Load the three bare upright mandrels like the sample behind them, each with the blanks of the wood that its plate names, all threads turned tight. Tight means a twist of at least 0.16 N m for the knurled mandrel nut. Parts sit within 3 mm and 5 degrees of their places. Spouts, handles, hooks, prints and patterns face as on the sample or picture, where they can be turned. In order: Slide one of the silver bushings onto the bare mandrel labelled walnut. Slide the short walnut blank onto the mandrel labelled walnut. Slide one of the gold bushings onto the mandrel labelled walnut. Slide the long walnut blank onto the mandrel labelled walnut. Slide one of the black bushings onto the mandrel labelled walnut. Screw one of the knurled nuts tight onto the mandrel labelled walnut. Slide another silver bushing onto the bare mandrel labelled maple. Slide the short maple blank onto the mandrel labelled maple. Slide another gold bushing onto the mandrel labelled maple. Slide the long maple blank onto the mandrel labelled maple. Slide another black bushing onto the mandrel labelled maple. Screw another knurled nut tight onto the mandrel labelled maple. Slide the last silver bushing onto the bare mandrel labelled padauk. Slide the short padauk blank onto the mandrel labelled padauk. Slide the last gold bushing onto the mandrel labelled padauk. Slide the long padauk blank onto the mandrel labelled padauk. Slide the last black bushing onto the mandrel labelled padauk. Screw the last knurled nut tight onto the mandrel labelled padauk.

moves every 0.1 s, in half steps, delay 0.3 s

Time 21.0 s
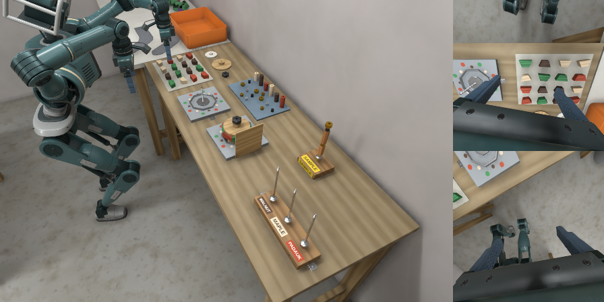C546 R405664499500600500521500402110e359612440 L427680584500600500479500598110e374636636

hold
R500496500 L500496500
R500484500e500484500 L500484500e500484500
R500468500e500466500 L500468500e500466500
R500454500e500454500 L500454500e500454500
R500446500e498452502 L500446500e500452498
R500446500e498454502 L500446500e500452498
R500454500e500456500 L500454500e500456500
R500456500e500456500 L500458500e500456500
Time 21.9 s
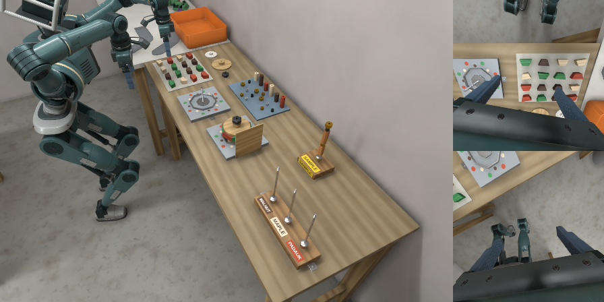C546 R405658499500600500521500402110e359606440 L427673584500600500479500598110e374630636

R500458500e500456500 L500458500e500456500
R500458500e500458500 L500456500e500456500
R500458500e500458500 L500456500e500458500
R500462500e502460498 L500462500e500460500
R500474500e502462498 L500474500e502466502
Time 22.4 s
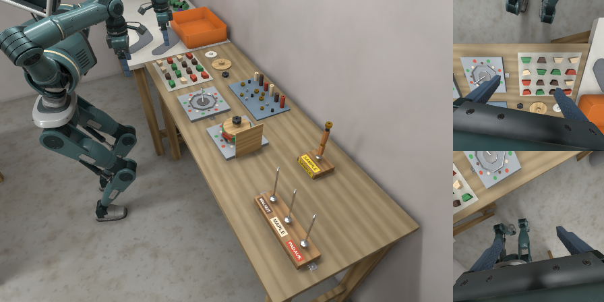C546 R405646499500600500521500402110e359594440 L427661584500600500479500598110e374618636

R500488500e502478498
hold
hold
hold
hold
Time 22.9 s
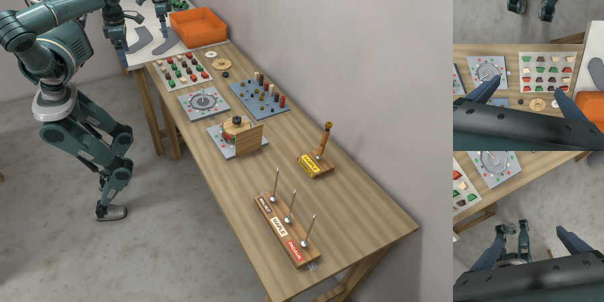C546 R405638499500600500521500402110e359585439 L427653584500600500479500598110e375609636

hold
B502498499
B504496496
B507493493
B510490491
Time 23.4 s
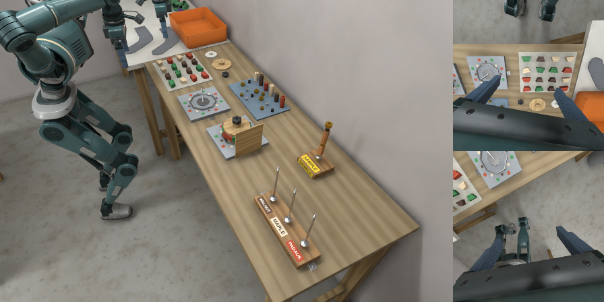C546 R405638499500600500521500402110e359585439 L427653584500600500479500598110e375609636

B513486489
B516484486
B519481483
B522478481
B524475479
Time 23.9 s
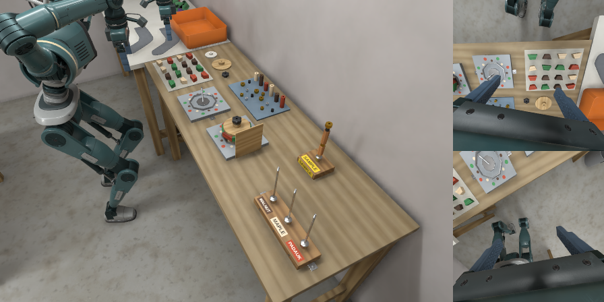C546 R409638492500600500518500402110e361585435 L434653576500600500482500598110e382609631

B526474477
B527472475
B529469473
B532466471
B534465470
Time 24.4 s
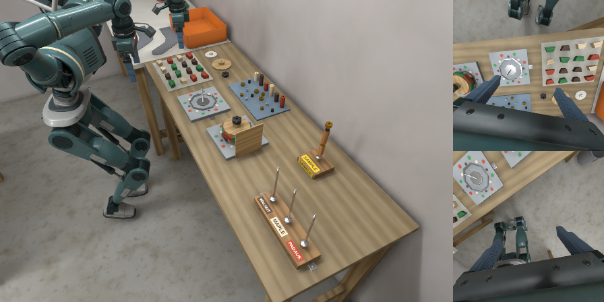C546 R421638473500600500510500401110e368585419 L453653555500600500490500600110e406609613

B535464469
B536462467
B538460465
B538459465
B539458464
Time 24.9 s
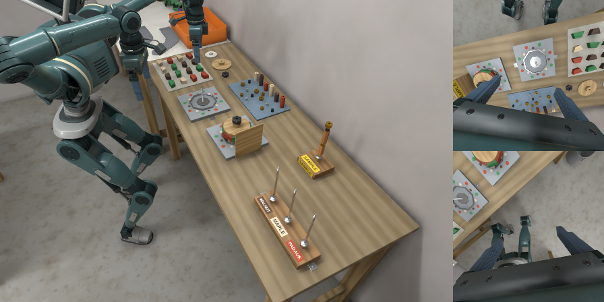C546 R433637446500600500499500400110e375585398 L474653524501600500501500600110e434609587

B539458464
B541458463
B541457464
B541457464
B540457464
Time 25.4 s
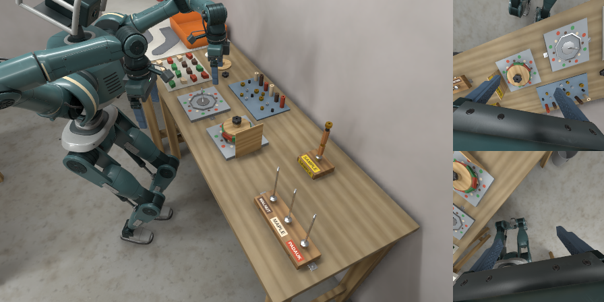C546 R443638413500600500486500401110e379585373 L494653484500600500515500599110e463609552

B539459464
B538459464
B538460465
B537461467
B536462467
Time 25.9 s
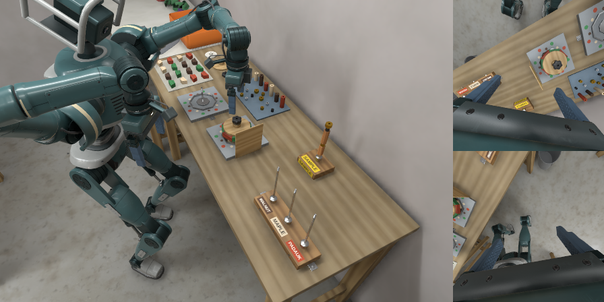C546 R449638378500600500473500404110e381585347 L509653443500600500528500596110e487609514

B535463468
B533465470
B532467472
B530470473
B527472475
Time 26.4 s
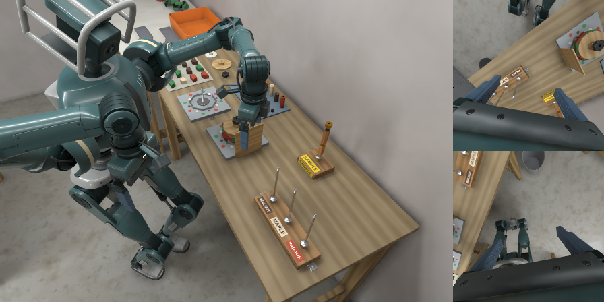C546 R451638347500600500462500408110e379585325 L517653404500600500539500592110e504609477

B525474477
B523477480
B520480482
B517482485
B515485487
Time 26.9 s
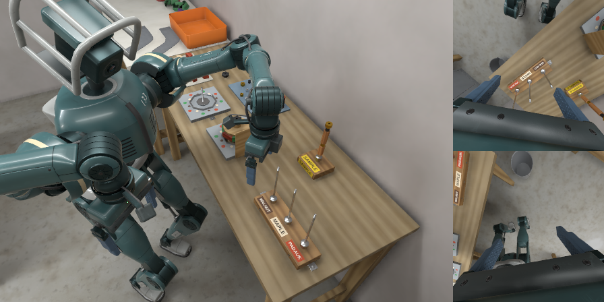C546 R449638323500600500454500411110e376585308 L521653374501600500547500588110e514609449

B513487489
B510490491
B506494495
B503497497
hold
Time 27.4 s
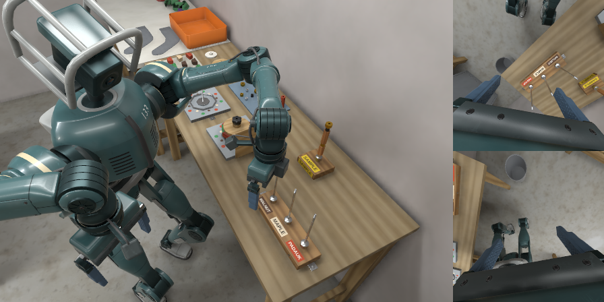C546 R448638312500600500450500413110e374585300 L522653360500600500550500586110e518609435

hold
hold
L500500500500464500500
L500500500500428500500
L500500500500410500500
L500500500500410500500
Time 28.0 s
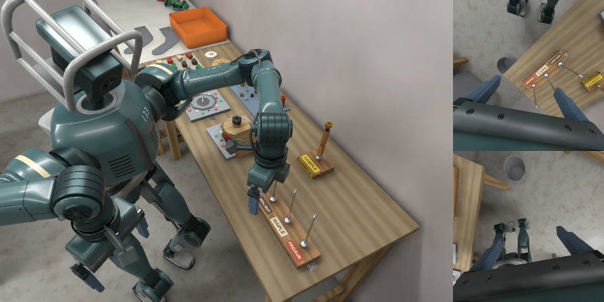C546 R448638310500600500449500414110e374585298 L522653358500600500549500587110e519609432

L498500500502412500500
L500500500502410500500e492482501
L500500500500410500500
L499500504500414500500
L501498520500440502500
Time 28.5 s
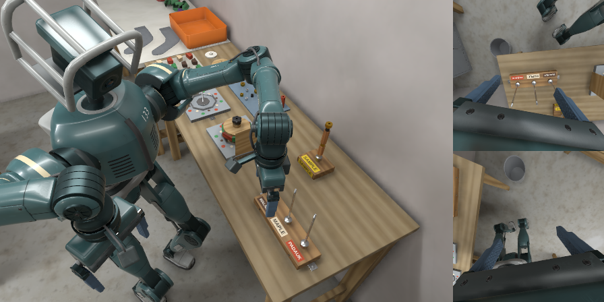C546 R448638310500600500449500414110e374585298 L522653357500600501473499596110e517606432

L504496541498466502500
L507500572496476501500
L508506596495472503500e510500605
L510510609495470505500e504508618
L510512611495468505500e498516621
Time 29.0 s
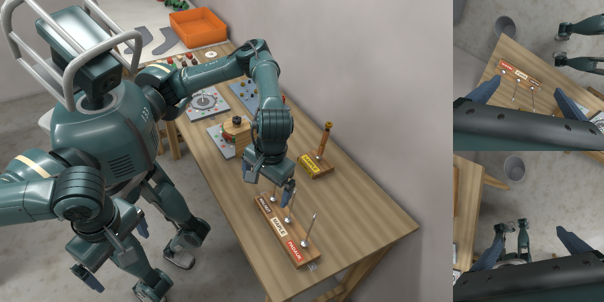C546 R448638310500600500449500414110e374585298 L522652363499600499426500567110e518604441

L510516609495468505500e492524618
L510516609493468503500
L510516609493470503500
L510516609495470503500
L510516607495468503500
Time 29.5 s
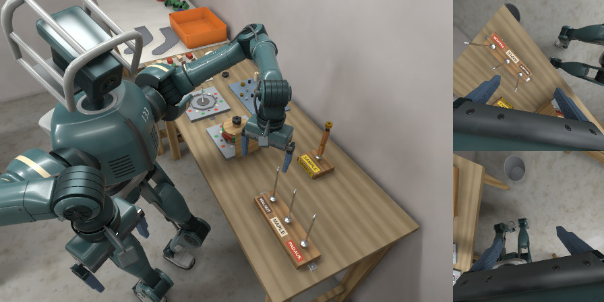C546 R448638310500600500449500414110e373585298 L525655391497600493410500544110e517609473

L510518609494468501500
L512518609494468501500
L512518609494468501500
L512518607494468501500
L512520609494468499500
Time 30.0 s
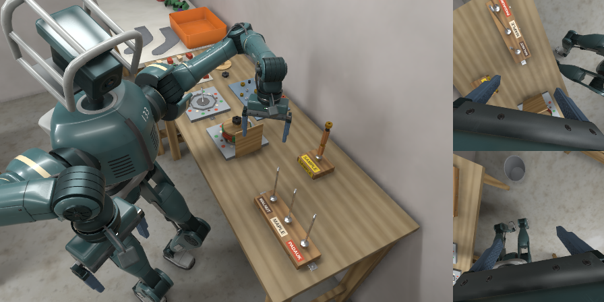C546 R448638310500600500449500414110e374585298 L527660420498599486401500517110e506623501

L510520609494468499500
L510518607494468499500e424574545
L512518607494468499500e430572532
L512520607494468499500
L512522609494468499500e426548523
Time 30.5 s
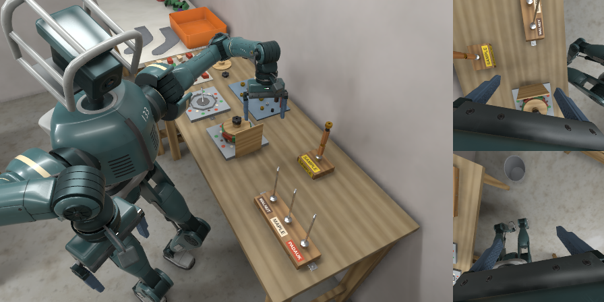C546 R448638310500600500449500414110e374585298 L530665449503598479401500487110e486642518

L512520607494468497500e426522521
L512520607494468497500e424504521
L512520607494470497500e426488519
L512520607494468497500e431480516
L514520609495468495500
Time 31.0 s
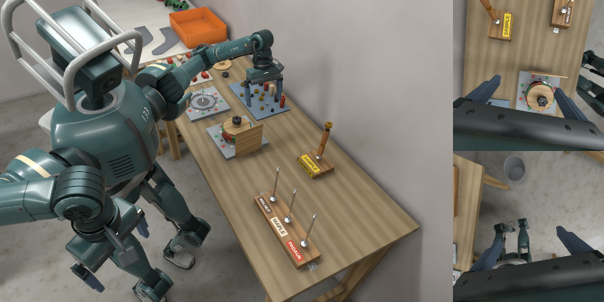C546 R448638310500600500449500414110e374585298 L532670474510596475408499462110e471653523

L514520609495468495500
L514522607495468495500
L512524607497468495500e474510500
L512524609497468493500e482510499
L512524607497468493500e490510498
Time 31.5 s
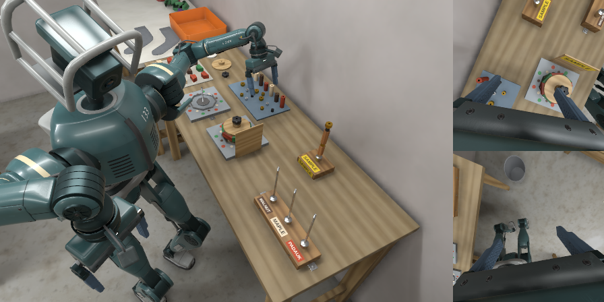C546 R448638310500600500449500414110e374585298 L535676506521594474424499435110e453651526

L514524607497468493500e498508498
L512526607495468493500e504508499
L513526603497470493500e510502500
L510524580499476496500e510500500
L508518552498484498500e510500500
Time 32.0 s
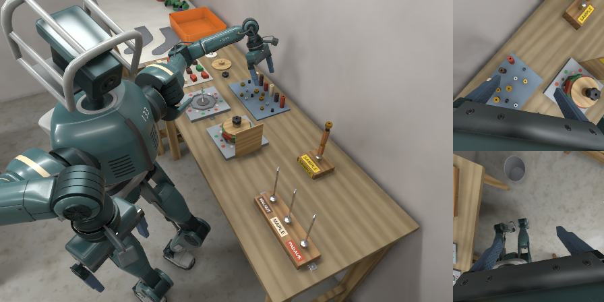C546 R448638310500600500449500414110e374585298 L538682534533592478445500416110e451654526

L504510525500492498500
L502504510
hold
hold
hold
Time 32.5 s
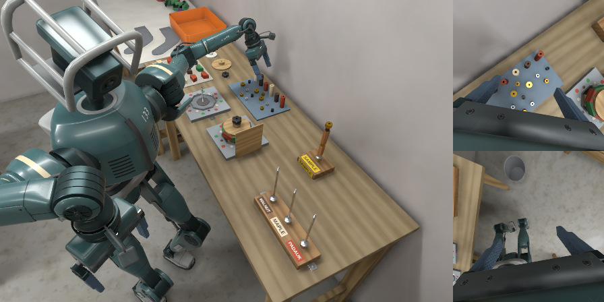C546 R448638310500600500449500414110e374585298 L539687550538591482459499409110e453654526

hold
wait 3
L503512490
L507528479500500500460
L514552464500500500460
L517574452498498500460e491530493
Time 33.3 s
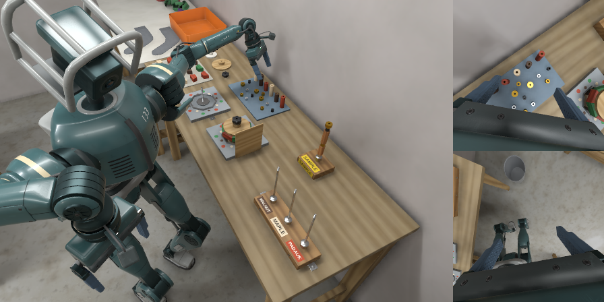C546 R448638310500600500449500414110e374585298 L540688549539591483459500409110e453654526

L516588450498498500460
L515586454500500500460
L511572467500500500460
L507548483500500500460e501518494
L501528492500500500461
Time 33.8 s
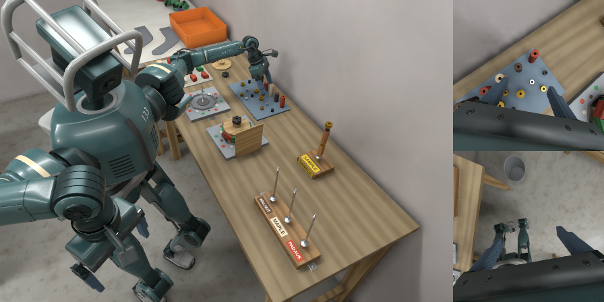C546 R448638310500600500449500414110e374585298 L543705539539591483460500408075e451659525

L500512498
L500504500
hold
hold
hold
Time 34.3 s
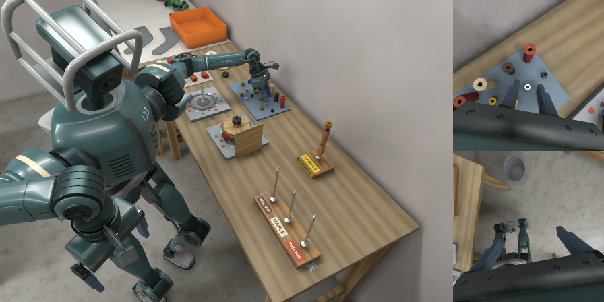C546 R448638310500600500449500414110e374585298 L544714536539591483460500408026e451662524

hold
L500516500
L500532498
L500532498
L500522500
hold
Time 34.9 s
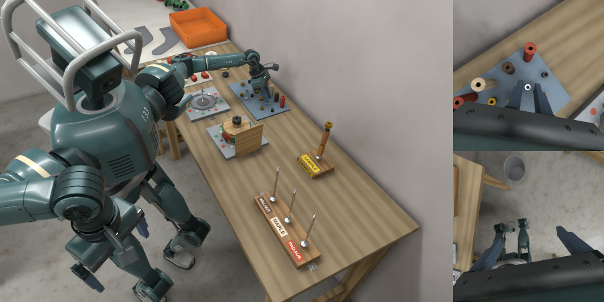C546 R448638310500600500449500414110e374585298 L544716536538591483460500409023e451663524

hold
hold
L500500500500500500477
hold
hold
hold
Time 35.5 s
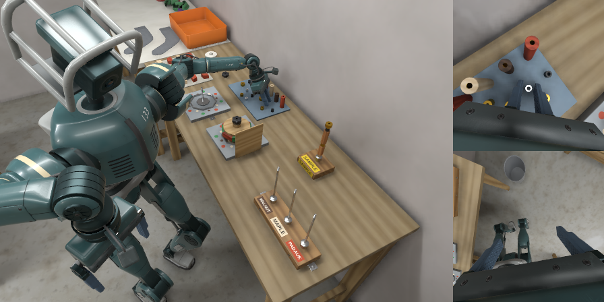C546 R448638310500600500449500414110e374585298 L544720536539591483460500409021e451664523

hold
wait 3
L499478494
L498452486e491492503
L496434459500498500500e483488504
L492428434500494500500e477486505
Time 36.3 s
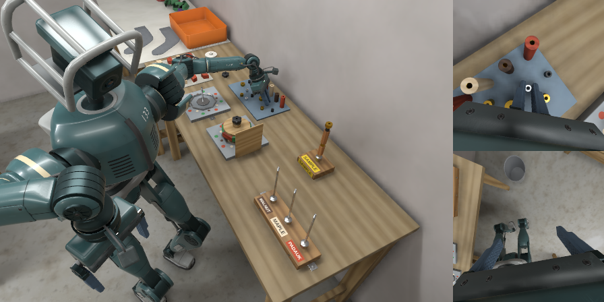C546 R448638310500600500449500414110e374585298 L544719535539591483460500408013e451663524

L489430415500494500500e477486505
L488438407500494502500e488492502
L489446401498494502500
L489450399498492500500
L487454397500492500500e510490503
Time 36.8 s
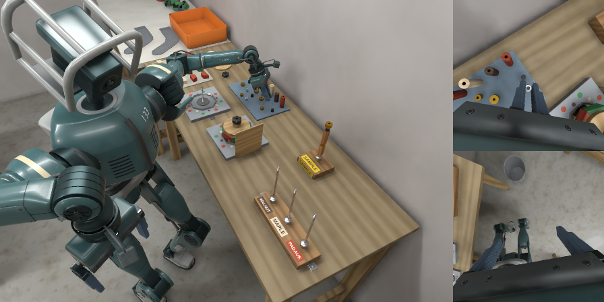C546 R447638310500600500449500414110e374585298 L543701518539591485464501407013e446660524

L488456395500494502500e524492504
L489460397500494502500e534490503
L489462397498492500500e544484501
L490462395498492500500e555480500
L488464395500492500500e567476498
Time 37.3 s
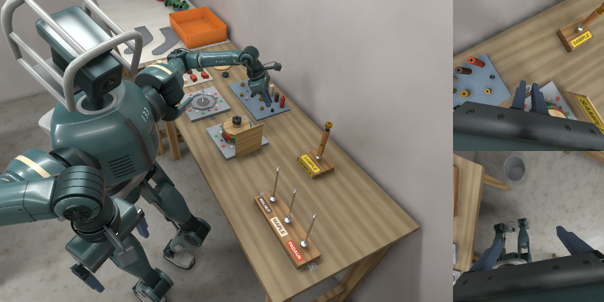C546 R448638310500600500449500414110e374585298 L540690494540591487469500405013e448658525

L488464393500492500500e580470494
L488466393500492500500e589464489
L488468395498492502500e596456480
L488470393498492502500e606448468
L488470393500492502500
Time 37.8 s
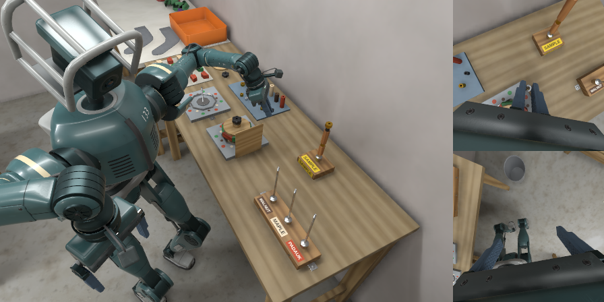C546 R448638310500600500449500414110e374585298 L537679463542590491477501403013e468650524

L490470393500492500500
L488470391500492500500
L488474391500492500500e600428416
L488474391498492500500e587428404
L490474391498492500500e577432394
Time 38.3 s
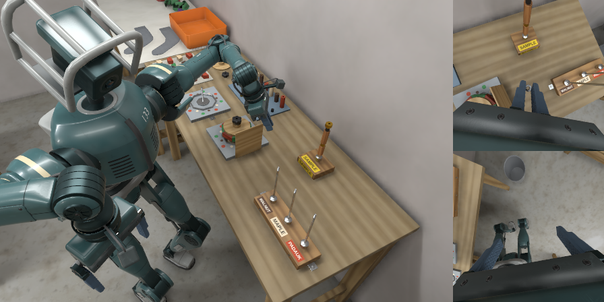C546 R448638310500600500449500414110e374585298 L534671435542591494484500401013e497635511

L488478391500492502500e568444387
L489482397500492500500
L492490418
L494496445498496500500
L496500473
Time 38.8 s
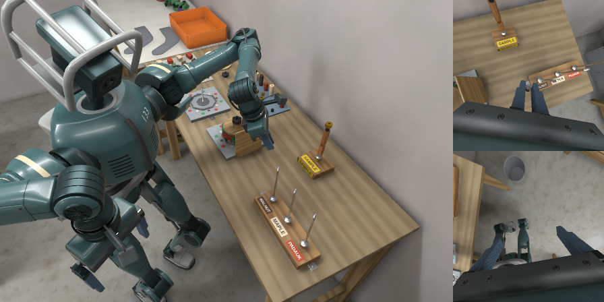C546 R448638310500600500449500414110e374585298 L532665409542591496491500400013e514621489

L500500490
hold
hold
hold
hold
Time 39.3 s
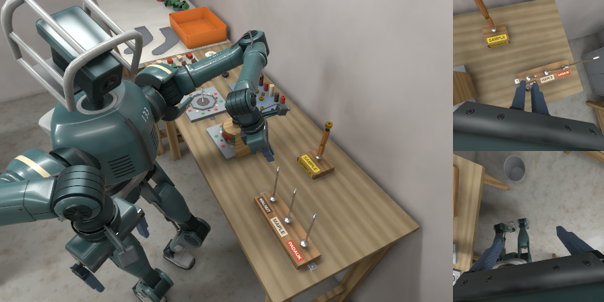C546 R448638310500600500449500414110e374585298 L531665399542591497493500400013e519616475

hold
L516502490
L529504482
L534506479
L529506484
L516508490
L505510497
L500512500
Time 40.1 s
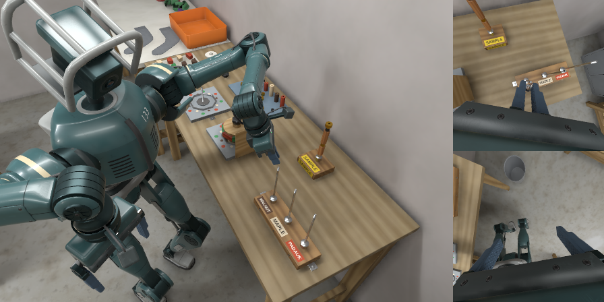C546 R448638310500600500449500414110e374585298 L536665396542591497494500400013e521617472

L500512500
L500512500
L500510500
L500506500
hold
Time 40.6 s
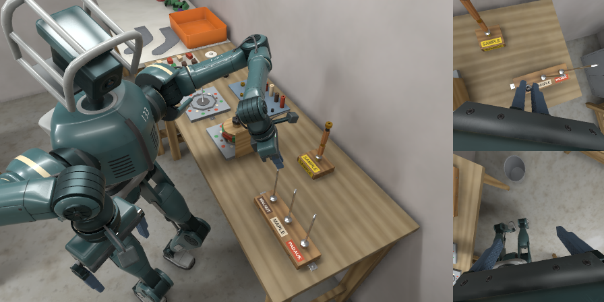C546 R448638310500600500449500414110e374585298 L538668395542591497494500400013e521618471

hold
L500512500
L500528500
L500548500e504512499
L500564500
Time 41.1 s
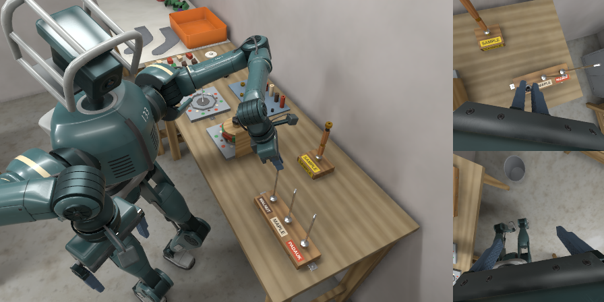C546 R448638310500600500449500414110e374585298 L538670395542591497493500400013e521619471

L500578500
L500588500
L500590500
L500590500
L500582498e506528485
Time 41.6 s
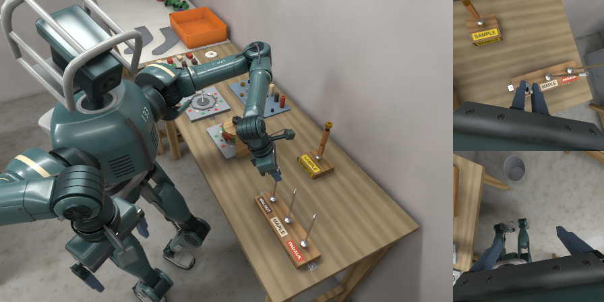C546 R448638310500600500449500414110e374585298 L538688395542590497493500400013e523626470

L498570498e506524489
L500546500
L500526500
hold
hold
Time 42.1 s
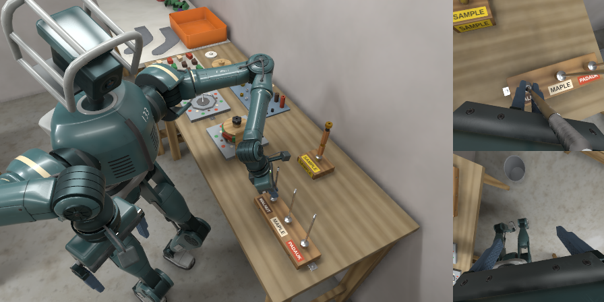C546 R448637310500600500449500414110e374585298 L538707395543590497493500400013e525634467

L500502500500500502500
hold
hold
L500502500500500500510
L500496500
L500474500
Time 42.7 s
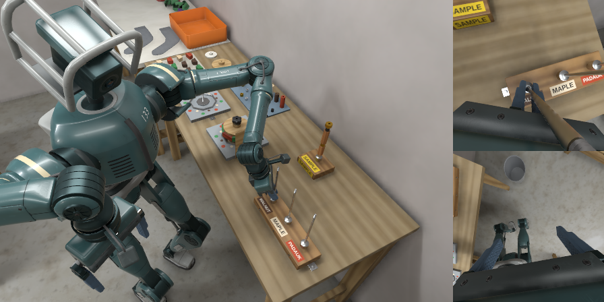C546 R447638310500600500449500414110e374585298 L538708395542591497493500400013e525634467

L500446500
L500416500
L500396500e490448511
L500388500
L500384500
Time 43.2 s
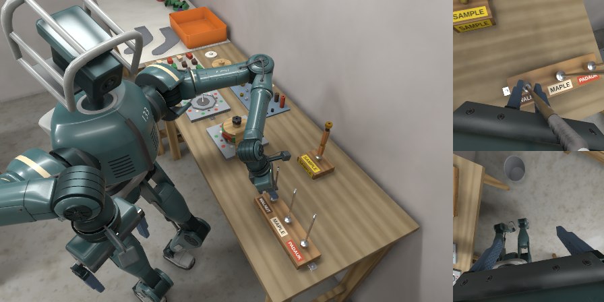C546 R448638310500600500449500414110e374585298 L538701395542591497493500400023e524631469

L500392502
L501402506
L504430529502498500500
L507460558502494500500
L511490587500490500500
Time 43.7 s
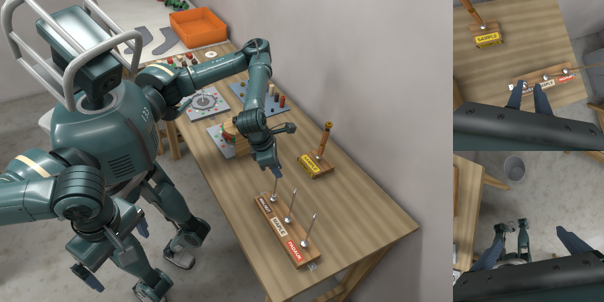C546 R448638310500600500449500414110e374585298 L538672395542591497493499400023e521619472

L515512603500488500500e461526595
L516526610500488500500
L516528610500490500500
L513530611500490498500
L514530609500488498500
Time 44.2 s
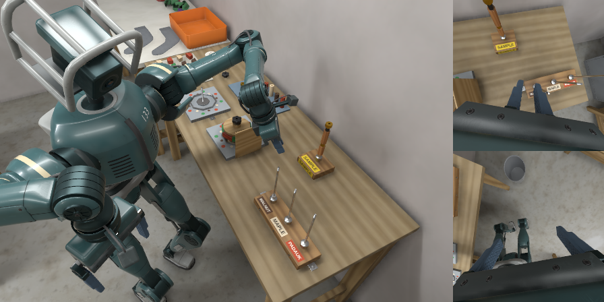C546 R448638310500600500449500414110e374585298 L540666414542591500500500400023e513623492

L514530609502488500500
L514530609502488500500
L514530609500488500500
L515530612500488500507
L516528610500488500500e419544538
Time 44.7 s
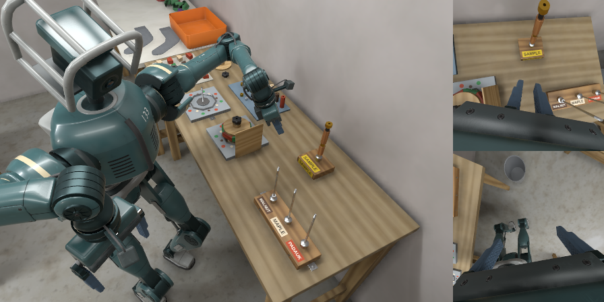C546 R448638310500600500449500414110e374585298 L543673441542591503509499400023e498634510

L516528610500488500500
L516530610500488500500
L514530607500490500500
L514530607500490498500e442524511
L516528610502488498500e446524510
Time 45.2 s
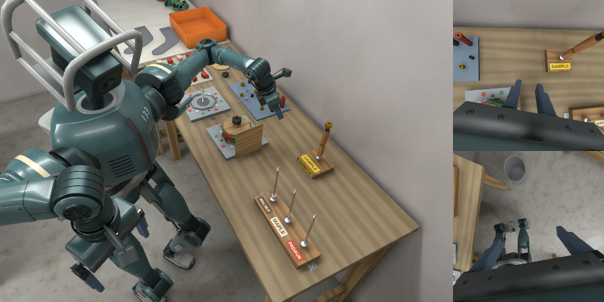C546 R448638310500600500449500414110e374585298 L547682473541591508521499402030e473648523

L515530612500488500500e457518506
L515530612500488500500e465516503
L515530612500488500500e473512502
L516528610500488498500e482506501
L516528610500488498500e490504500
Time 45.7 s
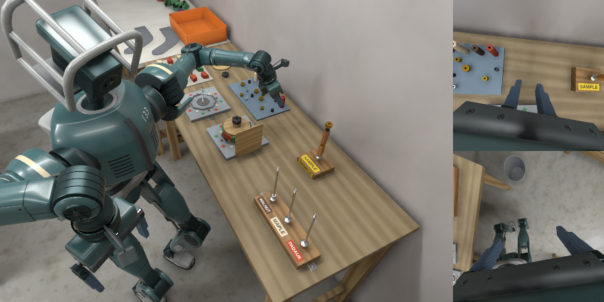C546 R448638310500600500449500414110e373585298 L551690502540591512530499405030e460653525

L515530612502488500500e496504499
L516534608502490500500e506500499
L516538597500490500500e512500498
L510540568500492500500e512502498
L506536537
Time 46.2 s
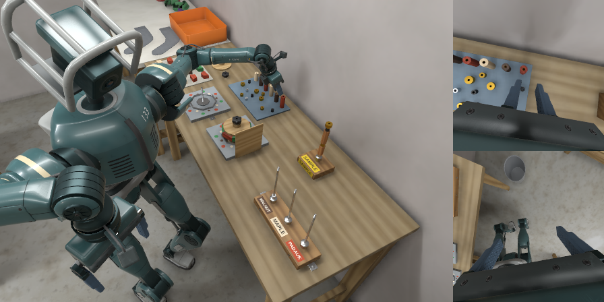C546 R448638310500600500449500414110e373585298 L554698531539591517540500408030e458654525

L504524513500498498500
L503512505
hold
hold
hold
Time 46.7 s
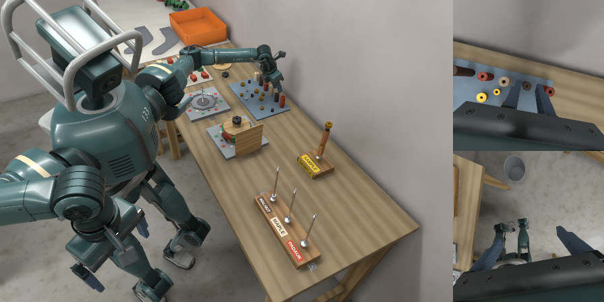C546 R448638310500600500449500414110e373585298 L556706544538591518544500410030e460654525

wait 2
L500520500
L500538500
L500548502
L500542500e503512496
L500530500
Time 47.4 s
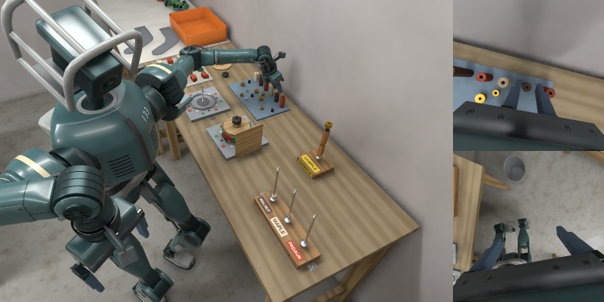C546 R448638310500600500449500414110e374585298 L556709544538591518544500410030e461655525

L500518500
L500508500
hold
hold
L500500500500500500470
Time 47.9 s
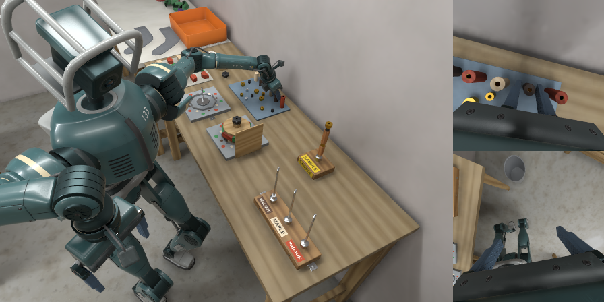C546 R448638310500600500449500414110e374584298 L556717544538591518544500410030e461656525

hold
hold
hold
hold
hold
hold
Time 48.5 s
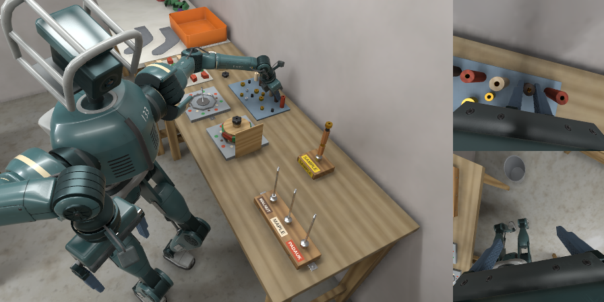C546 R448638310500600500449500414110e374584298 L556717544538591518544500410020e461656525

hold
L500478500
L499456496
L495434479500502500500
L490422456500504500500e485494504
L486426429502508500500e483496504
L483440410502510500500e488500502
L483454398500512502500e494498501
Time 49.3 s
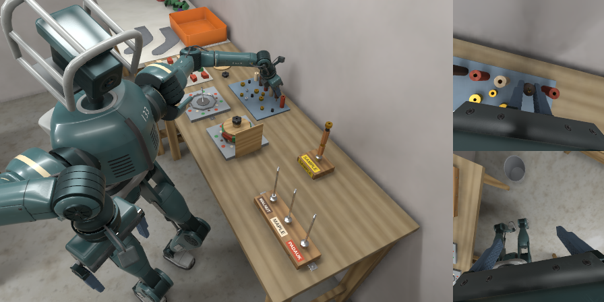C546 R448638310500600500449500414110e374584298 L555707541539590518543499410020e459654525

L482464394498512502500e500498500
L480468390500512500500e504494501
L480470392500510500500e512494500
L481470388500512502500e522494499
L482470390498512502500e533490497
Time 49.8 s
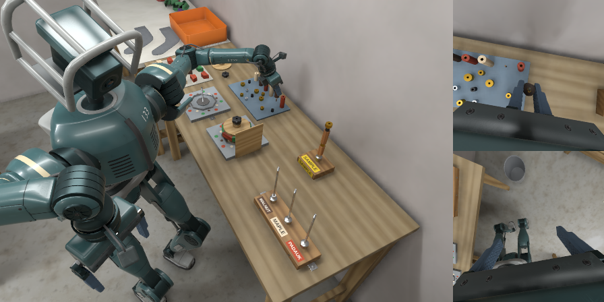C546 R448638310500600500449500414110e374585298 L551694517540590515535500406020e457654526

L482470390500512502500e541486496
L482470390500512500500e550482493
L482470390500512500500e556482490
L482470394500512500500
L480468392498512502500
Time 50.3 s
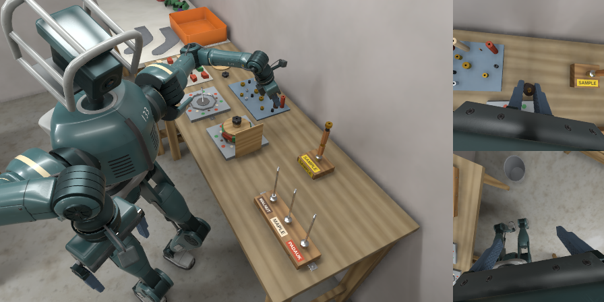C546 R448638310500600500449500414110e374585298 L547685488541591511525500403020e466650525

L480472392500510502500
L482470390500510500500
L482470390500512500500
L482470394500512502500
L480468392500512500500
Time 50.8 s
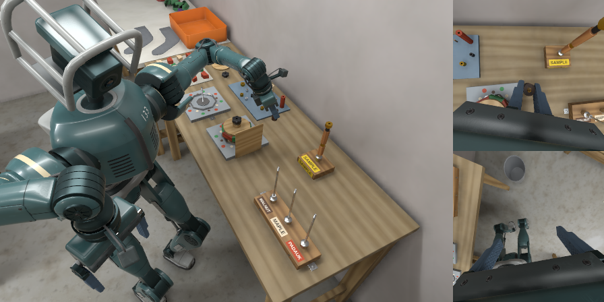C546 R448638310500600500449500414110e374584298 L543678462542591507516500401020e481644521

L482468390498512500500
L482468390498512500500
L482470392500512502500e564442413
L482470392500512500500
L482472392500512500500
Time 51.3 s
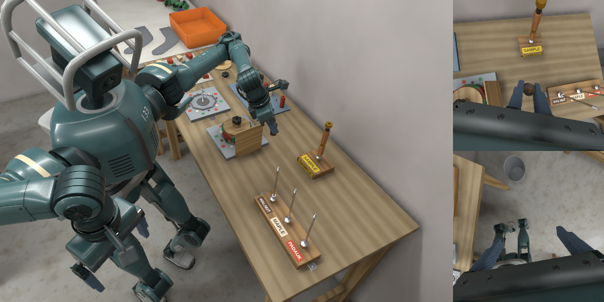C546 R448638310500600500449500414110e374584298 L537669430542591502505500400020e507628501

L483478398500512500500
L487496425
L492510456498504500500
L497512479
L499508492
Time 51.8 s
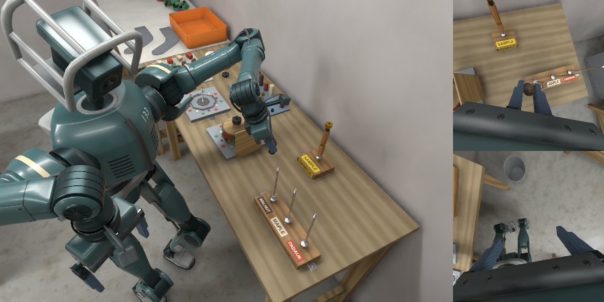C546 R448638310500600500449500414110e374585298 L533662403542591498495501400020e519617477

hold
hold
hold
hold
hold
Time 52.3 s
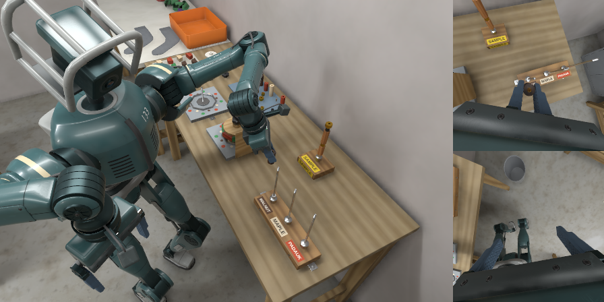C546 R448638310500600500449500414110e374585298 L532664399542591497494500400020e520617475

L516500488
L530500478
L530502478e505494483
L520504487
L509510495
L502518498
L500524500
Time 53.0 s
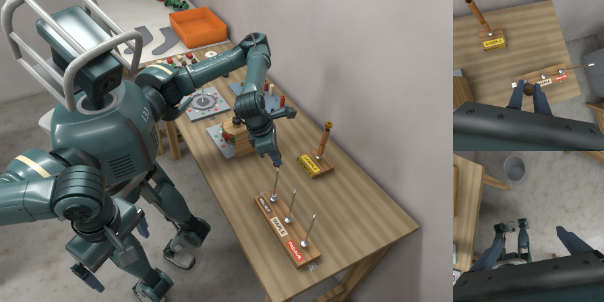C546 R448638310500600500449500414110e374585298 L537665395542591497494500400020e521616472

L500532500
L500556500
L500580500
L500600500
L500608498e511540494
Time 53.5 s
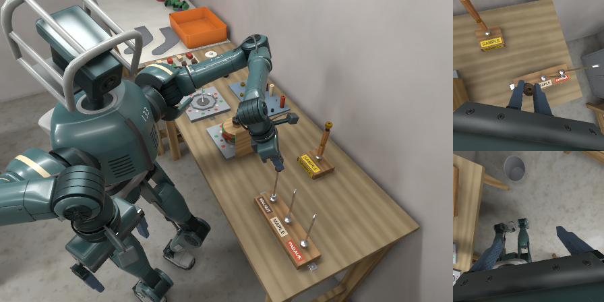C546 R447638310500600500449500414110e374585298 L538671395543590497494500400020e522620471

L500606498e510538487
L500592498e508536487
L500562500500500502500
L500530500
hold
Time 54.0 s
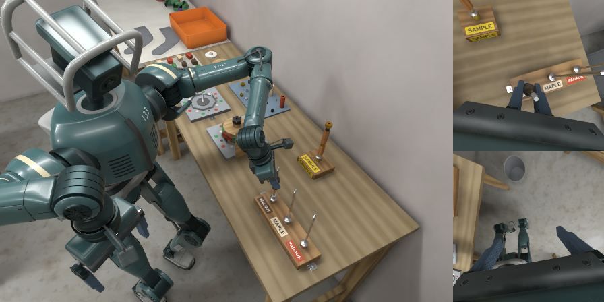C546 R448638310500600500449500414110e374585298 L538697395543590497493500400020e524630469

hold
hold
L500504498500500500510
L500498498
L500478500
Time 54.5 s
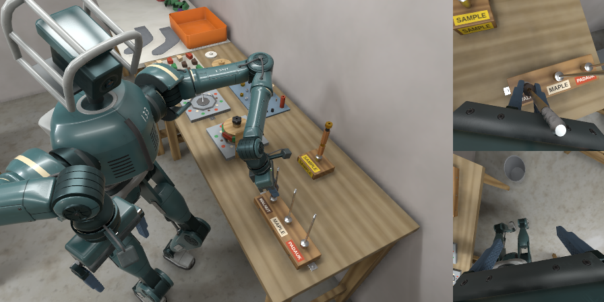C546 R447638310500600500449500414110e374585298 L538702395543590497493500400020e524632468

L500448500
L500420500
L500398502e490454515
L500388502e488448512
L500390502e488454510
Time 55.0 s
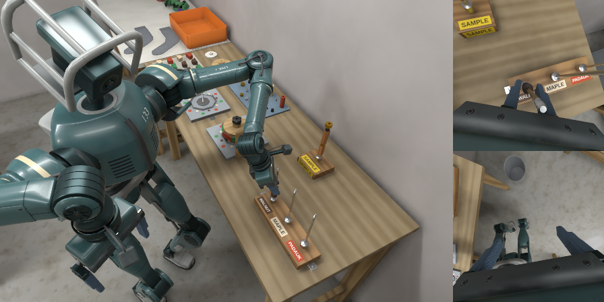C546 R448638310500600500449500414110e374585298 L538693395543590497493500400030e524628469

L499400506e488462512
L499414518e485468520
L501442547
L502476577
L501504597
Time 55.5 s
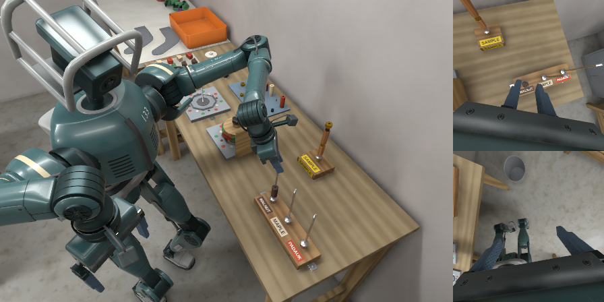C546 R448638310500600500449500414110e374585298 L538666396542591497493500400030e520617473

L500522605
L500534605
L500538605
L500540605
L500538605
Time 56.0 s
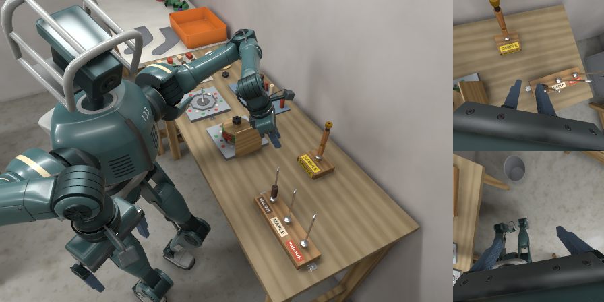C546 R448638310500600500449500414110e373585298 L538667420542591497494499400030e510626497

L500538605
L500538605500500500496
L500540605e391560554
L502538606e390558542
L503538602e397552529
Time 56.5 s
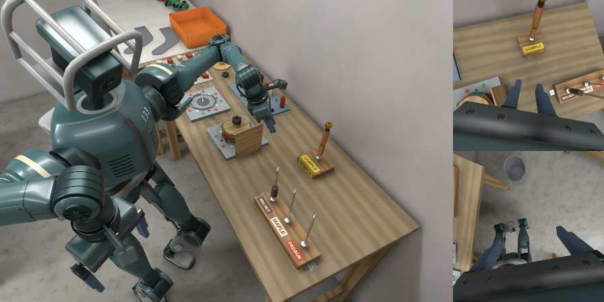C546 R448638310500600500449500414110e374585298 L538677448542591497493500400027e486641518

L501538603
L501538603
L502538606
L502538604500500498500e423524500
L501536603e434522496
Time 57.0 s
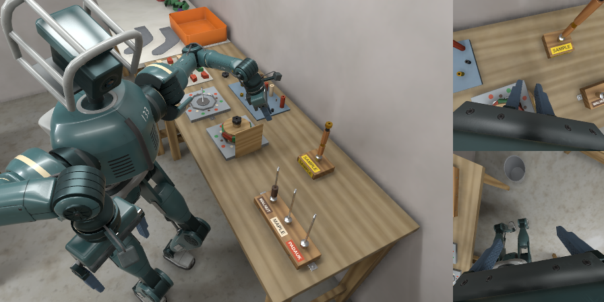C546 R448638310500600500449500414110e374585298 L538687476542591497493500400026e459653526

L500538605e444518494
L502538606e460510494
L502540606e466510495
L502540604e479512495
L501546599
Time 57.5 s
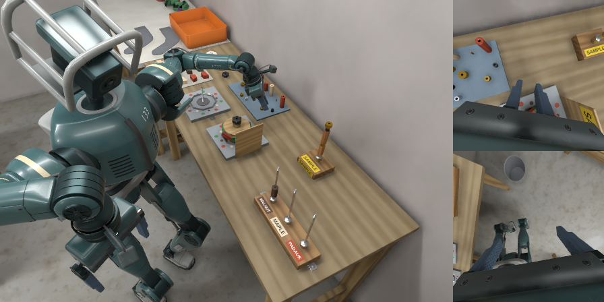C546 R448638310500600500449500414110e374585298 L538697504542591497493500400026e442658525

L503552589
L501552559500500500500
L501544531
L500526510e501512496
L500512502
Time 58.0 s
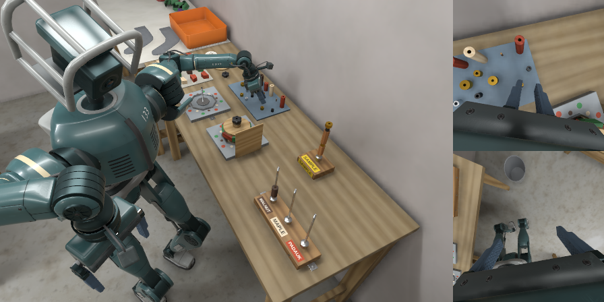C546 R448638310500600500449500414110e373585298 L538710527542591497493500400026e440660524

L500504500
hold
hold
hold
hold
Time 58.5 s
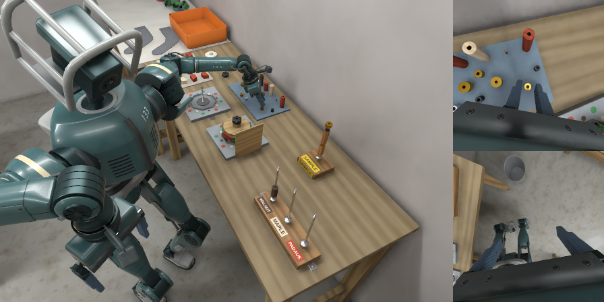C546 R448638310500600500449500414110e374584298 L538714529542591497493500400026e440661523

L500516498
L502532498
L502532500
L502522500
L500510500
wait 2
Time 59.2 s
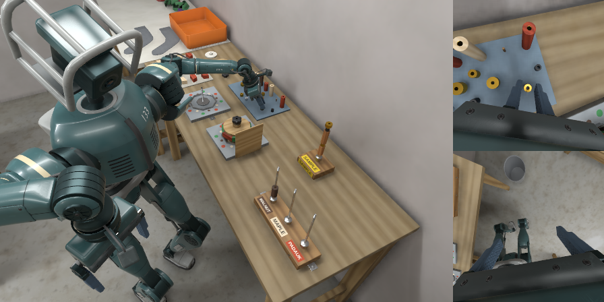C546 R448638310500600500449500414110e374584298 L538719528542591497493500400026e440662523

L500500500500500500474
hold
hold
hold
hold
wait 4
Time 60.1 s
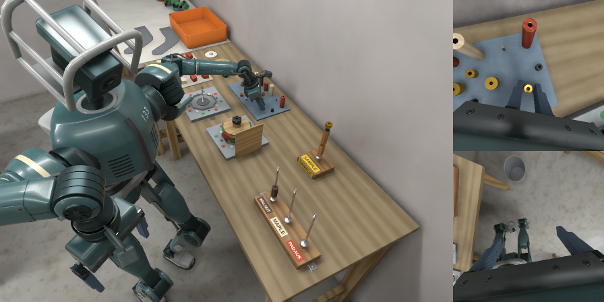C546 R448638310500600500449500414110e374584298 L538720528542591497493500400018e440662523

hold
L498478498e496502499
L499452492
L496428473
L496418449e497478506
L495422428e501484504
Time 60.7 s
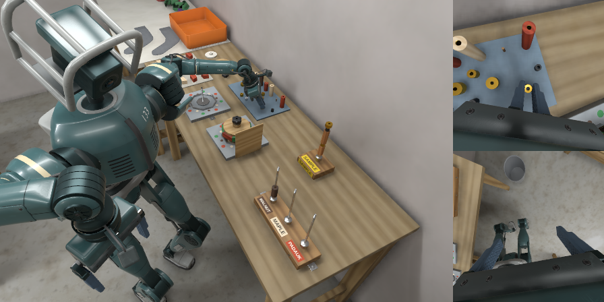C546 R448638310500600500449500414110e374585298 L538715528542591497493500400016e440662523

L495434414e505488505
L494448406e516490504
L495454400e523490506
L496460396e536488505
L494464394e546488505
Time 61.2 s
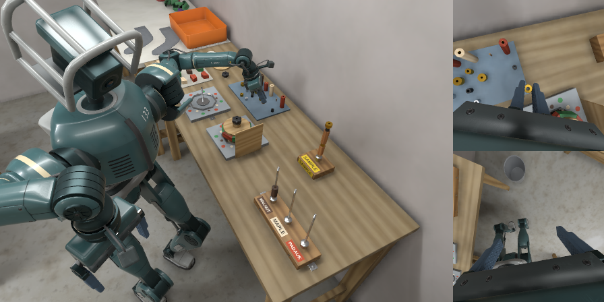C546 R448638310500600500449500414110e374585298 L537698511542591497493500400016e440658524

L494466394e554488504
L494468394e566482502
L495468398500500502500e579476500
L494468396e590472493
L494468396e597468486
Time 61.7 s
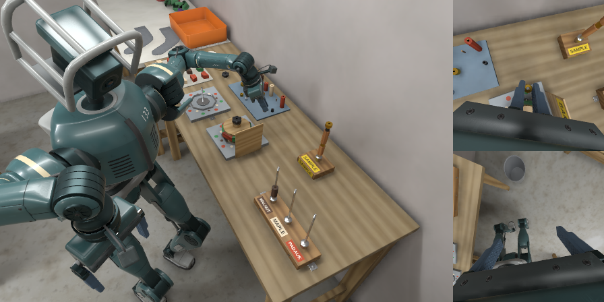C546 R448638310500600500449500414110e374585298 L536687481543590497493500400016e453654526

L494466394e607460476
L496466396500500500500
L496466394
L496468396
L496466396
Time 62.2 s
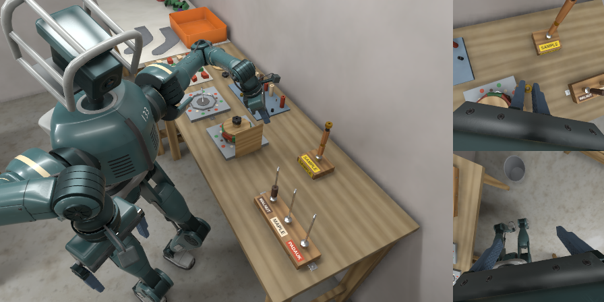C546 R448638310500600500449500414110e374584298 L535678453542591497493500400016e480644521

L494466396
L494466396
L496466394
L496466394e564444396
L495476398e550448396
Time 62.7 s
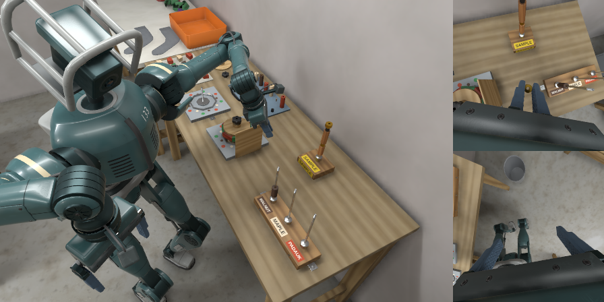C546 R448638310500600500449500414110e374584298 L533669426542591497494500400016e506629502

L496484406
L496502431
L498516461
L500518484
L501510494
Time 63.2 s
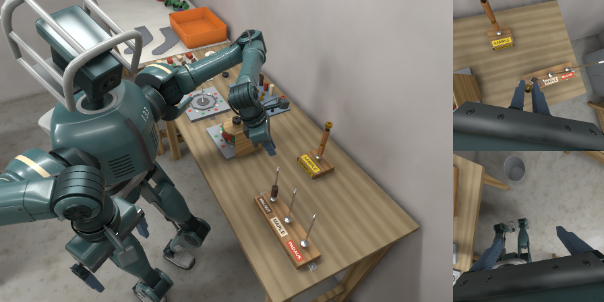C546 R448638310500600500449500414110e374585298 L532664401542591497494500400016e519618477

hold
hold
hold
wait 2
L514500488
L530500478
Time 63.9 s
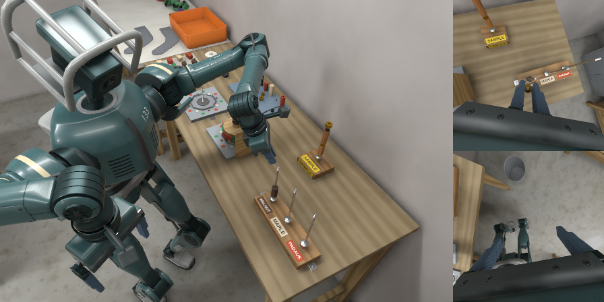C546 R448638310500600500449500414110e374585298 L532667399543590497493499400016e520618475

L530502478
L518504487
L509510493
L502518498
L500526500
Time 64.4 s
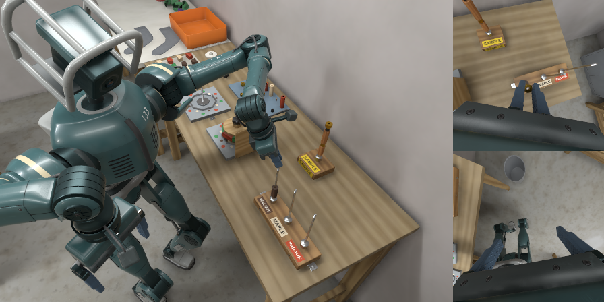C546 R448638310500600500449500414110e374585298 L537667395543590497493500400016e521619472

L500532500
L500556500e504518499
L500582500e507528495
L500596500e509536495
L500594500e509540493
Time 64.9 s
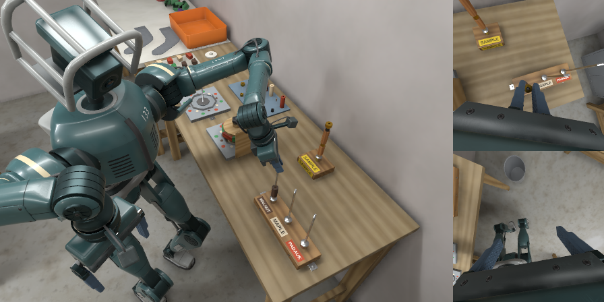C546 R448638310500600500449500414110e374585298 L538673395543590497493500400016e522621471

L500562500e505526493
L500530498
L498508498
L500506500500500502500
hold
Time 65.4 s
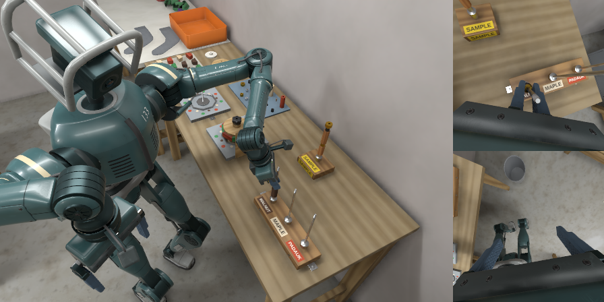C546 R447638310500600500449500414110e374585298 L538694395543590497493500400016e524629470

hold
L500504500500500502511
L500500500
L500478500
L498448500
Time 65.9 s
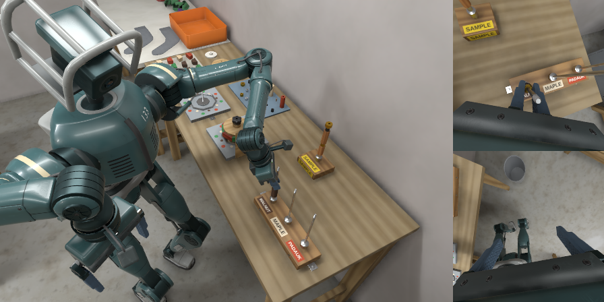C546 R447638310500600500449500414110e374585298 L538694395543590497493500400019e524629470

L500418500
L500400500
L500394502e489456506
L500400510e486458510
L501422536502498498500e483474534
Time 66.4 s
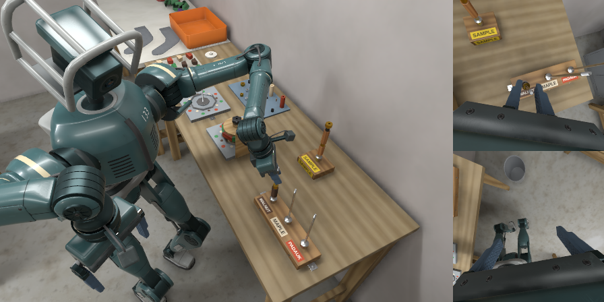C546 R448638310500600500449500414110e374585298 L538681395542591497493499400027e523626471

L502448565502496498500e477494559
L502478591500496500500e467514584
L502498604500494500500e459528599
L501514611500494500500e448540601
L502520608500494500500
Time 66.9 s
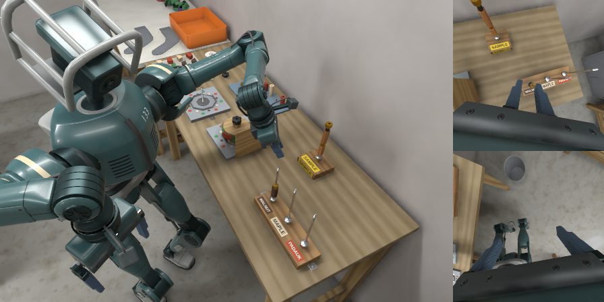C546 R448638310500600500449500414110e374585298 L538661407542590498495500400027e517619483

L502522608500494500500
L502524609502494500500
L504524610502492500500
L502522608500492500500
L502522609500494500500
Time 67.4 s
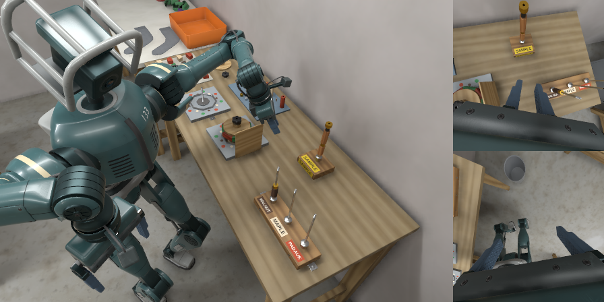C546 R448638310500600500449500414110e374585298 L538665433543590499500499400027e504629504

L502522608500494500500e406560546
L504522610502494500500e407560537
L504522610502494500500
L504522610500494500500
L502522608500492500504
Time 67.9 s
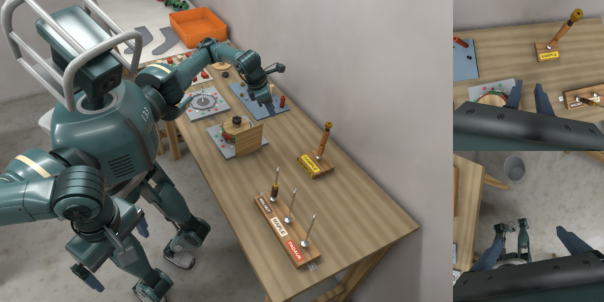C546 R448638310500600500449500414110e374585298 L539672465542591502506499400027e476647522

L502522608e428534505
L504522608500494498500e435532500
L504522610500494498500e444526498
L503520612502492500500e454514499
L504522610502492500500e462512498
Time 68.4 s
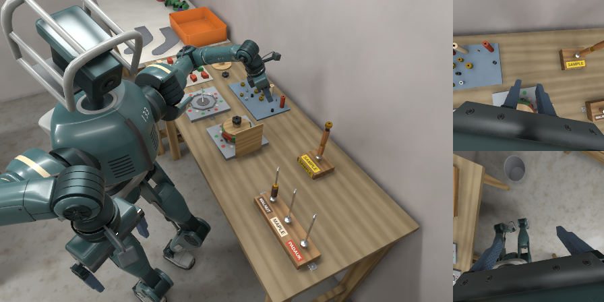C546 R448638310500600500449500414110e374585298 L539678494542591504511499401031e455657525

L504522610500494500500e470510497
L503522612500494500500e480510497
L504520610500494498500e488506498
L504522608500494498500e494502499
L502522608502494500500e502498500
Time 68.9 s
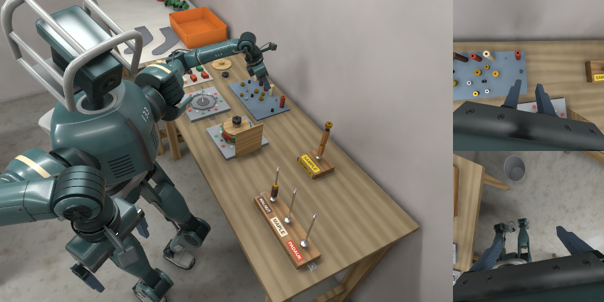C546 R448638310500600500449500414110e374585298 L540684523541591507517499402031e446660525

L504522610502494500500e512494502
L504522610500494500500e520492503
L504522610500492498500e528490504
L506524610502492498500e536488503
L506530604502494500500e544488501
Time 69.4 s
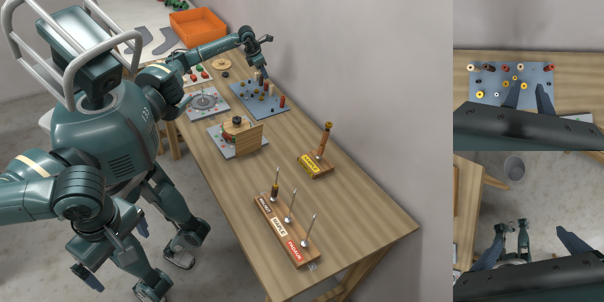C546 R448638310500600500449500414110e373585298 L540690552541591509522499402031e448659525

L504538594500494500500e549490499
L505542563e537500496
L503538533
L504526511
L504512503
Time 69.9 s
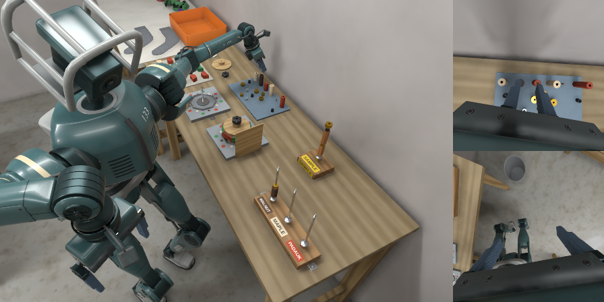C546 R448638310500600500449500414110e373585298 L540699576541591511527499404031e458657525

hold
hold
hold
hold
hold
L498520500
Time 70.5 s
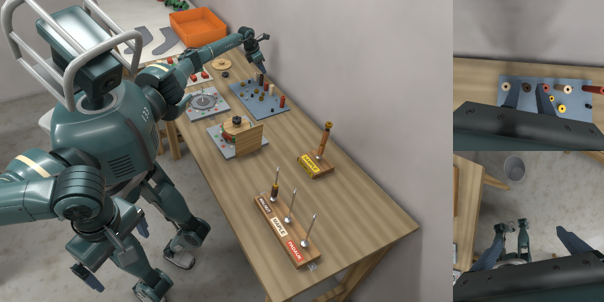C546 R448638310500600500449500414110e374585298 L540702578541591511527500404031e460658524

L496538499
L496548499
L500546500
L500534500
L500520500
hold
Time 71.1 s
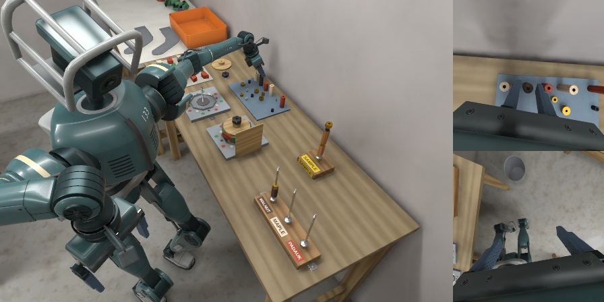C546 R448638310500600500449500414110e374585298 L540710578541591511527500404031e459660524

hold
hold
L498500500500500500470
hold
L500500500
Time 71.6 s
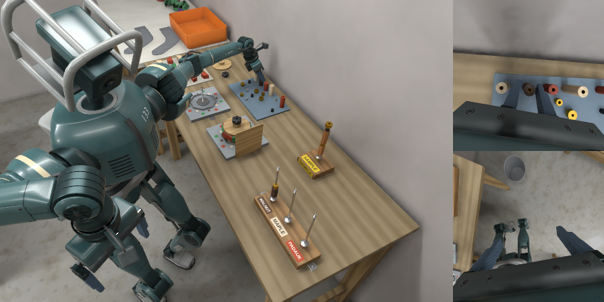C546 R448638310500600500449500414110e374585298 L540713578541591511527500404031e460661523

hold
hold
hold
L500480500
L499456496e491492503
L497434477e479492505
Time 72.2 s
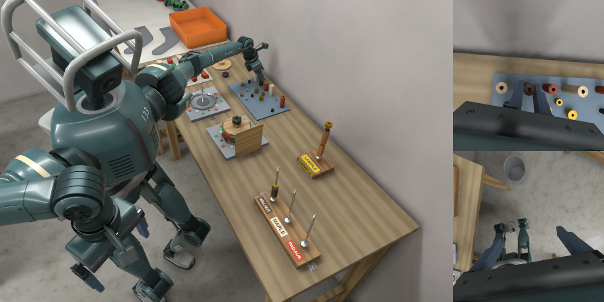C546 R448638310500600500449500414110e374585298 L540713578541591511527500404020e460661523

L496426457500502500500
L496430431500504500500
L493444410500506500500
L494458396500506500500e458506500
L494466392500506502500e468514495
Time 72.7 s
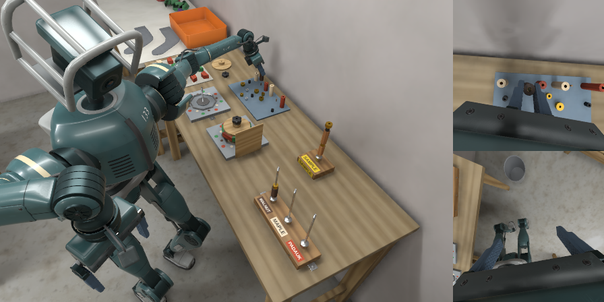C546 R448638310500600500449500414110e374585298 L539699572541590511527500404020e453659525

L495472388498506502500
L495474388498508500500
L494476390498508500500e488504498
L494474390500508502500e498504500
L495476388500506502500e506500501
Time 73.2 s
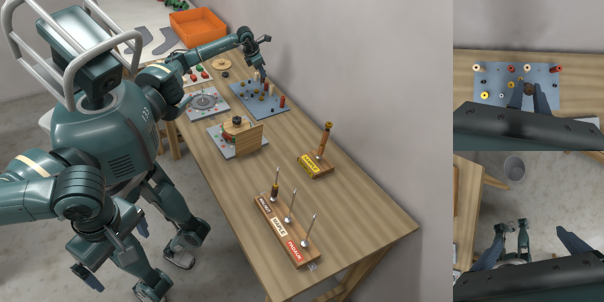C546 R448638310500600500449500414110e374585298 L538690547541591510523500403020e445660524

L495476388498506500500e510496502
L495474388498506500500e520494503
L495474388498508502500e530490505
L496474390500508502500e542486504
L496474390500508500500e548484503
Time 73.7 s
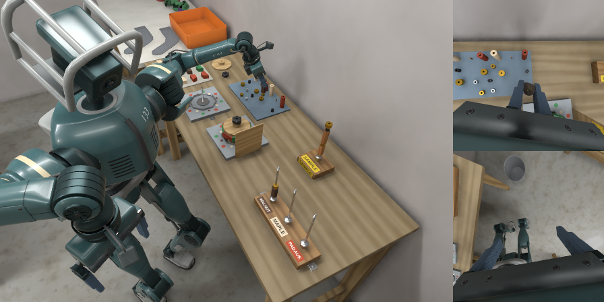C546 R448638310500600500449500414110e374585298 L537683519542590508517500401020e444660524

L494474392500506500500e556480502
L492474392498506500500e567474498
L494474392498506500500e576468495
L494474392500506502500e584462493
L496474392500506502500e593458484
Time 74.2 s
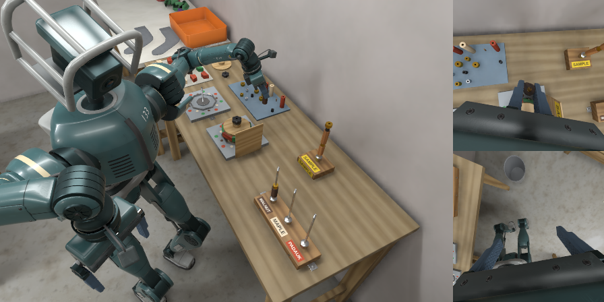C546 R448638310500600500449500414110e374585298 L536675487542590505511500401020e459655525

L496474390500508500500
L494474392500506500500
L494474392500506500500
L494474392498506500500
L496474392498506500500
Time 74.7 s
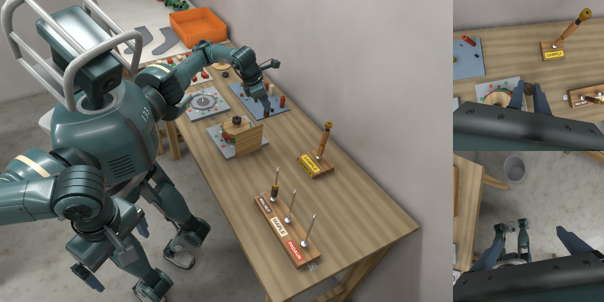C546 R448638310500600500449500414110e374585298 L535668458542591502505500400020e483642520

L496472390500508500500
L496474392500508502500e576438412
L494474392498506500500e564438409
L494474392498506500500e555442403
L494480392500506500500
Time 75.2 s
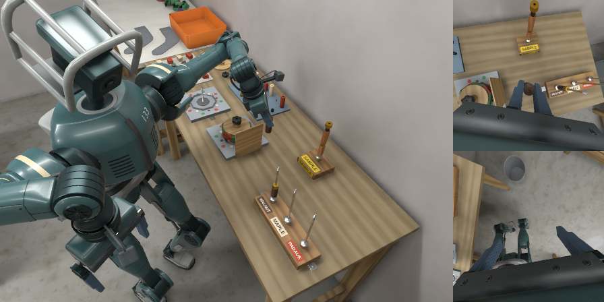C546 R448638310500600500449500414110e374585298 L533661430542591500499501400020e507626500

L497490398500506500500
L497508429
L498520461498504500500
L500518484
L499510494
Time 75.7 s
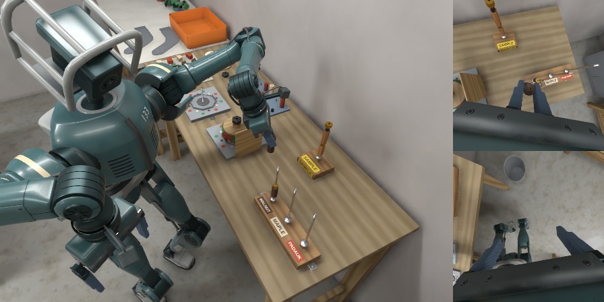C546 R448638310500600500449500414110e374584298 L532657404542591498495501400020e518616479

hold
hold
hold
hold
hold
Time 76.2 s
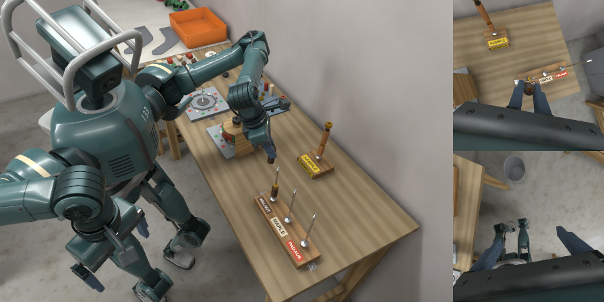C546 R448638310500600500449500414110e374584298 L532660399542591497493500400020e520616475

L516500488
L531502480
L531504480
L520504485
L509510493
L502518498
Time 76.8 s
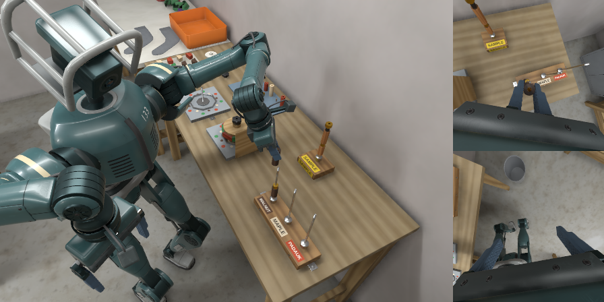C546 R448638310500600500449500414110e374584298 L537660396542591497493500400020e521617472

L500524500
L498532500
L498550500e502512498
L500568500
L500578500
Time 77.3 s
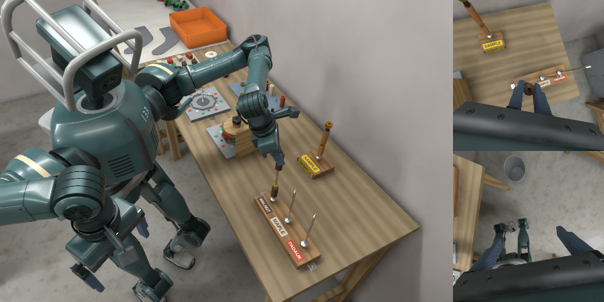C546 R448638310500600500449500414110e374584298 L538664395542590497493500400020e521618471

L500576500
L500554500
L500526500
L500510500
hold
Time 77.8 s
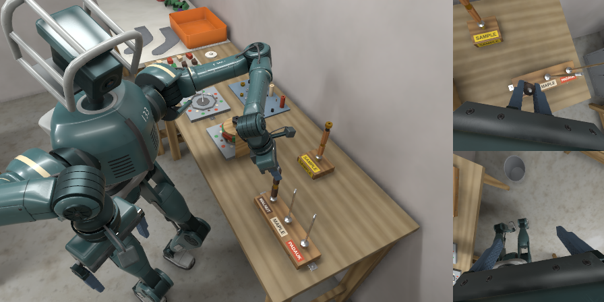C546 R448638310500600500449500414110e374585298 L538683395543590497493500400020e523625471

L500506500500500502500
hold
L500504500500500502510
hold
L500498500
L500474500
L500448500
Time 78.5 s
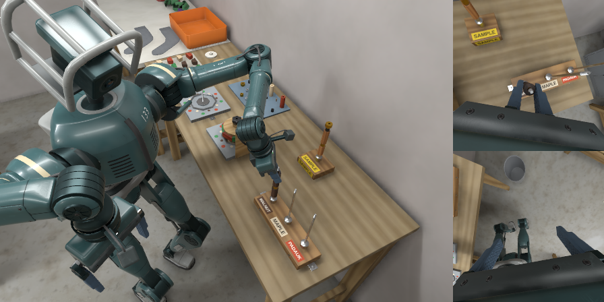C546 R448638310500600500449500414110e374585298 L538684395542591497493500400030e523626471

L500420502
L501406506e489460508
L502422527e482464526
L504448551e478486549
L508482580
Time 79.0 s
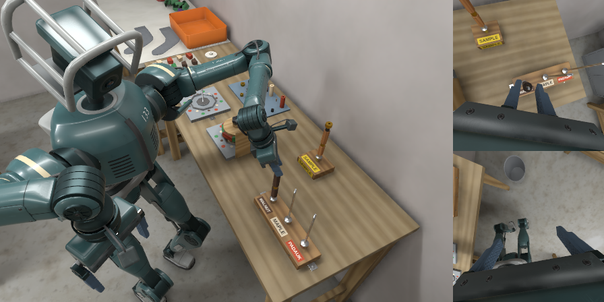C546 R448638310500600500449500414110e374585298 L538672395542591497493500400030e522623472

L511508599
L510528607
L508536606
L508540606
L510542605
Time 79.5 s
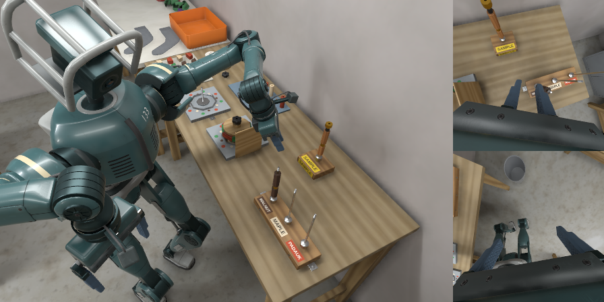C546 R448638310500600500449500414110e374585298 L540665416542591496493499400030e513624493

L511540603
L510540605
L510540605
L510540605500500498493e404544548
L510538605e405548538
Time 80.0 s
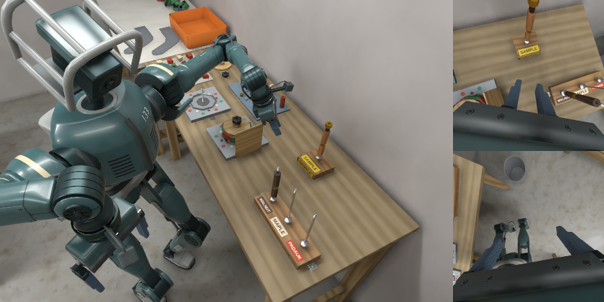C546 R448638310500600500449500414110e374585298 L542675441542591497493500400030e497635511

L511538603e411540529
L511540603e416528522
L510540605e425520515
L510540605e432520510
L510540605e443516505
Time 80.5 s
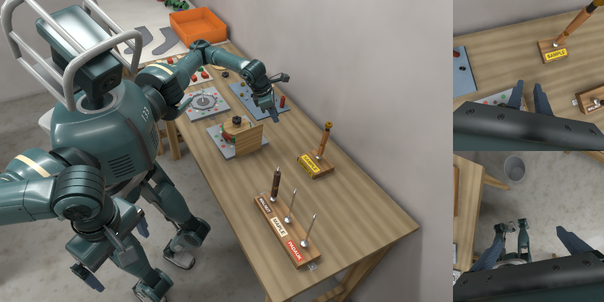C546 R448638310500600500449500414110e374584298 L544686471542591497493500400023e468648525

L512538605e451514503
L510540605500500500500e464510501
L511538603e472510500
L510542605e480510499
L511548601e488510498
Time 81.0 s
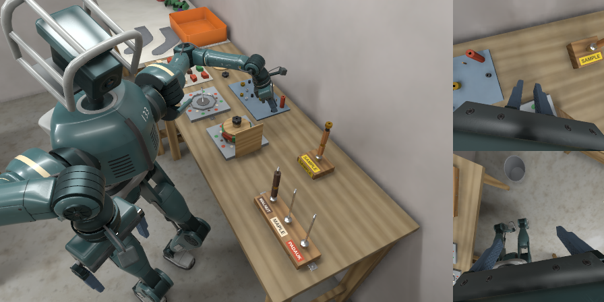C546 R448638310500600500449500414110e373585298 L547697499542591497493500400023e453652526

L509556590e498510498
L507552560
L504544529
L503526509
L499512504
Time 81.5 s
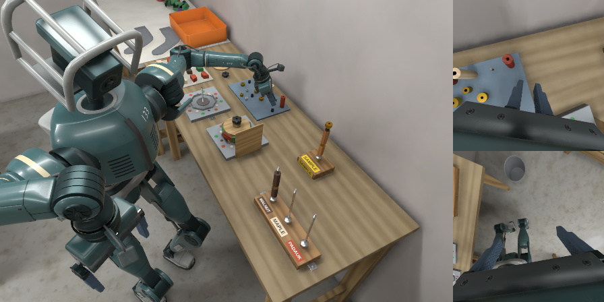C546 R448638310500600500449500414110e373585298 L549709522542591497493500400023e451654526

hold
L500500500
hold
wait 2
L502518500
L504532501
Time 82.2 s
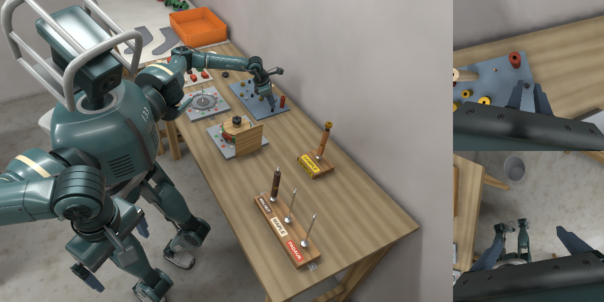C546 R448638310500600500449500414110e374585298 L549714524542591497493500400023e451655526

L504532501
L502522498
Le498510498
L500504500498498500500
hold
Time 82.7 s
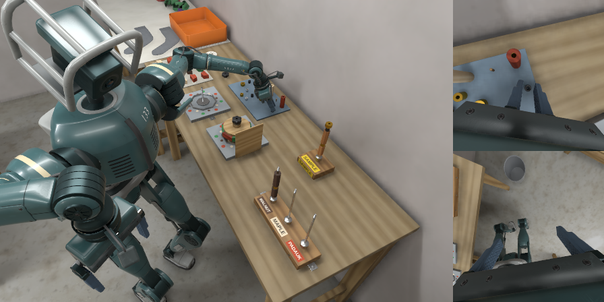C546 R448638310500600500449500414110e374585298 L550719524542591497493500400023e453655526

L500500502500500500477
hold
hold
hold
hold
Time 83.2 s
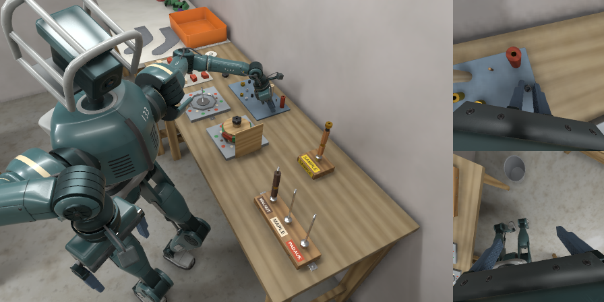C546 R448638310500600500449500414110e374585298 L550720524542591497493500400013e452657525

hold
L499478496
L498454490
L495434467
L491428442e491490503
L488434421e494496501
L485444413e502496500
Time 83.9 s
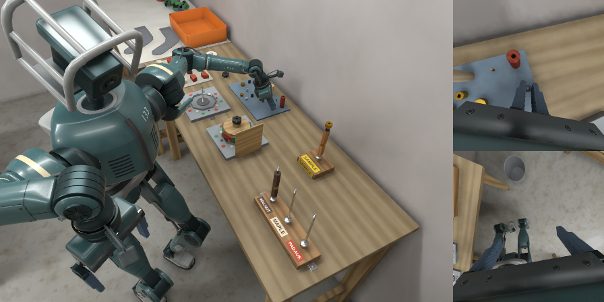C546 R448638310500600500449500414110e374585298 L549714523542591497493500400013e451654526

L486454405e510490502
L485460401e520490501
L485462401e528490500
L485464401e536490499
L485464401e547488497
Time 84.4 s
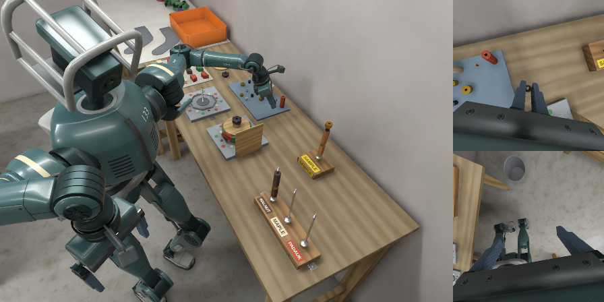C546 R448638310500600500449500414110e374585298 L547699503543590497493500400013e451653526

L485464399e560484493
L487464401e568478490
L487464401e577476483
L485464401500500502500e586472477
L485462401e592468469
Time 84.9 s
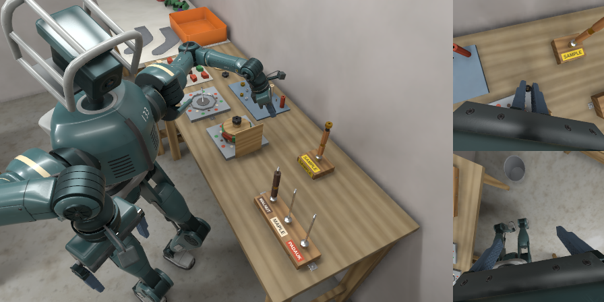C546 R448638310500600500449500414110e374585298 L543689477543590497493500400013e462650526

L485464401
L486464403500500500500
L485464401
L485464401
L485462399e587446418
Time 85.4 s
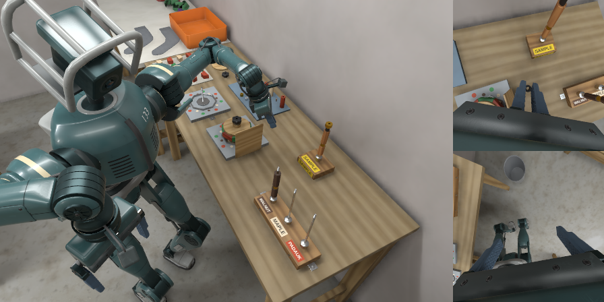C546 R448638310500600500449500414110e374585298 L540679451542591497494500400013e484642519

L487462401e576442414
L487464401e566442409
L486466403
L486472403500502500500
L487484411
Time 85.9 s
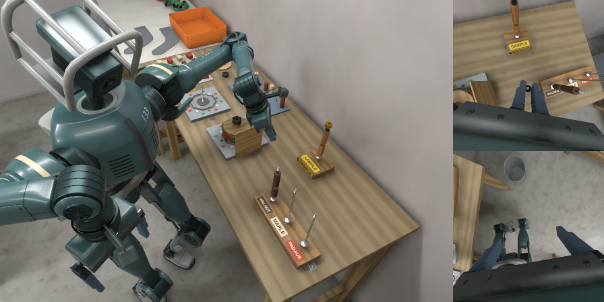C546 R448638310500600500449500414110e374585298 L535669421542591497494500400013e511625495

L492502436
L495514465
L498516486
hold
L500504498
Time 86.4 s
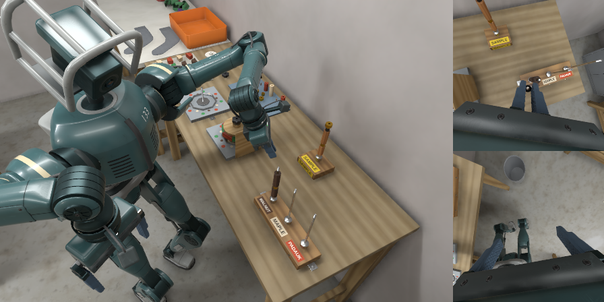C546 R448638310500600500449500414110e374585298 L532664401542591497493500400013e519618477

hold
L500500500
hold
hold
L516500490
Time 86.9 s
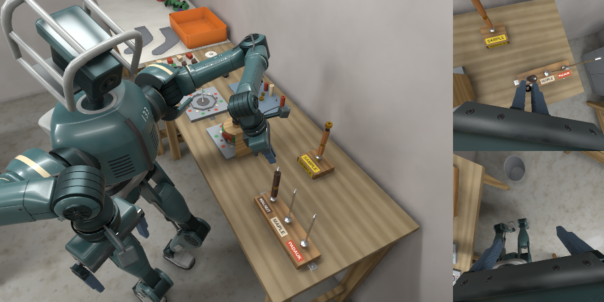C546 R448638310500600500449500414110e374585298 L532666399542591497493500400013e520619475

L529502480
L530504478
L519504485
L509510493
L502516498e500500500
L500524500
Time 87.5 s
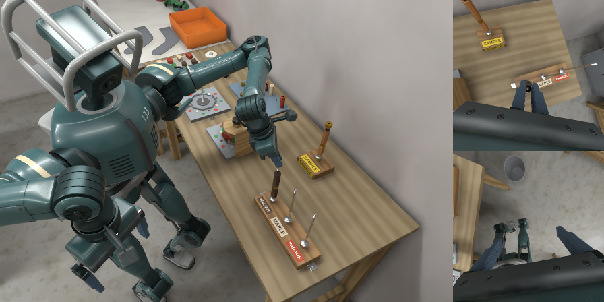C546 R448638310500600500449500414110e374585298 L537667395542591497493500400013e521619472

L500526500
L500526500
L500520500
L500516500
L500514500
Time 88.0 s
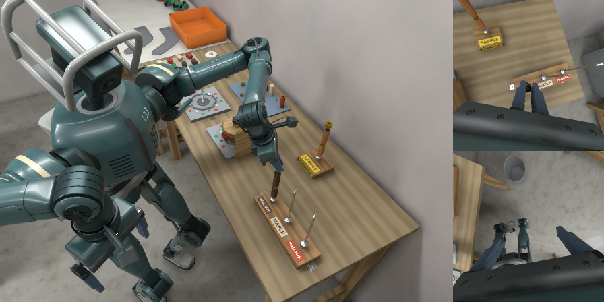C546 R448638310500600500449500414110e374585298 L538673395542590497493500400013e522621471

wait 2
L500506500
hold
L500506500500500502511
hold
L500500500
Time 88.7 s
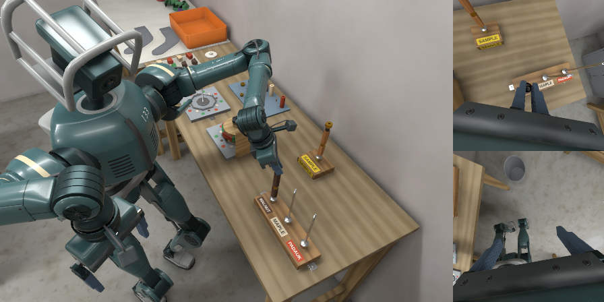C546 R447638310500600500449500414110e374585298 L538675395543590497493500400013e522622471

L500472500
L499448504
L500436516502496500500
L501442535502490502500
L500464567501482506500
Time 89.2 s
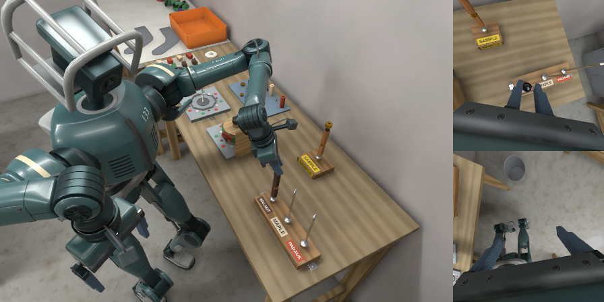C546 R448638310500600500449500414110e374585298 L538670395542591496493499400024e522620472

L500490595499476508500e470508576
L500514609499474508500
L500526609501474508500
L500534607500474510500
L500534605498472510500
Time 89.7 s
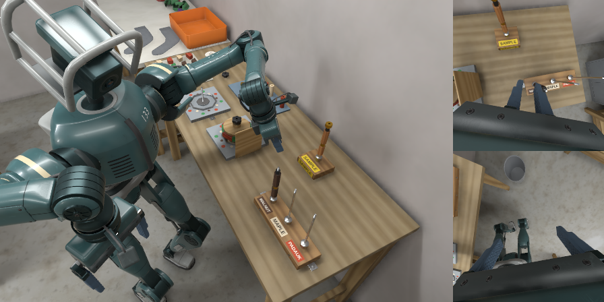C546 R448638310500600500449500414110e374585298 L538663414538593503509499400024e515621487

L502536608498472510500
L500534605499474508500
L500534605497474508500
L500534605497474508500
L500534605497474508500
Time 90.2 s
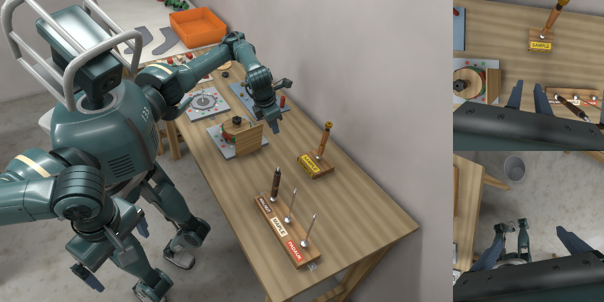C546 R448638310500600500449500414110e374585298 L538672442528596509533500406024e501633508

L500534607497472508500e423540543
L502534606497472508500e426540537
L500536605495474507510e429536528
L502536608495474507500e434528522
L500534605495474507500e445524514
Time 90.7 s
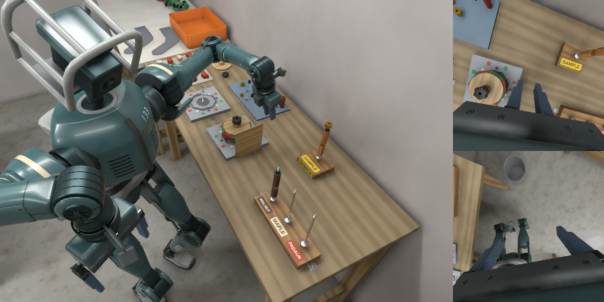C546 R448638310500600500449500414110e374585298 L538681467520597511553499415024e485641519

L502534606495472507500e448522512
L502534604495472505500e456518508
L502534606495474505500
L500534605493474505500
L502532606493474505500
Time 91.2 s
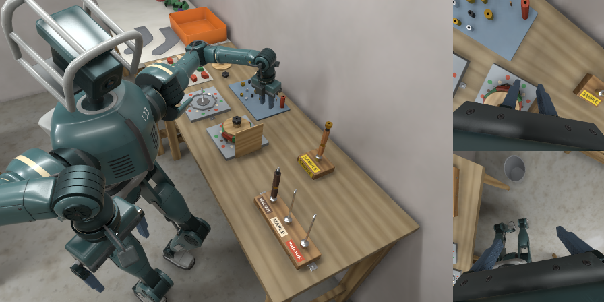C546 R448637310500600500449500414110e374585298 L538691498510599510574499432034e466650525

L502534604493474505500e488510500
L502534604493474503500
L502536604493474503500
L503544600493474503500
L502550591493476503500e523504495
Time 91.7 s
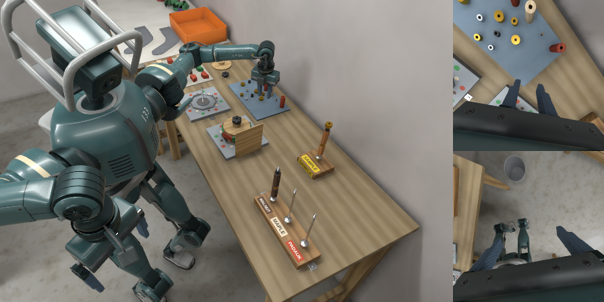C546 R448638310500600500449500414110e373585298 L537700526503600504588499452034e461652526

L503550561496484501500
L503544531
L503526509502498500500
L502512502
hold
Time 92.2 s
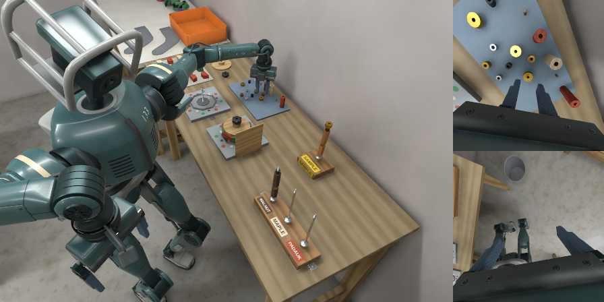C546 R448638310500600500449500414110e373585298 L537711545500600499594500467034e464652525

hold
hold
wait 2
L500520502
L497538504
L497538504
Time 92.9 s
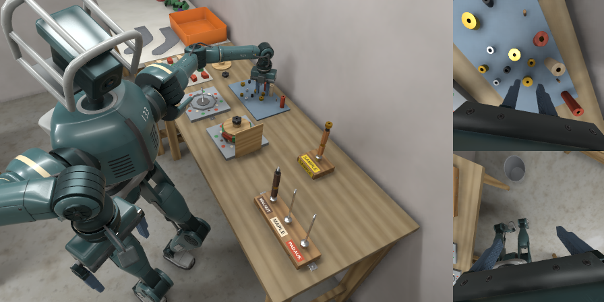C546 R448638310500600500449500414110e374585298 L537714546500600500595500468034e465652525

L500524502
L502512500
hold
hold
L500500500498500500467
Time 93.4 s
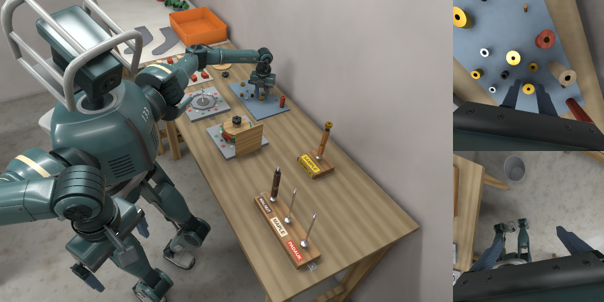C546 R448638310500600500449500414110e374585298 L537721547500600501595500468034e466653524

hold
hold
hold
hold
hold
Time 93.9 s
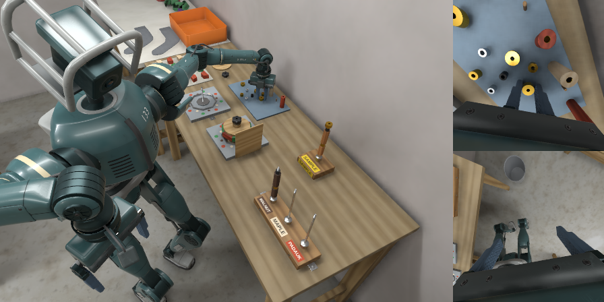C546 R448638310500600500449500414110e374585298 L537721546500600500595500468023e467653524

L501476496e492502501
L500452488e486500502
L497434463e479494505
L495428437502500500500e479496505
L497436415
L497448402
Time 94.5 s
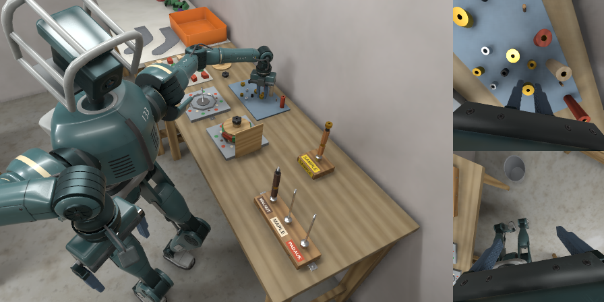C546 R448637310500600500449500414110e374585298 L537715545500600500595500468023e464652525

L496460396
L498466394e506500499
L498468392e517502496
L498468392e525498496
L498468392e533490495
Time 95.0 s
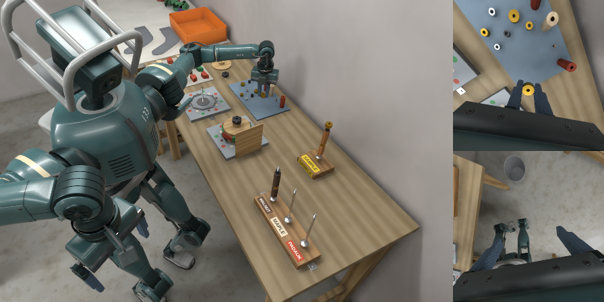C546 R448638310500600500449500414110e374585298 L537700521501600501595500468023e462651525

L498468394e537488494
L496468394e544484490
L496468394e550480487
L498468394e559476483
L498468394500500502500
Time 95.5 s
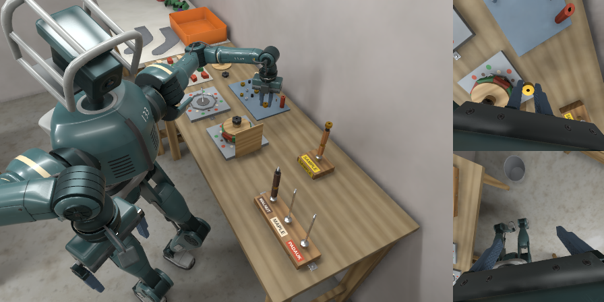C546 R448638310500600500449500414110e374585298 L536692493501600501595499468023e470649524

L498468394
L498468394
L498468394
L498468394
L498468394
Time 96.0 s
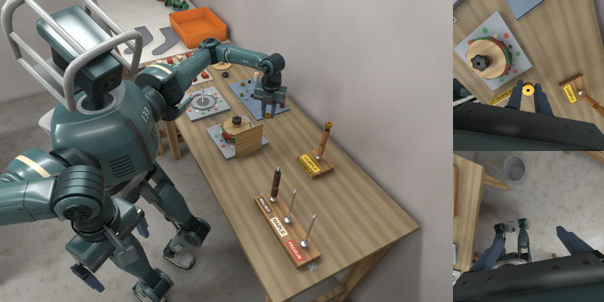C546 R448638310500600500449500414110e374585298 L536683465500600501595500468023e487641518

L498468396e566450439
L498468394
L500466395
L498468392
L500468395
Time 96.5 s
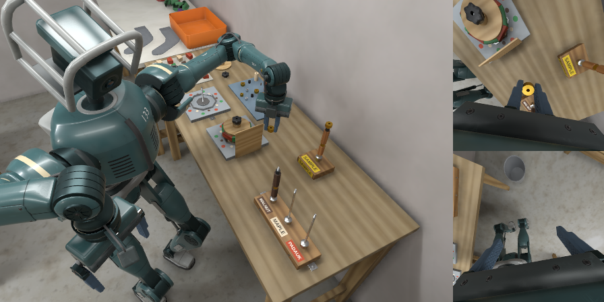C546 R448638310500600500449500414110e374585298 L536675437500600500595500468023e505629503

L498468394
L498470394
L499476397500500500500
L498486405
L498504431e514486437
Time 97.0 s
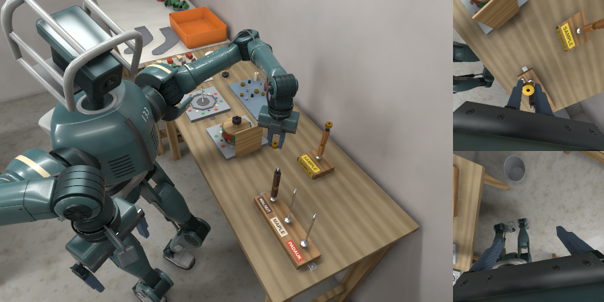C546 R448638310500600500449500414110e374585298 L536667412500600500595500468023e516620484

L499518464e507496469
L500518486e502498488
L501508494e501502496
L500502498
hold
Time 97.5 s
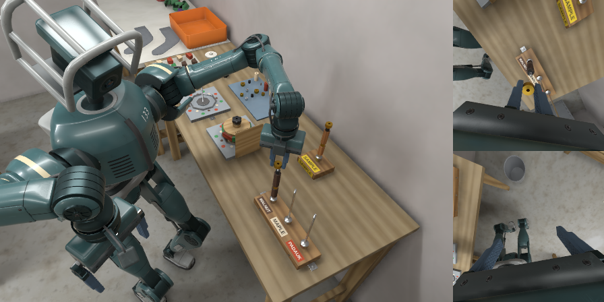C546 R448638310500600500449500414110e374585298 L535666391500600501595500468023e522615465

hold
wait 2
L506502515
L510502528
L510504530
L505506519
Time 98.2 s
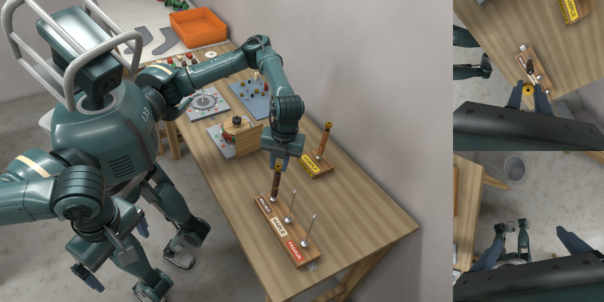C546 R448638310500600500449500414110e374585298 L535667390501600500595500468023e522615465

L503512509
L500518502
L500520500
L500520500
L500512500
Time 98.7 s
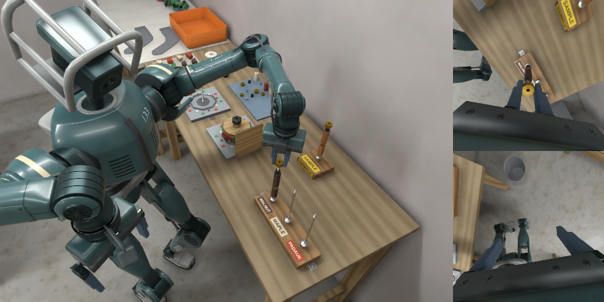C546 R448638310500600500449500414110e374585298 L537669396501600500595500468023e521617469

hold
hold
L500502500500540500500
L500502500500578500500
L500502500500594500500
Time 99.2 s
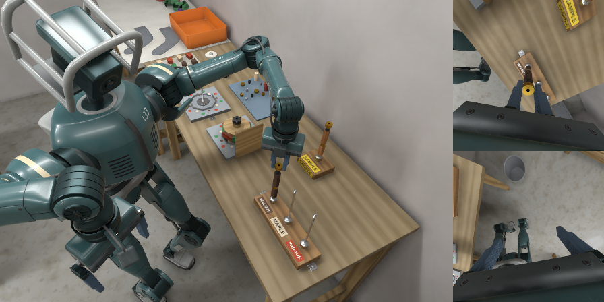C546 R448638310500600500449500414110e374585298 L537672396501600500595499468023e522618470

L500502500500596500500e502506500
L500502502500598500500
L498502502500592500500
L498502502500560500500
hold
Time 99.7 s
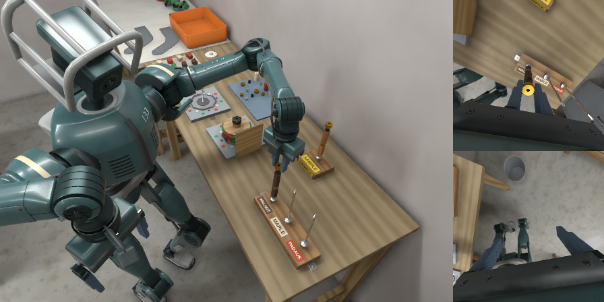C546 R448638310500600500449500414110e374585298 L537672395501600500552500415023e522620469

hold
hold
L498502502500546500500
L498502500500592500500e500500500
L498502500500614500500
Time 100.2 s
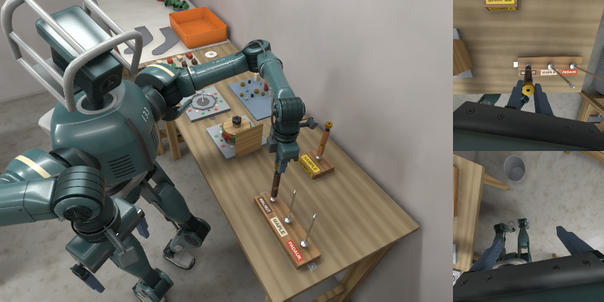C546 R448638310500600500449500414110e374585298 L537672395501600500519500402023e522621469

L498502500500616500500
L498502500500616502500
L498502500500616502500
L498502500500614500500
L498502502500616500500e500502502
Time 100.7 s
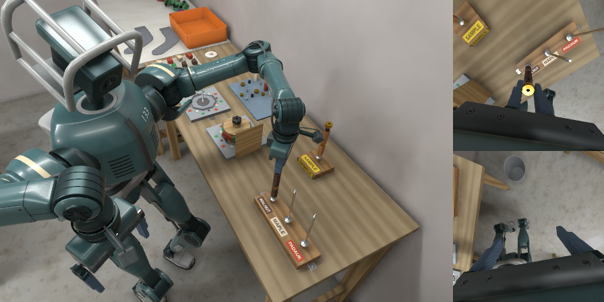C546 R448638310500600500449500414110e374585298 L537672395500600500441500420023e523623468

L498502502500616502500
L498502502500616500500
L497502504500616500500
L497502504500614502500
L499502504500614500500e499502506
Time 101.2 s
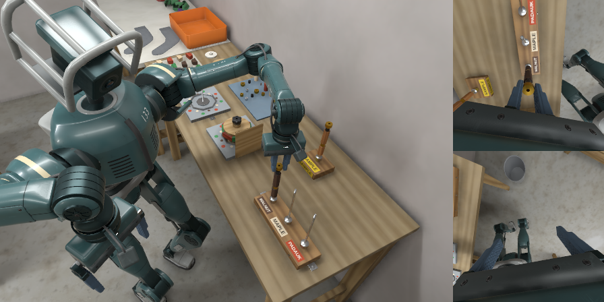C546 R447638310500600500449500414110e374585298 L537672394500600500400500510023e523624468

L499502504500616500500
L499502504500614500500
L501502504500616500500
L501502504500614500500
L501502504500616500500
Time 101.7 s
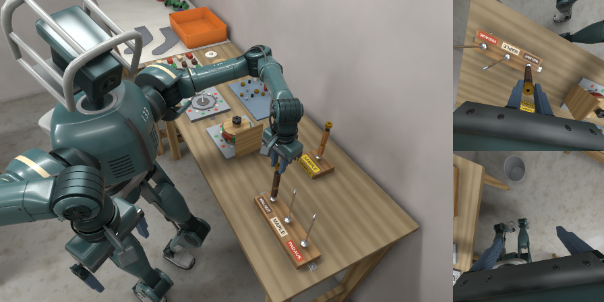C546 R447638310500600500449500414110e374585298 L536672395500600500448500585023e524626468

L503502505500616500500e499502504
L503502505500614500500
L504502503500614500500
L504502503500606500500
L504502503500570500500
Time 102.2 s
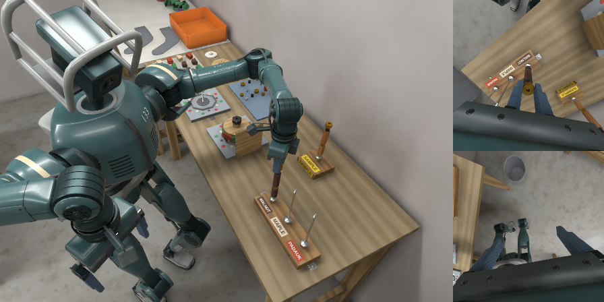C546 R447638310500600500449500414110e374585298 L536672395500600501557499582023e524628469

hold
L502502502500504500500
hold
L502502500500492500510
L500502500500452500500
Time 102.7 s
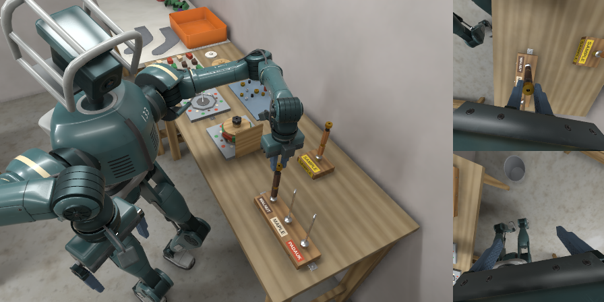C546 R447638310500600500449500414110e374585298 L536672396501600500594499535023e524629469

L498502500500410502500e498488502
L496500497500390500500
L497498495500386500500
L497500495500384500500
L501500496500384500500
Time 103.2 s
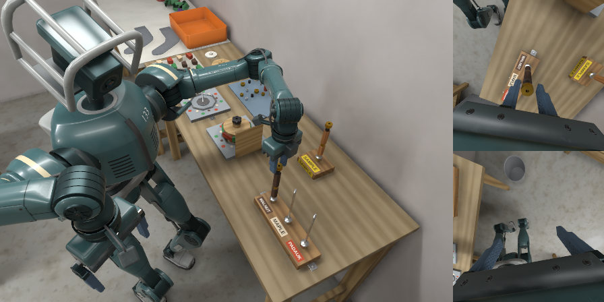C546 R448638310500600500449500414110e374585298 L536673396500600501564499576033e524628469

L501500496500386500500
L500500498500384500500e498488502
L500500498500384500500
L502500498500384500500
L503500496500386500500
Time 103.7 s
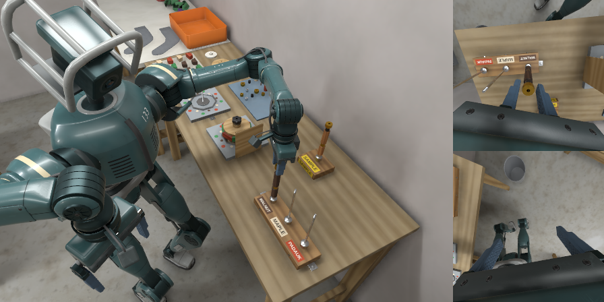C546 R448638310500600500449500414110e374585298 L536673395500600500467499594033e524626468

L502500498500386500500
L502500498500386500500
L502500500500384500500e498490502
L504500501500384500500
L504500501500386500500
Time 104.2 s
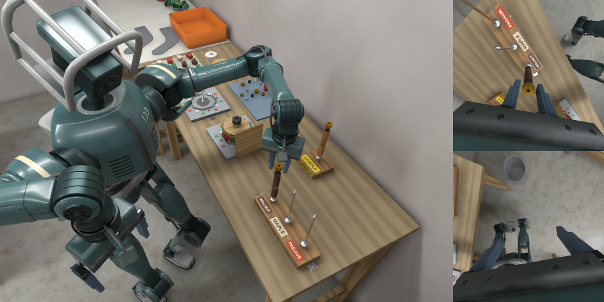C546 R448638310500600500449500414110e374585298 L536673394500600500402500520033e524625468

L504500501500386500500
L502500502500384500500e497490504
L501500504500384500500
L501500504500386500500
L502500502500386500500
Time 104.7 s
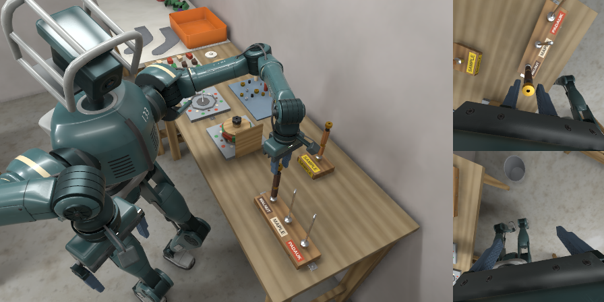C546 R448638310500600500449500414110e374585298 L537673395500600500434500425033e523623469

L500500502500384500500e498490500
L498500502500384502500
L497500504502386502500
L497500504502386500500e496488501
L498500502502386500500
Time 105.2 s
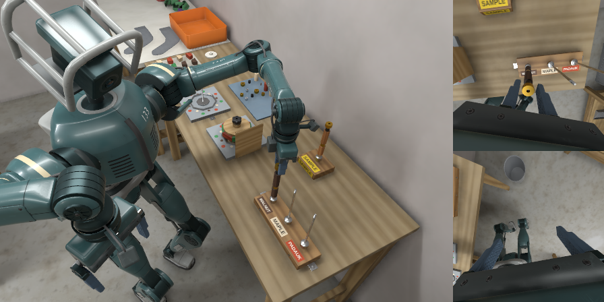C546 R448638310500600500449500414110e374584298 L537673395500600499530499405033e522621469

L498500502500384500500
L498500502500392500500
L498500502500430500500
L498500500500472500500
hold
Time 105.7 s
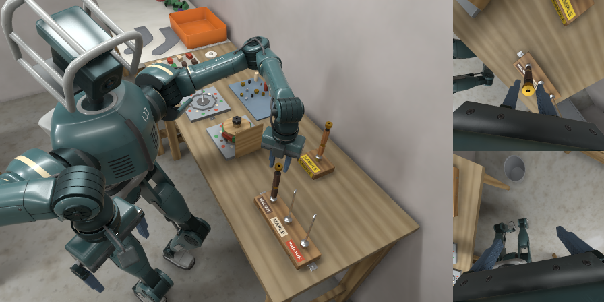C546 R448638310500600500449500414110e374585298 L537673396500600500597500475033e522619470

hold
L502500500500548500467
L504500499500594500500e503504496
L504500499500612500500
L500500498500614500500
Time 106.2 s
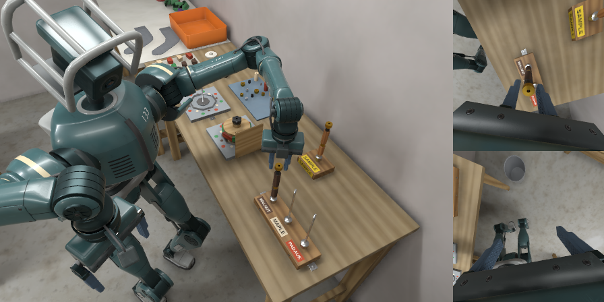C546 R448638310500600500449500414110e374585298 L537673396501600500597499476030e522619470

L500500498500616500500
L500500498500618500500e502506498
L500500498500616500500
L498500498500616500500
L498500498498614500500
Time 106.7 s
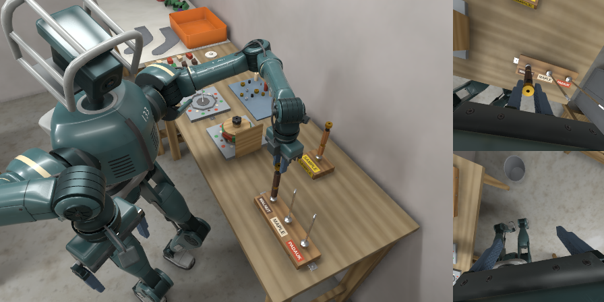C546 R448638310500600500449500414110e374585298 L538673395500600500530500405023e522621469

L498500498498614500500e500502500
L498500498500616500500
L496500499500616500500
L496500499500616500500
L496500501500614502500
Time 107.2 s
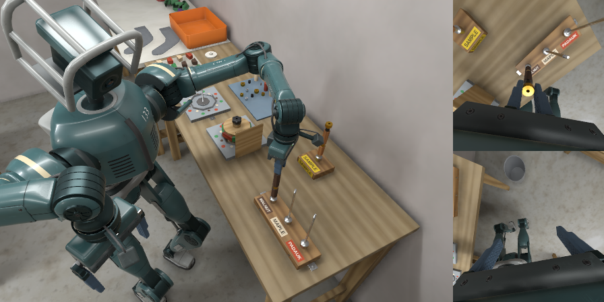C546 R447638310500600500449500414110e374585298 L537673394500600500433500426023e523622468

L498500502500614502500
L498500502500616500500e499502504
L497500504500616500500
L497500504500614500500
L499500504500614500500
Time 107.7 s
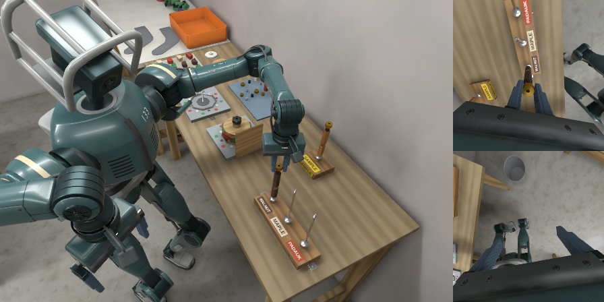C546 R447638310500600500449500414110e374585298 L536673394500600500402500520023e524625468

L499500504500616500500
L499500504500616500500e499502506
L501500504500614500500
L501500504500614500500
L501500504500616500500
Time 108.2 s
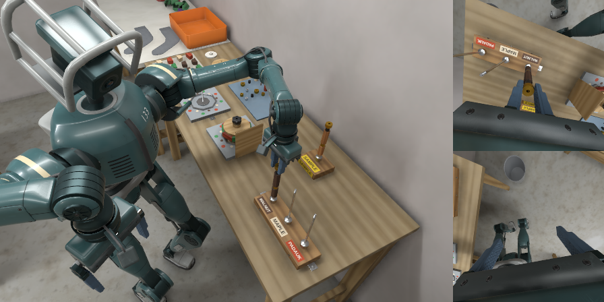C546 R448638310500600500449500414110e374585298 L536673395500600500468500595023e524627468

L503500505500616500500
L504500503500616500500e499502504
L504500503500614500500
L504500503500608500500
L502500500500570500500
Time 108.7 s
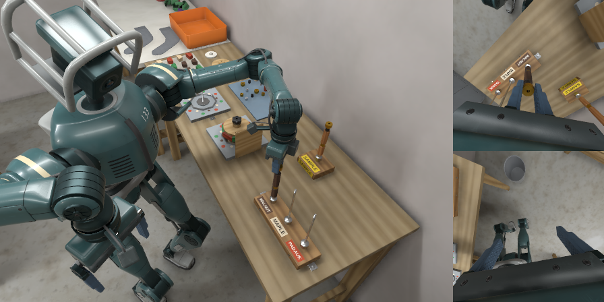C546 R447638310500600500449500414110e374585298 L536673396500600501556499583023e524628469

L502500500500528500500
hold
hold
L500500500500452500510
L498500500500406500500
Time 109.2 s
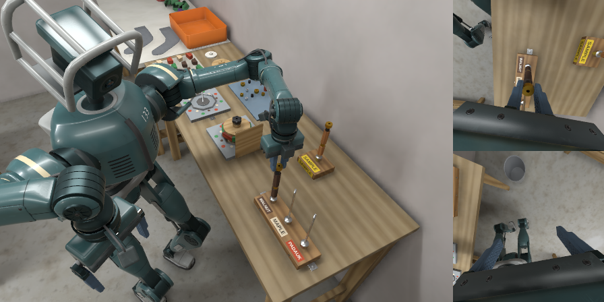C546 R448638310500600500449500414110e374585298 L536673396501600501594499534023e524629469

L496500497500386502500e498488500
L496500497500386502500
L499500496500386500500
L498502498500386500500
L500500498500386500500
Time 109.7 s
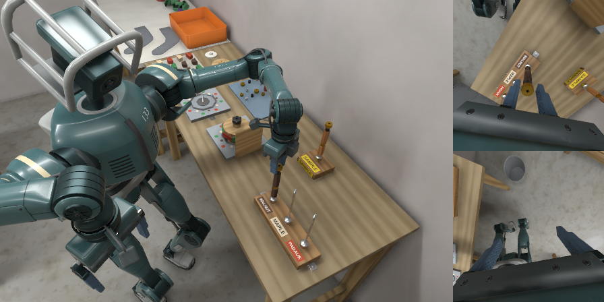C546 R448638310500600500449500414110e374585298 L536673396500600500547500588033e524628469

L500500498500384500500
L501500496500384500500e498486500
L503500496500384500500
L503498496500384500500
L502500498500386500500
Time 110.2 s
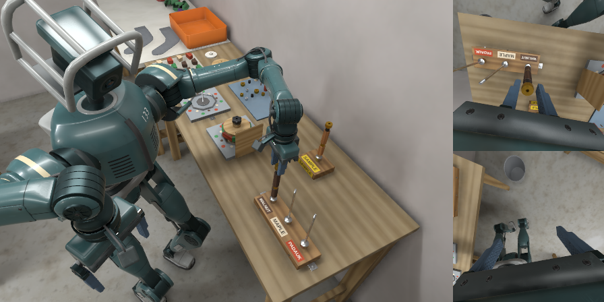C546 R448638310500600500449500414110e374585298 L536673395500600500449500586033e524626469

L502500500500386500500
L504500501500386500500
L504500501500384502500
L504500501500384502500e498488502
L502500502500384500500
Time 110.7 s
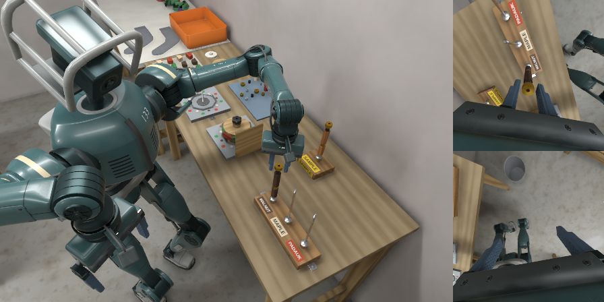C546 R448638310500600500449500414110e374585298 L537673394500600500400500499033e523625468

L502500502502384500500
L502500502502384500500
L502500502500384500500
L500500502500384500500e495486505
L499500504500386500500
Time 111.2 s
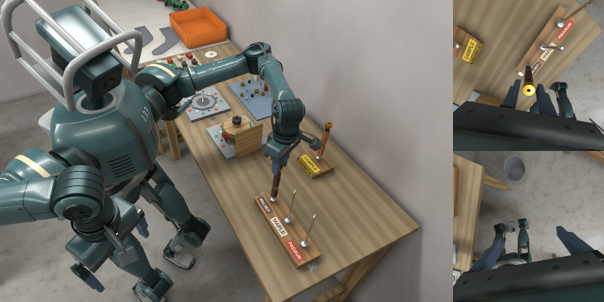C546 R448638310500600500449500414110e374585298 L537673395500600500450500414033e523623469

L500500502502386500500
L500500502502386500500
L500500502500386500500
L497500504500384500500
L495500503500384500500
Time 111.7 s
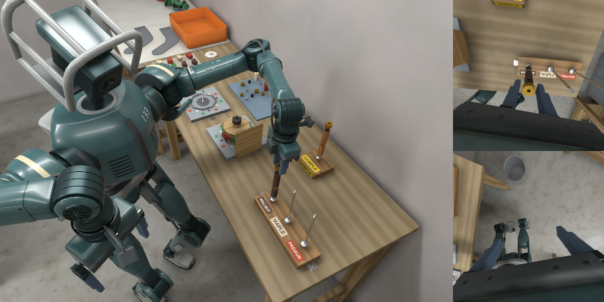C546 R448638310500600500449500414110e374585298 L537673396500600500549500413033e522620469

L496500501500392500500e496486499
L498500500500432500500
L500500500500474502500
hold
L500500500500500500500
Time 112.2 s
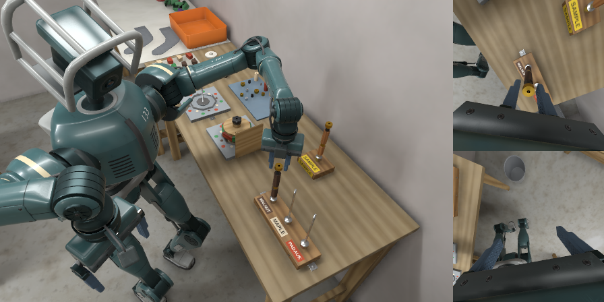C546 R448638310500600500449500414110e374585298 L537673396501600500599499483033e522619470

hold
hold
L502500500500546500467
L504500499500592500500
L504500499500612500500
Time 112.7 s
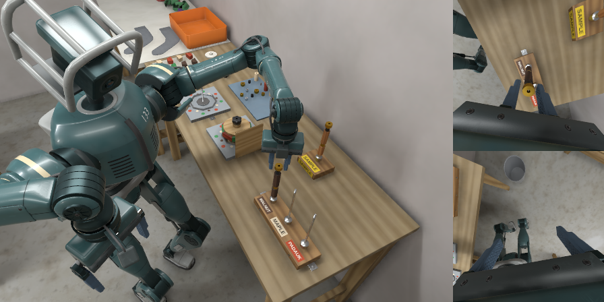C546 R448638310500600500449500414110e374585298 L537673396500600500599500488033e521618470

L500500498500616500500
L500500498500616500500e502504498
L498500498500614500500
L498500498500614500500
L498500498498616500500
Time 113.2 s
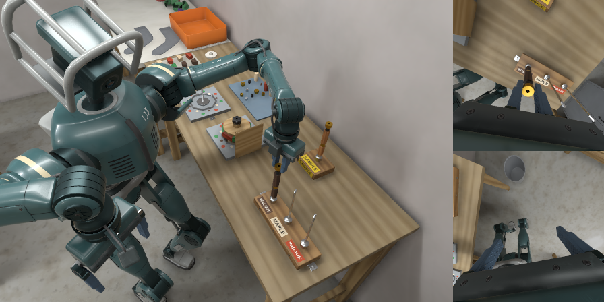C546 R448638310500600500449500414110e374585298 L538673396500600500549500413023e522621469

L496500497498616500500
L496500499498614500500e500504500
L496500499498616500500
L496500501500614500500
L496500501500616500500
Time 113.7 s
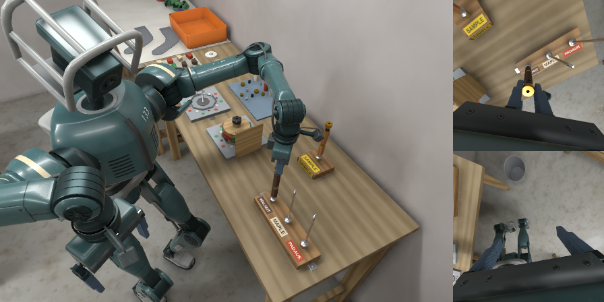C546 R448638310500600500449500414110e374585298 L538673394500600500450500413023e523623468

L496500501500616500500
L495500503500616500500e500502502
L495500503500616500500
L497500506500614500500
L497500506500616500500
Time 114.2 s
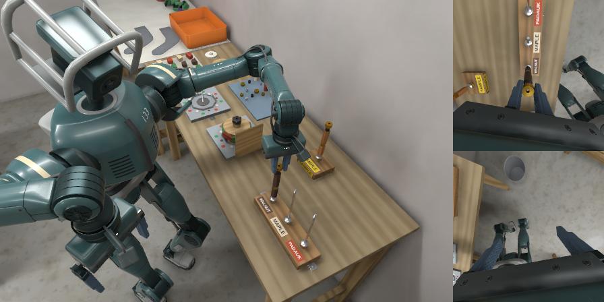C546 R448638310500600500449500414110e373585298 L537673394500600500401500489023e524625468

L499500506500614500500
L499500506500614500500e499500504
L501500506500614500500
L501500506500614500500
L501500506500614500500
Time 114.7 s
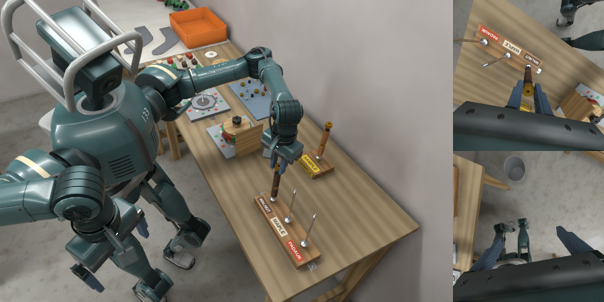C546 R448638310500600500449500414110e373585298 L536673394500600500448500586023e524626468

L503500505500614500500
L503500505500614500500e499502506
L503502505498616500500
L504502503498616500500
L504500503500606500500
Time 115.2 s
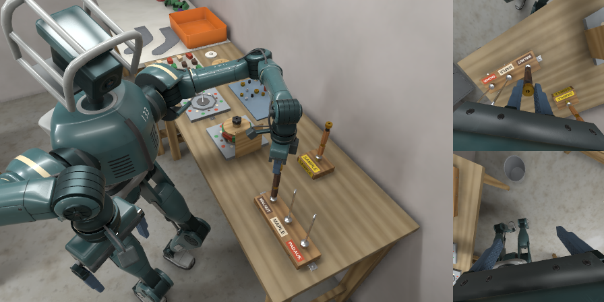C546 R447638310500600500449500414110e374585298 L536673396500600501547499588023e524628469

L504500501500568500500
L502500500500528500500
hold
hold
L500500500500454500511
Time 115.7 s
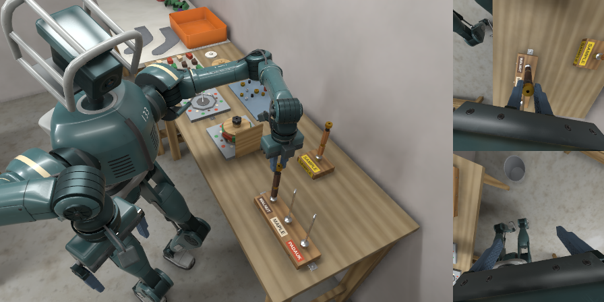C546 R447638310500600500449500414110e374585298 L536673396500600500594500535023e524629469

L498500500500408500500e498488502
L498500498500388500500
L496500497500384500500
L497500495500386502500
L499500496500386502500
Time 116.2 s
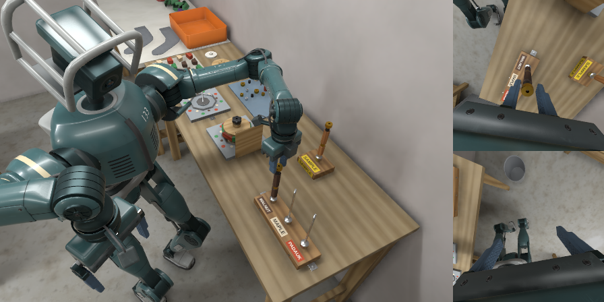C546 R448638310500600500449500414110e374585298 L536673396500600500564499577034e524628469

L501500496500386500500
L500500498500386500500e498488502
L502500498500384500500
L502500498500384500500
L502502498502384500500
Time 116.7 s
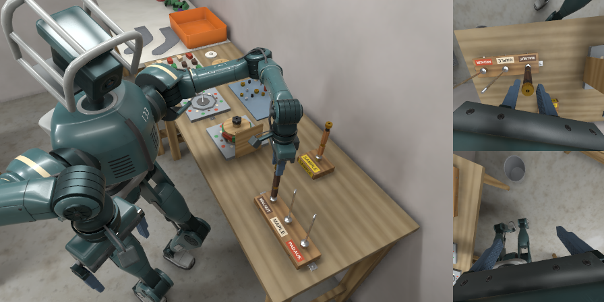C546 R448638310500600500449500414110e374585298 L536673395500600500467500594034e524627469

L502500498500386500500
L502500498500386500500
L502500500500386500500e498490502
L504500501500386500500
L504500501500386500500
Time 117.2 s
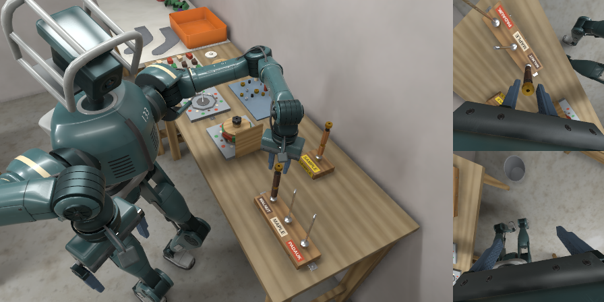C546 R448638310500600500449500414110e374585298 L536673395500600500402500519034e524626468

L504500503500384500500
L502500502500384500500
L502500502500384500500e498488502
L502500502500386500500
L502500502500384500500
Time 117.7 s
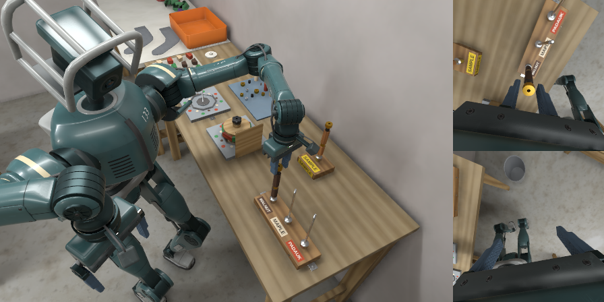C546 R448638310500600500449500414110e374585298 L537673395500600499434500425034e523624469

L499502504502386502500
L499500504500384502500e495486503
L498498502500384500500
L498498502502386500500
L498500502502384500500
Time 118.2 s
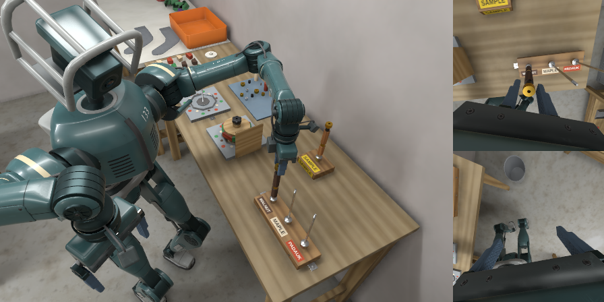C546 R448638310500600500449500414110e374585298 L537674396500600500530500405034e522621470

L498502502500386500500
L496500501500392500500
L498500502500430500500
hold
L500500500500496500500
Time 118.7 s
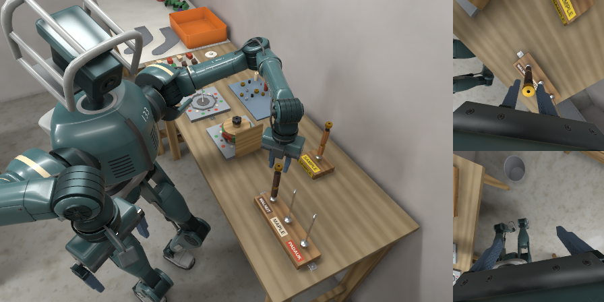C546 R448638310500600500449500414110e374585298 L537673396501600500597499475034e522619470

hold
hold
L502500500500546500467
L502500498500592500500e503506496
L504500499500614500500
L500500498500614500500
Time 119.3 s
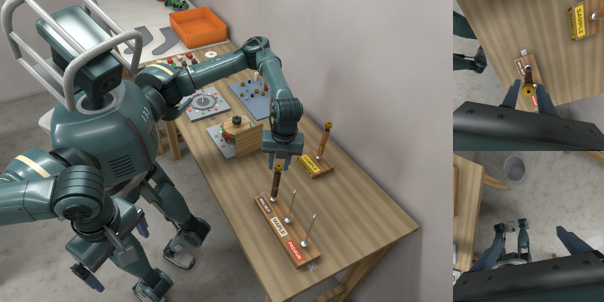C546 R448638310500600500449500414110e374585298 L537673396501600500599499484034e522619470

L498500498500616500500e502506498
L498500498500616500500
L498500498500618500500
L496500497500618500500
L496500499500616500500e500502500
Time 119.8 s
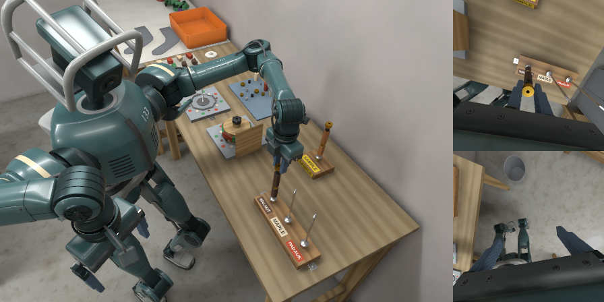C546 R448638310500600500449500414110e374585298 L538673395501600500540500408023e522621469

L496500499500614500500
L494500501500616500500
L494500501500614500500
L493500503500616502500
L495500503500614502500
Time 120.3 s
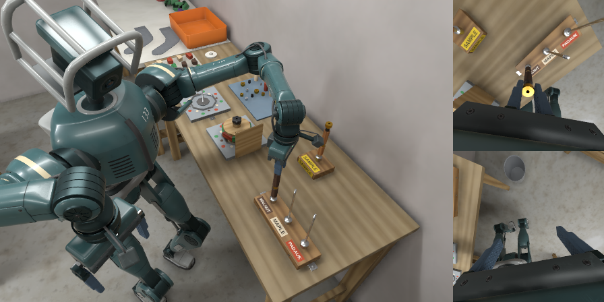C546 R448638310500600500449500414110e373585298 L538673394500600500441500419023e523623468

L495500505500616500500e499502504
L495500505500614500500
L497500506500616500500
L497500508500614500500
L499500508500616500500
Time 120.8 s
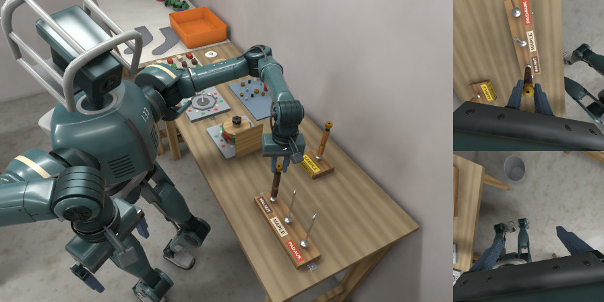C546 R448638310500600500449500414110e373585298 L536674394500600500402500520023e524625468

L499500508500616500500e499504504
L501500508500616500500e499502504
L501500506500614500500e499502506
L501500506500614500500
L503500507500614500500
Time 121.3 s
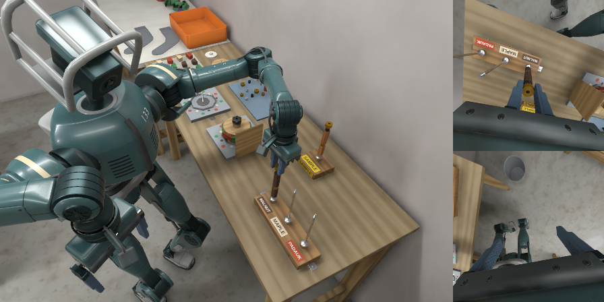C546 R447638310500600500449500414110e374585298 L535674395500600500467500594023e524627468

L503500505498614500500
L503500505498614500500
L504500503498614500500e499502504
L504500503498608500500
L504500503498570500500
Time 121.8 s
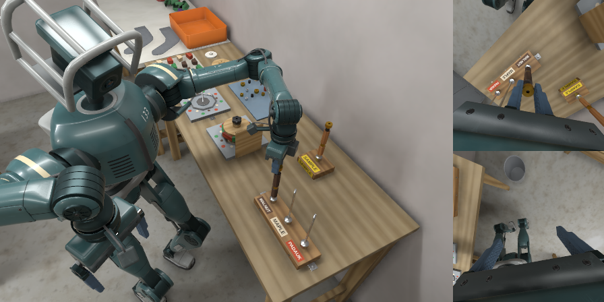C546 R448638310500600500449500414110e374585298 L536674396500600501564500577023e524629469

L502500500500528500500
hold
hold
L500500500500452500510
L498500500500406500500
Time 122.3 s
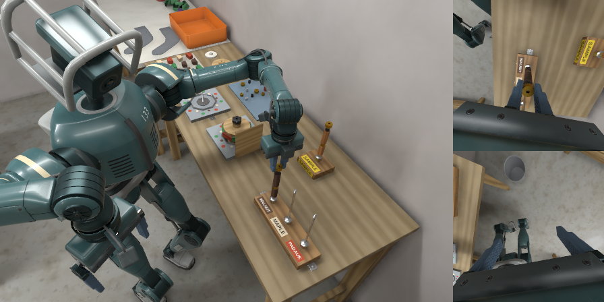C546 R448638310500600500449500414110e374585298 L536674396500600500594500534023e524629469

L496500497500386500500
L496500497500386500500e498488500
L498500498500386500500
L500500498500384500500
L501500496500384502500
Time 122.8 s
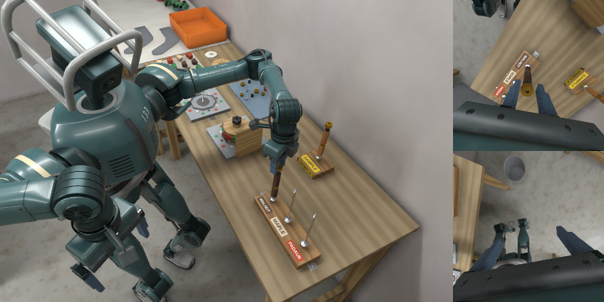C546 R448638310500600500449500414110e374585298 L536674396500600500547500588033e524628469

L501500496500386502500
L501500496500384500500e498488498
L500500498502386500500
L502500498500384500500
L502500498500386500500
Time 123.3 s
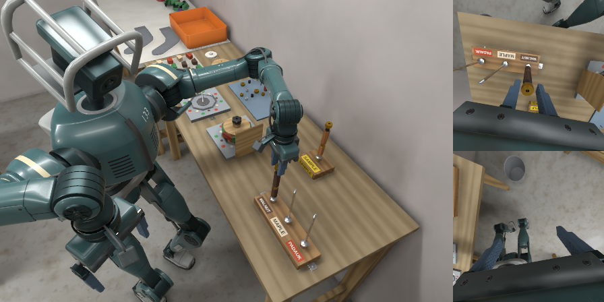C546 R448638310500600500449500414110e374585298 L536674395500600500448500585033e524627469

L504500501500384500500
L504500501500384500500
L504500501500384500500e497488504
L502500500500384500500
L502500500500386500500
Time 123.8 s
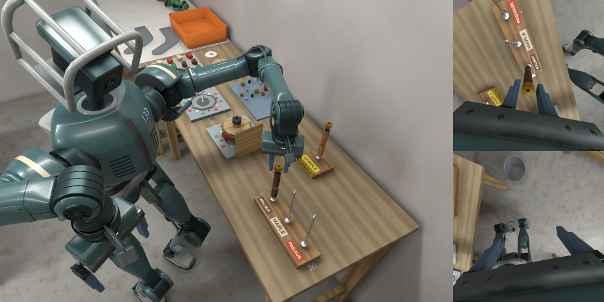C546 R448638310500600500449500414110e374585298 L537674395500600500400500499033e523626469

L502502502500386500500
L504500503500384500500
L502500502500386500500
L500500502500386502500e498490500
L499500504500384502500
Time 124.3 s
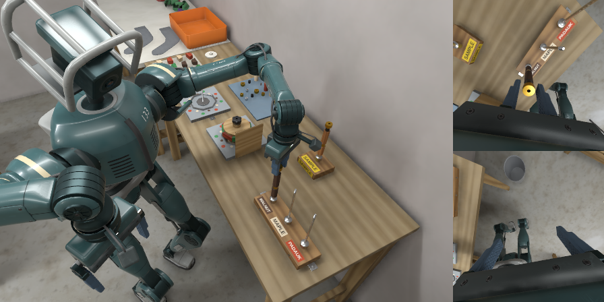C546 R448638310500600500449500414110e374585298 L537674395500600500442500419033e523624469

L499500504502384500500
L497500504502384500500
L498500502502386500500e496484501
L498500502500386500500
L498498502500386500500
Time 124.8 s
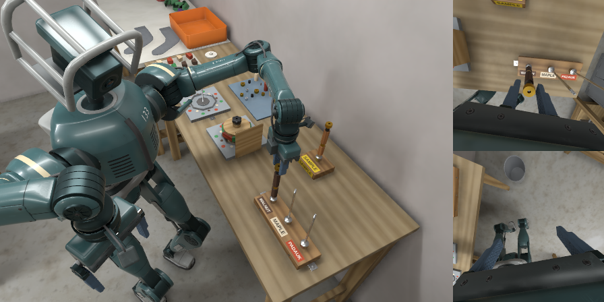C546 R448638310500600500449500414110e374585298 L537674396500600500550500413033e522622470

L498500502500392500500
L498500502500430500500
L498500500500472500500
hold
hold
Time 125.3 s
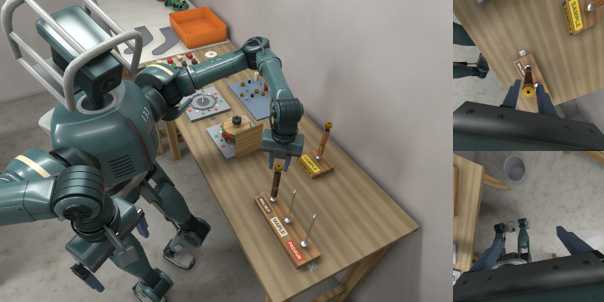C546 R448638310500600500449500414110e374585298 L537674396501600500599499486033e522619470

L502500500500544500467
L502500498500588500500
L504500499500608500500
L500500498500612500500e503506496
L498500498500610500500
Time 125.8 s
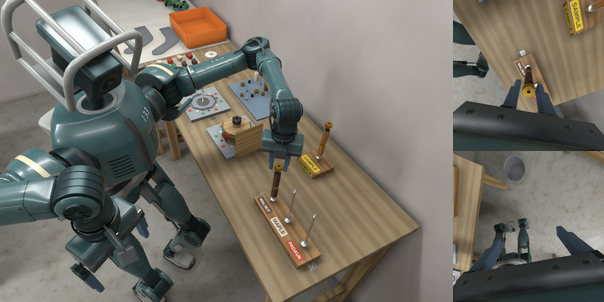C546 R448638310500600500449500414110e374585298 L537674396501600500592499460024e522620470

L498500498500610500500
L496500499500610500500
L496500499500610500500e500502500
L496500499500610500500
L494500501500610500500
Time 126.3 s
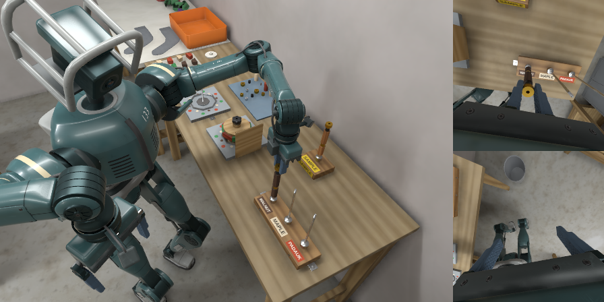C546 R448638310500600500449500414110e374585298 L538674395500600500517500402023e523622469

L494500501500610500500
L493500503500610500500
L493500503500610500500e500502502
L493500505500612500500
L495502505500610500500
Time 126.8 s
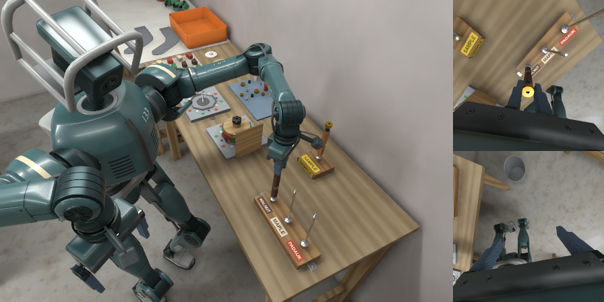C546 R448638310500600500449500414110e373585298 L537674394500600500428500431023e523624468

L495502507502610500500
L495502507502610500500
L497502508502610500500
L497502508502610500500e499500506
L499502508500610500500
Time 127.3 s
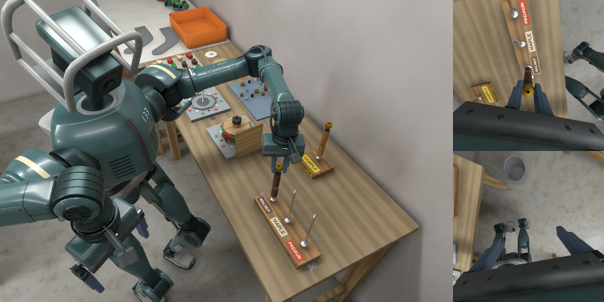C546 R448638310500600500449500414110e373585298 L536674394500600499401500512023e523625468

L499502508500610498500
L499502508500610498500
L497502506502612500500
L497500506502604500500
L497500506502574500500
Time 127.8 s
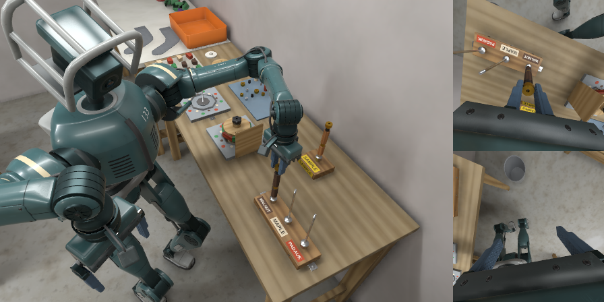C546 R448638310500600500449500414110e374585298 L536674395500600499455501589024e524627469

L497500504500538500500e500498500
hold
hold
hold
hold
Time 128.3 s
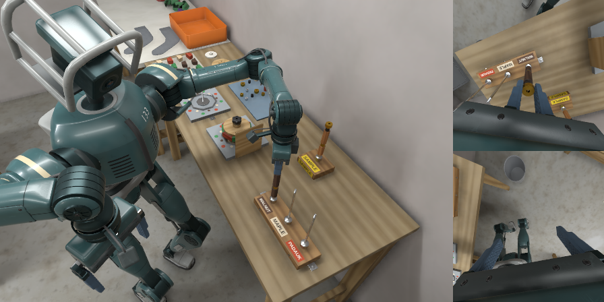C546 R448638310500600500449500414110e374585298 L536674395500600500515500599023e524628469

L499502504502502500510
hold
L500500502500500500500
hold
L500486500
L500464500
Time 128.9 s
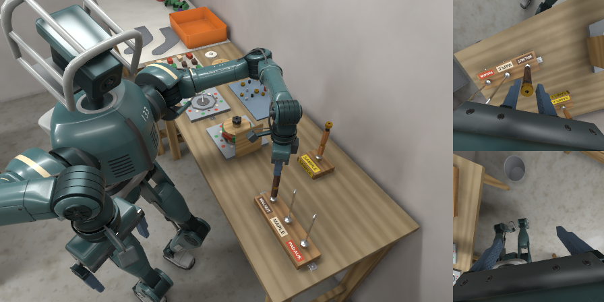C546 R448638310500600500449500414110e374584298 L536674396500600501516499599033e524628469

L498448510500496502500
L496444528500490502500
L494456554501480504500
L490482579501470506500
L490506594501464508500
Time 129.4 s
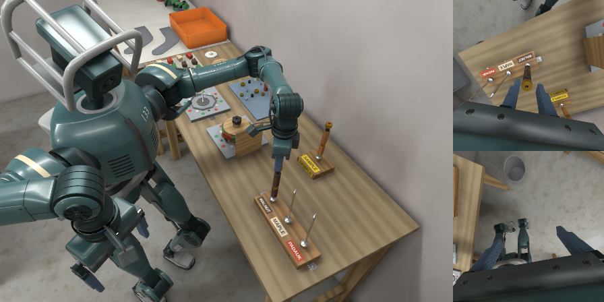C546 R448638310500600500449500414110e374584298 L536668396500600500515500599033e523626469

L489520601501462508500
L489528601500462510500
L489532599498462510500
L489532597499462508500
L489532597499462508500
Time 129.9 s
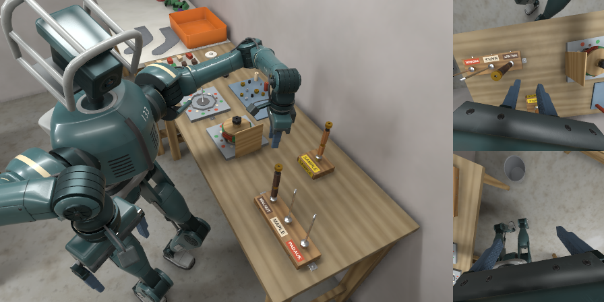C546 R448638310500600500449500414110e374584298 L533664416494600499489500599033e517628487

L489532597497462508500
L489532599497462508500
L489532599497462508500
L489532597495462507500e413524554
L489532597495462507500e413526543
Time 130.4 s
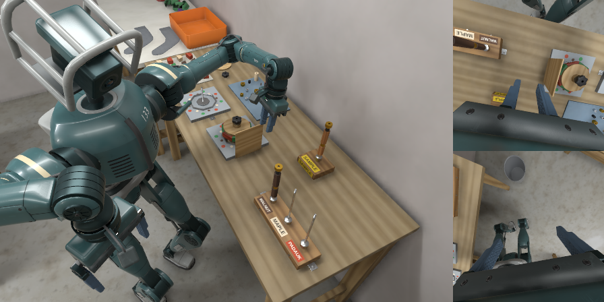C546 R448638310500600500449500414110e374584298 L530672442488599494456500590033e500635509

L491532598495462505500e413528537
L492532596495462505490
L491534598495462505500
L491532598495462505500
L491530598493462503500
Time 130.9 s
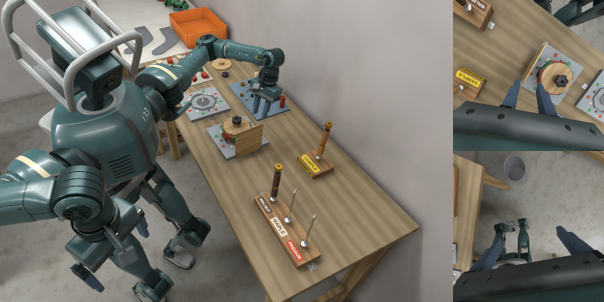C546 R448637310500600500449500414110e373585298 L527681468485598485428500569033e477642522

L491532598493462503500e438512509
L491532598493462503500e451512505
L492532596491464503500e459516502
L491532598491462503500
L491532600492462501500
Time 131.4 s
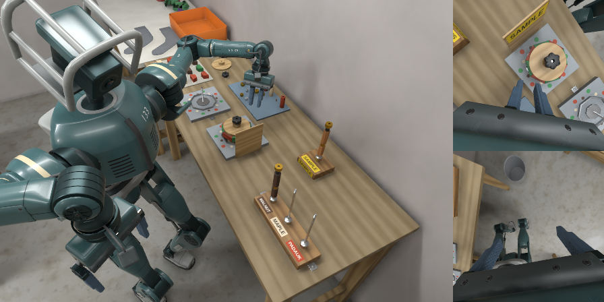C546 R448638310500600500449500414110e374585298 L524690497489596473407500537023e456646527

L493532598494462501500
L493532598494462501500e488512498
L493534600492462499500e492518497
L494538596492464499500
L494546592494464499500
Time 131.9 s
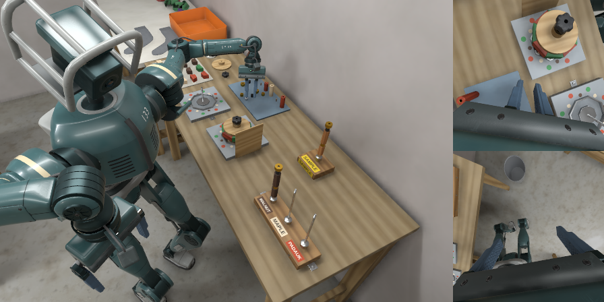C546 R448638310500600500449500414110e373585298 L522699523498593464400499503023e449648527

L495548572496472499500
L498546542498484498500
L502534516498494498500
L501520506500498500500
L500508502
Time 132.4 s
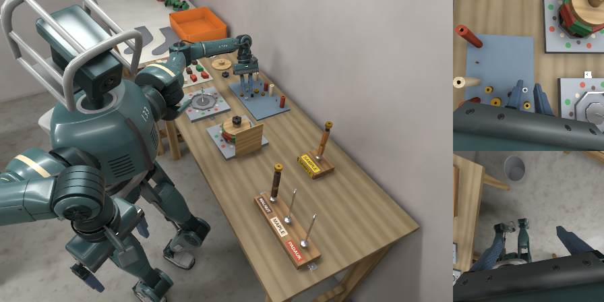C546 R448638310500600500449500414110e373584298 L519709544510591459403499475023e451651526

hold
hold
hold
hold
hold
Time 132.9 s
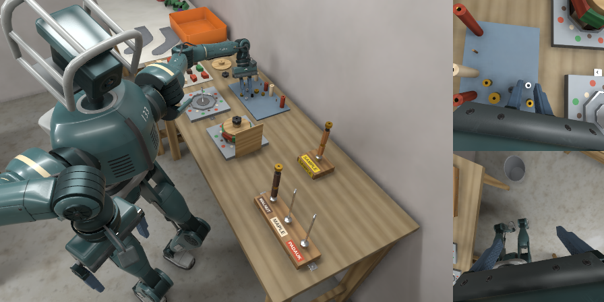C546 R448638310500600500449500414110e374584298 L519714547511591459404500473023e452653526

L501516496
L501532494
L501534494e501520496
L500522498
L500510500
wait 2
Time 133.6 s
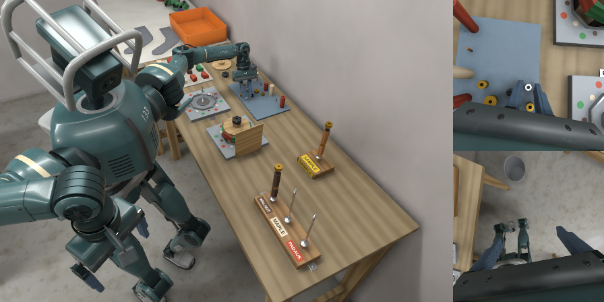C546 R448638310500600500449500414110e374585298 L519719546511591459404500473023e453655526

L500500500500500500477
hold
hold
hold
hold
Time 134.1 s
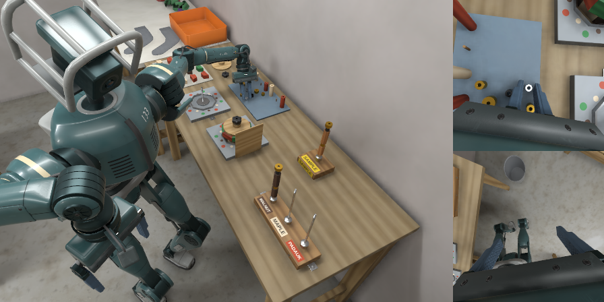C546 R448638310500600500449500414110e374585298 L519720546511591459404500473014e453656526

hold
L499476496500498500500
L500452486500496500500
L504432460500492500500
L506428434500486500500
L510434410500480500500e448494498
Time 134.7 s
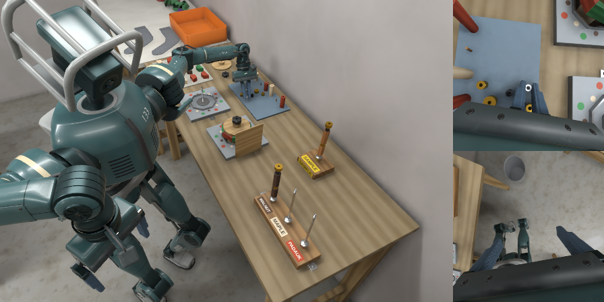C546 R448638310500600500449500414110e374585298 L519717545512591459404500472013e452655526

L511448399498478500500
L514458395498478500500
L512464393498476502500
L512466393498476502500e486498498
L513468391498476502500
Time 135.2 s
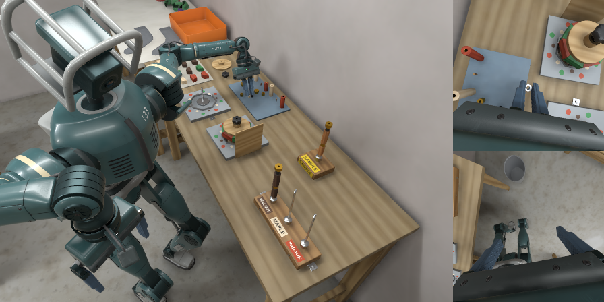C546 R448638310500600500449500414110e374585298 L522700522519591463410501455013e439651526

L513468391500476500500
L513468391500476500500e516486504
L512466393498476500500e530490505
L512468393498476502500e542490506
L512468395500474500500e554484506
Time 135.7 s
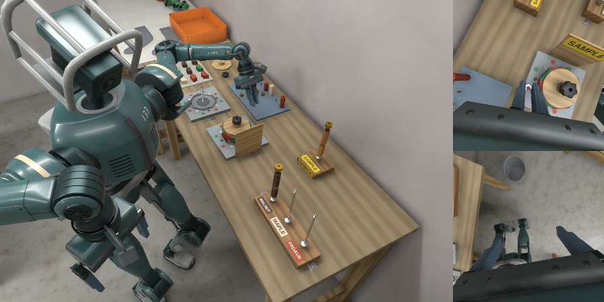C546 R448638310500600500449500414110e374584298 L526692497526591467421500439013e437649526

L514468395500474500500e570484505
L514468395498476500500e589484497
L514468395498476502500e602482493
L512468395500476502500e616482485
L512466395500474500500
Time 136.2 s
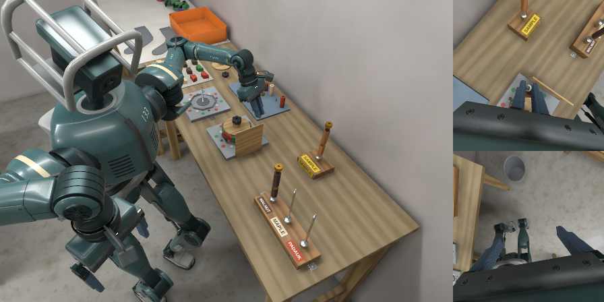C546 R448638310500600500449500414110e374585298 L530682466533591474438501422013e454644527

L514468395500474500500
L514468395498476500500
L514466395498476500500
L514466395500474500500
L514466395500476500500e612462392
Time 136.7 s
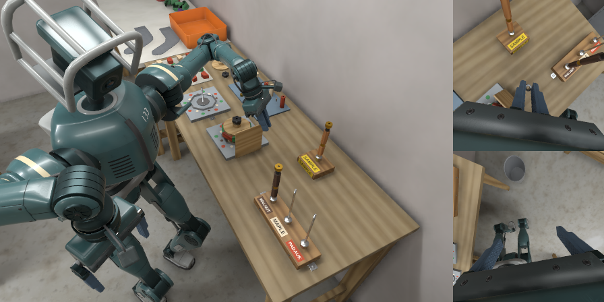C546 R448638310500600500449500414110e374585298 L533675440538591481454500411013e481640521

L514466393498476500500
L514466393498476500500
L512468393500476500500
L513470391500476500500
L513474391500476500500
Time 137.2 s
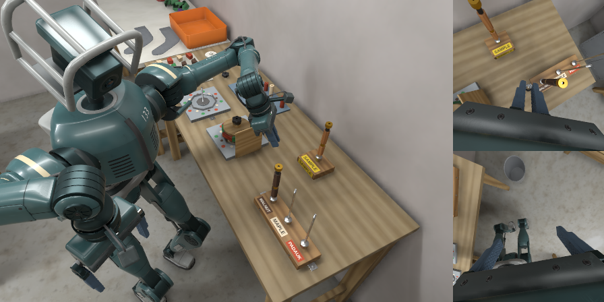C546 R448638310500600500449500414110e374585298 L537665410541591490477500403013e516629489

L514492395500476500500
L512510407498480498500
L508528436498488498500
L503534468498494500500
L502526490
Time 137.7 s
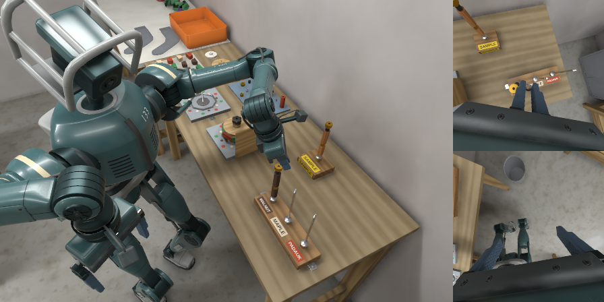C546 R448638310500600500449500414110e374585298 L541661382542591500499500400013e525624456

L501514496500500500500
hold
hold
hold
hold
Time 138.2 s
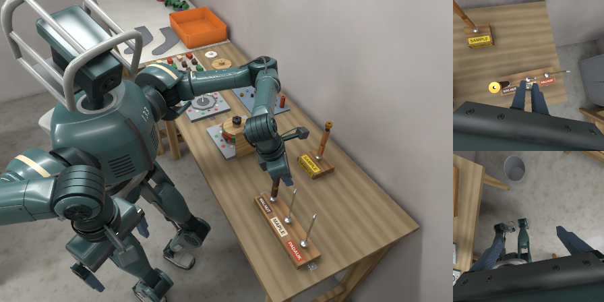C546 R448638310500600500449500414110e374585298 L541666378542591500502500400013e526626452

hold
L515500492
L531500484e500496490
L531504482e500496488
L520504487
L509510493
L504518499
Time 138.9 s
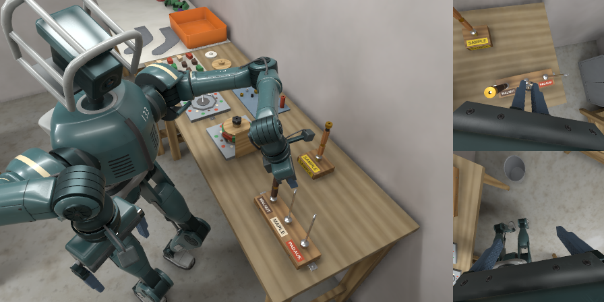C546 R448638310500600500449500414110e374585298 L545667376542591501502500400013e526626451

L500526500
L500532500
L500548500
L500564500
L500580500
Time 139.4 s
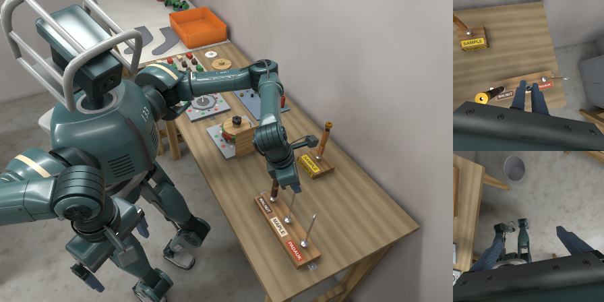C546 R448638310500600500449500414110e374584298 L547671375543590500501500400013e526627449

L500588500
L500590500500498500500
L500592500
L500584500e499536494
L500574500e499528496
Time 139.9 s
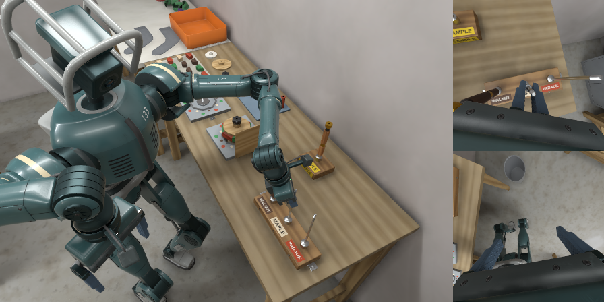C546 R448638310500600500449500414110e374584298 L547693375543591501502500400013e527638449

L500548500
L500526500
L500508500
hold
hold
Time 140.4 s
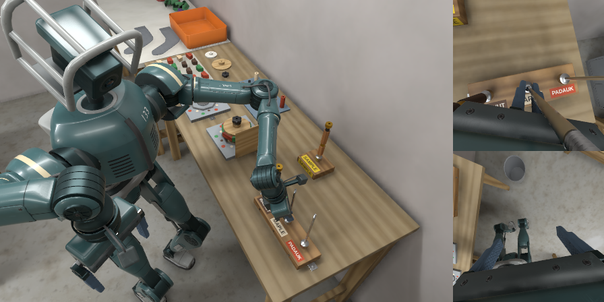C546 R448638310500600500449500414110e374584298 L547708375543590501502500400013e527644448

L500502500500500502510
L500498500
L500480500
L500458500
L500432500
L500414500
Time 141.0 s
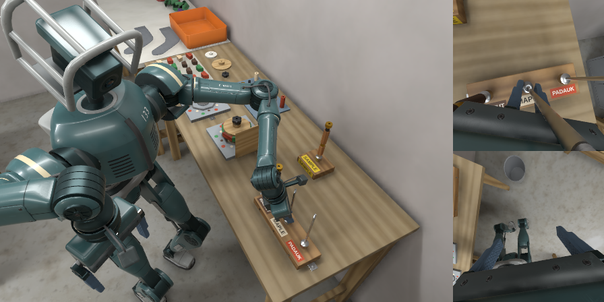C546 R448638310500600500449500414110e374584298 L547707375542591501502500400023e527644448

L500404500
L500402500
L500406500
L500410500e496454499
L500428500e496460501
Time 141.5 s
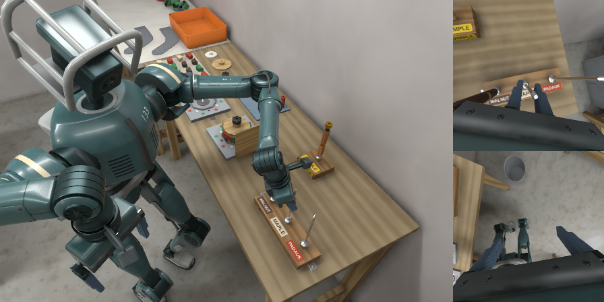C546 R448638310500600500449500414110e374584298 L547688375542591501502500400023e527637450

L500450502
L500474500
hold
hold
hold
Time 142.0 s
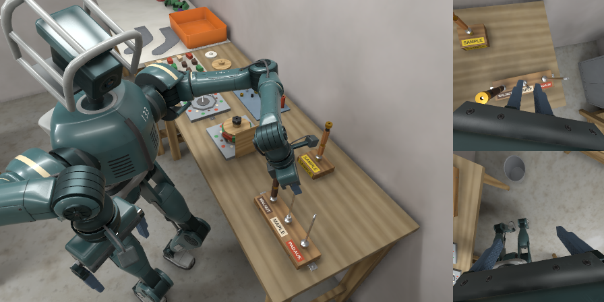C546 R448638310500600500449500414110e374585298 L547669375542591501502500400023e526626449

L500480510
L500462524
L498458554500498498500
L495472586500496500500
L494490606500494500500
L493508612500492500500
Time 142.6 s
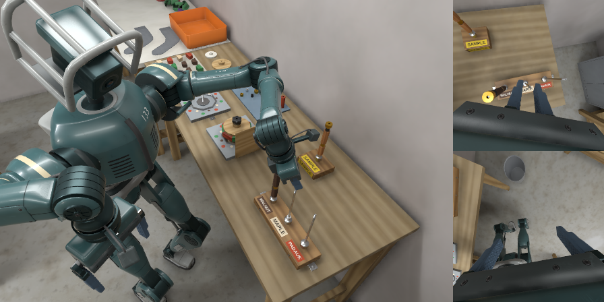C546 R448638310500600500449500414110e374585298 L547665377542591501502500400023e526625451

L493518610500492500500
L493522612502494500500
L493524612502494500500
L493522610500492500500
L493522610500492500500
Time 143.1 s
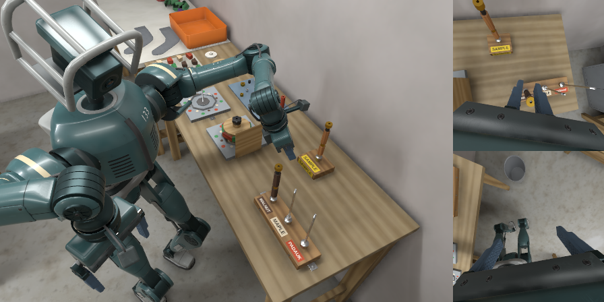C546 R448638310500600500449500414110e374585298 L545663403543590502508499400023e522627476

L493522612502494500500
L495522611502494502500
L495522611500492502500
L493522610500492500500
L493520610500494500507
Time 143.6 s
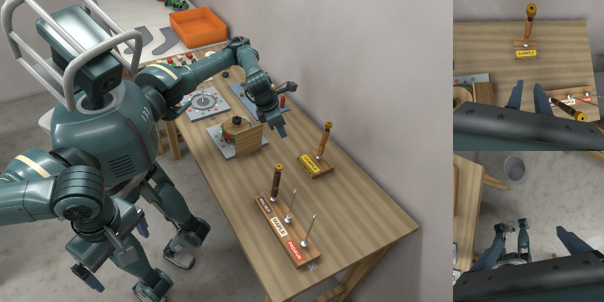C546 R448638310500600500449500414110e374585298 L544669433543590505513500401023e507634502

Re502500500 L493520612500494500500e397526555
L493522610500492500500e398528543
L495522611500492500500e402526534
L495522611502494500500e407518524
L495520613502494500500e408516518
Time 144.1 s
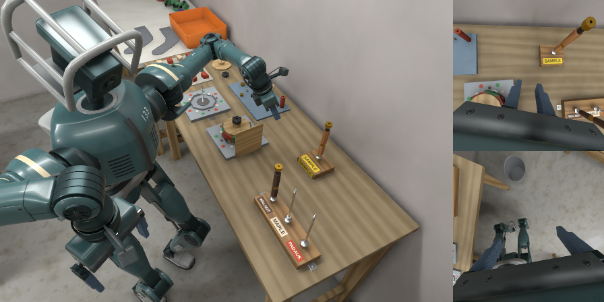C546 R448638310500600500449500414110e374585298 L542675465541591508520499402030e475641523

L495520611500492500500e417514512
L495520611500492500500e428514505
L493522610500494500500
L495520613500494498500
L493522612500492498500
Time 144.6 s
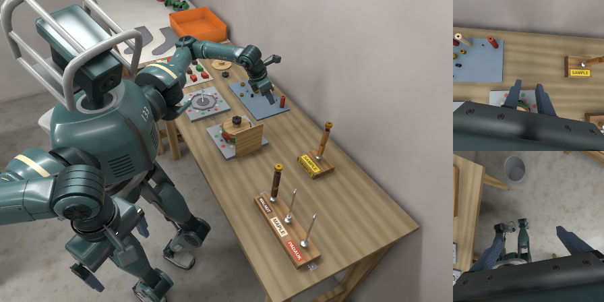C546 R448638310500600500449500414110e374585298 L540681494541591510526499403030e453646527

L495520611500492500500e468508497
L495520611502494500500e478512497
L495522611502494500500e484510498
L493522612500492500500e490506498
L495520611500492500500e500504500
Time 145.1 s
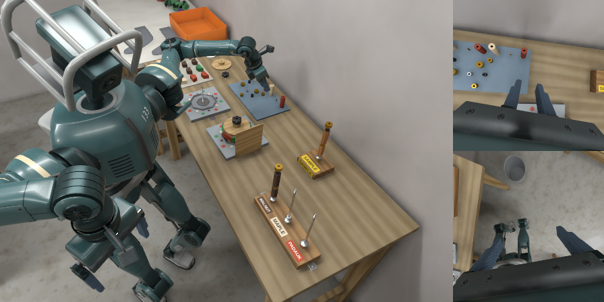C546 R448638310500600500449500414110e374585298 L538686524540591513532499405030e442648527

L497520613500494498500e506508499
L497522611500494498500e516506500
L495522611500494500500e526500502
L495522613502492500500e534504501
L495522611502492498500e542506500
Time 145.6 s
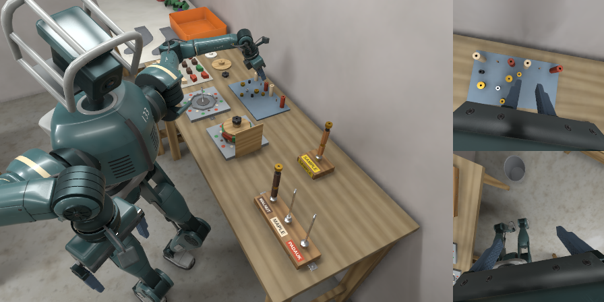C546 R448638310500600500449500414110e373585298 L537692551539591515537499407030e442649527

L498530607502494498500e553504498
L497538597500494500500e565504496
L500542567
L501540535
L502526512
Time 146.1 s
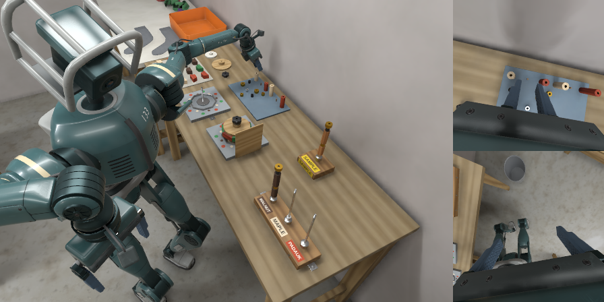C546 R448638310500600500449500414110e373585298 L534699582539591518542500409030e456650526

L501512504502498500500
hold
hold
hold
hold
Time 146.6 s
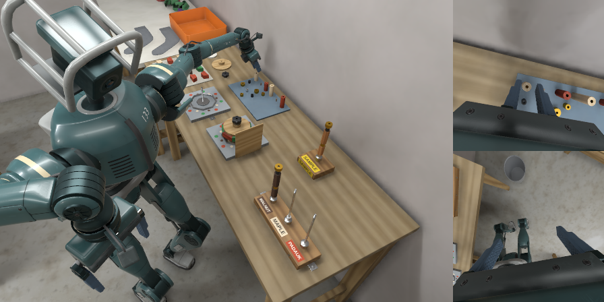C546 R448638310500600500449500414110e374585298 L534706589538591518544500410030e461652526

hold
L498520500
L498538502
L500548502
L502544500
L500532500
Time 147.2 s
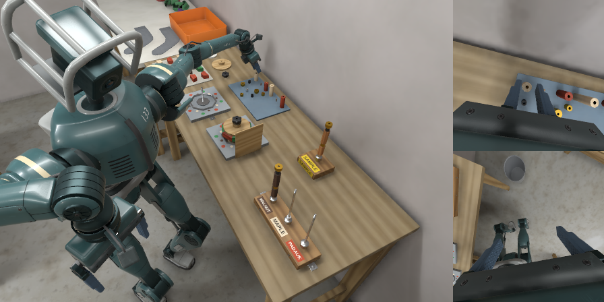C546 R448638310500600500449500414110e374585298 L534709589538591519544500410030e461652526

L500518500
hold
L500502500
L500500500500500500470
hold
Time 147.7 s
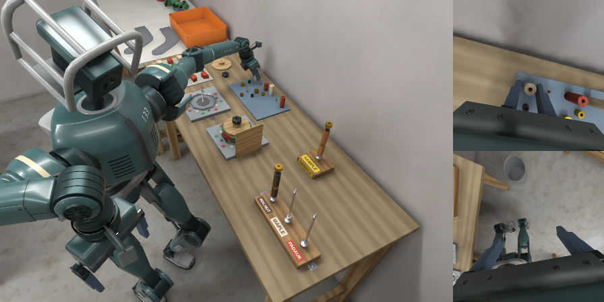C546 R448638310500600500449500414110e374585298 L534717589538591519544500410030e463656524

hold
hold
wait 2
L500480500
L501458496
L499436480500502500500e463482506
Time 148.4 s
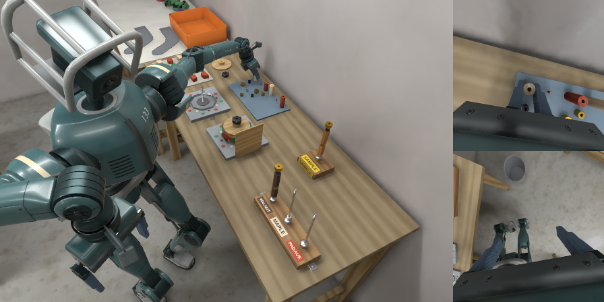C546 R448638310500600500449500414110e374585298 L534717589538591519544500410020e463656524

L498426457
L500430431500504500500
L502444409500506500500
L501460397498508500500e443492501
L502468391498508500500e454498499
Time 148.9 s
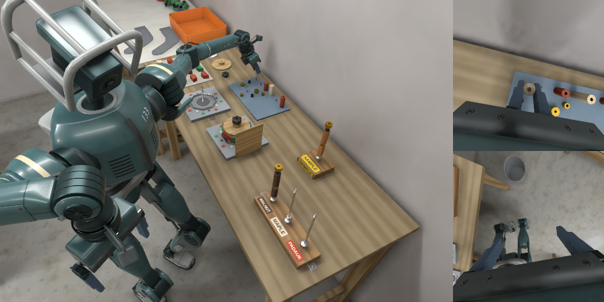C546 R448638310500600500449500414110e374585298 L534704584538591519543500410020e453651527

L503474389498506502500e466496499
L503476389500506502500e472494498
L503476389500508500500e480498497
L503478387498508500500
L503478389498506500500
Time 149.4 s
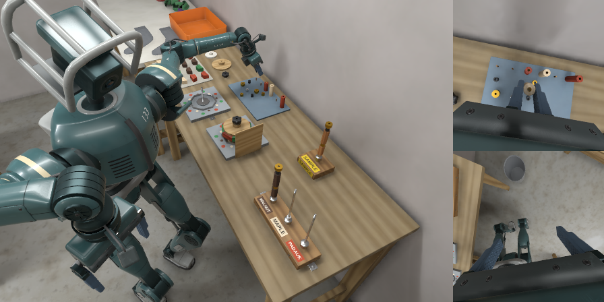C546 R448638310500600500449500414110e374585298 L535694559539590517539500408020e442649527

L502478391498506502500e504492503
L504476391498508502500e516498502
L504476391498508502500e524496504
L503476389500506500500e528492504
L503476389500506500500e538494504
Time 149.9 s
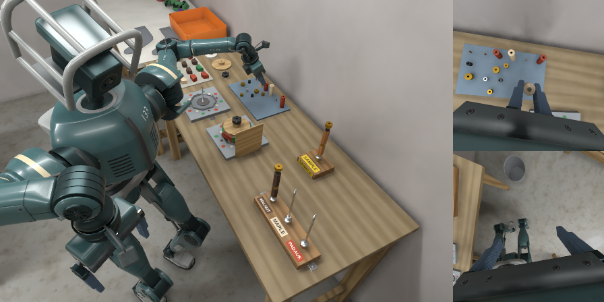C546 R448638310500600500449500414110e374585298 L536687528540590514533500405020e440647527

L502476393500508500500e546492503
L504476393500508502500e558488503
L502476391500506502500e569488500
L502476391500506500500e582488492
L502476391500508500500
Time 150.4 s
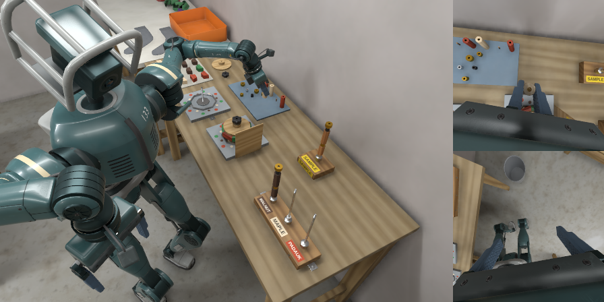C546 R448638310500600500449500414110e374584298 L537681502541590512527500404020e448645527

L502476391500508500500
L504474393500506500500
L504476393500506500500
L504476393498506502500
L504476393498506502500
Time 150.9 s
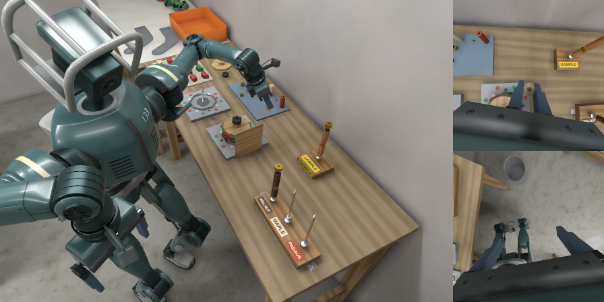C546 R448638310500600500449500414110e374585298 L538675473542590509521500402020e469642525

L504474391500508500500e602476430
L502476391500508500500e595470421
L503474389500506500500e590470415
L504474391500506500500e579468409
L504476391500508500500e569474405
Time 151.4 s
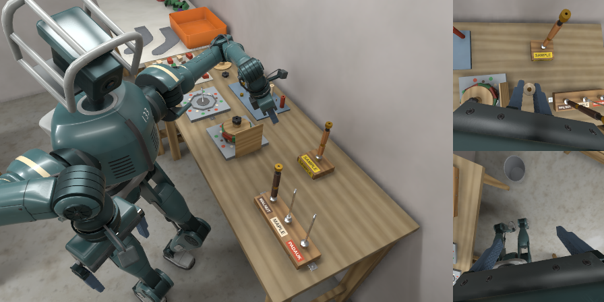C546 R448638310500600500449500414110e374585298 L539668444542591507516500401020e497636511

L504474391500508498500e560474400
L502474391498506500500e550476398
L503474389498506500500e538466399
L503478389498508500500e525456401
L504484391500508500500e519464404
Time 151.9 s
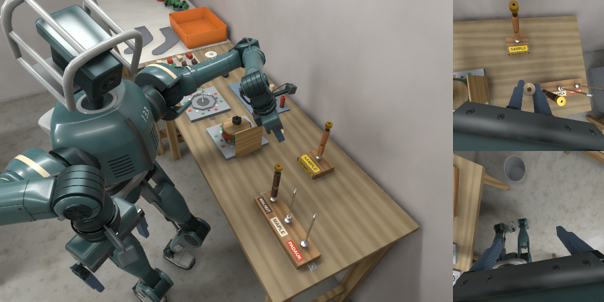C546 R448638310500600500449500414110e374585298 L540661413542591504509501400020e520627481

L503500397500506500500e514482405
L504518406500506500500
L502534436
L501536470
L502526490498502500500
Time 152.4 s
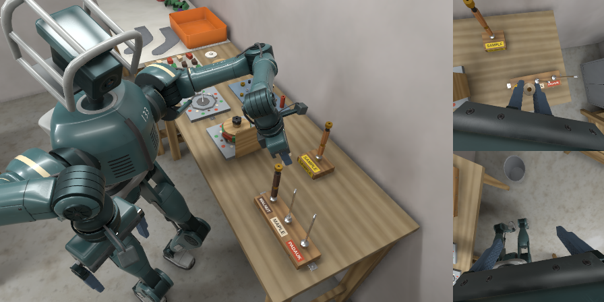C546 R448638310500600500449500414110e374585298 L541658385542591502504501400020e525620455

L500514498
L500504500
hold
hold
hold
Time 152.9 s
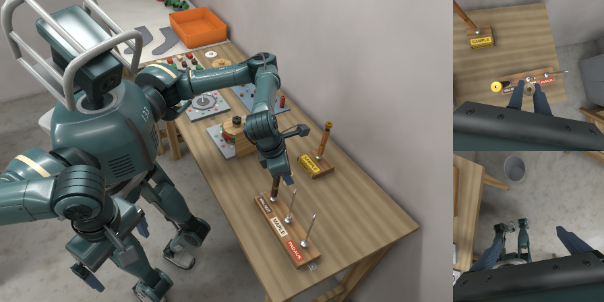C546 R448638310500600500449500414110e374585298 L541664378542591501502500400020e525623452

hold
L518500491
L531500482
L531502482
L520504487
L509510493
L502518498
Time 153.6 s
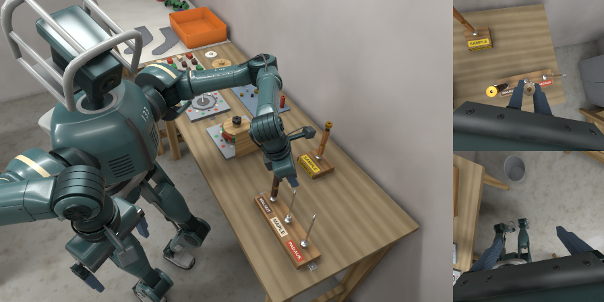C546 R448638310500600500449500414110e374585298 L546664376542591501502500400020e525623450

L500524500
L500532500
L500554500
L500580500
L500600500
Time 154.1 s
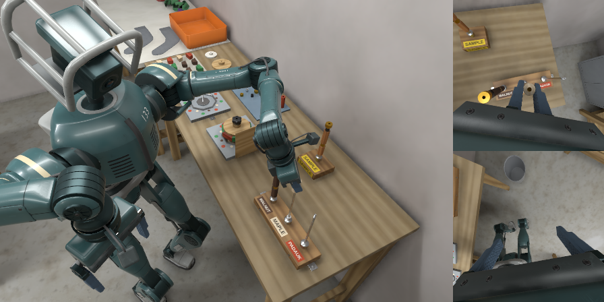C546 R448638310500600500449500414110e374585298 L547669375542591501502500400020e526626449

L500608500
L500604498e502540500
L500592498
L500562500498498500500
L500530500
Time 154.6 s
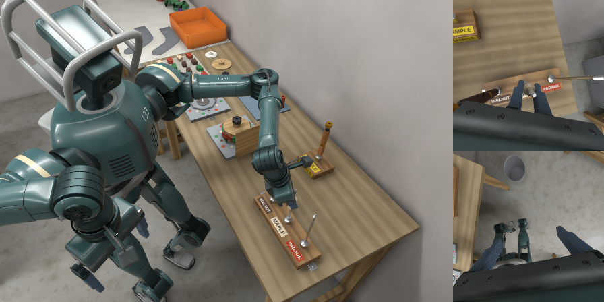C546 R448638310500600500449500414110e374585298 L547694375542591501501500400020e527637449

L500508500
hold
hold
L500500498500502500510
L500496498
L500476500
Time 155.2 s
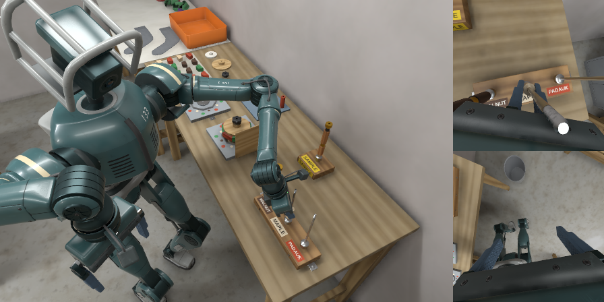C546 R447638310500600500449500414110e374585298 L547703375543590501502500400020e527640449

L500450502
L500420500
L500400500
L500388500
L500390502
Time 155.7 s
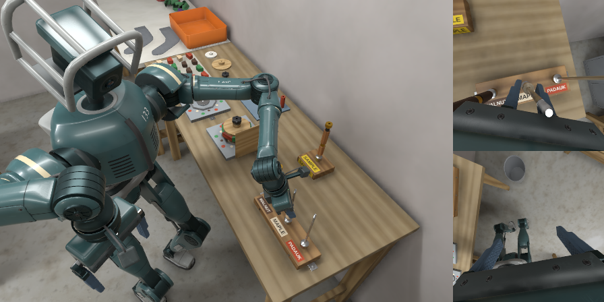C546 R448638310500600500449500414110e374585298 L547696375543590500502500400030e527637449

L501398508
L499414520e492454511
L498442550
L498468581
L497496601500502500500
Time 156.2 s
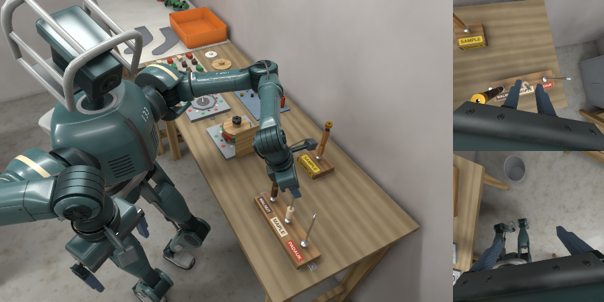C546 R448638310500600500449500414110e374585298 L547668376542591500502499400030e526624451

L496512607
L496524607
L498528607502500500500
L498530607502502500500
L496530607
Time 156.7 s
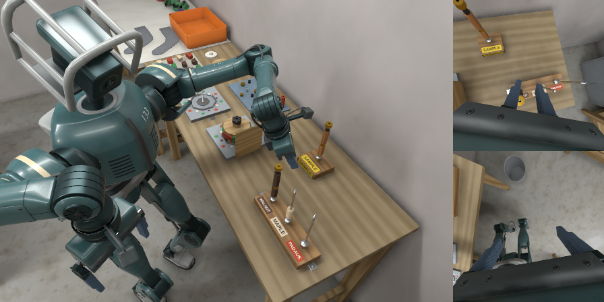C546 R448638310500600500449500414110e374585298 L546664398543590499501499400030e521626476

L496530607
L496528607
L496528607500502500500
L496528605
L496528605
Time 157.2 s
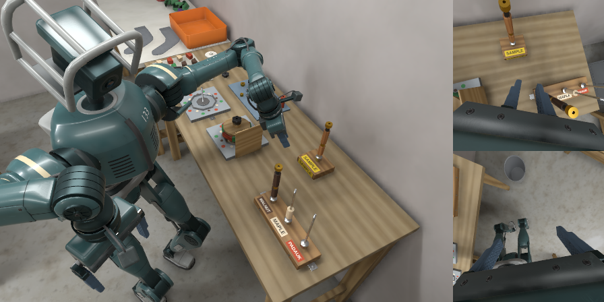C546 R448638310500600500449500414110e374585298 L545672427543590500500500400030e506634502

L496530607500500500496
L496528605500502500500e397522551
L496528607e396522543
L498528605e402520534
L498528607e405518524
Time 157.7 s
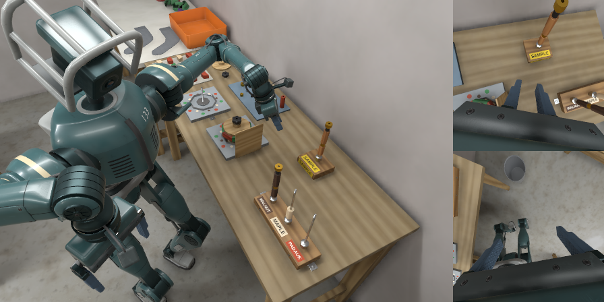C546 R448638310500600500449500414110e374585298 L544679452543590499498499400026e486639518

L496528607500502500500
L498528607500502500500
L496530607
L498528605e445510502
L498528607500502500500e449512500
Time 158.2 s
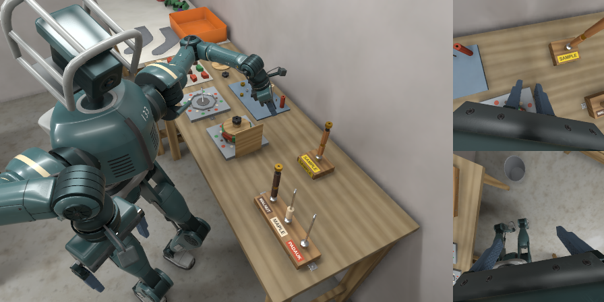C546 R448638310500600500449500414110e374584298 L543687483543590498497499400026e456644527

L498526605e462510498
L498526609e472506498
L498528607502502498500e482510497
L498530607e488510498
L498528607500502500500e494508499
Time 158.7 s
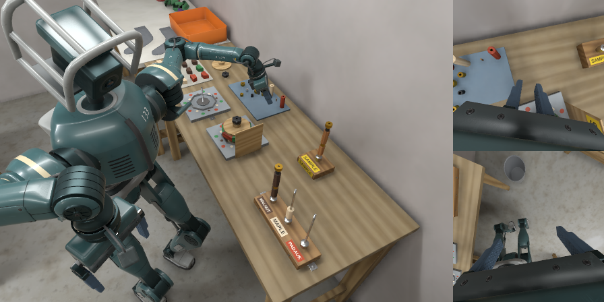C546 R448637310500600500449500414110e374585298 L542694511542591497496499400026e445646527

L498528607e506512499
L498530605e512516498
L499538601500502498500
L498546591
L499546562
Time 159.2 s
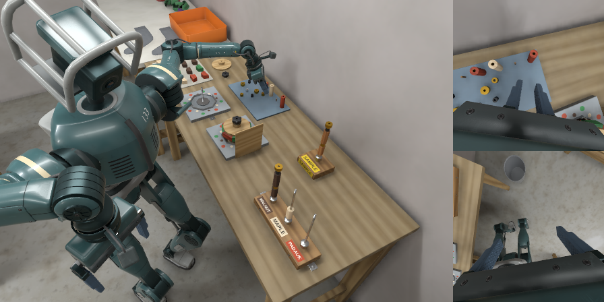C546 R448637310500600500449500414110e374585298 L541702539542591497494499400026e445650527

L499540532502500500500
L500526510
L502512502
hold
hold
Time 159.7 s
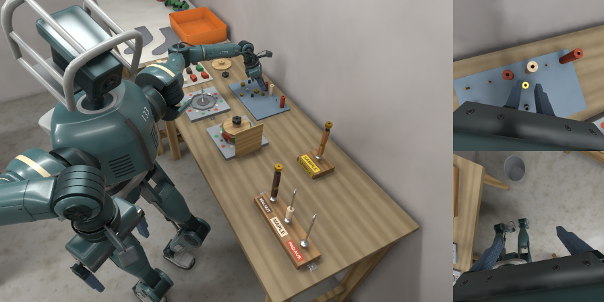C546 R448638310500600500449500414110e374585298 L540712556542591496493499400026e449652526

hold
hold
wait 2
L502516502
L504532503e510514498
L502534500e509516497
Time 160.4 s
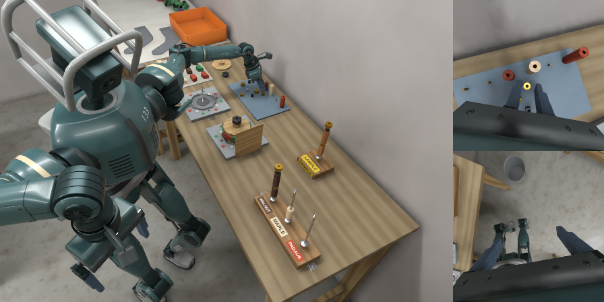C546 R448638310500600500449500414110e374585298 L540714556542591497493500400026e450653526

L500522500e501514496
L500510500e500506498
L500504500
hold
L500500500500500500474
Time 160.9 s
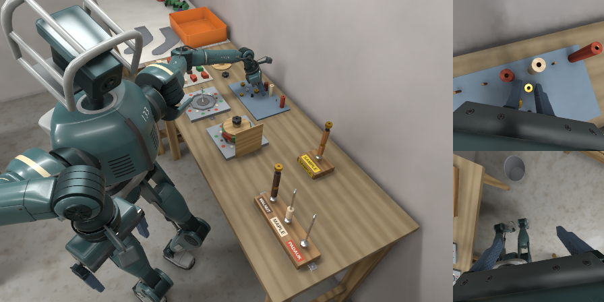C546 R448638310500600500449500414110e374585298 L541720556542591497493500400026e451655526

hold
hold
hold
hold
hold
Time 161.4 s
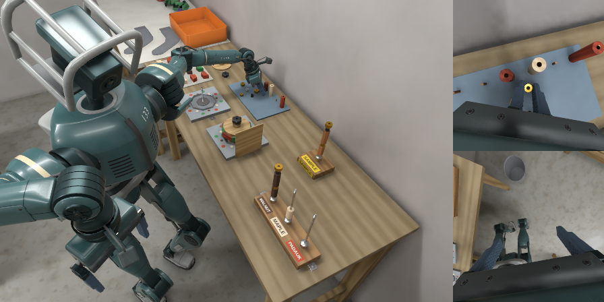C546 R448638310500600500449500414110e374585298 L541720556542591497493500400016e451656526

L500474498
L499446496
L498418486
L498402471e477470505
L499400453e475476502
L499404439e479474503
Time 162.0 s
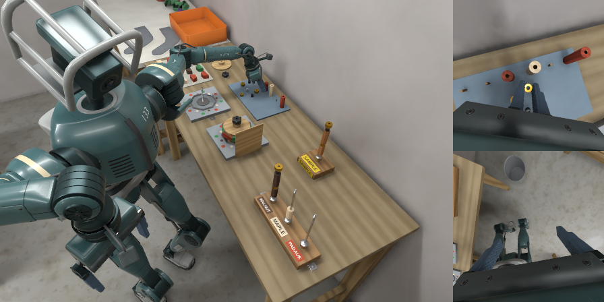C546 R448638310500600500449500414110e374585298 L541712556542591497493500400016e450653526

L499416425500498502500e482476501
L499428413
L499438403
L497452398
L498458394500498500500e508490501
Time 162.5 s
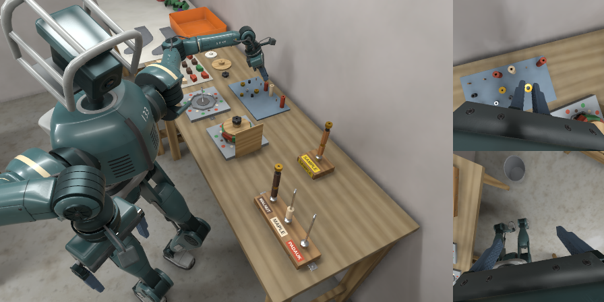C546 R448637310500600500449500414110e374585298 L541688540542591498494500400016e445646527

L500464391e514492502
L498470391e522492501
L499476387e534492501
L501480387498498500500e544492501
L499484387e557492497
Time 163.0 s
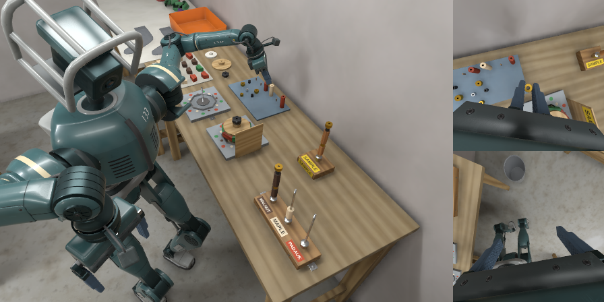C546 R448637310500600500449500414110e374585298 L541675510542591499496501400016e446641528

L499486387e563490495
L499488389500498500500e574488493
L499490387e587490485
L501490387e599492477
L501488387e604494467
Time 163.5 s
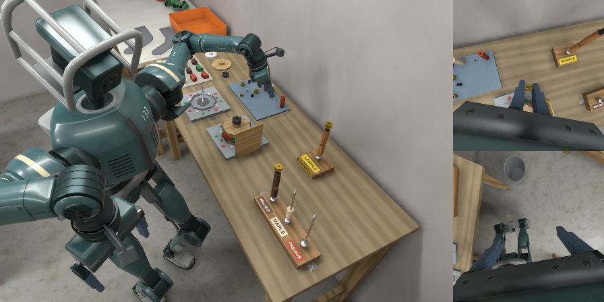C546 R448638310500600500449500414110e374584298 L541671480543590499497500400016e461639527

L499490387500498500500
L499488385
L501488387
L501488387498498502500
L501488387
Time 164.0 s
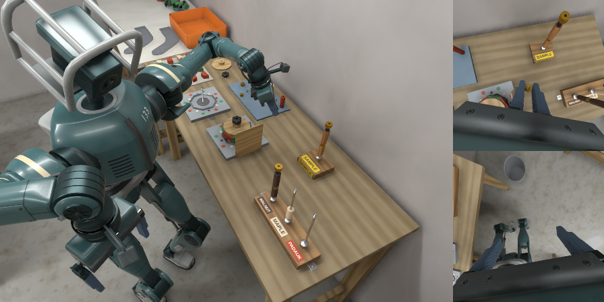C546 R448638310500600500449500414110e374585298 L541668450543590500498501400016e489637517

L499488385
L499490385500498500500
L499488385e570482385
L501488385e556476387
L500488383e543466391
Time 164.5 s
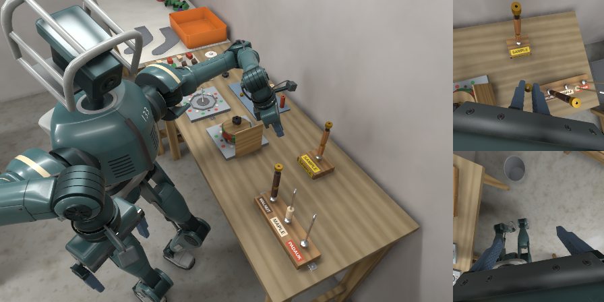C546 R448638310500600500449500414110e374585298 L541665420542591500500500400016e514635492

L499490385498498500500e529450391
L499496387e520460396
L500504393e514480397
L500518423
L500526458500500500500
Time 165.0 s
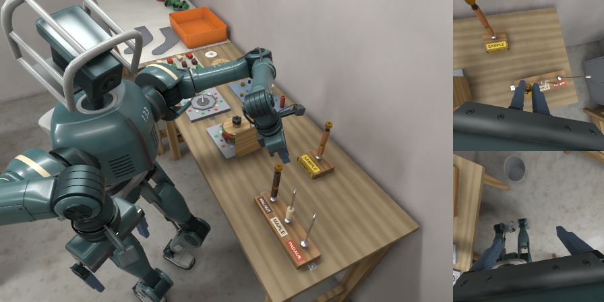C546 R448638310500600500449500414110e374585298 L541662390542591501502500400016e525626463

L500522484
L501510494
L500504498
hold
L500500500
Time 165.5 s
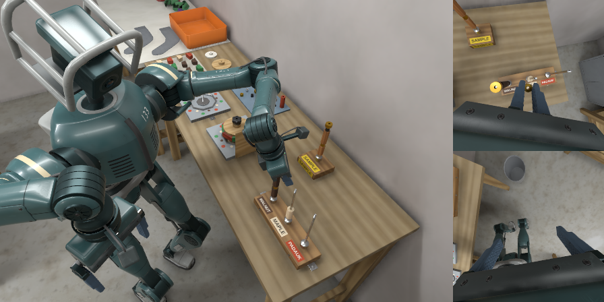C546 R448638310500600500449500414110e374585298 L541667378542591501502500400016e526627452

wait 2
L516500490
L531500480
L531502480
L520504489
L509510495
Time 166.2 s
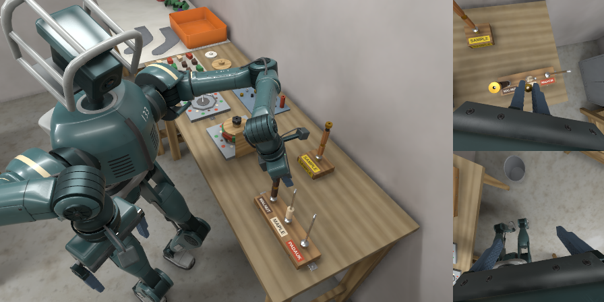C546 R447638310500600500449500414110e374585298 L543667377542591501502500400016e526627450

L502518498
L500524498
L500532500
L500558500
L500584500
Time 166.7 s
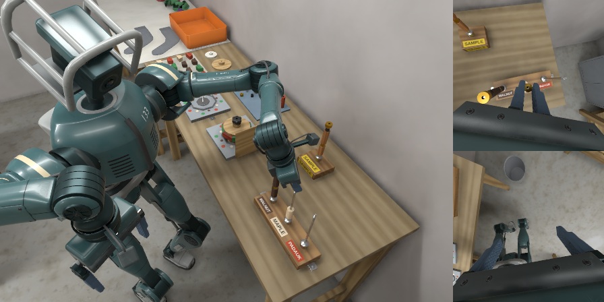C546 R448638310500600500449500414110e374585298 L547670375542591501502500400016e526629449

L500598500
L500592500
L500560500
L500530500
L500510498
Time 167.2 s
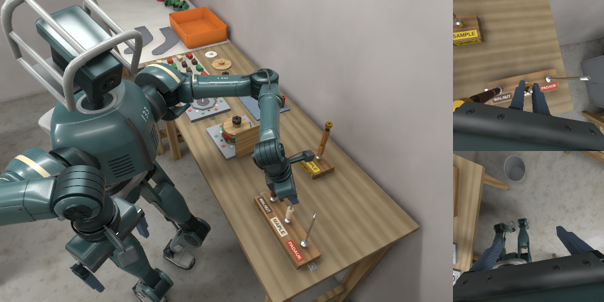C546 R448638310500600500449500414110e374585298 L547686375542591501502500400016e527636449

hold
hold
L500504500500500502511
L500500500
L500478500
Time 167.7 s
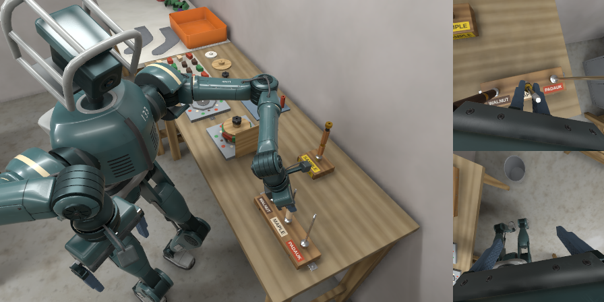C546 R447638310500600500449500414110e374585298 L547694375543590501502500400016e527640449

Re502500500 L500450500e500470502
L498420500
L500402500
L500392502
L500402510
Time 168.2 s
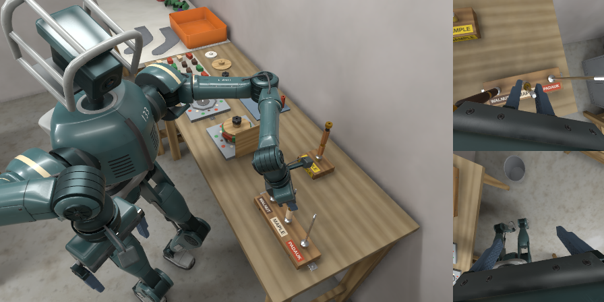C546 R448638310500600500449500414110e374585298 L547685375542591501502500400027e527635449

L501424535500498498500
L502448565
L502476591500498500500
L502498604500498500500
L502514608500496500500
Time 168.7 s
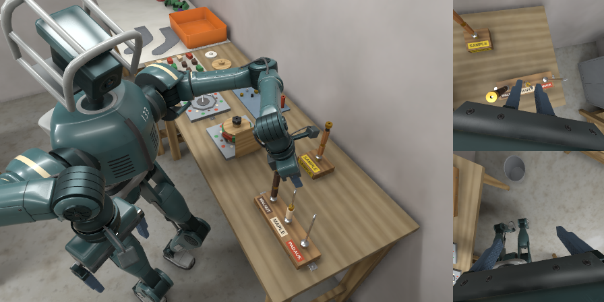C546 R448638310500600500449500414110e374585298 L547662382543590501503500400027e526626455

L504520610
L504522610502496500500e462516603
L502522608e454516602
L500522605500496500500e447520595
L502524608e438522592
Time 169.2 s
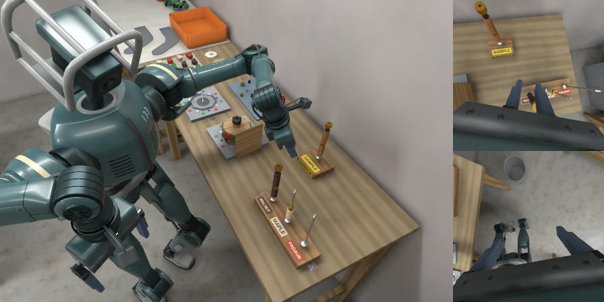C546 R448638310500600500449500414110e374585298 L548665410543590502505500400027e519630482

L504524608500496502500
L504522606
L502520608502496500500
L502522609
L502522608500496500500
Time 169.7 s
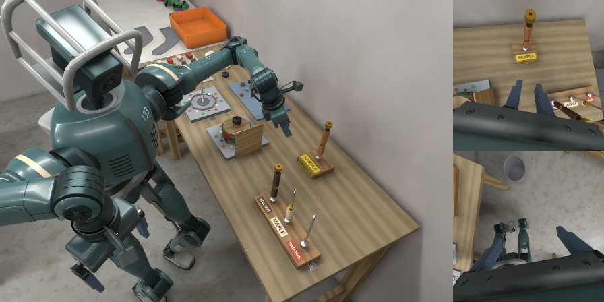C546 R448638310500600500449500414110e374585298 L548671438542591502508499400027e502635507

L502522606500496500504e407516551
L502522606e411518539
L504522606500498500500e416514534
L504522606500496500500e421510526
L504524608500496500500e424510521
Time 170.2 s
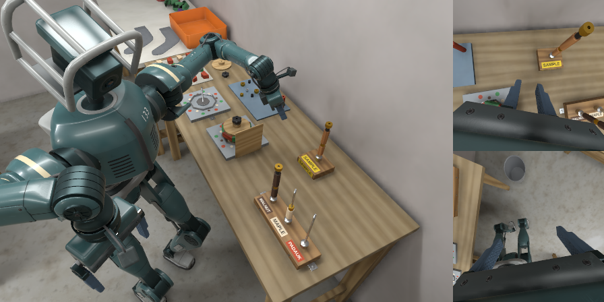C546 R448638310500600500449500414110e374585298 L549677467542591504511500401031e479640522

L502522606e433510514
L504520608500496500500e440510511
L504522608
L504522608500496500500
L504522610
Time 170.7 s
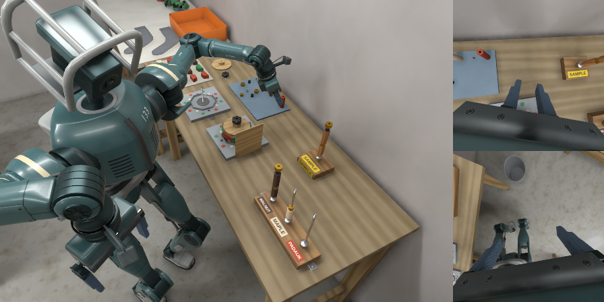C546 R448638310500600500449500414110e374585298 L549682492542591505513500401031e463642526

L504520608500496498500e471508502
L504522608e486512500
L504522608e494512499
L504522606500496500500e498504500
L504524606e508504499
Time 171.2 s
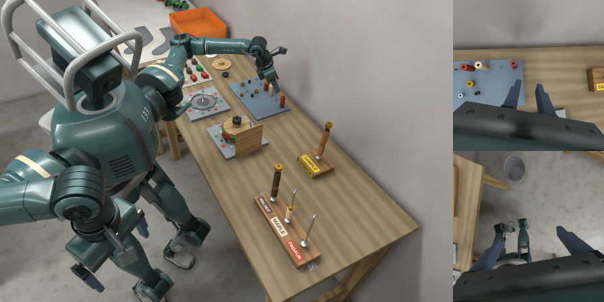C546 R448638310500600500449500414110e374585298 L550689524542591506516499401031e452644527

L504532604502496500500e514508498
L504538594e519512497
L501544563e516510498
L501538531500498498500e510506500
L500526510e502508498
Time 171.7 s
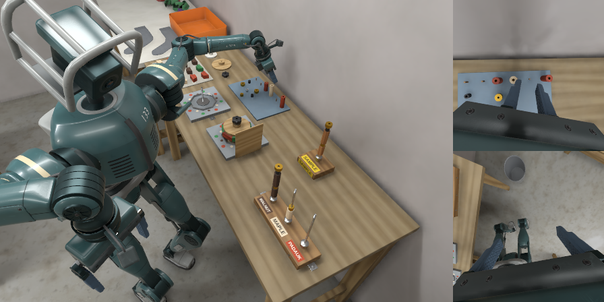C546 R448638310500600500449500414110e374585298 L550696551541591508519500402031e455646527

L501512504e500506498
Le504498501
L500502500
hold
hold
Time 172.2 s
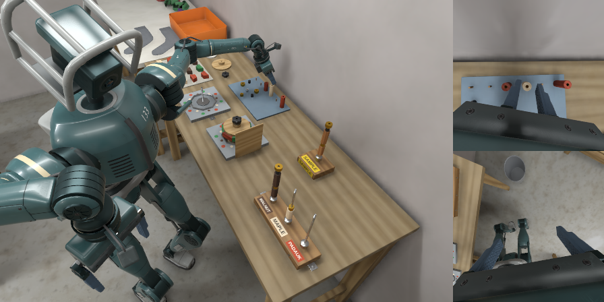C546 R448638310500600500449500414110e374585298 L550702555542590508519500402031e456647527

hold
L500520500
L500540500
L502548500
L500544500
L500530500e506510499
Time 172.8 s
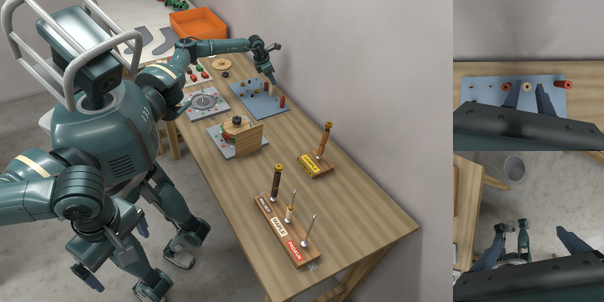C546 R448638310500600500449500414110e374585298 L550705555542591508519500402031e457647527

L500518500e502512498
hold
hold
hold
L500500500500500500470
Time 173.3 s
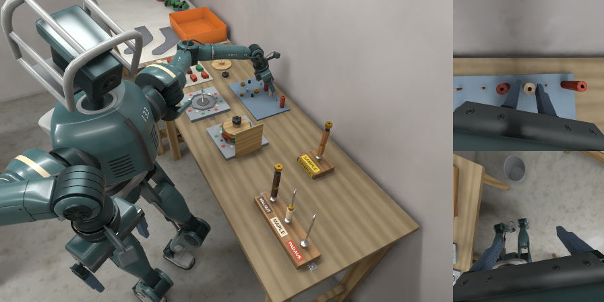C546 R448638310500600500449500414110e374585298 L550713555542591508519500402031e458650526

hold
hold
hold
hold
hold
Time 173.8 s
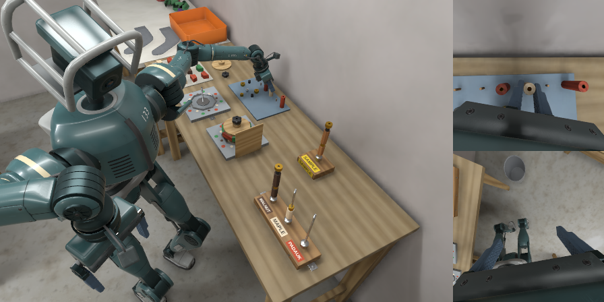C546 R448638310500600500449500414110e374585298 L550713555542590508519500402020e458650526

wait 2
L500478500
L499456496
L497436479
L496426457500502500500e477486503
L494428430e477488503
L493440410500502502500e479486503
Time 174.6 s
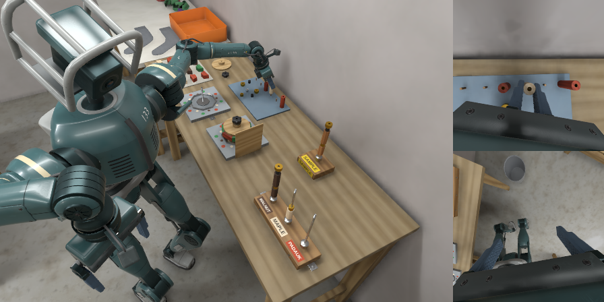C546 R448638310500600500449500414110e374585298 L550706554542590508519500402020e456647527

L493456398500504502500e486490502
L494464392
L494468390498504500500
L492472392
L492472390500504500500e514496500
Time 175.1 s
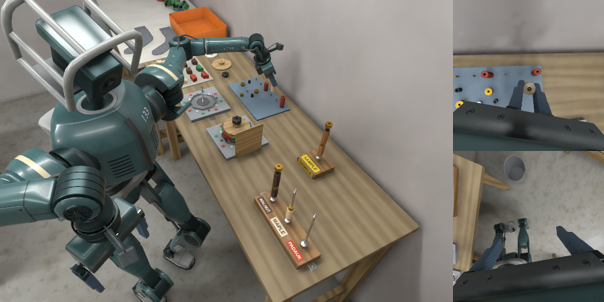C546 R448638310500600500449500414110e374585298 L549692534542591507517500401020e451645527

L492472392e522502499
L492470392500504502500
L494470392500504502500
L494472392500504500500
L492472390500504500500
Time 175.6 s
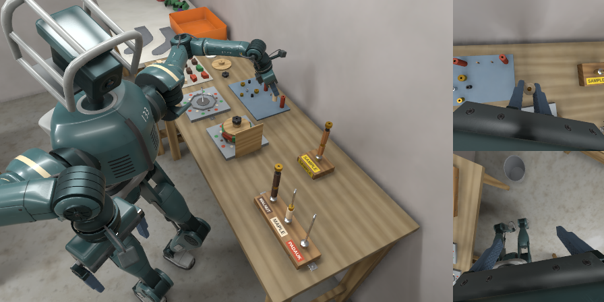C546 R448638310500600500449500414110e374585298 L548683502542590506514500401020e455642527

L492472392e571496484
L494470392500504500500e580496480
L494470392e585492472
L494470392500504502500e591488463
L494470392
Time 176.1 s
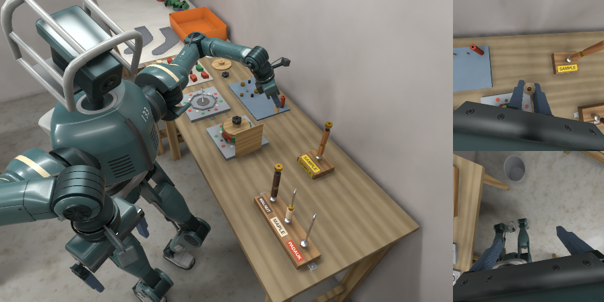C546 R448638310500600500449500414110e374585298 L546675473542590505511500401020e472640524

L494472392500504500500
L494472392
L494470392498504500500
L494470392
L494470392500504500500
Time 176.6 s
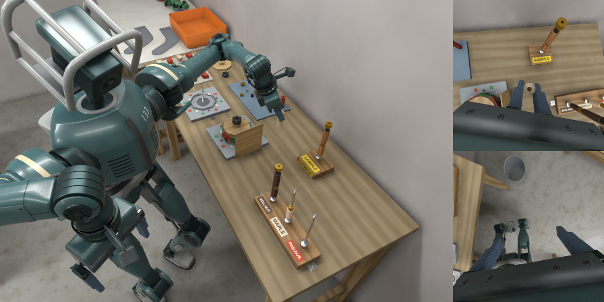C546 R448638310500600500449500414110e374585298 L545667444542590504509500400020e497636511

L496470392500504500500
L494468390e560466398
L494470392500504500500e548462398
L492470390e538456399
L492476392500504500500e525450403
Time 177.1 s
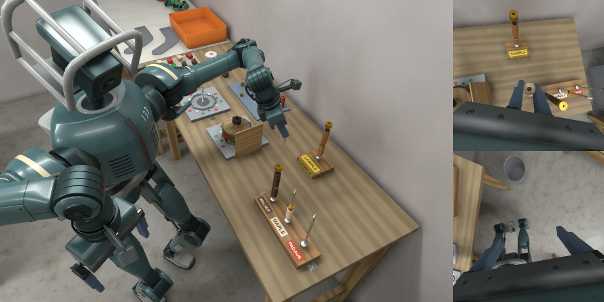C546 R448638310500600500449500414110e374585298 L543659416542591502506500400020e517630487

L494480392e515448403
L496494396498504500500e510466406
L494512404e507484414
L497530437e506506444
L499536467
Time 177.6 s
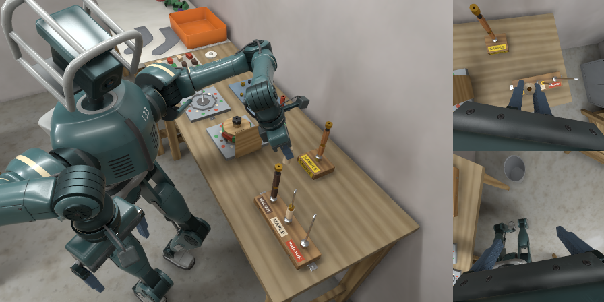C546 R448638310500600500449500414110e374585298 L542654387542591502503500400020e523618460

L500526490
L500512498
L500504500
hold
hold
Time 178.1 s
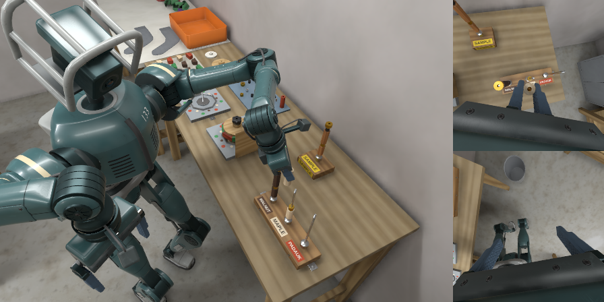C546 R448638310500600500449500414110e374585298 L541660378543591501502500400020e525620452

L500500500
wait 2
L516500490
L531500482
L531502482
L520504487
L511508496
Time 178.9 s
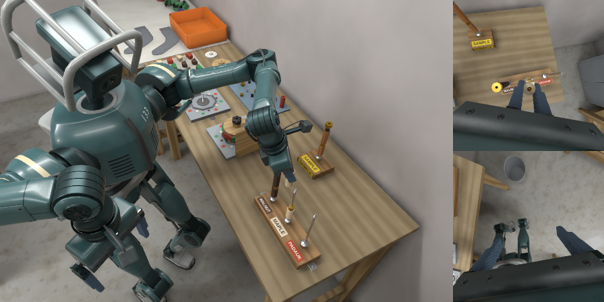C546 R448638310500600500449500414110e374585298 L544660376542591501502500400020e525620450

L504516499
L500524500
L500532500
L500550500
L500570500
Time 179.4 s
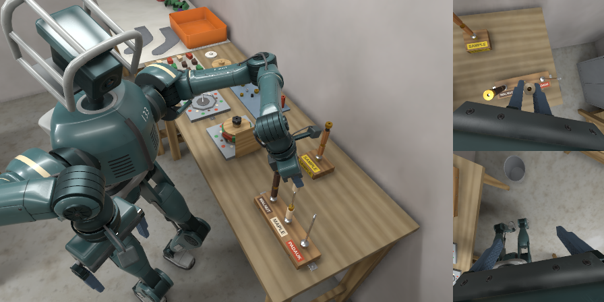C546 R448638310500600500449500414110e374585298 L547664375543590501502500400020e525622449

L500582500
L500578500
L500552500
L500528500
L500508500
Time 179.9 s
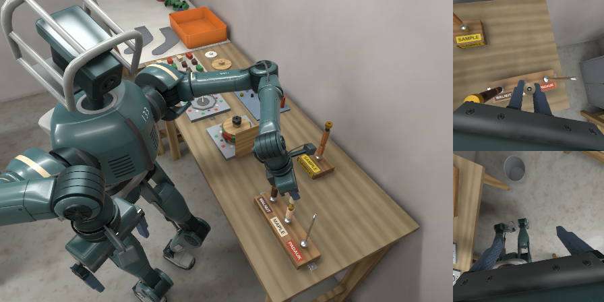C546 R448638310500600500449500414110e374585298 L547679375543590501502500400020e526628449

hold
hold
L500502500500500502511
L500498500
L500474500
L500446500e496468499
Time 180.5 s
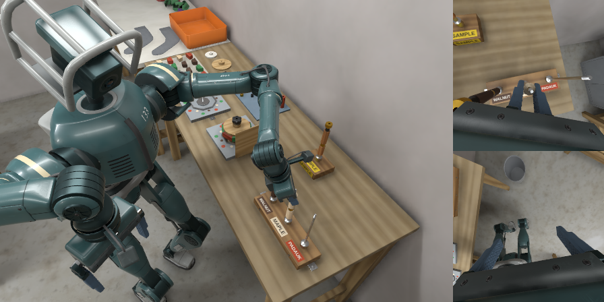C546 R447638310500600500449500414110e374585298 L547684375543590501502500400021e527631449

L500418502
L499408508
L497418532
L495442562500498500500
L490476590
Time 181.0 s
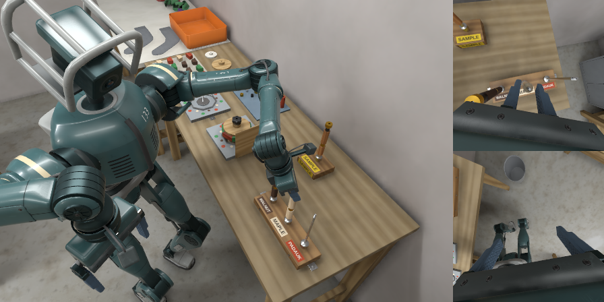C546 R448638310500600500449500414110e374585298 L547672375542591500502500400031e526624450

L490498608500496500500
L489516616502494500500
L489524614
L489528612502496500500
L489526612500496500500
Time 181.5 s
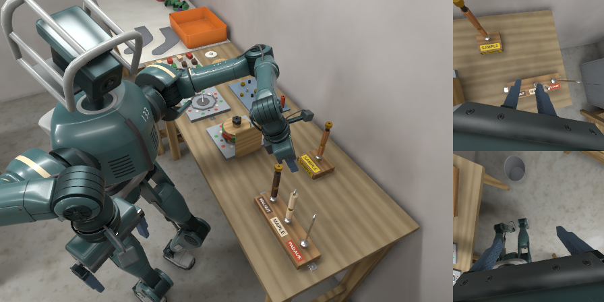C546 R448638310500600500449500414110e374585298 L545663395542591501504499400031e522624472

L487526611500496500500
L487526609500496500500
L489526610502494500500
L489526612
L489526610500496500500
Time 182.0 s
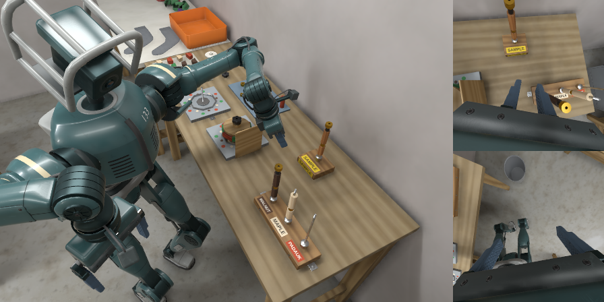C546 R448638310500600500449500414110e374585298 L542669422543590502507499400031e512630494

L489526610500496500500
L489526610500494500500e388534560
L487526611e386536547
L489526612500496500500e383534539
L489526614500496500493e387526525
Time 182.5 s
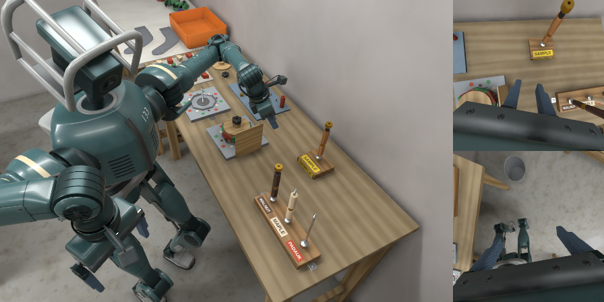C546 R448638310500600500449500414110e374585298 L539675451543590504511499401031e488639517

L489524610500496500500e397522515
L489524610500496500500e402518507
L489526612502494500500e413518501
L489526612e424514497
L491526610500496500500e434512494
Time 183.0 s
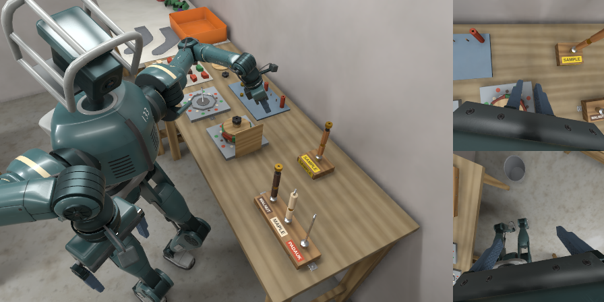C546 R448638310500600500449500414110e374585298 L536683483542591506515499401024e453648527

L491526612500496500500e447512492
L489526612500496500500e457512491
L489524610500496500500e467508493
L489524612500496500500e475506494
L491526612500496498500e484506496
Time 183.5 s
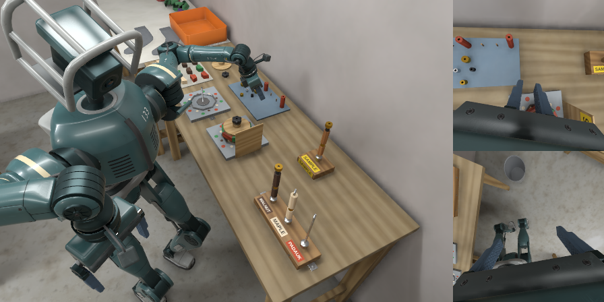C546 R448638310500600500449500414110e374585298 L533689510542591507518500402024e438651526

L491526612502496498500e494508497
L489526614502494500500e500510498
L489524614
L491524610500496500500
L491526612500496498500
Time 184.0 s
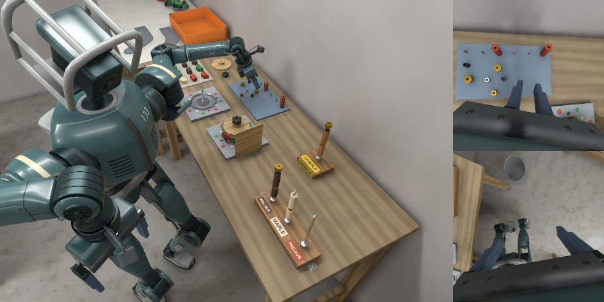C546 R448638310500600500449500414110e374585298 L530697542541591509522500402024e433653524

L491528612500496498500e538510504
L492534608502496500500e550514504
L494542596502496500500
L496544568
L499540534
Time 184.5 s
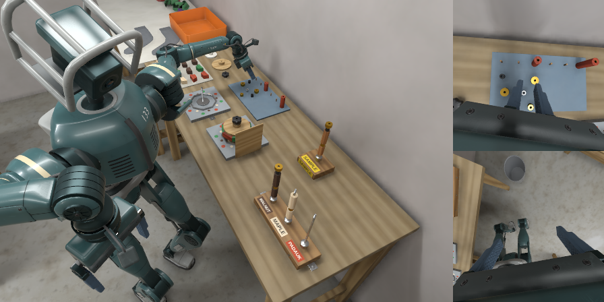C546 R448638310500600500449500414110e374585298 L526704571541591510526499403024e442655525

L500526512502498500500
L501514504
hold
hold
hold
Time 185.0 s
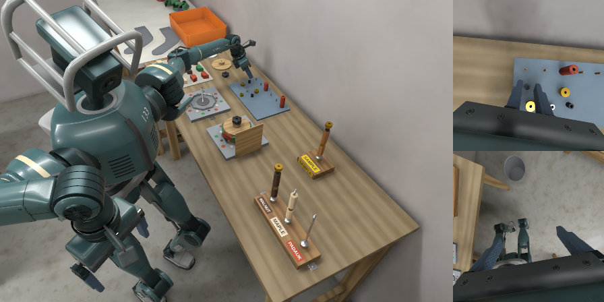C546 R448638310500600500449500414110e374585298 L525713584540591512527500404024e449657525

hold
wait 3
L500516498
L498532498
L498534498
L500524500
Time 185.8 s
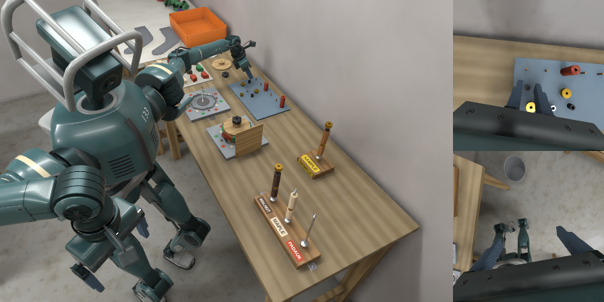C546 R448638310500600500449500414110e374585298 L525714584540591512528500404024e449657525

L500512500
hold
hold
L500500500500500500477
hold
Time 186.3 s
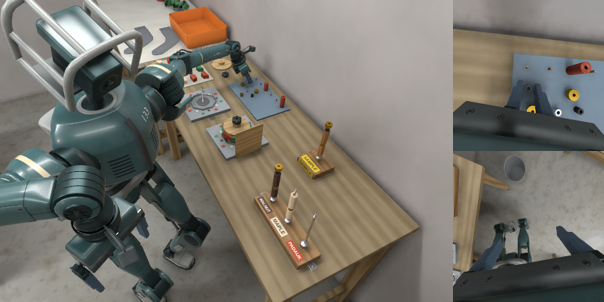C546 R448638310500600500449500414110e374585298 L525720584540591512528500404024e450660525

hold
hold
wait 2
L501476496
L500450486e479486503
L500434460500502500500
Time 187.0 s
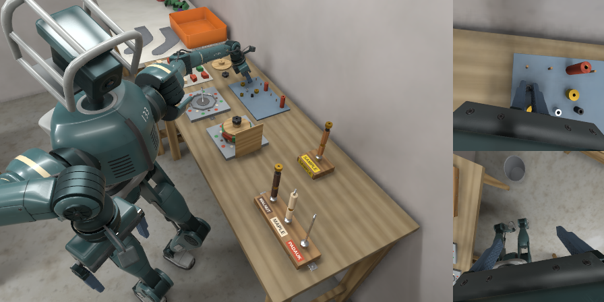C546 R448638310500600500449500414110e374585298 L525720584540591512528500404013e450660525

L502432432
L506440410500504500500
L507452398498504500500e454488497
L508466392498504500500e462492496
L507472390498504500500e470496495
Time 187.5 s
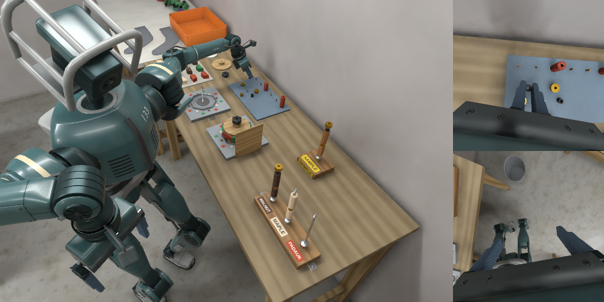C546 R448638310500600500449500414110e374584298 L526706573541591512527501404012e439654525

L507474390498506502500e478492497
L509472388e486494498
L509474390500504500500e492490501
L509474390500504500500e502492502
L507474390500506500500e510490503
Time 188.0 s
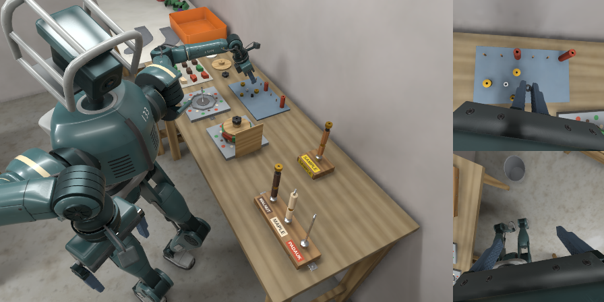C546 R448638310500600500449500414110e374585298 L528697545541591510523500403012e432652524

L509474390e521492505
L508474392498504502500e529490508
L508472392498504502500e539490510
L506474392500506502500e549490509
L506474392e559492509
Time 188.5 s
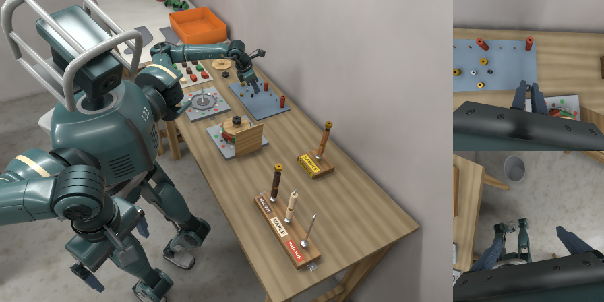C546 R448638310500600500449500414110e374585298 L530690516542590509520500402012e435650525

L508472392500504500500e574492505
L508472392500504500500
L509474390500504500500
L508474392498504500500
L508474392498504500500
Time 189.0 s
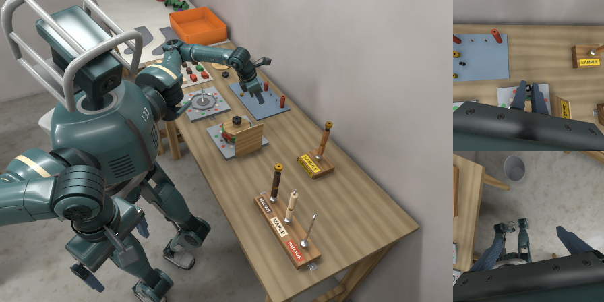C546 R448638310500600500449500414110e374585298 L533683488542591507516500401012e452647527

L508474392500504500500
L508472392500504500500
L508472392500504502500
L508472392500504500500
L508474392500506500500
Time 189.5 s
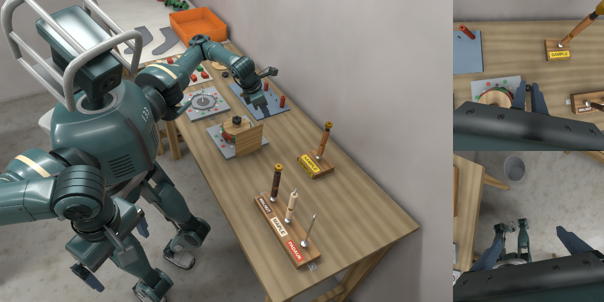C546 R448638310500600500449500414110e374585298 L535676462542590506513500401012e475641523

L509472390e596462413
L508472392500504500500e585460408
L510472392498504500500
L509474390498506500500
L509472390
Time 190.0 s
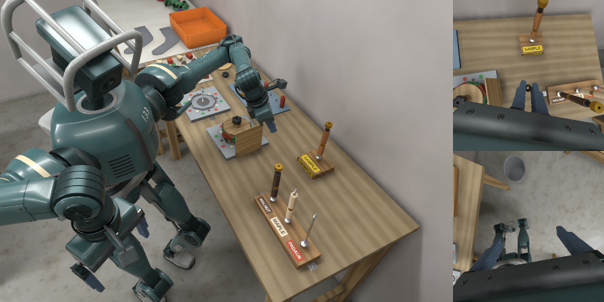C546 R448638310500600500449500414110e374585298 L537668430542591504509500400012e509631499

L509472390500504500500
L509474388500504500500
L509482390500506500500
L508498396
L506516406498504500500e509490414
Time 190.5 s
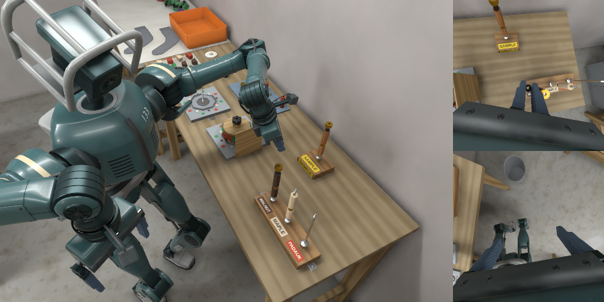C546 R448638310500600500449500414110e374585298 L540661401542591503505500400012e523624471

L505530438e506504450
L503534468e504512476
L502528490
L502514498
L500504500
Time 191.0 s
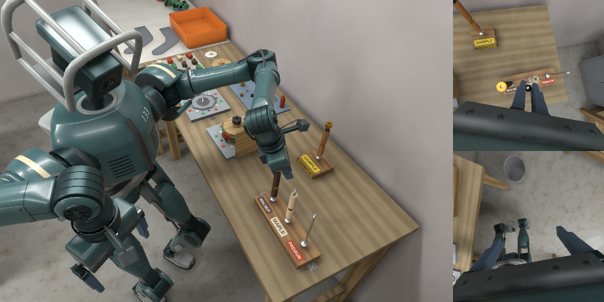C546 R448638310500600500449500414110e374585298 L541663379542591501502500400012e525622453

hold
hold
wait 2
L518500491
L531502482
L529504482
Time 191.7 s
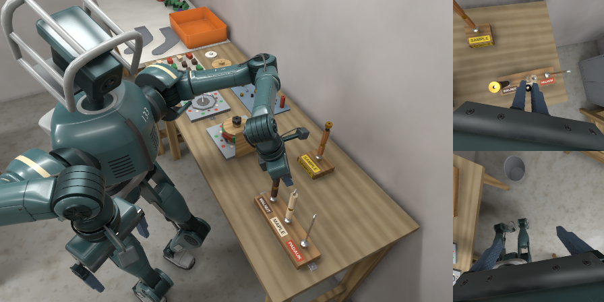C546 R448638310500600500449500414110e374585298 L541666378542591501502500400012e525624452

L520506487
L509510493
L502516498
L500524500
L500528500
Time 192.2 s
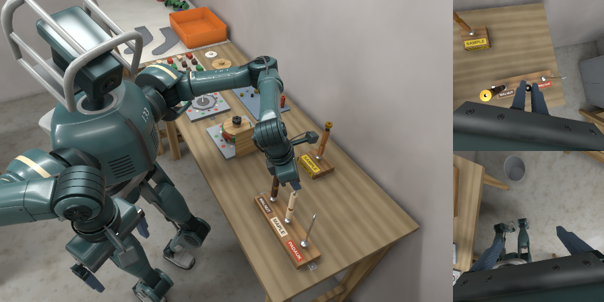C546 R448638310500600500449500414110e374585298 L547667375542591501502500400012e526624449

L500526500
L500520500
L500516500
L500514500
hold
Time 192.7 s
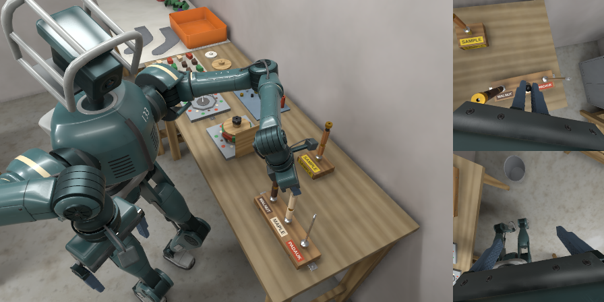C546 R448638310500600500449500414110e374585298 L547673375542591501502500400012e526627449

L500506500
hold
hold
L500504500500502500511
L500498500
L500474500500500500500
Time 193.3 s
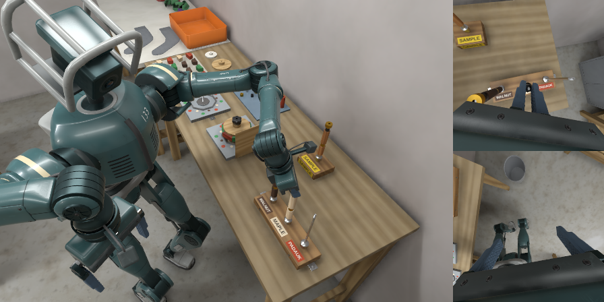C546 R447638310500600500449500414110e374585298 L547675375543590501502500400012e526628449

L500450502
L498438516500496502500
L497438536499492504500
L495458570501486504500
L494484596501482506500
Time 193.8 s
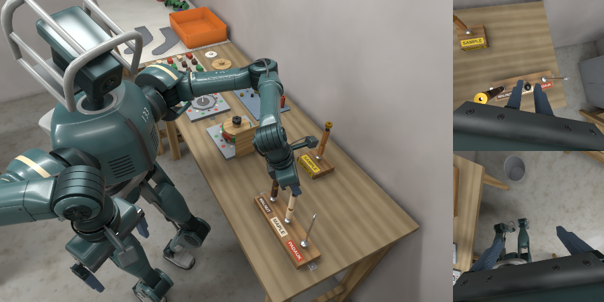C546 R448638310500600500449500414110e374585298 L547667376542591501503499400023e526625450

L492508608499478508500
L491520610499478508500e482510594
L491526610499478506500
L492528608499478508500
L491530610499478508500
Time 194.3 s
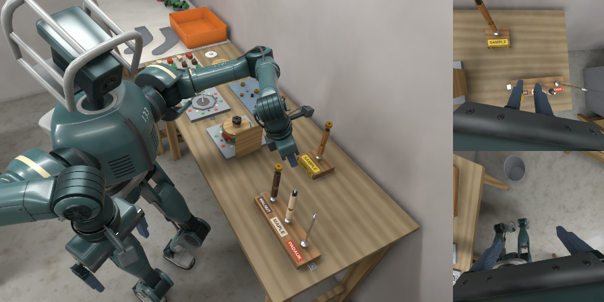C546 R448638310500600500449500414110e374585298 L545663396537593506517499401023e524624465

L492530608499478508500
L492528606499478508500
L492528606499478508500
L490528606499478508500
L490528608497478506500
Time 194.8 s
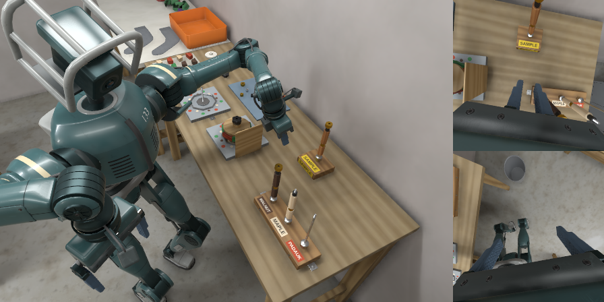C546 R448638310500600500449500414110e374585298 L543671425530595510536499407023e515630490

L492528606497478506500
L492528608497478506500
L492528606497478506500
L492528606497478506510
L494528606495478505500
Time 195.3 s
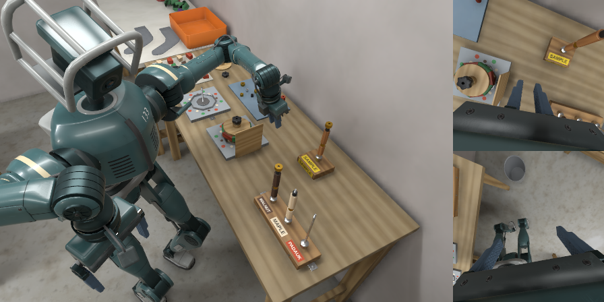C546 R448638310500600500449500414110e373585298 L540679456521597513555499417023e493638514

L492528606495478505500e423516531
L492528608495478505500e427518525
L492528606495478505500e439514517
L494528608495478505500e443508514
L494528606495478505500e450508511
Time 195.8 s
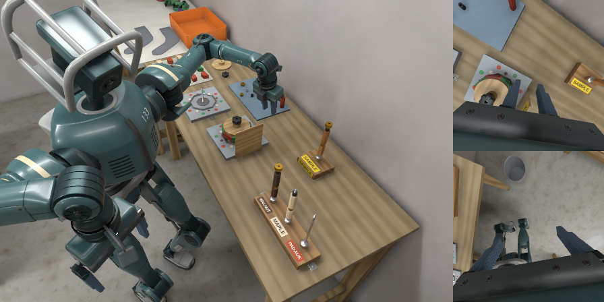C546 R448638310500600500449500414110e374585298 L538686482514598512569499428033e476641523

L492528606495478503500
L492528606495480503500
L492526606493480503500
L494528606493478503500e484506502
L494528606493478503500e490508500
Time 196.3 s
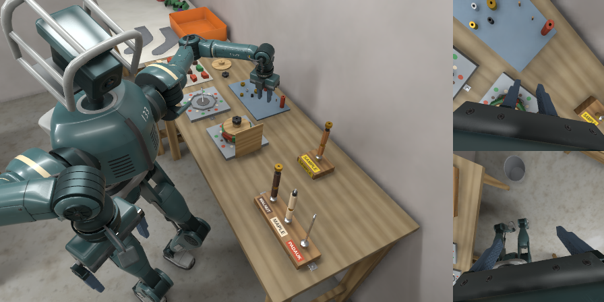C546 R448638310500600500449500414110e374585298 L536694513507599509583500445033e459643527

L494528606495478503500e500504500
L494528606495478503500e512506498
L494530604493478503500
L495538602494480501500
L496546592496482501500
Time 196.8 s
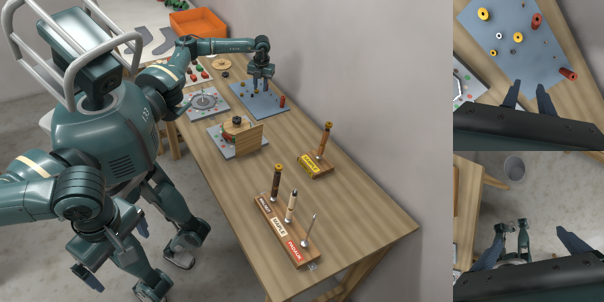C546 R447638310500600500449500414110e374585298 L533701541502600504593500462033e458645527

L499546562498486500500
L501542533
L500528510500498500500
L501512504
L502504500
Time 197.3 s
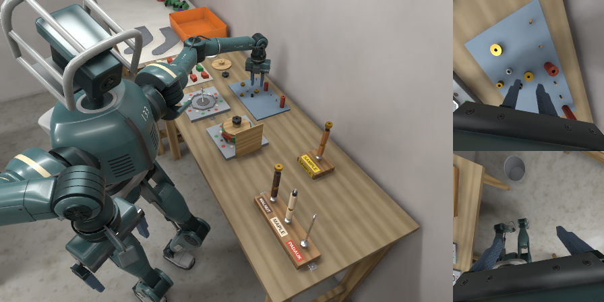C546 R448638310500600500449500414110e374584298 L532712561500600500597500476033e466646525

hold
hold
hold
hold
L500520502e504512499
L499538504
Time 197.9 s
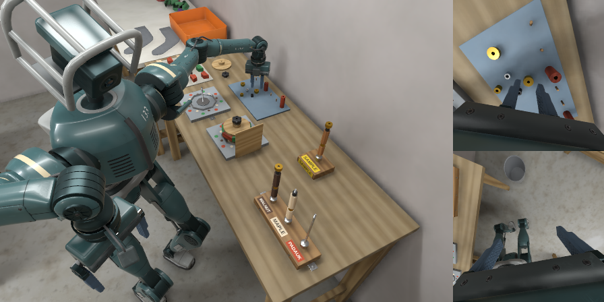C546 R448638310500600500449500414110e374584298 L532714561500600500597500476033e467646525

L501538504
L502524502
L500512500
hold
hold
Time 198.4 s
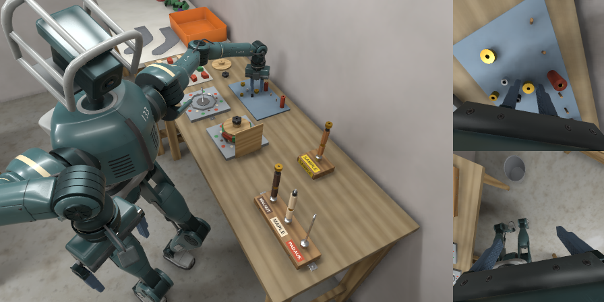C546 R448638310500600500449500414110e374585298 L532720562500600500597500476033e469648524

L500500500500500500467
hold
hold
hold
hold
hold
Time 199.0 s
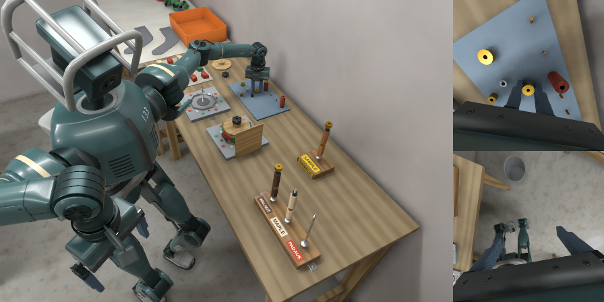C546 R448638310500600500449500414110e374585298 L532721562500600500597500476023e469648524

L501476496
L500452488
L500436462
L502430434e464490511
L505436412e463498506
L505450402
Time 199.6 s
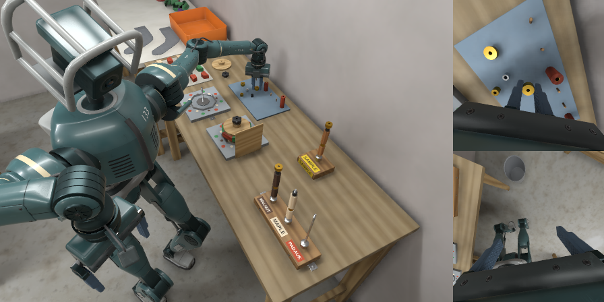C546 R448638310500600500449500414110e374585298 L532713558500600500597500476023e465646526

L506462394
L504470393
L506470392e502498500
L507470390e514502498
L507472390500500502500e521500497
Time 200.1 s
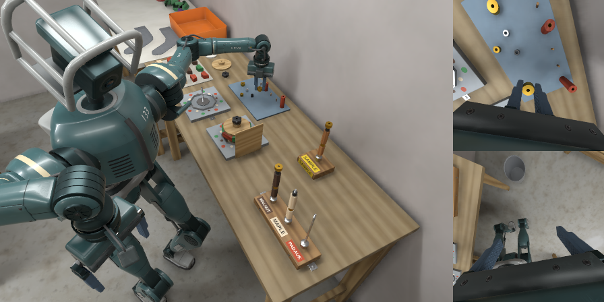C546 R448638310500600500449500414110e374585298 L534701536501600501597499476023e459645527

L506472392e527498496
L506472392
L506470392
L506470392
L506470394
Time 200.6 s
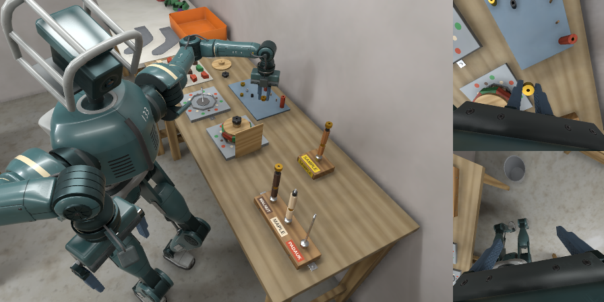C546 R448638310500600500449500414110e374585298 L536693508501600501597500476023e462644526

L506472392
L506472394
L506472394
L506470394
L506470394
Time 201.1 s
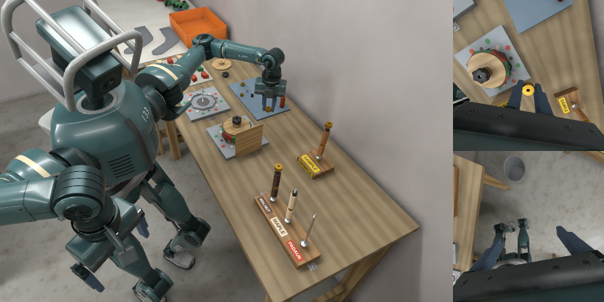C546 R448638310500600500449500414110e374585298 L538685476501600500597500476023e479640522

L508470394
L508472394
L508470394e573474434
L506470392e569468430
L508470394500500500500
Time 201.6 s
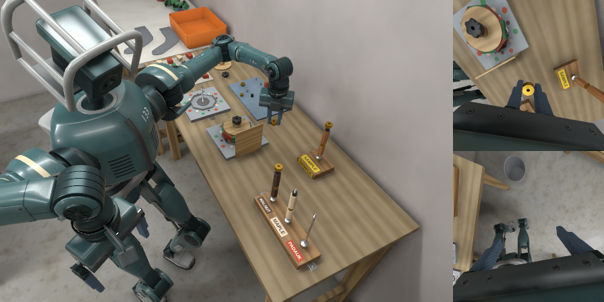C546 R448638310500600500449500414110e374585298 L540678451501600500597499476023e495637513

L506472394
L508470394
L506470392
L506470394
L508470394
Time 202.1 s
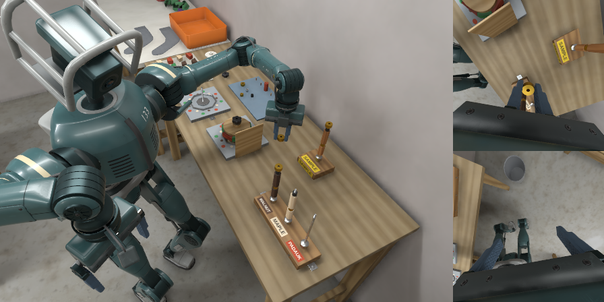C546 R448638310500600500449500414110e374585298 L542670422500600500597500476023e513630493

L508470394
L508474392e515470399
L507480390e510476392
L507496398e505488400
L506514408
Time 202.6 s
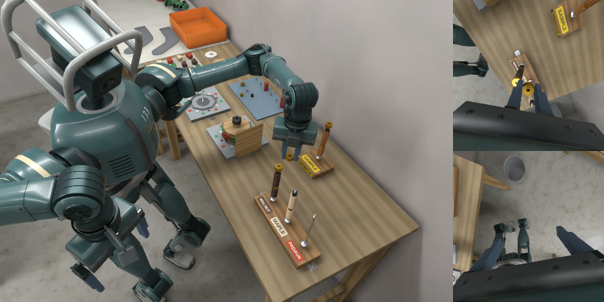C546 R448638310500600500449500414110e374585298 L544662394500600500597500476023e524624467

L505530438
L503536470
L503528492
L500514498
hold
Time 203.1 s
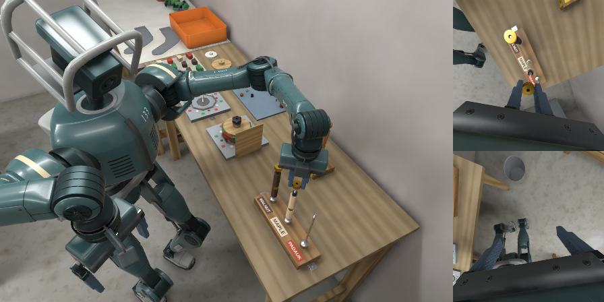C546 R448638310500600500449500414110e374585298 L545665371501600500597499476023e525622443

hold
L500500500
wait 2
L502500512
L506502525
L506504525
L504508517500500502500
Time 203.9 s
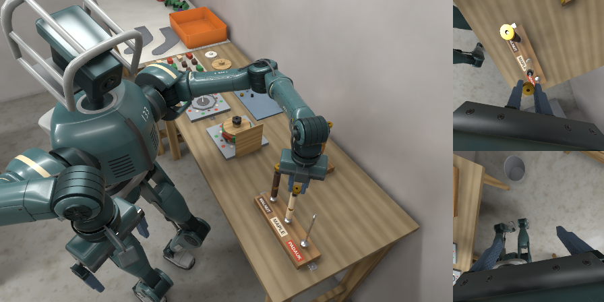C546 R448638310500600500449500414110e374585298 L545667371501600500597499476023e525623443

L501512508
L501516504
L500520500
L500520500
hold
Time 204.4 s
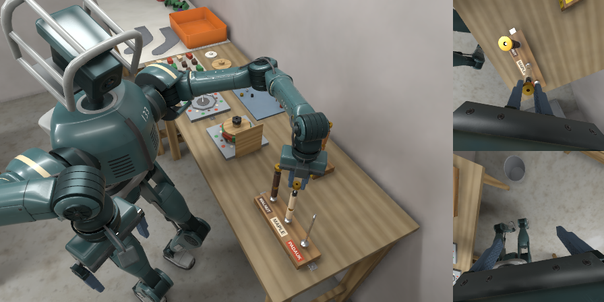C546 R448638310500600500449500414110e374585298 L546669376500600500597500476023e526624448

L500504502
L500502502
hold
L500502502500508500500
L502502500500544500500
L502502500500584500500
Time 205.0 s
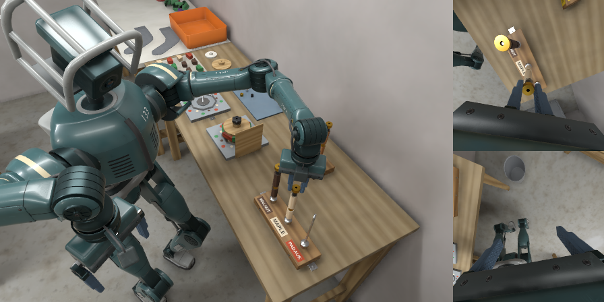C546 R448638310500600500449500414110e374585298 L546672375500600500597500476023e526626448

L504502499500608498500
L504502499500612500500
L504502499500612500500
L503502496498610498500
L503502496498612500500
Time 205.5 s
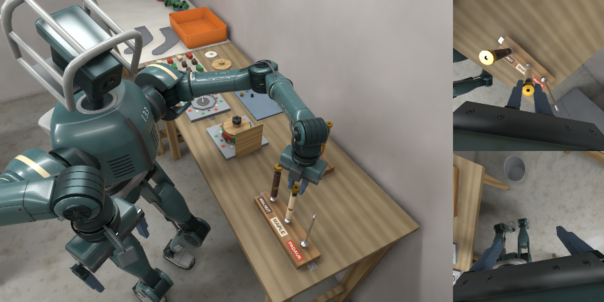C546 R448638310500600500449500414110e374585298 L547672375500600500566500425023e526627447

L503502496498610500500
L503502496498612500500e500500498
L501502496498612500500
L501502496498612500500
L501502496498610500500
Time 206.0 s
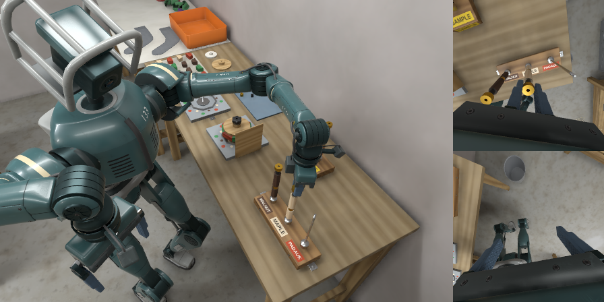C546 R447638310500600500449500414110e374584298 L547672375500600500473500404023e526628446

L498502498496612499500
L498502498498612502500
L498502498498612502500
L498502498498612502500
L498502500498610500500
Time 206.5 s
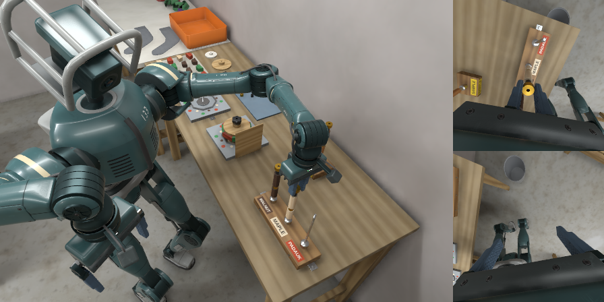C546 R447638310500600500449500414110e374584298 L546672374500600500404500471023e526629445

L498502500498612500500
L498502500500612502500
L498502502500612500500e500498502
L500502502498610500500
L500502502500612500500
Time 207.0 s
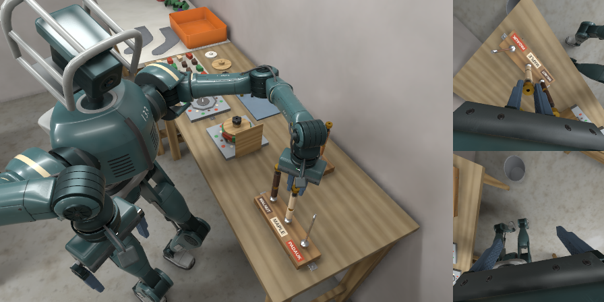C546 R448638310500600500449500414110e374584298 L546673374500600500424500565023e526630445

L500502502500612500500
L500502502498610500500
L502502502500612500500
L502502502500610500500
L502502502500612500500
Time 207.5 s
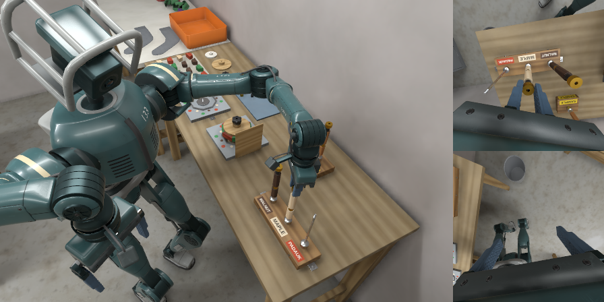C546 R448638310500600500449500414110e374585298 L545673375500600501514499599023e526630446

L502502502500604500500
L502502502500566500500
L502502500500526500500
hold
L500502500
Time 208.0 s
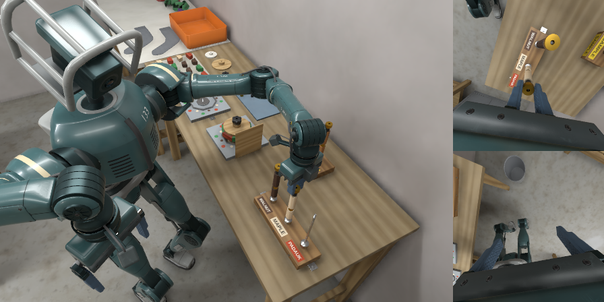C546 R448638310500600500449500414110e374585298 L546673375501600500585499552023e526631447

L500502500500492500510
L500502500500452500500
L498502498500410500500e498490502
L496500497500390500500
L498498498500386502500
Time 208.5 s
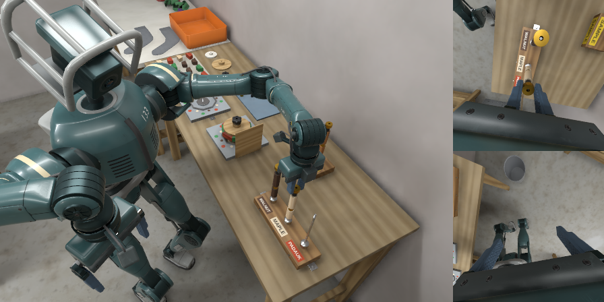C546 R448638310500600500449500414110e374585298 L546673375501600501590499543028e527631447

L499498496500386502500
L501500496500384500500
L501500496500384500500
L500500498500386500500
L500500498500386500500
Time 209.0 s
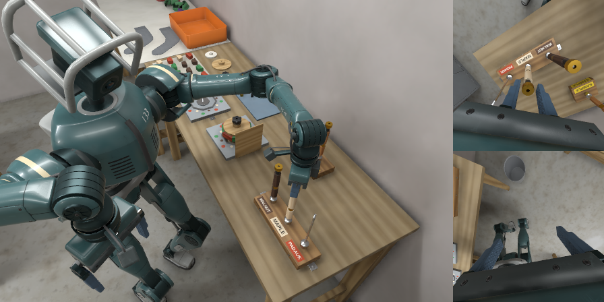C546 R448638310500600500449500414110e374585298 L545673375500600500509500600033e526630446

L503500496500384500500
L503500496500384500500
L502500498500386502500
L504500501500386502500
L504500501502386500500
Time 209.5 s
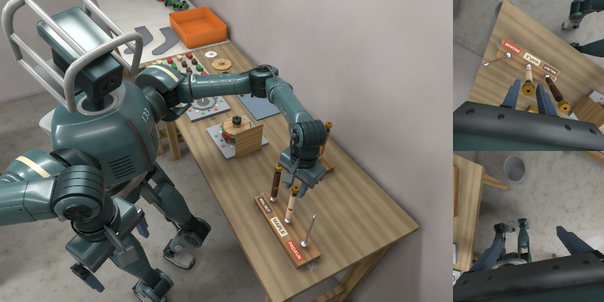C546 R448638310500600500449500414110e374585298 L546673374500600500425500566033e526629446

L504500501502384500500
L502500500500384500500
L502500502500384500500
L502500502500386500500
L502500502500382500500
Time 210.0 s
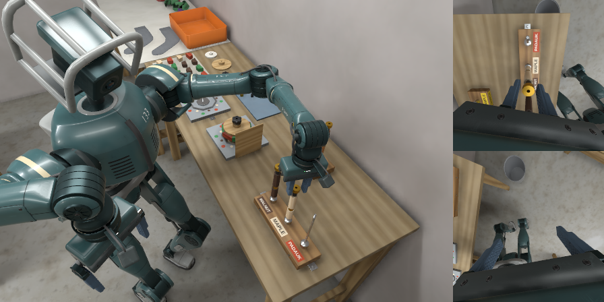C546 R448638310500600500449500414110e374585298 L547673374500600500405500470033e526629445

L502500502500384500500
L501500504502384502500e499490504
L499500504502386502500
L499500504502384500500
L497502504500384500500
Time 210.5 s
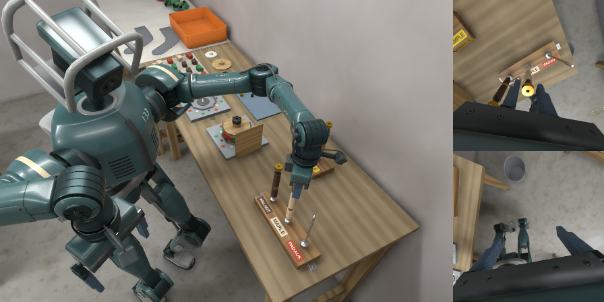C546 R448638310500600500449500414110e374585298 L547673374500600499479499402033e526628446

L498500502500384500500
L498500502500384500500
L496500501502384500500
L498500502502392502500
L498500500500430500500
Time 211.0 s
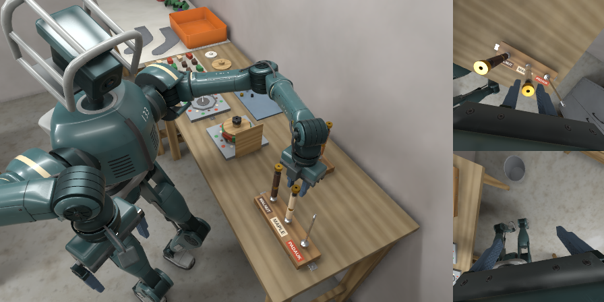C546 R448638310500600500449500414110e374585298 L547673375500600500580499440033e526626447

L500500500500474500500
hold
L500500500
L500500500500508500467
L500500498500546500500
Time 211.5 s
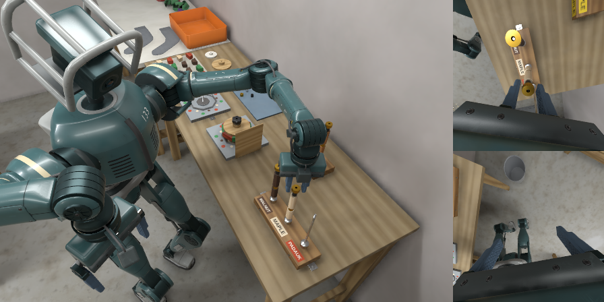C546 R448638310500600500449500414110e374585298 L546673376500600500600500498033e526626448

L502500498498588500500
L502500498498612500500
L502500498498616500500e500498498
L503500496500616500500
L503500496498616498500
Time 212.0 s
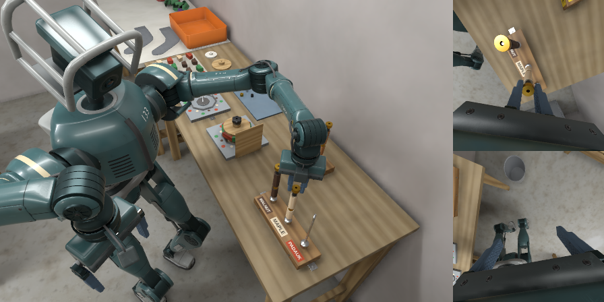C546 R448638310500600500449500414110e374585298 L546673376500600500594500467023e526627447

L503500496498616500500
L501500496498616500500
L501500496498616500500
L501500496498618500500
L499500496498616500500
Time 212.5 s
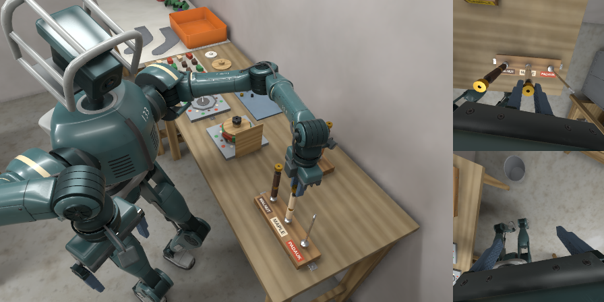C546 R448638310500600500449500414110e374585298 L547673375500600500509500400023e526628446

L498500498498616500500
L498500498498614500500
L498500498498614500500
L498500498498616502500
L498500500498616502500e499496504
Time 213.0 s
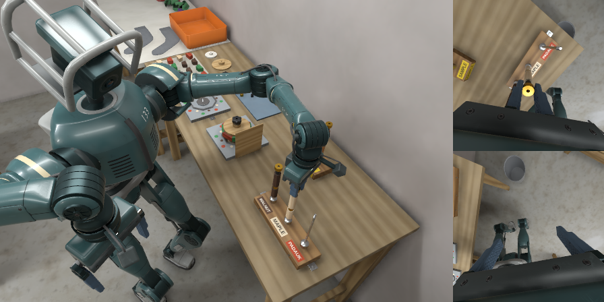C546 R448638310500600500449500414110e374585298 L547673374500600501418500442023e526629445

L498500500498616502500
L498500502498614502500
L498500502498616500500
L498500502498618500500
L500500502500616500500
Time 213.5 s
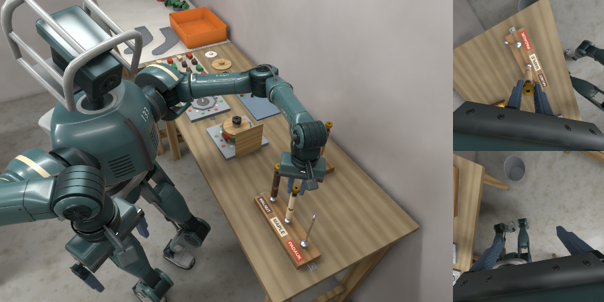C546 R447638310500600500449500414110e374585298 L546673374500600501405500531023e526629445

L500500502500614500500
L500500502498616500500
L502500502498616500500
L502500502498616500500
L502500502498616500500
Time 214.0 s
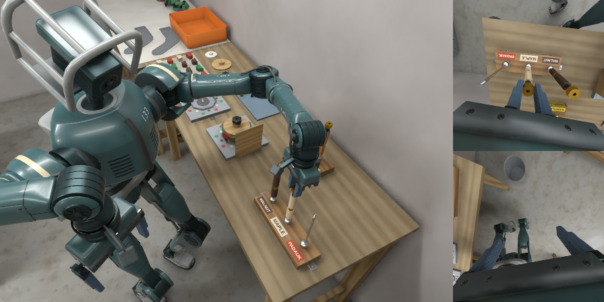C546 R448638310500600500449500414110e374585298 L545673375500600501489499599023e526631446

L504500503498616500500
L504500503498608500500
L502500500498568500500
L502500500500526500500
hold
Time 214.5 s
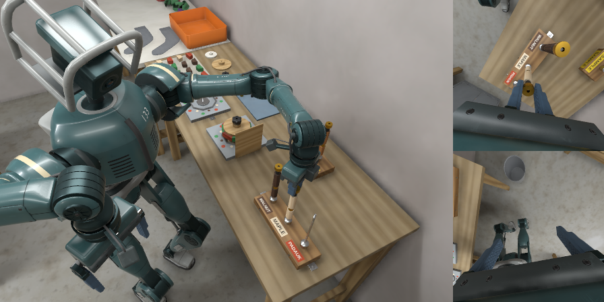C546 R448638310500600500449500414110e374585298 L546673375500600501580499560023e527632447

hold
L500500500500454500511e500494500
L498500498500408500500
L498500498500384500500
L496502497500384502500
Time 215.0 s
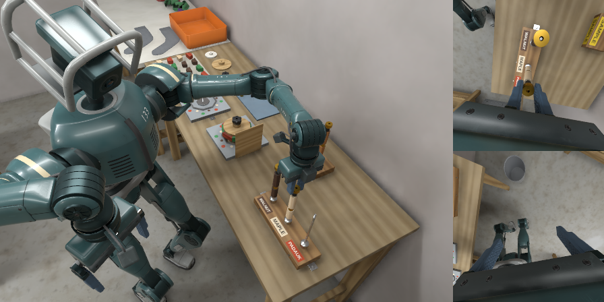C546 R447638310500600500449500414110e374585298 L546673376500600501590499544023e527631447

L498500498500384502500
L501500496500384500500
L501500496500384500500e498490500
L501500496500386500500
L500500498500384500500
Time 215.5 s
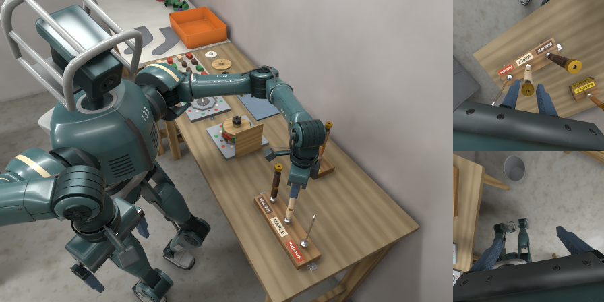C546 R448638310500600500449500414110e374584298 L545673375500600500509500600034e526631446

L501500496500386502500
L502500498500384502500
L504500499502386500500
L504500501502384500500
L502500500500384500500
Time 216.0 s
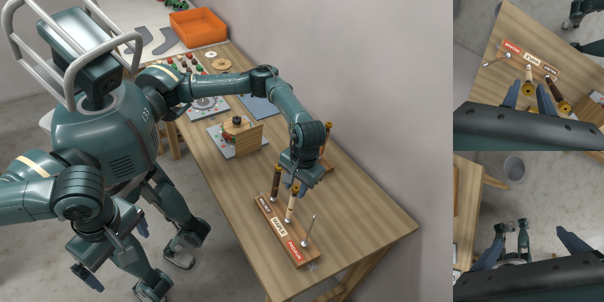C546 R448638310500600500449500414110e374585298 L546673374500600500425500567034e526630446

L502500500500386500500
L504500501500386500500
L504500501500384500500
L502500502500384500500
L502500502500386500500
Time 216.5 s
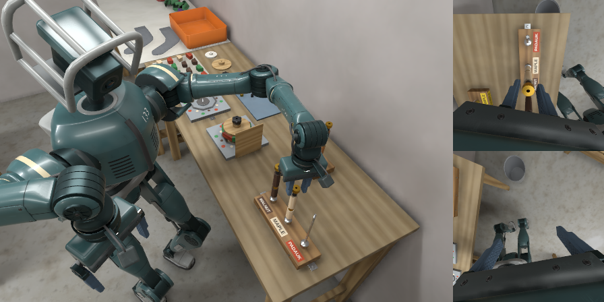C546 R448638310500600500449500414110e374585298 L546673374500600500405500470034e526629446

L501500504500386500500
L501500504500384502500
L499500504502382502500e500492502
L500500502502384500500
L498500502502384500500
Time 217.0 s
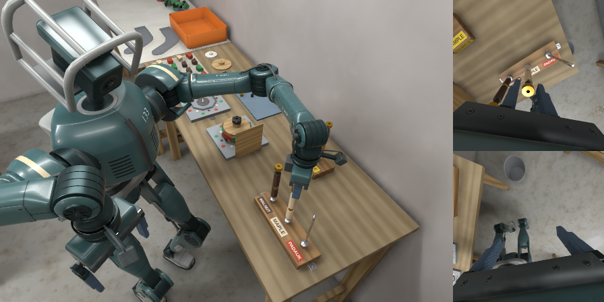C546 R448638310500600500449500414110e374585298 L547673375500600499477500403034e526629447

L497500504500386500500
L497500504500386500500
L496500501500384500500
L496500499500390502500
L498500500500430502500
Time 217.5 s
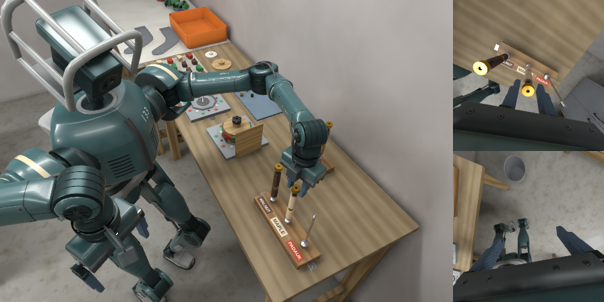C546 R448638310500600500449500414110e374585298 L547673376501600500579499439034e526627448

hold
L500500500502496500500
hold
hold
L502500500498546500467
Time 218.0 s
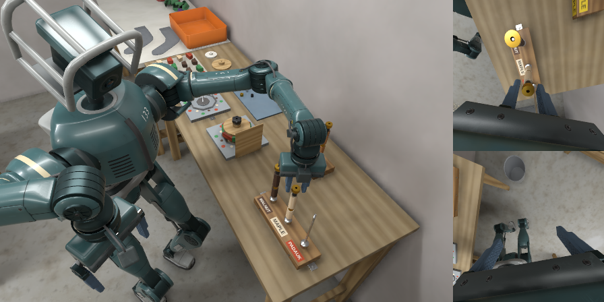C546 R448638310500600500449500414110e374585298 L546673376500600500600500497034e526627448

L502500500498592500500e500498502
L502500498500614500500
L503500496500616498500
L503500496498618500500
L503500496498614500500
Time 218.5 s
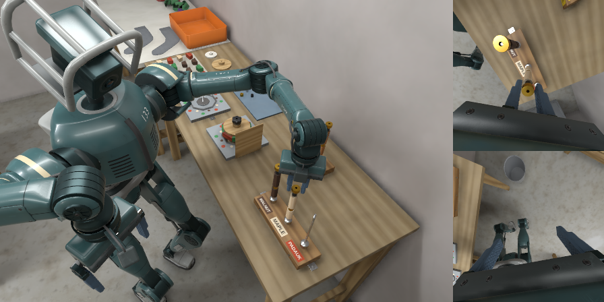C546 R448638310500600500449500414110e374585298 L547673376500600500594500466024e526627448

L501500496498616500500
L501500496498616500500
L499500496498616500500
L498500498498616500500
L498500498498614500500
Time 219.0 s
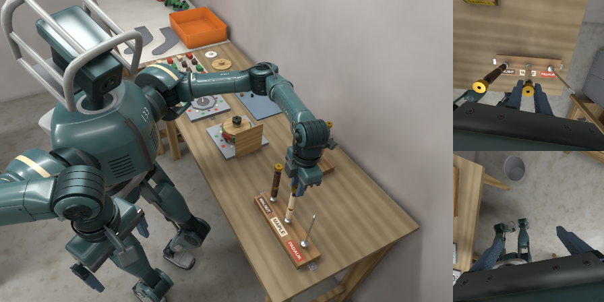C546 R448638310500600500449500414110e374585298 L547673375500600500508500400023e526628446

L498500498498616500500e500498502
L498500498498616500500
L498500500498616502500
L498500500498616502500
L498500502498614502500
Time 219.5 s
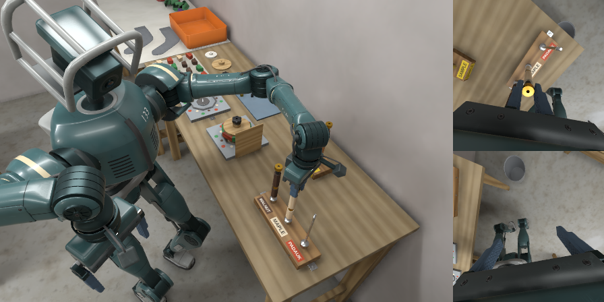C546 R448638310500600500449500414110e374585298 L547673374500600501425501434023e526629445

L498500502498616502500
L498500502498618502500
L497500504498616500500
L499500504500614500500
L499500504500616500500
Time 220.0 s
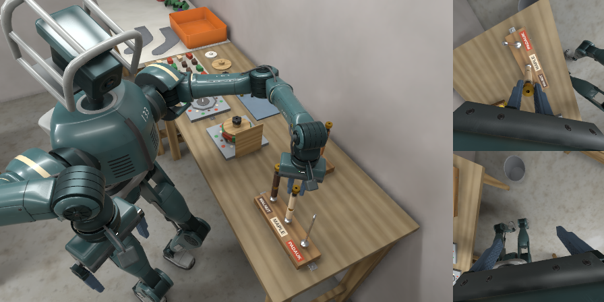C546 R447638310500600500449500414110e374585298 L546673374500600500405500531023e526630445

L501500504500616500500
L501500504498614500500e499494506
L501500504498616500500
L504500503498614500500
L504500503498614500500
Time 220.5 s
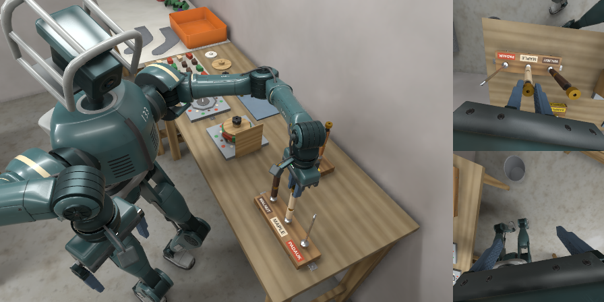C546 R447638310500600500449500414110e374585298 L545674375500600501479499598023e526631446

L504500503498616500500
L504500501498608500500
L502500500498570500500
L502500500498528500500
hold
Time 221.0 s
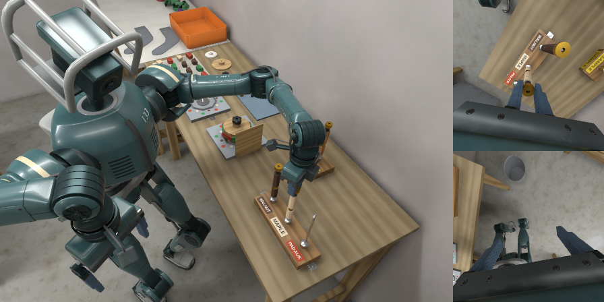C546 R447638310500600500449500414110e374585298 L546674376500600501580499560023e526631447

hold
L500500498500454500511
L498500498500408500500
L498500498500386500500
L498500498500384500500
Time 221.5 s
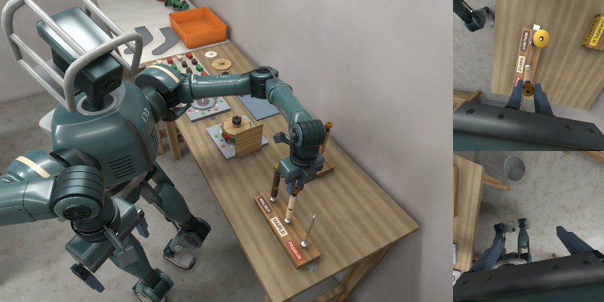C546 R447638310500600500449500414110e373585298 L546674376500600501591500542023e526631447

L498500498500384500500
L499500496500384500500
L499500496500386500500e500494498
L501500496500384500500
L502502498500384500500
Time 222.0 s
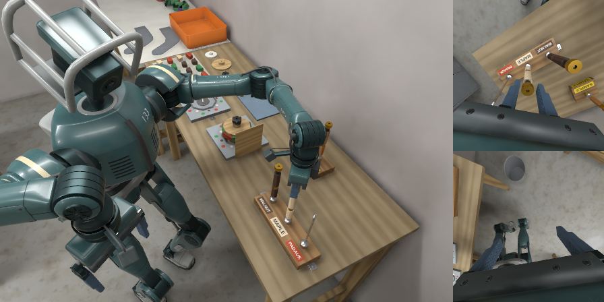C546 R448638310500600500449500414110e374585298 L546674375500600501520499598034e526631446

L502502498500384500500
L502500498500384500500
L502500498500384500500
L502500498500386500500e498490500
L504500499500386500500
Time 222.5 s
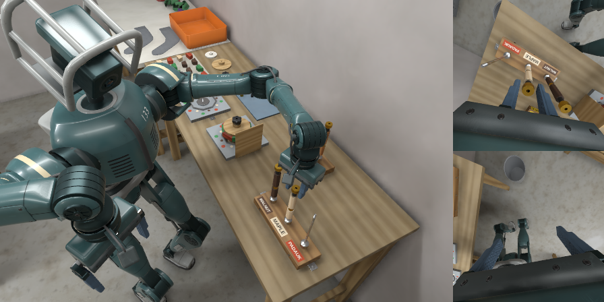C546 R448638310500600500449500414110e374585298 L546674374500600500426500567034e526630446

L504498501500384500500
L504500503500386502500
L504500503500386500500
L502500502500384500500
L502500502500384500500
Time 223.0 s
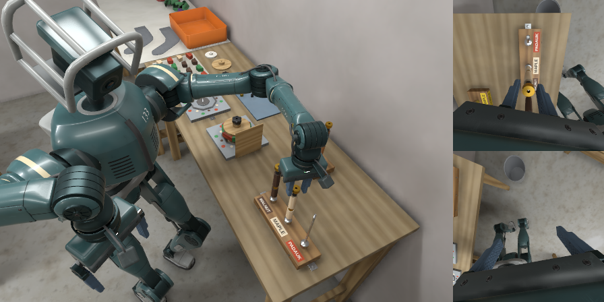C546 R448638310500600500449500414110e373585298 L547674374500600500409500460034e526629446

L501500504502386500500
L501500504502384500500
L500500502500384500500
L497500504500384500500
L497500504500386502500
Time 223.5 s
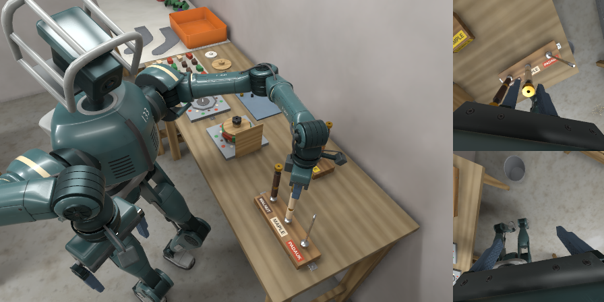C546 R448638310500600500449500414110e374585298 L547674375500600500488500401034e526628447

L498500502500384502500
L498500502502386500500
L496500501502386500500e498486502
L496500499500392500500
L498500500500430500500
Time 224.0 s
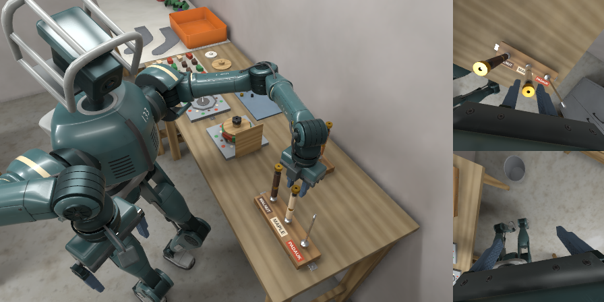C546 R448638310500600500449500414110e374585298 L547674376500600499573499432034e526628448

L500500502500472500500
L500500500
hold
hold
hold
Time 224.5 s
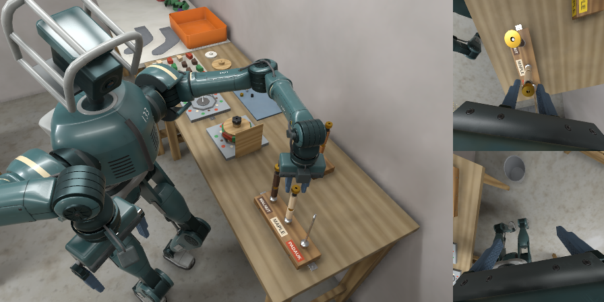C546 R448638310500600500449500414110e374585298 L546674376501600500600499497034e526626448

L502500500500546500467
L502500500500592500500
L504500499500614500500
L502500498500616500500
L502500498500618500500
L500500498500616500500
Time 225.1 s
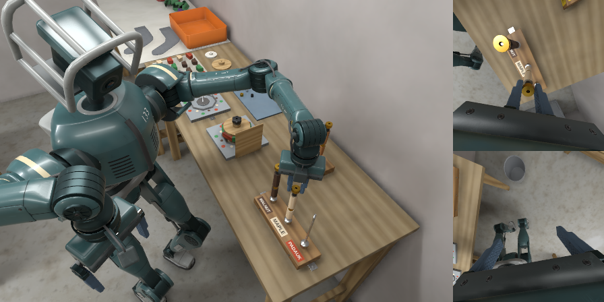C546 R448638310500600500449500414110e374585298 L547674376501600500594499467023e526626448

L500500498500616500500
L500500498498616500500
L498500498498616500500
L498500498498616500500
L498500498498616500500e500498500
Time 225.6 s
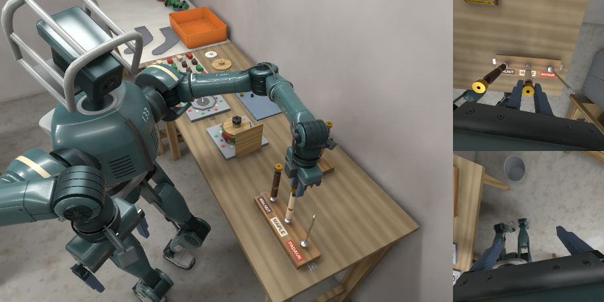C546 R448638310500600500449500414110e374585298 L547674375500600500508500400023e526628446

L498500500498614500500
L498500500498614500500
L498502500498616500500
L498502502498616500500
L498502502498616500500
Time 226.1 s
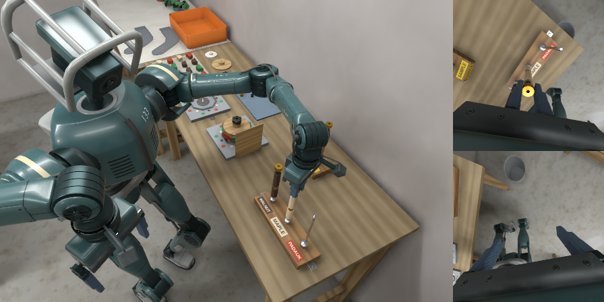C546 R448638310500600500449500414110e374585298 L547674374500600500425500434023e526629446

L497502504500614500500
L497502504500616500500
L497502504500616500500
L499502504500616500500
L499502504500614500500
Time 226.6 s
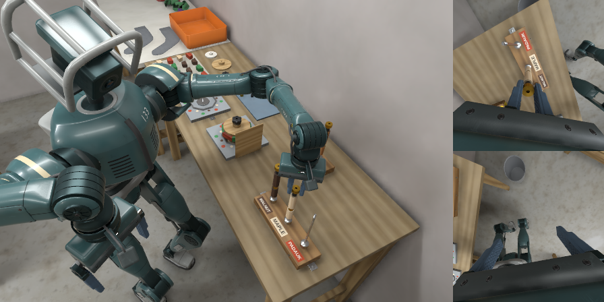C546 R447638310500600500449500414110e374585298 L546674374500600500409500541023e526630446

L501502504500616500500e499494508
L501502504498616500500
L501502504498616500500
L503502505498616500500
L503502505500614500500
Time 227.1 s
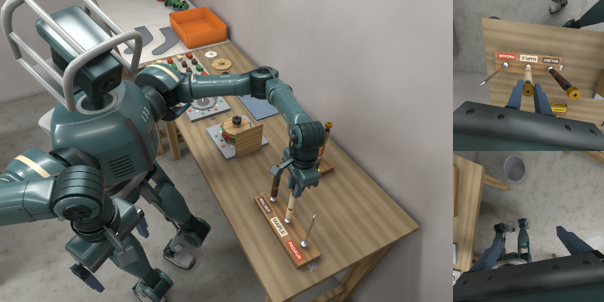C546 R447638310500600500449500414110e374585298 L545674375500600501479499598023e526630446

L504502503498614500500
L504502503498608500500
L502502502500572500500
L502502500500528500500
hold
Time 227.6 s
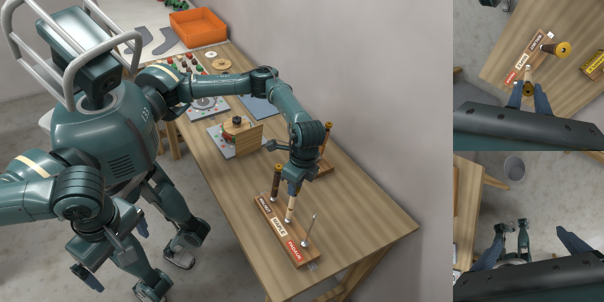C546 R447638310500600500449500414110e374585298 L546674376500600500580500560023e527631447

hold
L500502500500454500511
L498502498500408500500
L498502498500384500500
L497498495500384500500
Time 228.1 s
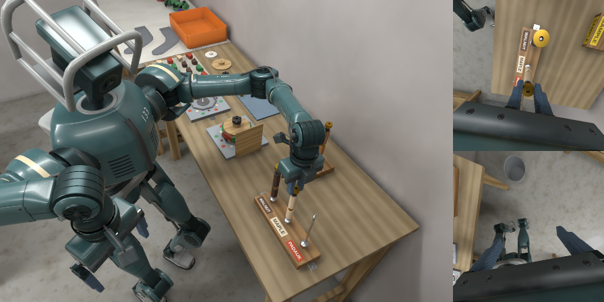C546 R447638310500600500449500414110e374585298 L546674376500600500590500544023e526631447

L499498496500384500500
L501498496500386500500
L501500496500384502500e500494498
L501500496500384502500
L500500498500386500500
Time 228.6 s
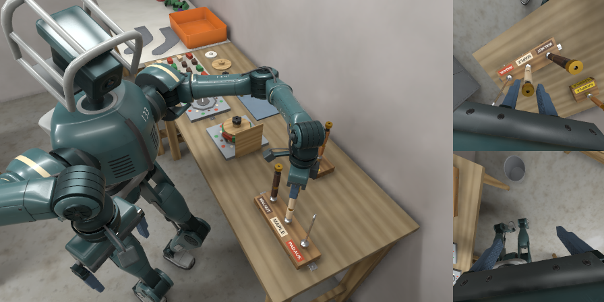C546 R448638310500600500449500414110e374585298 L545674375500600501520499598034e526631447

L502502498502384500500
L502500498500384500500
L502500498500384500500
L504500501500384500500
L504500501500384500500e498488502
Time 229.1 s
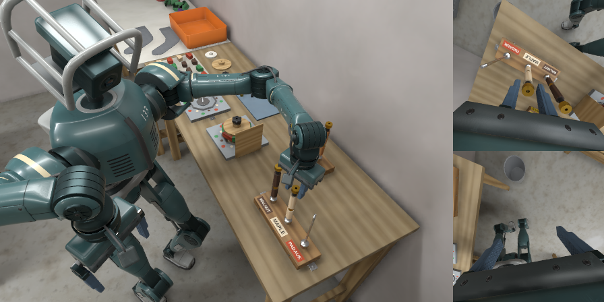C546 R448638310500600500449500414110e374584298 L546674374499600500419499559034e526630446

L504500501500386500500
L504498501500384500500
L502498502500384502500
L502500502502384502500
L502500502502382500500
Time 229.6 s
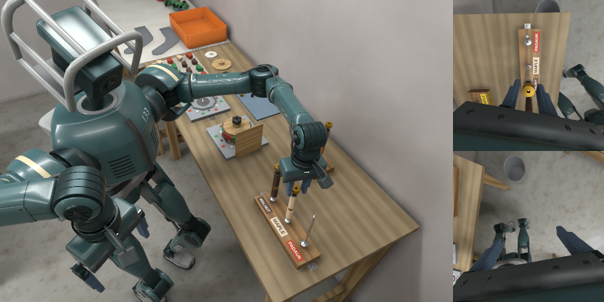C546 R448638310500600500449500414110e373585298 L547674374500600500408500460034e526629446

L502500502502384500500
L501500504500386500500
L499500504500384500500
L497500504500384500500
L498500502500384500500
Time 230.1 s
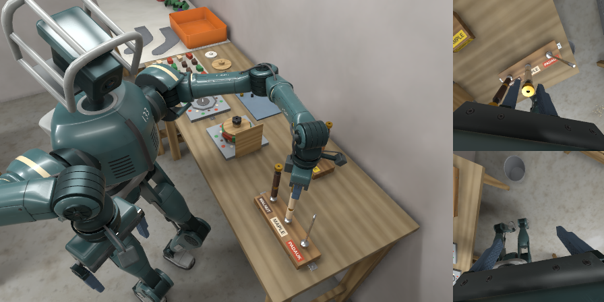C546 R448638310500600500449500414110e374585298 L547674375500600500477500403034e526628446

L498500502502384500500
L498502502502384502500
L496502501500386502500
L498500502500392500500
L498500502500432500500
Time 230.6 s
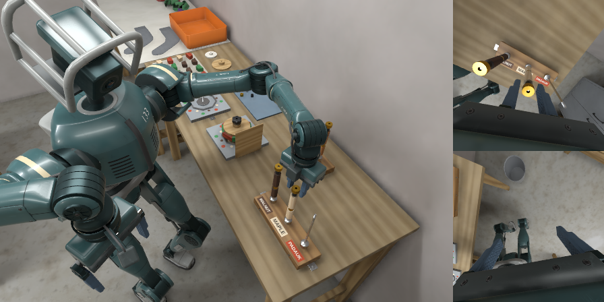C546 R448638310500600500449500414110e374585298 L547674376501600500573499432034e526627447

L498500500500472500500
L500500500
hold
L500500500500508500467
L502500498500544500500
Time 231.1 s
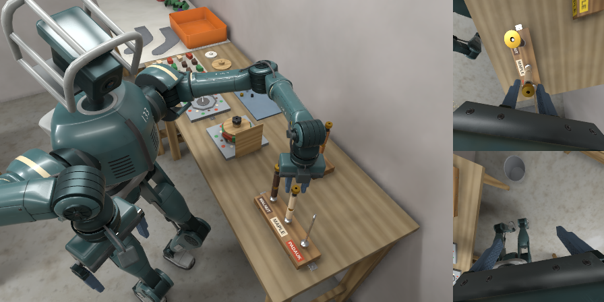C546 R448638310500600500449500414110e374585298 L546674376500600500600500497034e526627448

L502500498500584500500
L502500498500604500500
L502500498500606500500e500498498
L502500498498608500500
L500500498498608500500
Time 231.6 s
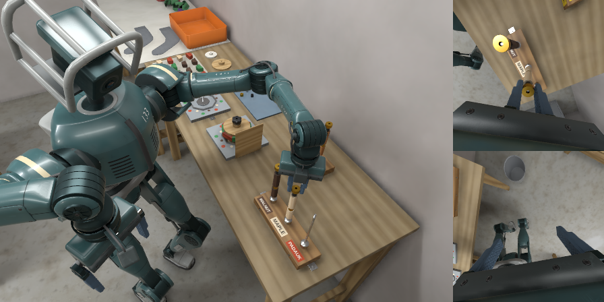C546 R448638310500600500449500414110e374585298 L547674376500600500595500468023e526627448

L500500498498608500500
L500500498498608500500
L498500498498610500500
L498500498498608500500
L498500498498606500500
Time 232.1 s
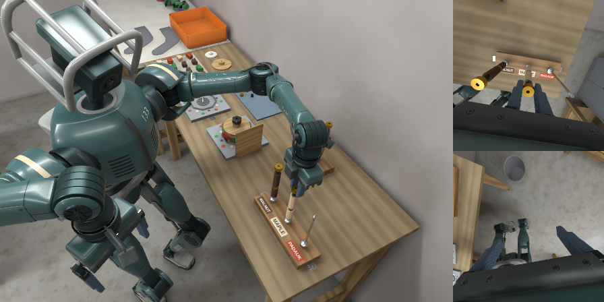C546 R448638310500600500449500414110e374585298 L547674375500600500519500402023e526628447

L498500500498608500500
L498500500498608500500
L498500500498606500500
L498500500498608500500
L498500502498608500500e499496506
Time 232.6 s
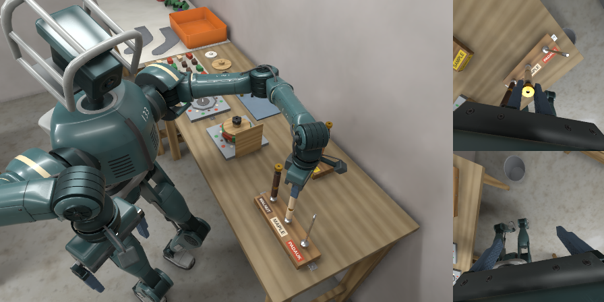C546 R448638310500600500449500414110e374585298 L547674374500600500429500430023e526630445

L498500502498608500500
L497500504500606500500
L497500504500606500500
L497500504500608500500
L498500502500608500500
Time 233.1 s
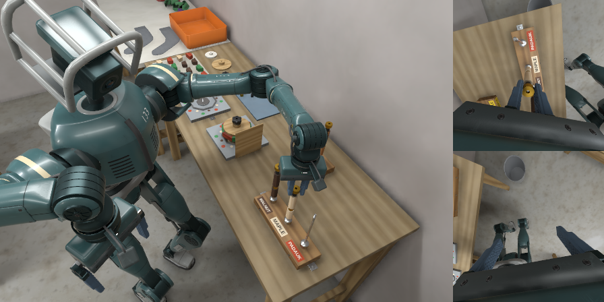C546 R447638310500600500449500414110e373585298 L546674374500600500402500519023e526630446

L498500502500610500500
L497500504500612500500
L499500504500604500500
L500500502500572502500
L498500502500536502500
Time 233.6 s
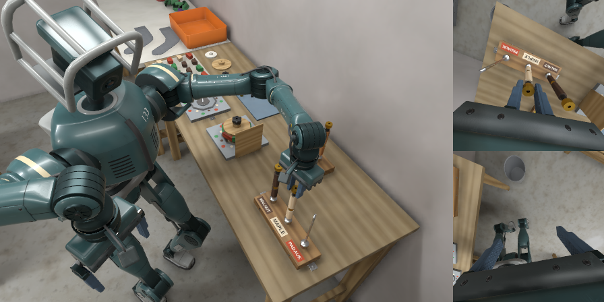C546 R448638310500600500449500414110e374585298 L546674374500600500449500586023e526631446

hold
hold
L500500500500468500510
L500500498500432500500
L500500498500414500500
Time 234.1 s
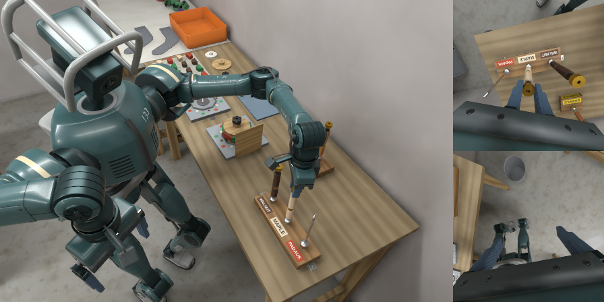C546 R448638310500600500449500414110e374585298 L545674375500600500499500600023e526631446

L500496498500418500500
L500478498500448500500
L500456502500478500500e496470499
L497442518500492500500e496466516
L496444542500488502500
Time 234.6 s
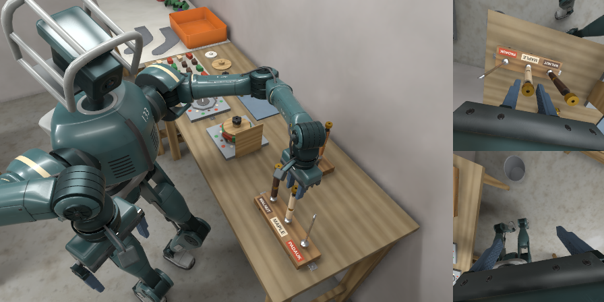C546 R448638310500600500449500414110e374585298 L545674375500600500444500583033e526630446

L491466571497480504500
L488488593495474505500
L488508605495470505500
L486520605495470505500
L486526603495470505500
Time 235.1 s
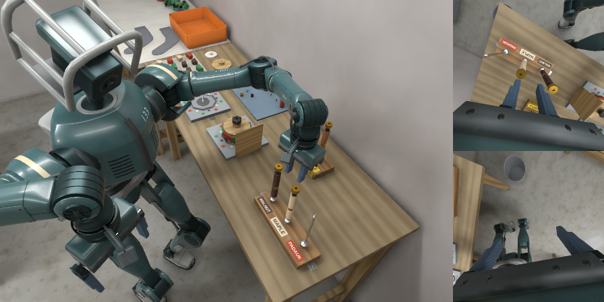C546 R448638310500600500449500414110e374585298 L544662385498600498433500574033e525626459

L486526603495470505500
L486528605495470505500
L486528603495470505500
L486528603495470503500
L486526603495470503500
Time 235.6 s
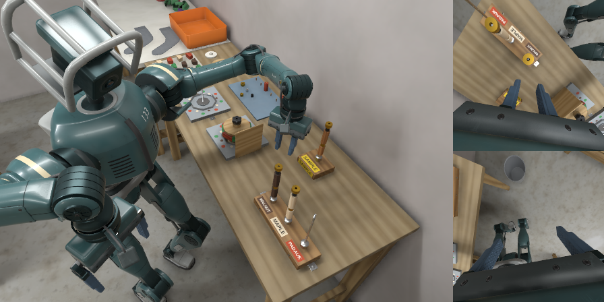C546 R448638310500600500449500414110e374585298 L541667410496600493417500555033e519631482

L487526601493470503500
L487526601493470503500
L486526603493470503500
L486526603494470501500
L487526601494472501500
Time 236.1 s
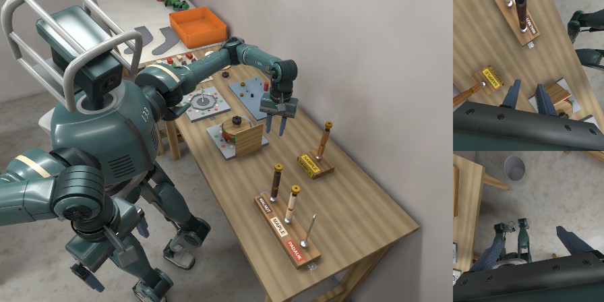C546 R448638310500600500449500414110e374585298 L537674437496599486405500531033e502636507

Re500500498 L489526601494472501490e407510542
L489526601494470501500e410512533
L489528601494470499500e409510527
L486528603494470501500e412506521
L488526603494470499500e423504513
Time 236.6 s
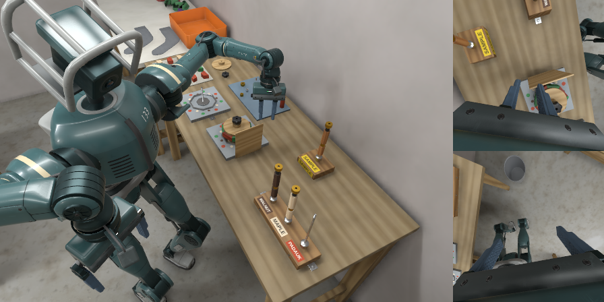C546 R448638310500600500449500414110e374585298 L533681466500598478400500502027e472639524

L488526603494470499500e430508508
L491526602494470499500e437510505
L490526604494468497500e443510501
L489526601494470497500e454510499
L488526603494470497500
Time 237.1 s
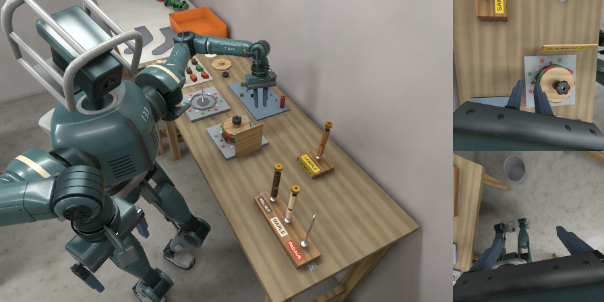C546 R448638310500600500449500414110e374585298 L530688494507596473403500474023e452641528

L491526602494470497500
L488528603494470497500
L488526603495470495500e480518497
L490526604495470495500
L490526604497470495500
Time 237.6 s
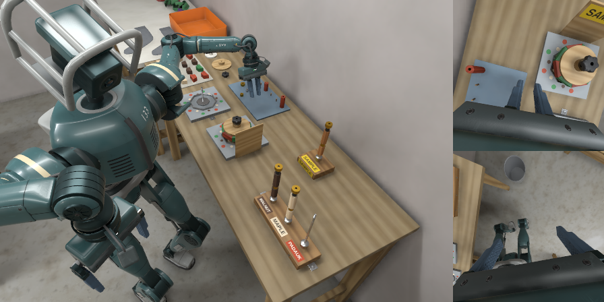C546 R448638310500600500449500414110e374585298 L526695521517594471414499449023e442643527

L490526604497470495500
L491528602497470495500
L491536600497472495500e521524497
L490544590497474495500
L495546560498482498500
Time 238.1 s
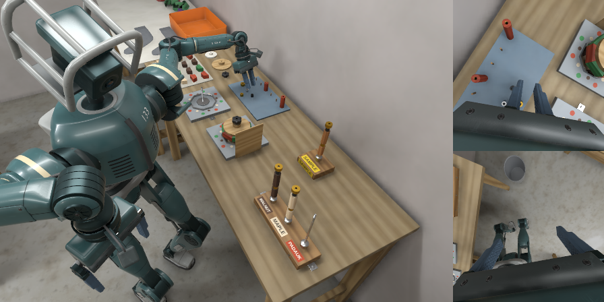C546 R448638310500600500449500414110e374585298 L523702548528592473431500428023e442647527

L497540530500492498500
L500526510
L499512504500498500500
L502504500
hold
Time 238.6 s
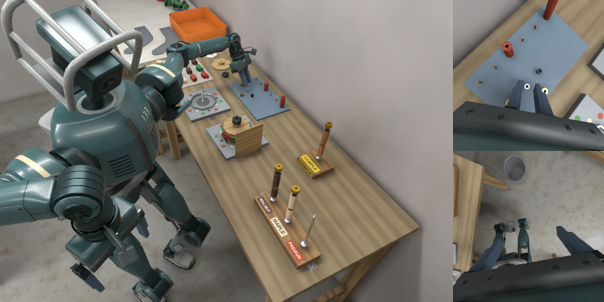C546 R448638310500600500449500414110e374585298 L521712564535591476443500418023e448652526

hold
hold
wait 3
L501516496
L501532494
L501532496
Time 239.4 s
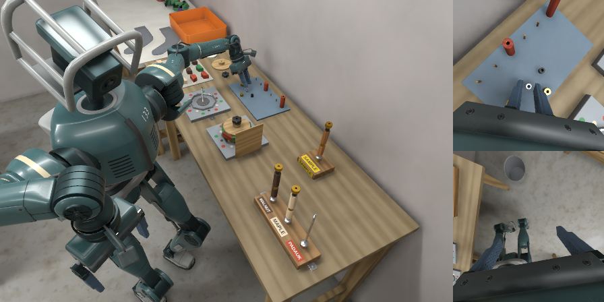C546 R448638310500600500449500414110e374585298 L521714565535591476444500417023e448653526

L500522498
hold
L500502500
hold
L500500500500500500477
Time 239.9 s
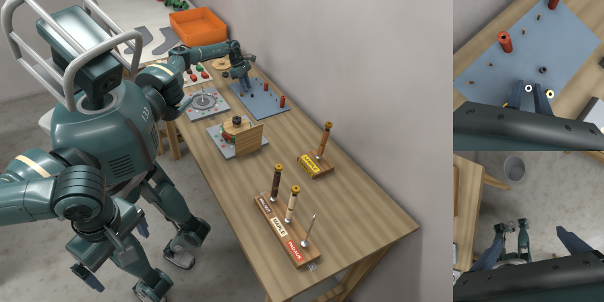C546 R448638310500600500449500414110e374585298 L521720564535591476444500417023e449655526

L500500500
hold
hold
hold
hold
L501476496
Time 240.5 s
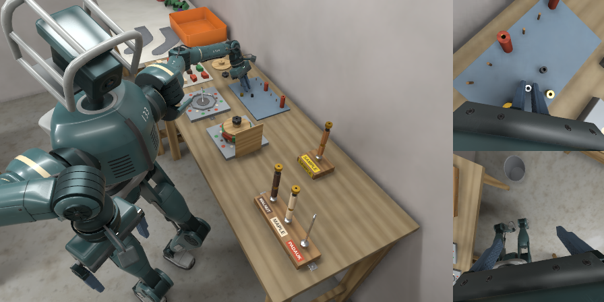C546 R448638310500600500449500414110e374585298 L521720564535591476444500417013e449655526

L500450486
L504434458500496500500e453474501
L509432430500494500500e445478500
L512440409500492500500
L512454397500492502500
L512466393498492500500
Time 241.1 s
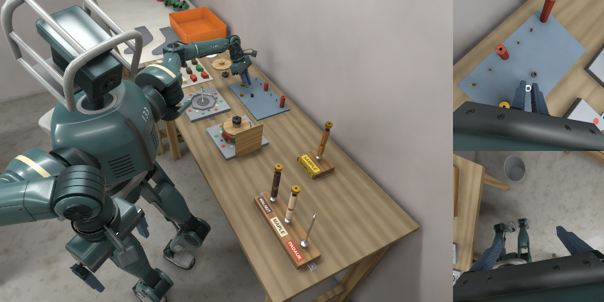C546 R448638310500600500449500414110e374585298 L522708556536591477446500416013e441650526

L515470391498492500500e472486496
L515472389498492500500e484486498
L515474387500492502500e494480501
Re500500502 L515474389500490502500e504480503
L515472389498490500500e510482503
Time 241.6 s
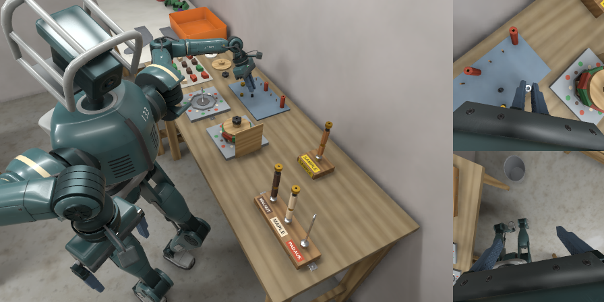C546 R448638310500600500449500414110e374585298 L526698528538591480453500412013e432645525

L515470391498490500500e519486505
L513476389498490502500
L515474389500490500500
L515474391500492500500
L515472391500492500500e574494505
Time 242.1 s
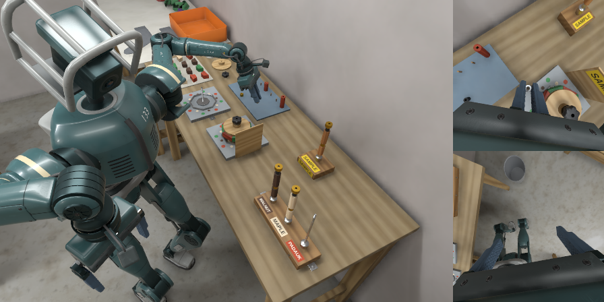C546 R448638310500600500449500414110e374585298 L530691502539591483460500408013e434641526

L514474393498490500500e585502501
L515472391498490500500
L515472391500490500500
L514474393500490502500
L516474393500490500500
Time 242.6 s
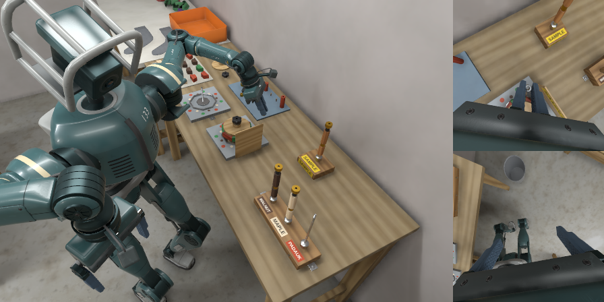C546 R448638310500600500449500414110e374585298 L534684473540590486468500405013e451638528

L516472393500490500500
L516472393500490500500
L515472391498490500500
L515472389498490500500
L517472391500490500500e604492399
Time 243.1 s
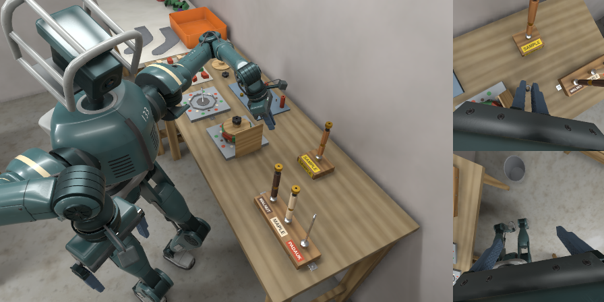C546 R448638310500600500449500414110e374585298 L538677445541591490476500403013e482637520

L517472391500492500500e594488389
L517472389500492500500e580484385
L515472389500492500500e566482383
L515472389498490498500
L515472389498490498500
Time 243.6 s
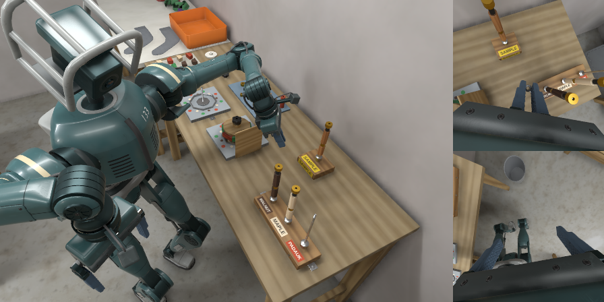C546 R448637310500600500449500414110e374584298 L543669413541591494485500401013e516635490

L515472391500492500500
L515472389500492500500
L515476389498492500500
L515480389498492500500
L516496395500492500500
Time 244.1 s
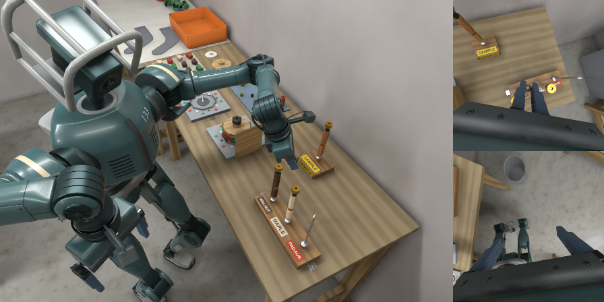C546 R448638310500600500449500414110e374585298 L547662384542591498494501400013e526630458

L514516405500492498500
L510532435
L505536466498498500500
L503528490
L503514496
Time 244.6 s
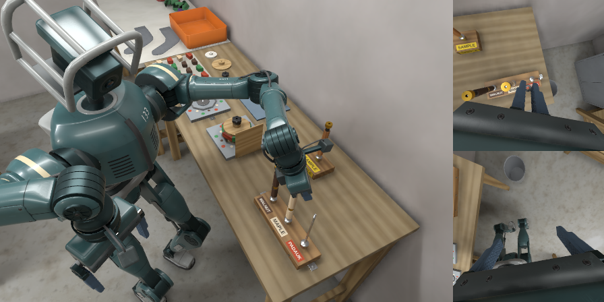C546 R448638310500600500449500414110e374585298 L550662360542591501501501400013e525628435

hold
hold
hold
hold
hold
L517500493
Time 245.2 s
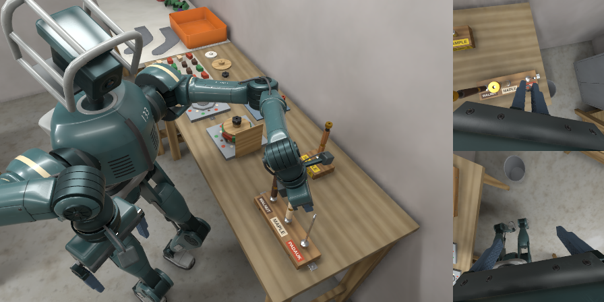C546 R448638310500600500449500414110e374585298 L551666358542591501502500400013e524630431

L533502485
L531504482
L520504489
L509510495
L502518498
L500526498
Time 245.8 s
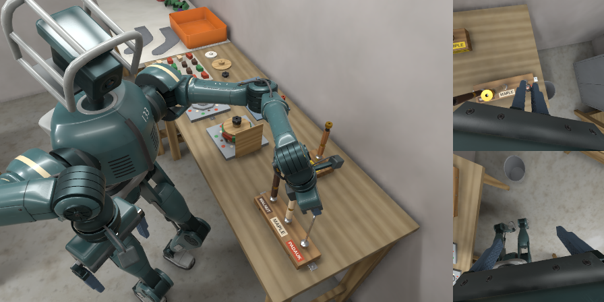C546 R448638310500600500449500414110e374585298 L556667355542591501502500400013e523630428

L500530500
L500548500
L500566500
L500582500
L500588500
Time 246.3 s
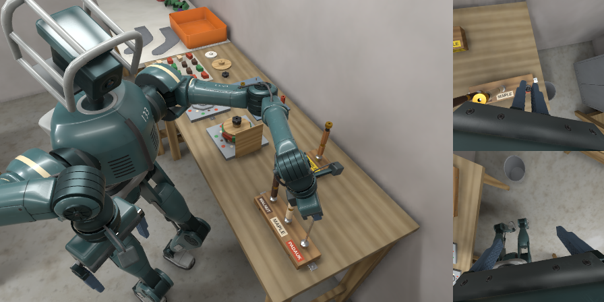C546 R448638310500600500449500414110e374585298 L557675355542591501501500400012e524634428

L500592500
L500592500
L500582500
L500572500
L500550500
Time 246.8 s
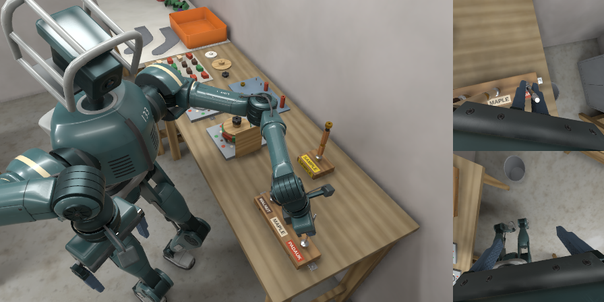C546 R448638310500600500449500414110e374585298 L557698355542591501501500400012e524645429

L500526498
L500508500
hold
hold
L500504500500498502511
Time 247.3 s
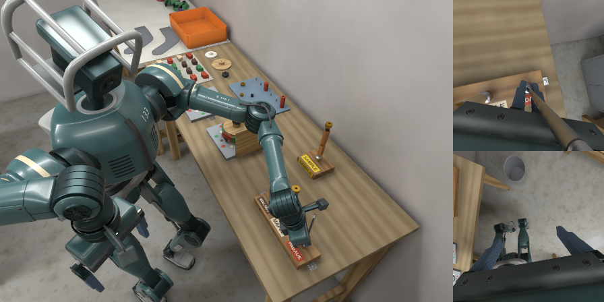C546 R447638310500600500449500414110e374585298 L557708355543590501501500400012e523651428

L500498500
L500474498
L500444500
L500416500
L500396500500502498500e506444503
L500388500e504438501
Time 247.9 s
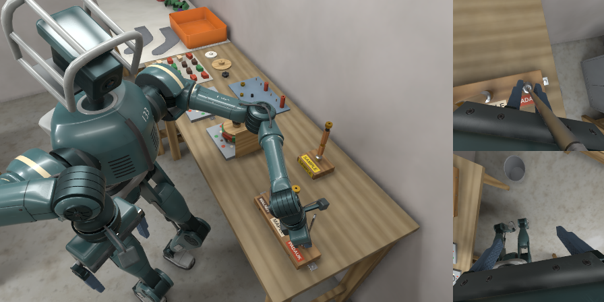C546 R448638310500600500449500414110e374585298 L557705355542591501502500400023e523648428

L500384502500500500500
L499390504
L498394510
L499418536
L498444566
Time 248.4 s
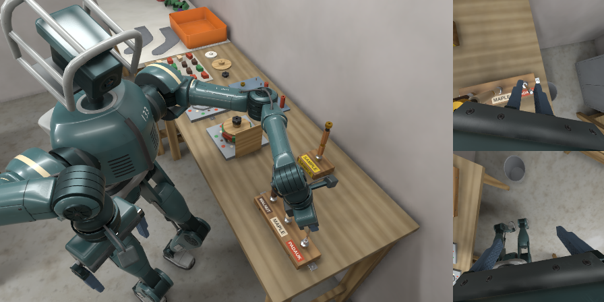C546 R448638310500600500449500414110e374584298 L557678355542591500502500400023e524634429

L498476595
L496498607
L493514612
L493520612
L493522614
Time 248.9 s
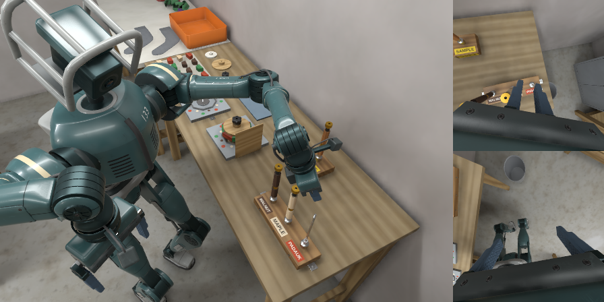C546 R448638310500600500449500414110e374585298 L556662370542591500502499400023e526629446

L495524615
L495524613
L495524615502500500500
L493524614
L493522612
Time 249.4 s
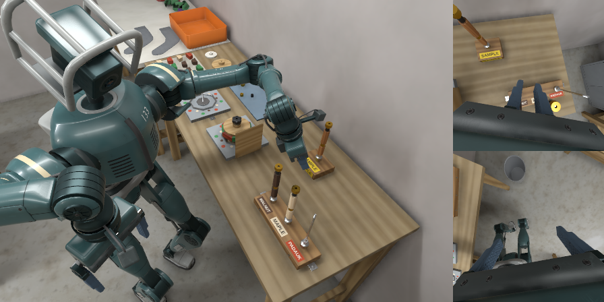C546 R448638310500600500449500414110e374585298 L554667400542591500502499400023e523634475

L493522610
L493522612
L493522612
L495520611500500500507
L495522613
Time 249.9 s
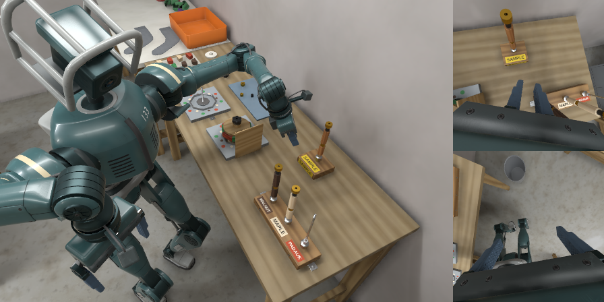C546 R448638310500600500449500414110e374585298 L553673429542591501502500400023e506637502

L495522613e403500564
L493522612e402504556
L495520613
L495520611
L495524613
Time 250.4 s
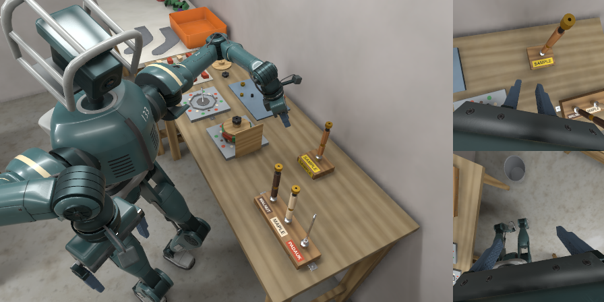C546 R448638310500600500449500414110e374585298 L551678456542591501501500400030e487637518

L495522611e420500520
L495522613e429504514
L495520613e438504509
L495522613500500500500e446504506
L495520611e455506503
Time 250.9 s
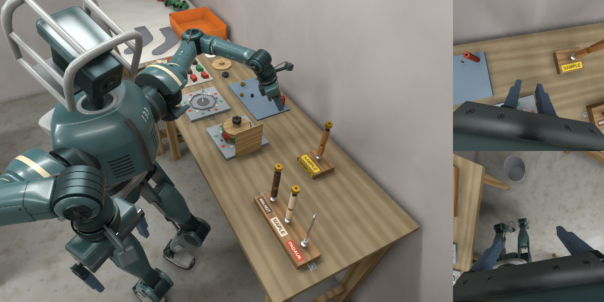C546 R448638310500600500449500414110e374585298 L550684486542591501501500400030e463637526

L495520611
L495520613
L495522615
L495522615500500498500e494516499
L495522611e500518500
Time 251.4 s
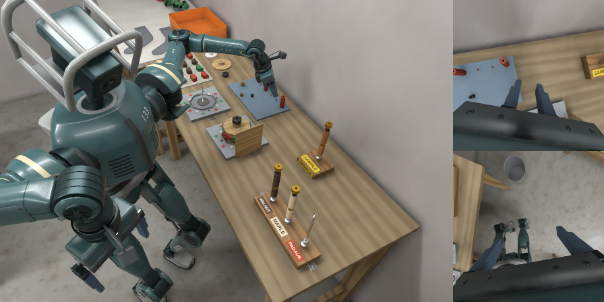C546 R448638310500600500449500414110e374585298 L548690518542591500501500400030e450638528

L495522611e512516500
L497522613e526514500
L498528607e531520497
L495540598
L498544568
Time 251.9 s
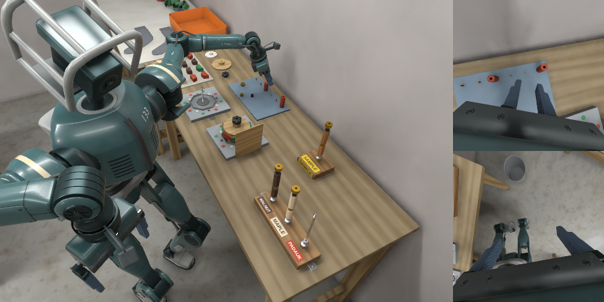C546 R448638310500600500449500414110e373585298 L546696548542591500501500400030e451642528

L499540534
L500524512
hold
hold
hold
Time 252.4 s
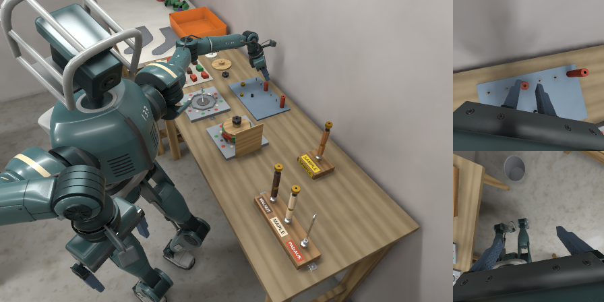C546 R448638310500600500449500414110e374584298 L545705566542591500501500400030e458646527

L500502500
L500504502
hold
L500502500
hold
hold
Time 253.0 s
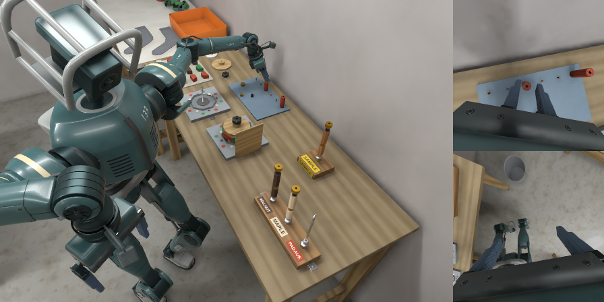C546 R448638310500600500449500414110e374584298 L545706566542591501501500400030e458646527

hold
L502520502
L504540503
L504548503
L500546500
L500532500
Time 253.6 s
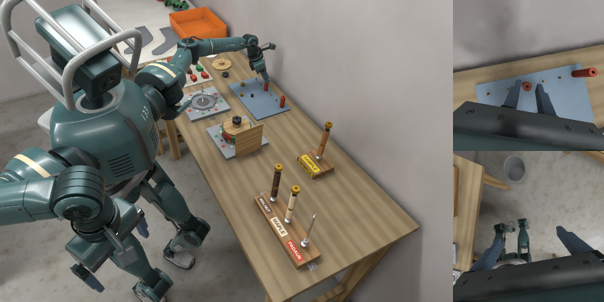C546 R447638310500600500449500414110e374584298 L545709567542591501501500400030e459647527

L500518500
hold
L500502500
hold
L500500500498500500470
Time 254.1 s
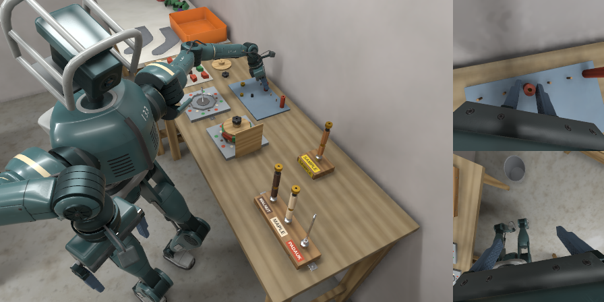C546 R448638310500600500449500414110e374584298 L545717567542591501501500400030e461650526

hold
hold
hold
hold
hold
hold
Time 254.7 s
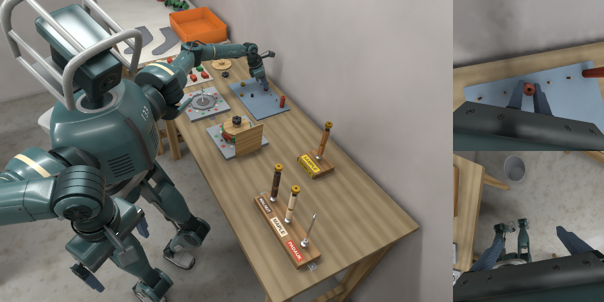C546 R448638310500600500449500414110e374584298 L545717567542591500501500400020e461650526

hold
L500478500
L500454498e487488504
L499432482e471480506
L499418464e463472506
L499418437e457468506
L501432413e457472504
L501450399500500500500e465478503
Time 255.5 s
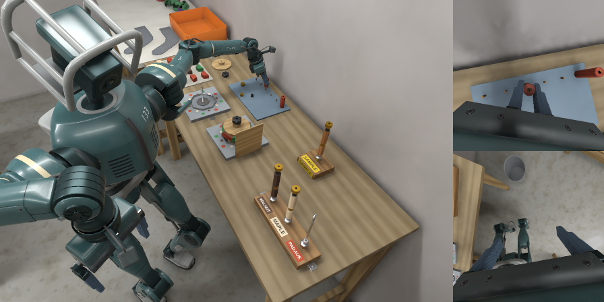C546 R448638310500600500449500414110e374585298 L545707564542591500501500400020e456646527

L502460391
L501470389500500502500
L501476385
L501480385e498490500
L501480385e510494500
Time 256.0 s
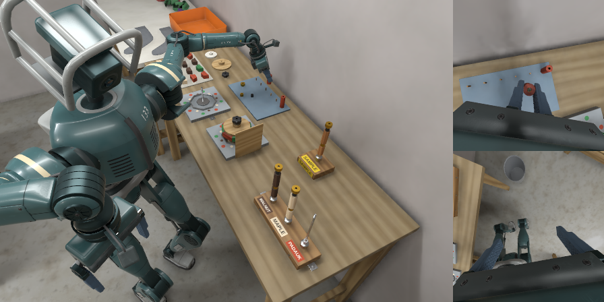C546 R448638310500600500449500414110e374584298 L546692540543590501502500400020e448639528

L503480385e516494500
L503480389e526492500
L503480387e541500498
L501480385
L501478385
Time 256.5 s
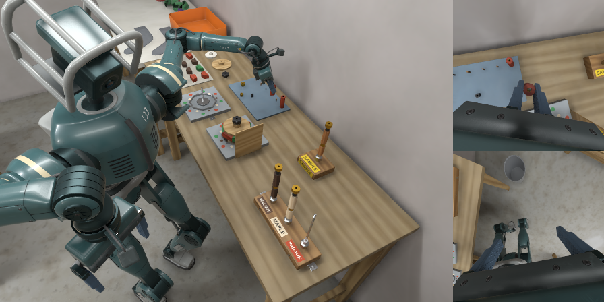C546 R448638310500600500449500414110e374585298 L547686510542591501502500400020e451636528

L501480387
L503480389
L503480387
L503480387500500500500
L503480387
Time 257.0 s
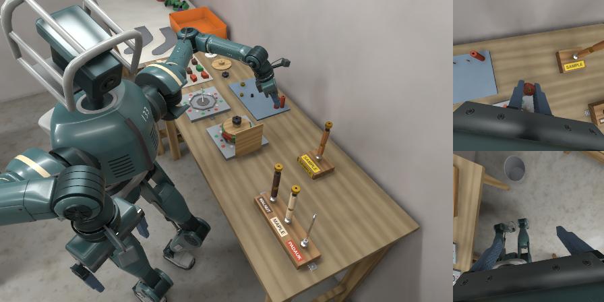C546 R448638310500600500449500414110e374585298 L548681480543590501502500400020e467636526

L503478387
L503478389
L503478389
L503480389
Re500500502 L503480387e591496409
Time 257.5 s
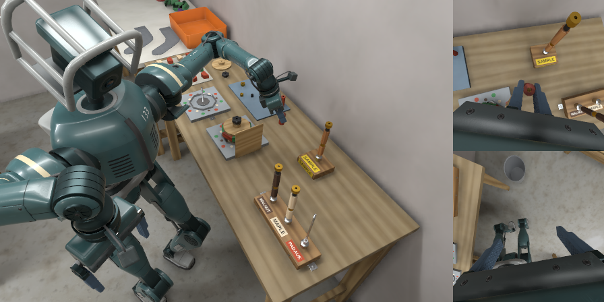C546 R448638310500600500449500414110e374585298 L548676453543590501502500400020e488637517

L503478387e582492399
L503478387e570486395
L503480387e561488392
L503478387
L503478387
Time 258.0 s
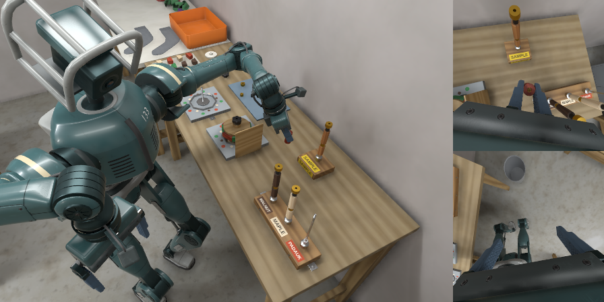C546 R448638310500600500449500414110e373585298 L549669421542591501502500400020e516636490

L503480387e529472387
L503480385e519462390
L503478387e510468392
L501480385e503478389
L503486387e494482390
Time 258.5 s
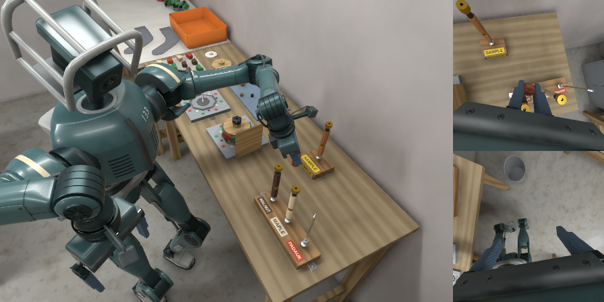C546 R448638310500600500449500414110e374584298 L550665394542591501502500400020e525633466

L504496395500502500500
L502510423
L501522456
L503520482498500500500
L501512494
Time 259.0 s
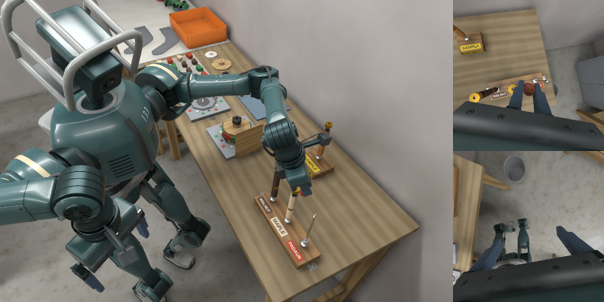C546 R448638310500600500449500414110e374584298 L551661364542591501502500400020e525627437

hold
L500502500
hold
hold
hold
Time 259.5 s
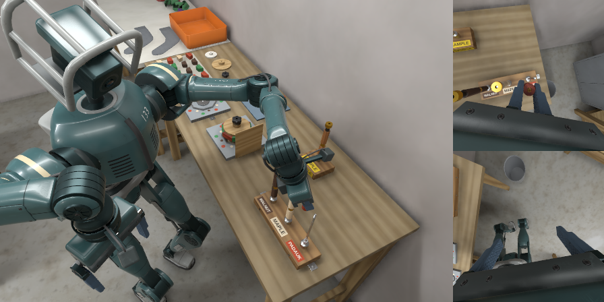C546 R448638310500600500449500414110e374584298 L551664358543591500501500400020e524628432

L518500491
L533500481
L533502481
L520504487
L509510493
L503518496
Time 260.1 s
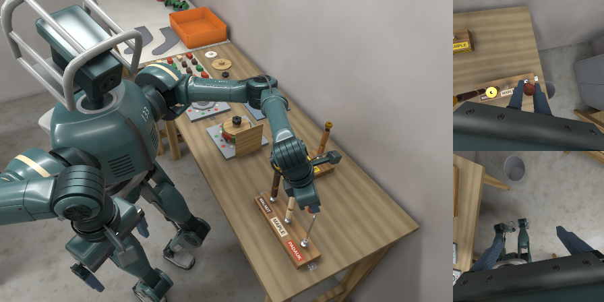C546 R448638310500600500449500414110e373584298 L556665355542591501502500400020e523628429

L500524500
L500532500
L500556500
L500580500
L502600500
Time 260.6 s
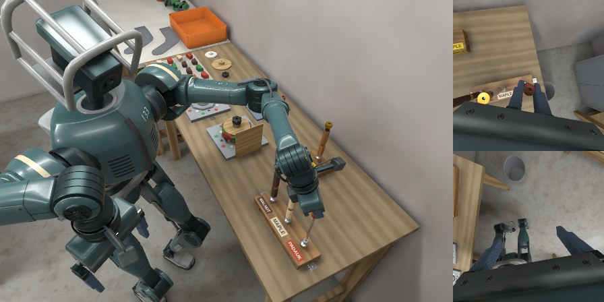C546 R448638310500600500449500414110e373584298 L557670355543590501501500400020e523630428

L502608500
L502608500
L502592500
L502562500
L502530500
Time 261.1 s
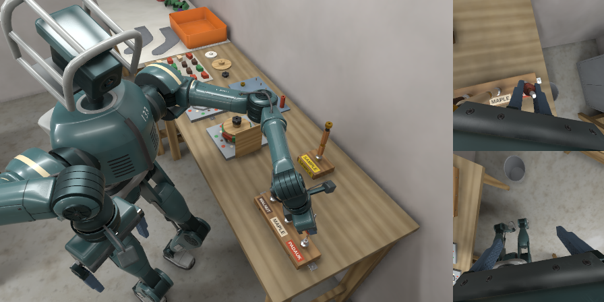C546 R448638310500600500449500414110e373584298 L557694355542591501501500400020e524643429

L502510500
hold
L502504500500498502500
hold
hold
L502502500500500500511
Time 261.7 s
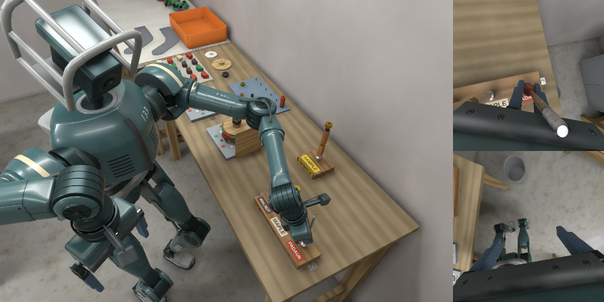C546 R447638310500600500449500414110e373584298 L557703355543590501501500400020e523647429

L502496500
L500476500
L498448500
L498420500
L500400500
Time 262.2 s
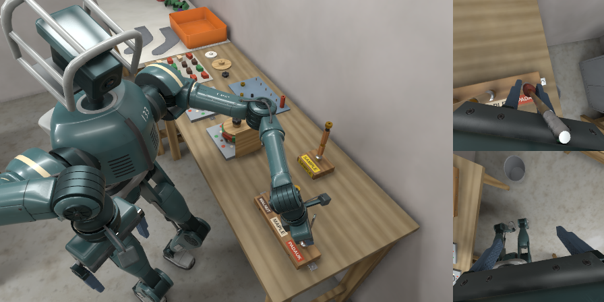C546 R448638310500600500449500414110e374584298 L557702355543590501502500400031e524646429

L500388500
L500388502
L498392510500502500500
L495404521
L490426551500504500500
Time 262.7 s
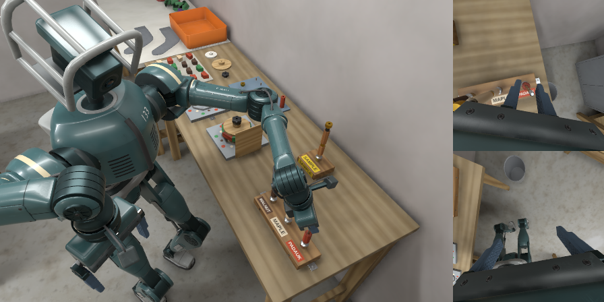C546 R448638310500600500449500414110e374584298 L557679355543590501502500400031e524634429

L484454580502504500500
L481482600502506500500
L478502608500506500500
L478518608500506500500
L478526608502506500500
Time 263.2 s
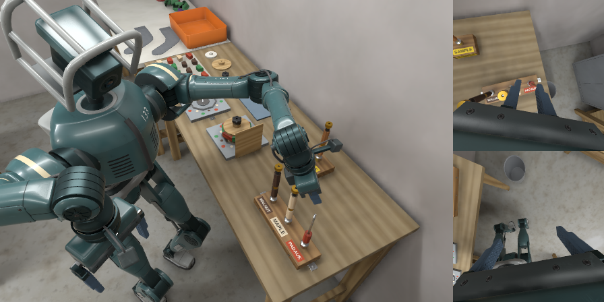C546 R448638310500600500449500414110e373584298 L554659367543591499499500400031e526627443

L478530608502506502500
L478530606500506502500e473514611
L478532608500506500500
L476530606502506500500
L478528606502506500500
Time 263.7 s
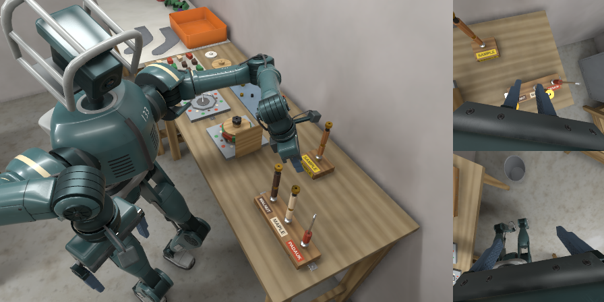C546 R448638310500600500449500414110e373585298 L549664395542591497493500400031e523632473

L478528604500506502500
L478530606500508502500
L478528604502508500500
L478528604502506500500
L478528604500506500495
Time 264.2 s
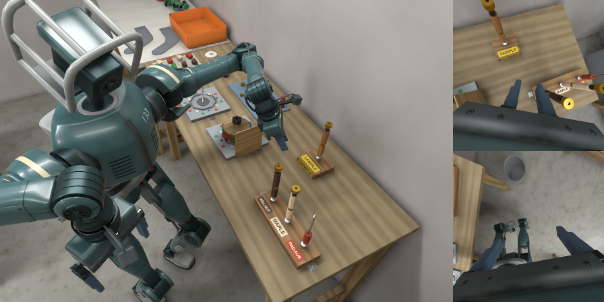C546 R448638310500600500449500414110e373585299 L543672423542590494487499401031e507637502

L476528606500506500500
L476528606500506500500
L478528602500506502500
L480528604500506502500
L480526604500506500500
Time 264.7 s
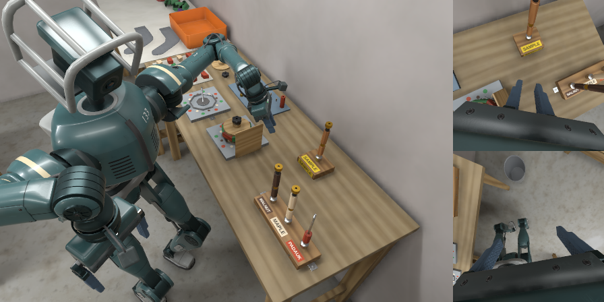C546 R448638310500600500449500414110e373585299 L537679450542590492481500402026e476638523

L480526604500506500500e385504511
L478528604500506500500e394510502
L480528604500506500500e408508494
L478528606502506500500e419506490
L480526604502508500500e431508489
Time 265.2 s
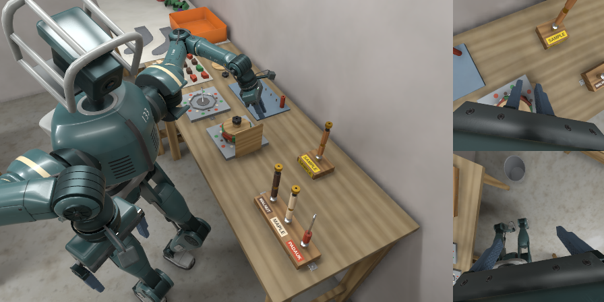C546 R448637310500600500449500414110e373584298 L531686478541591489475499403026e445638527

L480526606500508500500e445512488
L480526604500508500500
L478528604500506498500
L480528606502506498500
L480526604502506500500e489522494
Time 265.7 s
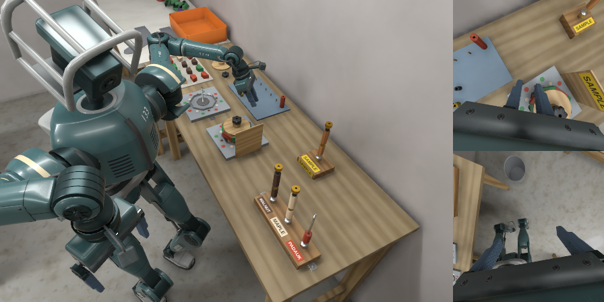C546 R448638310500600500449500414110e373584298 L525693506540591486469499405026e428641525

L480526606502508500500
L478528604500508500500
L478530604500506500500
L481536600502506500500
L485544589502506500500e526530504
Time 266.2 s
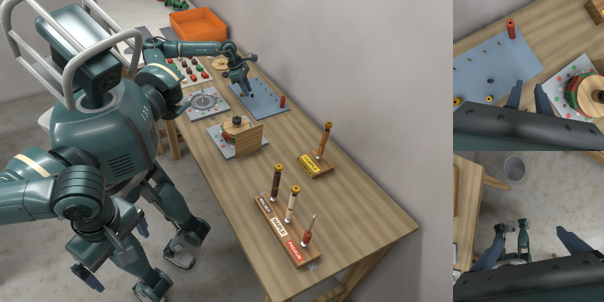C546 R448638310500600500449500414110e374584298 L520700531540591485464500407026e425645523

L491546561
L495540532
L498522512
hold
L500502500
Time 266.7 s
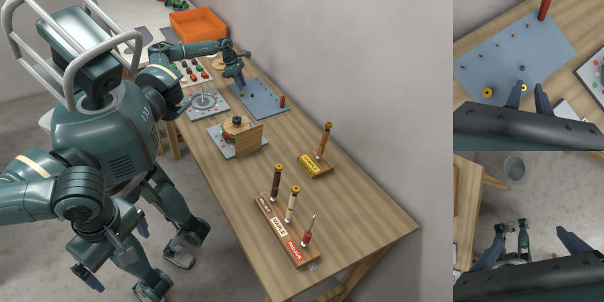C546 R448638310500600500449500414110e373585298 L515711554538591482459499409026e431652524

hold
hold
L500502500
L500504500
hold
hold
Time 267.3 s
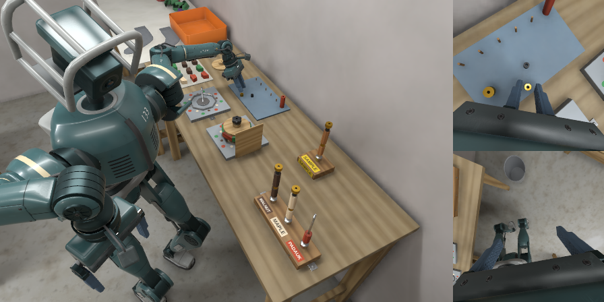C546 R448638310500600500449500414110e374585298 L514713555538591483460500409026e431652524

hold
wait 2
L500516500
L500532498
L500532498
L500522500
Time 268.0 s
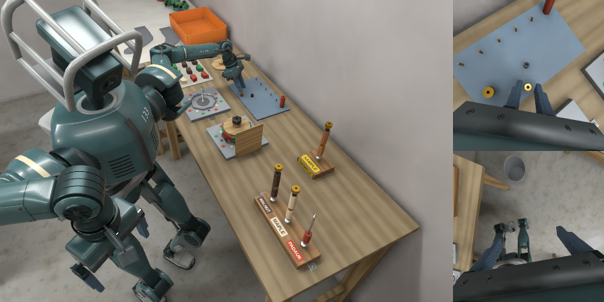C546 R448638310500600500449500414110e374585298 L514715555538591483460500409026e431653524

hold
L500504500
hold
L500500500500500498475
hold
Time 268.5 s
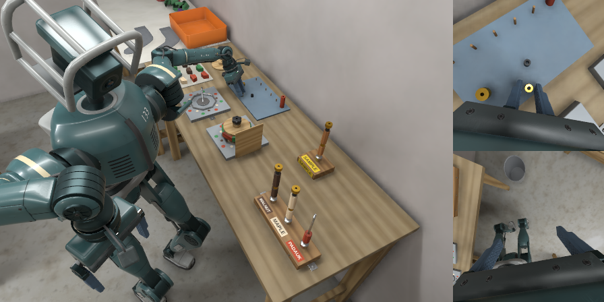C546 R448638310500600500449500414110e373585298 L514720555538591483460500409026e432655524

hold
hold
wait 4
L501476496
L502452490
L503430470e482470501
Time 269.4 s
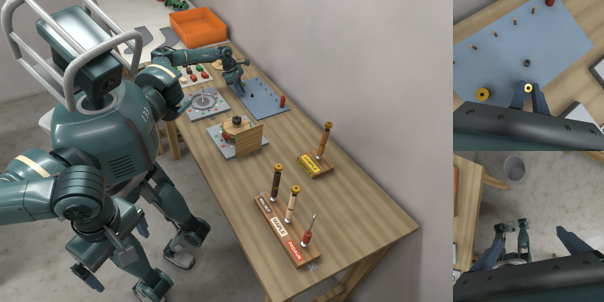C546 R448638310500600500449500414110e374585298 L514720555539591483460500409016e432655524

L506420446500498502500e474466498
L511426425500496502500
L516440409498494500500
L517456401498494500500
L518462395500494500500e492476499
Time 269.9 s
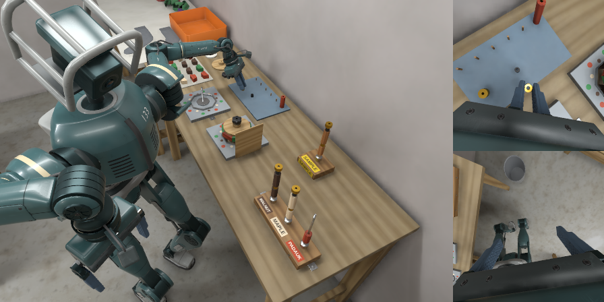C546 R448638310500600500449500414110e374584298 L516703545539591484461500408016e426647524

L518470394500494500500e500484500
L518474394498494500500e506482503
L518476394498492500500e517478507
L518478392500492502500e527482510
L518474394500494502500e539486512
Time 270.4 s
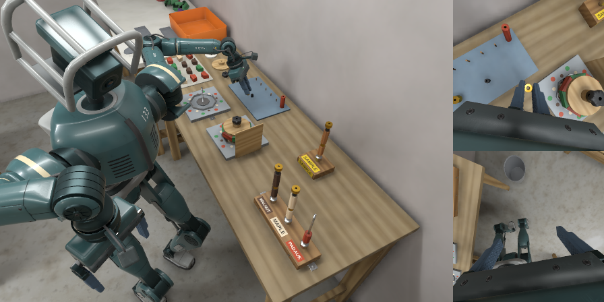C546 R448637310500600500449500414110e374584298 L521693518540591486467501406016e424640523

L518474395498494500500e549490511
L518476395498492500500
L518476395500492500500
L518476395500494500500
L518476395500494500500e603498503
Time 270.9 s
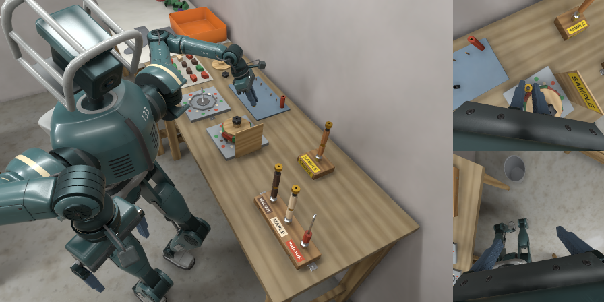C546 R448638310500600500449500414110e374584298 L526687490541591489473500404016e435636526

L520476396498492500500e616504495
L520476394498492500500e630508483
L520474396500494500500
L520474396500494500500
L520474394500492500500
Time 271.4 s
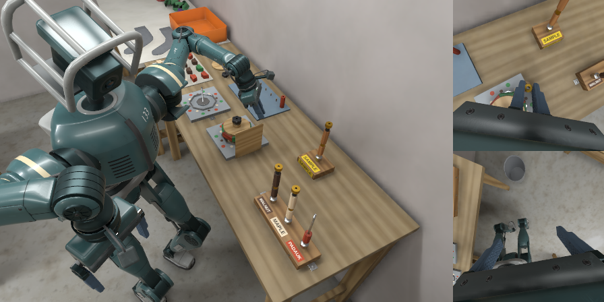C546 R448637310500600500449500414110e373585298 L532680462541591491479500402016e463635526

L520476394500492500500
L520476392500494500500
L520474394498494500500
Re500500498 L520472392498494500500e601496394
L518474392500494500500e588492390
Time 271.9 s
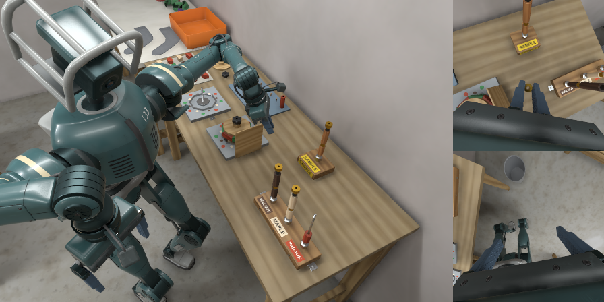C546 R448638310500600500449500414110e373585298 L537674434542591494485500401016e499638510

L518474394500494500500e572488387
L518476392500494500500e560490388
L520476394498494500500e546484386
L520474394498494498500e532468394
L520472394500494498500e522458392
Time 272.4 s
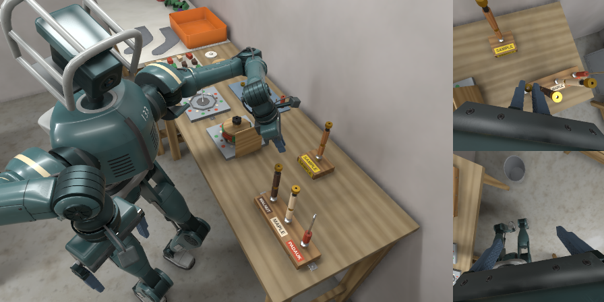C546 R448638310500600500449500414110e374584298 L542667406542591496491500400016e521636480

L518474392500494500500e513454391
L519480390498494500500e504460393
L520484392498494500500e496468392
L520500398498494500500
L516518407498494500500
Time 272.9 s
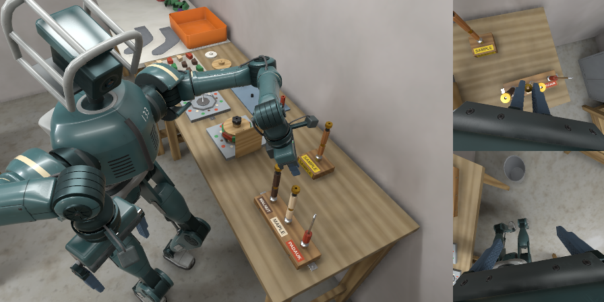C546 R448638310500600500449500414110e374585298 L547661378542591499497500400016e526626452

L512532437
L507536469
L503528490
L502516498500500500500
hold
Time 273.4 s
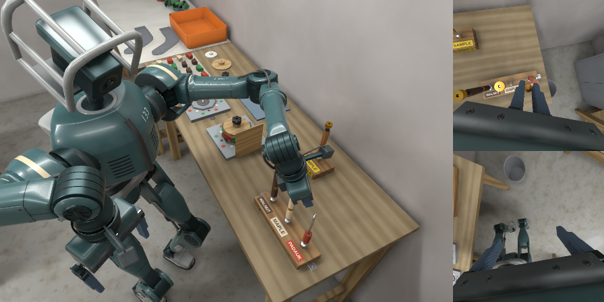C546 R448638310500600500449500414110e374585298 L551664359542591501502500400016e524626433

hold
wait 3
L516500490
L531500482
L529502480
L518504487
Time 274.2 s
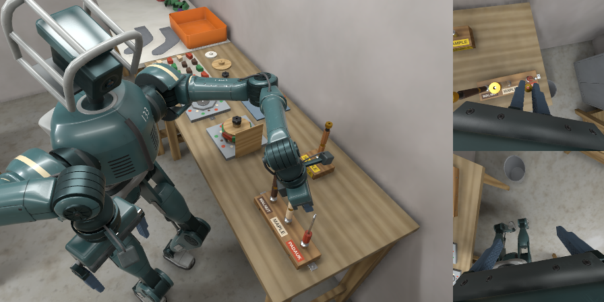C546 R448638310500600500449500414110e374585298 L551667358542591501501500400016e524627431

L509510493
L504516499
L500524500
L500534500
L500558500
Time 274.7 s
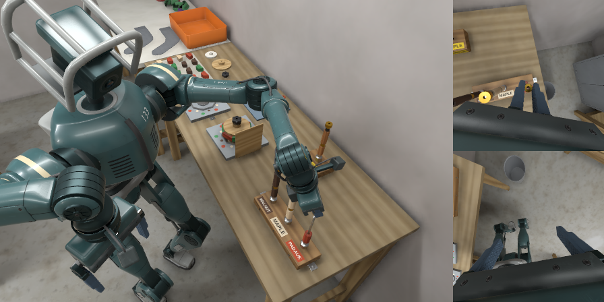C546 R448638310500600500449500414110e374585298 L557668355542591501501500400016e523628428

L500582500
L500596500
L500592500
L500564500
L500532500
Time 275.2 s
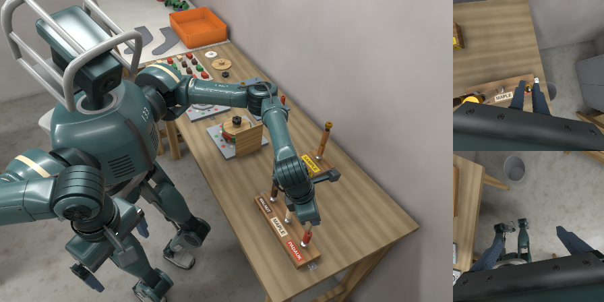C546 R448638310500600500449500414110e373585298 L557683355542591501501500400016e524637429

L500510500
hold
hold
L500504500500500502510
L500498500
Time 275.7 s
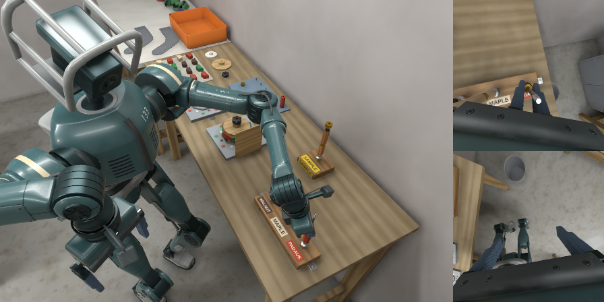C546 R447638310500600500449500414110e374585298 L557694355543590501501500400016e524641429

L500476500
L500446500
L500416500
L500396502
L499392506
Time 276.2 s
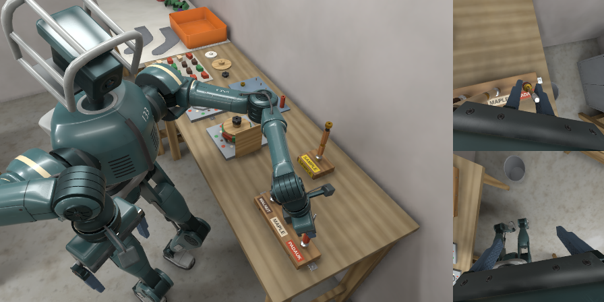C546 R448638310500600500449500414110e374585298 L557691355542591500501500400026e524640429

L500404516
L501428547
L502458577
L505486602
L505504612
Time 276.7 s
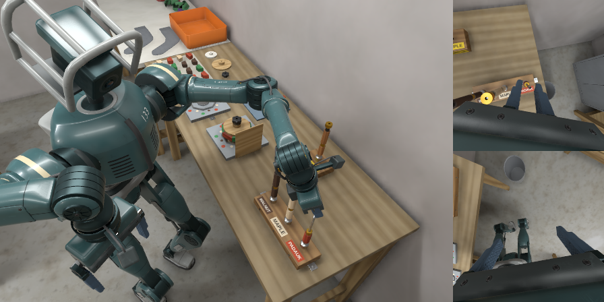C546 R447638310500600500449500414110e374585298 L557666357542591500501500400026e524629430

L503518614
L501522611
L501524611e486514607
L503524612e475510610
L503524614
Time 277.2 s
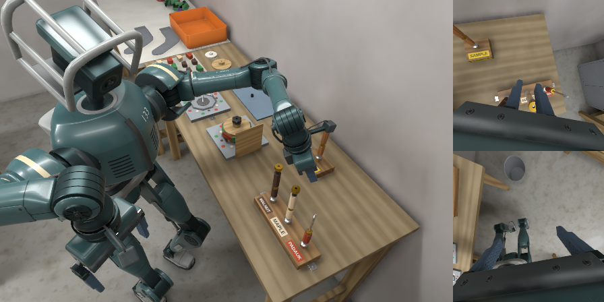C546 R448638310500600500449500414110e374585298 L558665384542591500501499400026e526629455

L503522612
L503522612500500498500
L503524612
L503524612
L503522612502500502505
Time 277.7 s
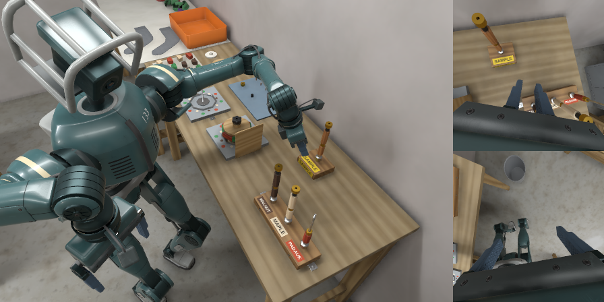C546 R448638310500600500449500414110e373585298 L558671414542591500501499400026e519633483

L504522610
L504522610500500500500
L503522612
L503522612
L503522612
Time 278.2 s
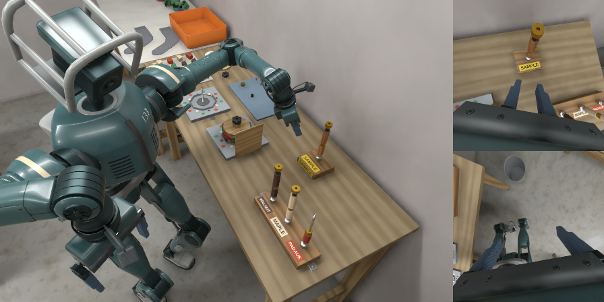C546 R448638310500600500449500414110e373585298 L559677443542591500501500400031e502637506

L504524610
L503524612
L503522612
Re500498500 L505522612e440504519
L504524610e448508512
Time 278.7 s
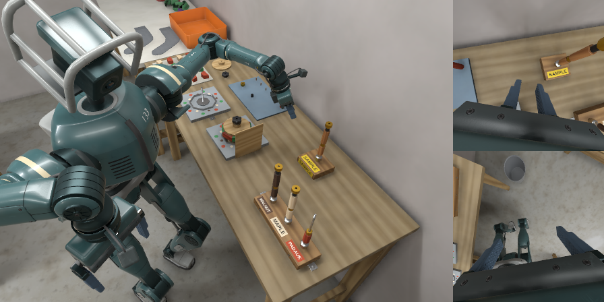C546 R448638310500600500449500414110e373585298 L560683473542591500501500400031e481639521

L506522610
L505522614
L503522612
L504524610e479506503
L504532608500498498500e492510501
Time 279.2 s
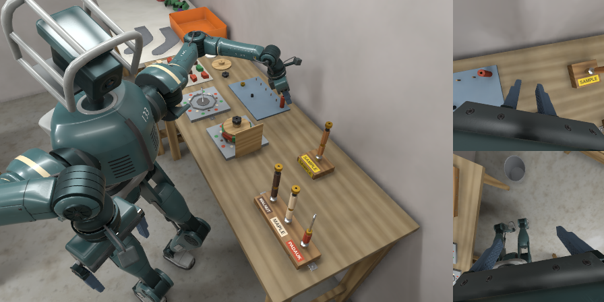C546 R448638310500600500449500414110e374585298 L560689502542591500501500400031e467639526

L505540598e500510500
L502544567e506508499
L501542533
L500526510
L501512504500500500500
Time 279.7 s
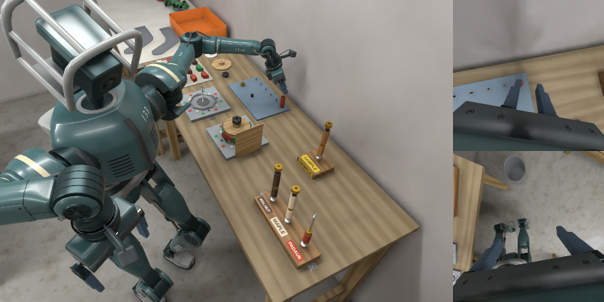C546 R448638310500600500449500414110e374584298 L561698531542591501502500400031e463641526

hold
hold
hold
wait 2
L502520500
L504540503
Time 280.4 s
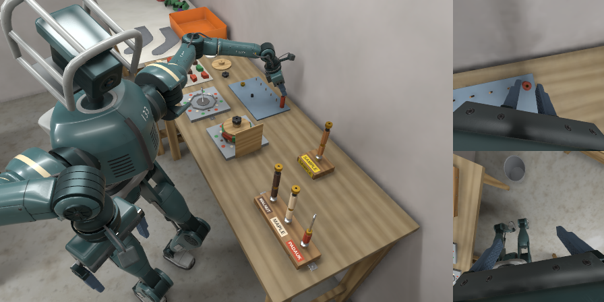C546 R448638310500600500449500414110e374584298 L561702533542591501502500400031e464641526

L504548503
L502546500
L500532500
L498518500
hold
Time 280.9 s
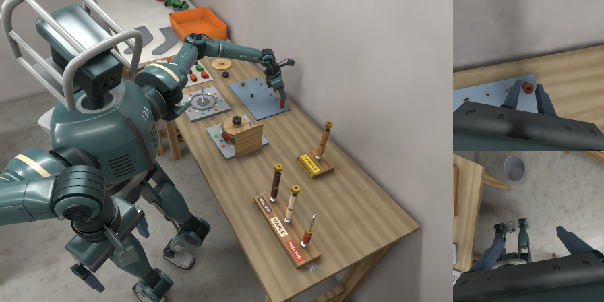C546 R448638310500600500449500414110e374584298 L562710533542591501501500400031e465641526

L500502500
hold
L500500500500500500469
hold
L500500500
hold
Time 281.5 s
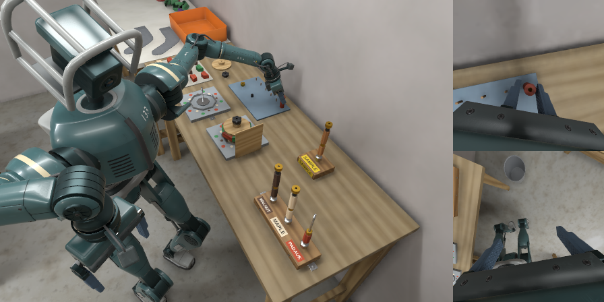C546 R448638310500600500449500414110e374584298 L562713533542591501502500400031e467642526

hold
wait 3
L500480500
L500456498e490504502
L498434486
L497420469
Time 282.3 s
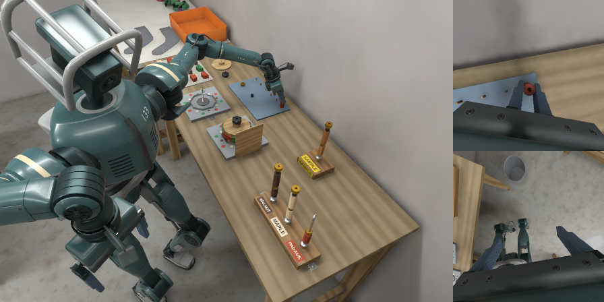C546 R448638310500600500449500414110e374584298 L562713533542591501502500400020e467642526

L495420443
L494428420
L492444406e502494500
L493456400e506502499
L494466396
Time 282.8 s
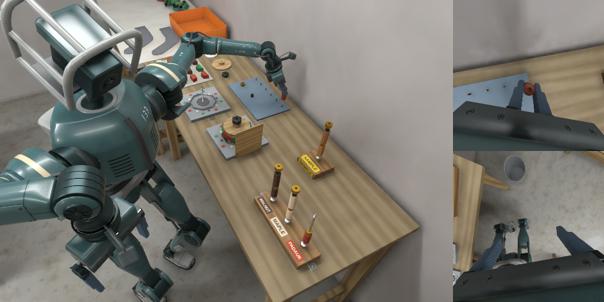C546 R448638310500600500449500414110e374584298 L561695524543590501502500400020e463639526

L492472394
L490476391
L492476392
L494476392
L492478390500502502500
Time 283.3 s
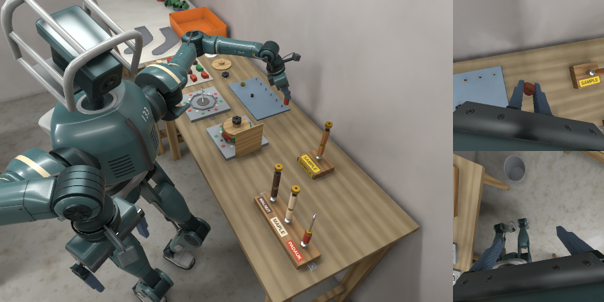C546 R448638310500600500449500414110e374585298 L560685500543590501502500400020e466639526

L492478392
L492476394500500500500
L492476392
L492476394
L494476392
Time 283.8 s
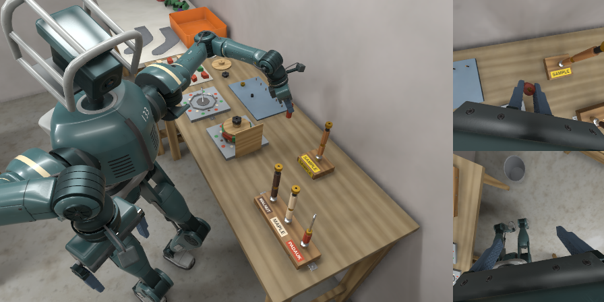C546 R448638310500600500449500414110e374585298 L558679471542591500501500400020e479638522

L494476392
L492476392e578488427
L492476392e575484420
L494476392e569480415
L494478394
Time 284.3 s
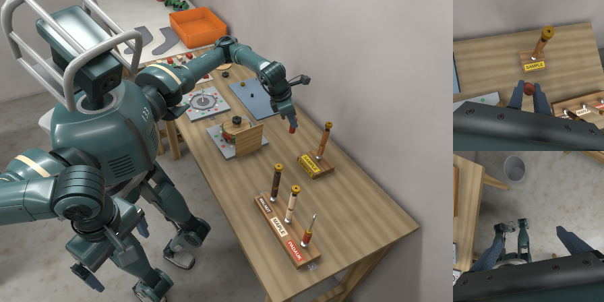C546 R448638310500600500449500414110e374584298 L556672440542591500502500400020e504637505

L494476394
L492476392
L492476392
L492476392
L494476394
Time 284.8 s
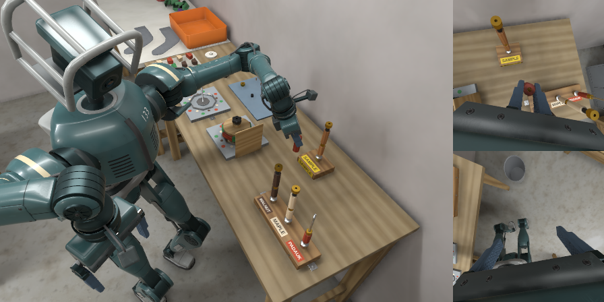C546 R448638310500600500449500414110e374584298 L554666411542591501502500400020e520632481

L494476392e515472391
L492476392
L492476390500502500500
L494484394
L495494400
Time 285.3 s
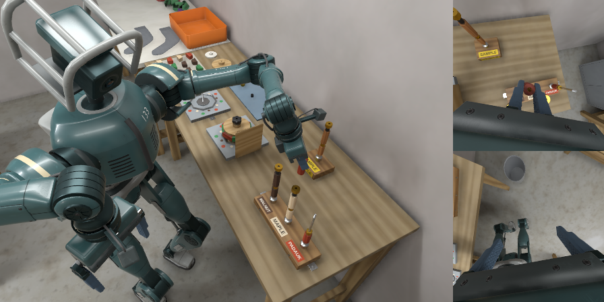C546 R448638310500600500449500414110e374585298 L552659383542591501502500400020e526626453

L496510431
L498520461
L500520486
L501510494
hold
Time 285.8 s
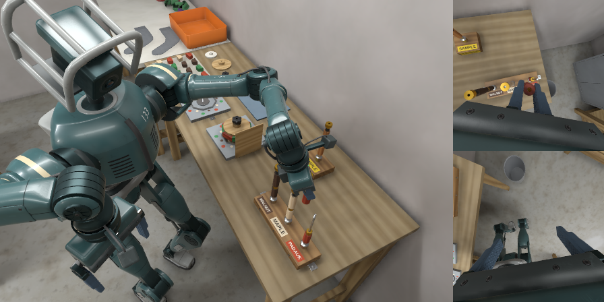C546 R447638310500600500449500414110e374585298 L551658359542591501501500400020e523625432

hold
hold
L500502500
hold
hold
hold
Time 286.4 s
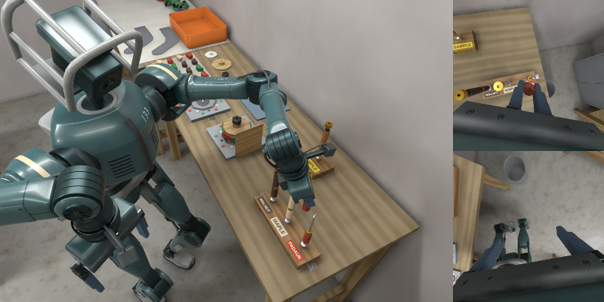C546 R448638310500600500449500414110e374585298 L551660358543590500501500400020e523625431

L516500490
L531500482
L531502480
L522506487
L511512496
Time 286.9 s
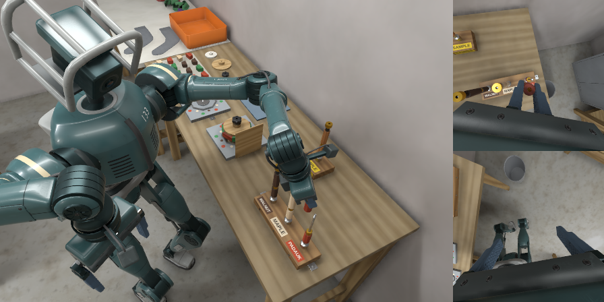C546 R448638310500600500449500414110e374585298 L554660356542591501501500400020e523625429

L504518499
L500524500
L500532500
L500550500
L500570500
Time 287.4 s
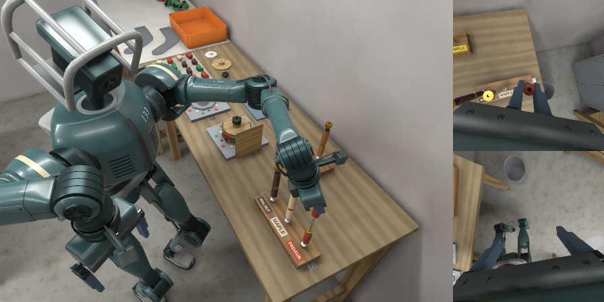C546 R448638310500600500449500414110e374585298 L557664354543590500501500400020e523627428

L500580500
L500576500
L500552500
L500528500
hold
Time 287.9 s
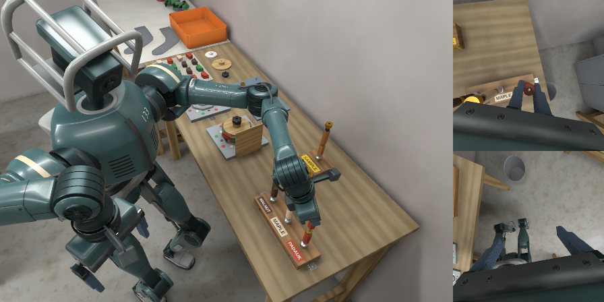C546 R448638310500600500449500414110e374585298 L557681355543590501501500400020e524635429

L500506500500498502500
hold
hold
L500504500500500502511
L500500500
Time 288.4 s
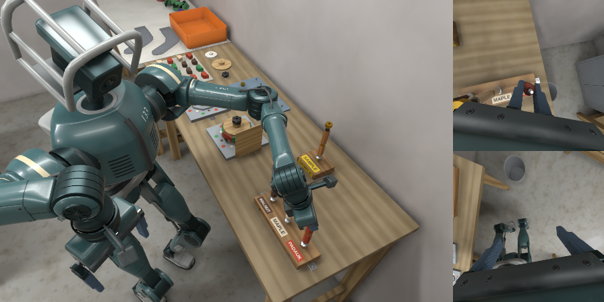C546 R447638310500600500449500414110e374585298 L557684355543590501502500400020e524637429

L500480500
L500450500
L500422502
L499410508
L495420530
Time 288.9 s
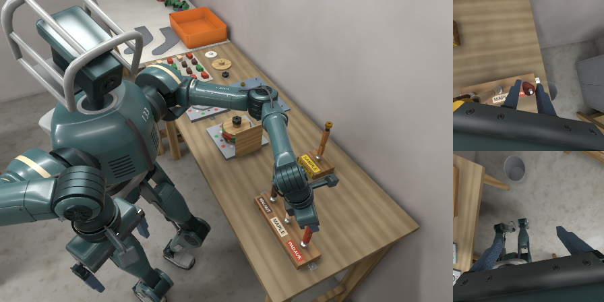C546 R448638310500600500449500414110e374585298 L557681355542591501502500400031e524636429

L491444557
L489476585500500498500
L487498601
L485514609
L483522611
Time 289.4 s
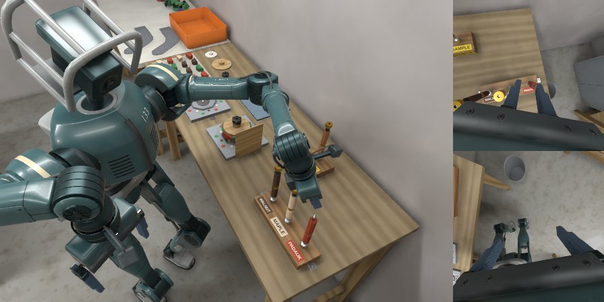C546 R448638310500600500449500414110e374585298 L555663365543591500502499400031e525627439

L483528609
L484528607
L486528607e474510607
L486528607
L483526609
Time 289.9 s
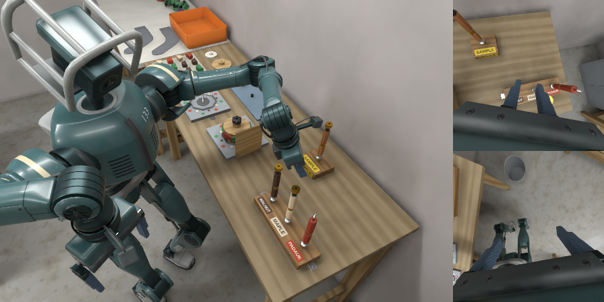C546 R448638310500600500449500414110e373585298 L551668394543590500502499400031e525632467

L484526607
L484526605
L486526605
L486526607
L484526605
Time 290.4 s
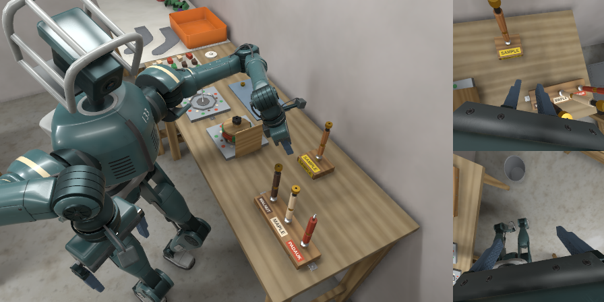C546 R448638310500600500449500414110e373585299 L547675422543590500502499400031e512636495

L484526607
L484526605502500500493
L484526607
L486526607500500500500
L486524603
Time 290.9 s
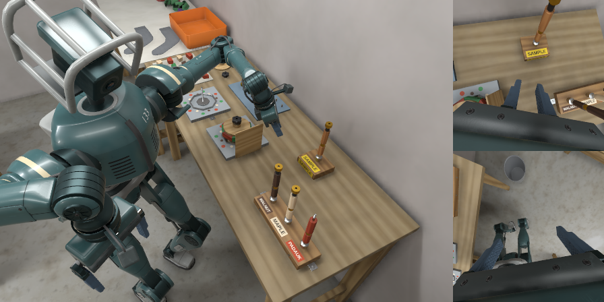C546 R448638310500600500449500414110e373585299 L543681450542591500501500400028e488639517

L486526605
L484526605
L486524607
L486524607e414502505
L486526605e425506501
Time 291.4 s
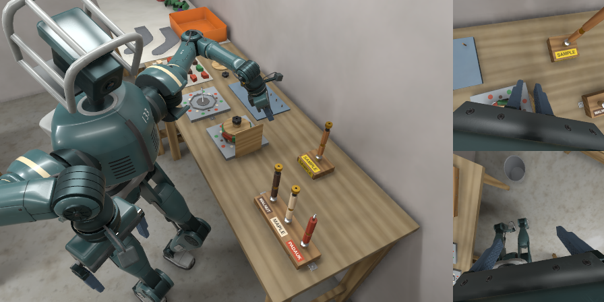C546 R448638310500600500449500414110e373585299 L539688475542591500501500400024e464638526

L486526605e438506497
L486526607e444504496
L486524607e454504495
L488524605e464506495
L486526607500500500500e470508495
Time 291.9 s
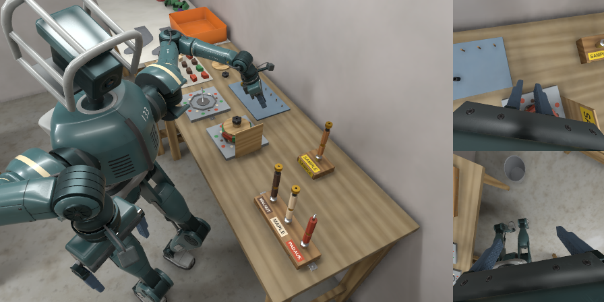C546 R448638310500600500449500414110e374585298 L535695506542591501501500400024e440638527

L486526607e478512497
Re500500500 L486524605e490516498
L488526605e496522497
Re500494498 L489534599500500498500
L488546591
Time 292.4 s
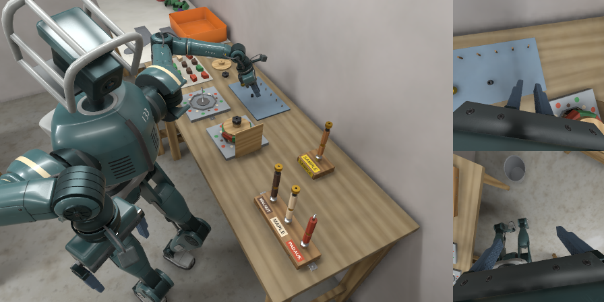C546 R447638310500600500449500414110e373585298 L531702534542591500501500400024e433641526

L490546563
L497536530
L500524510
L499512504
L500504500
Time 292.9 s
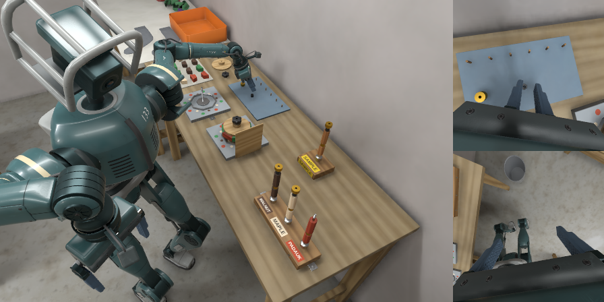C546 R448638310500600500449500414110e374585298 L528712553543591500501500400024e436648526

hold
hold
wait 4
L498516500
L496532499
L498532500
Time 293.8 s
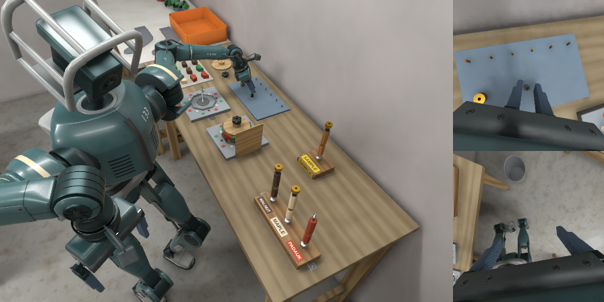C546 R448638310500600500449500414110e374585298 L528714554543591501501500400024e436648526

L500522500
L500510500
hold
hold
L500500500500500500477
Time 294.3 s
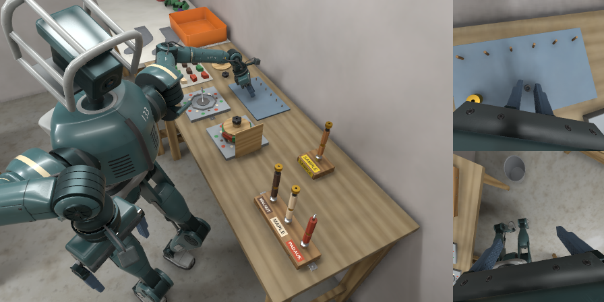C546 R448638310500600500449500414110e374585298 L527719553543590501501500400024e437650526

hold
hold
hold
hold
hold
hold
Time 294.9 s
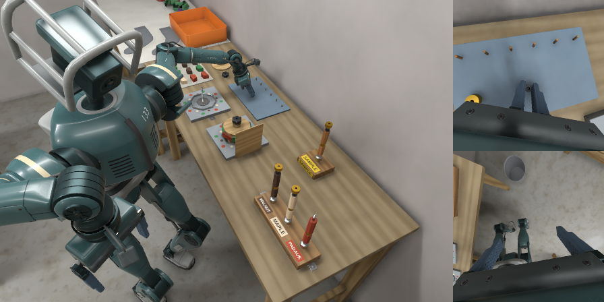C546 R448638310500600500449500414110e374585298 L527720553543590501501500400013e437650526

hold
L498476498
L499450492
L503430468
L507420442e480464499
L508428418500500502500e484464500
L508442404e488468500
L512458397e498476502
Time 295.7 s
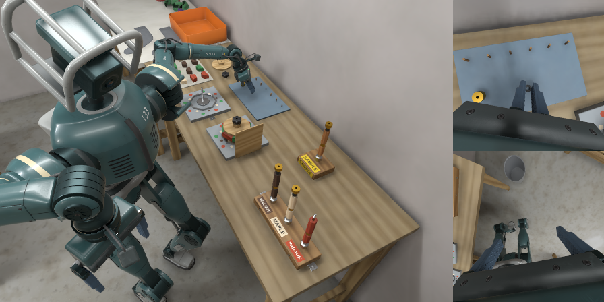C546 R448638310500600500449500414110e374585298 L528711551543590501501500400013e435646526

L512464393e504484503
L513472391
L513478389
L513478391
L511478390e546496505
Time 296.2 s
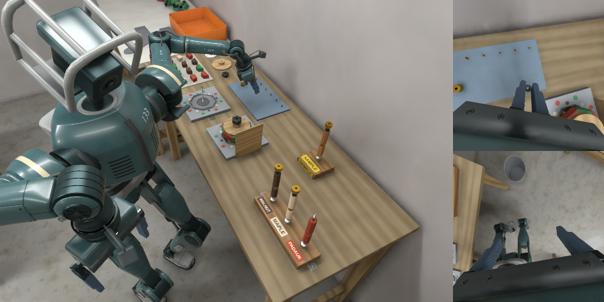C546 R448637310500600500449500414110e374585298 L531695523542591501502500400013e433637526

L511476390e554504506
L513476389500500500500
L513478391
L513478391
L513476391
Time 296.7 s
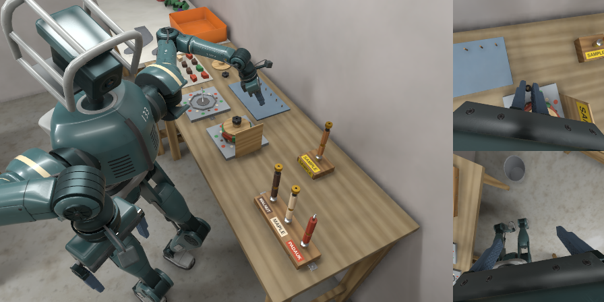C546 R448638310500600500449500414110e374584298 L534690497543590501501500400013e442636527

L513478391e610508480
L512478393e616512471
L513476391e622512458
L515474391
L513478391
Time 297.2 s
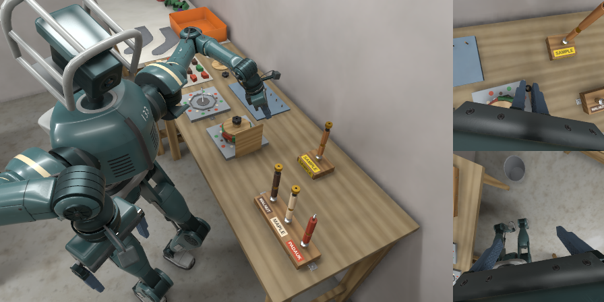C546 R448638310500600500449500414110e374585298 L538683465542591501502500400013e473637524

L513478391
L513476389
L515476389
L515476389
L513476389
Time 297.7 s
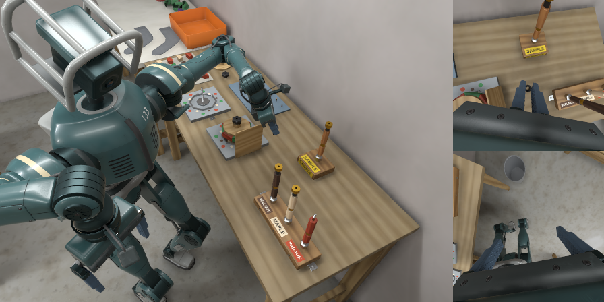C546 R448638310500600500449500414110e374585298 L542677436542591501502500400013e503638506

L513476389e561486392
L513476387e551482390
Re500502500 L513476389e539482387
L513478389e529484387
L513476389e519478388
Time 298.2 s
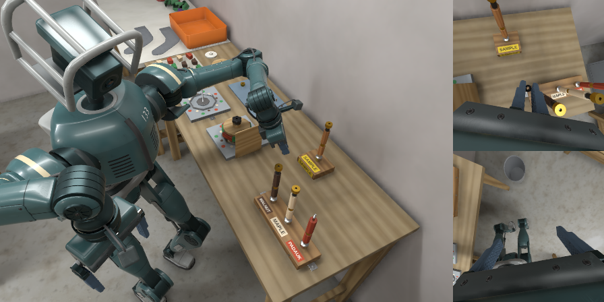C546 R448637310500600500449500414110e374584298 L545671407542591501502500400013e522635477

L513474389e508460392
L513478391e500462395
L515484391
L514494397
L509508425
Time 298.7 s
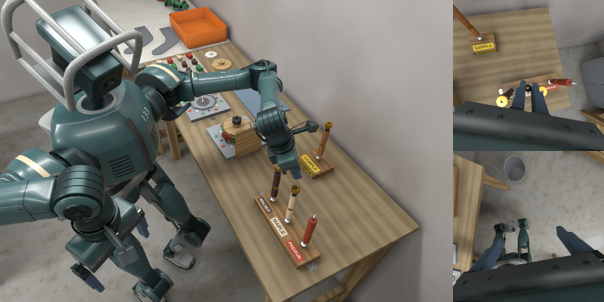C546 R448638310500600500449500414110e374585298 L549665378542591501502500400013e526628448

L504520458
L504520484
L503512492
L500504498500500502500
hold
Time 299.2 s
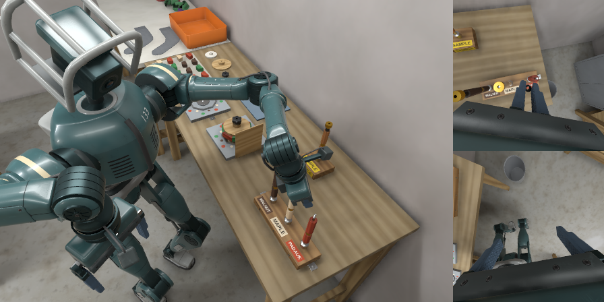C546 R448638310500600500449500414110e374585298 L551665359543590501502500400013e524628433

hold
hold
hold
L518500491
L533502483
L531502482
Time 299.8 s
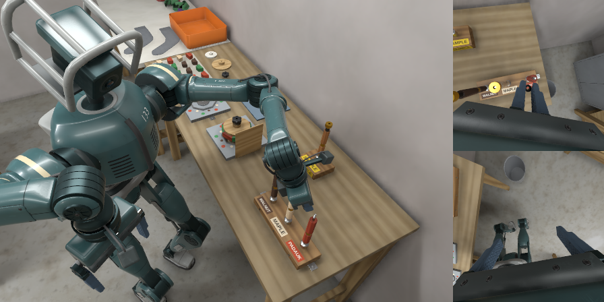C546 R448638310500600500449500414110e374585298 L551666358542591500502500400013e524628432

L520504487
L509510493
L502518498
L500524500
L500526500
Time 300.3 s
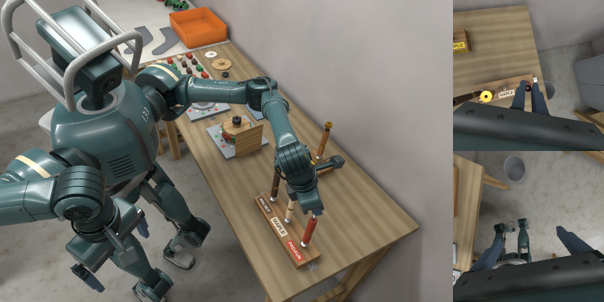C546 R448638310500600500449500414110e374585298 L557667355542591501502500400013e523628428

L500526500
L500522500
L500516500
L500512500
L500508500
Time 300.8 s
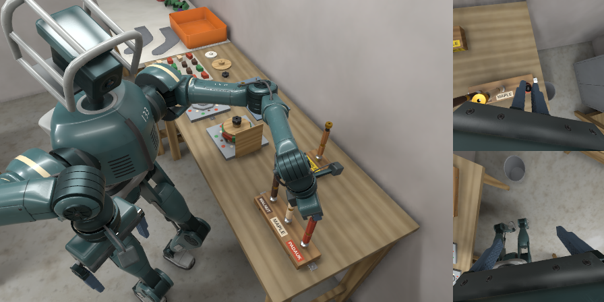C546 R448638310500600500449500414110e374585298 L557673355542591501502500400013e524632428

hold
hold
L500504500502500500510
L500500500
L500478500
L499450504
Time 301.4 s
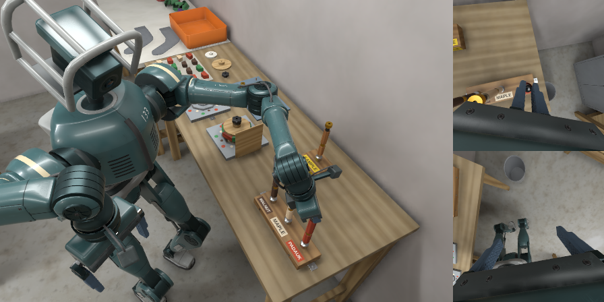C546 R447638310500600500449500414110e374585298 L557675355543590500502500400013e524632428

L495434517498498502500
L492436537499494504500
L489456569499488504500
L483480597501484504500
L481502612499482506500e512492597
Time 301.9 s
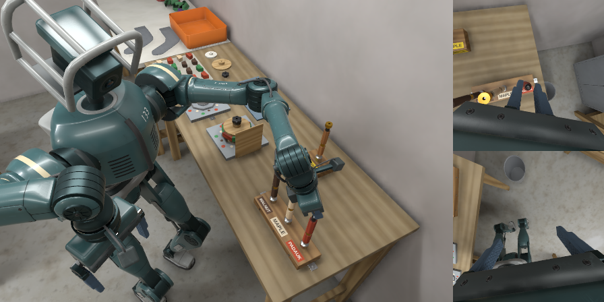C546 R447638310500600500449500414110e374585298 L556665357542591501503500400023e524627431

L481516612499482506500e504490604
L479524610501480508500
L479526610501480508500
L479528610499480508500
L479526612499480506500
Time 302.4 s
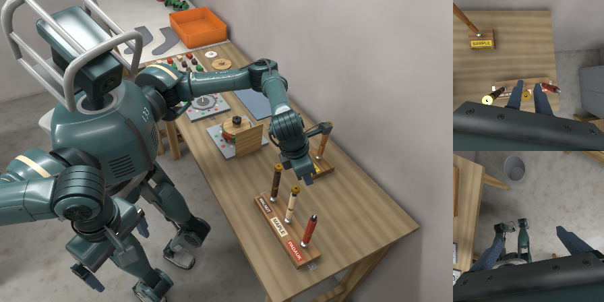C546 R448638310500600500449500414110e374585298 L552663382538592506517499401023e526626455

L479526612499482506500
L479526610499482508500
L480524608499482508500
L480524608499480506500
L479526610499480506500
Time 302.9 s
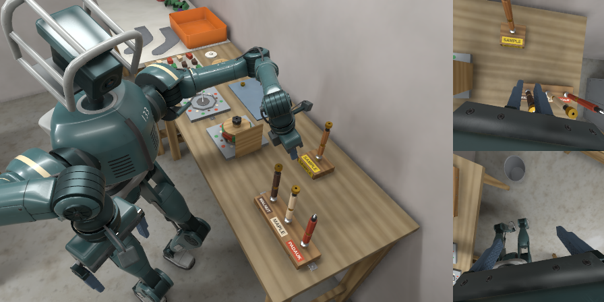C546 R448638310500600500449500414110e373585298 L547670411531595510534499406023e520631482

L482524608499482506500
L482524606497482506500
L480524606497482506500
L480524606497482506500
L480524608497482506500
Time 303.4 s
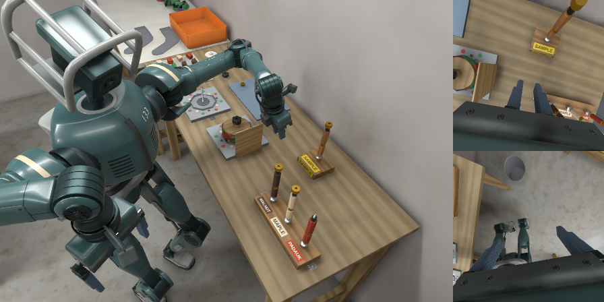C546 R448638310500600500449500414110e374585298 L541676440524596513549500413023e503636506

L480524608497482506500
L480524608497482506510
L482524608497480506500e405508540
Re500502502 L482524606495480505500e411510529
L482524606495482503500e416508520
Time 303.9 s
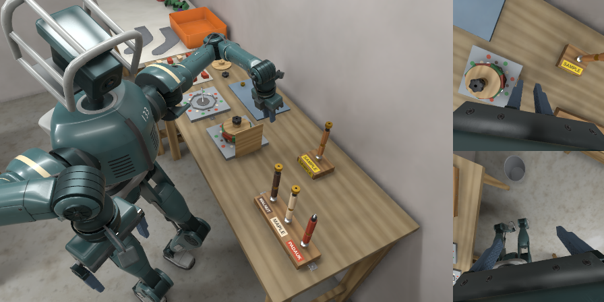C546 R448638310500600500449500414110e374585298 L536682465518598513561499421023e484638519

L482522606495482503500e423504515
L482524608495482503500e430504510
L482524608495482503500e436502507
L482524606497482504500e451502503
L482524608497482504500e455506501
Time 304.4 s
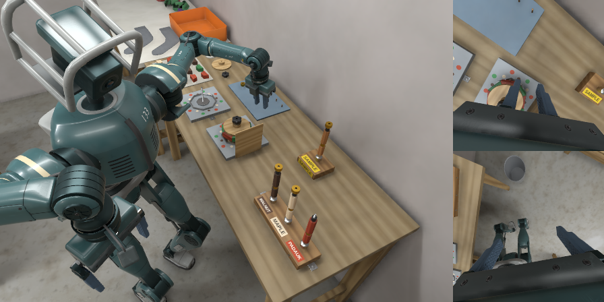C546 R448638310500600500449500414110e373584298 L531689497511599511575499434033e457640527

L482524606495482503500
L482522606495480503500
L482524608495480503500
L482524608495482503500e494510499
L482524608496482501500
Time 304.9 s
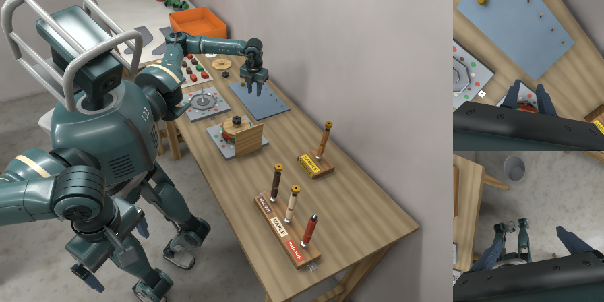C546 R448638310500600500449500414110e373585298 L525695525506600508585499447033e447640528

L482524606496482501500
L484524607496482501500
L483526609494482501500
L484534603494482501500e549516499
L486542593496484501500e559522497
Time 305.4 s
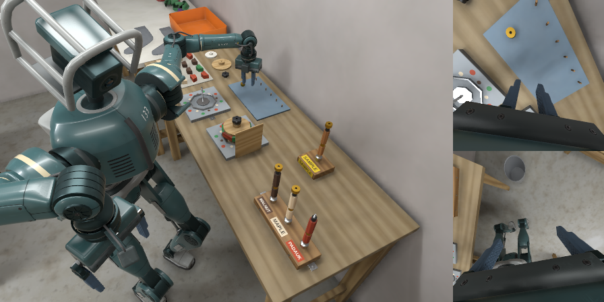C546 R448638310500600500449500414110e373584298 L520701551502600504592500461033e447642527

L492544566498490502500
L499538532500494500500
L502526510
L501512504
hold
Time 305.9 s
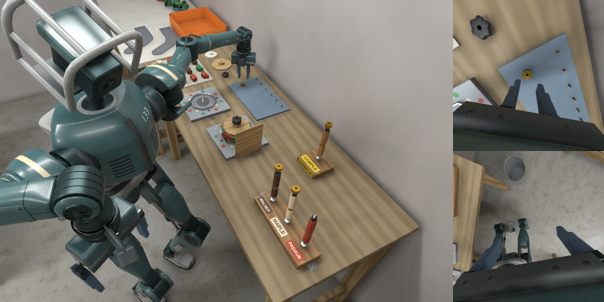C546 R448637310500600500449500414110e373585298 L516711576500600499597499475033e460646526

L500502500
hold
hold
hold
hold
hold
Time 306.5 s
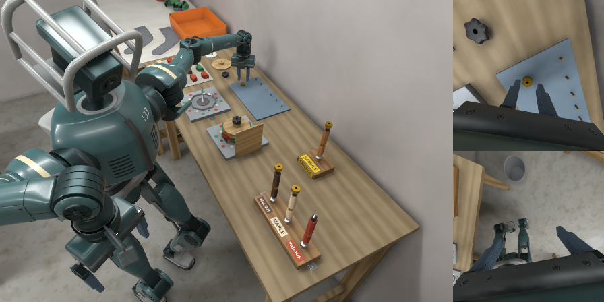C546 R448638310500600500449500414110e373585298 L516714577501600500597499476033e461647526

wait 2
L498520502
L496538501
L498536502
L500524502
L502512500
hold
L500500500
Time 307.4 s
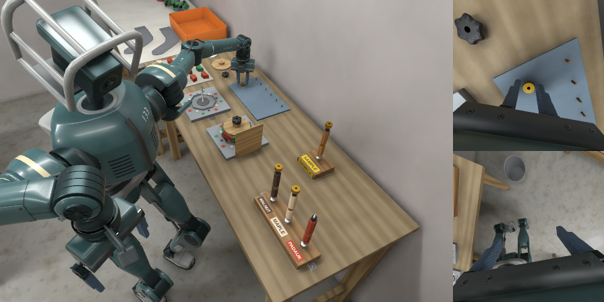C546 R448638310500600500449500414110e373585298 L515720577501600500597499476033e462649526

L500500500500500500467
hold
hold
hold
hold
hold
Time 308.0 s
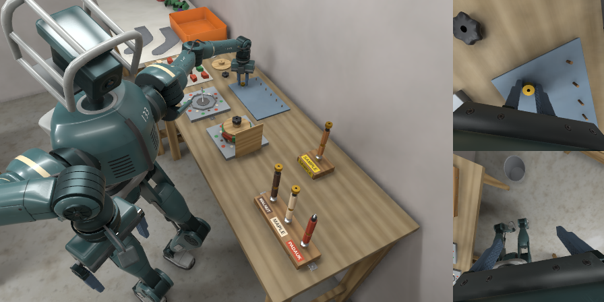C546 R448638310500600500449500414110e373585298 L515721577500600500597500476024e463649526

L501476496
L502452486
L504434460500498500500e458476510
L508432432e446478508
L514440411500496500500e450480507
L515456399500496502500e461484502
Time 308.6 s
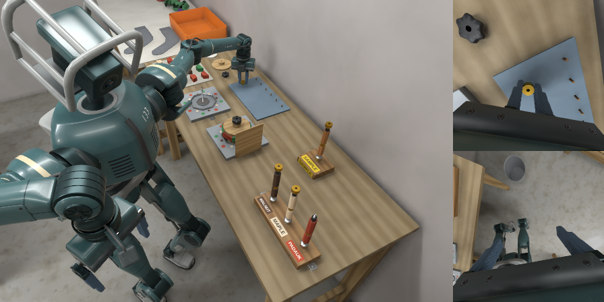C546 R448638310500600500449500414110e374585298 L516716576501600500597499476023e460647526

L518468394500494502500e472494500
L518472392
L519476390498496500500
L517476387498494502500
L519476390498494502500e512500500
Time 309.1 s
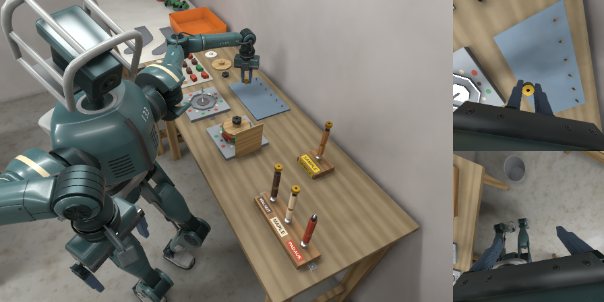C546 R448637310500600500449500414110e374584298 L519702554500600501598500479023e449642528

Re500504500 L518476392498496500500
L518476392498496500500
L518476392500496502500
L518474392500496502500
L519476390498494500500
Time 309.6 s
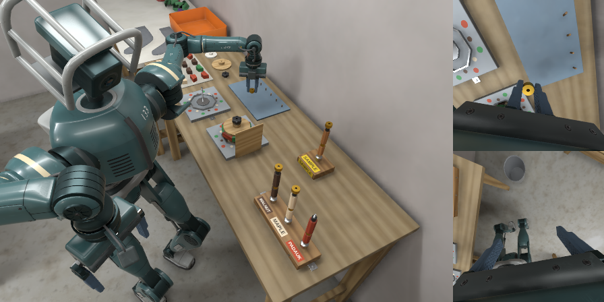C546 R448638310500600500449500414110e374584298 L525696525501600501599499483023e449642528

L518476392498494500500
L518476394500496500500
L518474392500496500500
L518474394500494500500
L520476394
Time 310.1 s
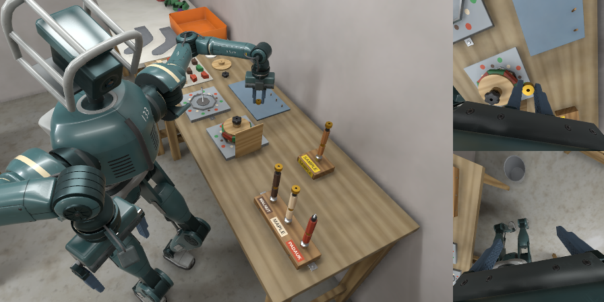C546 R448638310500600500449500414110e374585298 L530689496501600500599499488023e461640527

L520476394498496502500
L518476392498496502500
L518474392500494500500
L518474392500494500500
L520474392500494500500
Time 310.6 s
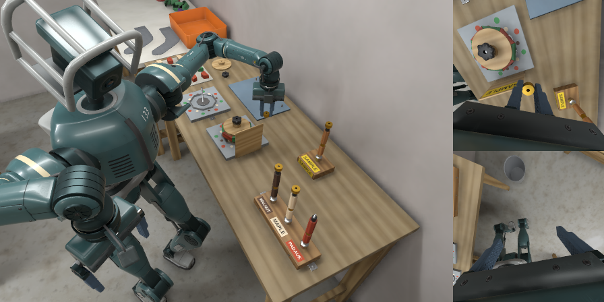C546 R448638310500600500449500414110e374585298 L535683468500600500600500492023e482638520

L520476392e578482425
L520474394500496500500e572480424
L520472394498494498500e565482419
L518476392e560484412
L520476392500496500500
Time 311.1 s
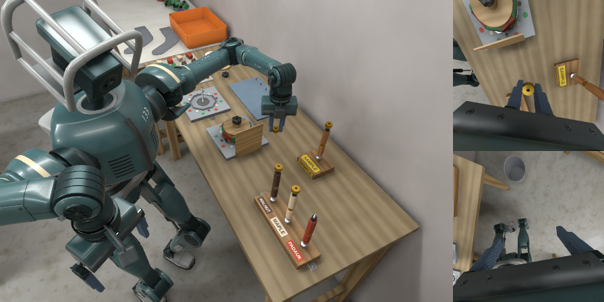C546 R448638310500600500449500414110e374585298 L541676436500600501600500497023e509634500

L520474392500496500500
L518474392498494500500
L518474392
L520474392498496500500
L521474390500494500500
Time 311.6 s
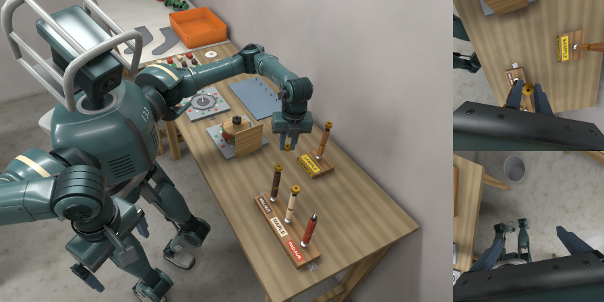C546 R448638310500600500449500414110e374585298 L546670411500600501600500501023e521631480

L520476392
L520476392500496498500
L520478392498496498500
L520484392498494498500
L520502398
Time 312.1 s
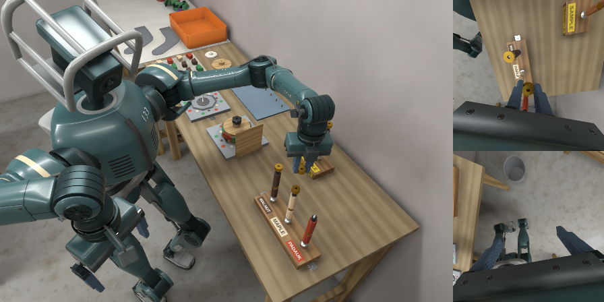C546 R448638310500600500449500414110e374585298 L551663382499600501600501505023e526626451

L518518408500496500500
L514532437
L509536467
L507528491498500498500
L505514497
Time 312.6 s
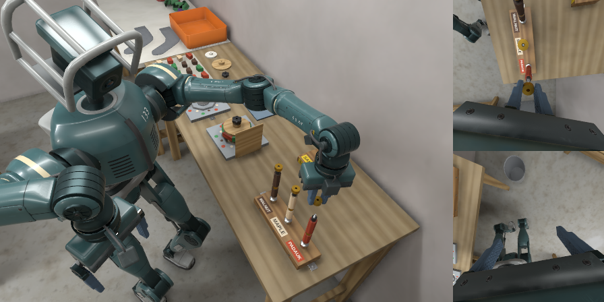C546 R448638310500600500449500414110e374585298 L555661355500600501600500510023e518623419

L500506500
hold
hold
hold
hold
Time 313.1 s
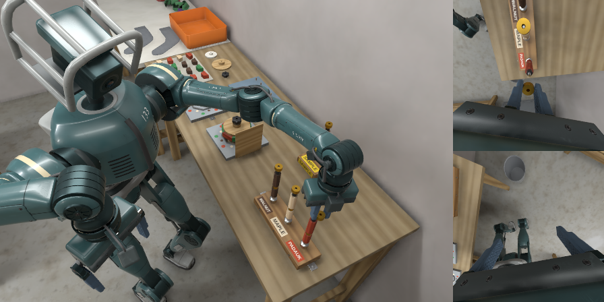C546 R448638310500600500449500414110e374585298 L556667351501600500599499510023e517625414

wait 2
L498500514
L496502526
L496506526
L498510516
L499514506
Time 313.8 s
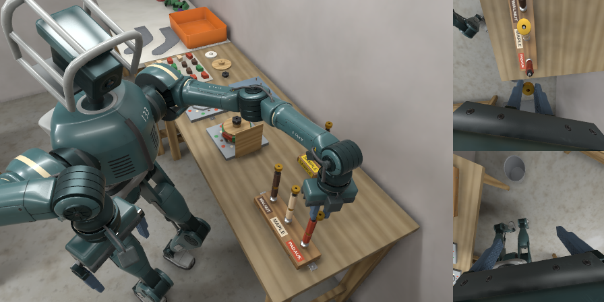C546 R448638310500600500449500414110e374585298 L556667352501600500599499510023e517625415

L500516502
L500518502
L500518500
L500514502
L500506502
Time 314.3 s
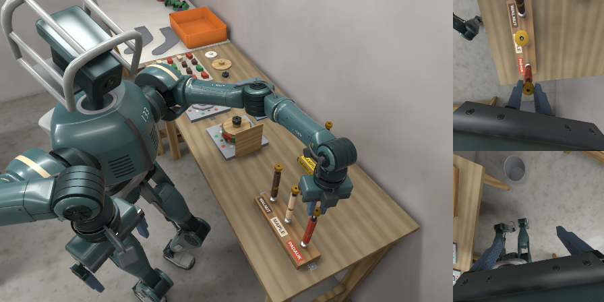C546 R448638310500600500449500414110e374585298 L556670356500600500599500510023e520627421

hold
hold
L502504500500544500500
L502504500500590500500
L504504501500614500500
L504504499500614500500
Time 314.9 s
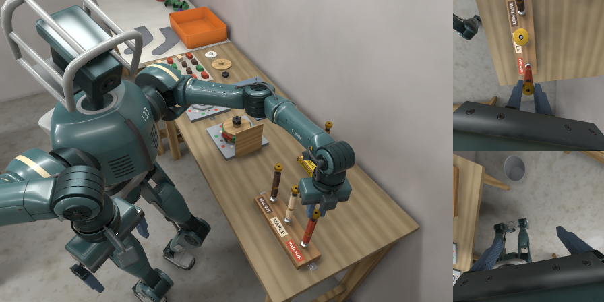C546 R448638310500600500449500414110e374585298 L556672355501600500600499508023e521628421

L504504499500616498500
L504504499498614500500
L503504496498614500500
L503504496498616498500
L503504496498616498500
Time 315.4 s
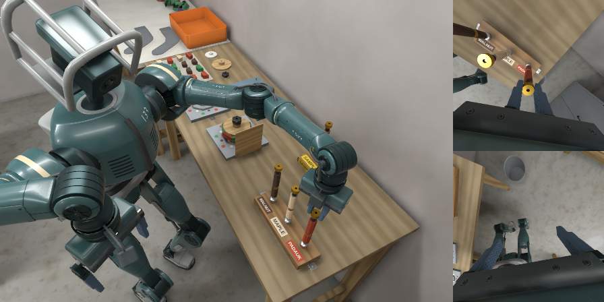C546 R447638310500600500449500414110e374585298 L556672355500600500561500421023e520628420

L503504496498616500500
L501504496498614500500
L501504496496614499500
L501504496498614500500
L499504496498616500500
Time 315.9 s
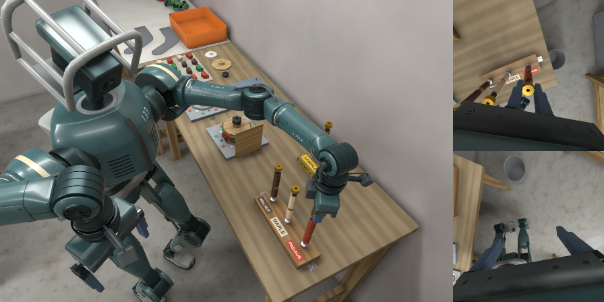C546 R447638310500600500449500414110e374585298 L556672354500600501463500407023e520628419

L499504496498616500500
L498504498498616502500
L498504498498614502500
L498504498498616502500
L498504500498616502500
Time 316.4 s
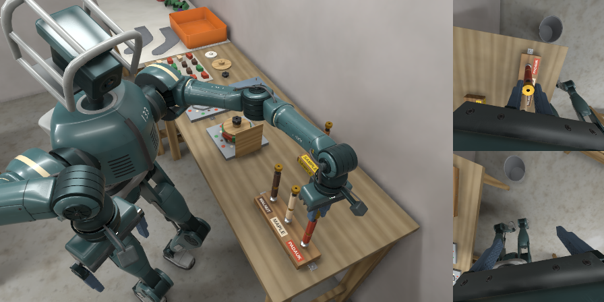C546 R447638310500600500449500414110e374585298 L556672354500600501402500482023e519629418

L498504500498616500500
L498504500498616500500
L498504500498616500500
L498504502498616500500
L500504502498616502500
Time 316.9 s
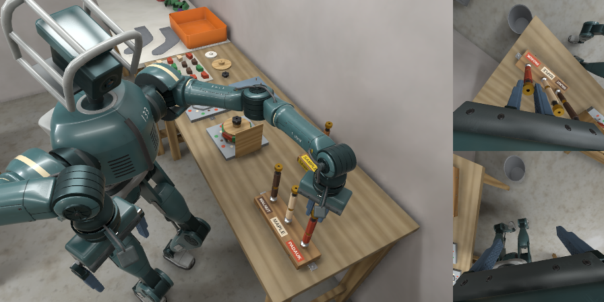C546 R447638310500600500449500414110e374585298 L555672354500600501434499575023e520629419

L500504502498614502500
L500504502498616500500
L500504502498616500500
L502504502498608500500
L500504502500568500500
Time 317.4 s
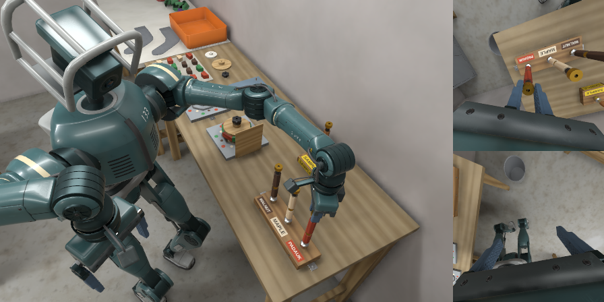C546 R447638310500600500449500414110e374585298 L555673355500600501520499598023e520629420

L500504500500530500500
hold
hold
L498504500500454500510
L498504498500408502500
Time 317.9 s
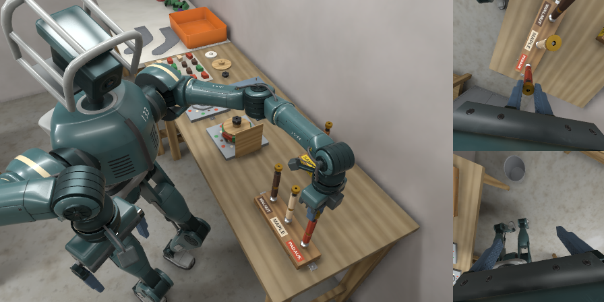C546 R448638310500600500449500414110e374585298 L555673355501600500579499561023e521629421

L498504498502386502500
L499500496502384500500
L499500496502384500500
L501500496500386500500
L503500496500384500500
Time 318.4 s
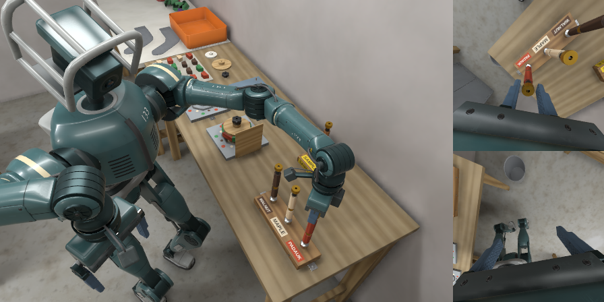C546 R448638310500600500449500414110e374585298 L555673355500600501529499596033e520629420

L503500496500384500500
L502500498500384500500
L502500498500384500500
L502500498502384500500
L504500499502384500500
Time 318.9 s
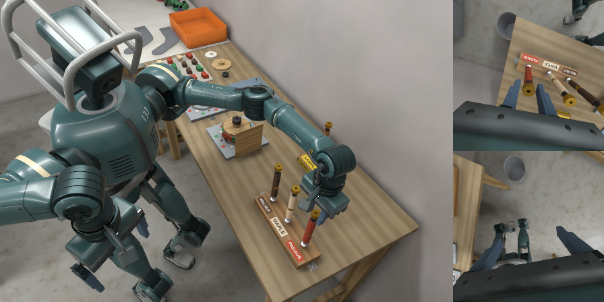C546 R448638310500600500449500414110e374585298 L555673354500600500440499580033e520629419

L504498499500384500500
L504498501500386500500
L504500503500384502500
L504502503500384502500
L502500502500386500500
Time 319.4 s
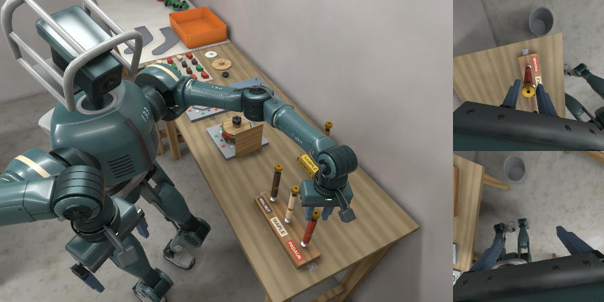C546 R448638310500600500449500414110e374585298 L556673354500600500402500479033e520629418

L502500502502386500500
L502500502502384500500
L499500504502384500500
L499500504500384500500
L499500504500384500500
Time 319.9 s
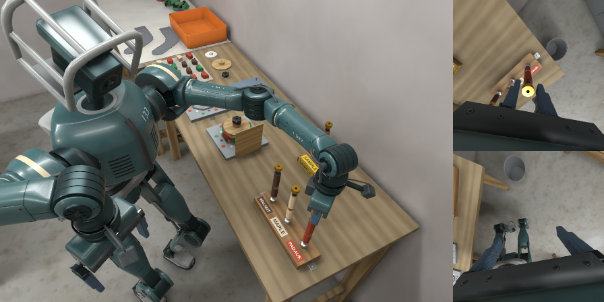C546 R448638310500600500449500414110e374585298 L557673354500600499458499409033e520629419

L499500504500384502500
L497500504502384502500
L498500502502384502500
L496500501502384500500
L496500501500384500500
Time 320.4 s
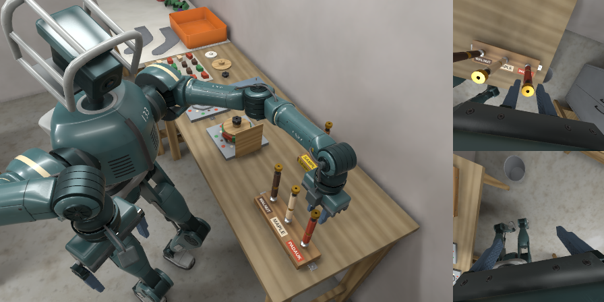C546 R448638310500600500449500414110e374585298 L557673355500600499566499425033e521629421

L496500501500392500500
L498500500500430500500
L500500500502474500500
hold
L500500500500500500500
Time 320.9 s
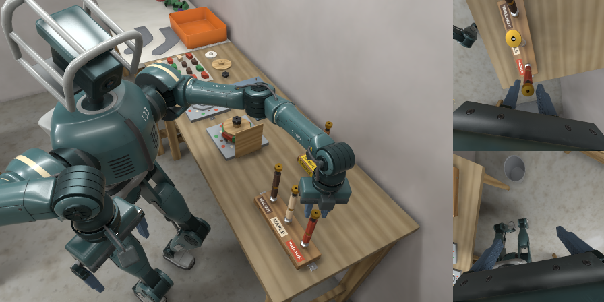C546 R448638310500600500449500414110e374585298 L556673356501600500599499514033e521629422

hold
hold
L500500500500546500467
L502500498500592500500
L504500499498614500500
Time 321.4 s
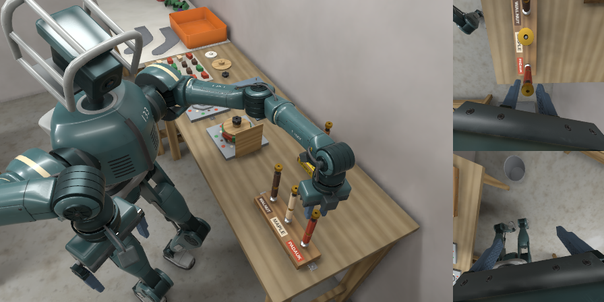C546 R448638310500600500449500414110e374585298 L556673356501600500598499519033e521629421

L504502499498616500500
L504502499500618500500
L505502497500616500500
L503502496498616500500
L503502496498616498500
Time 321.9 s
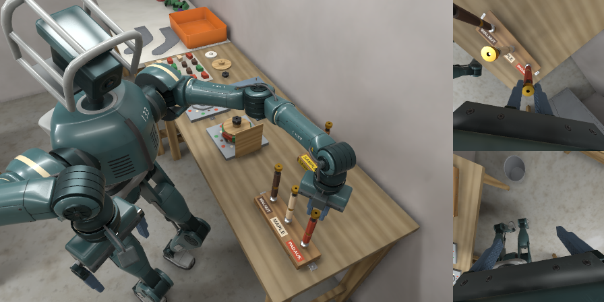C546 R447638310500600500449500414110e374585298 L556673355500600500580500440023e521629421

L503502496498616500500
L501502496498616500500
L501502496498616500500
L501502496498616500500
L499502496496616499500
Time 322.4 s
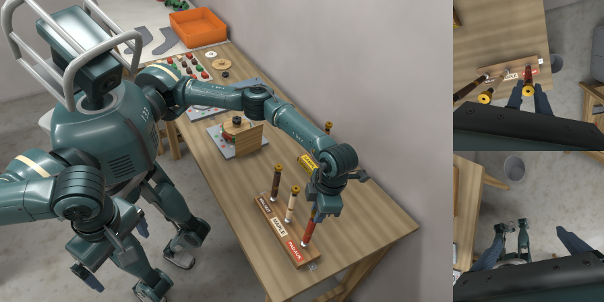C546 R447638310500600500449500414110e374585298 L557673355500600500478500402023e520629419

L499502496496614499500
L498502498498616500500
L498502498498616500500
L498502500498616502500
L498502500498616502500
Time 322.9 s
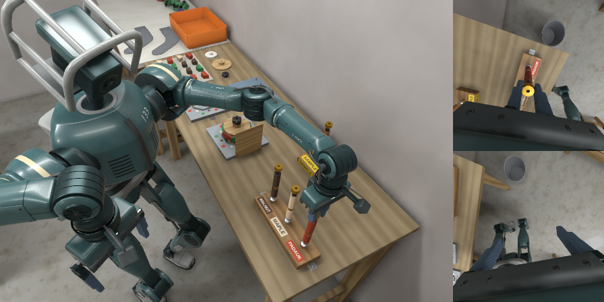C546 R447638310500600500449500414110e374585298 L556673354500600500409500459023e520629419

L498502500498616500500
L498502502498616500500
L498502502498616500500
L500502502498616500500
L500502502498616500500
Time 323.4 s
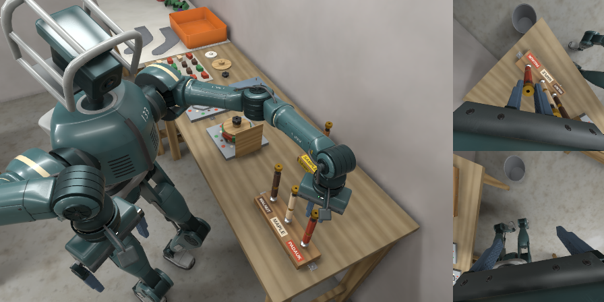C546 R447638310500600500449500414110e374585298 L555673354500600500419500558023e520629419

L500502502498616500500
L502502502498616500500
L502502502498616500500
L502502502498614500500
L504502503498608500500
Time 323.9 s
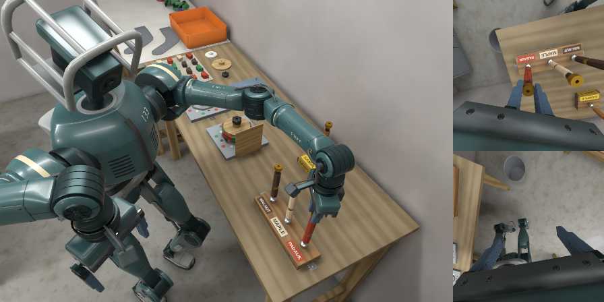C546 R448638310500600500449500414110e374585298 L555673355500600501521499598023e520629420

L502502500498570500500
hold
hold
hold
L500502500500454500510
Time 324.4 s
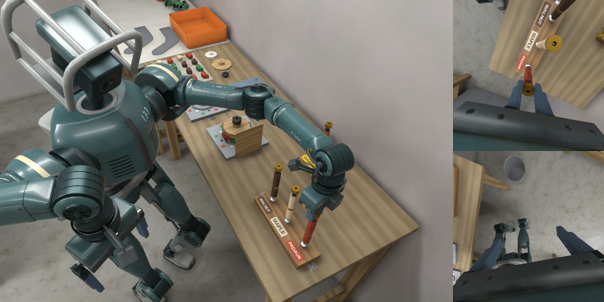C546 R447638310500600500449500414110e374585298 L555673355500600501580499560023e521629421

L498502498500408502500
L499500496500386502500
L499498496500386500500
L499500496500384500500
L501500496500384500500
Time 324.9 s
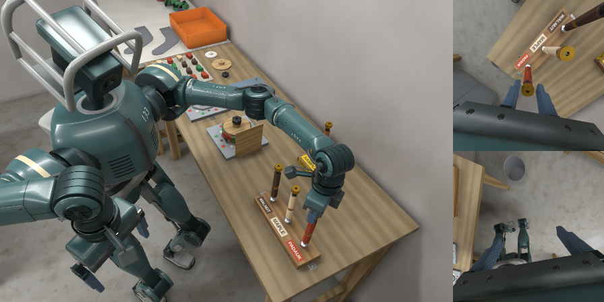C546 R448638310500600500449500414110e374585298 L555674355500600501539500592033e520630420

L501500496500384500500
L502500498502386500500
L502500498502386500500
L502500498500384500500
L502500498500384500500
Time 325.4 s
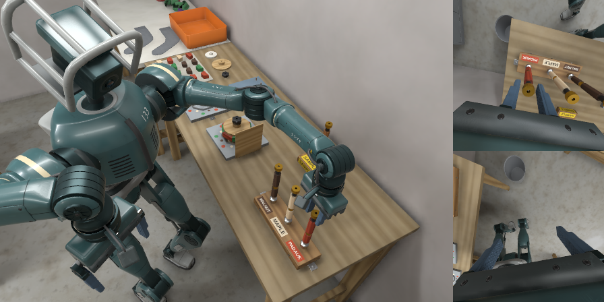C546 R448638310500600500449500414110e374585298 L555674354500600500440499580033e520629419

L504500499500384502500
L504500499500386502500
L504500501500386500500
L504500503502384500500
L504500503502386500500
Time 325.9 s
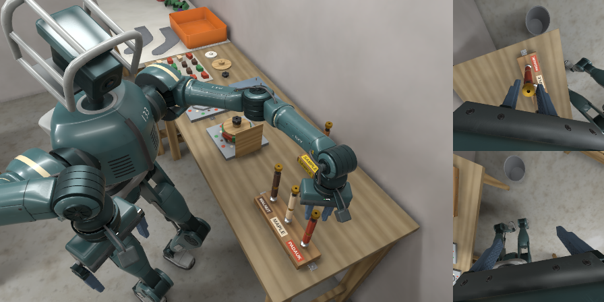C546 R448638310500600500449500414110e374585298 L556674354499600500401499489033e520629419

L502500500502386500500
L502500502500384500500
L501500504500384500500
L501500504500382500500
L499500504502384502500
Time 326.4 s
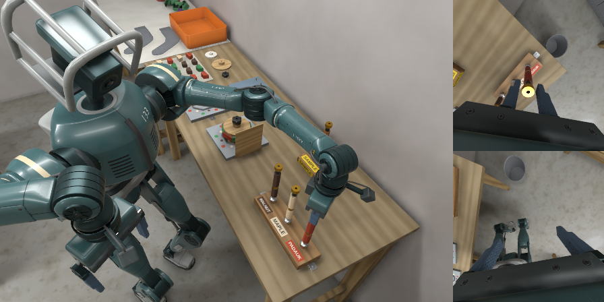C546 R448638310500600500449500414110e374585298 L557674354500600500449500414033e520629419

L499500504502384502500
L497500504500384500500
L497500504500386500500
L498500502502384500500
L496500499502384502500
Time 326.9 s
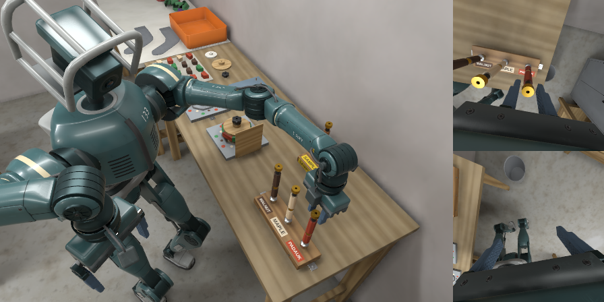C546 R448638310500600500449500414110e374585298 L557674355500600500558500418033e521629421

L496500499502384500500
L496500501500392500500
L498500502500432500500
L500500500500474500500
hold
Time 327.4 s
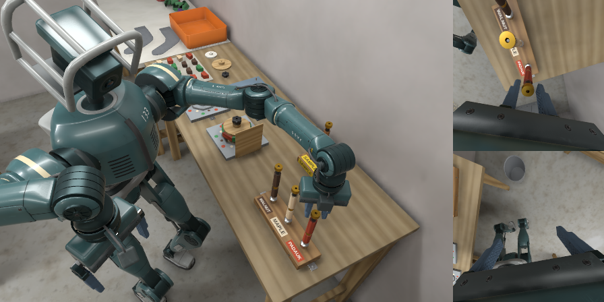C546 R448638310500600500449500414110e374585298 L556674356501600500600499507033e521629421

L500500500500500500500
L500500500500508500467
L502500500500546500500
L502500500500588500500
L504500501498610500500
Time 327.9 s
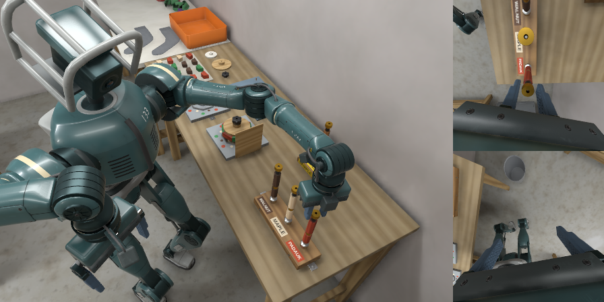C546 R448638310500600500449500414110e374585298 L556674356501600500599499517029e521629421

L504500499498614500500
L504500499498616500500
L504500499500618500500
L503500496498616498500
L503500496498616498500
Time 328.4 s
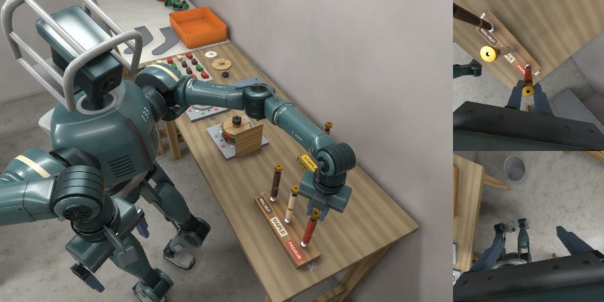C546 R447638310500600500449500414110e374585298 L556674355500600500573500432023e521629421

L503500496498616500500
L503500496498616500500
L501500496498616500500
L501500496496616499500
L501500496496618499500
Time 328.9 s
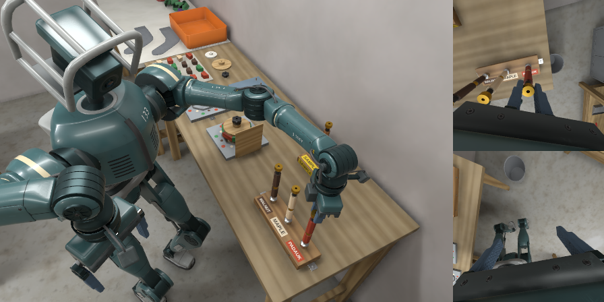C546 R447638310500600500449500414110e374585298 L557674355500600500479500402023e520629419

L498500498496616499500
L498500498498616500500
L498500498498614500500
L498500500498616500500
L498500500498618500500
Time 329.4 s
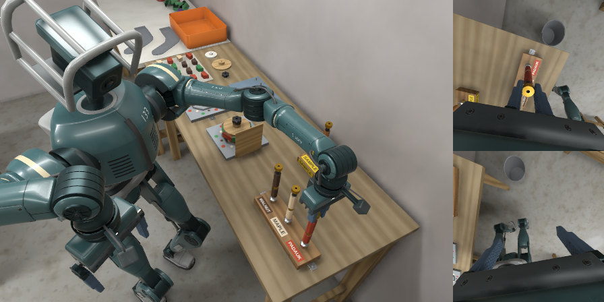C546 R448638310500600500449500414110e374585298 L556674354500600501405500469023e520629419

L498500502498616502500
L498500502498616502500
L498500502498614500500
L500500502498616500500
L499500504498618500500
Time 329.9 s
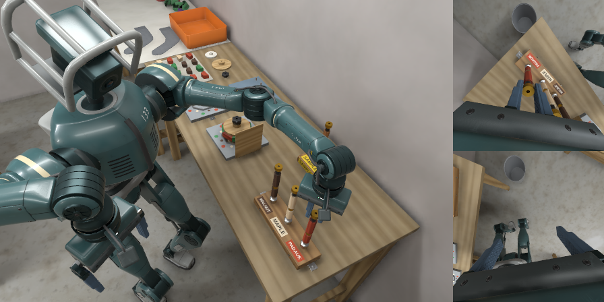C546 R447638310500600500449500414110e374585298 L555674354500600500425499566023e520629419

L499500504498616500500
L501500504498616500500
L501500504498616500500
L502500502498614500500
L502500502498608500500
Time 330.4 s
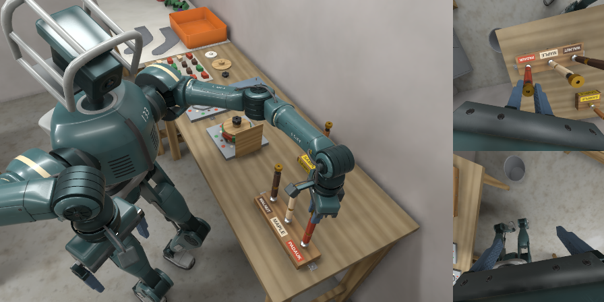C546 R448638310500600500449500414110e374585298 L555674355500600501510499600023e520630420

L502500502498570500500
L502500500498528500500
hold
L500500500
hold
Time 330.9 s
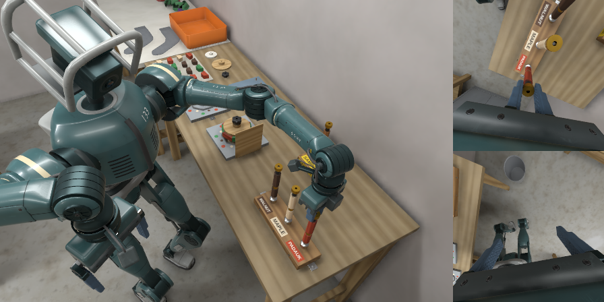C546 R448638310500600500449500414110e374585298 L555674355500600501580499560023e521630421

hold
L500500500500454500511
L498500498500408500500
L498500498500386500500
L499500496500386502500
L499500496500384502500
L499500496500384500500
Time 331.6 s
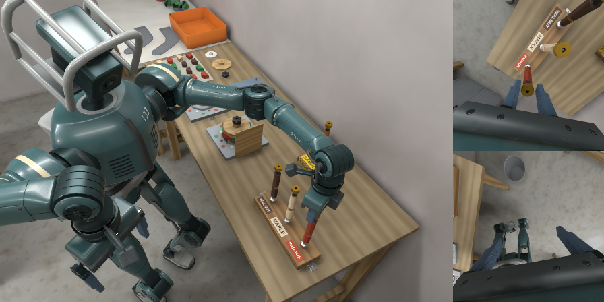C546 R448638310500600500449500414110e374585298 L555674355500600501549499587034e521630421

L501500496500382500500
L503500496500384500500
L503500496500386500500
L502500498502384500500
L504500499502384500500
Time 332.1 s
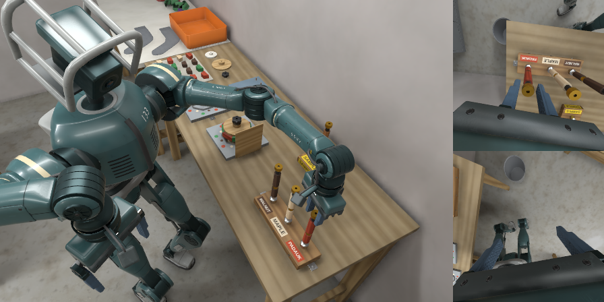C546 R448638310500600500449500414110e374585298 L555674354500600500449500586034e520630420

L504500499500386500500
L504500499500384500500
L504500501500382502500
L502500502500384502500
L504500503502384500500
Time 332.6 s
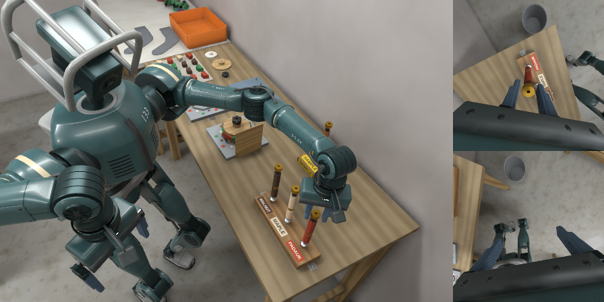C546 R448638310500600500449500414110e374585298 L556674354500600500400500500034e520629419

L504500503502386500500
L502500502500386500500
L499500504500384500500
L499500504502384500500
L499500504502384502500
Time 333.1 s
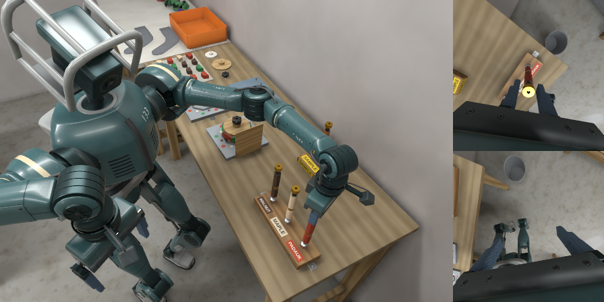C546 R448638310500600500449500414110e374585298 L557674354500600500450500414034e520629420

L500500502500384500500
L499500504500384500500
L497500504502384500500
L498500502502386502500
L496500499500386502500
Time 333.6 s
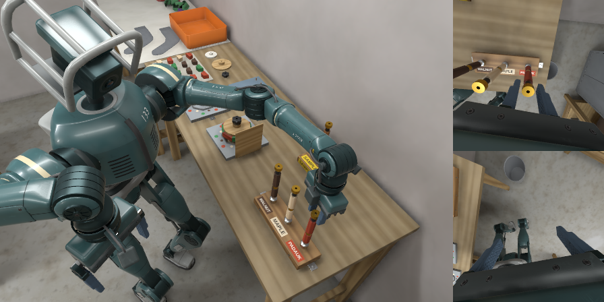C546 R448638310500600500449500414110e374585298 L557674355501600500549499413034e521629421

L496500501500386500500
L496500501502392500500
L498500500502430500500
L500500500500472500500
hold
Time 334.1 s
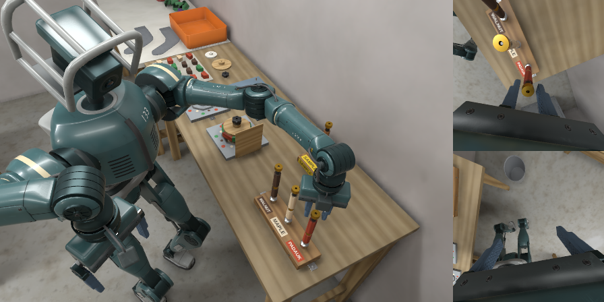C546 R448638310500600500449500414110e374585298 L556674356500600500599500487034e521629422

hold
L500500500500546500467
L502500498500592500500
L504500499500616500500
L504500499498616500500
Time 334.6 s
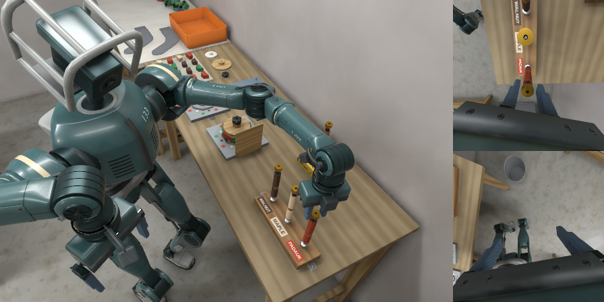C546 R448638310500600500449500414110e374585298 L556674356501600500599499516034e521629422

L502500498498616500500
L503500496498616500500
L503500496498616500500
L503500496498616500500
L501500496498616500500
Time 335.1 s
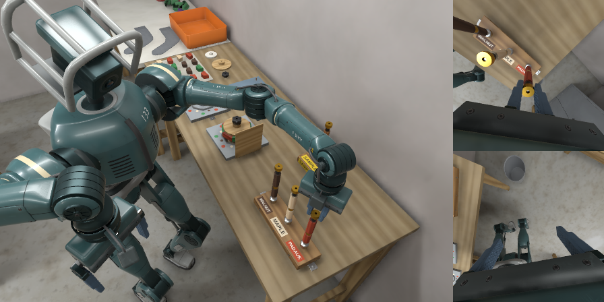C546 R448638310500600500449500414110e374585298 L556674355500600500573500432023e521629421

L501500496498618500500
L499500496496614499500
L498500498496614499500
L498500498496616499500
L498500498498616500500
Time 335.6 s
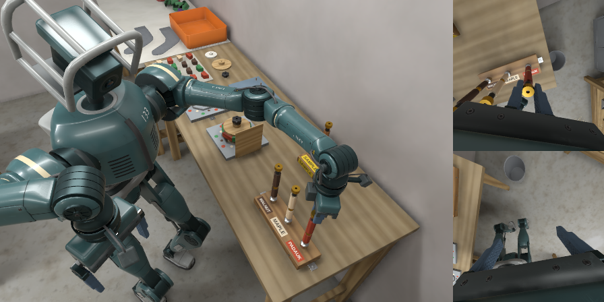C546 R448638310500600500449500414110e374585298 L557674354500600501468501405023e520629419

L498500500498614500500
L496500499498616500500
L498500502498616500500
L498500502498618500500
L498500502498616500500
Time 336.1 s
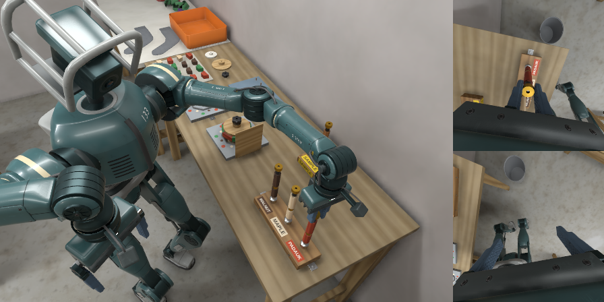C546 R448638310500600500449500414110e374585298 L556674354500600500402500479023e520629419

L497500504500614500500
L499500504500616500500
L499500504498616500500
L499500504498614500500
L501500504498614500500
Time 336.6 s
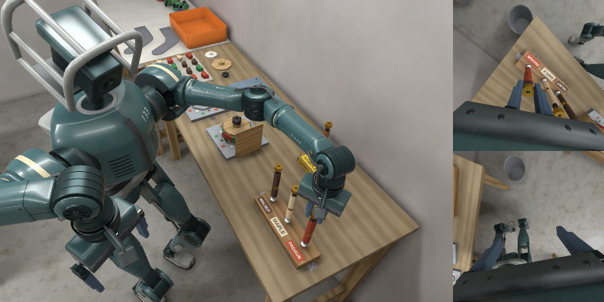C546 R448638310500600500449500414110e374585298 L555674354500600500433499575023e520630420

L501500504498616500500
L501500504498614500500
L504500503498616500500
L504500503498608500500
L502500502498570500500
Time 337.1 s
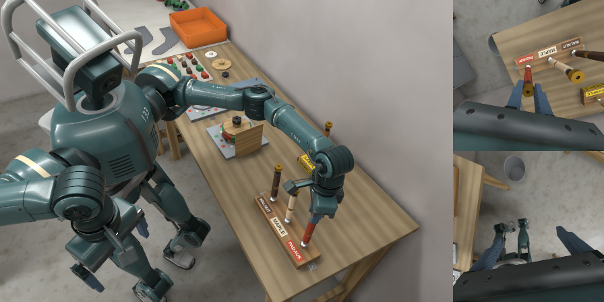C546 R448638310500600500449500414110e374585298 L555674355500600501530499595023e521630421

L502500500
hold
L500500500498500500500
hold
hold
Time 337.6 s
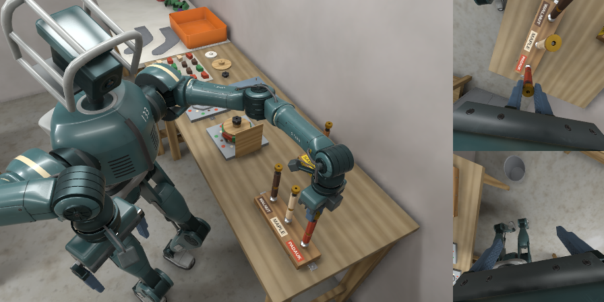C546 R448638310500600500449500414110e374585298 L555674356500600501580499560023e521630421

L500500500500454500511
L498500498500408500500
L499500496500386500500
L499500496500384502500
L499500496500384502500
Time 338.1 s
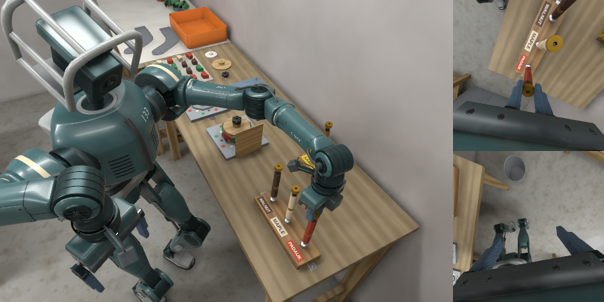C546 R448638310500600500449500414110e374585298 L555674356500600501566499575032e521630421

L499500496500384500500
L501502496500386500500
L503500496500386500500
L502500498502384500500
L502500498502384500500
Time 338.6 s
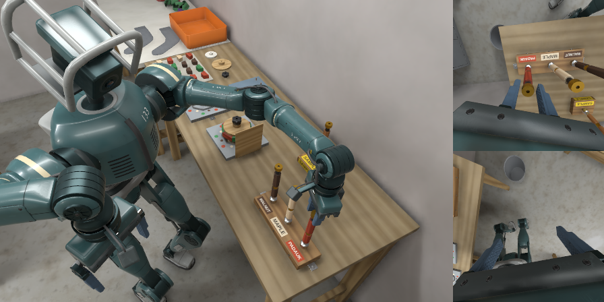C546 R448638310500600500449500414110e374585298 L555674354500600500468500595034e520630420

L504500499500384500500
L504500499500384500500
L504500501500384500500
L502500500500386500500
L504500501500386502500
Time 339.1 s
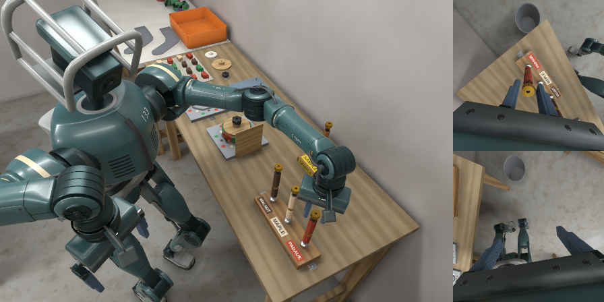C546 R448638310500600500449500414110e374585298 L556674354500600500405500531034e520630419

L504500501500384502500
L502500502502386500500
L501500504502384500500
L501500504502384500500
L501500504500384500500
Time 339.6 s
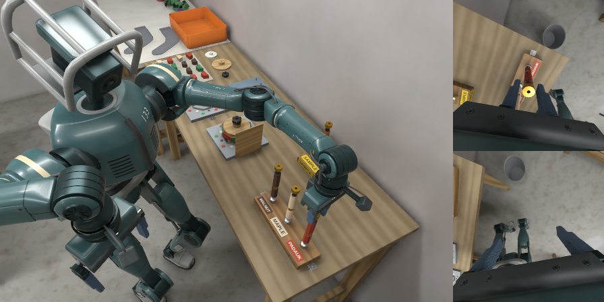C546 R448638310500600500449500414110e374585298 L557674354500600499432499426034e520630419

L499500504500384500500
L499500504500384500500
L498500502500384502500
L498500502502384502500
L498500502502382502500
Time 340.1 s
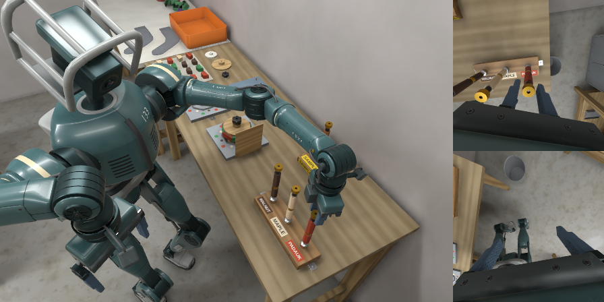C546 R448638310500600500449500414110e374585298 L557674355501600500519499402034e521630421

L496500501502384500500
L496500501500384500500
L496500501500392500500
L498500500500432500500
L500500500500474500500
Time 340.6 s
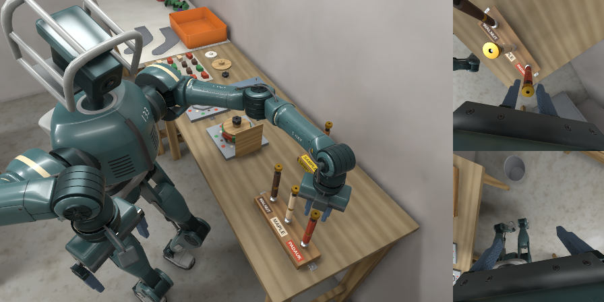C546 R448638310500600500449500414110e374585298 L556674356500600500594500467034e521630421

L500500500500494500500
hold
hold
L502500500500546500467
L504500501500592500500
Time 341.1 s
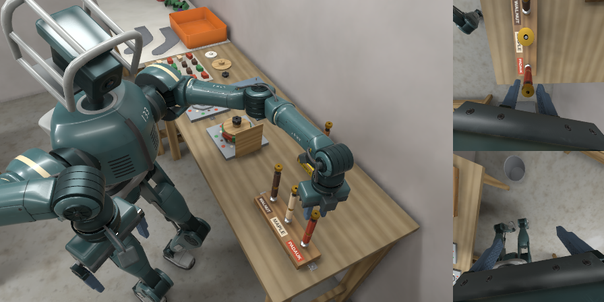C546 R448638310500600500449500414110e374585298 L556674356501600500598499519034e521630422

L504500499500612500500
L504500499500614500500
L502500498498614500500
L502500498498614500500
L501500496498614500500
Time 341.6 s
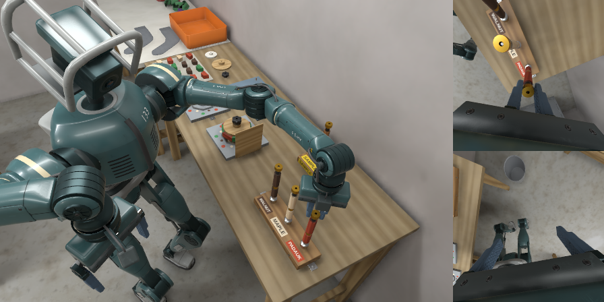C546 R448638310500600500449500414110e374585298 L556674356500600500591500459023e521630421

L501500496498614498500
L501500496498614498500
L498500498498614500500
L498500498498614500500
L498500498498614500500
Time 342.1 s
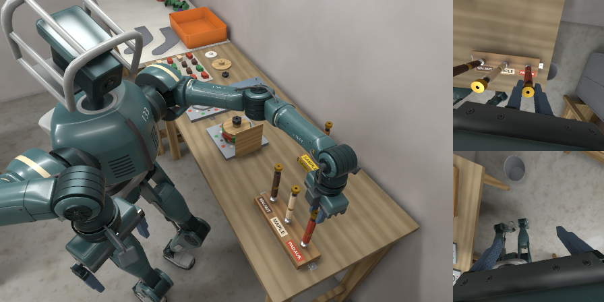C546 R448638310500600500449500414110e374585298 L557674355500600500512500401023e520630420

L496500497498614500500
L496500499498614500500
L496500499498616500500
L496500501498614502500
L498500502498616502500
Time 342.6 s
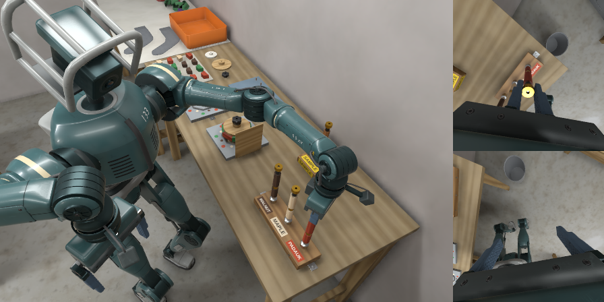C546 R448638310500600500449500414110e374585298 L556674354500600500422500438023e520630419

L498500502498616500500
L498500502500616498500
L498502502500616498500
L498502502500618500500
L498502502500610502500
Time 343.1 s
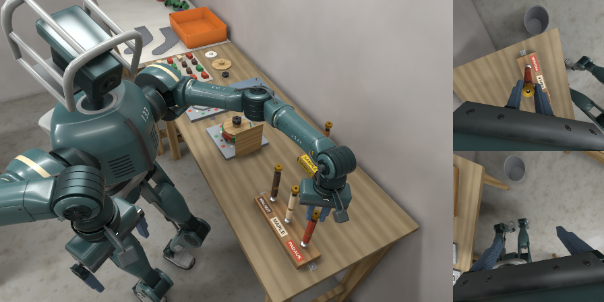C546 R448638310500600500449500414110e374585298 L556674354499600500403500523024e520630419

L498502502500576500500
L498500502500536500500
hold
L500500500
hold
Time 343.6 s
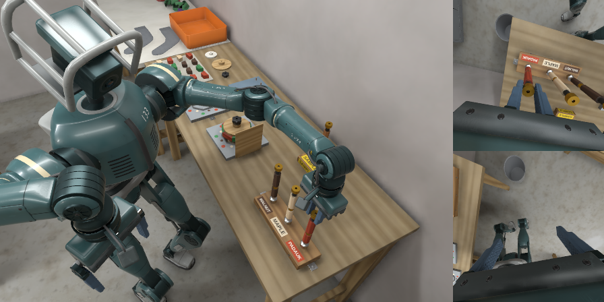C546 R448638310500600500449500414110e374585298 L555674354500600500461500592023e520630420

hold
L500500500500502500523
hold
hold
hold
L500498500
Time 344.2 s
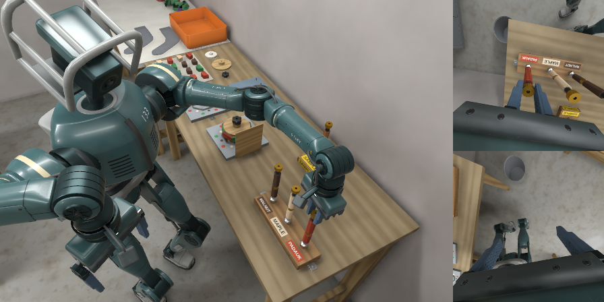C546 R448638310500600500449500414110e374585298 L555674354500600500464500593032e520630420

L500480500
L500456502
L495428505
L490414515
L475422535
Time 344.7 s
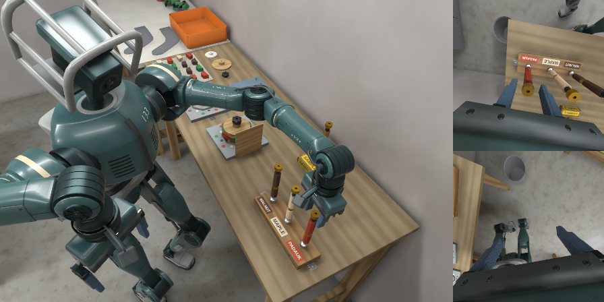C546 R448638310500600500449500414110e374585298 L555673354500600500464499593046e520629420

L463444555e519470572
L465470557e517472577
L471488546
L482498524
hold
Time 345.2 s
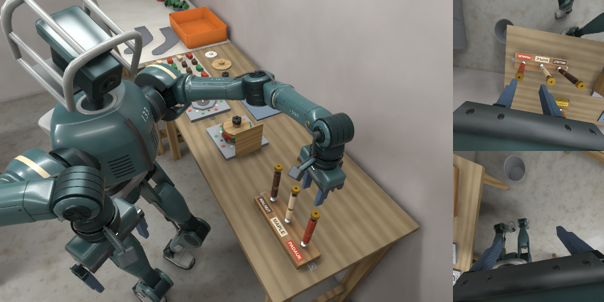C546 R448638310500600500449500414110e374585298 L549654363500600500464500593046e522619431

hold
hold
hold
hold
hold
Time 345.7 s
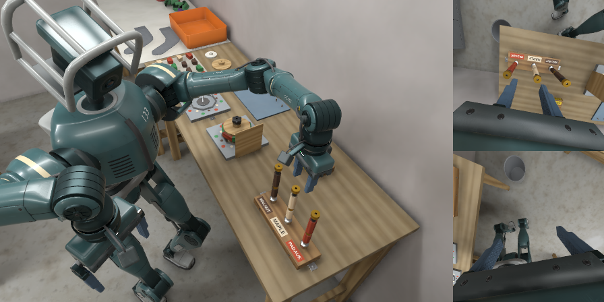C546 R448638310500600500449500414110e374585298 L546653367500600500464500593046e523618435

hold
hold
hold
hold
hold
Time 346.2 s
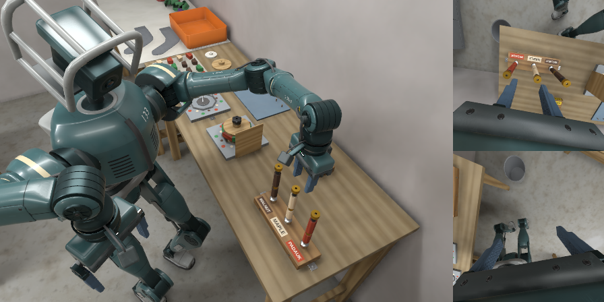C546 R448638310500600500449500414110e374585298 L546653367500600500464500593046e523618435

done
